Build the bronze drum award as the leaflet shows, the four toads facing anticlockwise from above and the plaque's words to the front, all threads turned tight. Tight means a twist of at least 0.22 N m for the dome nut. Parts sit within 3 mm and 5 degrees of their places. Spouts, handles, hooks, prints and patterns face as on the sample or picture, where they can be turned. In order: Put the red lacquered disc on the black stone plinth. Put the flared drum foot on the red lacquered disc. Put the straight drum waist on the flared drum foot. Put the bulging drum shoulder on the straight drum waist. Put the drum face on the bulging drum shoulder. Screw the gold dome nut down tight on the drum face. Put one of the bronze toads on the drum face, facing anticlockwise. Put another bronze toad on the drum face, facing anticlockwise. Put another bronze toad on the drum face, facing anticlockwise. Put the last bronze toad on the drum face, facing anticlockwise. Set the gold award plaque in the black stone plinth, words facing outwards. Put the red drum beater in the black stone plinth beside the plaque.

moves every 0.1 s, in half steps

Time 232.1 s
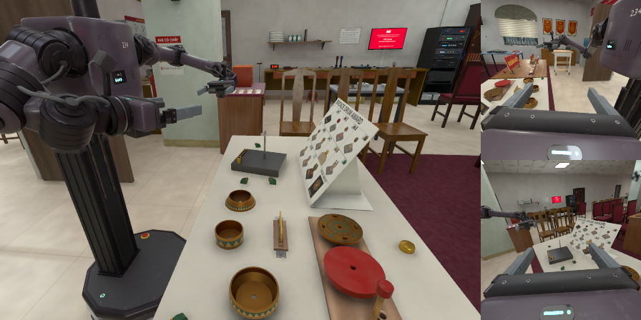C525 R468532380555508583583503444110e359546347 L471545495472507404404505528110e414513590

R497498501 L497498501
R497494501 L497494501
R497482501e503482499 L497482501e503488499
R497468501e501466498 L496468500e503470499
R497456501e503458497 L496456500e502460501
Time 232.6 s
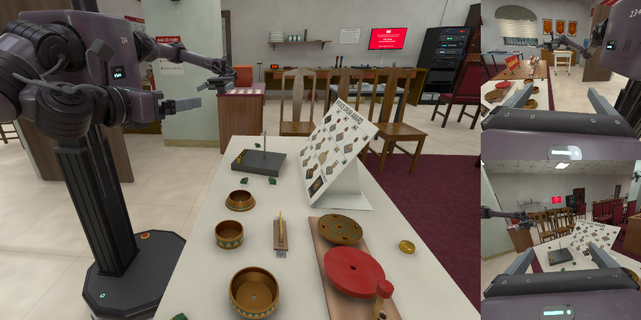C525 R468528380555508583583503444110e359543347 L471541495472507404404505528110e414509590

R497448501e506458496 L497448501e500458500
R498450499e503458497 L497452501e500460500
R497460501e501460498 L497460501e503464499
R497462501e500460500 L497462501e503466499
R497460501e503458499 L497458501e503464499
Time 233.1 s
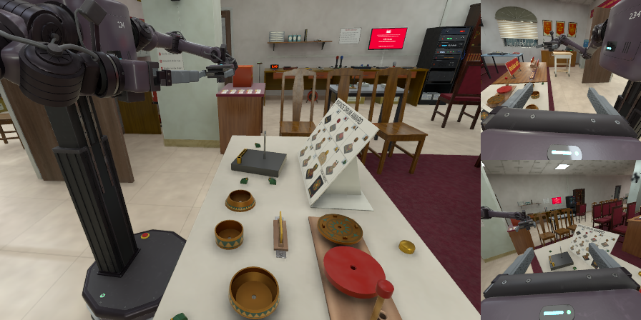C525 R468514380555508583583503444110e359531347 L471527495472507404404505528110e413498591

R497460501e503458499 L497460501e503462499
R497458501e501458498 L498458499e503462499
R497460501e501460498 L496460500e503466499
R497468501e500462500 L496468500e503468497
R497482501e499470502 L497482501e505478498
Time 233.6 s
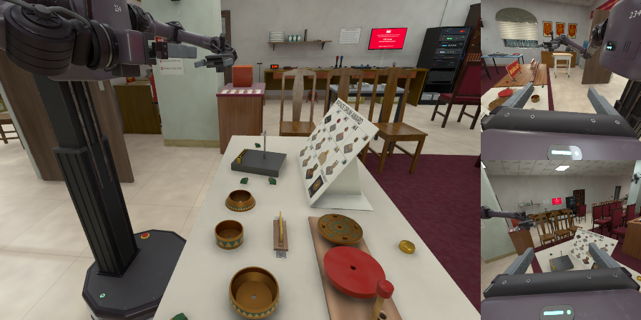C525 R468505380555508583583503444110e359520347 L471518495472507404404505528110e413487591

hold
R498500499
hold
hold
L496498500
B501498504
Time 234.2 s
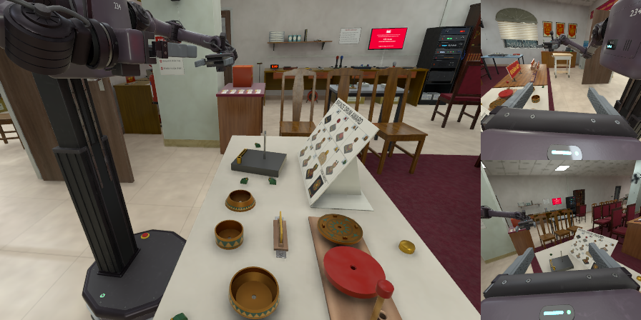C525 R468505380555508583583503444110e359519347 L471518495472507404404505528110e414486590

B505491516
B511482533
B517474548
B521468558
B523465563
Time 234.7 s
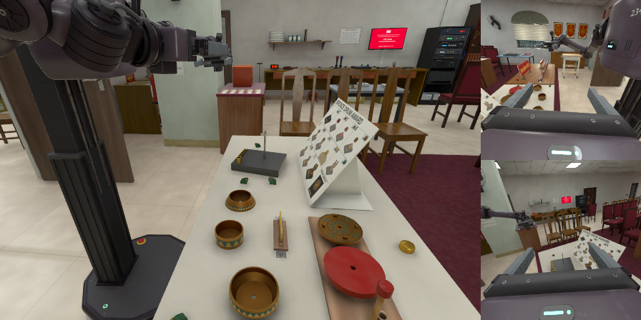C525 R484505384543508590590503456110e381518335 L471518497486507401401505514110e402486584

B523465564
B521469559
B517475548
B512482534
B506491518
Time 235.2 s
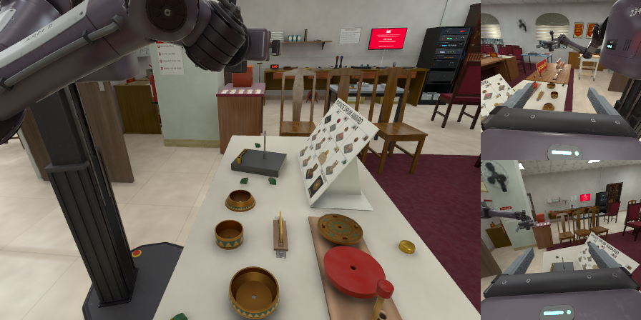C525 R508505391524508597597504476110e416519323 L472518500506507400400505494110e385485571

hold
hold
hold
hold
hold
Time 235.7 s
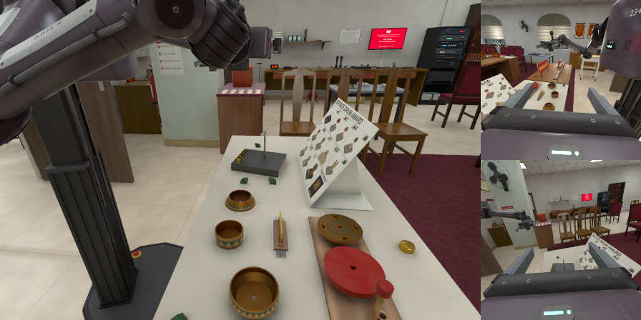C525 R507504393523508597597503476110e417519323 L471518501507507400400505493110e385486571

hold
hold
hold
hold
R496500500
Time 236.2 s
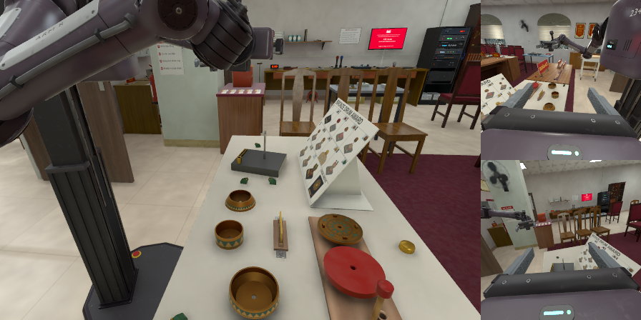C525 R508505392523508597597503476110e417519323 L472518501507507400400505493110e385486571

R500508496
R502520490499502502500
R505536483498508506500
R506546476498516510500
R506548474496522514500
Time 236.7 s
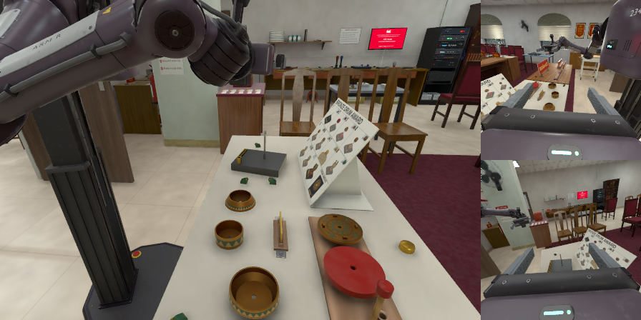C525 R510512389529510595595507470110e414520324 L472518501507507400400505493110e385486571

R508548475497526518460
R510546476497530523460
R510544476497530523460
R509544478498530521500
R510546476500530520460
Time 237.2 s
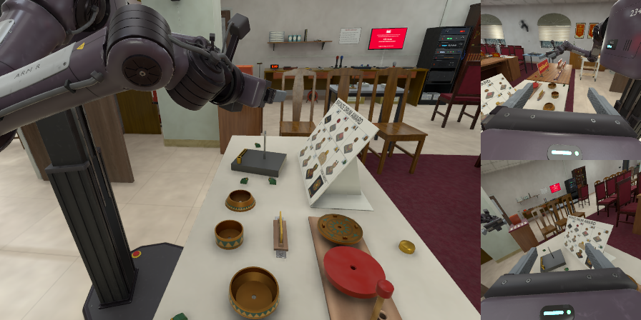C525 R513526382551521584580523445088e404525329 L472518501507507400400505493110e385486571

R508544475502530520460
R508544475502530520466
R508544475504530521500
R508546475504528521500
R508544475505528519500
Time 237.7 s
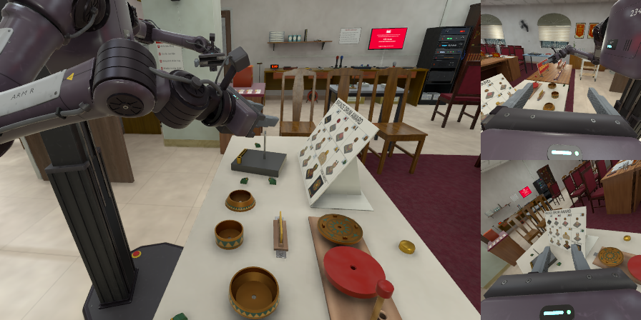C525 R516538375567531568556539427040e396530336 L472518501507507400400505493110e385486571

R508544475507530518500
R508544475509530519500
R506544474509530519500
R506544474510530517500
R508544475512530518500e493522532
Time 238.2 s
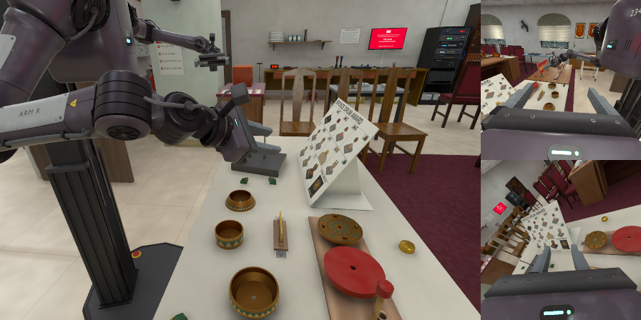C525 R519551368578539550525554419040e391534343 L472518501507507400400505493110e385486571

R508542475513530516500
R508542475513530514500
R508544475515530515500
R506544474515530515500
R508542475516528513500
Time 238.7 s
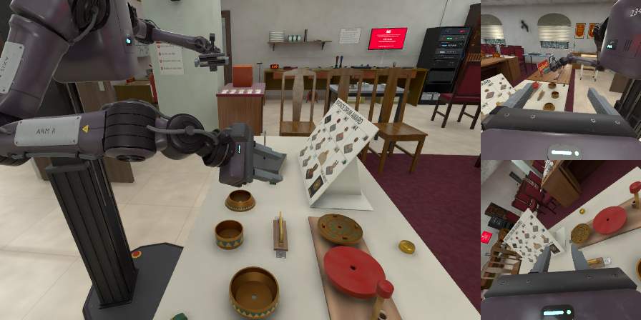C525 R522564362583546532492566425040e390539351 L472518501507507400400505493110e385486571

R508542475517528511500
R508544475517530511500
R508544475518530510500
R510542476518530510500
R509542478520530509500e514520539
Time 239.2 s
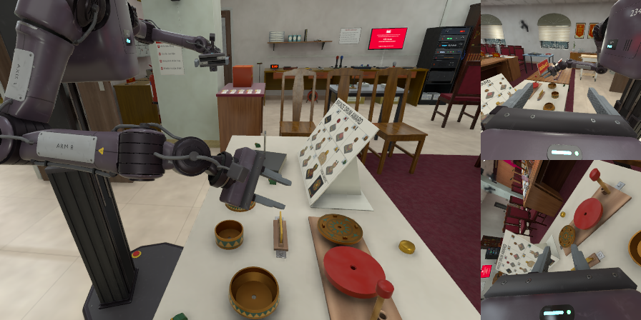C525 R525576355584551517466575443040e392544359 L472518501507507400400505493110e385486571

R509542478519530506500e516520539
R510542476519530506500e517518536
R512540477520530504500e523516534
R514540478520528504500e525516534
R514542478521528502500
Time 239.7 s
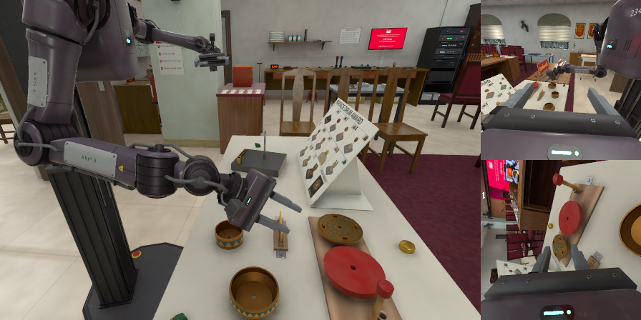C525 R529588349584554503449581471040e397549369 L472518501507507400400505493110e385486571

R516540477522530500500
R518540477522530500500
R520540478520528500500
R526542480516524498500
R529540482512520498500
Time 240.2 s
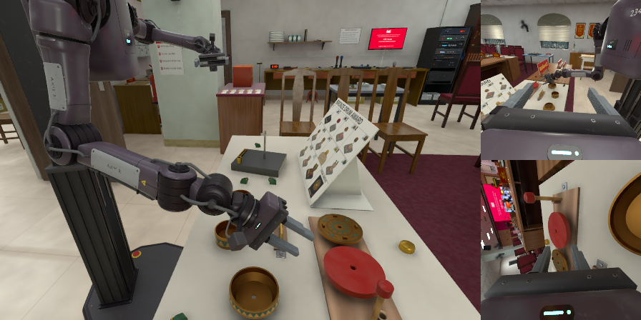C525 R535600343583554491446584501040e406552377 L472518501507507400400505493110e385486571

R525530487507512499500
R518518493
R510508496
R507504499
hold
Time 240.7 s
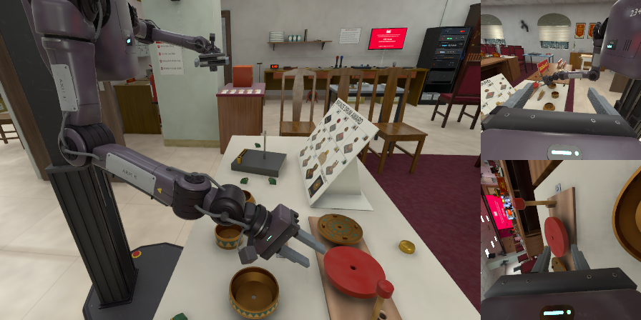C525 R540605342583554488446584507040e412552377 L472518501507507400400505493110e385486571

R501500498
hold
hold
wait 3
R497498497
hold
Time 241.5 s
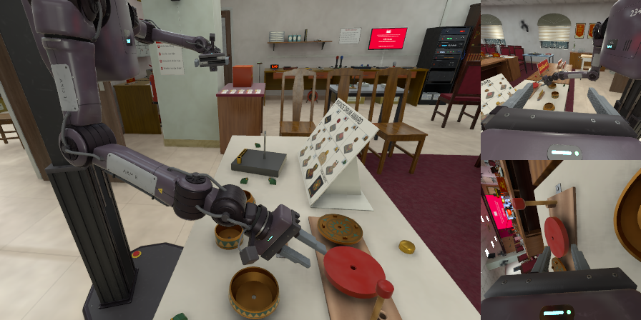C525 R540605341583554488446584507040e412552377 L472518501507507400400505493110e385486571

hold
R498500499
hold
R500500500
R507506499502500501500
R518512499
R532520496
R539526495
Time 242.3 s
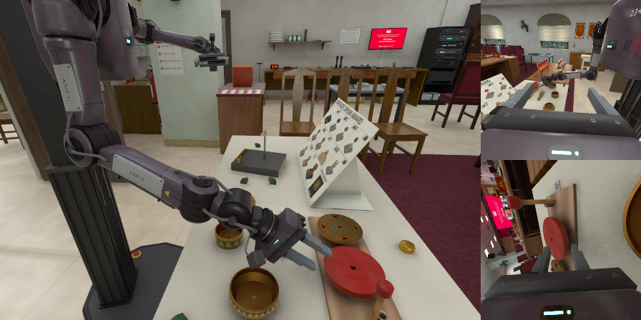C525 R544608341583555489446584507040e417552375 L472518501507507400400505493110e385486571

R533520494
R519512497
R506504496
hold
hold
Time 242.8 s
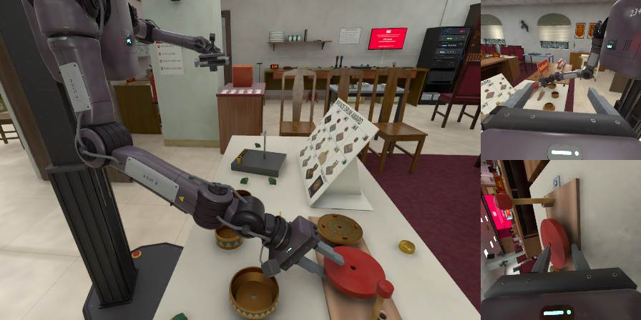C525 R550612340583555489446584507040e423552374 L472518501507507400400505493110e385485571

R498498499500500500466
Re507500509
hold
hold
hold
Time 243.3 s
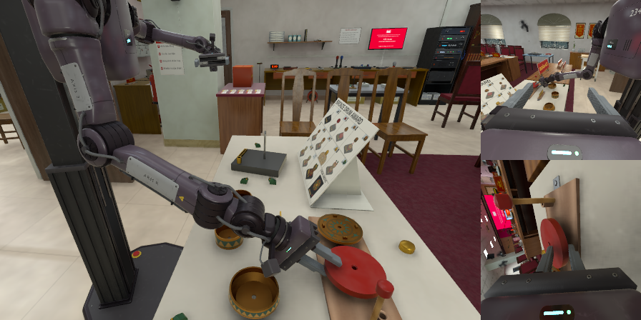C525 R550612341583555489446584507022e424552375 L472518501507507400400505493110e385485571

R498498499
hold
hold
R496510500502500505500
hold
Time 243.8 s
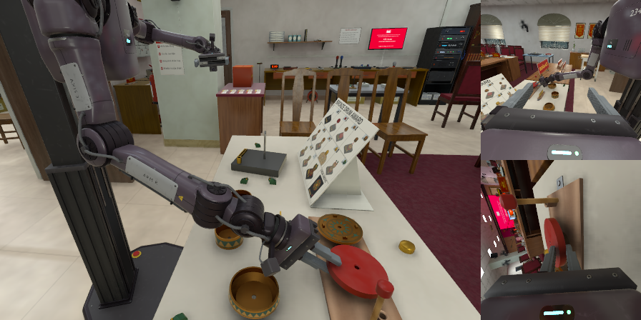C525 R550610340584553488448585507019e424552375 L472518501507507400400505493110e385486571

hold
R496500500
R496486500
R495466502
R493446506
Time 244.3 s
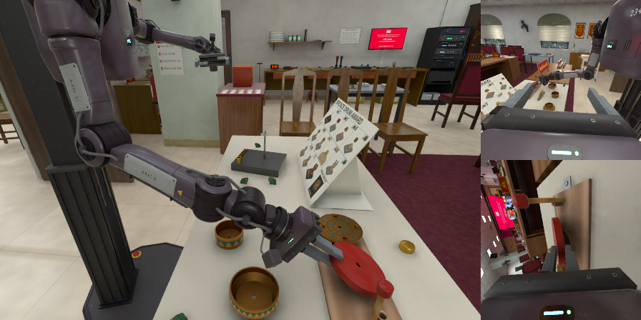C525 R550604341584553488447585508015e422552375 L472518501507507400400505493110e385486571

R496428520
R502416536501498503500
R508412553499496497500e492504525
R508420569500496496500e493504532
R505428576500496496500e491502531
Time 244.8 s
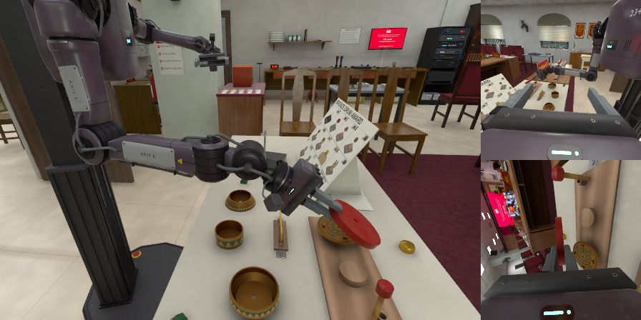C525 R551584352584553490447584507013e418553380 L472518501507507400400505493110e385486571

R501434581500496496500e490500528
R496440585500494496500e488500528
R494446591500494496500e486500527
R491454594500494494500e485500526
R488460595500492494500e483500525
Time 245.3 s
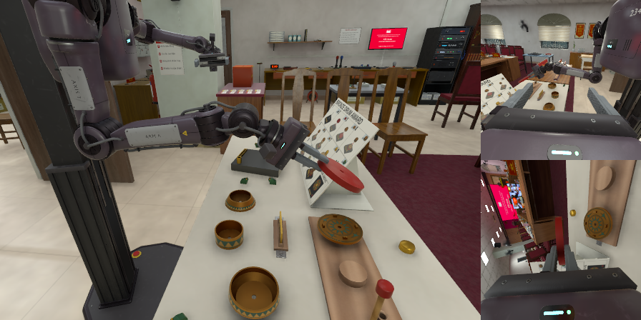C525 R550569377586550494450587504013e413553388 L472518501507507400400505493110e385485571

R484466595500490494500e482498523
R481470596499490491500e480498522
R478474597499490491500e478498521
R473480599501488492500e477496523
R471482599500486489500e474494520
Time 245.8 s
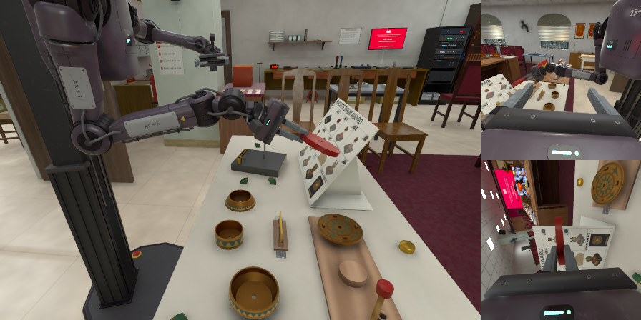C525 R545561405590544503456590499013e407552394 L472518501507507400400505493110e385486571

R469488600501486487500e477496497
R466492601501484487500e481500479
R463498597501482487500
R459504596504480486500
R459506598505476483500
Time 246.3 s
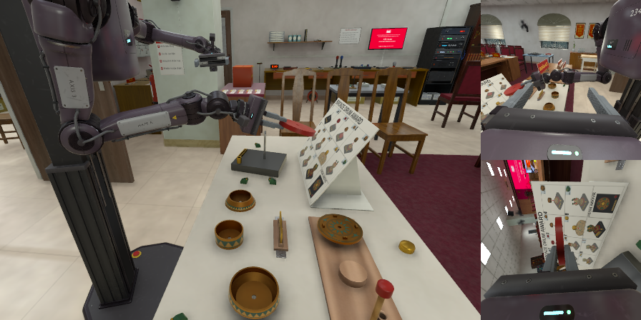C525 R535560433593533518468594494013e400551393 L472518501507507400400505493110e385486571

R455512596504474480500
R454516593506472481500e486496487
R455520585508472482500
R456522577509472480500
R458526569510470481500
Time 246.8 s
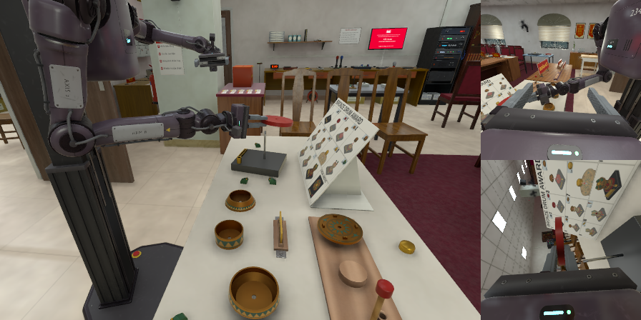C525 R521566461588512546490599495013e396550388 L472518501507507400400505493110e385486571

R462528560510472482500
R466534551508478486500
R472538540507482490500
R481532525505490493500
R492524508502496496500
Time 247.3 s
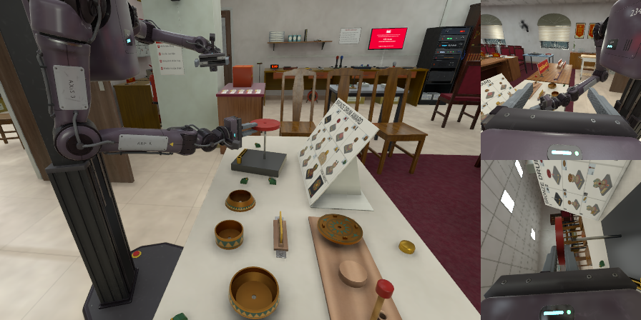C525 R514574472580500560500600500013e401551384 L472518501507507400400505493110e385486571

R497516501
R499508497
R497504497
hold
R499500497
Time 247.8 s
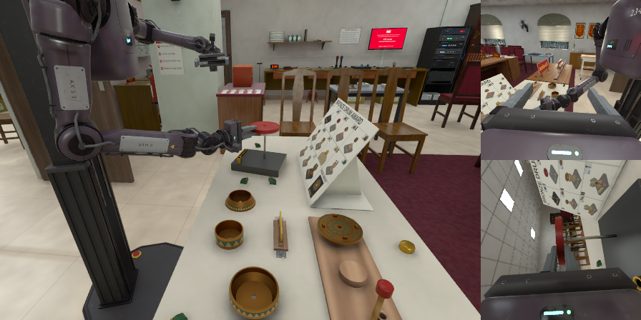C525 R514577472580500561500600500013e402552384 L472518501507507400400505493110e385486571

hold
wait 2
R500502496
R502508496
R502512496
R500514496
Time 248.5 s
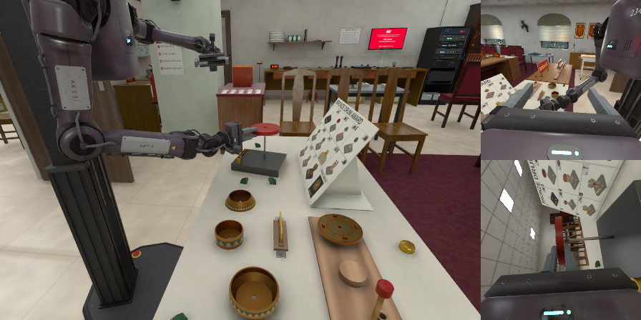C525 R514579472580500561500600500013e403552385 L472518501507507400400505493110e385486571

R499514497
R499514497
R497508497
hold
hold
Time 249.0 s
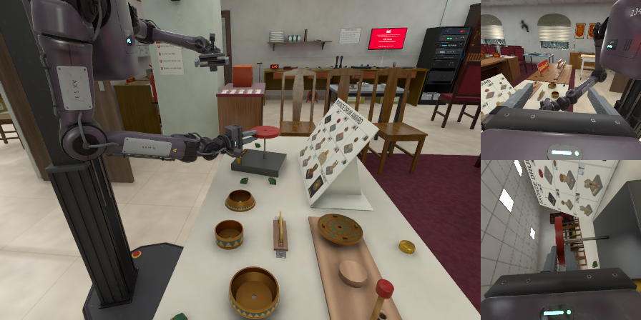C525 R515582472579500561500600500013e404552385 L472518501507507400400505493110e385486571

R497510497
R497524497498502504500
R500544496498502506500
R500562496497500507500e515502517
R500568496496500509500
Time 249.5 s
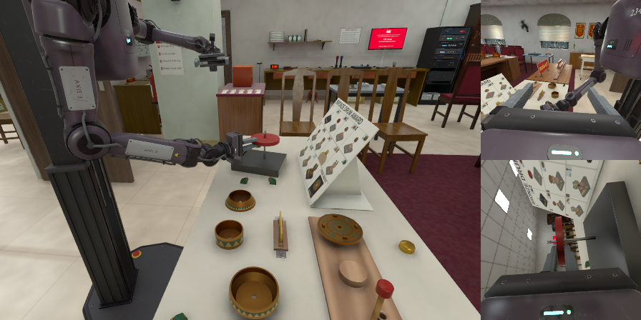C525 R515590472579503561497600499013e406552387 L472518501507507400400505493110e385486571

R497564497494502508500
R500548496496502505500
R498532495498500504500
R498514495
R498504495499502502500
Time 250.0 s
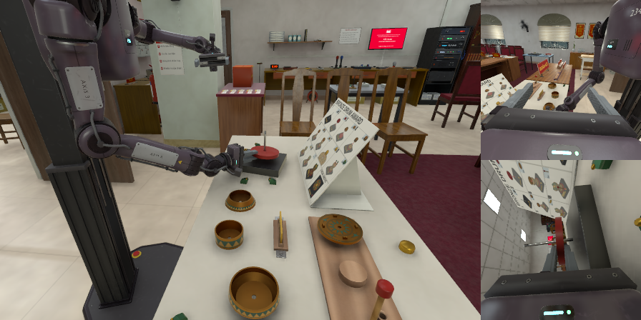C525 R515604472579509561492600495013e410553389 L472518501507507400400505493110e385486571

hold
hold
R498498495500500500530
hold
hold
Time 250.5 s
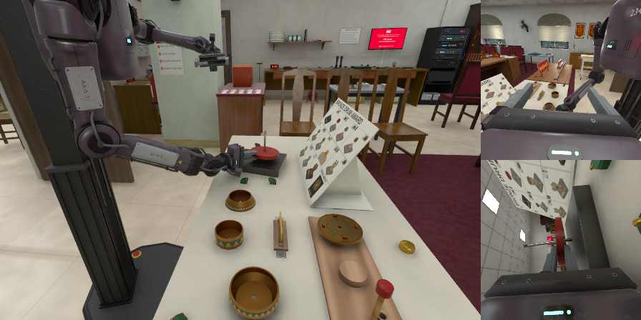C525 R515604472579510561491599495013e410553389 L472518501507507400400505493110e385486571

hold
hold
hold
hold
hold
hold
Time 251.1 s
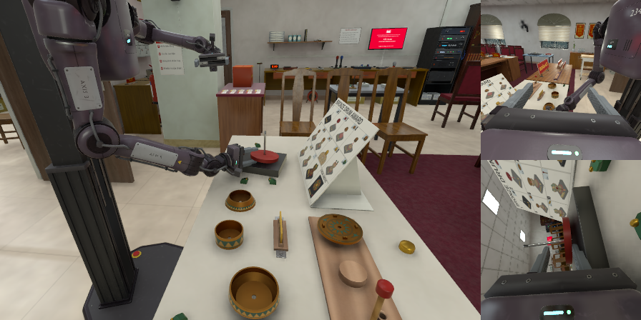C525 R515604472579510560491599495043e410553389 L472518501507507400400505493110e385486571

hold
R491498492
R477498484
R459498468498500499500
R449498452496500500500
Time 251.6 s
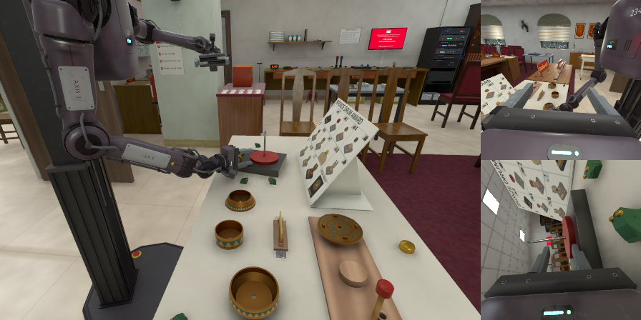C525 R508604467579511560491599494043e405552386 L472518501507507400400505493110e385486571

R452496445488498503500
R463494443478496506475
R474494443471494507500
R482494445466492508500e476484449
R485494444465492507500
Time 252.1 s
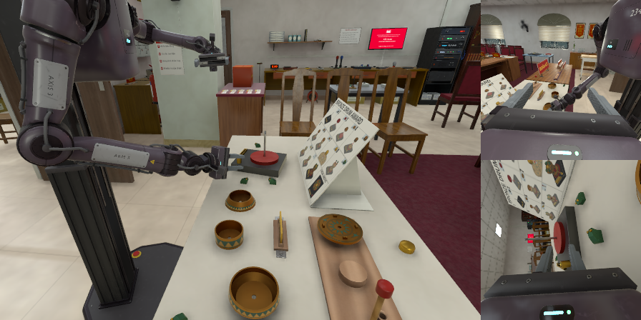C525 R501602453575529559486595472031e394548370 L472518501507507400400505493110e385486571

R487494444465492507500
R490492441465492507500
R493492440465492507500
R493492440465492507500
R494494441465492505500
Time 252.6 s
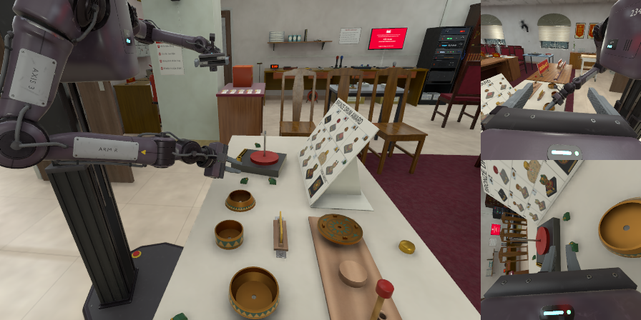C525 R498600435567555549484576437018e393543356 L472518501507507400400505493110e385486571

R498494438464492504500e505486467
R500494439464494504500
R499498441468494504500
R503504442471494503500
R507514453478496501500
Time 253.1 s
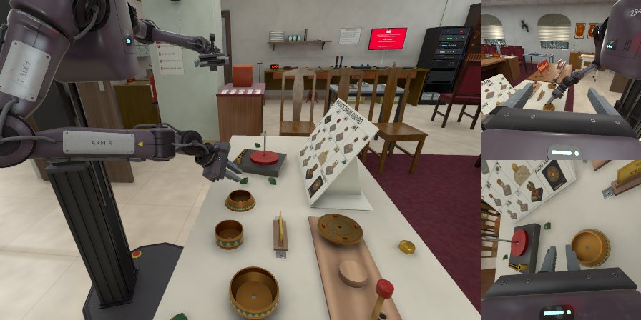C525 R499601419563570534487552416018e395538347 L472518501507507400400505493110e385486571

R512522466485496500500
R511526483491498501500
R507524499
R502516505
R499506502500500500500
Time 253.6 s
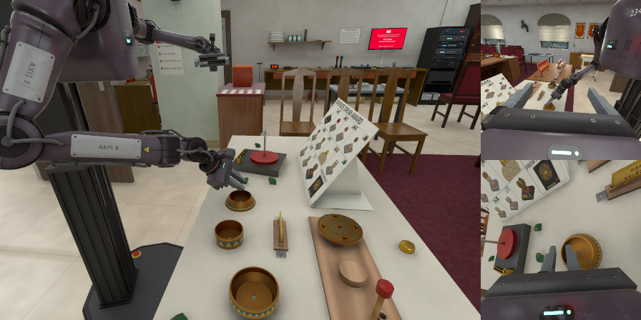C525 R501607417562572531488547413018e399540347 L472518501507507400400505493110e385486571

R500500500
hold
hold
hold
R498508504
R498518510
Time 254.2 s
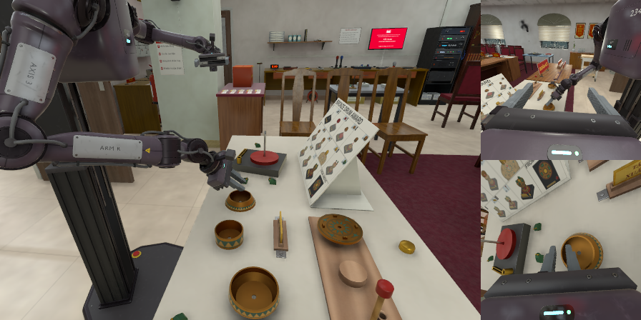C525 R501608418562572531488547413018e399540348 L472518501507507400400505493110e385486571

R498530514
R499538519499500502500
R500530515
R500520511
hold
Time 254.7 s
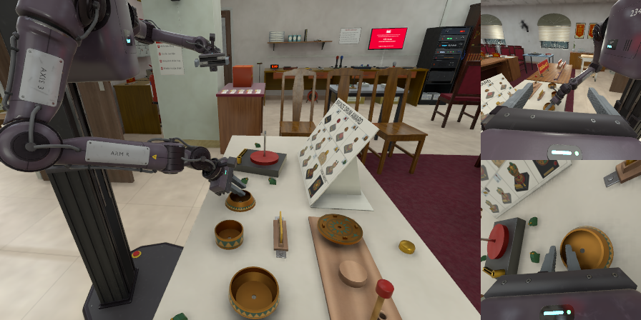C525 R502615422562573530488547412018e401543352 L472518501507507400400505493110e385486571

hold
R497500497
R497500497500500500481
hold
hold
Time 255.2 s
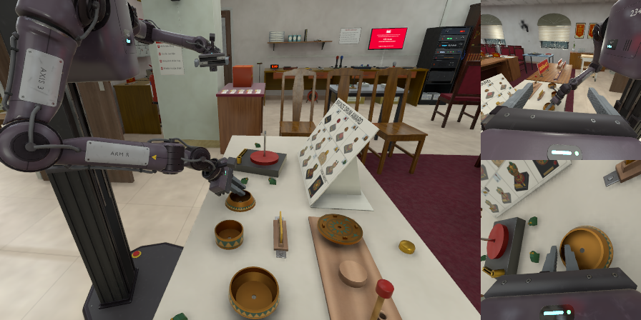C525 R501616422562573530488547412007e401543352 L472518501507507400400505493110e385486571

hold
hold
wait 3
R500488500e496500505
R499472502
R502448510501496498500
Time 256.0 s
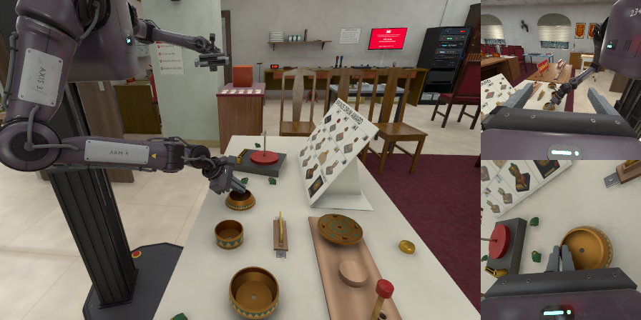C525 R501613422561573530488547413005e400543353 L472518501507507400400505493110e385486571

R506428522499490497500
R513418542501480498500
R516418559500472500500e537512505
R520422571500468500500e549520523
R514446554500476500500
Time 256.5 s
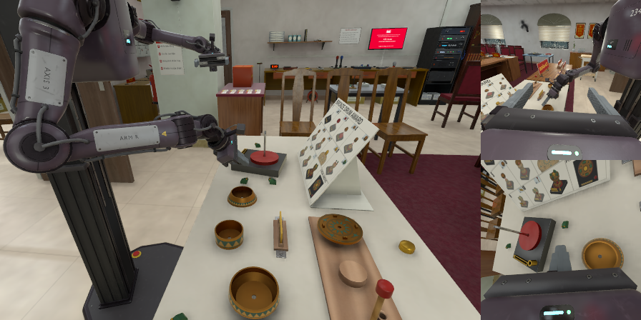C525 R505592436555572542506547412000e408545353 L472518501507507400400505493110e385486571

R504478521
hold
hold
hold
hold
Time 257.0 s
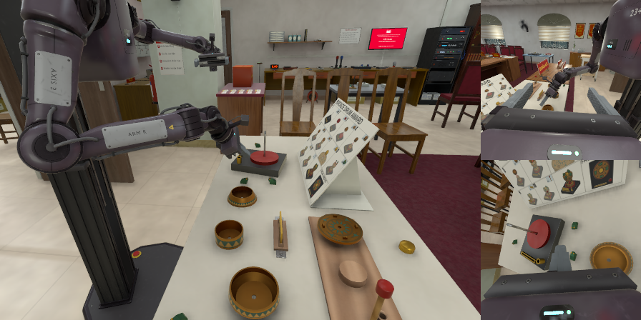C525 R506589439553572544509547412000e410545354 L471518501507507400400505493110e385485571

R497504492
R494508482500502500500
R490518467500508500500
R486526455500514500518
R486534446500522500500
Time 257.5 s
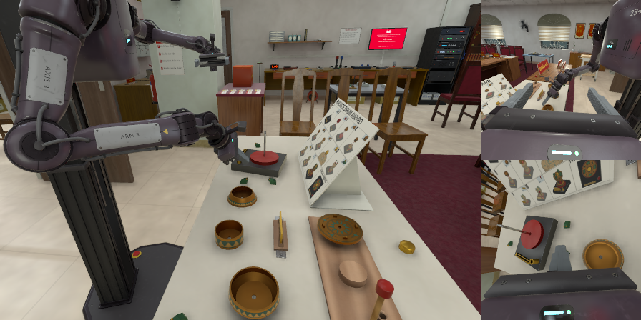C525 R504594433555573541504547412000e407543350 L472518501507507400400505493110e385486571

R487540444501526498500
R489544454501522498500e469496502
R494544467500518500500e480502511
R500534485500510500500e495506513
R501522498500504500500
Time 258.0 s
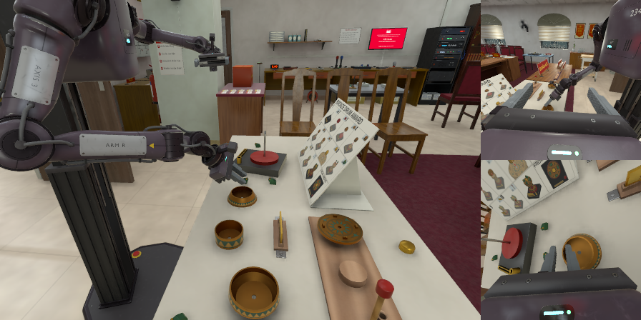C525 R502605423562572531489547412018e400542351 L472518501507507400400505493110e385486571

R502512501
R500504500
hold
hold
R498508504
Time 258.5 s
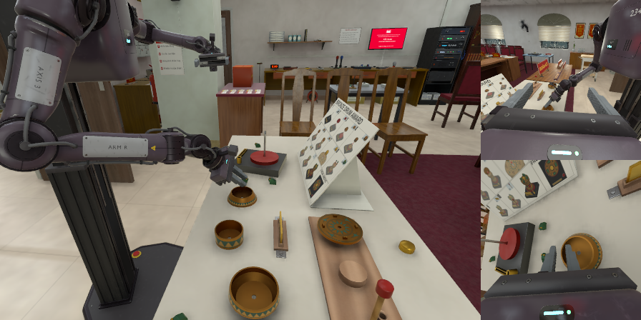C525 R503607423562572530488547412018e400543351 L472518501507507400400505493110e385486571

R499520508
R500532515
R500540520
R500532515
R501518509
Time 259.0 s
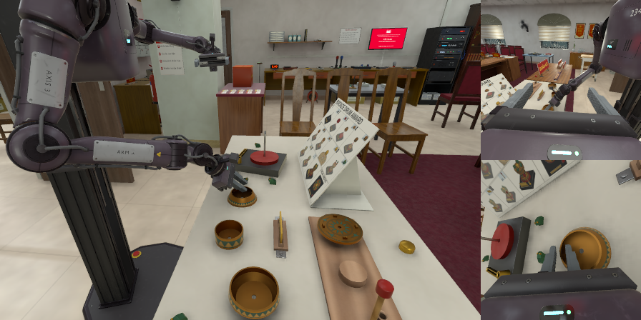C525 R503615427562572530488547412018e403545356 L472518501507507400400505493110e385486571

R498508504
hold
hold
R499500497500500500482
hold
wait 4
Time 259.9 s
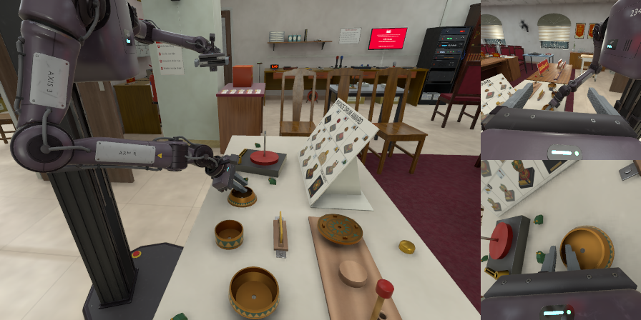C525 R503616428562572530488547412014e403546357 L472518501507507400400505493110e385486571

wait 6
R499500497
hold
hold
R499488497
R501474498
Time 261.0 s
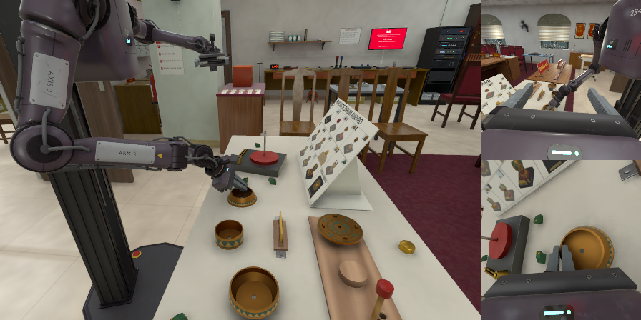C525 R503616428562573530488547412005e403546356 L472518501507507400400505493110e385486571

R505448509e497498501
R507428520e500502506
R514416539e513510516
R520414554e527516529
R525416565
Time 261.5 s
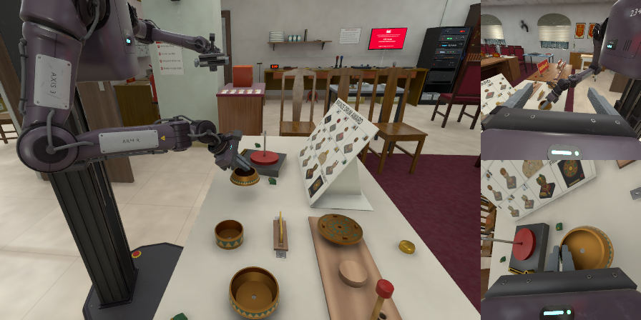C525 R506597436562573530488547413005e405547360 L472518501507507400400505493110e385486571

R527422570
R530428573
R531430576
R529434580
R530440582e576504567
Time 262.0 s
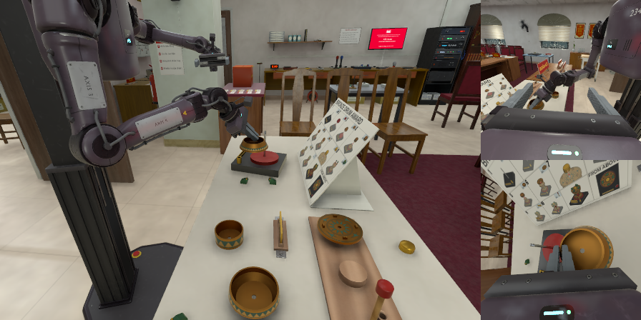C525 R514580455562572530488547413005e423551373 L472518501507507400400505493110e385485571

R532444583
R533448586
R534460584
R529476580
R522500561
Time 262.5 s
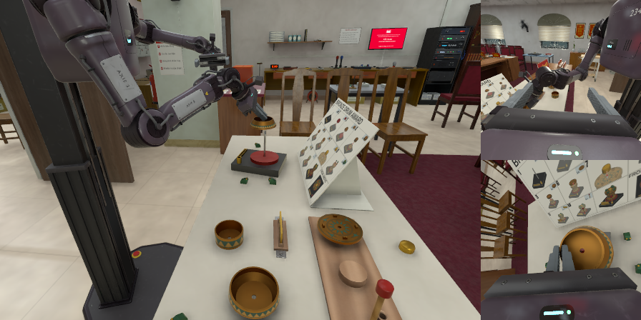C525 R524567482562573530488547412005e442548393 L472518501507507400400505493110e385485571

R513520540
R506528518
R500524504
R497516497
R497508497e492502509
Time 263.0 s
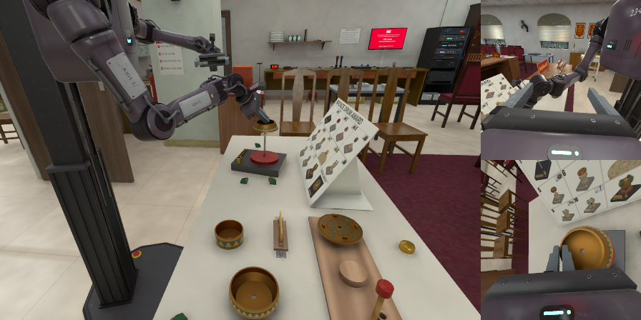C525 R527574488562572530488547413005e443547398 L472518501507507400400505493110e385485571

R497504497e494500508
R497502497
hold
hold
hold
hold
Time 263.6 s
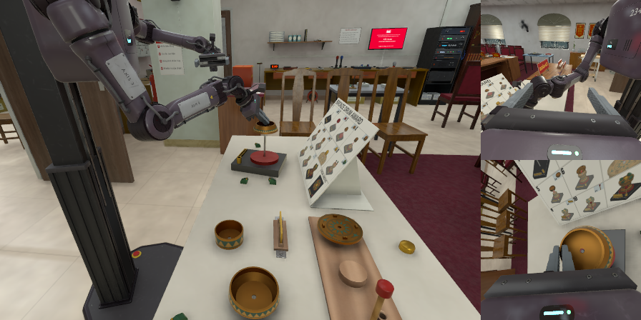C525 R527575488562572530488547413005e441547399 L472518501507507400400505493110e385485571

hold
hold
R497494497
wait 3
R497500501
R498506504
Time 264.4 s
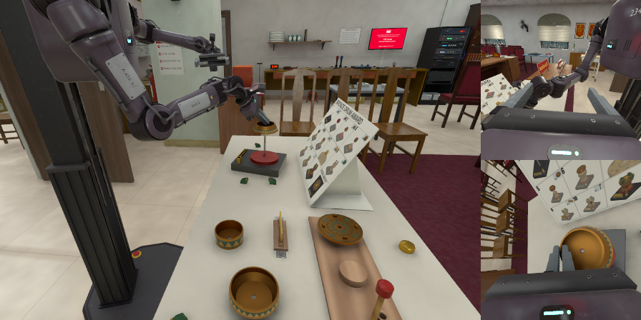C525 R527575489562572530488547413005e442547399 L472518501507507400400505493110e385485571

R497510501
R497514497
R497524497
R497536497
R497552497
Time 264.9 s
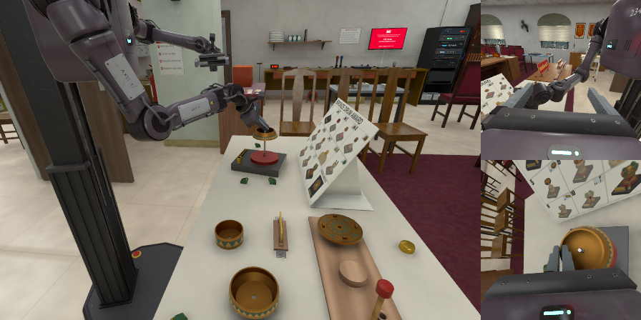C525 R527582489562572530488547413005e440547399 L472518501507507400400505493110e385485571

R497566497
R497570497e491500516
R496566498
R496552498
R499536497
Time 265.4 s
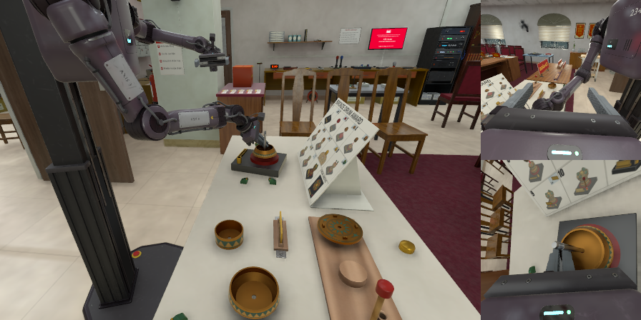C525 R527602489562572530488547413005e438548401 L472518501507507400400505493110e385485571

R499522497
R497512497
hold
R497500497
hold
hold
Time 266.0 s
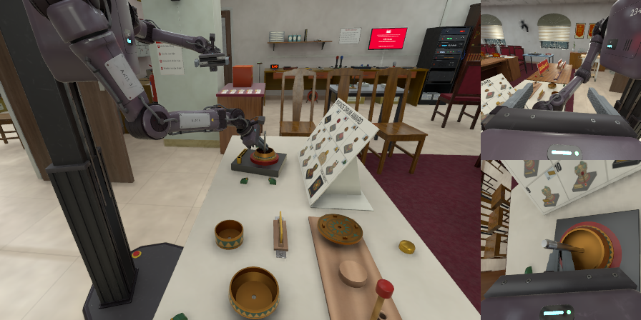C525 R527604489562573530488547412005e438547402 L472518501507507400400505493110e385485571

R499502497501500498510
R499502497501500498509
R497500497
hold
hold
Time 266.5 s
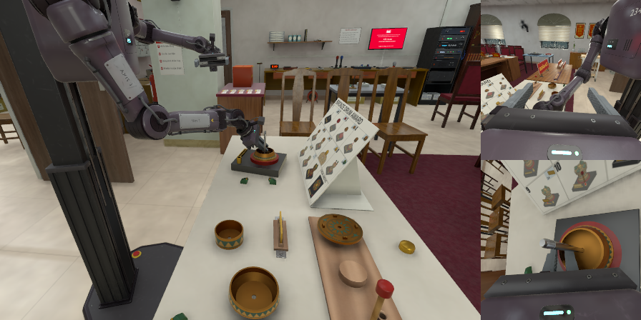C525 R527605489562572530488547413013e438547402 L472518501507507400400505493110e385485571

R499498497500500500500
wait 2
R492492494
R484482491
R472466484
R461456475
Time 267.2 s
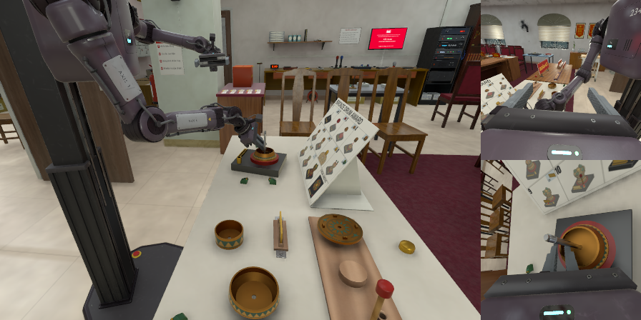C525 R525602488562572530488547413014e436549399 L472518501507507400400505493110e385485571

R455452457498502499500e475514457
R452456438494504500540
R456464420491504501540
R461474407489506500540
R466482401487508499540
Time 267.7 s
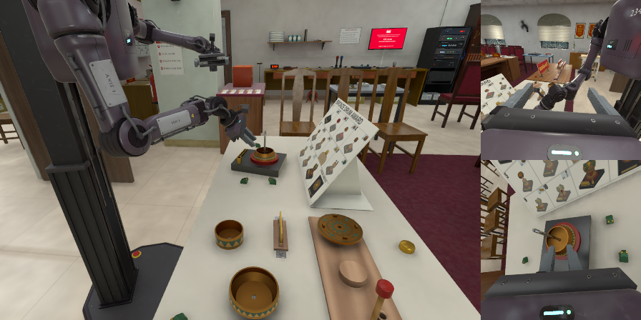C525 R512590469563574524485542410029e431551380 L472518501507507400400505493110e385486571

R469488398485508500540e501490431
R473490395485508500540
R475494396487508501540
R475498394487508501500
R476500392487508501500e498472432
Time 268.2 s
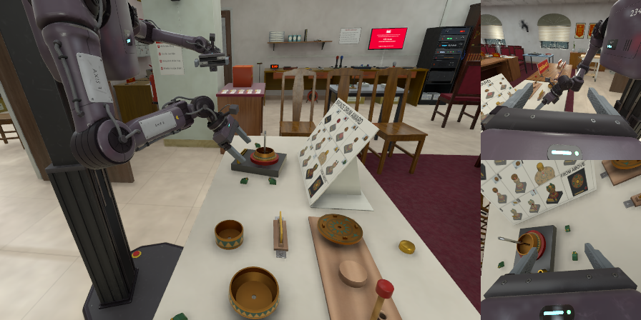C525 R504588441564576510479530407098e431546359 L472518501507507400400505493110e385486571

R478502393487510501500e492470436
R479502391487510501500e488468436
R481504392487508501500e482464436
R480508394487508501500e477460436
R482510395487508501500e473456441
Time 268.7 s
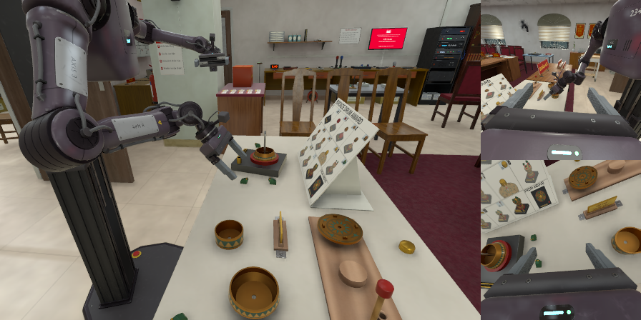C525 R498589412563577495471518406098e426536340 L472518501507507400400505493110e385486571

R482512395486508503500
R482516395486508503500
R484520395487508501500
R486528399488508502500
R489536404488506503500
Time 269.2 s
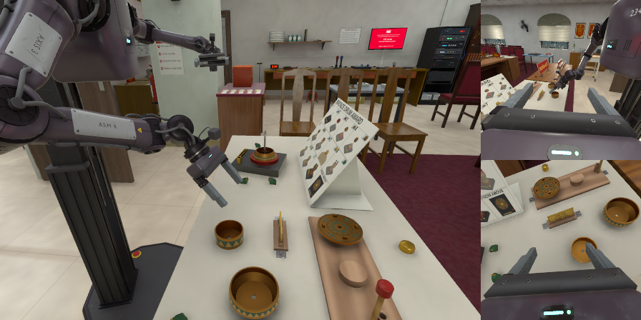C525 R494594383561577481464506407098e418521325 L472518501507507400400505493110e385486571

R493544423490504502500e480478485
R499546445495504502500e483498499
R500536470497502501500
R501524487
R502514496
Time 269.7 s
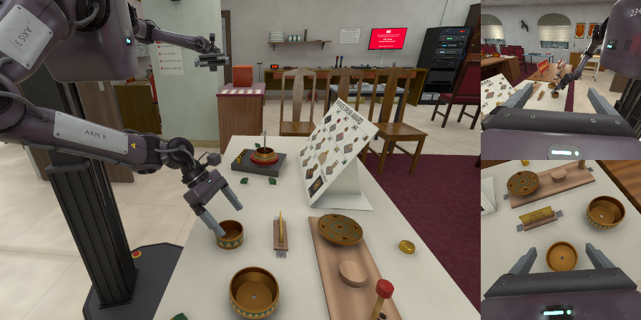C525 R494605370559577476462500408098e415519323 L472518501507507400400505493110e385486571

R500506500
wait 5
R498500499
hold
R499500502
hold
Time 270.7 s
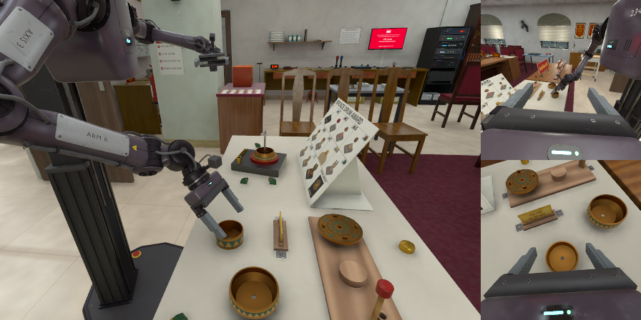C525 R495606370559577476462500408098e415520324 L472518501507507400400505493110e385486571

hold
R494510500
R491522501
R493536501500502500500
R496546500
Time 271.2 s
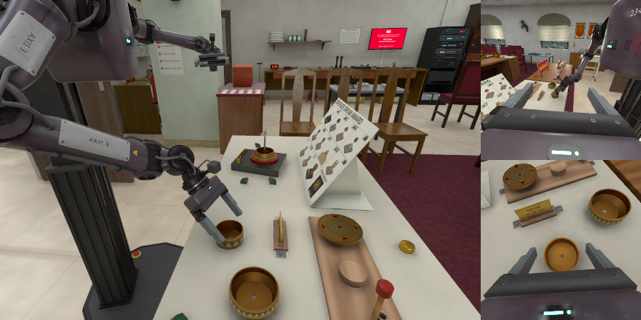C525 R494610370559577475462500408098e415522326 L472518501507507400400505493110e385486571

R497538501
R497524501
R497512501
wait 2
R499498497500500500465
hold
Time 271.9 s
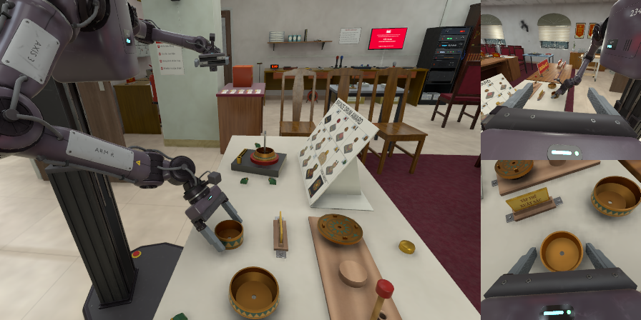C525 R493617371559577475461500408098e414526329 L472518501507507400400505493110e385486571

hold
hold
hold
hold
hold
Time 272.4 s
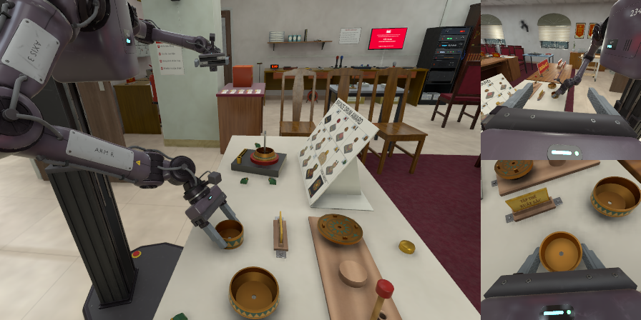C525 R493617370559577475461500408075e414526329 L472518501507507400400505493110e385486571

hold
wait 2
R497488501
R498474504500498500500
R505454515500494500500 L496498498
R510436533501490498500
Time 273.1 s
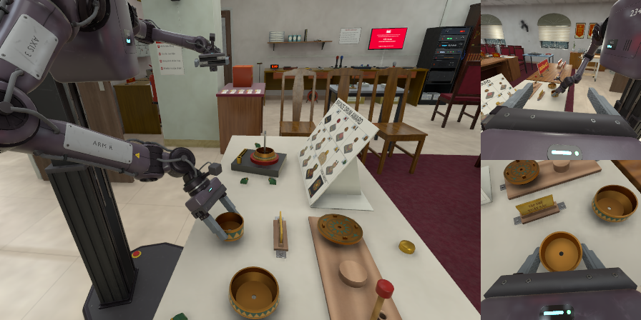C525 R494610373559577477464500407075e415524327 L472518501507507400400505493110e385486571

R518428555499480497500
R523430575498470499500
R527434585500466500500e516504503
R528440592502464501500
R527444594501464498500
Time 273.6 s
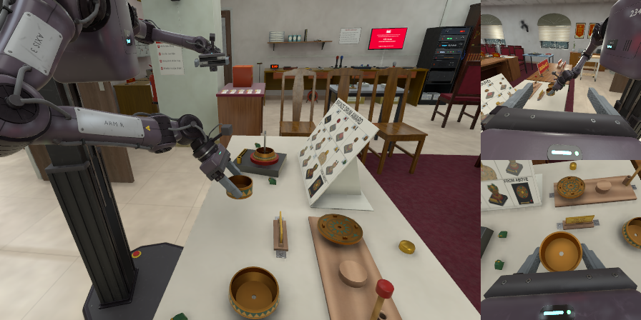C525 R501592395564577495493499400075e420523326 L472518501507507400400505493110e385486571

R527448596501464498500
R527452596500464500500
R527454596500466500500
R528456599503466499500e507556561
R528458599503466499500e506562574
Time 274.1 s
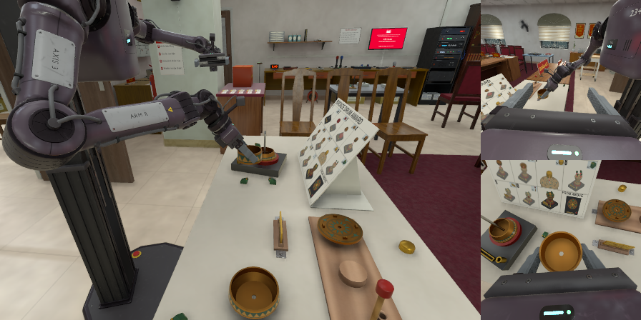C525 R509580423562577517526500404075e424533337 L472518501507507400400505493110e385485571

R525460600500464500500e514562586
R527462600500464500500e522558596
R527464600502466501500e530548604
R525468600502466501500e537538607
R525470600501464498500e545524604
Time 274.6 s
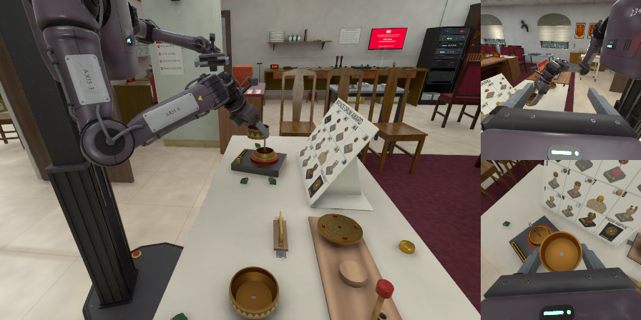C525 R517571452553577536557500418075e431547363 L472518501507507400400505493110e385485571

R526474602501464498500e551512600
R526482602500466500500e559498592
R524492597500468500500e560486578
R519508578502476501500e549484549
R513524556502484501500e537486526
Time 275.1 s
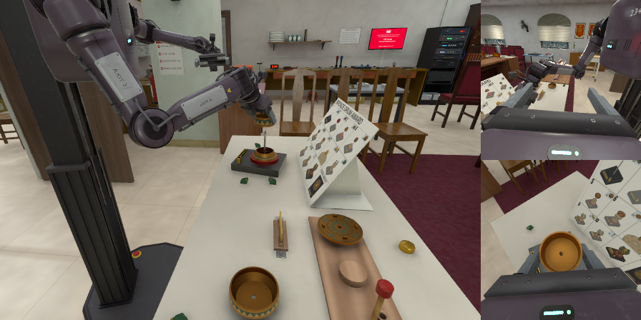C525 R524571478540577550578500437075e446547386 L472518501507507400400505493110e385485571

R508526527e520492509
R502522505501498498500e508496497
R498518495
R498510495
R497504497
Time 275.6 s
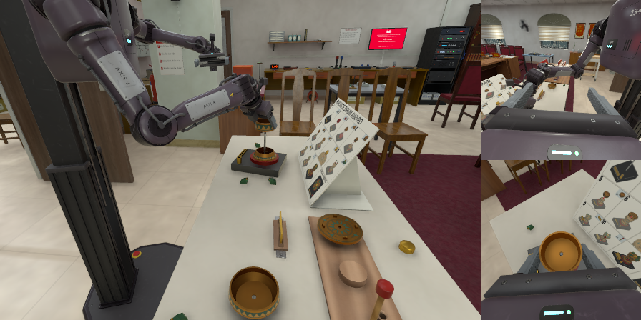C525 R525576480539577551579500439075e448546386 L472518501507507400400505493110e385485571

hold
hold
R499498497
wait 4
R497496497
R498496495
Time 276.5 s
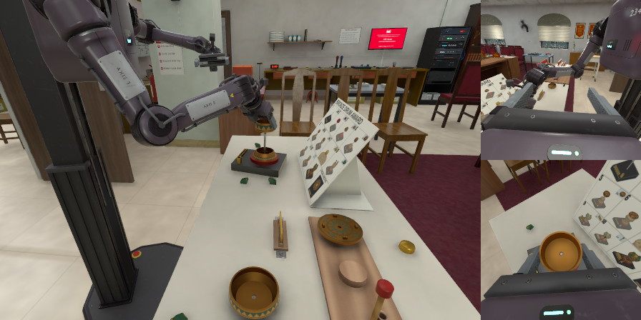C525 R525576481539577551579500439075e448546385 L472518501507507400400505493110e385485571

R498496495
hold
hold
R498502499
R498508499
R499514497
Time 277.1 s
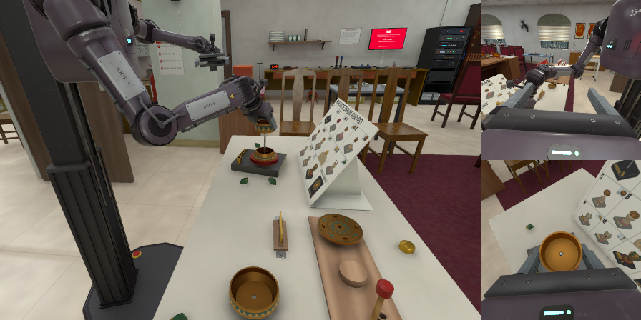C525 R525577481539577551579500439075e448545385 L472518501507507400400505493110e385485571

R499518497
R497528497
R497542497
R497558497e496502498
R499564497e495502502
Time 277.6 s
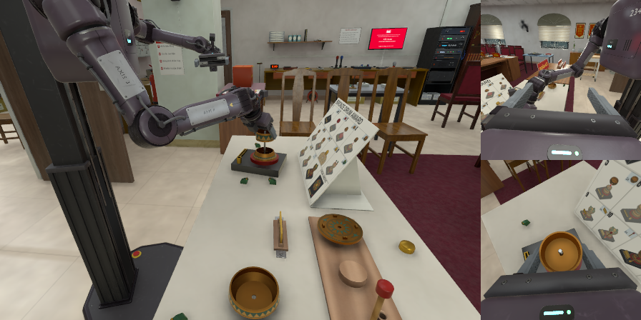C525 R525586481539577551579500439075e448546383 L472518501507507400400505493110e385485571

R497554497e501500503
R499538497e510494498
R497524497e515492495
R497512497e514492497
R499504497e508496501
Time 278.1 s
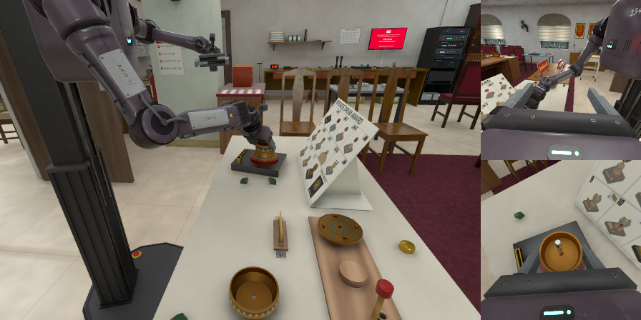C525 R525599481539577551579500439075e449545382 L472518501507507400400505493110e385485571

Re506498502
hold
hold
R497500497500500500523
hold
hold
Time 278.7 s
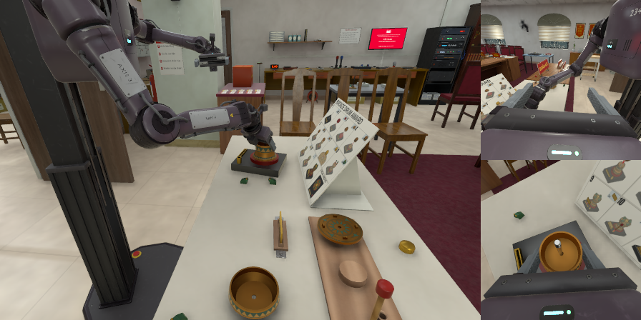C525 R525599481539577551579500439077e450544382 L472518501507507400400505493110e385485571

hold
hold
hold
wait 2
R494490493
R488480486
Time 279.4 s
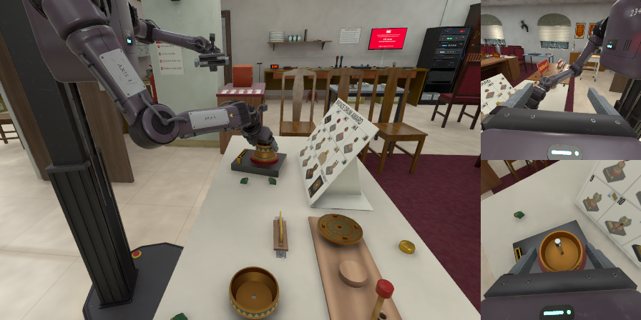C525 R525599480539577551579500439098e449545381 L472518501507507400400505493110e385485571

R482466475
R476454464500502500500
R472454443500508500500
R474458422500516500512e459506443
R477468406500524500500e450504438
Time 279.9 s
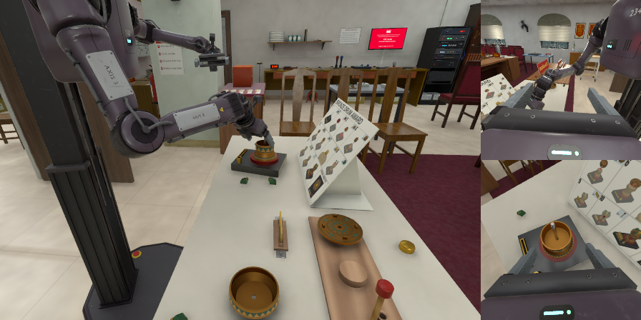C525 R519588467543577548575500434098e442546369 L472518501507507400400505493110e385485571

R481478396500530500500e450496433
R486484394502534501500e450490433
R487490392500536500500e452484434
R487494392500534500500e456478436
R490496391500534500500e457472438
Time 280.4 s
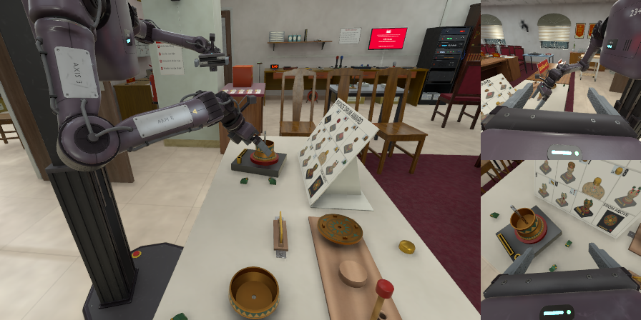C525 R515584438555577533551500414110e428542350 L472518501507507400400505493110e385485571

R490500389500534500500e460470442
R490502391500534500500e461466444
R490502391500534500500e462464451
R490502391498534499500e462462456
R490506389498534499500e465462459
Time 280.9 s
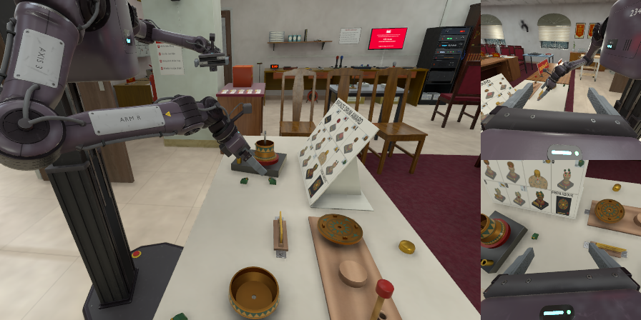C525 R513584408563577513520500402110e417532334 L472518501507507400400505493110e385485571

R490506389500534500500e467464464
R490508389500534500500e467466471
R490510391498534499500e467470480
R490512391498534499500e467476486
R491514392500536500500
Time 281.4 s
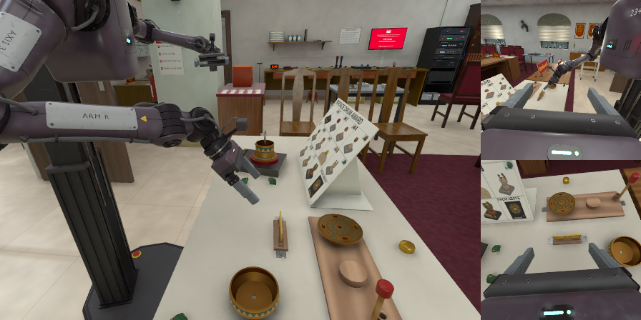C525 R510587377564577492488500401110e407522327 L472518501507507400400505493110e385485571

R491516392500536500500
R490518391500534500500
R491520392500534500500e473502508
R492524395498534499500e479510513
R492530397498534499500
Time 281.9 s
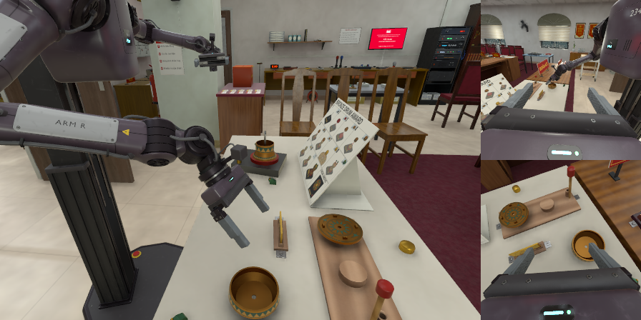C525 R509593348558577472456500410110e399521327 L472518501507507400400505493110e385486571

R494536402500532500500
R499542421500524500500
R501544442500516500500
R501536466500508500500
R502524486
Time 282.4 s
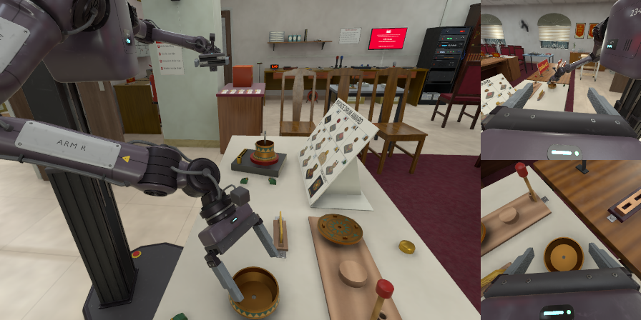C525 R509604328551577461439500421110e400525330 L472518500507507400400505493110e385486571

R500512496
R498504499
hold
hold
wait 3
R499500502
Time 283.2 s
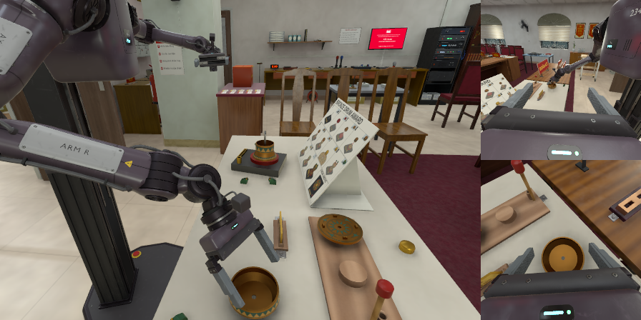C525 R509606328551577461439500421110e401525330 L472518501507507400400505493110e385486571

hold
hold
hold
R495508502
R490520502
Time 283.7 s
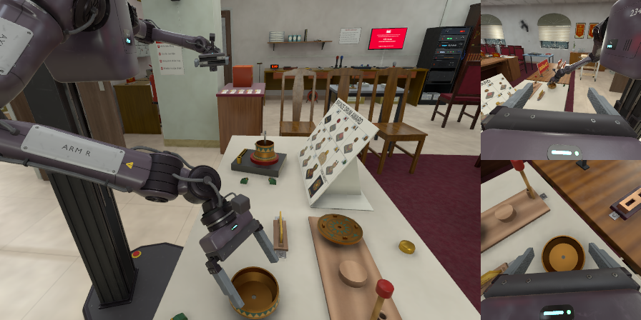C525 R509608328551577461439500421110e401525330 L472518501507507400400505493110e385486571

R493534501
R495544502498500499500
R496536500e512518514
R498522499
R497510501
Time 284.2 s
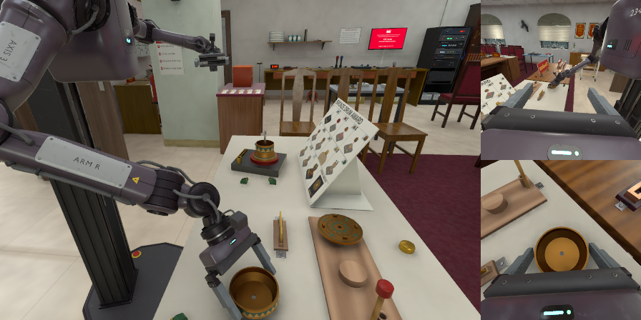C525 R508616328551576460439500421110e404528332 L472518501507507400400505493110e385485571

hold
R498500499
R498500499500500500482
hold
R498498499
hold
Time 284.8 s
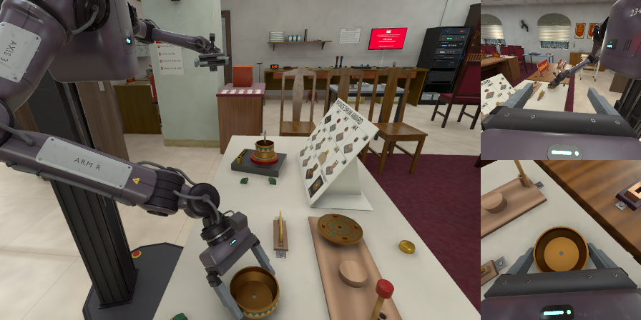C525 R508617328551576460439500421103e404529332 L472518501507507400400505493110e385485571

hold
hold
R497486501
R498472504
R507448518501496498500
R509434541501488498500
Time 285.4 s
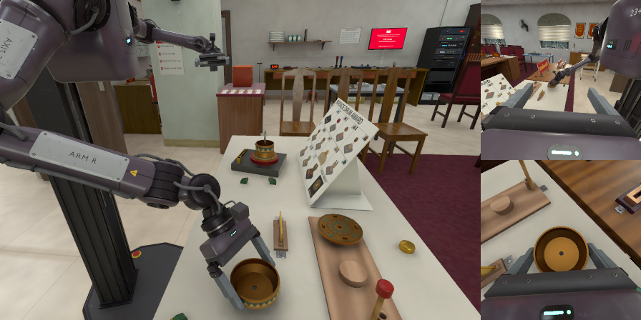C525 R508612330551577462440500420103e403527331 L472518500507507401400505493110e385485571

R508424569498476499500
R509426586498468499500
R514436595499464497500e507486488
R514446599499462497500e512494492
R514450601501462498500
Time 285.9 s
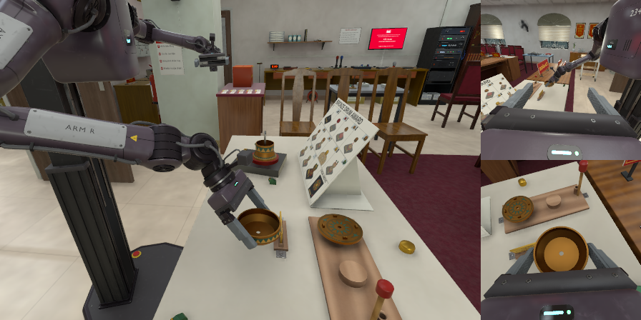C525 R512595356561577480470499405103e403522327 L472518500507507400400505493110e385486571

R514452601501464498500
R513452603501464498500
R512454605501462498500e532514507
R512458605499462497500e533522514
R510460604501464498500e537526520
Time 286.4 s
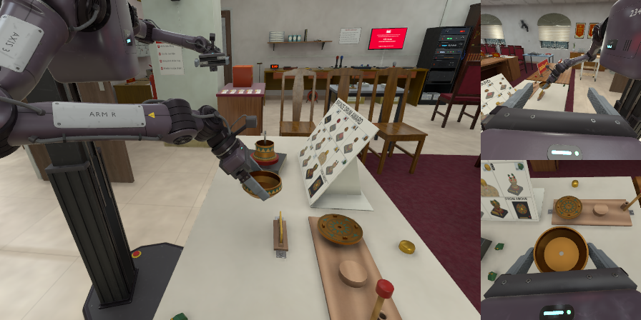C525 R516585385564577503505499400103e410524328 L472518500507507400400505493110e385485571

R510460604501464498500e540530523
R510460604501464498500e543536531
R508464603501462498500e546538539
R509464606501462498500e552538546
R509466606501464498500e558538553
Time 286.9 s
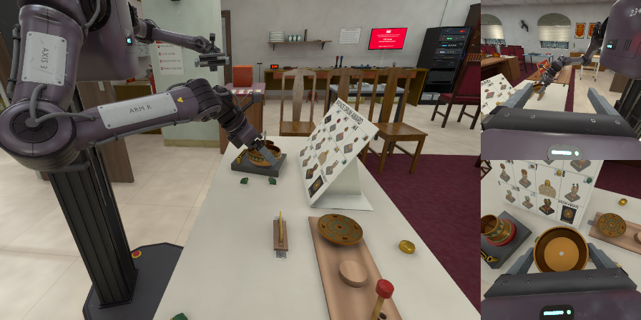C525 R519576414559577525540499408103e423534337 L472518501507507400400505493110e385485571

R508466605503464499500e563536557
R508468605503462499500e565530562
R508468603501464498500e565522567
R506470603501464498500e568516570
R506474604503464499500e568508570
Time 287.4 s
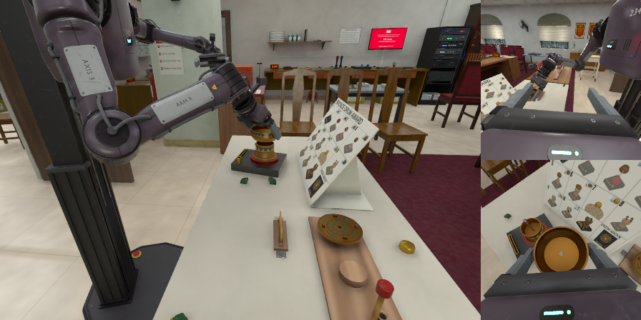C525 R522570444546577544569500428103e440541355 L472518501507507400400505493110e385485571

R506476603503464499500e567500572
R506478603501462498500e567494574
R506486603501464498500
R505494600502466501500
R504506584502474501500
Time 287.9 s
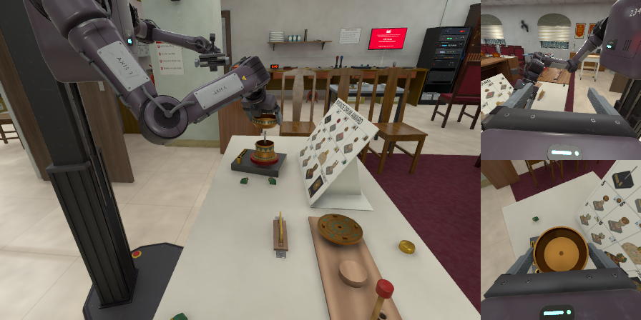C525 R524569473528577557590500456103e458539375 L472518501507507400400505493110e385485571

R503516564503482499500
R500520535
R501516509503498499500e496504514
R497510497
R498504495
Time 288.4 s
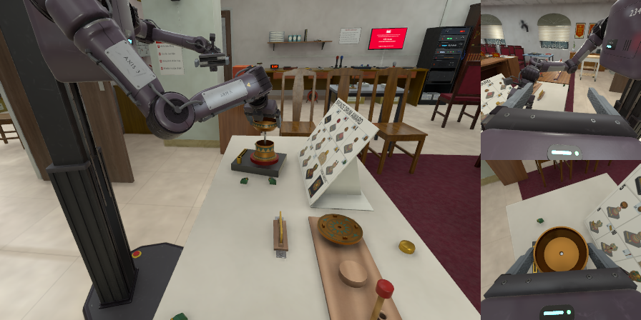C525 R524575481525577559592500462103e460538381 L472518501507507400400505493110e384485571

R499498497
hold
hold
R498492495
hold
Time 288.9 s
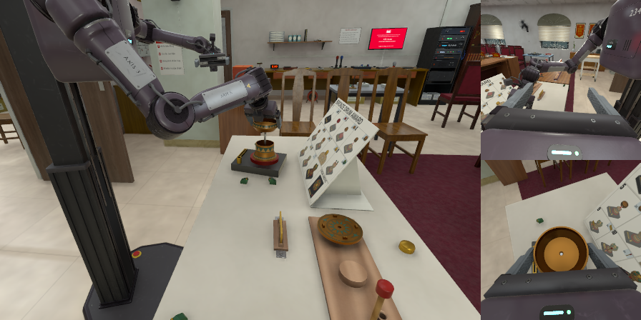C525 R525576481525577559592500461103e460538381 L472518501507507400400505493110e385485571

hold
hold
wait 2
R496490494
hold
hold
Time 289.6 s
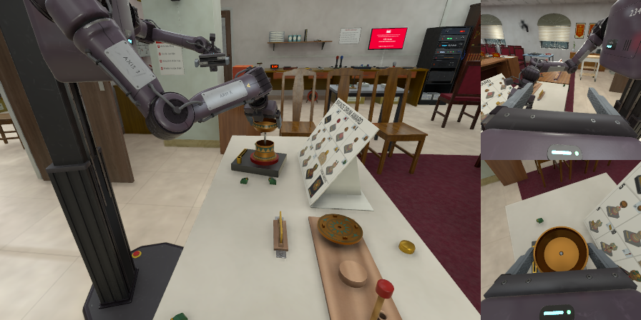C525 R525575480525577559592500461103e460538381 L472518501507507400400505493110e385485571

R497494497
hold
R496496498
R496500498
R496506498
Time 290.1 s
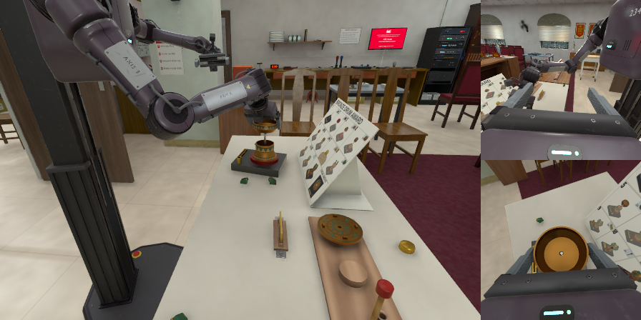C525 R524576481525577559592500461103e459539381 L472518501507507400400505493110e385485571

R497510497
R498518495
R498530495
R497538497
R497536497
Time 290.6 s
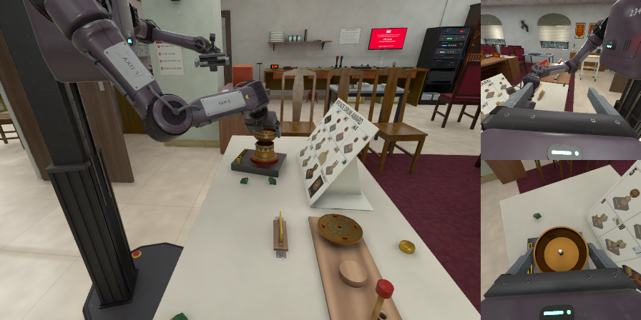C525 R525586481525577559592500461103e458539380 L472518501507507400400505493110e385485571

R495526496
R495514496
R497504497
hold
hold
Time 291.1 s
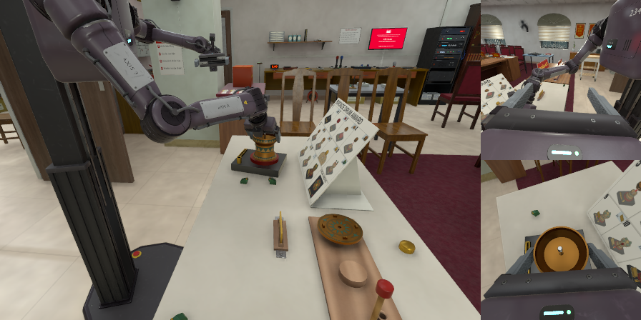C525 R524590481525577559592500461103e457540380 L472518501507507400400505493110e385485571

hold
R499500497500500500510
hold
hold
hold
hold
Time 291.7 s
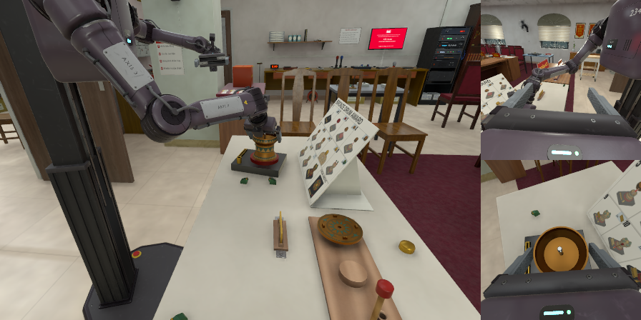C525 R525590481525577559592500461110e458540380 L472518501507507400400505493110e385485571

hold
R497500497
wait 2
R495490491
R492480483
R486466470e491504481
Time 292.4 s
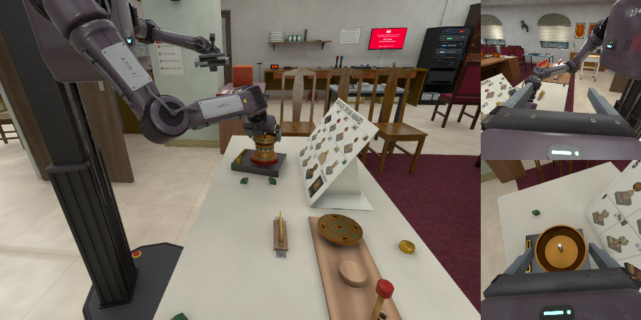C525 R524588478525577559592500461110e457540379 L472518501507507400400505493110e385485571

R484452456500502500500e488504473
R493450434500508500500e487500460
R505458417500516500492e482498449
R519470404500526500500e477498447
R528482397500532500500e474498448
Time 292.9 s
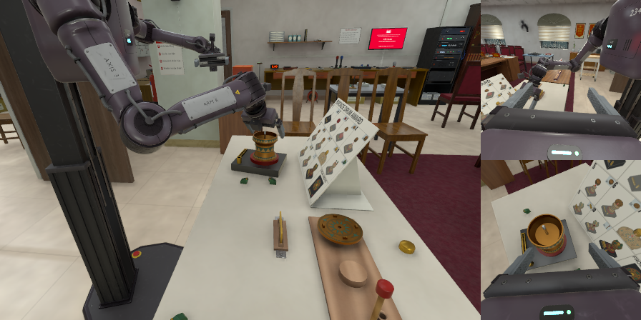C525 R525577457534577554585500447106e452540366 L472518501507507400400505493110e385485571

R535490397500534500500e475496450
R539496397500536500500e477494458
R541502398500536500500e477492462
R541506398500534500500e480492465
R544508397500534500500e483492469
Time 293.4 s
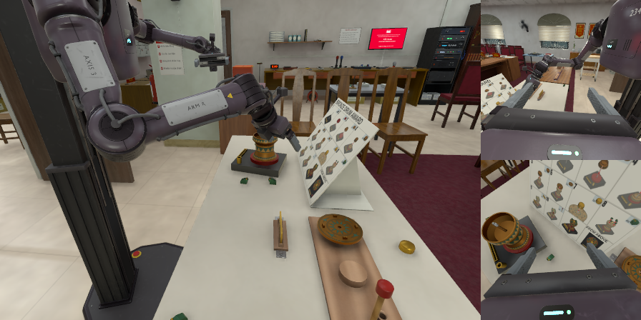C525 R537577429550577540563500422102e444539353 L472518501507507400400505493110e385485571

R546510398500536500500e485492474
R546514398500536500500e487492479
R545516399501536498500e490494483
R545520399501534498500e495494487
R544522401500534500500e501494492
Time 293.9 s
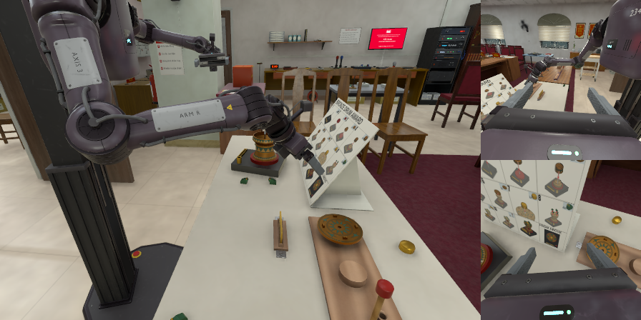C525 R551582401561576522533501406102e441537347 L472518501507507400400505493110e385485571

R545526404498536499500e507496499
R545530404498536499500e512498503
R545538408500534500500e516498509
R544544417500532500500e522500516
R536550435500526500500
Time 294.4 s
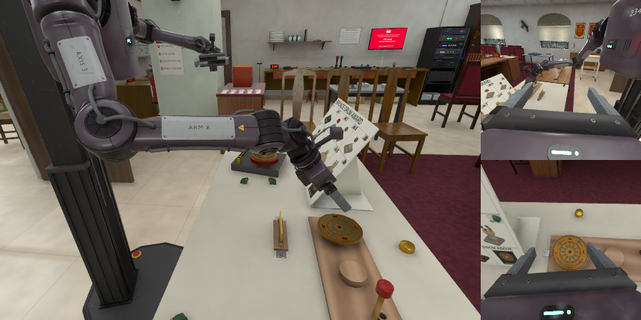C525 R564593376564577501501500400102e444536348 L472518501507507400400505493110e385485571

R528550455498518499500
R516540477
R508526492501502498500
R503512499
R498506499
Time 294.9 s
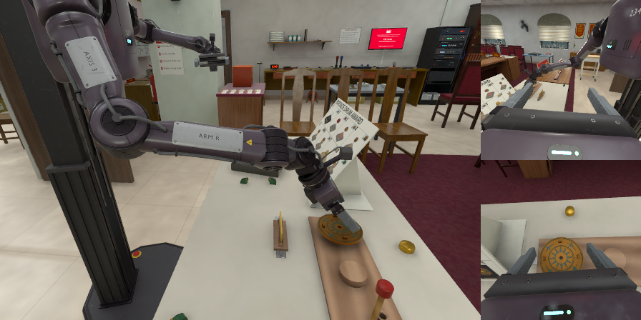C525 R568601372564576497495500400102e448536351 L472518501507507400400505493110e385485571

R497502501
hold
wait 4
R497498501
hold
hold
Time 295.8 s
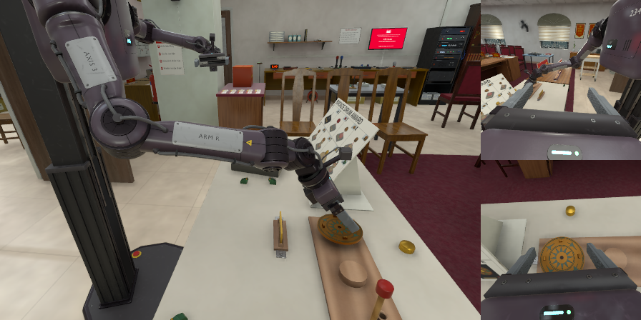C525 R567602372564576497496500400102e448536351 L472518501507507400400505493110e385485571

hold
R496508500500502500500
R493518501
R492530503
R495536502
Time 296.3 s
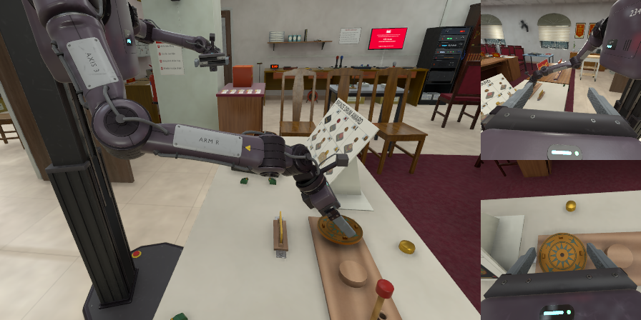C525 R566607373564577497495500400102e448537353 L472518501507507400400505493110e385485571

R498530499
R498518499
R498506499
hold
R496500498499500502476
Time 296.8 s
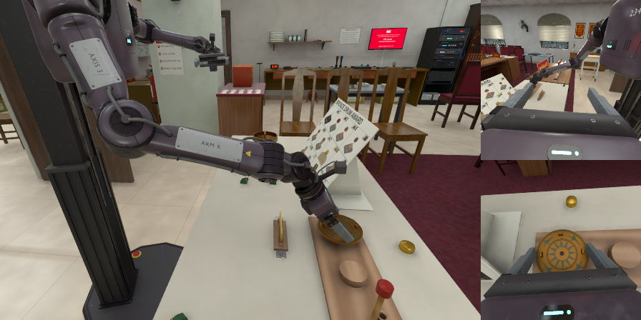C525 R566611373564576497495500400102e449537354 L472518501507507400400505493110e385485571

hold
R498500499
hold
hold
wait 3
R497490501
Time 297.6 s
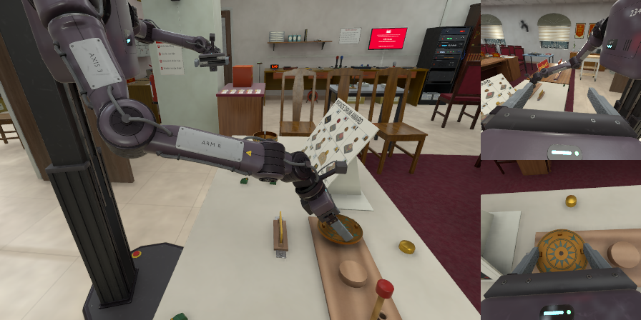C525 R566611373564577496495500400088e449537354 L472518501507507400400505493110e385485571

R495476502
R490452513501496498500
R478434527501490498500e475500481
R460428548501482498500
R450430568501472498500
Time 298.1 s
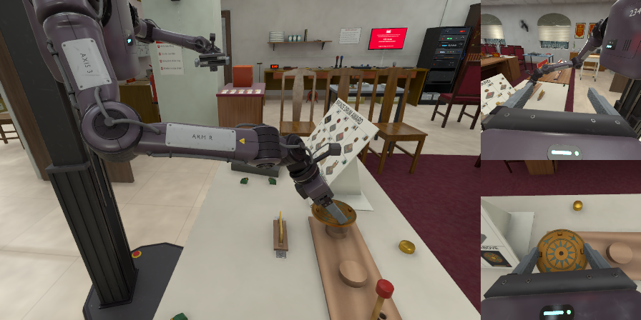C525 R561599379564577502503500400088e443537349 L472518500507507400400505493110e385485571

R448438578499468497500
R449446585500466500500e486500492
R451452590500466500500e493504501
R452454593501466498500e498504504
R451458594501466498500e505504509
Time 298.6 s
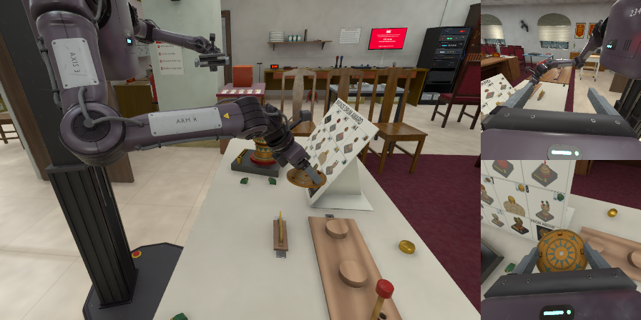C525 R547586403560577521534500406088e439537346 L472518501507507400400505493110e385485571

R453456595501466498500e513504514
R457458597501466498500e521506522
R461462598500464500500e526508531
R462464601502464501500
R463466602503466499500
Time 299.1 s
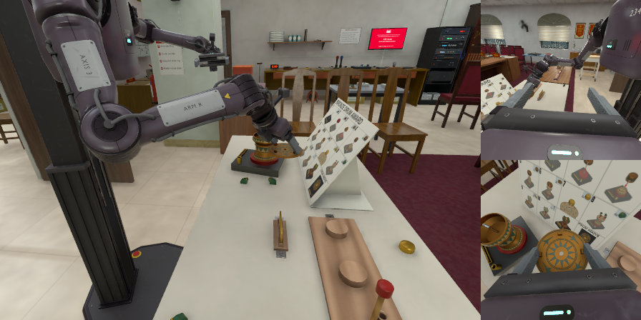C525 R537577427551577538560500420088e444538352 L472518501507507400400505493110e385485571

R466470601501466498500
R468470602501466498500e542504555
R472474603502466501500e543502564
R473478604502464501500e546496565
R476484603501464498500e547492568
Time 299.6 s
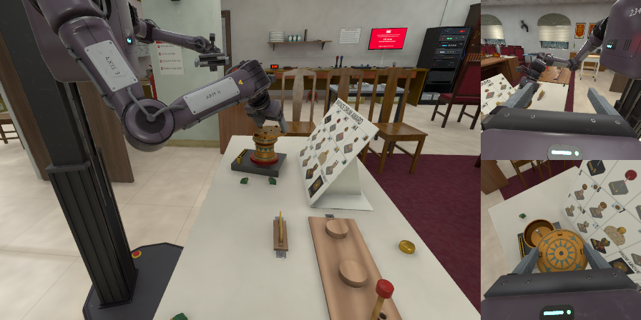C525 R528571456536577553583500444088e455539367 L472518501507507400400505493110e385485571

R480492598501468498500e543488568
R486504585500476500500e533488560
R492514564500484500500e521492548
R496520535
R498518510503498499500
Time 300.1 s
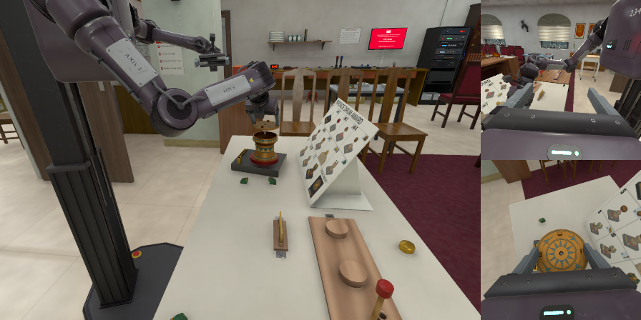C525 R524573480522577560594500465088e462537381 L472518501507507400400505493110e385485571

R497512497
R499508493
hold
hold
R498496499
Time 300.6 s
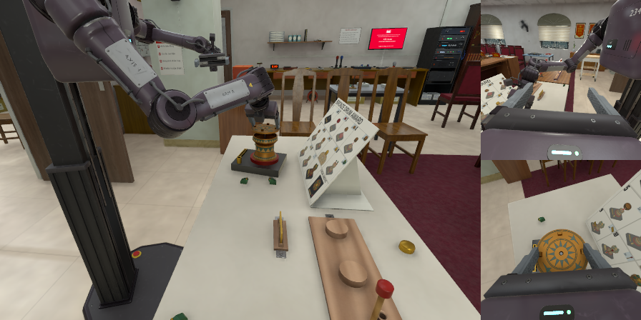C525 R525576481522577560594500466088e461537381 L472518501507507400400505493110e385485571

hold
R497496497
hold
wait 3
R498494495
hold
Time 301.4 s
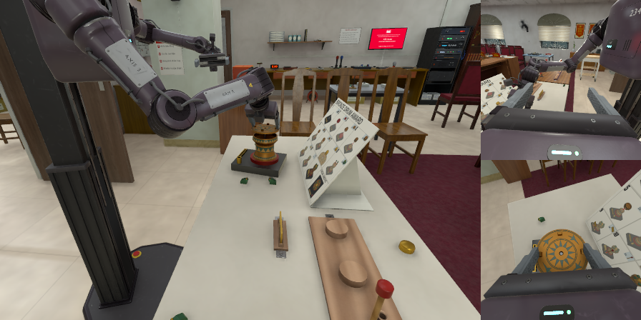C525 R525576480522577560594500466088e461537381 L472518501507507400400505493110e385485571

hold
hold
R496500498
R496506498500498500500
R496510498
R499510497
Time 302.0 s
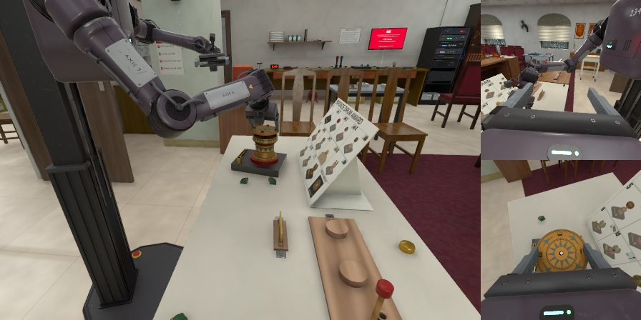C525 R524578481522577560594500466088e461537381 L472518501507507400400505493110e385485571

R497512497
R498512495
R497510497
R497508497
hold
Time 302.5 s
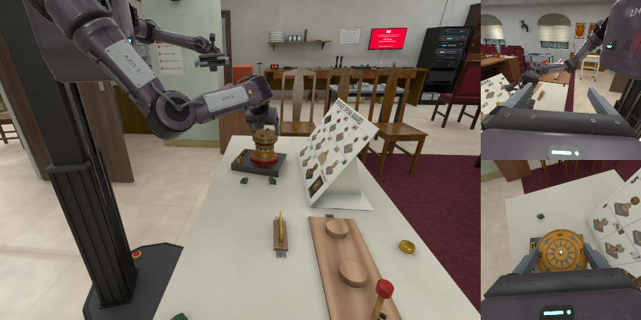C525 R524582481522577560594500466088e460538380 L472518501507507400400505493110e385485571

hold
R497500497500500500513
hold
hold
hold
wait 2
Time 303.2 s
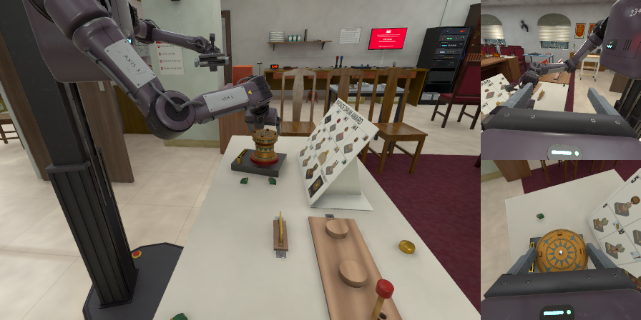C525 R524582481522577560594500466101e460538380 L472518501507507400400505493110e385485571

hold
hold
R497492492
R494482484
R489466469
R484458452497500501500
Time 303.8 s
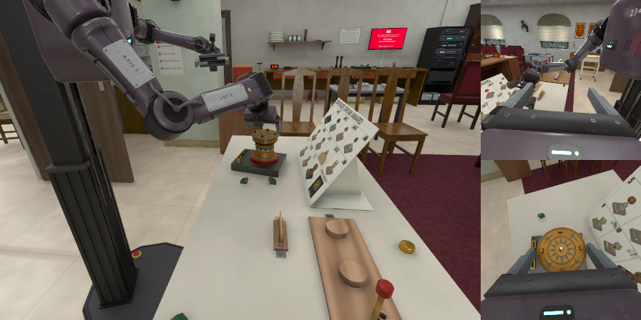C525 R523579477522577560594500466101e460538377 L472518501507507400400505493110e385485571

R482464429490498504500e503492473
R479478411482498507460e508488471
R479496400477496508460e518474458
R484512395473496508460e530456443
R484526395472496510500e535442437
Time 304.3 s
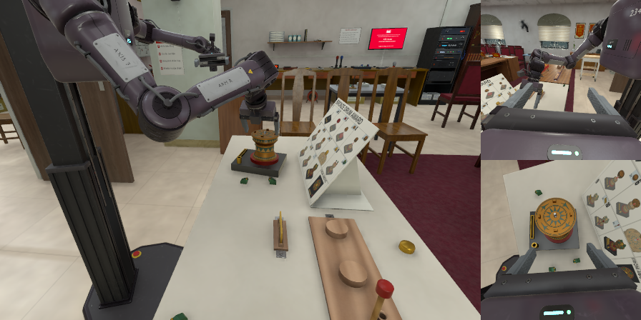C525 R518575454516587546595499469096e463532365 L472518501507507400400505493110e385485571

R484534393471496512460e532438440
R486536394472496510470e526440448
R487538397472496510500e523442456
R486538399472494510500e522442464
R488538399473494508500e517446470
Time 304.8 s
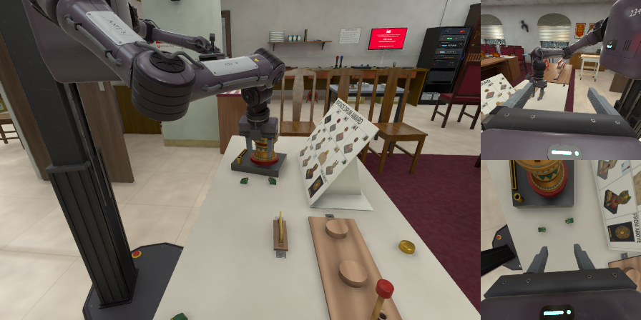C525 R515585425506597521596500473052e469516350 L472518501507507400400505493110e385485571

R486538399473496508500e515450476
R486536401473496508500e514454482
R489528413481498505500e508458482
R490520431488498503500e501466481
R491512450e499480487
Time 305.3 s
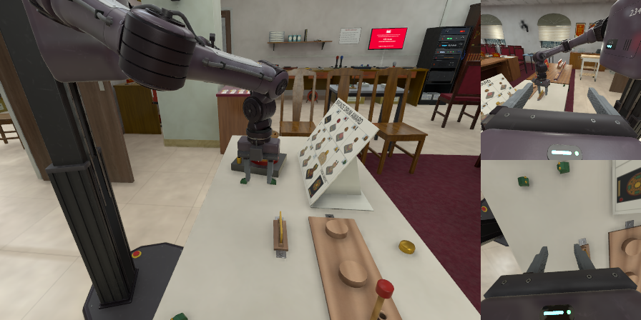C525 R513594400500600501597500476052e471503343 L472518501507507400400505493110e385485571

R493506471498500499500
R495502487
hold
hold
hold
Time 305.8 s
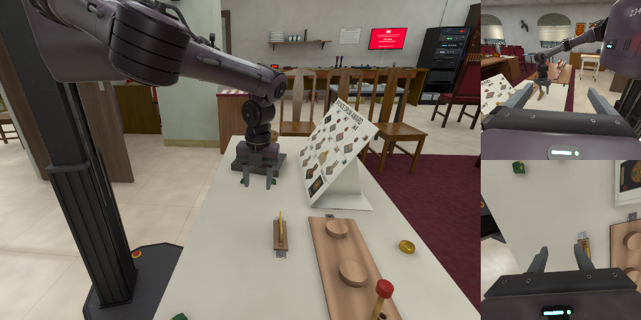C525 R512595397500600500597500476052e470502341 L472518501507507400400505493110e385485571

hold
hold
R499500502
hold
hold
hold
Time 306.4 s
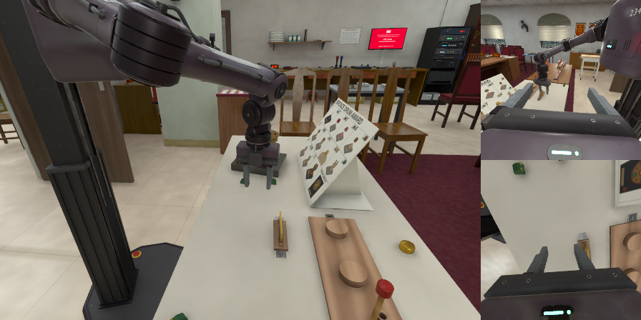C525 R512596397500600500597500476052e470503341 L472518501507507400400505493110e385485571

B501499503
B502494512
B505487525
B508481538
B511476549
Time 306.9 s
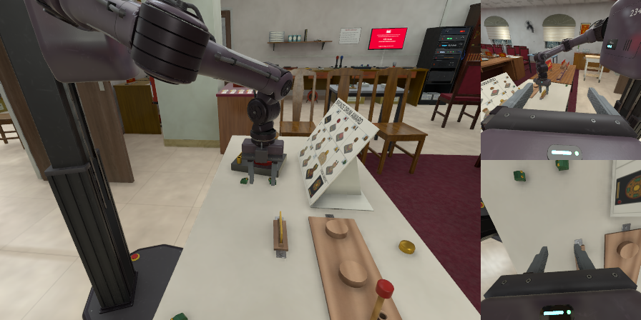C525 R517595402501600500598499483052e479503343 L469517503514507401401505486110e379486566

B514470559
B516466566
B517465570
R511510494499500502500 B517464572
R501502503 B516464573
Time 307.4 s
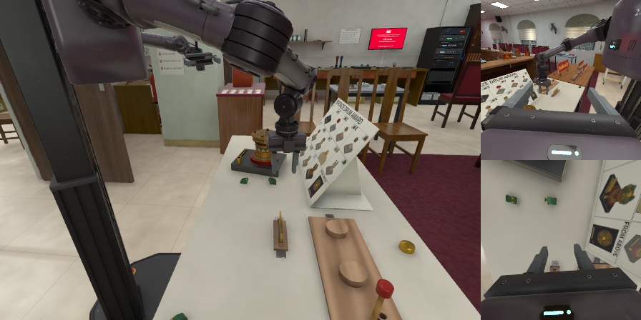C525 R536596420500600500600500508052e514503354 L465517505539507408408505462110e361488545

B514466571
B513469567
B513472560
B511475552
B509480541
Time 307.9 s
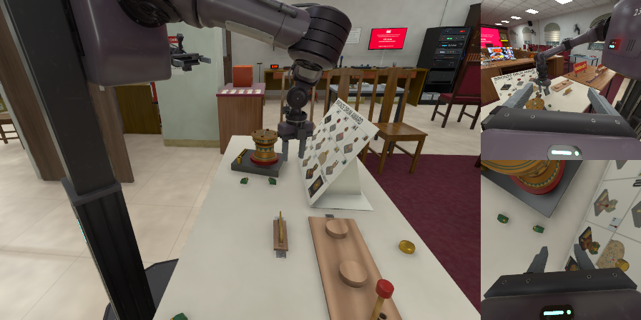C525 R547595443500600500595500533052e542503374 L456517508560507420420505440110e347487521

B506485529
B503492516
hold
hold
hold
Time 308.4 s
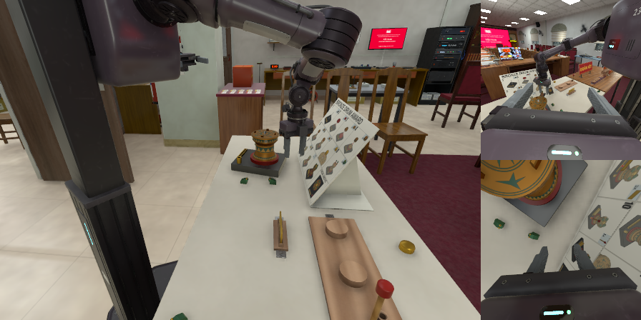C525 R548595449501600500593499538052e548503379 L454517509565507424424505436110e344487514

hold
hold
hold
hold
hold
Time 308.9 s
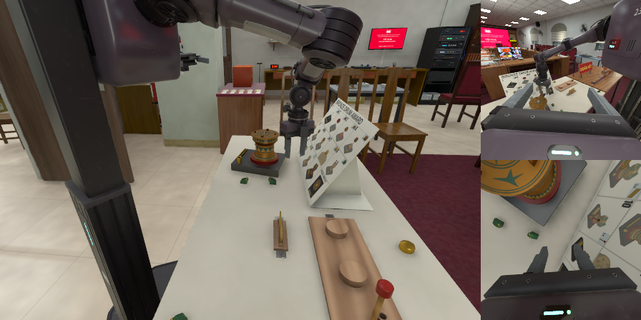C525 R549595449500600500593500538052e548503378 L455517508565507424424505436110e345487514

hold
hold
R500504489
R497502477
R489498459
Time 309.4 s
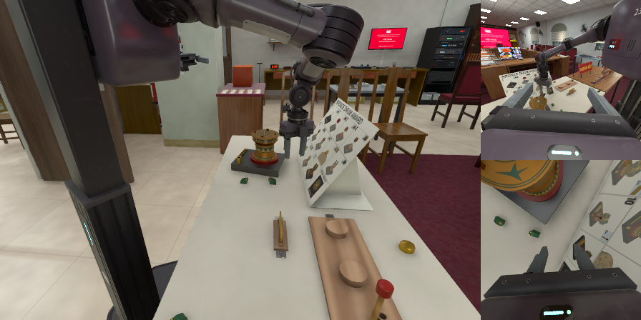C525 R548595446500600500593500538052e548502376 L455517508565507424424505436110e345487514

R485496437
R486496416
R489496404
R495496398
R504496398
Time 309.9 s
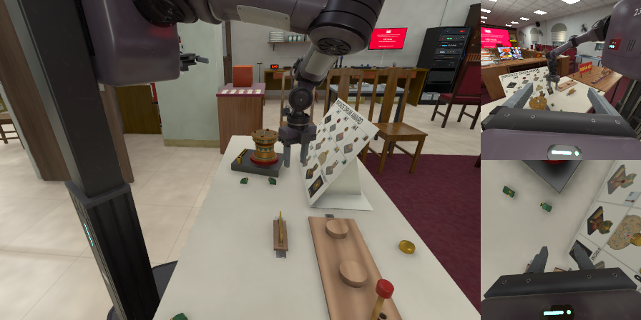C525 R544592423501600500593499538052e545494354 L454517508565507424424505436110e345487514

R514498400
R522500401
R531502402
R541504404
R553506410
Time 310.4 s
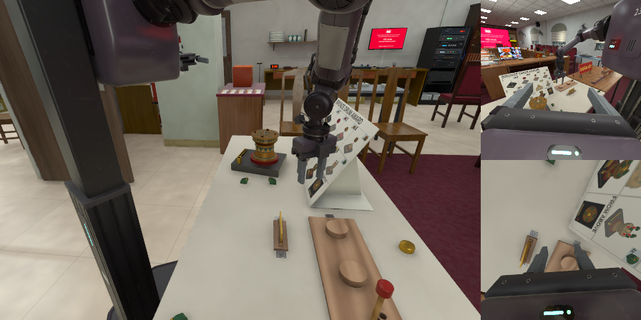C525 R551591395500600500592500538052e536480336 L454517508565507424424505436110e345487514

R562510415
R570512421
R576514428
R582518435
R585522443
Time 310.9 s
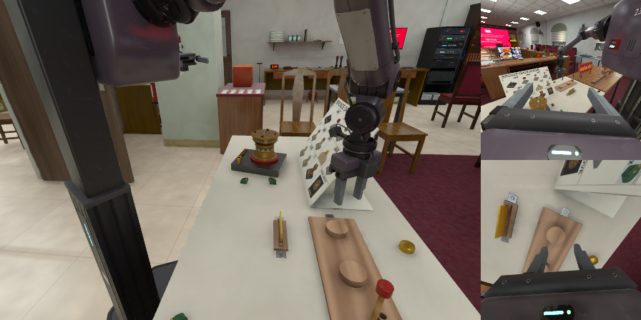C525 R570594374500600500592500538052e534477333 L454517508565507424424505436110e345487514

R590526451
R594530457
R596536463
R593542470
R579548477e528542553
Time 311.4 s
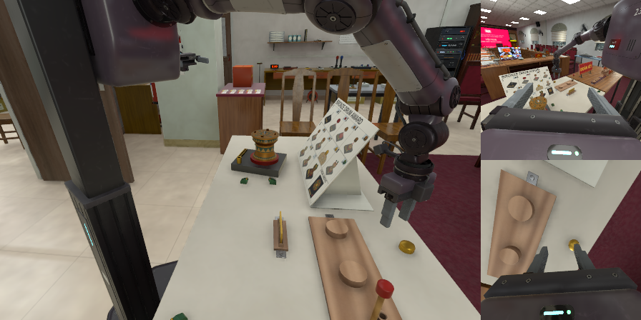C525 R592600364500600501592500538052e540489344 L454517508565507424424505436110e345487514

R563552485e526534557
R543542492e515526537
R521532496e503512512
R510520496
R506512496
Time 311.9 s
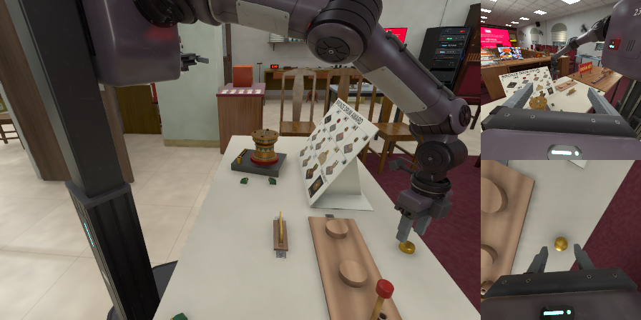C525 R603610361500600500592500538052e545498356 L455517508565507424424505436110e345487514

R506510496
hold
hold
hold
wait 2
R507508499
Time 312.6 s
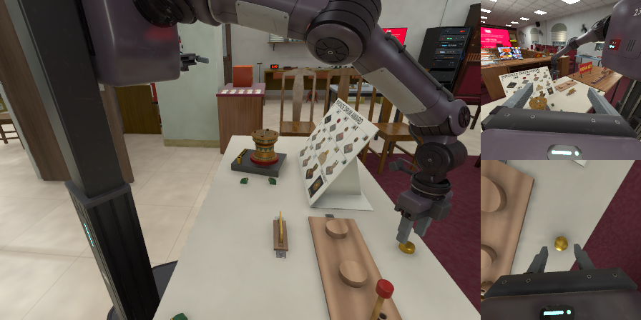C525 R603611361501600500592499538052e545499356 L454517508565507424424505436110e345487514

R511510500
R511510500
hold
R507508499
hold
hold
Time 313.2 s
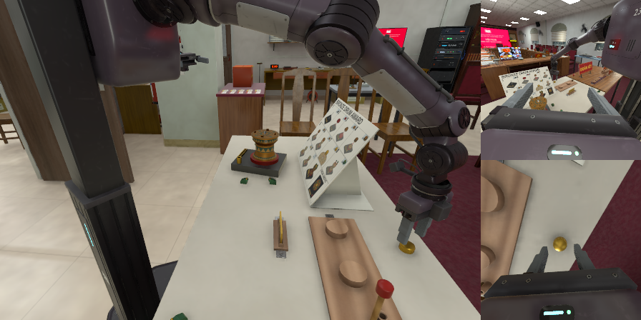C525 R604611361501600500592499538052e545500357 L454517508565507424424505436110e345487514

R505512498
R506520496499500502500
R506532496
R505542498e501504509
R507540499e501500507
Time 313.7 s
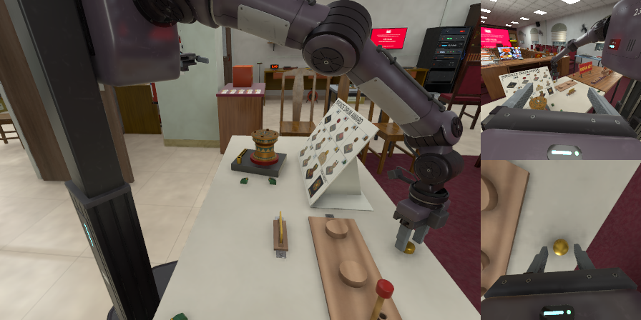C525 R603616361500600500592500538052e545503362 L454517508565507424424505436110e345487514

R507530499e500498500
R507520499e499494491
Re502486486
R507510499
R508508497500500500468
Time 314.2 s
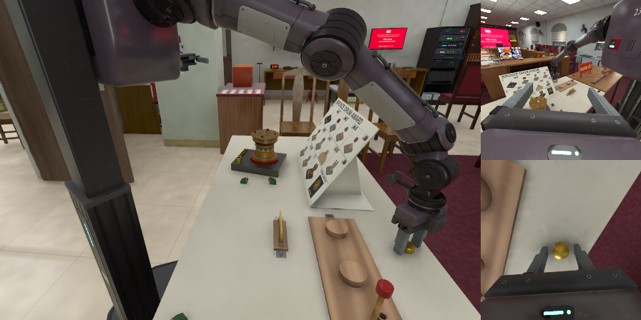C525 R603620361500600500592500538052e545505364 L454517508565507424424505436110e345487514

hold
hold
hold
hold
hold
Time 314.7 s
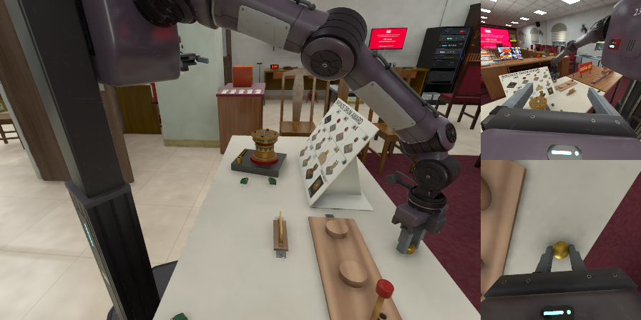C525 R603620361500600500592500538030e545505364 L454517508565507424424505436110e345487514

hold
hold
R506498500
R502484501
R488464502501498503500
R471450507501496503500
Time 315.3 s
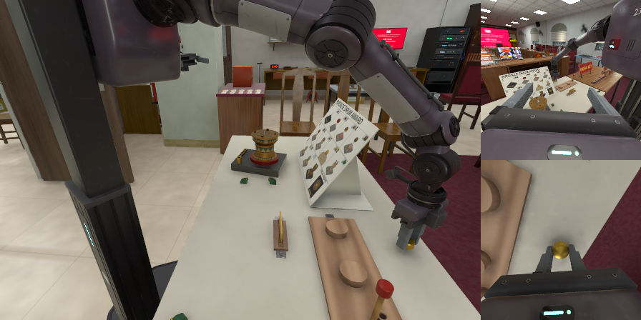C525 R602616361500600500592500539030e545499358 L455517508565507424424505436110e345487514

R451444518500492500500
R434444527500488500500
R424446535501484503500
R421452543501484503500
R422458550501484503500
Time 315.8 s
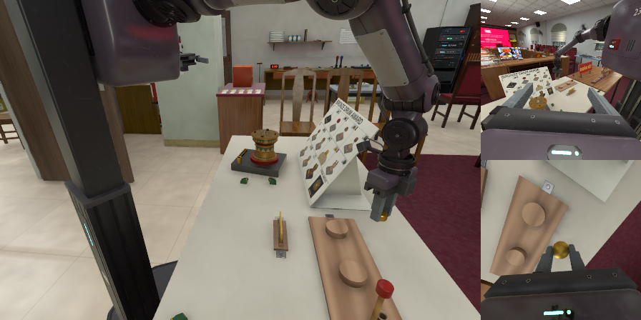C525 R583598368501600500587500549030e537482338 L454517508565507424424505436110e345487514

R424462552501482503500
R426464556501482503500
R428466558499482502500
R430468564499482502500
R434470568499482502500
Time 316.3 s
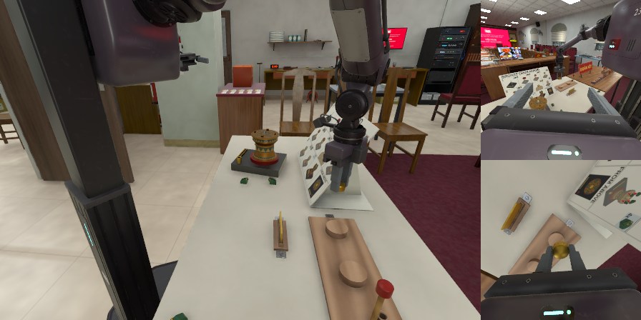C525 R562587384500600500578500563030e532477332 L454517508565507424424505436110e345487514

R437472573501482503500
R438472576501482503500
R443474578500482500500
R448476582500482500500
R452480584499480502500e546524561
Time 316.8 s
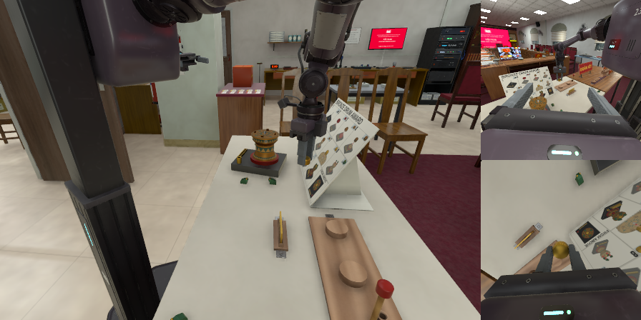C525 R544578405500600500565500576030e538481338 L454517508565507424424505436110e345487514

R454480587499480502500e549520575
R462480590500480500500
R462486590500480500500
R464488595502478501500e542506611
R469488598501478503500e538482627
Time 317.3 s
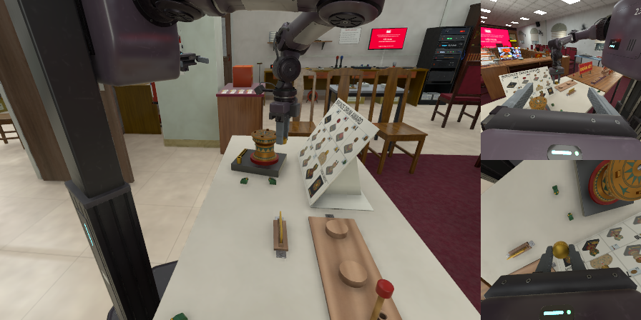C525 R533573428500600500551500586030e549485361 L455517508565507424424505436110e345487514

R476490598500478500500e529470632
R478494599500478500500e517462635
R482498599500476500500e504458634 Le493490495
R488502601502476501500e493468625
R492508601502476501500
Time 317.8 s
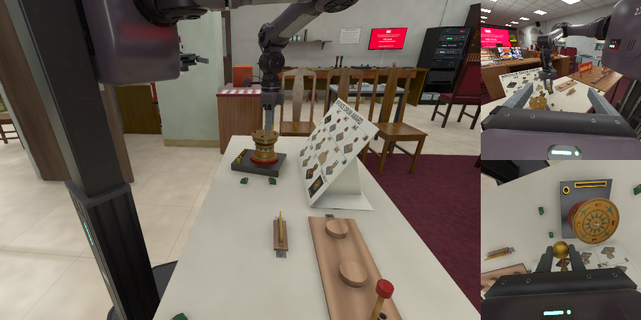C525 R525570458500600500528500596030e552476393 L454517508565507424424505436110e345486514

R495514598500476500500e472492616
R499526584500482500500e470490602
R504530567502490501500
R504528536502494501500
R503526512
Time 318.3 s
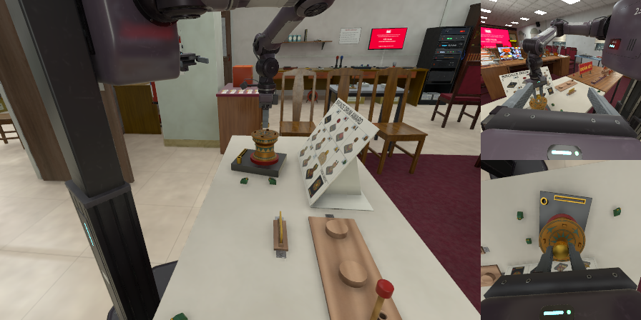C525 R524576479500600499514501599030e546476414 L454517508565507424424505436110e345486514

R506520502
R504514500
R502508501
R502506501
hold
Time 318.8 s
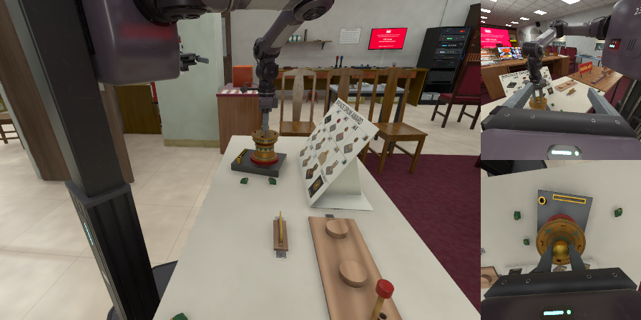C525 R524579479500600500514500599030e546478415 L454517508565507424424505436110e345487514

hold
hold
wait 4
R504506500
R504512500
R502516501
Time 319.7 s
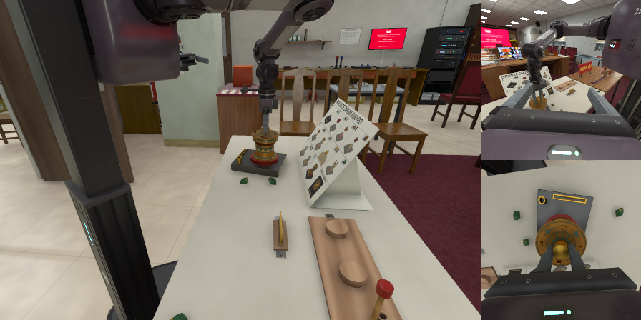C525 R524581479500600500514500599030e546478415 L454517508565507424424505436110e345487514

R502516501
hold
hold
hold
R503502499500544500500
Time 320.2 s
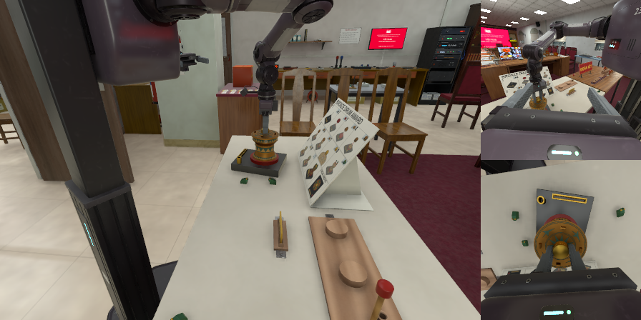C525 R524582479500600500518500598030e545479415 L454517508565507424424505436110e345487514

R503502499500588500500
R503502499500604500500
R503502499500604500500
R504502502500604500500
R504502502500604500500
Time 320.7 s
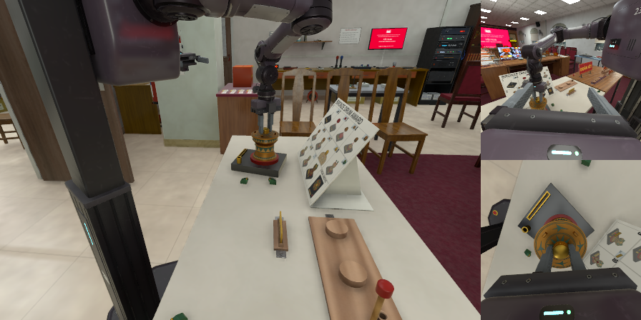C525 R524582479500600500588500548030e546486413 L454517508565507424424505436110e345486514

R504502502500604500500
R504502502500604500500e494500515
R506502502500604500500
R506502500500602500500e494498515
R506502500500604500500e494496515
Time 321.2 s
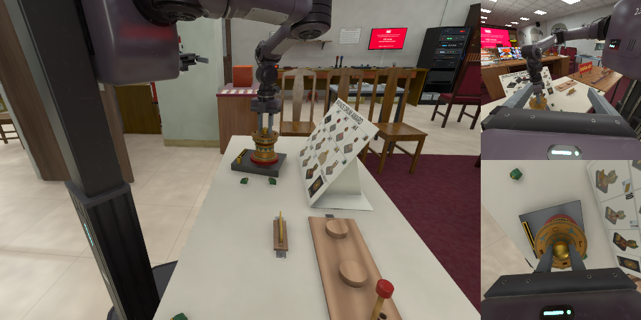C525 R524582479500600500583500444030e546488412 L454517508565507424424505436110e345487514

R506502500500604500500e494500515
R506502500500604500500e494492519
R506502500500604500500
R506502500500606500500e494500515
R507502499500604500500e493500517
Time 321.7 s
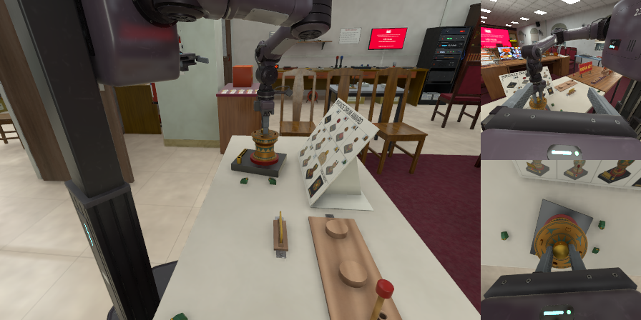C525 R524582479500600500497500400030e546488412 L454517508565507424424505436110e345487514

R507502499500604500500e493492521
R507502499498604499500
R507502499498604499500e492498518
R508502497500604500500e494496515
R508502497498604499500e493498517
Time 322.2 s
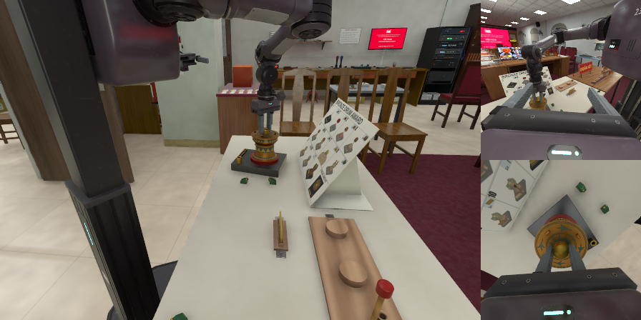C525 R524582479500600500420500440030e546488412 L454517508565507424424505436110e345487514

R508502497498604499500e493498517
R506502496498604499500e493500517
R506502496498604499500e493498517
R506502496498604499500e493498517
R506502496498606499500
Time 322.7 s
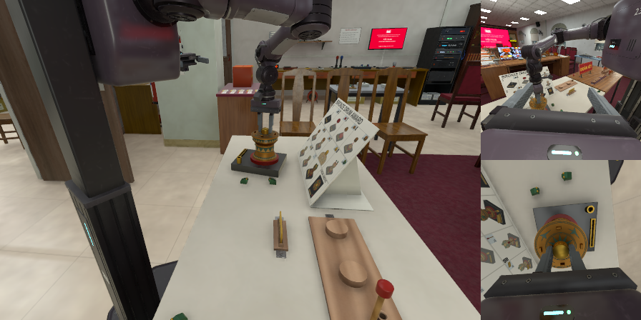C525 R524582479500600500410500544030e546488412 L454517508565507424424505436110e345487514

R503502497500604500500
R503502497500596500500
R503502497498560499500e492504518
hold
R503502497500502500500
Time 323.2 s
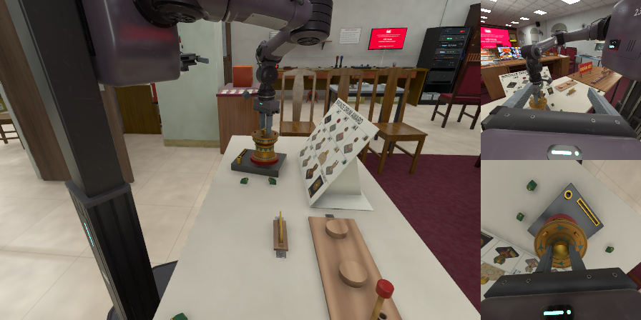C525 R524582479500600500448500585030e546492411 L454517508565507424424505436110e345487514

hold
hold
R503504497499500502510
hold
hold
L504502500
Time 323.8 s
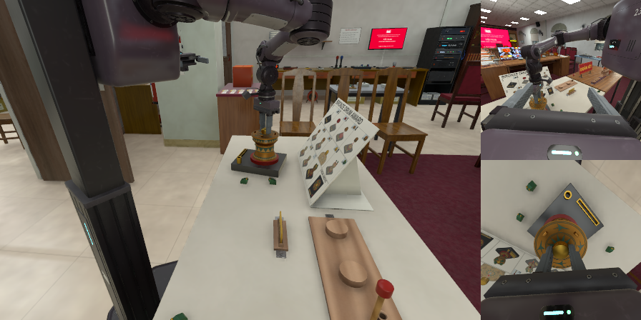C525 R524582479500600500449500586030e546492411 L454517508565507424424505436110e345487514

hold
hold
R502502501500492500500
R502502501500456500500
R502504501500418500500
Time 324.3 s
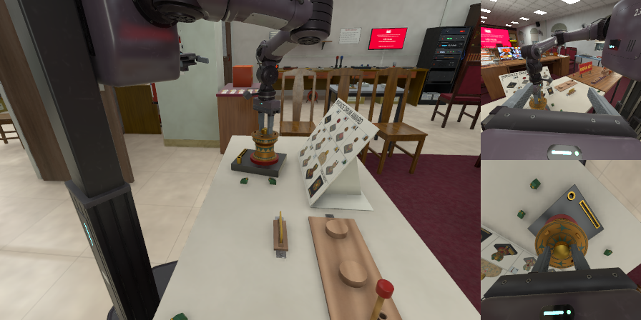C525 R524582479500600500436500577040e546491411 L454517508565507424424505436110e345487514

R502504501500402500500
R503504499500400500500e494474526
R504504500500400500500
R504502500500400500500
R503502499499400502500
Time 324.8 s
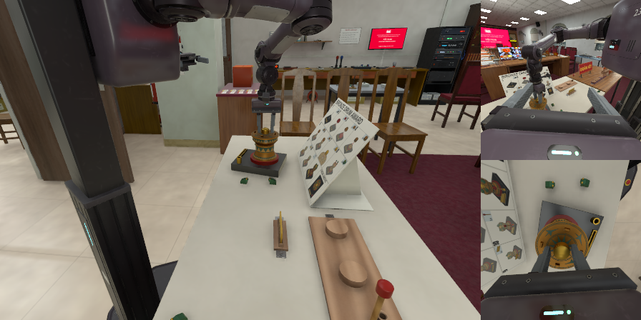C525 R524582479500600500400500493040e546485413 L454517508565507424424505436110e345487514

R503504499499400502500
R504504502500400500500e490474524
R502504501500398500500
R503502499500398500500
R503502499500400500500e489470526
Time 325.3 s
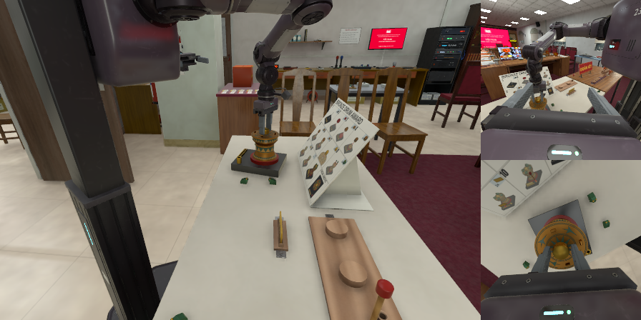C525 R524582479500600499442499419040e545479415 L454517508565507424424505436110e345487514

R504502500500400500500
R504504502500400500500
R502504501499400502500
R503502499499400502500e485472524
R504502500502400501500
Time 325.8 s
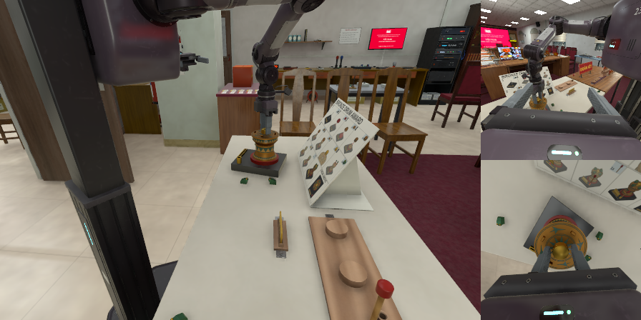C525 R524582479500600499542499409040e543472419 L454517508565507424424505436110e345487514

R504504500502400501500
R503504499500400500500e487488521
R502502501500398500500e488496519
R502504501499398502500e488494519
R504504500499400502500e492502514
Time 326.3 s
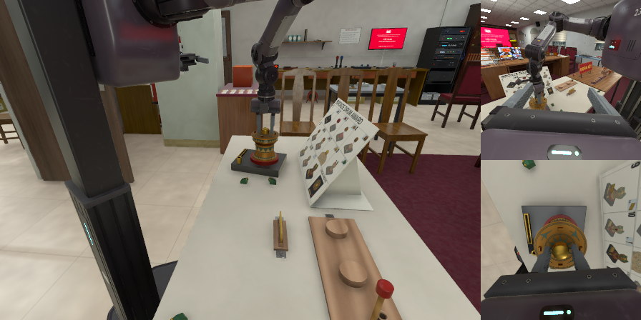C525 R524582479500600499599500484040e542468421 L454517508565507424424505436110e345487514

R504502500500400500500e492500514
R504504500500400500500e492498514
R504502502500400500500e492500514
R503504499500406500500e492502514
R503504499499442502500
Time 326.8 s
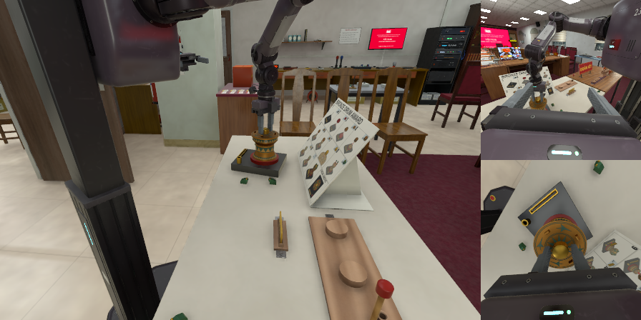C525 R524582479501600500571500570040e542469421 L454517508565507424424505436110e345487514

R503502499499480502500
hold
R504504500500500500479
hold
hold
hold
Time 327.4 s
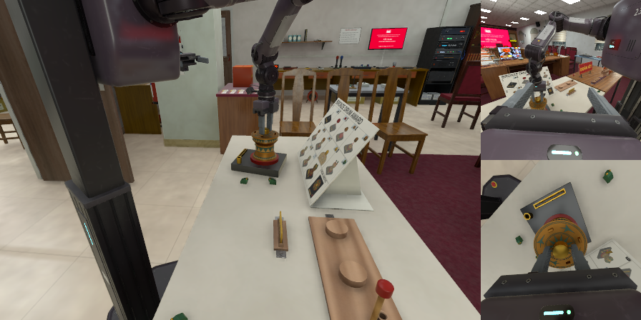C525 R524582479500600499564500577035e542468421 L454517508565507424424505436110e345487514

hold
hold
R502502501500508500500
R502504501500544500500
R502504501502582501500
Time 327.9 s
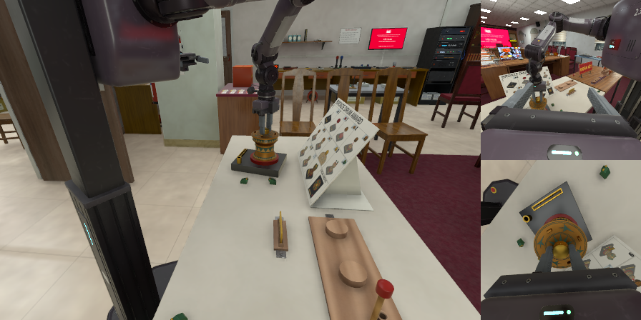C525 R524582479500600499575501566031e542469420 L454517508565507424424505436110e345487514

R504504502502598501500
R504504502500600500500
R504504502500600500500
R506502502501600498500
R506502502501600498500
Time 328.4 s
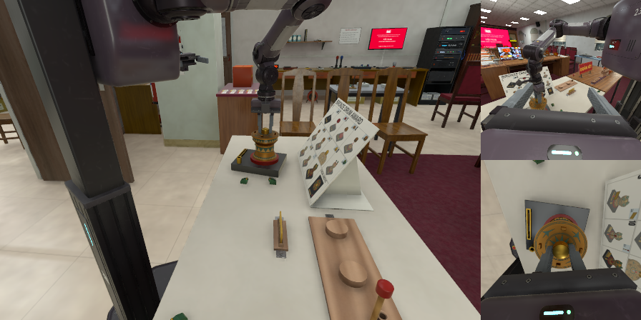C525 R524582479500600499597500478031e545478416 L454517508565507424424505436110e345487514

R506502502500602500500e496516509
R506502502500602500500
R508504501501600498500
R508504501501600498500
R508502501499600497500
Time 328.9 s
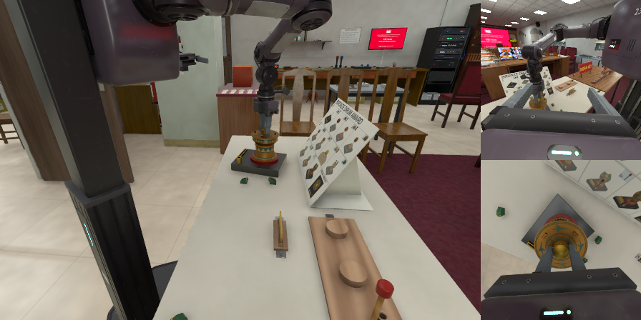C525 R524582479499600500537500407031e546484414 L454517508565507424424505436110e345487514

R509502499498602499500
R509502499500602500500
R509502499499600497500e493512510
R509502499498600499500e493496517
R508502497498600499500e494498515
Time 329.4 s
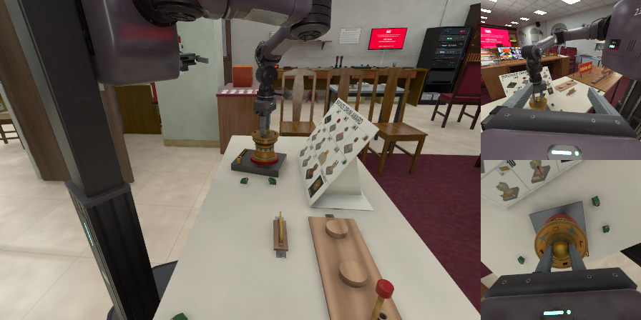C525 R524582479499600500444500417031e546488412 L454517508565507424424505436110e345487514

R508502497498602499500e493492521
R508504497498602499500
R506504496498600499500e492498518
R506502496498600499500e492494518
R506502496498600499500e492498518
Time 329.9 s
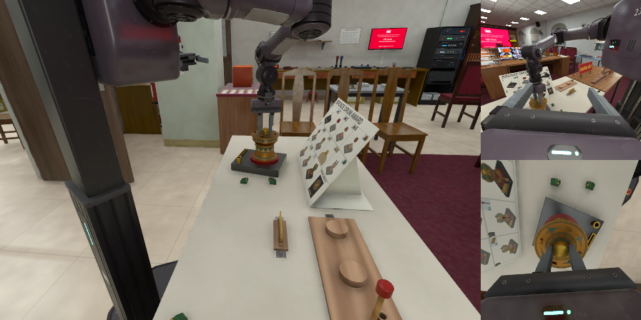C525 R524582480500600500400500499031e546488412 L454517508565507424424505436110e345487514

R506502496498600499500e493496517
R504502495498600499500
R504502495497600501500e493512512
R504502495497594501500
R503502497498558499500
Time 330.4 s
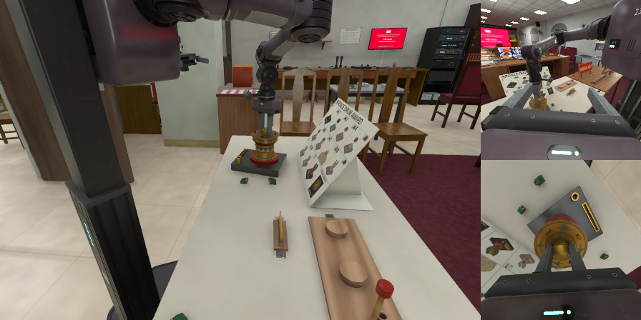C525 R524583479500600500441500581031e546491411 L454517508565507424424505436110e345487514

R503502497500520500500
hold
hold
R503502497500498500510
hold
hold
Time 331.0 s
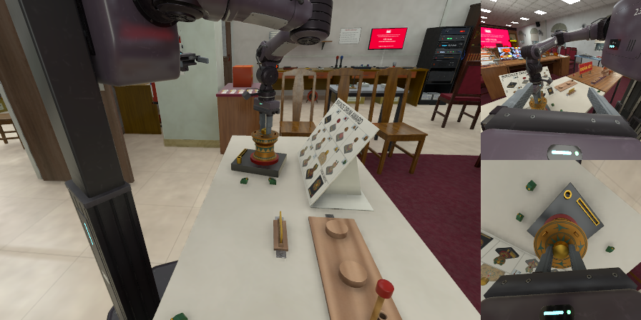C525 R524583479500600500449500586032e546491411 L454517508565507424424505436110e345487514

hold
hold
R502504501
R502504501500492500500
R502504501500456500500
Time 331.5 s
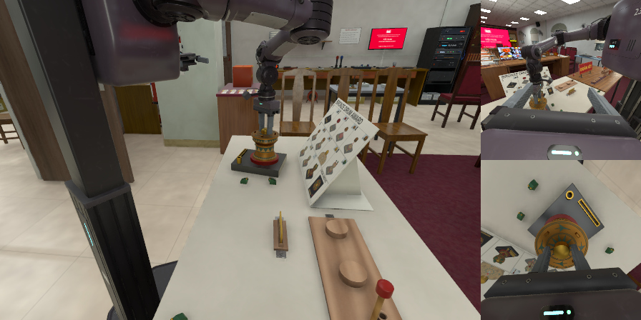C525 R524582479500600500442500582041e546491411 L454517508565507424424505436110e345487514

R502504501499418502500e494478526
R503504499497402501500
R504502500500400500500
R503504499500400500500
R503504499500400500500
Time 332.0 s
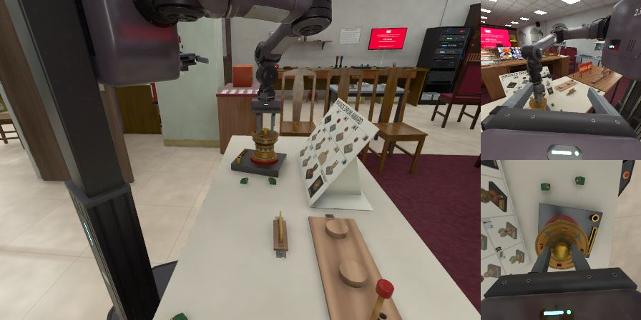C525 R524583479500600499400500502041e546486413 L454517508565507424424505436110e345487514

R502502501500400500500e491474527
R504504502499400502500
R504502500499400502500
R503502499500400500500e490476524
R502504501502398501500
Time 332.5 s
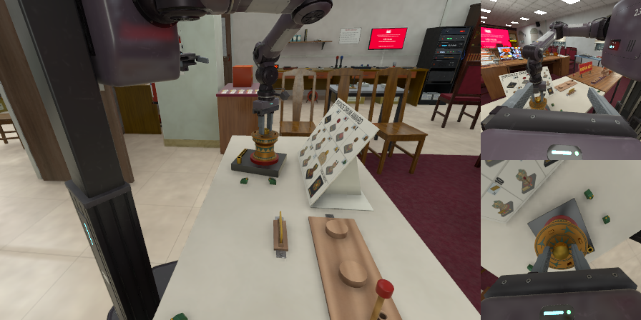C525 R524582479500600500441500419041e545479416 L454517508565507424424505436110e345487514

R504504500500398500500e490472524
R504504500500400500500
R502502501499400502500e483468530
R502502501499400502500
R503502499500400500500
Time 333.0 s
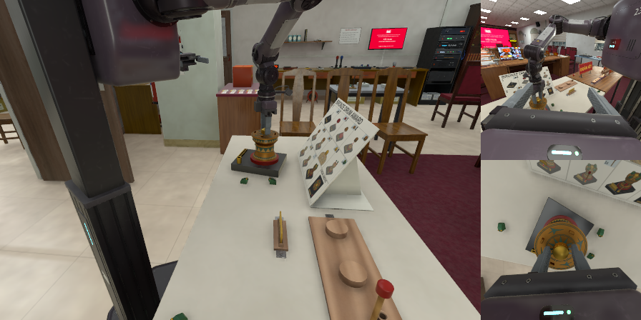C525 R524582479500600499533499406041e543472419 L454517508565507424424505436110e345487514

R503504499500400500500
R504504500500400500500e488488519
R504504500499400502500e492502514
R502504501501400503500
R502502501502400501500e493500512
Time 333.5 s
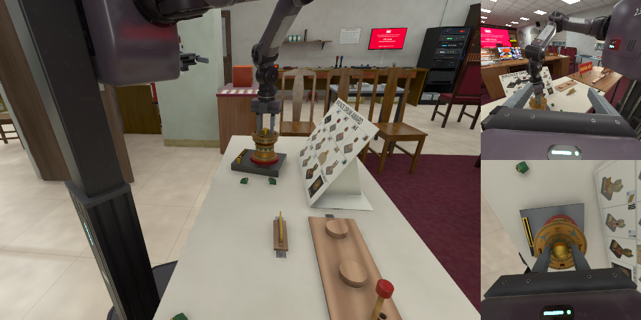C525 R524583479500600500597500474041e542469421 L454517508565507424424505436110e345487514

R504502500500398500500e492502514
R504504500500400500500e492502514
R502504501500400500500e492500514
R503504499499400502500e492498514
R504502500499406502500e493502512
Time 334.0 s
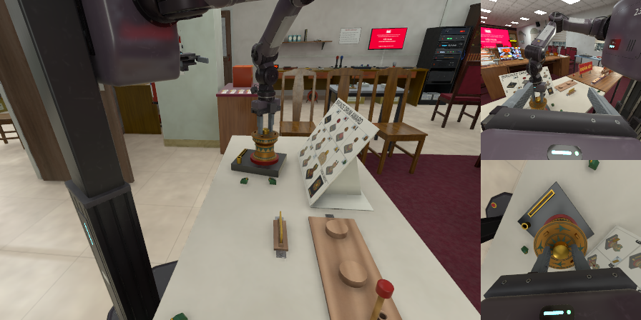C525 R524582479500600500577500564041e542469421 L454517508565507424424505436110e345487514

R504502500500442500500
R503504499500480500500
hold
R502504501500500500479
hold
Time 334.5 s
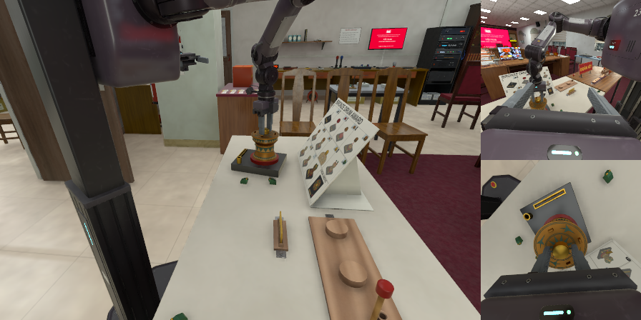C525 R524583479500600500564500577041e542469420 L454517508565507424424505436110e345487514

hold
hold
hold
hold
R504502500499508502500
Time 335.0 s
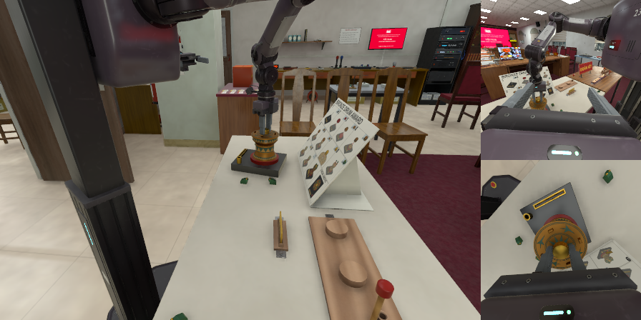C525 R524583479500600500565500576031e542469420 L454517508565507424424505436110e345487514

R504502500500544500500
R504502500500582500500
R504502500500596500500
R504502500500600500500
R504502500500600500500
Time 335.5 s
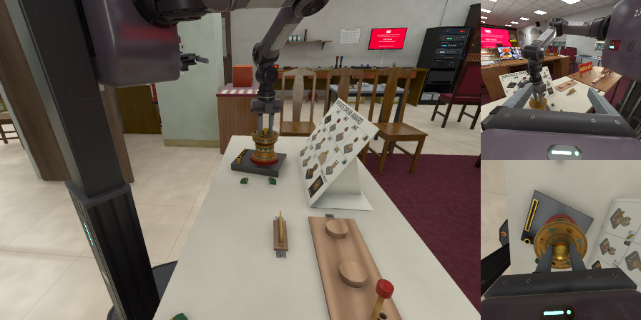C525 R524583479500600499600500506031e544475417 L454517508565507424424505436110e345487514

R504502500500600500500
R504502500500602500500
R506502500500602500500
R506502500500600500500
R506502500501600498500
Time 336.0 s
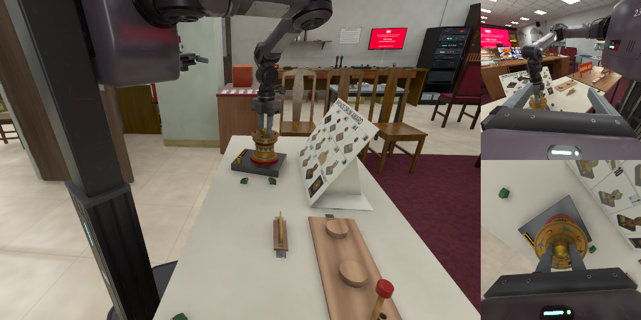C525 R524583479500600500562500421031e546483414 L454517508565507424424505436110e345487514

R506502500498600499500
R506502500500600500500e493516512
R507502499501600498500
R507502499499602497500
R507502499498602499500e492502518
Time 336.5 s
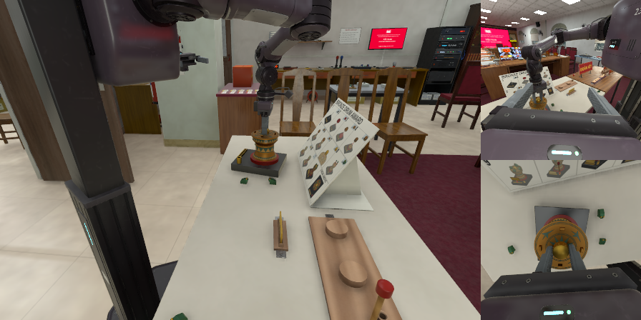C525 R524583479500600500470500405031e546489412 L454517508565507424424505436110e345487514

R507502499500600500500
R507502499498600499500e493496517
R507502499498600499500e493494517
R505502498498600499500e493498517
R505502498498602499500e494496515
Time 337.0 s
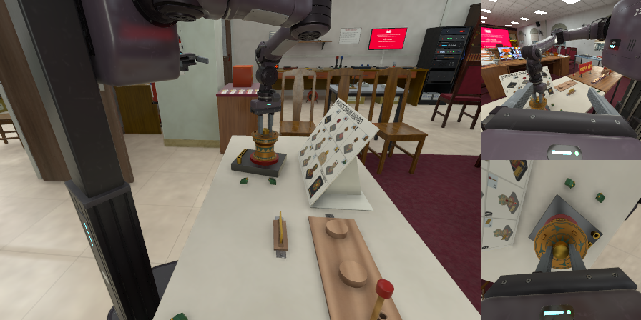C525 R524583479500600500404500471031e546489412 L454517508565507424424505436110e345487514

R505502498498600499500
R505502498498600499500e493496517
R505502498500602500500e494490519
R505502498500600500500
R505502498500600500500
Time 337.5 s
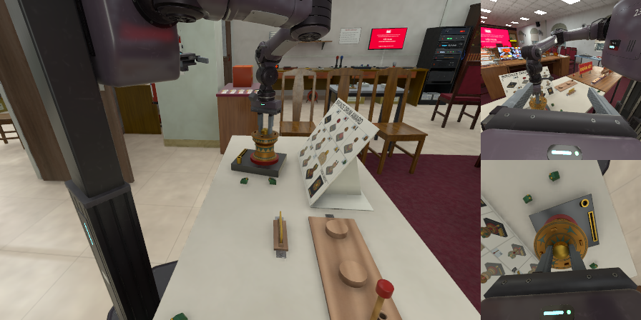C525 R524583479500600500422500562031e546489412 L454517508565507424424505436110e345487514

R505502498500594500500
R505502498500558500500
hold
hold
hold
R503502497500500500510
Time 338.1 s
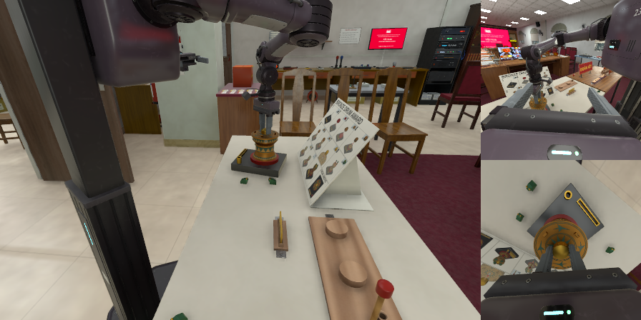C525 R524583479500600500448500586031e546493411 L454517508565507424424505436110e345487514

hold
hold
hold
hold
hold
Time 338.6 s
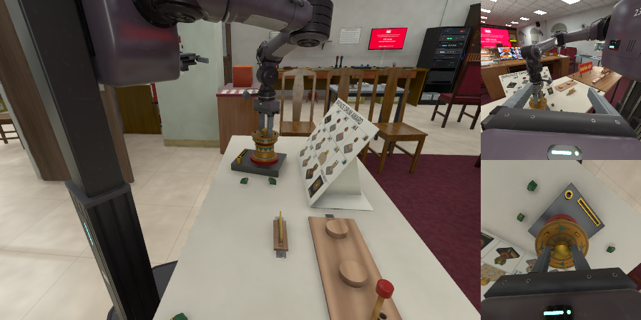C525 R525583479500600500449500586041e546492411 L454517508565507424424505436110e345487514

R502504501500476500500
R501504503500434500500e493484521
R502504501500408500500
R504504502500400500500
R503504499499400502500e494478526
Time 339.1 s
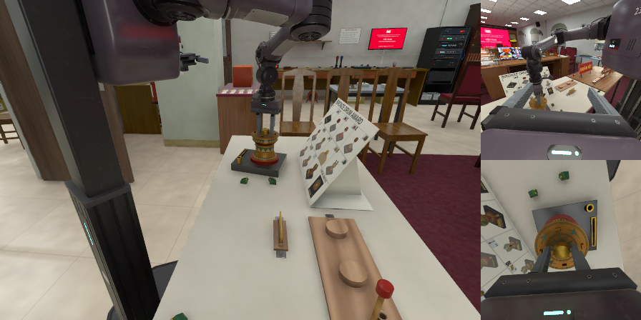C525 R524583479500600500408500540041e546489412 L454517508565507424424505436110e345487514

R503502499499400502500
R502502501500398500500
R502504501500398500500e491474527
R504504500500400500500
R504502500500400500500
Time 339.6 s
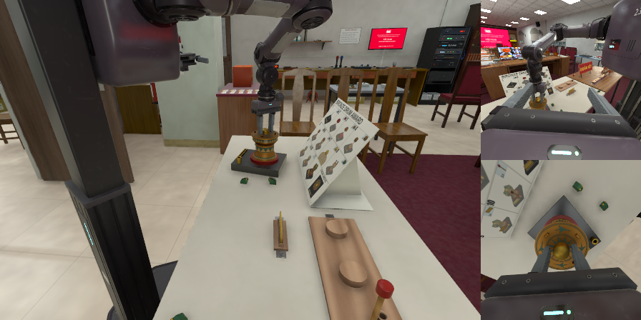C525 R524583479500600500421500439041e546482414 L454517508565507424424505436110e345487514

R503502499500400500500
R503504499500400500500e487472525
R504504500500400500500
R502504501499400502500
R502504501499400502500
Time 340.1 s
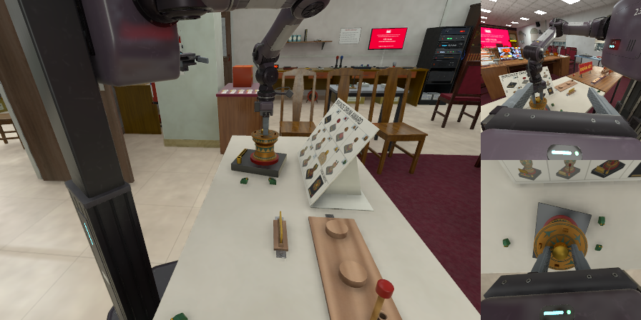C525 R524583479500600499505499400041e544476417 L454517508565507424424505436110e345487514

R504502502500400500500e484468528
R503502499500400500500
R503502499500400500500
R503504499499400502500e488486519
R504504500499398502500e493496512
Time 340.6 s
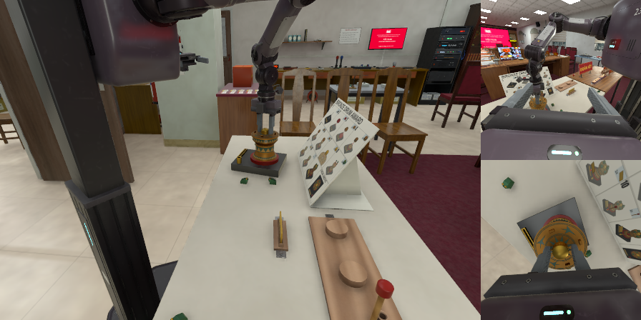C525 R524583479500600499585500448041e542469421 L454517508565507424424505436110e345487514

R504504500502400501500e493496510
R504502502502400501500e493498512
R502502501500400500500e492500514
R503504499500400500500e492504514
R503504499500400500500e492502514
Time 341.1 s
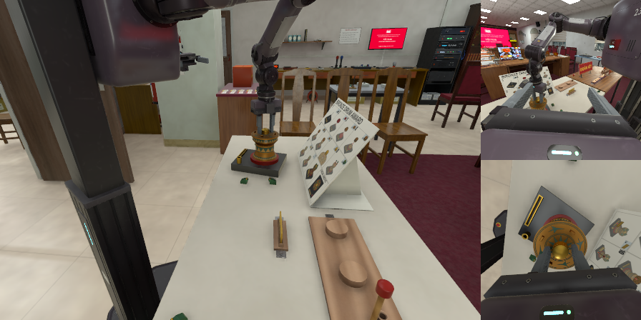C525 R524583479500600500592500540041e542469420 L454517508565507424424505436110e345487514

R503504499499400502500e492498514
R504504502499422502500
R504502502500464500500
hold
R504504500500500500500
R504504500500500500479
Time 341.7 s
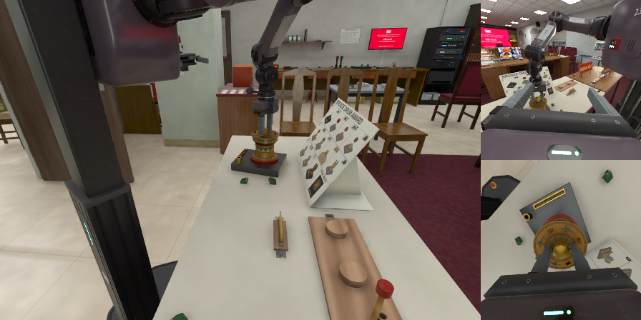C525 R524583479500600500565500576041e542468421 L454517508565507424424505436110e345487514

hold
hold
hold
hold
hold
R504502500500524500500
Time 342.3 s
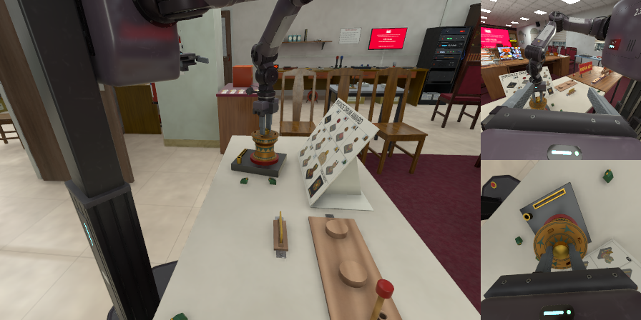C525 R524583479500600500567500575030e542468421 L454517508565507424424505436110e345487514

R503502499500564500500
R504502500500592500500
R504502502500600500500
R504502502500600500500
R504502502500600500500
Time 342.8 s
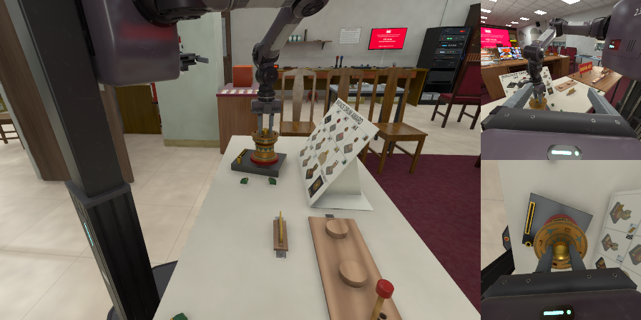C525 R524583479500600499600500496030e544475418 L454517508565507424424505436110e345487514

R504502502500602500500
R506502500500600500500
R506502500501600498500e496518509
R506502500501602498500
R506502500500600500500
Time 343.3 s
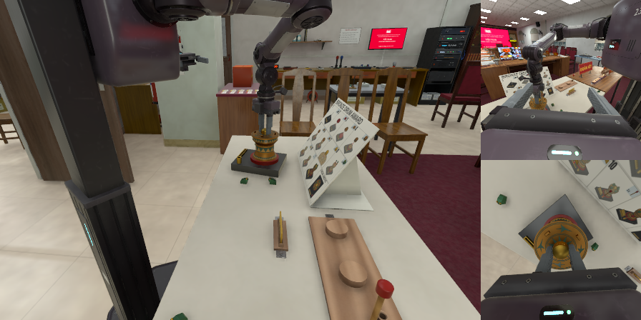C525 R524583479500600500554500416030e546482415 L454517508565507424424505436110e345487514

R506502500500600500500
R506502500500600500500
R507502499500602500500
R507502499498602499500e493514512
R507502499498600499500e493502517
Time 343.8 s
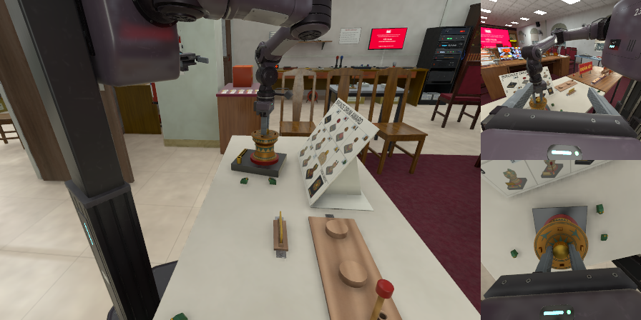C525 R524583479499600500461500408030e546488412 L454517508565507424424505436110e345487514

R507502499498600499500e493498517
R507502499498600499500
R508502497498600499500e492496518
R508502497498602499500
R506502496498602499500e494496515
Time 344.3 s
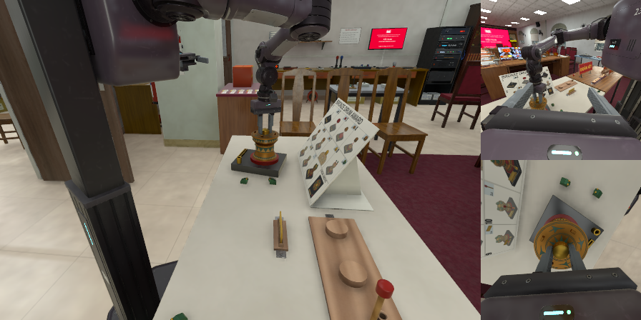C525 R524583479500600500402500480030e546489412 L454517508565507424424505436110e345487514

R506502496498600499500e493496517
R506502496498600499500e494498515
R506502496498600499500e493496517
R503502497498600499500
R503502497500600500500e493514510
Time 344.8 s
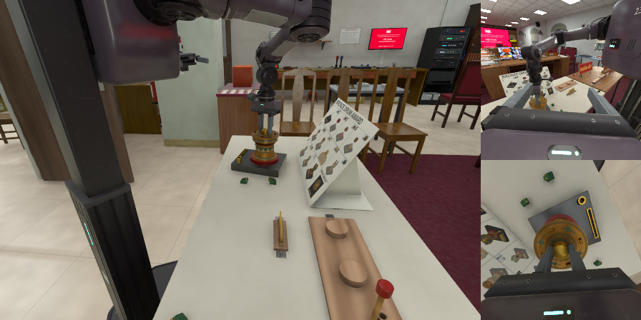C525 R524583479500600500428500569030e546490412 L454517508565507424424505436110e345486514

R503502497500578500500
R503502497500536500500
hold
hold
R503502497500500500510
hold
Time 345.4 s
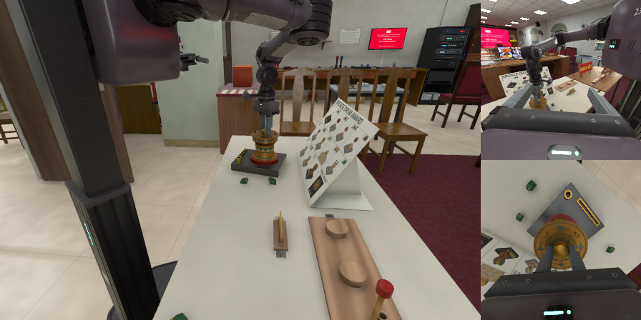C525 R524583479500600500448500586030e546492411 L454517508565507424424505436110e345487514

hold
hold
hold
hold
R501504503499492502500
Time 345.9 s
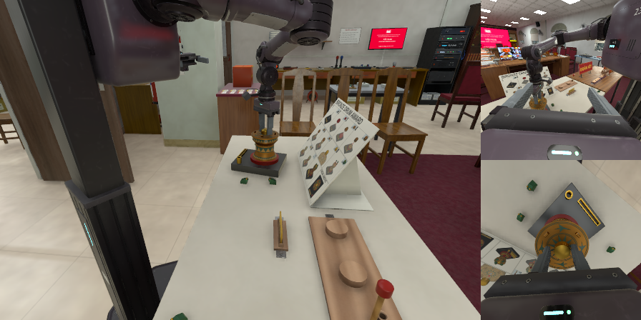C525 R524583479500600500449500586040e546492411 L454517508565507424424505436110e345487514

R502504501499456502500
R503504499500418500500e494478524
R503504499500402500500
R504502502500400500500
R502504501500400500500
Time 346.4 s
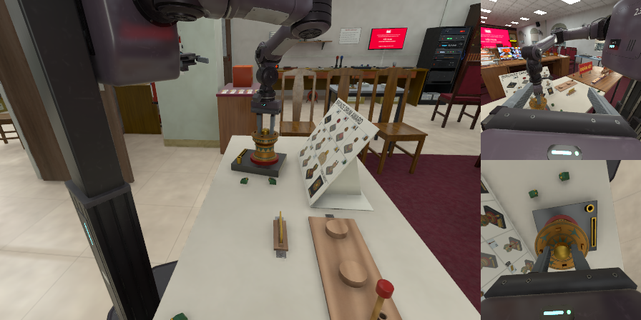C525 R524583479500600500405500531040e546487413 L454517508565507424424505436110e345487514

R503504499500400500500e492476523
R504504500500400500500
R504502500500400500500
R502502501499400502500e490476524
R502502501499398502500
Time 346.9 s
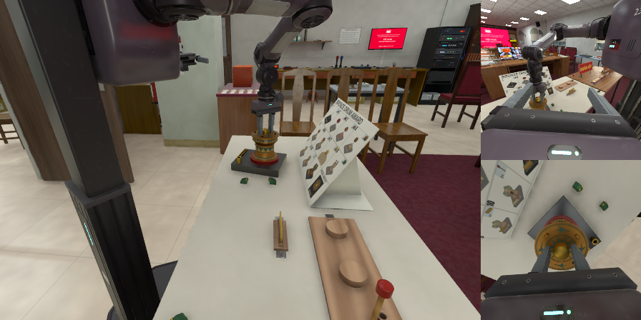C525 R524583479500600500420500440040e545481415 L454517508565507424424505436110e345487514

R502504501500398500500e488472528
R503504499500400500500
R504502500500400500500
R504502500500400500500e484470528
R503504499499400502500
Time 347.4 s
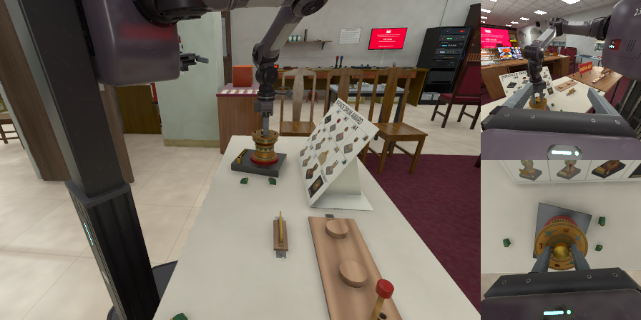C525 R524583479500600500496500400040e544474418 L454517508565507424424505436110e345487514

R502504501499400502500
R504504502502400501500
R503502499502400501500e489488517
R503502499500400500500e492504514
R504504500500400500500e492502514
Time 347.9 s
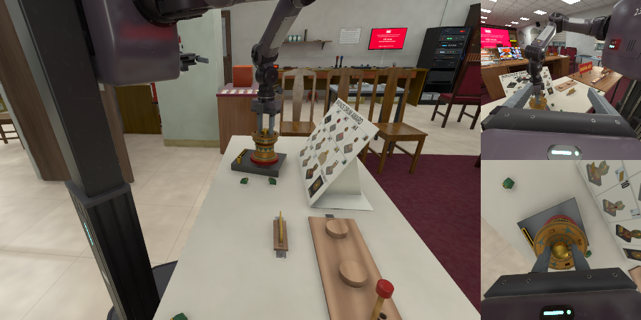C525 R524583479500600500585500447040e542470420 L454517508565507424424505436110e345487514

R504504500499400502500e492500514
R502502501499398502500
R502504501500398500500e492498514
R503504499500400500500e497508507
R505504498499400502500
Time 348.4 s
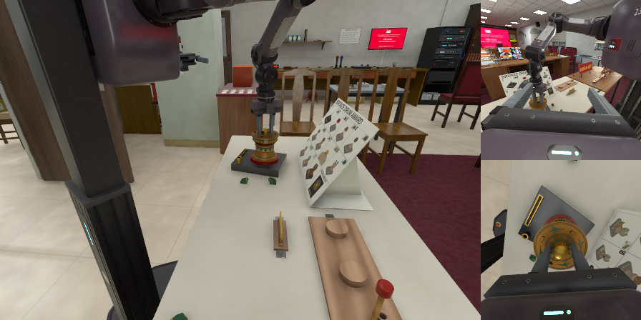C525 R524583479500600499591500540040e542470420 L454517508565507424424505436110e345487514

R504502500499406502500e492498514
R502502501500442500500
hold
hold
R504504502502500501479
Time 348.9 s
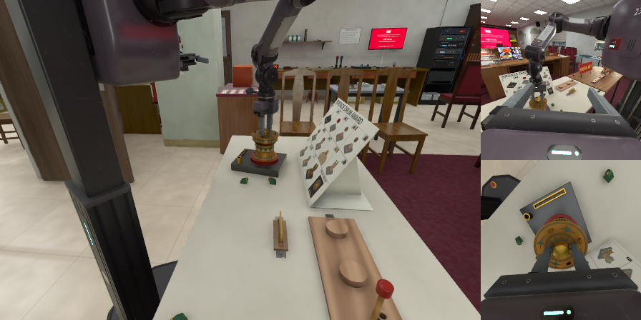C525 R524583479500600499565500576040e542469421 L454517508565507424424505436110e345487514

hold
hold
R503502499
hold
hold
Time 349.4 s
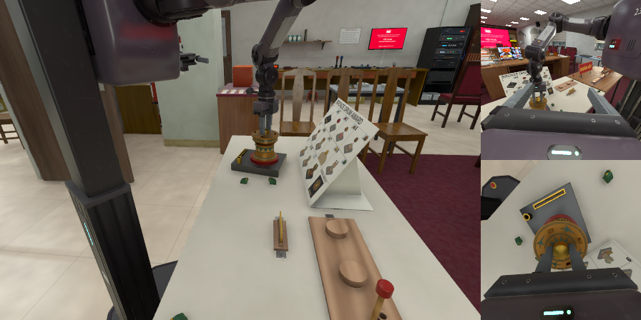C525 R524583479500600500565500576031e542469420 L454517508565507424424505436110e345487514

R504502500500508500500
R504502500500542500500
R504502500500580500500
R504502502500596500500
R504502502500598500500
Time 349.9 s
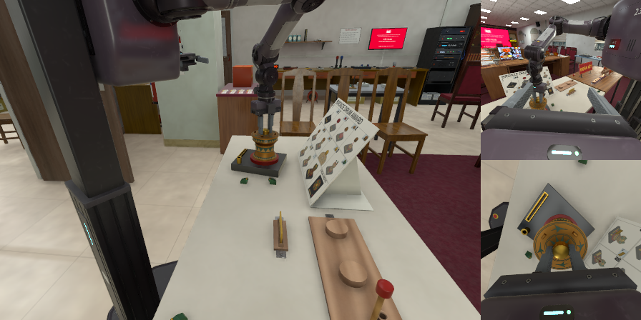C525 R524583479500600500594500535031e544474418 L454517508565507424424505436110e345487514

R504502502500598500500
R504502502500598500500
R506502500500598500500
R506502500500598500500
R506502500500600500500
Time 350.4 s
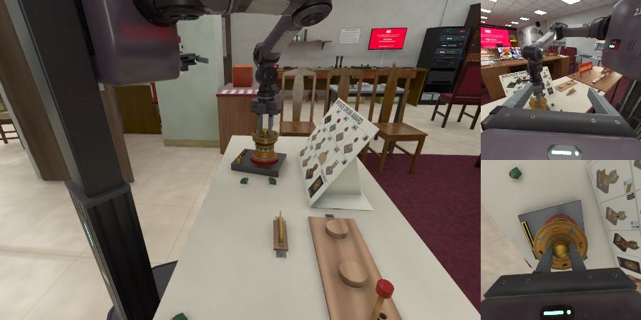C525 R524583479500600500584500445031e545481415 L454517508565507424424505436110e345487514

R506502500500600500500e495518507
R506502500500598500500
R506502500500598500500
R506502500500600500500
R507502499500600500500
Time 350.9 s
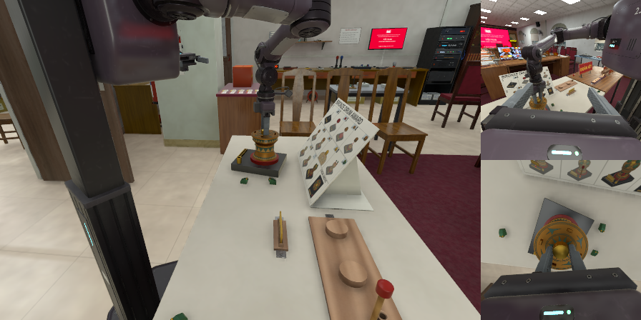C525 R524583479500600500513500401031e546488413 L454517508565507424424505436110e345487514

R507502499500598500500e494508515
R507502499500598500500e495494517
R507502499498598499500
R507502499498598499500e493496517
R508502497500598500500
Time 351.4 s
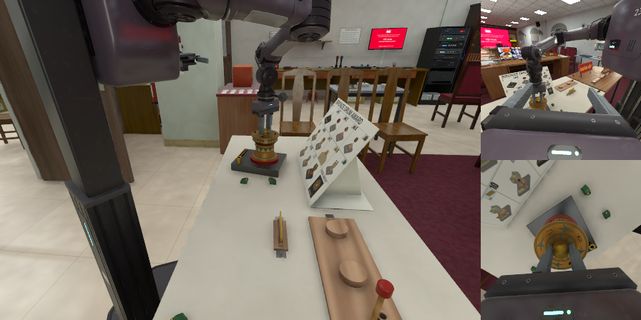C525 R524583479500600500421500439031e546489412 L454517508565507424424505436110e345487514

R506502496498600499500e493496517
R506502496498600499500e493494517
R506502496498594499500e493500517
R506502496498578499500e493492521
R506502496498562499500
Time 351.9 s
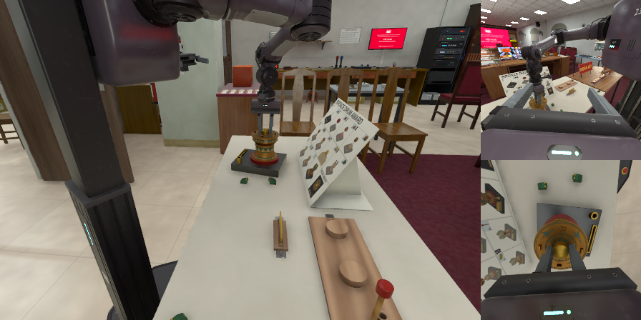C525 R524583479500600500401500516031e546489412 L454517508565507424424505436110e345487514

R505502498498554499500
R503502497498552499500e493506512
R503502497500552500500
R503502497500550500500
R505502498500532500500
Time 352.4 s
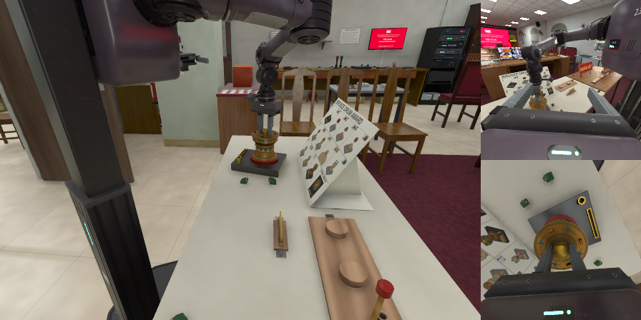C525 R524583479500600500422500563031e546491411 L454517508565507424424505436110e345487514

hold
hold
R505504498498530499500
R505504498498554499500e492502518
R505504498500538500500
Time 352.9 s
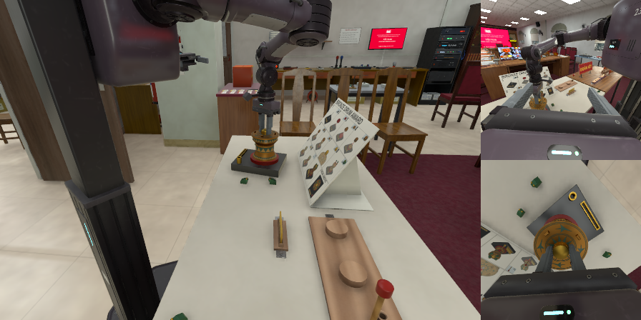C525 R524583479500600500439500580031e546492411 L454517508565507424424505436110e345487514

R505504498500514500500
hold
hold
R505504498500502500513
hold
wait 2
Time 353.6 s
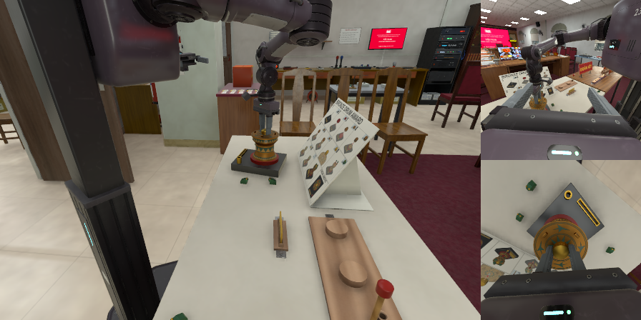C525 R524583479500600500448500586030e546492411 L454517508565507424424505436110e345487514

hold
hold
R500504500500476500500
R499502502500434500500
R502502501499404502500
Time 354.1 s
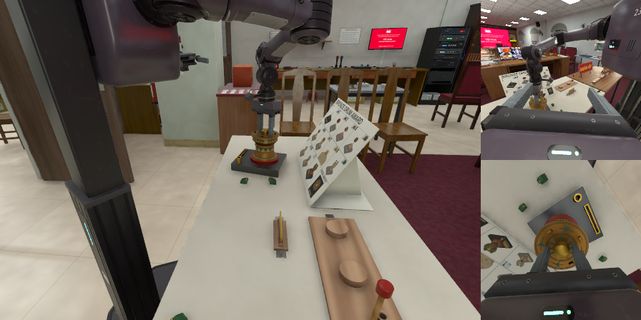C525 R524583479500600500423500564043e546491411 L454517508565507424424505436110e345487514

R503504499499394502500
R502504501500396500500e493472527
R503504499500394500500
R504502500500394500500
R504504500500396500500
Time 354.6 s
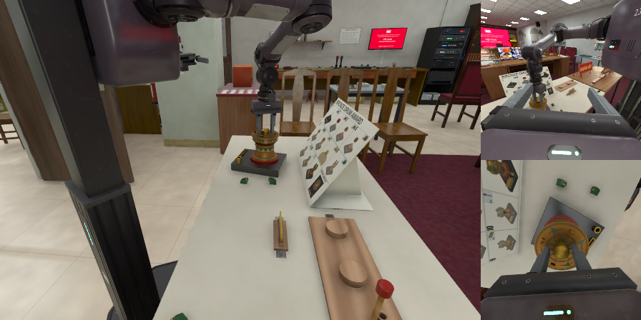C525 R524583479500600500405500469043e546485414 L454517508565507424424505436110e345487514

R503504499500394500500e490474528
R502502501499394502500
R504502502500396500500
R504504500500396500500
R503504499499394502500e486468529
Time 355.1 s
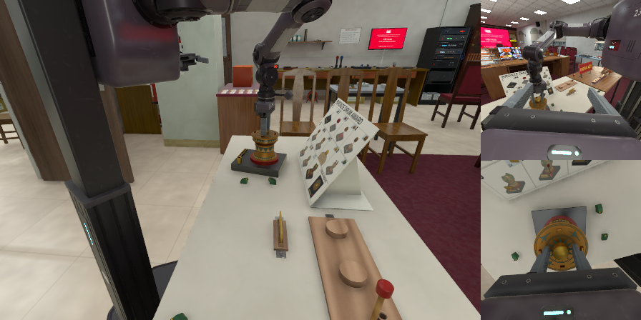C525 R524583479500600499476499403043e545478416 L454517508565507424424505436110e345487514

R502502501500394500500
R502502501500396500500
R503504499499396502500
R504504500501394503500
R504504500502394501500e488484519
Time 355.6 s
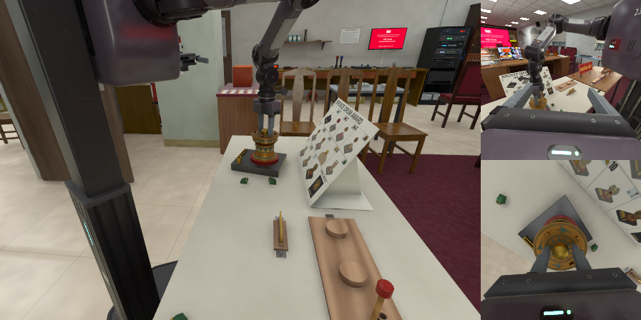C525 R524583479500600500570500428043e543471420 L454517508565507424424505436110e345487514

R503502499500396500500e488490519
R502502501500396500500e491498516
R502504501500420500500
R504504500500462500500
hold
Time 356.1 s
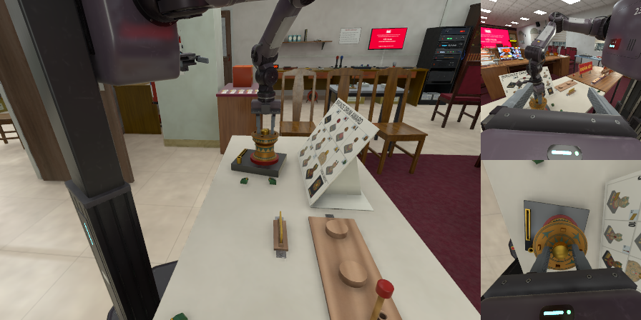C525 R524583479500600500599500488043e542469421 L454517508565507424424505436110e345487514

hold
R503504499499500502500
hold
R504504500500500500500
R504496500 L508508501
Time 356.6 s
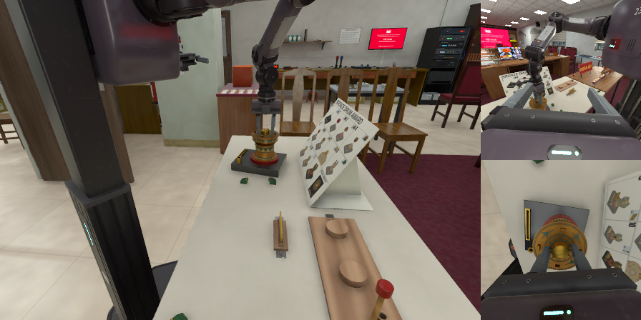C525 R524583479500600499599500488043e542469421 L454517508565507424424505436110e345487514

R502486501 L516516504
R504470500502500501500 L529528508503496503500
R510450498504502500500 L547546511507490505500
R519448491509504499500 L561562515509484508460
R534460482514508497500 L568572520512478514460
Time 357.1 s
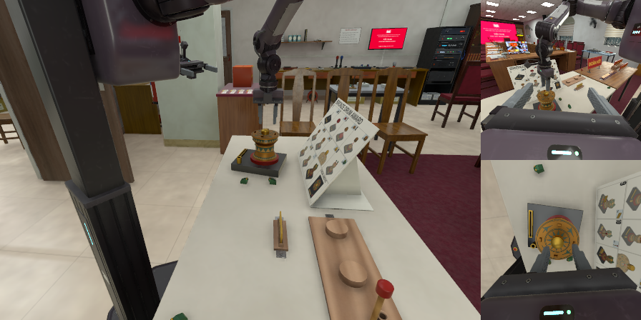C525 R527572478501600505599500486043e544463414 L465529511571514431430505429110e351494517

R546476478521512496500 L573578522514472519460
R551490476528514496500e529514410 L574580525514470519460
R555498473533514494500e528540397 L572582526514470519460
R557502472532516492500e519538399 L572582526513468521466
R559504473533516490500 L571582528512468523500
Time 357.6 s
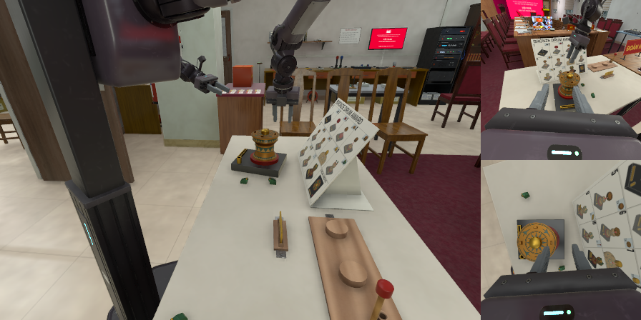C525 R541569471510594532596500472043e552468386 L485550518582536455451503413042e360505519

R557506474533516490500e500534409 L569584527510470522500
R557506472531516489500e493540410 L569582527508468523500
R560506471531516489500e484532415 L567584526507468525500
R559504468528514490500e480526424 L565584525508470523500e523518497
R560504467522512490500e478524434 L563584525506470522500e555534493
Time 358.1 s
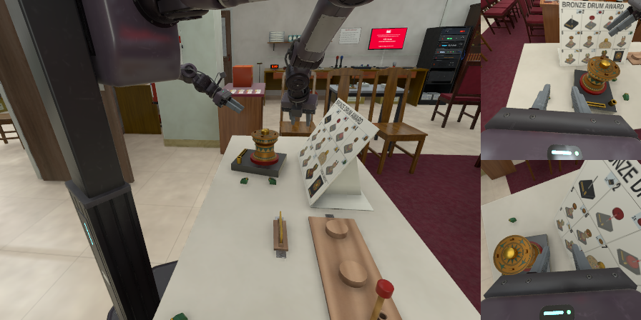C525 R555569463524582553591500459043e549478359 L501571524582554479474502403042e375516520

R552504470514508493500 L561586526502468525500
R537502479508504497500 L560588523501468524500
R522502490 L557586524501470524500
R510504496 L552588522501470524500
L547586518500474520500
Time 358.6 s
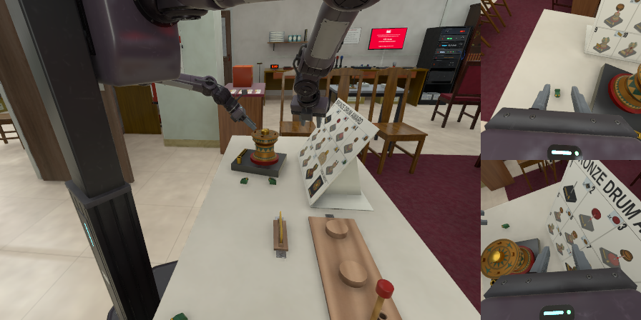C525 R564569458529577557590500455043e545480350 L517596531569573503504500400042e398526516

L538580512498480514500
L528564510498486510500
L517544505
L509526504
L504516502
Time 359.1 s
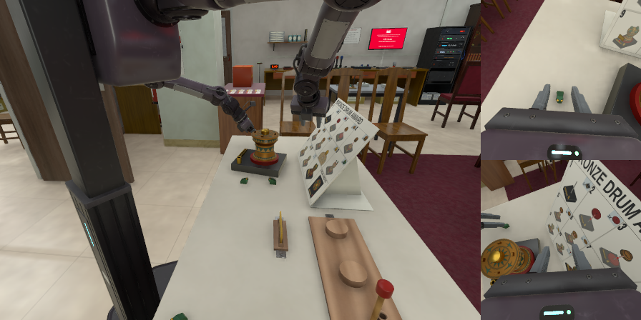C525 R563569458529577557590500455043e545480350 L522609533564577508512500401042e411528510

hold
L503506499
hold
hold
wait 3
L504506500
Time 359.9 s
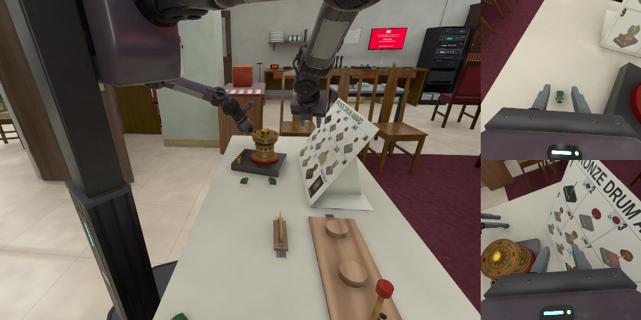C525 R563569458529577557590500455043e545480350 L522609533564576508512500401042e412529510

L506506500
hold
hold
hold
L500512500502502501500
L500522500502504501500
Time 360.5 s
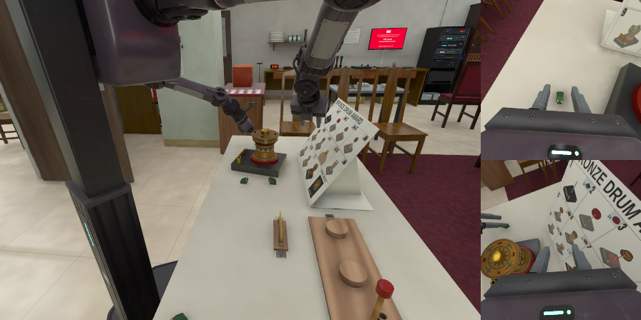C525 R563569458529577557590500455043e545480350 L523610533564577508511500401042e412529510

L503534499500506500500
L504540500
L503534499499502502500
L500524500
L502512501
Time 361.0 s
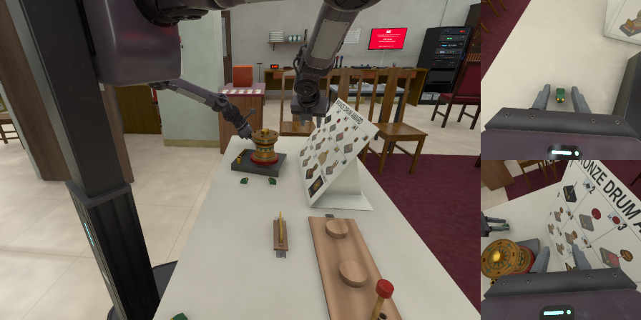C525 R564569458529577557590500455043e545480350 L523618533564577505508500400042e417529507

hold
hold
L504504500500500500465
hold
hold
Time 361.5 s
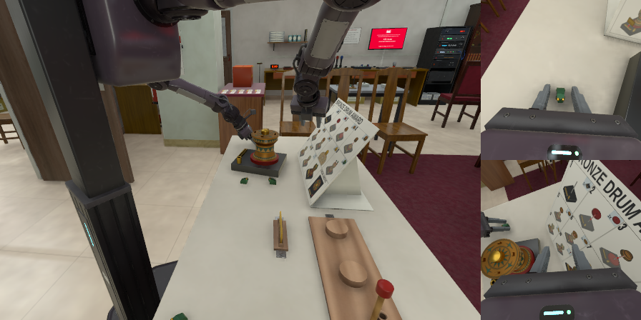C525 R563569458529577557590500455043e545480350 L523618533564577505508500400042e417529507

L502502501
hold
hold
hold
hold
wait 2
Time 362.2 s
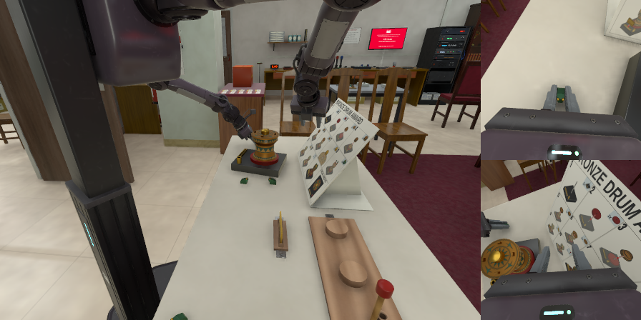C525 R563569458529577557590500455043e545480350 L522618533564577505508500400015e417529507

L503494499
L503480499
L505460493500504500500
L507442483500508500500
L507426468500512500500
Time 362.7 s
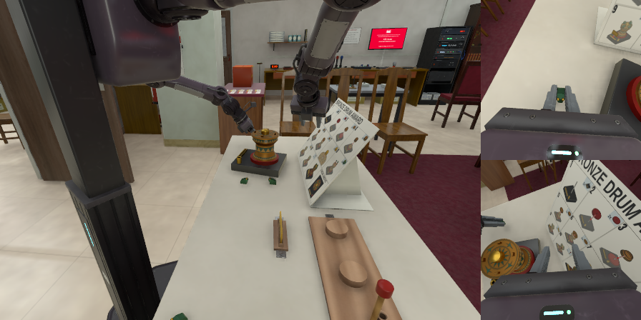C525 R563569458529577557590500455043e545480350 L523607530564577503504500400015e412528511

L511418453500518500500e466486525
L513418443500522500500
L512424436499522502500
L514426430499522502500
L516430426498522499500
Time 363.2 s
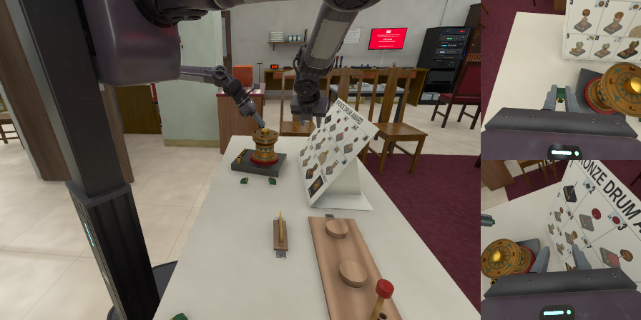C525 R564569458529577557590500455043e545480350 L526584512563577490484501401015e409523516

L516434422498522499500
L515440419499522502500
L515456424499520502500
L514474430500516500500
L512500446500510500500
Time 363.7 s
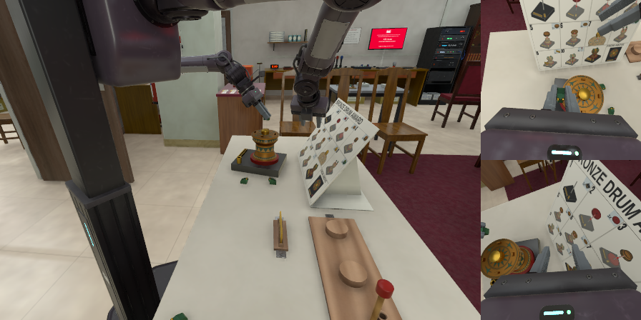C525 R564569458529577557590500455043e545480350 L529571492561577479467501406015e415520516

L509522465
L505530483498502499500
L505526493
L503520499
L504514500
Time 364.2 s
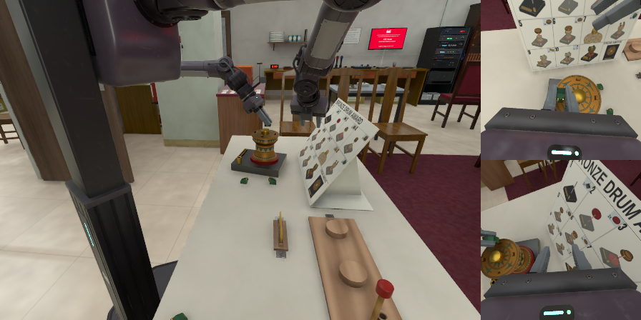C525 R563569458529577557590500455043e545480350 L529577488561576478466500406015e416522514

L504510502
hold
L502506501
hold
hold
hold
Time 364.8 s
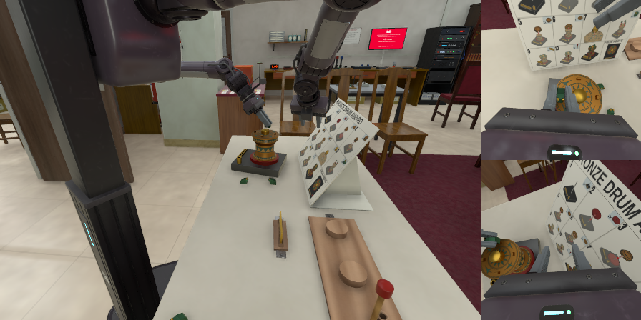C525 R563569458529577557590500455043e545480350 L529578488561576478466500406015e416523514

L504506500
L503512499
L503516499
L502518501
L502516501
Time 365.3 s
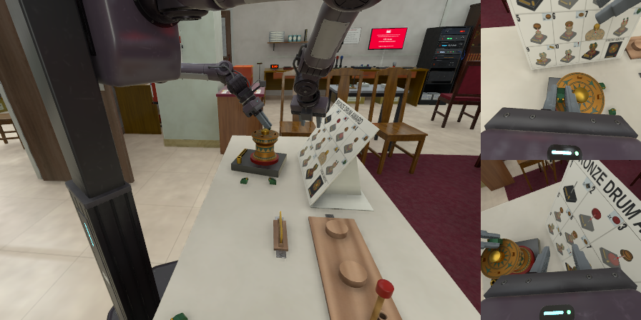C525 R563569458529577557590500455043e545480350 L529581488561576478466500406015e415523514

L502514501
L504510502
hold
hold
L503506499501498503510
L503506499501498503509
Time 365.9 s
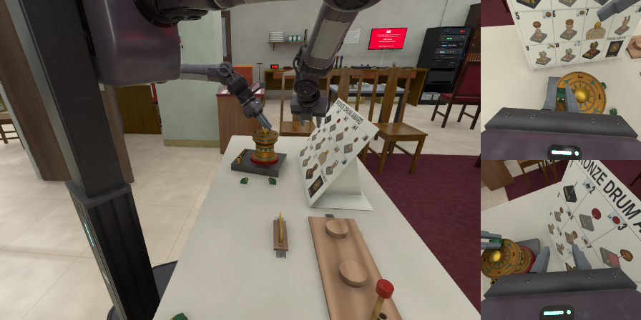C525 R563569458529577557590500455043e545480350 L529582488560577478466500406015e416524513

L503506499500500500500
L504504502
hold
hold
hold
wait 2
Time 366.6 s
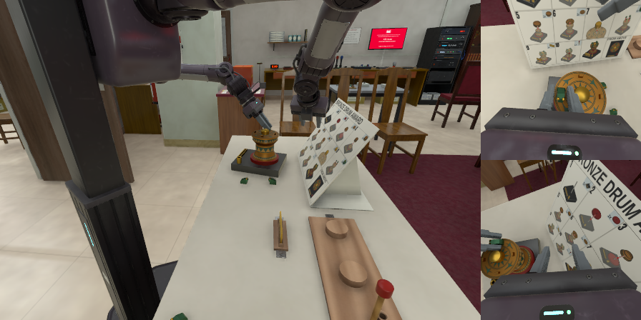C525 R563569458529577557590500455043e545480350 L529582488560577478466500406024e416524513

L497494503
L487484505
L475470507500498500500e459498515
L464460504500496500500
L461466490500488500500
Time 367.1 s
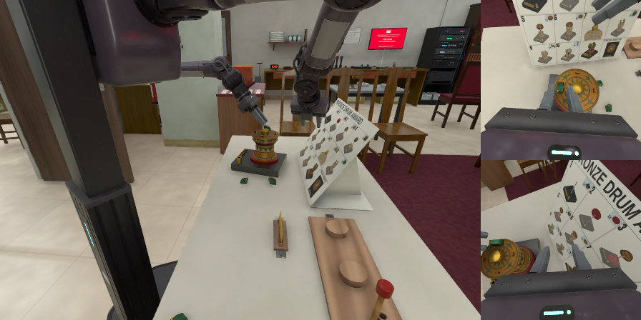C525 R564569458529577557590500455043e545480350 L523575489561577480468500405024e409523516

L463476474499478502518
L463486458499470502500
L461492449500466500500
L462494447500470500500
L467494456500476500500
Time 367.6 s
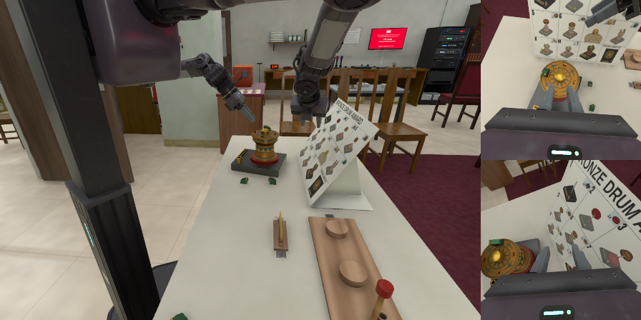C525 R563569458529577557590500455043e545480350 L512570478564577496494500400031e401528514

L477498466500486500500
L485500479500494500500
L496500490
L502502496
hold
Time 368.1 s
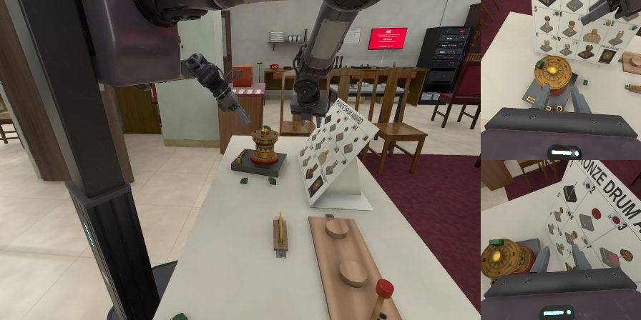C525 R564569458529577557590500455043e545480351 L507569473565576501501500400042e399530512

hold
B499501497
B498506488
B496512475
B494519461
B493524450
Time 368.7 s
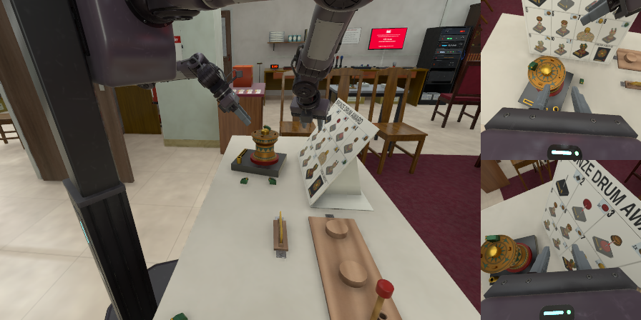C525 R563569450532577555586500449043e537480345 L508569468564577496494500400042e401529516

B492529441
B491532435
B490535429
B490535427
B490535426
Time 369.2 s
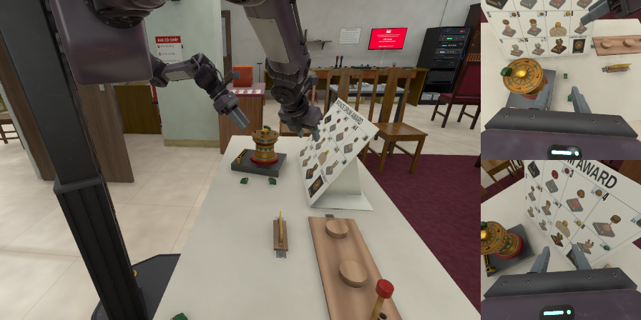C525 R552569423545577545570500429043e501480328 L504569455561576480469500405042e414529527

B491534429
B492532434
B492529441
B493524449
B494519459
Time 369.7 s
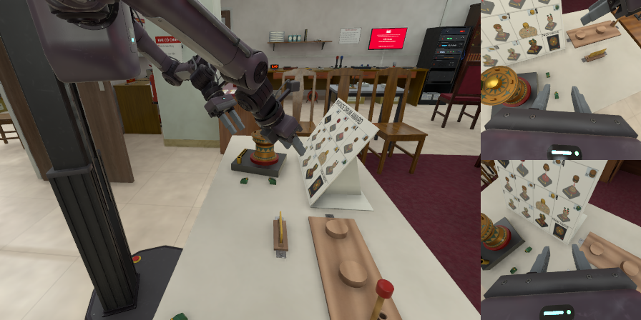C525 R537569400555577533551500414043e464480320 L498569443555576466447500415042e428529535

B496513471
B499507485
hold
hold
hold
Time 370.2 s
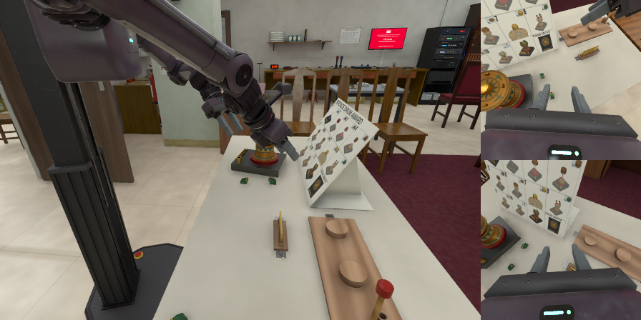C525 R533569395557577530546500411043e455480319 L496569440552576463442500419042e431529537

hold
hold
L504510500
L506522502500498500500
L507542503500494500500
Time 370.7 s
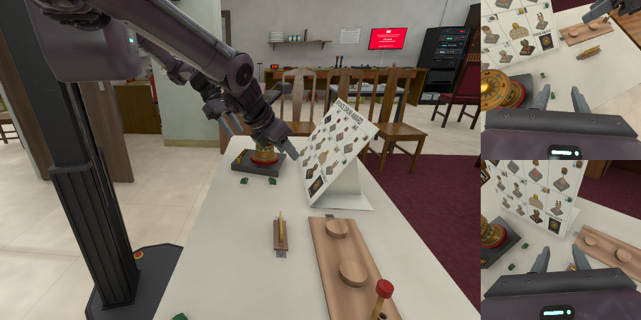C525 R533569395557577530546500411043e455480319 L497571440553576463442500418042e430529538

L511560505500488500500
L516576509500480500500
L519590512500472500500
L521596511500468500500
L519594510500470500500
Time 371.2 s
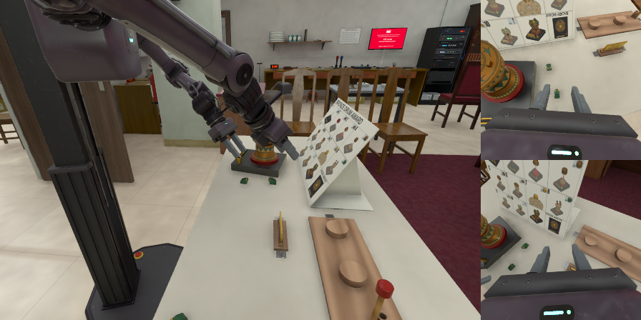C525 R533569395557577530546500411043e455480319 L501593443559577475461500408042e428532535

L517582507500476500500
L514566502500484500500
L512546498500492500500
L507528499
L505514498
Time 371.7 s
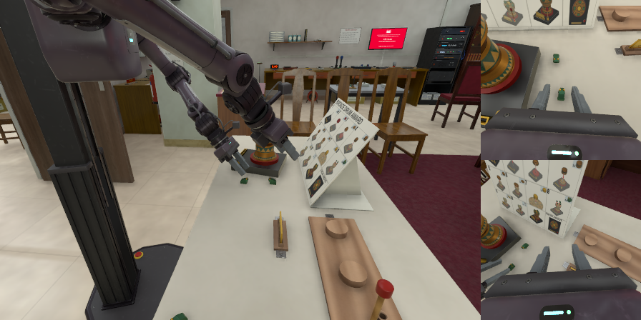C525 R533569395557577530546500411043e455480319 L504608444562577483473500404042e430535528

L503508497
hold
hold
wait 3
L500500500
hold
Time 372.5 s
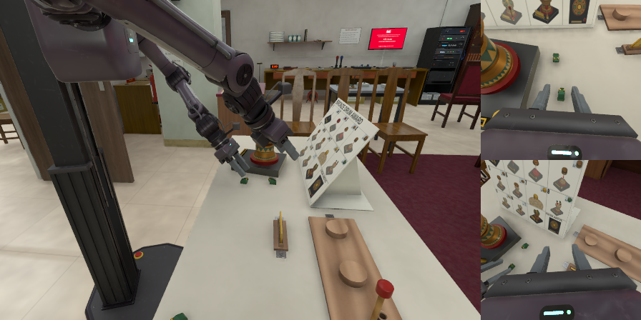C525 R533569395557577530546500411043e455480319 L504609444562577483473500404042e430536528

hold
hold
L500510496500502500500
L500520494500504500500
L500532496501506498500
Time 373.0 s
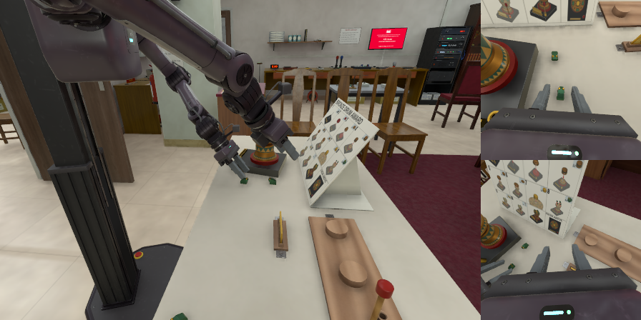C525 R533569395557577530546500411043e455480319 L504612444562577481471500404042e431536527

L502538496
L502532496
L501522498
L500512500
hold
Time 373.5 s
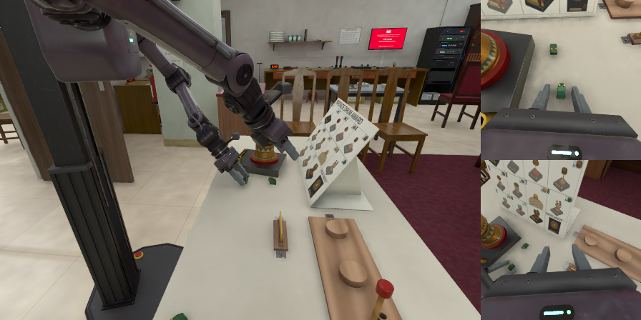C525 R533569395557577530546500411043e455480319 L503618444562576481470500405042e431537525

L501502498
L501502498501500503465
hold
L501500498500500500500
hold
L503502499
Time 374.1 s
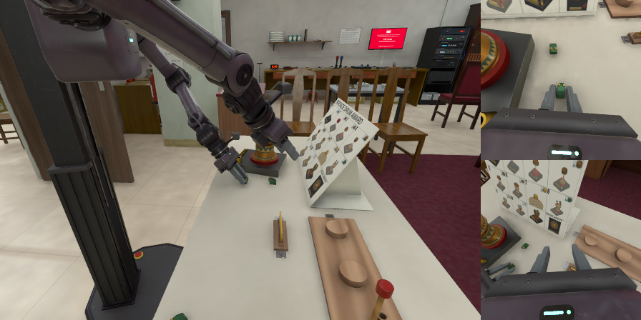C525 R533569395557577530546500411043e455480319 L503618444561577481470500405016e431537525

hold
hold
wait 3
L503490499
L502476501
L507454505
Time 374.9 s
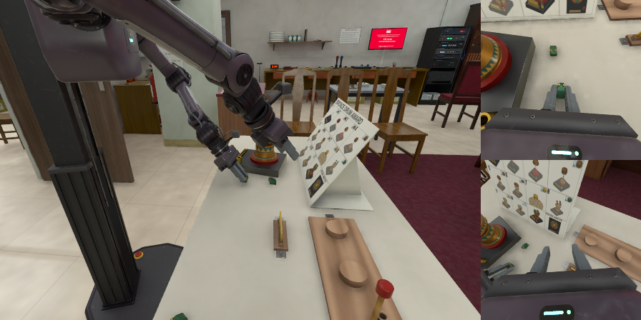C525 R533569395557577530546500411043e455480319 L503616444561577481470500405015e431536526

L512434512500502500500
L519418521
L526410531500502500500e487482540
L533408540500502500500
L535412545
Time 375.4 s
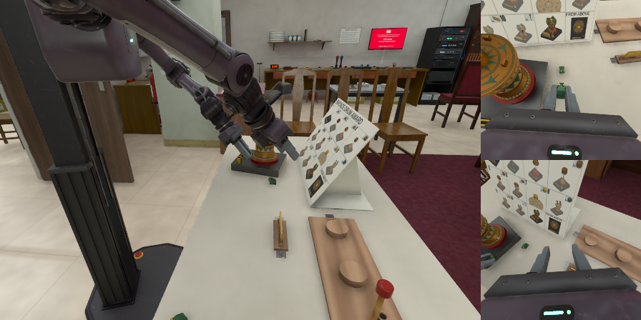C525 R533569395557577530546500411043e455480319 L509593451561576480468500405015e429531536

L538416549500502500500
L540420549
L540434549501502503500
L535452545
L530480537500502500500
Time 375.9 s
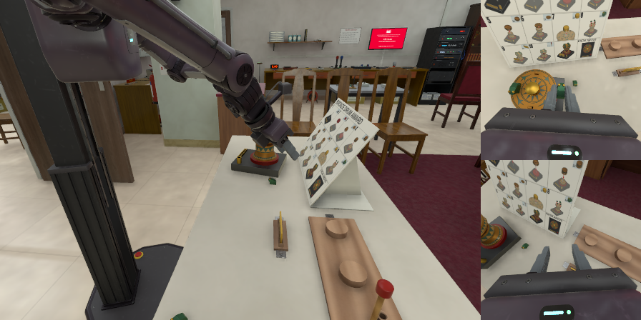C525 R533569395557577530546500411043e455480319 L518574464560577479467500406015e430526542

L522504525
L512518512
L505524504
L502520501
L500512500
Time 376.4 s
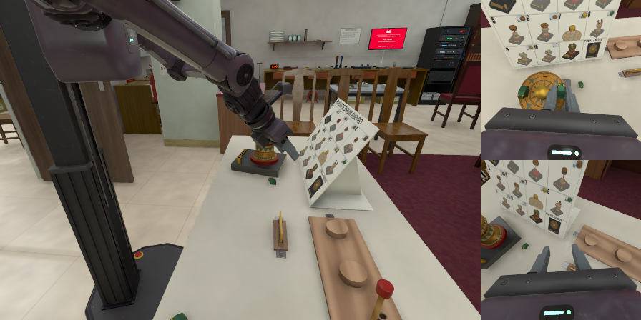C525 R533569395557577530546500411043e455480319 L522576469561577478466500406015e429525543

L501506498
L501504498
hold
L501502498
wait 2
L500506496
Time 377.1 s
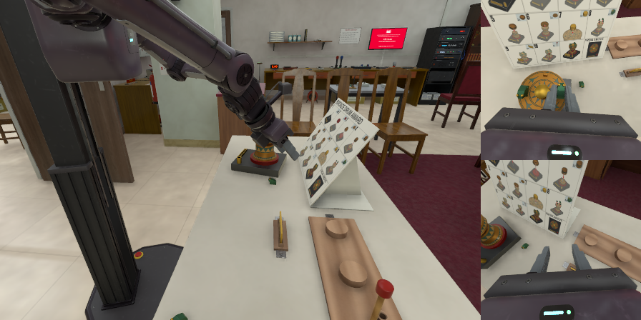C525 R533569395557577530546500411043e455480319 L522577470560577478466500406015e429525543

L500510494
L500514494
L500516496
L501516498
L501512498
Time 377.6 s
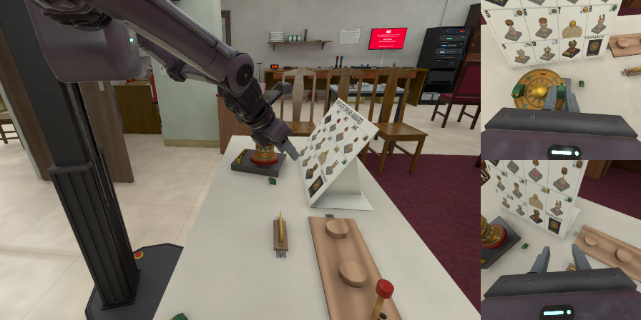C525 R533569395557577530546500411043e455480319 L522580469561576478466500406015e428526542

L501508498
hold
hold
L501502498500500500510
L501502498500500500509
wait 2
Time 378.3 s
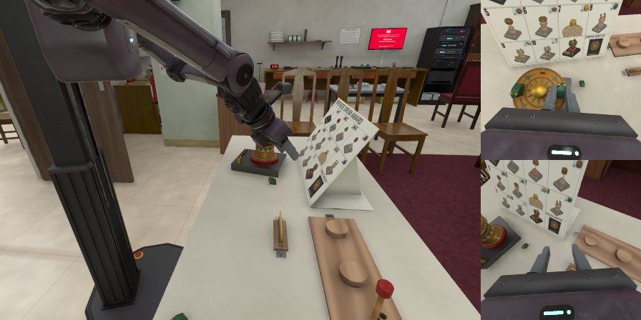C525 R533569395557577530546500411043e455480319 L522582469561576478466500406022e428526542

hold
hold
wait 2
R501502487 L496492500
R500504474500504500500 L487482505
R496506457500510500500 L473466512
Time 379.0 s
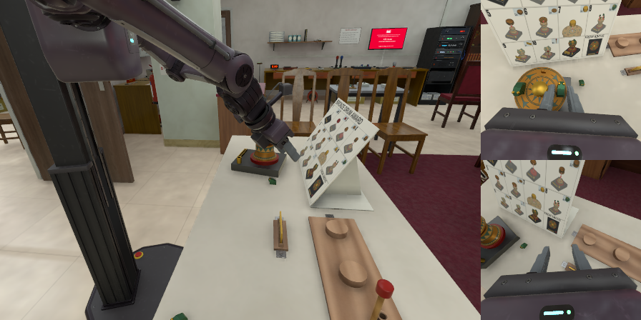C525 R533569394557577529546500411043e454480318 L521580469561576478466500406024e427526544

R495508446500518500500 L464452519
R494510443500528500500 L461444540
R493510445499534502500 L465442561502500501540
R492510447499536502500 L477448579501500503540
R491512449499536502500 L490458591499500502540
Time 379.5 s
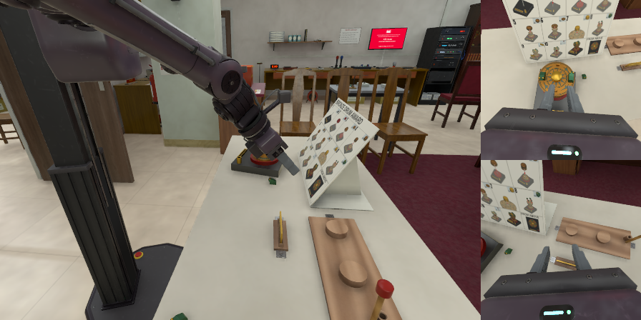C525 R531571378562577513520500402043e447480315 L510565483561577479466500406024e418517555

R489512450499536502500 L494464595500500500540
R487512449499536502500 L495464594500500500540
R484512450501536503500 L495466583500500500540
R482512449501536503500 L495472568500500500539
R482512451499536502500 L496480546
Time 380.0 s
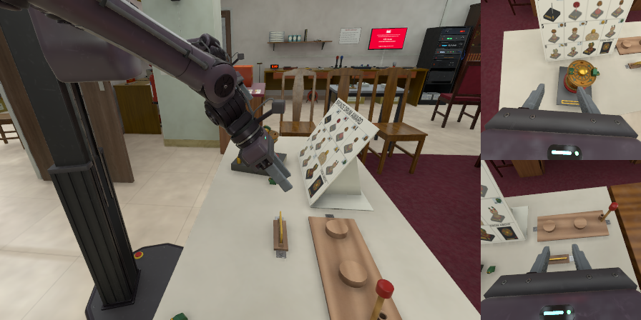C525 R527574366562578493489500401043e445481314 L508556506561576478466500406064e405503565

R481512453500536500500 L498488525
R480514455500536500500 L502494510
R478516454499536502500 L504500502
R477514456501538503500 L503502499
R475514457501538503500
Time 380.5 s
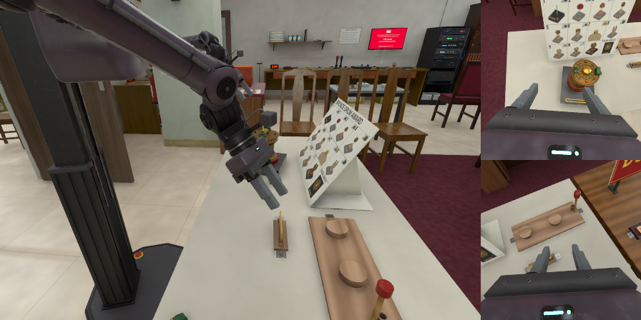C525 R520577352554579471452500412043e447481315 L508553511561576478466500406090e403501566

R472516458501536503500e525498513
R472516458501536503500
R473514460500536500500
R469518461499536502500
R468518463501538503500
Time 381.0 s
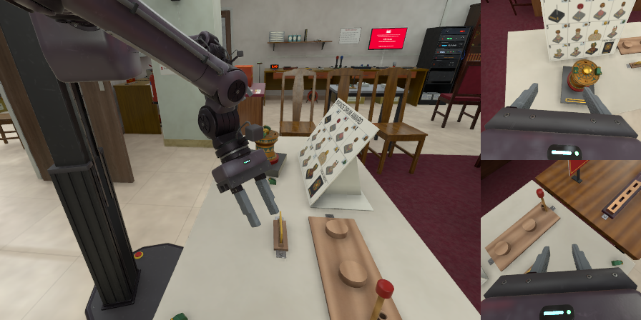C525 R513580342542580456427500431043e453482318 L507554511561576478466500406090e403501566

R469516465502538501500
R467518464502538501500
R466518466502536501500
R466518468502536501500
R465518470502536501500
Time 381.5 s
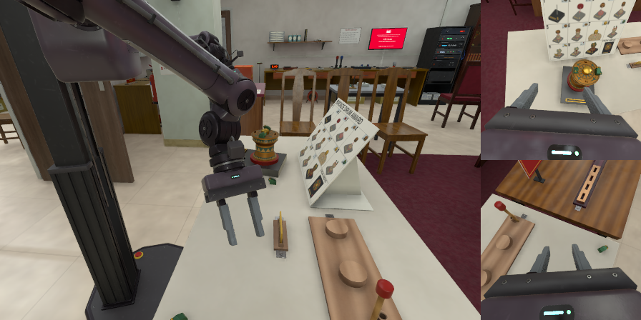C525 R503585333523581446408500461043e456484320 L507554511561576478466500406090e403501566

R464520472501536503500
R466520473501536503500
R465520474500536500500
R463520475500538500500e512502507
R462522477502536501500
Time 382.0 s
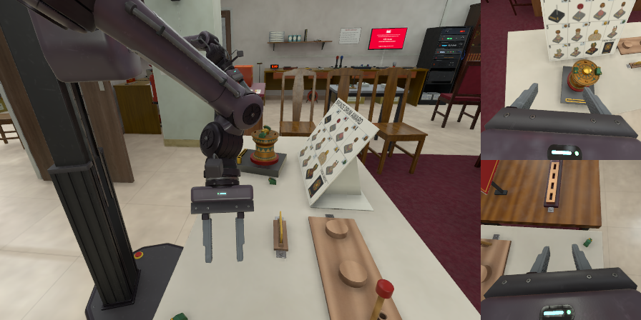C525 R492590325500581442400500499043e459485321 L508553511561576478466500406090e403500566

R464522478503536499500
R463524480502536501500
R465524481502536501500
R464526483502536501500
R465526485502536501500
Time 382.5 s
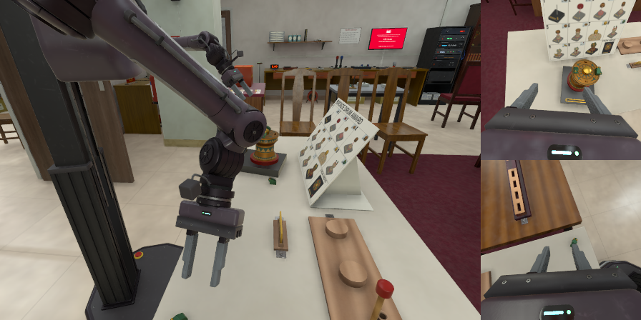C525 R481596320481582446406500534043e458487322 L507554511561576478466500406090e403500566

R467530486503536499500
R467534486501534498500
R467538486500528500500
R472542488502522501500
R482536492502514501500
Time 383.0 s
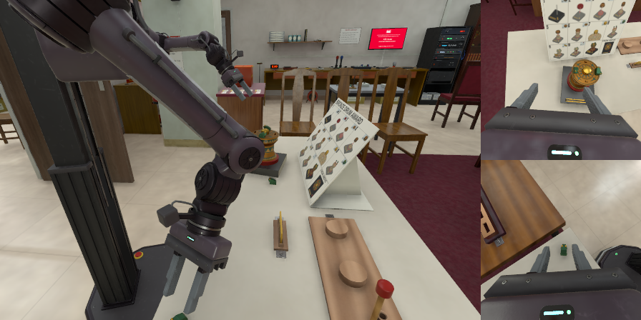C525 R473604316467583454419500558043e459491323 L507553511561576478466500406090e403500566

R492528494
R500518496
R501508498500500500500
R501504498
hold
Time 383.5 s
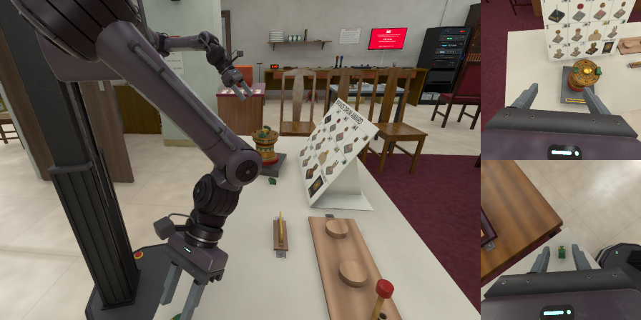C525 R470610315465583456421500562043e460493323 L507554511561576478466500406090e403500566

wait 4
R501500498
hold
hold
hold
R502506501500502500500
R500510500501506498500
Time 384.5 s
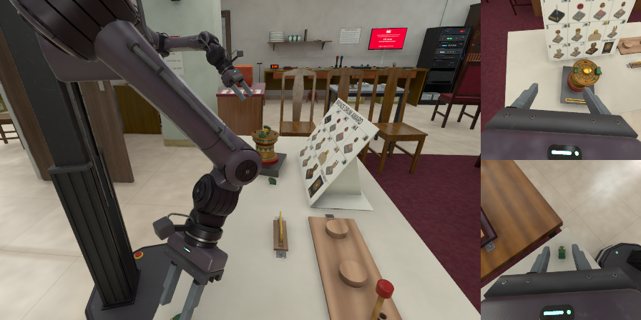C525 R470610316465583456422500562043e460493323 L507553511561576478466500406090e403500566

R501518498501510498500
R501526498500512500500
R500532500502508501500e521516518
R500532500
R503526499
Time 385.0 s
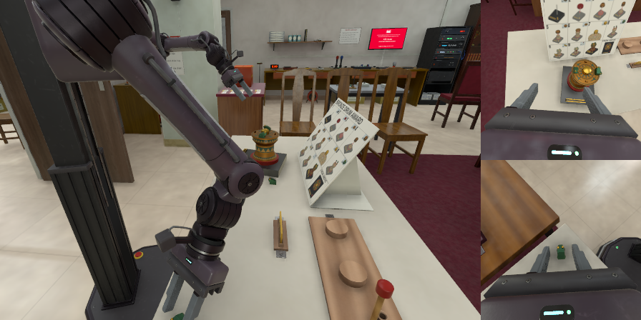C525 R470616316462583459426500568043e463496327 L508554511561576478466500406090e403500566

R501518498
R501510498500500500500
hold
hold
R503502499500500500463
hold
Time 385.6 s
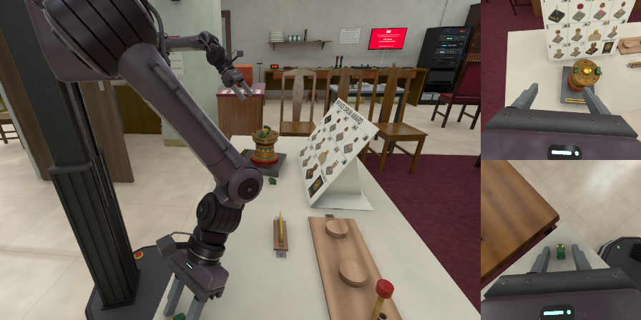C525 R470618316463583459426500568043e463497328 L507553511561576478466500406090e403500566

hold
R501502498
hold
hold
hold
hold
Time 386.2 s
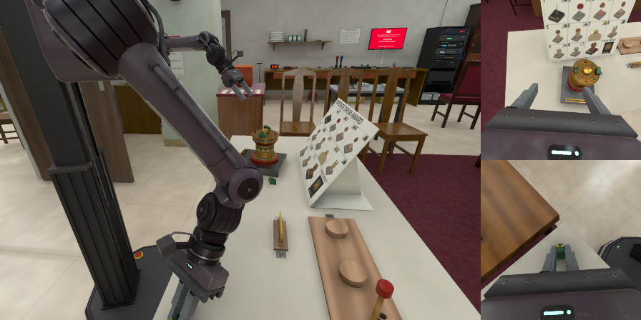C525 R470618315463583459426500568015e463497328 L507554511561576478466500406090e403500566

R503492499
R504480502500498500500
R514466513500492500500
R525460524500484500500
R531464530499476502500
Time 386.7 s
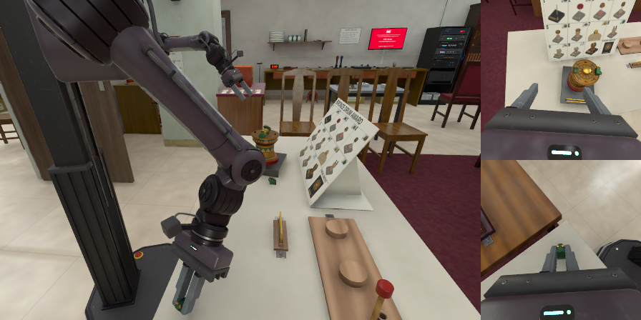C525 R473610319467583456421500561015e462494326 L507553511561576478466500406090e403500566

R534472534499470502500
R535478536500466500500
R534482538500464500500
R534484538500464500500
R534484538500464500500
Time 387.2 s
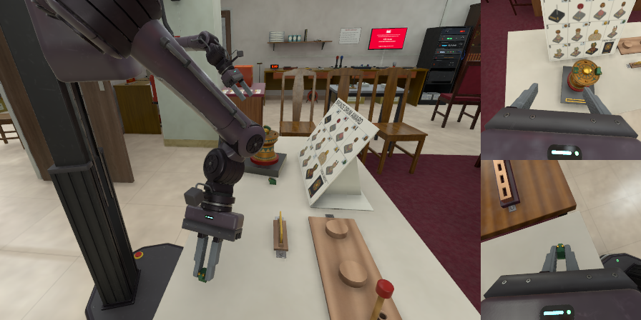C525 R482605329481583448406500535015e465492328 L507554511561576478466500406090e403500566

R533486540500462500500
R533486540500462500500e523494518
R533486540500464500500
R534486543500464500500
R531486544500464500500
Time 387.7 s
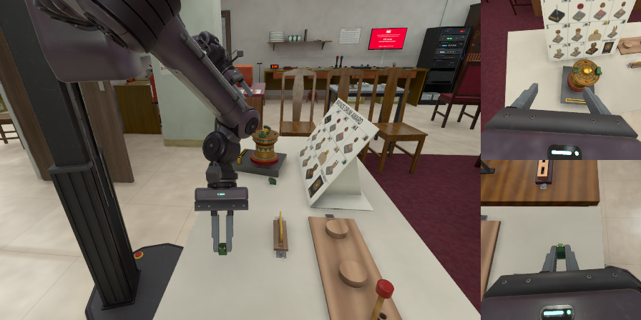C525 R491600343503583444400500496015e470491332 L508554511561576478466500406090e403501566

R531488544500464500500
R531488546500464500500
R532488548500464500500
R532488548500464500500
R532486548500464500500
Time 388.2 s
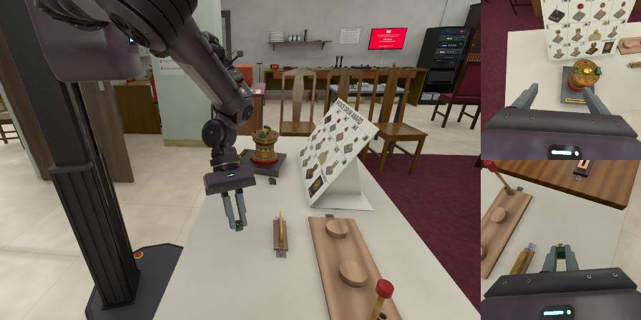C525 R500596356522583449408500461015e475490336 L508554511561576478466500406090e403501566

R532486548500464500500
R529488549500464500500
R529488549500464500500e519488521
R530488552500464500500
R529486554500464500500
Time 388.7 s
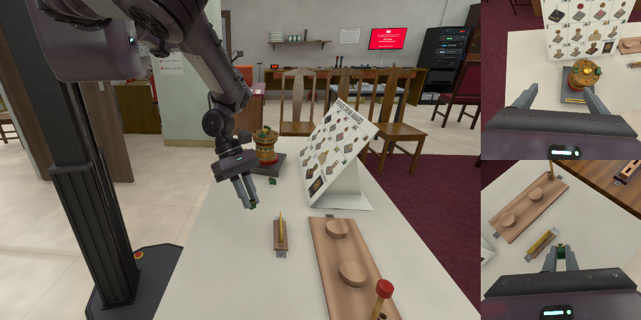C525 R508592371538583459427500432015e479488340 L508554511561576478466500406090e403501566

R528488553502464501500
R528488553503462499500
R528486553501462498500
R525486554500464500500
R526486557500464500500
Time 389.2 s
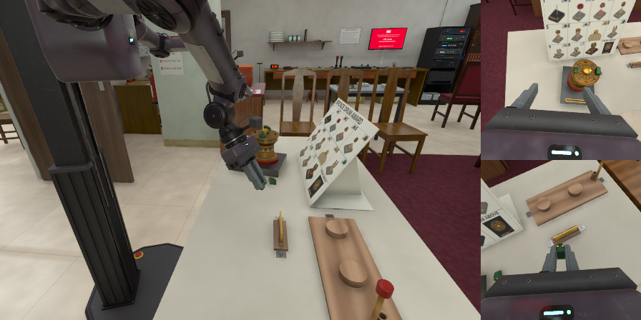C525 R514588385549583473452500412015e480485342 L508554511561576478466500406090e403501566

R525488558500464500500
R523486558500464500500
R522486557502462501500e501490503
R523486558502462501500e500494500
R521486559500464500500
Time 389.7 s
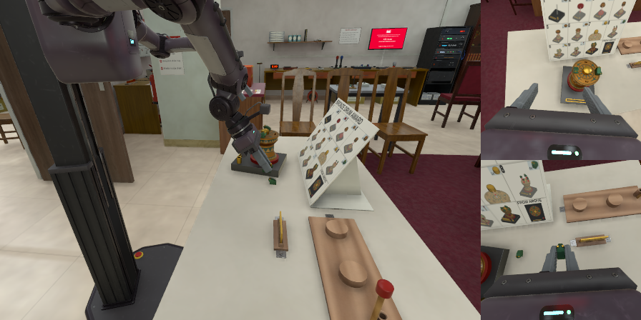C525 R521583404556583494489500401015e482482343 L508553511561576478466500406090e403501566

R521486559501464498500
R520488561500462500500
R520486561500464500500
R519486562502464501500
R519486562502462501500
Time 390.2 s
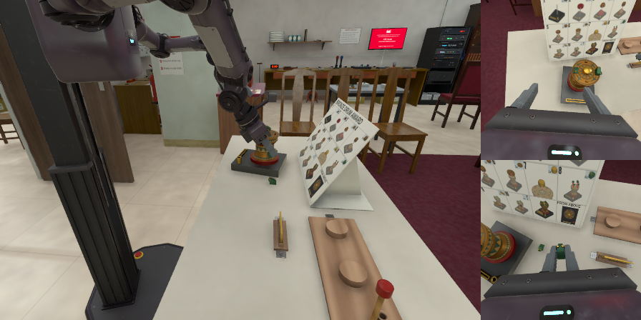C525 R526580420555583511521500402015e484479347 L508554511561576478466500406090e403501566

R517486562500464500500e516484529
R515486563501464498500e517484531
R515486563500464500500
R513488562500464500500
R514484565502462501500
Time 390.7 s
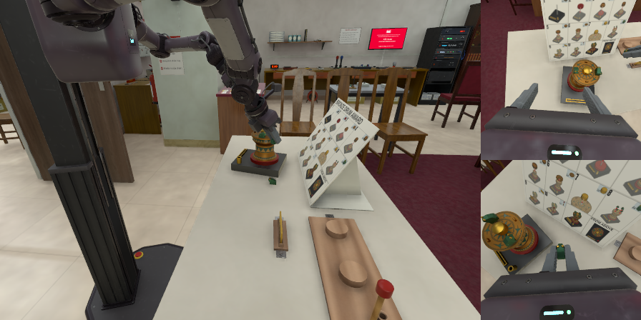C525 R530576440546583531556500417015e488475354 L508554511561576478466500406090e403501566

R512486564502462501500
R510488563500464500500
R509488565500464500500
R509488567500464500500e517492553
R509490567500464500500e515490556
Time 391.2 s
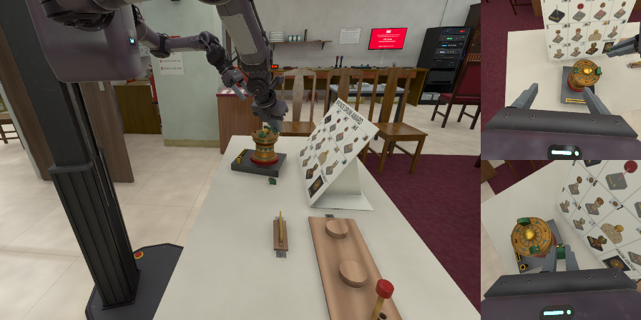C525 R533572459532583545582500443015e492473365 L508554511561576478466500406090e403501566

R507494566501466498500
R507498566503468499500
R506506563502472501500
R503516554500480500500
R500520535500490500500
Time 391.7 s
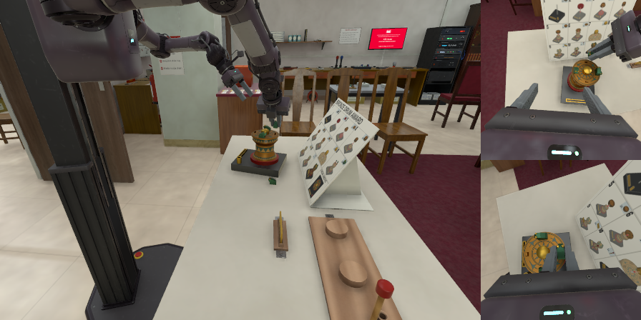C525 R535574476520583552594500465015e494476380 L508554511561576478466500406090e403501566

R500520515500496500500
R499516502
R499510497
R500506496
hold
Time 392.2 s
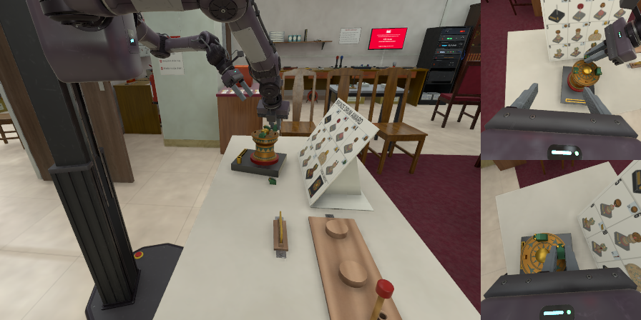C525 R535578478519583553594500466015e494479383 L508554511561576478466500406090e403501566

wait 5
R497498497
hold
hold
hold
R499504497
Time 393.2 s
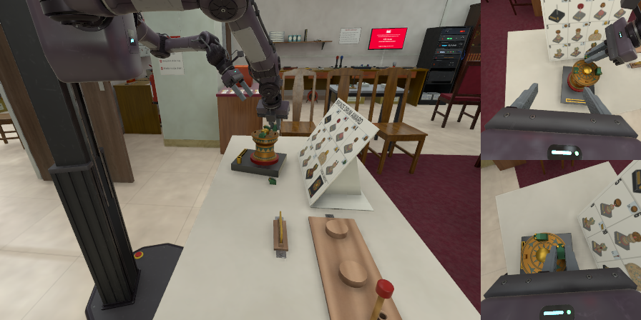C525 R534577478519583553594500466015e494478383 L508554511561576478466500406090e403501566

R498510495
R498514495
R499516497
R499516497
R499512497
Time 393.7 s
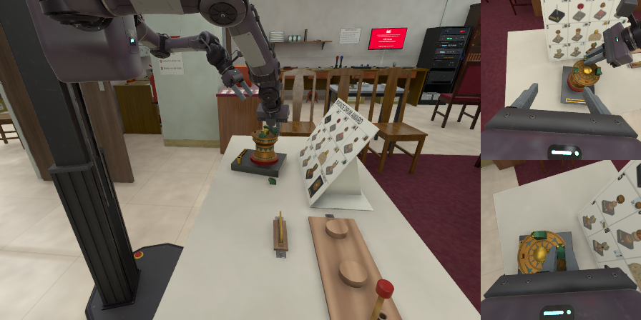C525 R534581477519583553594500466015e494481383 L508554511561576478466500406090e403501566

R497508497
hold
hold
R497500497500500500510
R497500497500500500509
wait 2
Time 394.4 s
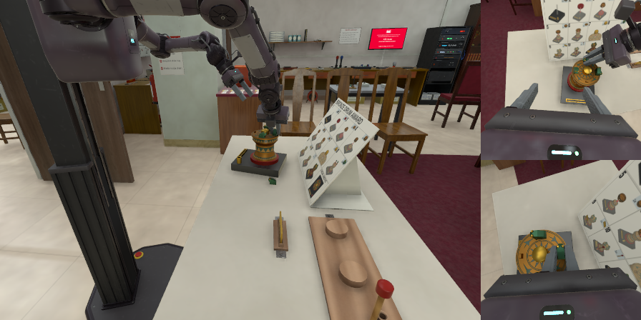C525 R534582477519583553594500466021e494481383 L508554511561576478466500406090e403501566

hold
hold
hold
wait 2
R497490492
R495480485
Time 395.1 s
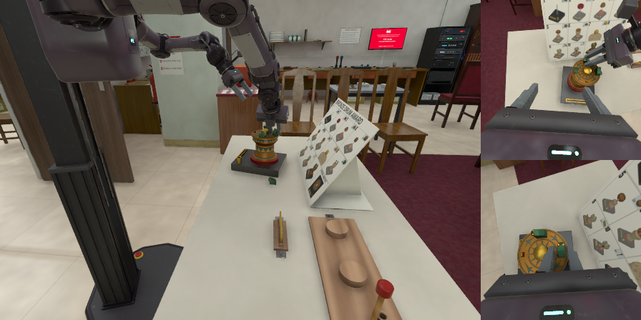C525 R534581477519583552594500466024e494481383 L508554511561576478466500406090e403501566

R492466473500502500500
R490460461500506500500
R495472455502514501500
R501494452503520499500
R505510457503526499500e496498479
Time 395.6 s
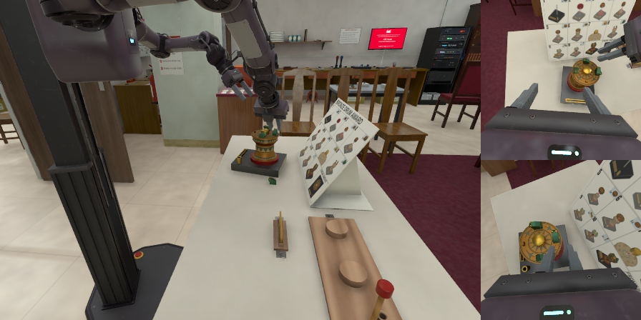C525 R533575465526582551589500454024e493476371 L508554511561576478466500406090e403501566

R506518461503534499518e497506486
R504522465503536499500
R503526467503536499500
R502526468501538498500
R500528470501538498500
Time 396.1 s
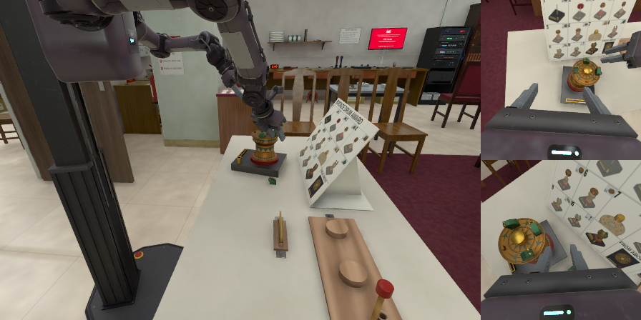C525 R534581457543581540568500426041e492480367 L508554511561576478466500406090e403501566

R499528471502538496500
R498530473502536496500
R498530475503536497500
R498530475501538498500
R497532477501538498500
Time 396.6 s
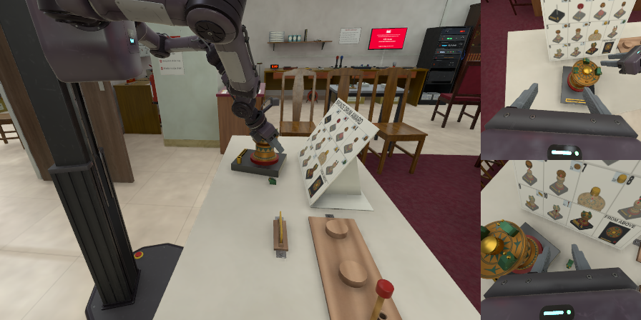C525 R534589450557579523537500407042e492488369 L508554511561576478466500406090e403501566

R494532478502536496500
R494532478502536496500
R493532480501538498500
R493534482499538497500
R493538482499536497500
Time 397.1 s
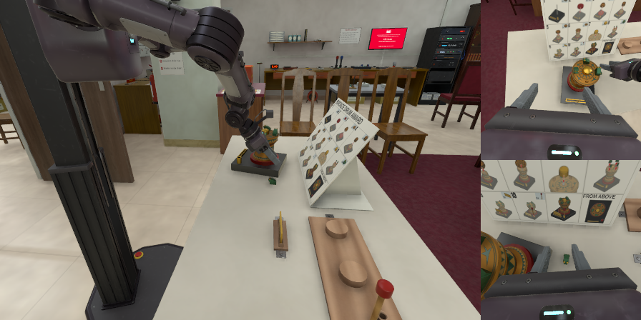C525 R532599445563577501502500400042e490501375 L508554511561576478466500406090e403501566

R493542482501530498500
R495546485501524498500
R498538490499514497500
R500528494499506497500
R502518494500502500500
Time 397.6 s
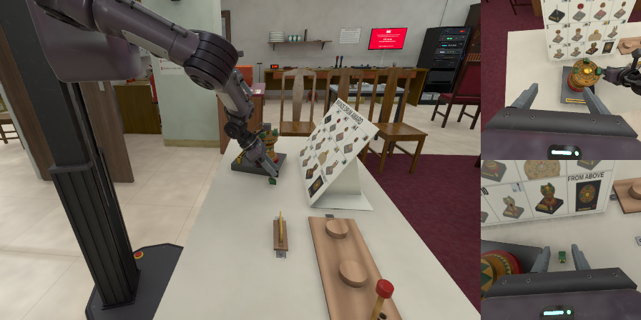C525 R531609442564576491486500401042e487511381 L508554511561576478466500406090e403501566

R501508498
hold
hold
R501510498500502500500
R499520497500506500500
R496532498
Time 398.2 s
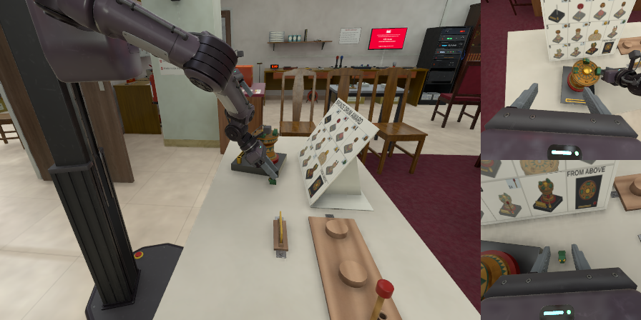C525 R531611442564577490485500401042e486513382 L508554511561576478466500406090e403501566

R499538497502502501500
R501532498
R501522498
hold
R499502497
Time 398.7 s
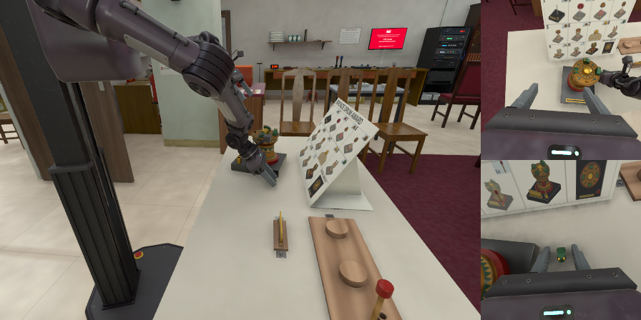C525 R531618442563577489483500401042e484515385 L508554511561576478466500406090e403501566

hold
R501500498501502498465
hold
R498500499500500500500
hold
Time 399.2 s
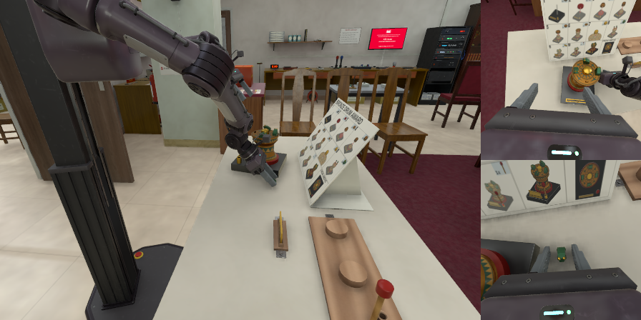C525 R531618442563577489482500402038e484516385 L508554511561576478466500406090e403501566

hold
hold
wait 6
R501502498
hold
hold
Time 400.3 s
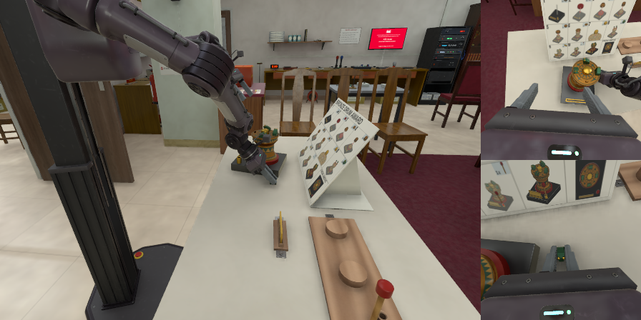C525 R531618442564576489483500402015e484516385 L508554511561576478466500406090e403501566

R500492500e504492506
R498478499500498500500
R496456500500492500500
R493438501500486500500
R491432505500478500500
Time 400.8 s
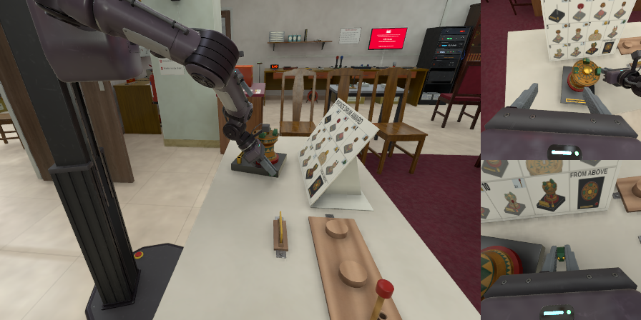C525 R530607443564576495491501400015e487510381 L508554511561576478466500406090e403501566

R486434507500470500500
R485436511500466500500
R483438515500464500500
R481442518500464500500
R481442520500464500500
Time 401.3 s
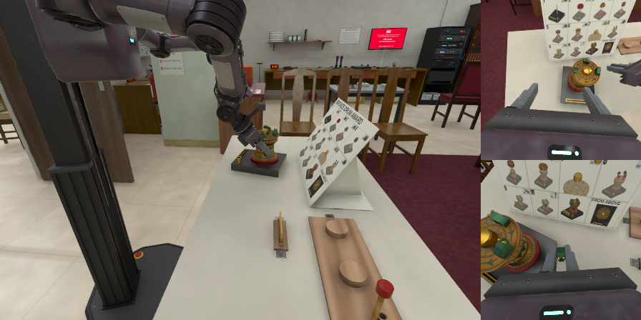C525 R525589447563576516524500403015e491494371 L508554511561576478466500406090e403501566

R482444523500464500500
R482446527500464500500
R482450532500464500500e502452494
R483452536500464500500e502454501
R483456541500464500500
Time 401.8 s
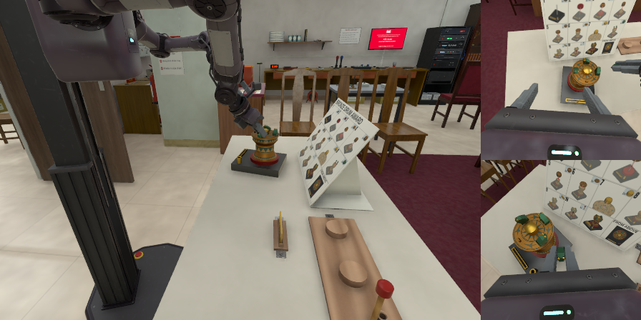C525 R519575456553576536556500417015e492479366 L508554511561576478466500406090e403501566

R484460543500464500500
R487468547500464500500
R486474553500464500500
R488480554500464500500
R491488557502464501500
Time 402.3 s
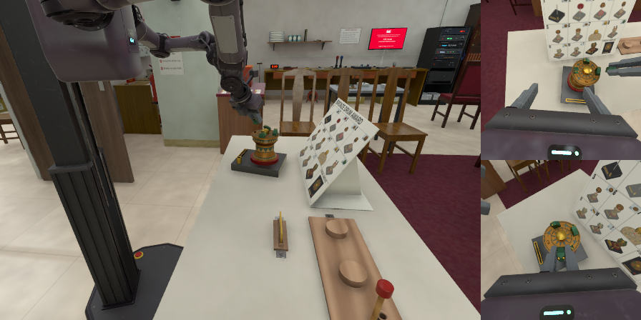C525 R516567471538577552581500442015e492473369 L508554511561576478466500406090e403501566

R494502556502464501500
R495512552500466500500
R497528544500472500500
R498538536500480500500e507522546
R499534519500488500500e505518535
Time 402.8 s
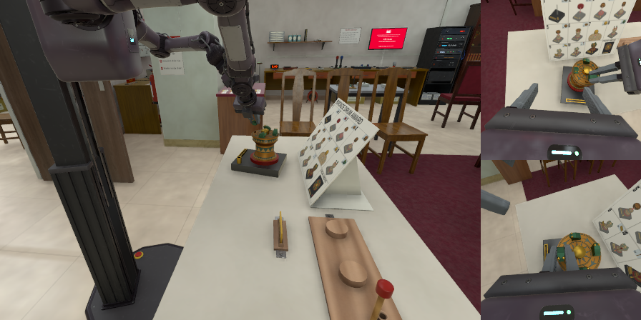C525 R514574484523577560594500465015e494476379 L508554511561576478466500406090e403501566

R498526506e504512521
R499518497
R502510496
R499506497
R499504497
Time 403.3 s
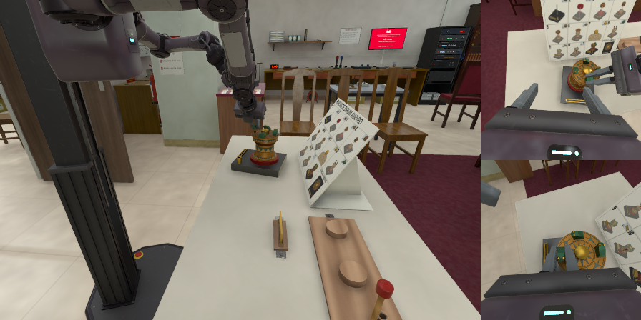C525 R514577485522577560594500466015e494479381 L508554511561576478466500406090e403501566

hold
hold
hold
R502504496
R502508496
R499514497
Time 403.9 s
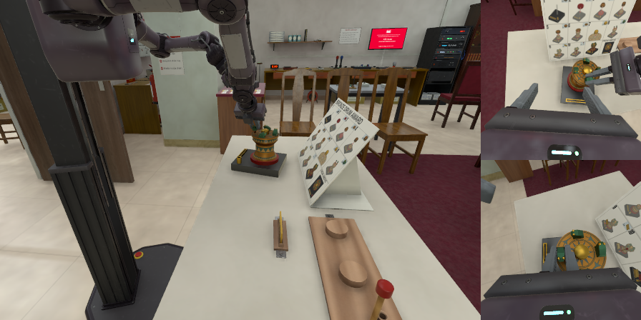C525 R515579484522577560594500466015e494480381 L508554511561576478466500406090e403501566

R499516497
R499514497
R499510497
R499506497
hold
hold
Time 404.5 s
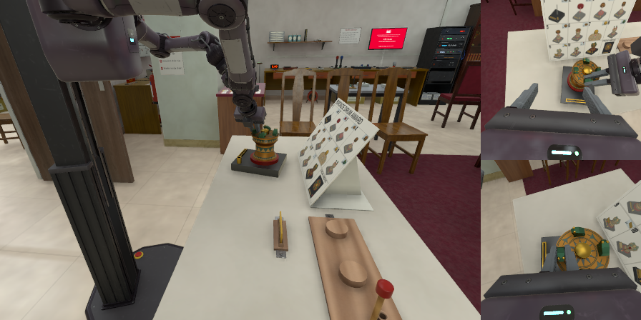C525 R515582484522577560594500466015e494482382 L508554511561576478466500406090e403501566

R499502497500500500510
R499502497500500500509
hold
hold
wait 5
R501500498
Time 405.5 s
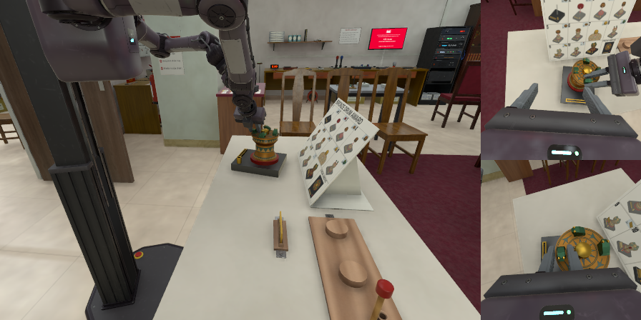C525 R514582484522577560594500466024e494482382 L508554511561576478466500406090e403501566

hold
hold
R498492490
R494480482
R491464466e496488457
R488456447502498501500e491488435
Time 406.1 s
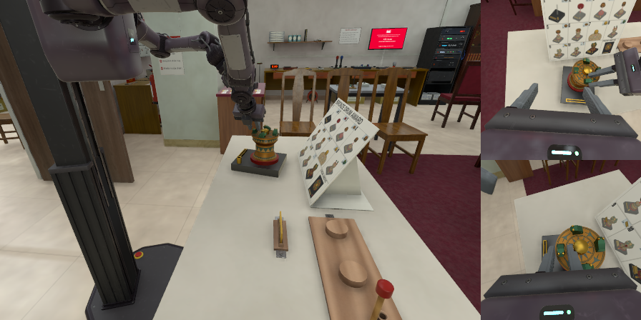C525 R513578481522577560594500466024e494480376 L508554511561576478466500406090e403501566

R490460422502496501500e485476422
R496470403503494499506e475480409
R501484394503494499500e463500397
R506496394503494499500e456512399
R508504393503492499500e445516405
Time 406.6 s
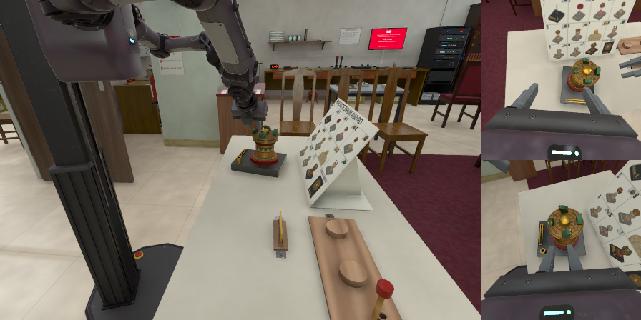C525 R513571455520575563595499470024e485477348 L508554511561576478466500406090e403501566

R511508392502492501500e440516416
R513512393502494501500
R513516393504494500500e442512441
R515520393504492500500e444510448 Le494498500
R515522393503492499500
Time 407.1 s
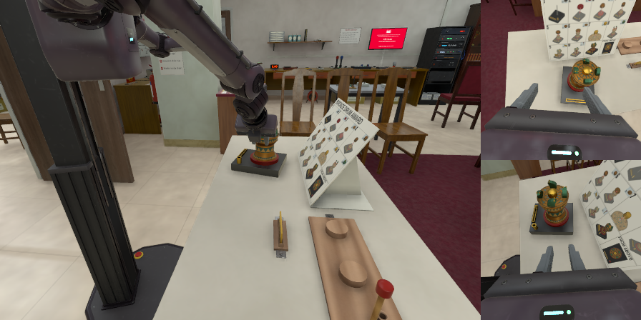C525 R516574425516573566597500477030e468481328 L508553511561576478466500406090e403501566

R514524395502494501500
R518524397502494501500
R516530396503494499500
R516534396503494499500
R517538399502494501500
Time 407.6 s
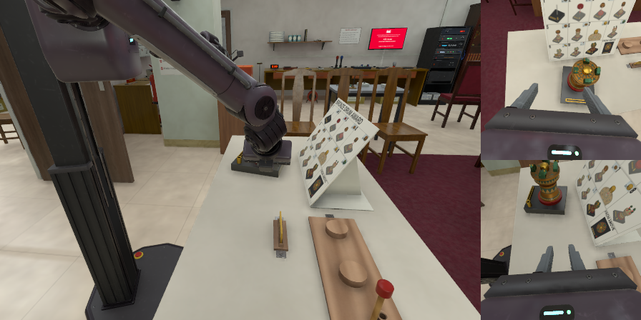C525 R520581396512571569599500483030e459482321 L508554511561576478466500406090e403501566

R518540401502492501500
R519548404504492500500
R518556412503494499500
R514562430502496501500
R511562453502498501500
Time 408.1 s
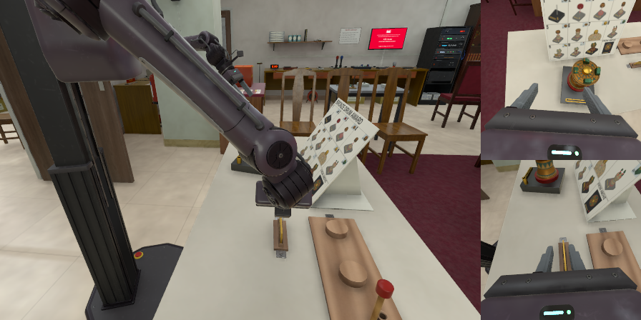C525 R525593373508570571599500489030e463488325 L508553511561576478466500406090e403501566

R508550475
R505534493
R502518501
R503510499
hold
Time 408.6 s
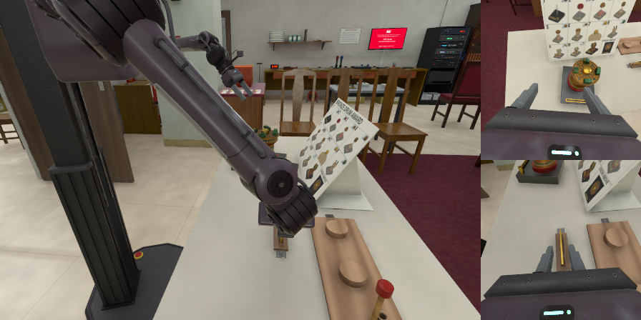C525 R526603369507569572599500490030e466494329 L508554511561576478466500406090e403501566

hold
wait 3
R503502499
hold
R503502499500498500500
hold
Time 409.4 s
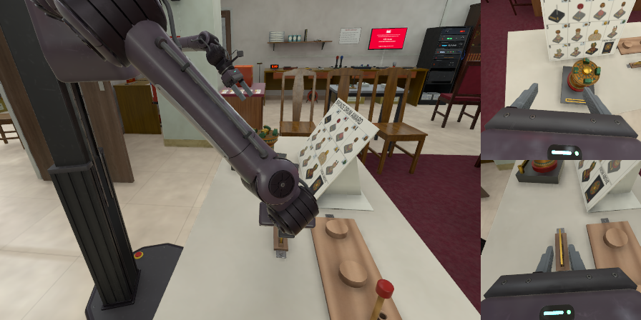C525 R526603369507569572600500490030e466494329 L508554511561576478466500406090e403501566

hold
R501512498
R500524496
R500536496
R500542496
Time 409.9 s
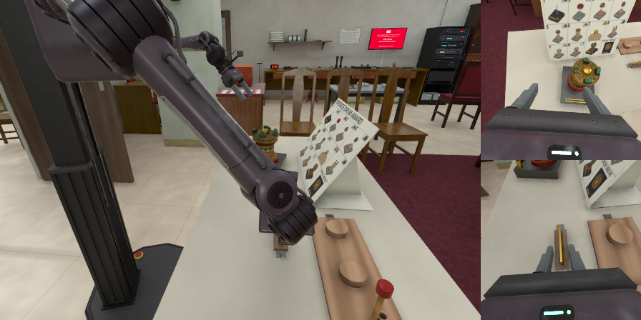C525 R526608369507569572600500491030e467498331 L508554511561576478466500406090e403501566

R499534497
R501524498
hold
R501506498
hold
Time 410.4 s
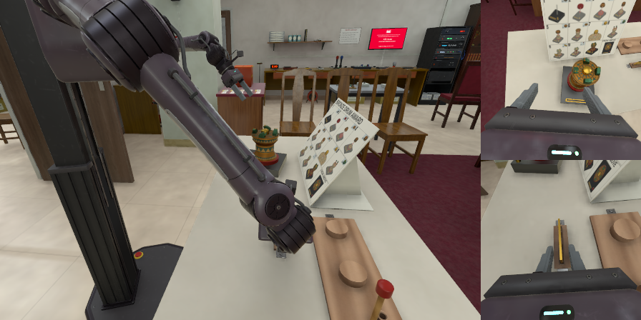C525 R526612369507569572600500490030e468503333 L508554511561576478466500406090e403501566

R501502498500500500470
hold
hold
hold
hold
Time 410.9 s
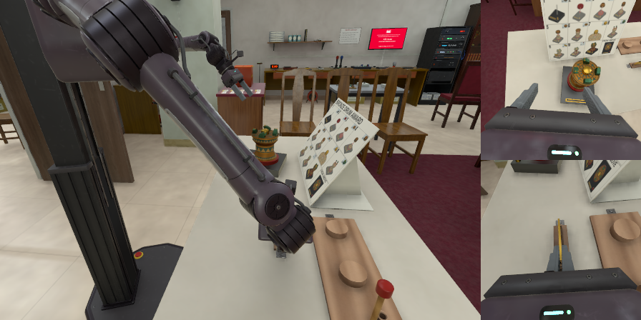C525 R526612369507569572600500490003e468503333 L508554511561576478466500406090e403501566

hold
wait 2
R503492499
R503478499
R498464504
R492456514
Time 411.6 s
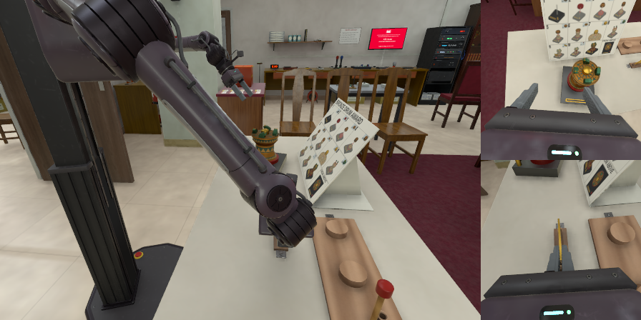C525 R526608369507570571600500490003e467498331 L508554511561576478466500406090e403501566

R481456540500502500500
R469462563
R464472580502504501500
R464482591502504501500
R465488594502504501500
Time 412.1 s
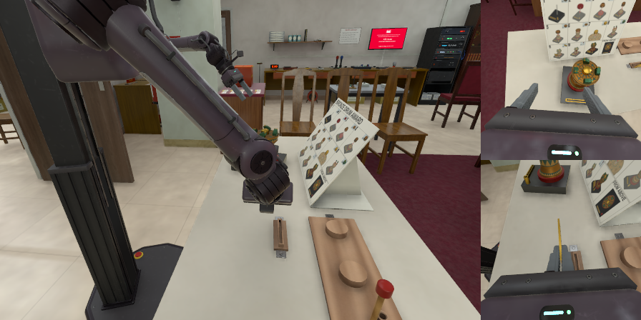C525 R517599387509570571599500487003e462490324 L508554511561576478466500406090e403501566

R468490595503504499500
R468492597502506501500
R469492598502506501500
R472492597500506500500
R474494598500506500500
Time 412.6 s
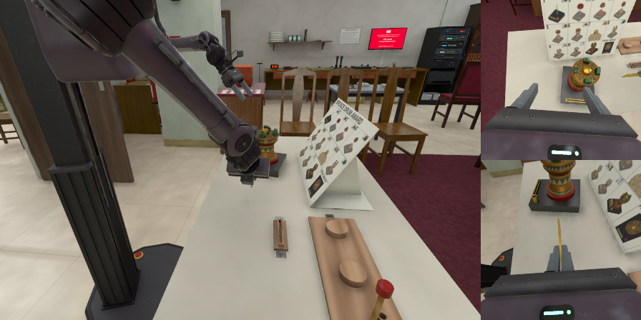C525 R508596415513570570598500482003e464492327 L508554511561576478466500406090e403501566

R475494600503506499500e532518531
R478494599502506501500e539518541
R480494598500506500500
R484494600500508500500
R484494600502508501500
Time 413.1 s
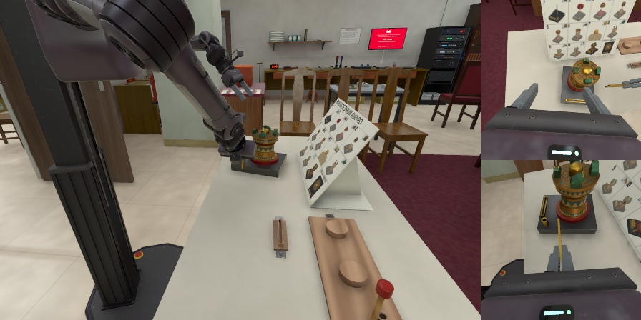C525 R502594443518570569597500475003e474498338 L508554511561576478466500406090e403501566

R486494600503506499500
R488496599501508498500
R492496601500508500500e537528581
R497502601502508501500
R499508595502508501500
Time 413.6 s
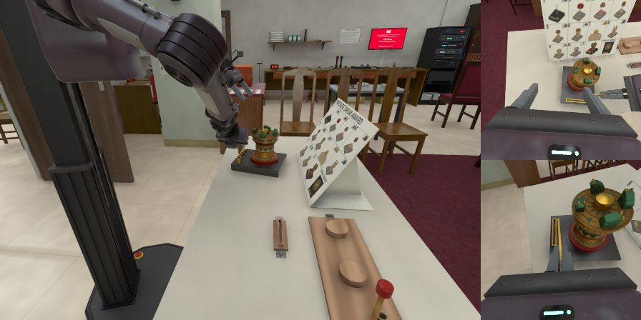C525 R499594472523569568595500468003e483507358 L508554511561576478466500406090e403501566

R500520578500506500500
R502528557
R502528531
R501524509
R499518497
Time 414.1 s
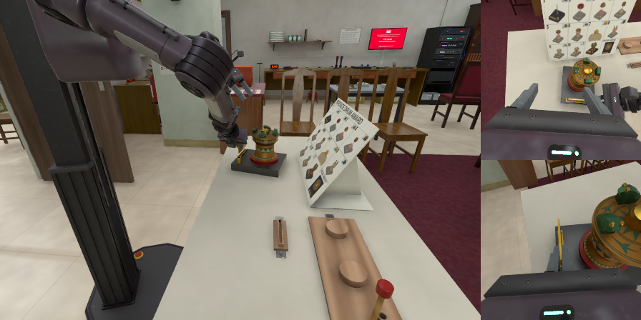C525 R499601486525570568594500466003e484514372 L508554511561576478466500406090e403502566

R499510497
R501504498500502500500
R501502498
hold
hold
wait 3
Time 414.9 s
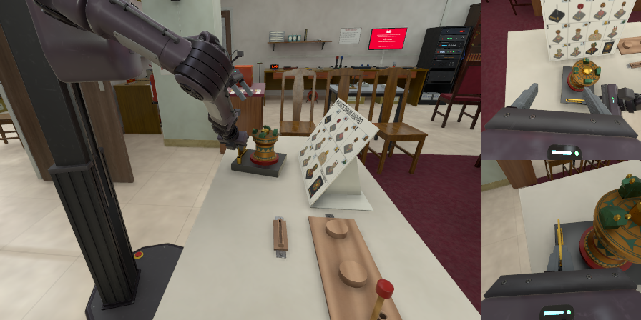C525 R499602486525570567594500465003e483515373 L508554511561576478466500406090e403502566

R499498497
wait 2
R499500497
hold
R499502497
R499506497
R499512497
R499514497
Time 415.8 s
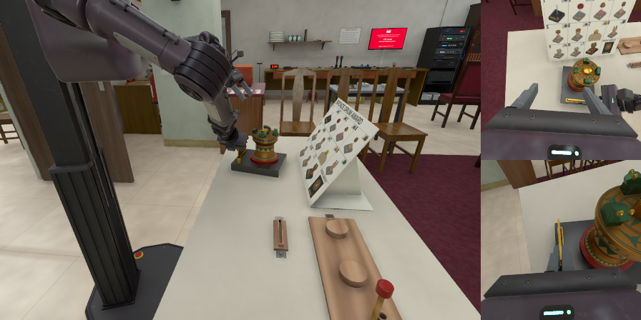C525 R498604486525570567594500465003e483516373 L508554511561576478466500406090e403502566

R499514497
R499514497
R499510497
hold
hold
R499502497500500500516
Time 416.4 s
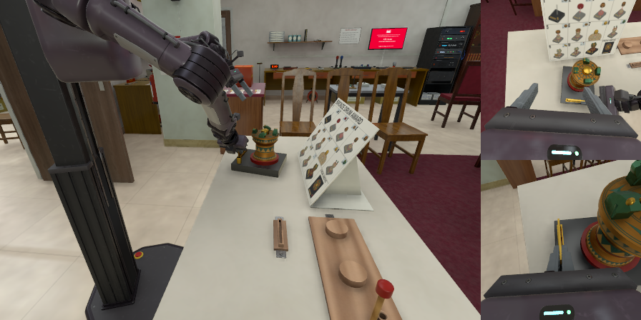C525 R498606486525569567594500465003e482517374 L508554511561576478466500406090e403502566

hold
hold
hold
hold
hold
hold
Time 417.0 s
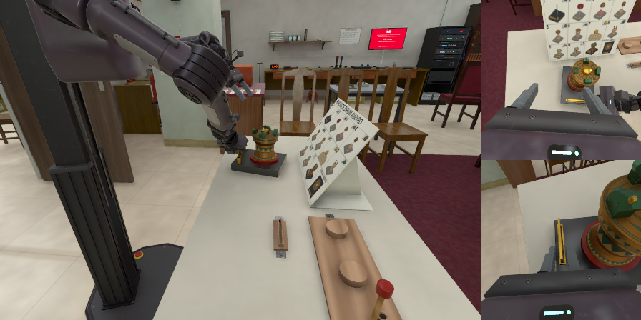C525 R498607486525570567594500465019e482517374 L508554511561576478466500406090e403502566

hold
hold
R498492490
R493482480
R488470467
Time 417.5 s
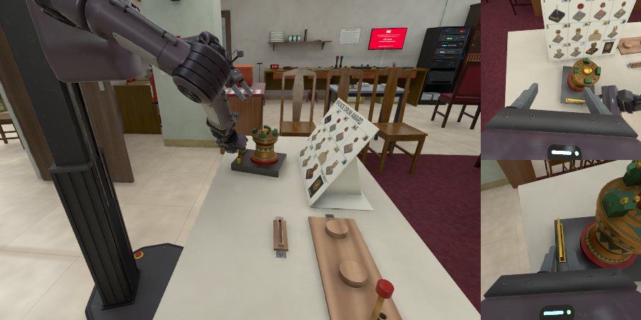C525 R497605484525570567594500465019e483516371 L508554511561576478466500406090e403502566

R488458451500502500500
R494456432500508500500
R502460414500516500531
R513466401500524500500
R522474396500530500500e473470426
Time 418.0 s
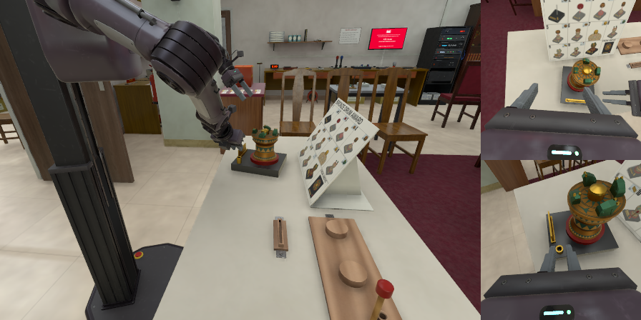C525 R497593464533570563589500454020e479508351 L508554511561576478466500406090e403502566

R527480394502532501500e468470432
R530484393500532500500
R531488391500532500500
R533490392500532500500
R534490393499532502500
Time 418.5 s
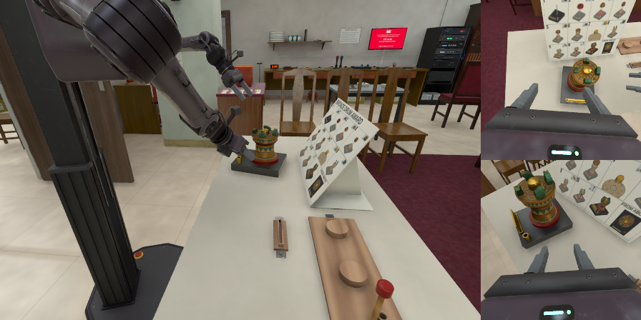C525 R505589434551570550571500429050e468500332 L508554511561576478466500406090e403501566

R534492393499532502500
R534494393500532500500
R537496392500532500500
R537496392500532500500
R537496392500532500500
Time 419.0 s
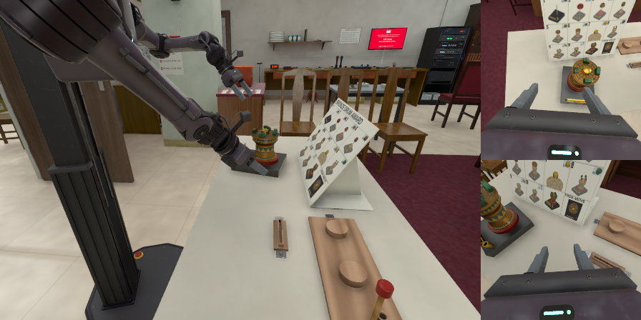C525 R515586405563570533546500411050e455492320 L507553511561576478466500406090e403501566

R537498392499532502500
R537500392499532502500
R539500393500532500500
R539502393500532500500
R539504393499532502500
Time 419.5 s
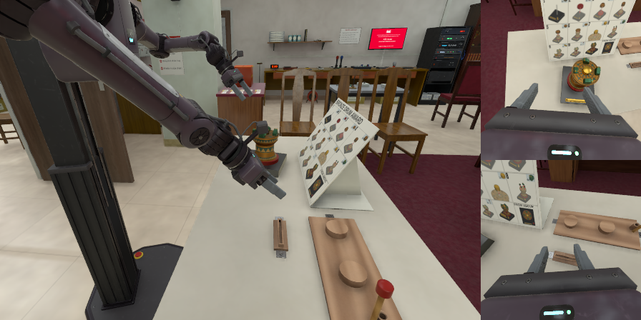C525 R525586375570571512516501401050e446486315 L507553511561576478466500406090e403501566

R540504391499532502500
R541504393500532500500
R541508393499532502500
R542510396499532502500
R544512397500532500500e519502506
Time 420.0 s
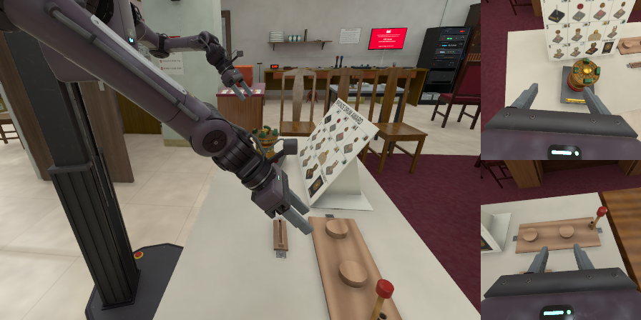C525 R535587348569572492489500401050e445485315 L507553511561576478466500406090e403501566

R546518398500532500500
R548520401499532502500
R543528418499524502500
R541530439500516500500
R529526462
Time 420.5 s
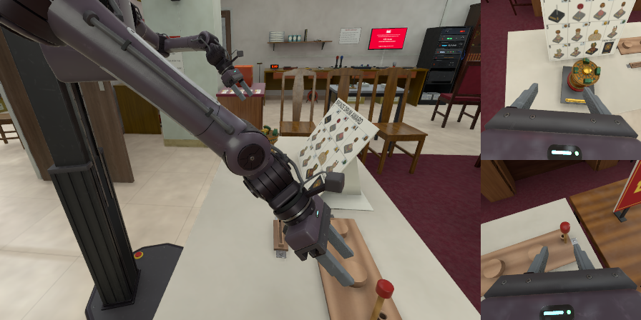C525 R548592323565572474463500407050e453489319 L507553511561576478466500406090e403501566

R521520481500504500500
R512514492
R506506496
hold
R501502498
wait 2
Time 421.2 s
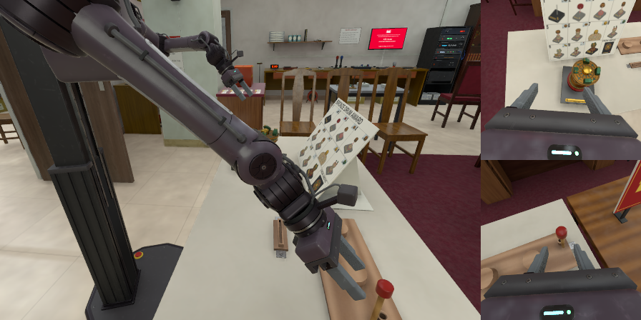C525 R552595319564572472460500408050e456491321 L507554511561576478466500406090e403501566

hold
hold
R503504499
R504506500
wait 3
R505508493
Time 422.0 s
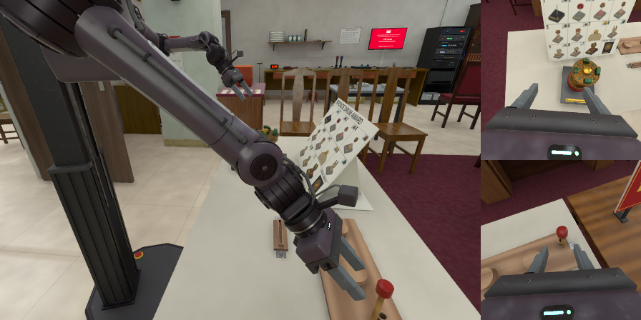C525 R552596320564572472460500408050e457492321 L508554511561576478466500406090e403501566

R512514488
R524526484499498502500
R531536483
R531538483
R528534486
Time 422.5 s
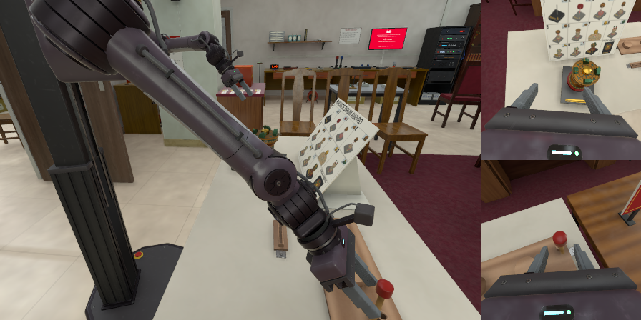C525 R558603316564572473461500408050e462497327 L508554511561576478466500406090e403501566

R520524489
R514516493
hold
hold
R503502499500500500460
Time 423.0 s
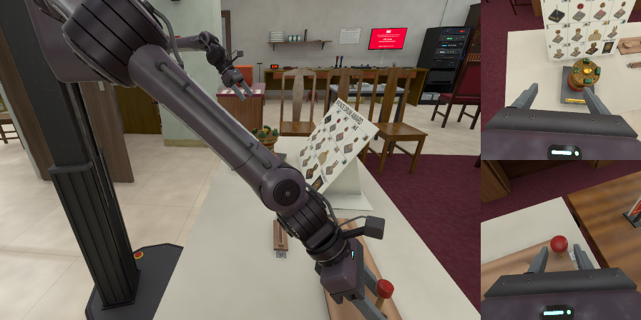C525 R561606314564572472461500408050e465501330 L508554511561576478466500406090e403501566

R503502499500500500460
R501502498500500500460
R501502498
R501502498502500501465
hold
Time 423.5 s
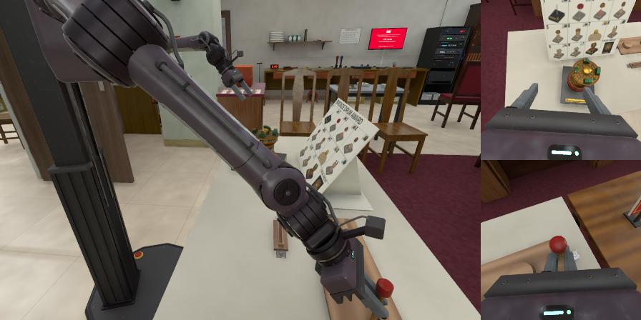C525 R561606314564572473461500408010e465501330 L508554511561576478466500406090e403501566

hold
hold
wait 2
R503492499
R503478499
R501460498
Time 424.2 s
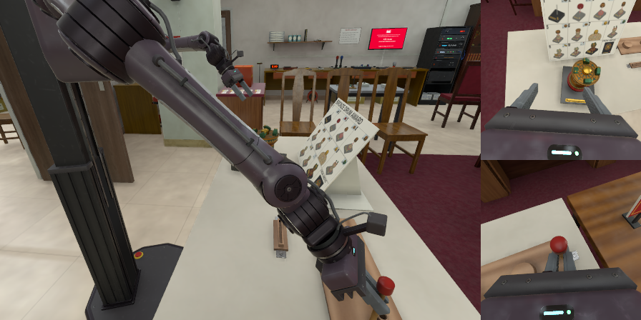C525 R561605314563572473461500408008e465499329 L508554511561576478466500406090e403501566

R499446502
R491444520500498500500
R485448541500496500500
R478454567500490500500
R470462585500486500500e477472482
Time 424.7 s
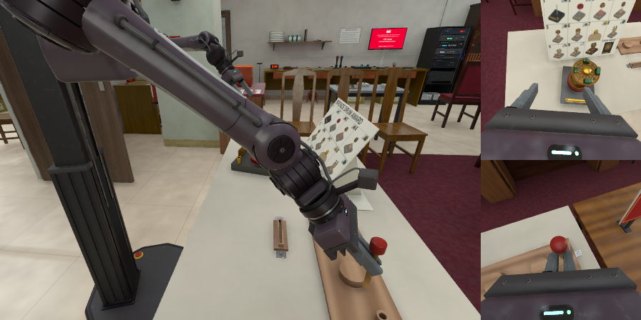C525 R557589324565572475464500407008e457490321 L508554511561576478466500406090e403501566

R465472594500486500500
R466478596500486500500
R465484598500486500500
R465486598500486500500
R463488597500484500500
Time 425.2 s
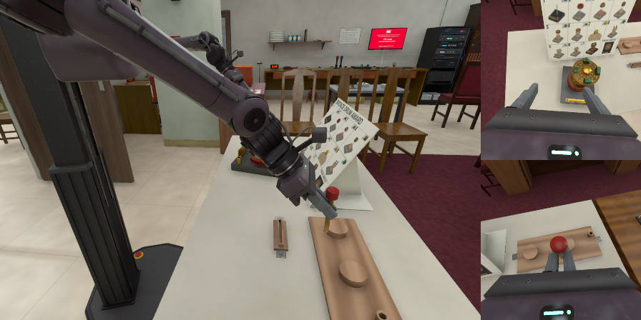C525 R547582351568572484477499403008e453486319 L508554511561576478466500406090e403501566

R465490598502484501500
R465492598502486501500
R464492600500486500500e526504515
R464494600500486500500
R464494600500484500500
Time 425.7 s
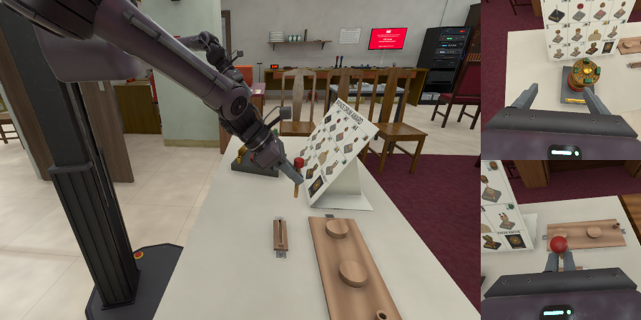C525 R536579379569572494491500400008e458488321 L508554511561576478466500406090e403501566

R462498599500484500500
R462498599500486500500
R462498599502486501500
R462500599502486501500
R462502599500484500500
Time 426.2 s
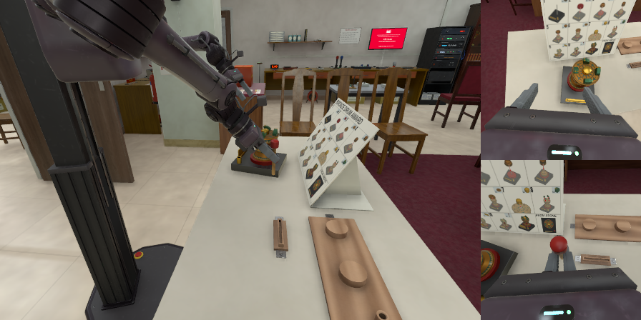C525 R525578407569572504506500400008e467494330 L508554511561576478466500406090e403501566

R462502599500484500500e548530557
R462504599500486500500e547536563
R462504599500486500500e539544567
R462506599502486501500e531548570
R461508597502486501500
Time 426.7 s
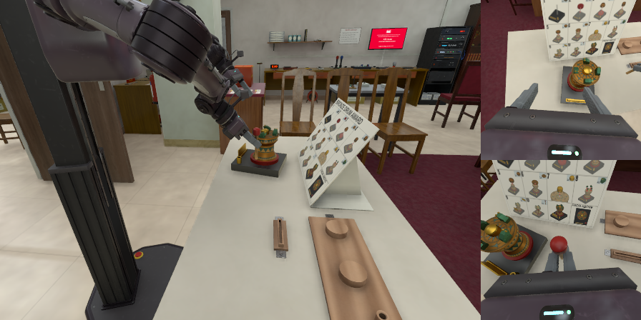C525 R514578436568572514520500402008e478504347 L508554511561576478466500406090e403501566

R461512597500484500500
R463516597500484500500
R463520597500486500500
R463526593502486501500
R467536577502488501500
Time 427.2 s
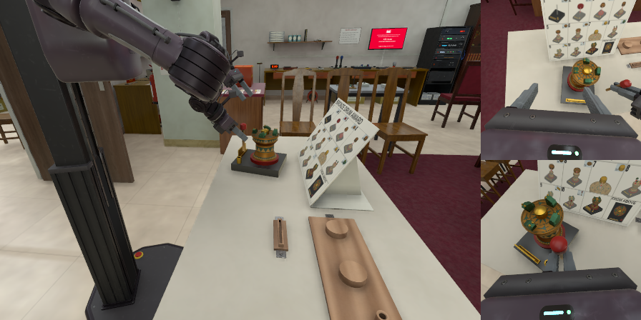C525 R503583463566572523533500406008e483514369 L508554511561576478466500406090e403502566

R478540558500492500500
R487534531
R493526510
R497518501
R501510498
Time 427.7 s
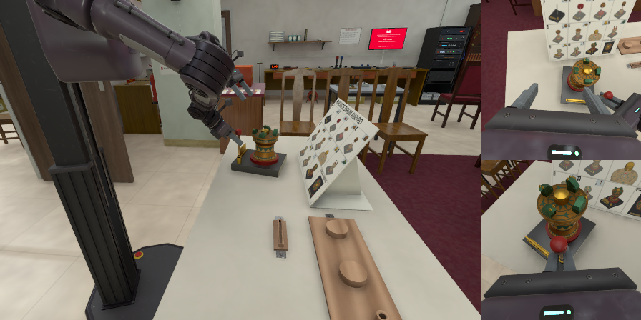C525 R499591472565572525536500407008e484515379 L508554511561576478466500406090e403502566

R502506496
R501504498
hold
hold
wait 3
R500500496
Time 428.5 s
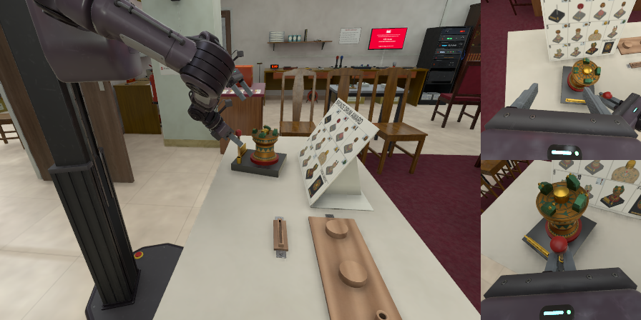C525 R499592472565572525536500407008e485515380 L508554511561576478466500406090e403502566

hold
hold
hold
R499504497
R499510497
R498516499
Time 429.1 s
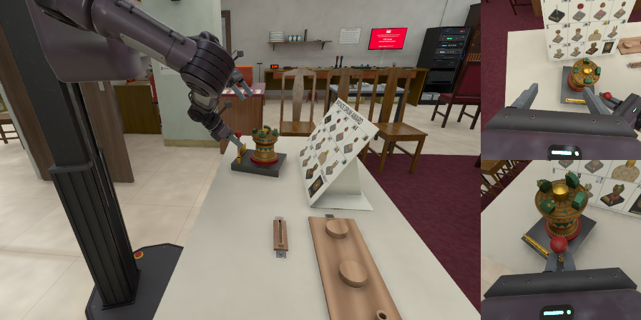C525 R499594472565572525536500407008e485514380 L508554511561576478466500406090e403502566

R500516500
R501516498
R499514497
R499508497
hold
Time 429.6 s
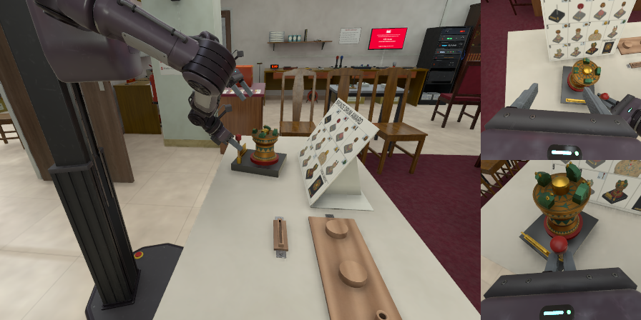C525 R499597472565572525536500407008e485514382 L508554511561576478466500406090e403502566

hold
hold
R499508497
R499514497
R499516497
R501516498
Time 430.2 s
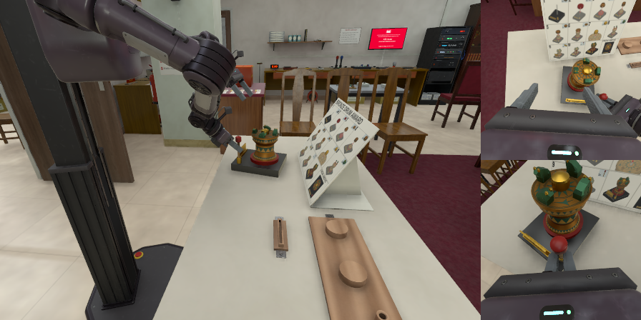C525 R499599472565572525536500407008e485514383 L508554511561576478466500406090e403502566

hold
R499502497
hold
hold
R499502497500500500526
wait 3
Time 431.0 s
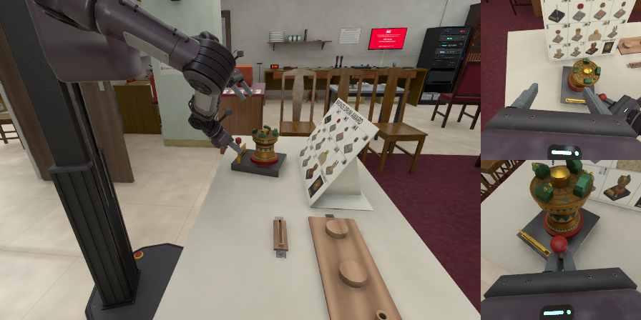C525 R499600472565572525536500407008e485514384 L508554511561576478466500406090e403502566

hold
hold
hold
R495492496
R486482492
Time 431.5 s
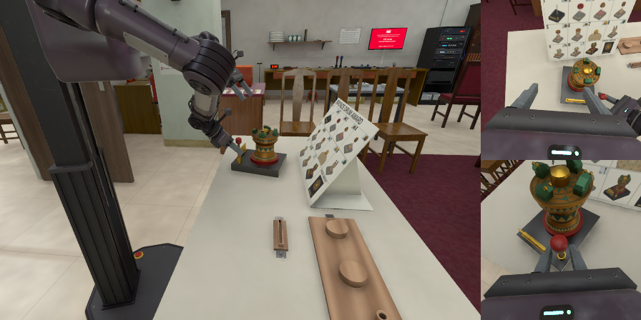C525 R498600472565572525537500407034e485514383 L508554511561576478466500406090e403502566

R473468486
R458454482500500500540
R445442477500500500540
R439434474500500500540
R446438475500500500540
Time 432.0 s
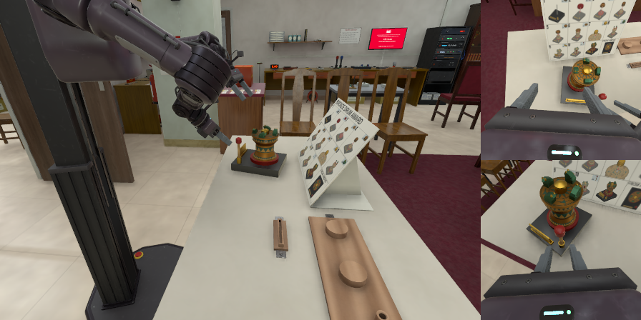C525 R486586467564572525537500407036e482518374 L508554511561576478466500406090e403502566

R457450479500500500540
R469466487500500500539
R482480492
R493492495
hold
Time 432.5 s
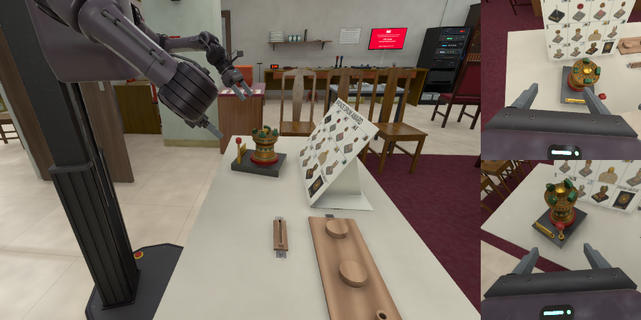C525 R478577464564572526537500407090e476524368 L508554511561576478466500406090e403502566

hold
R501500498
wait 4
R501502498
hold
R500502500
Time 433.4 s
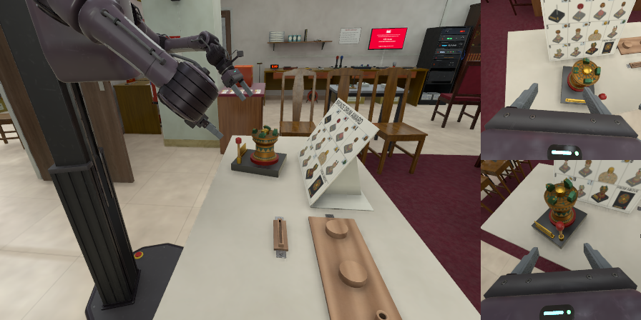C525 R478577464564572525537500407090e476524369 L508554511561576478466500406090e403502566

hold
R501502498
hold
hold
hold
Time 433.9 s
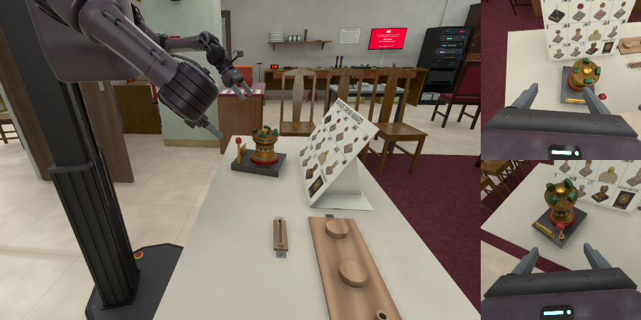C525 R478577464564572525537500407090e476524369 L508554511561576478466500406090e403502566

hold
hold
hold
hold
hold
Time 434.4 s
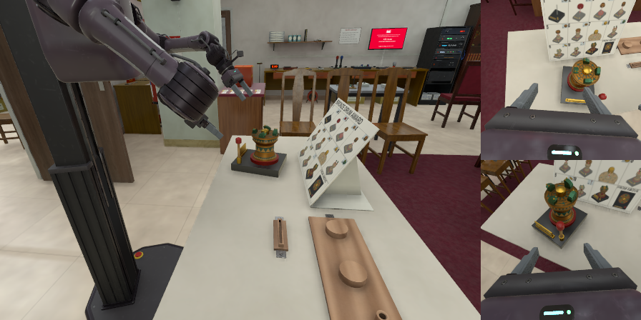C525 R478577464564572525537500407090e477524369 L508554511561576478466500406090e403502566

done
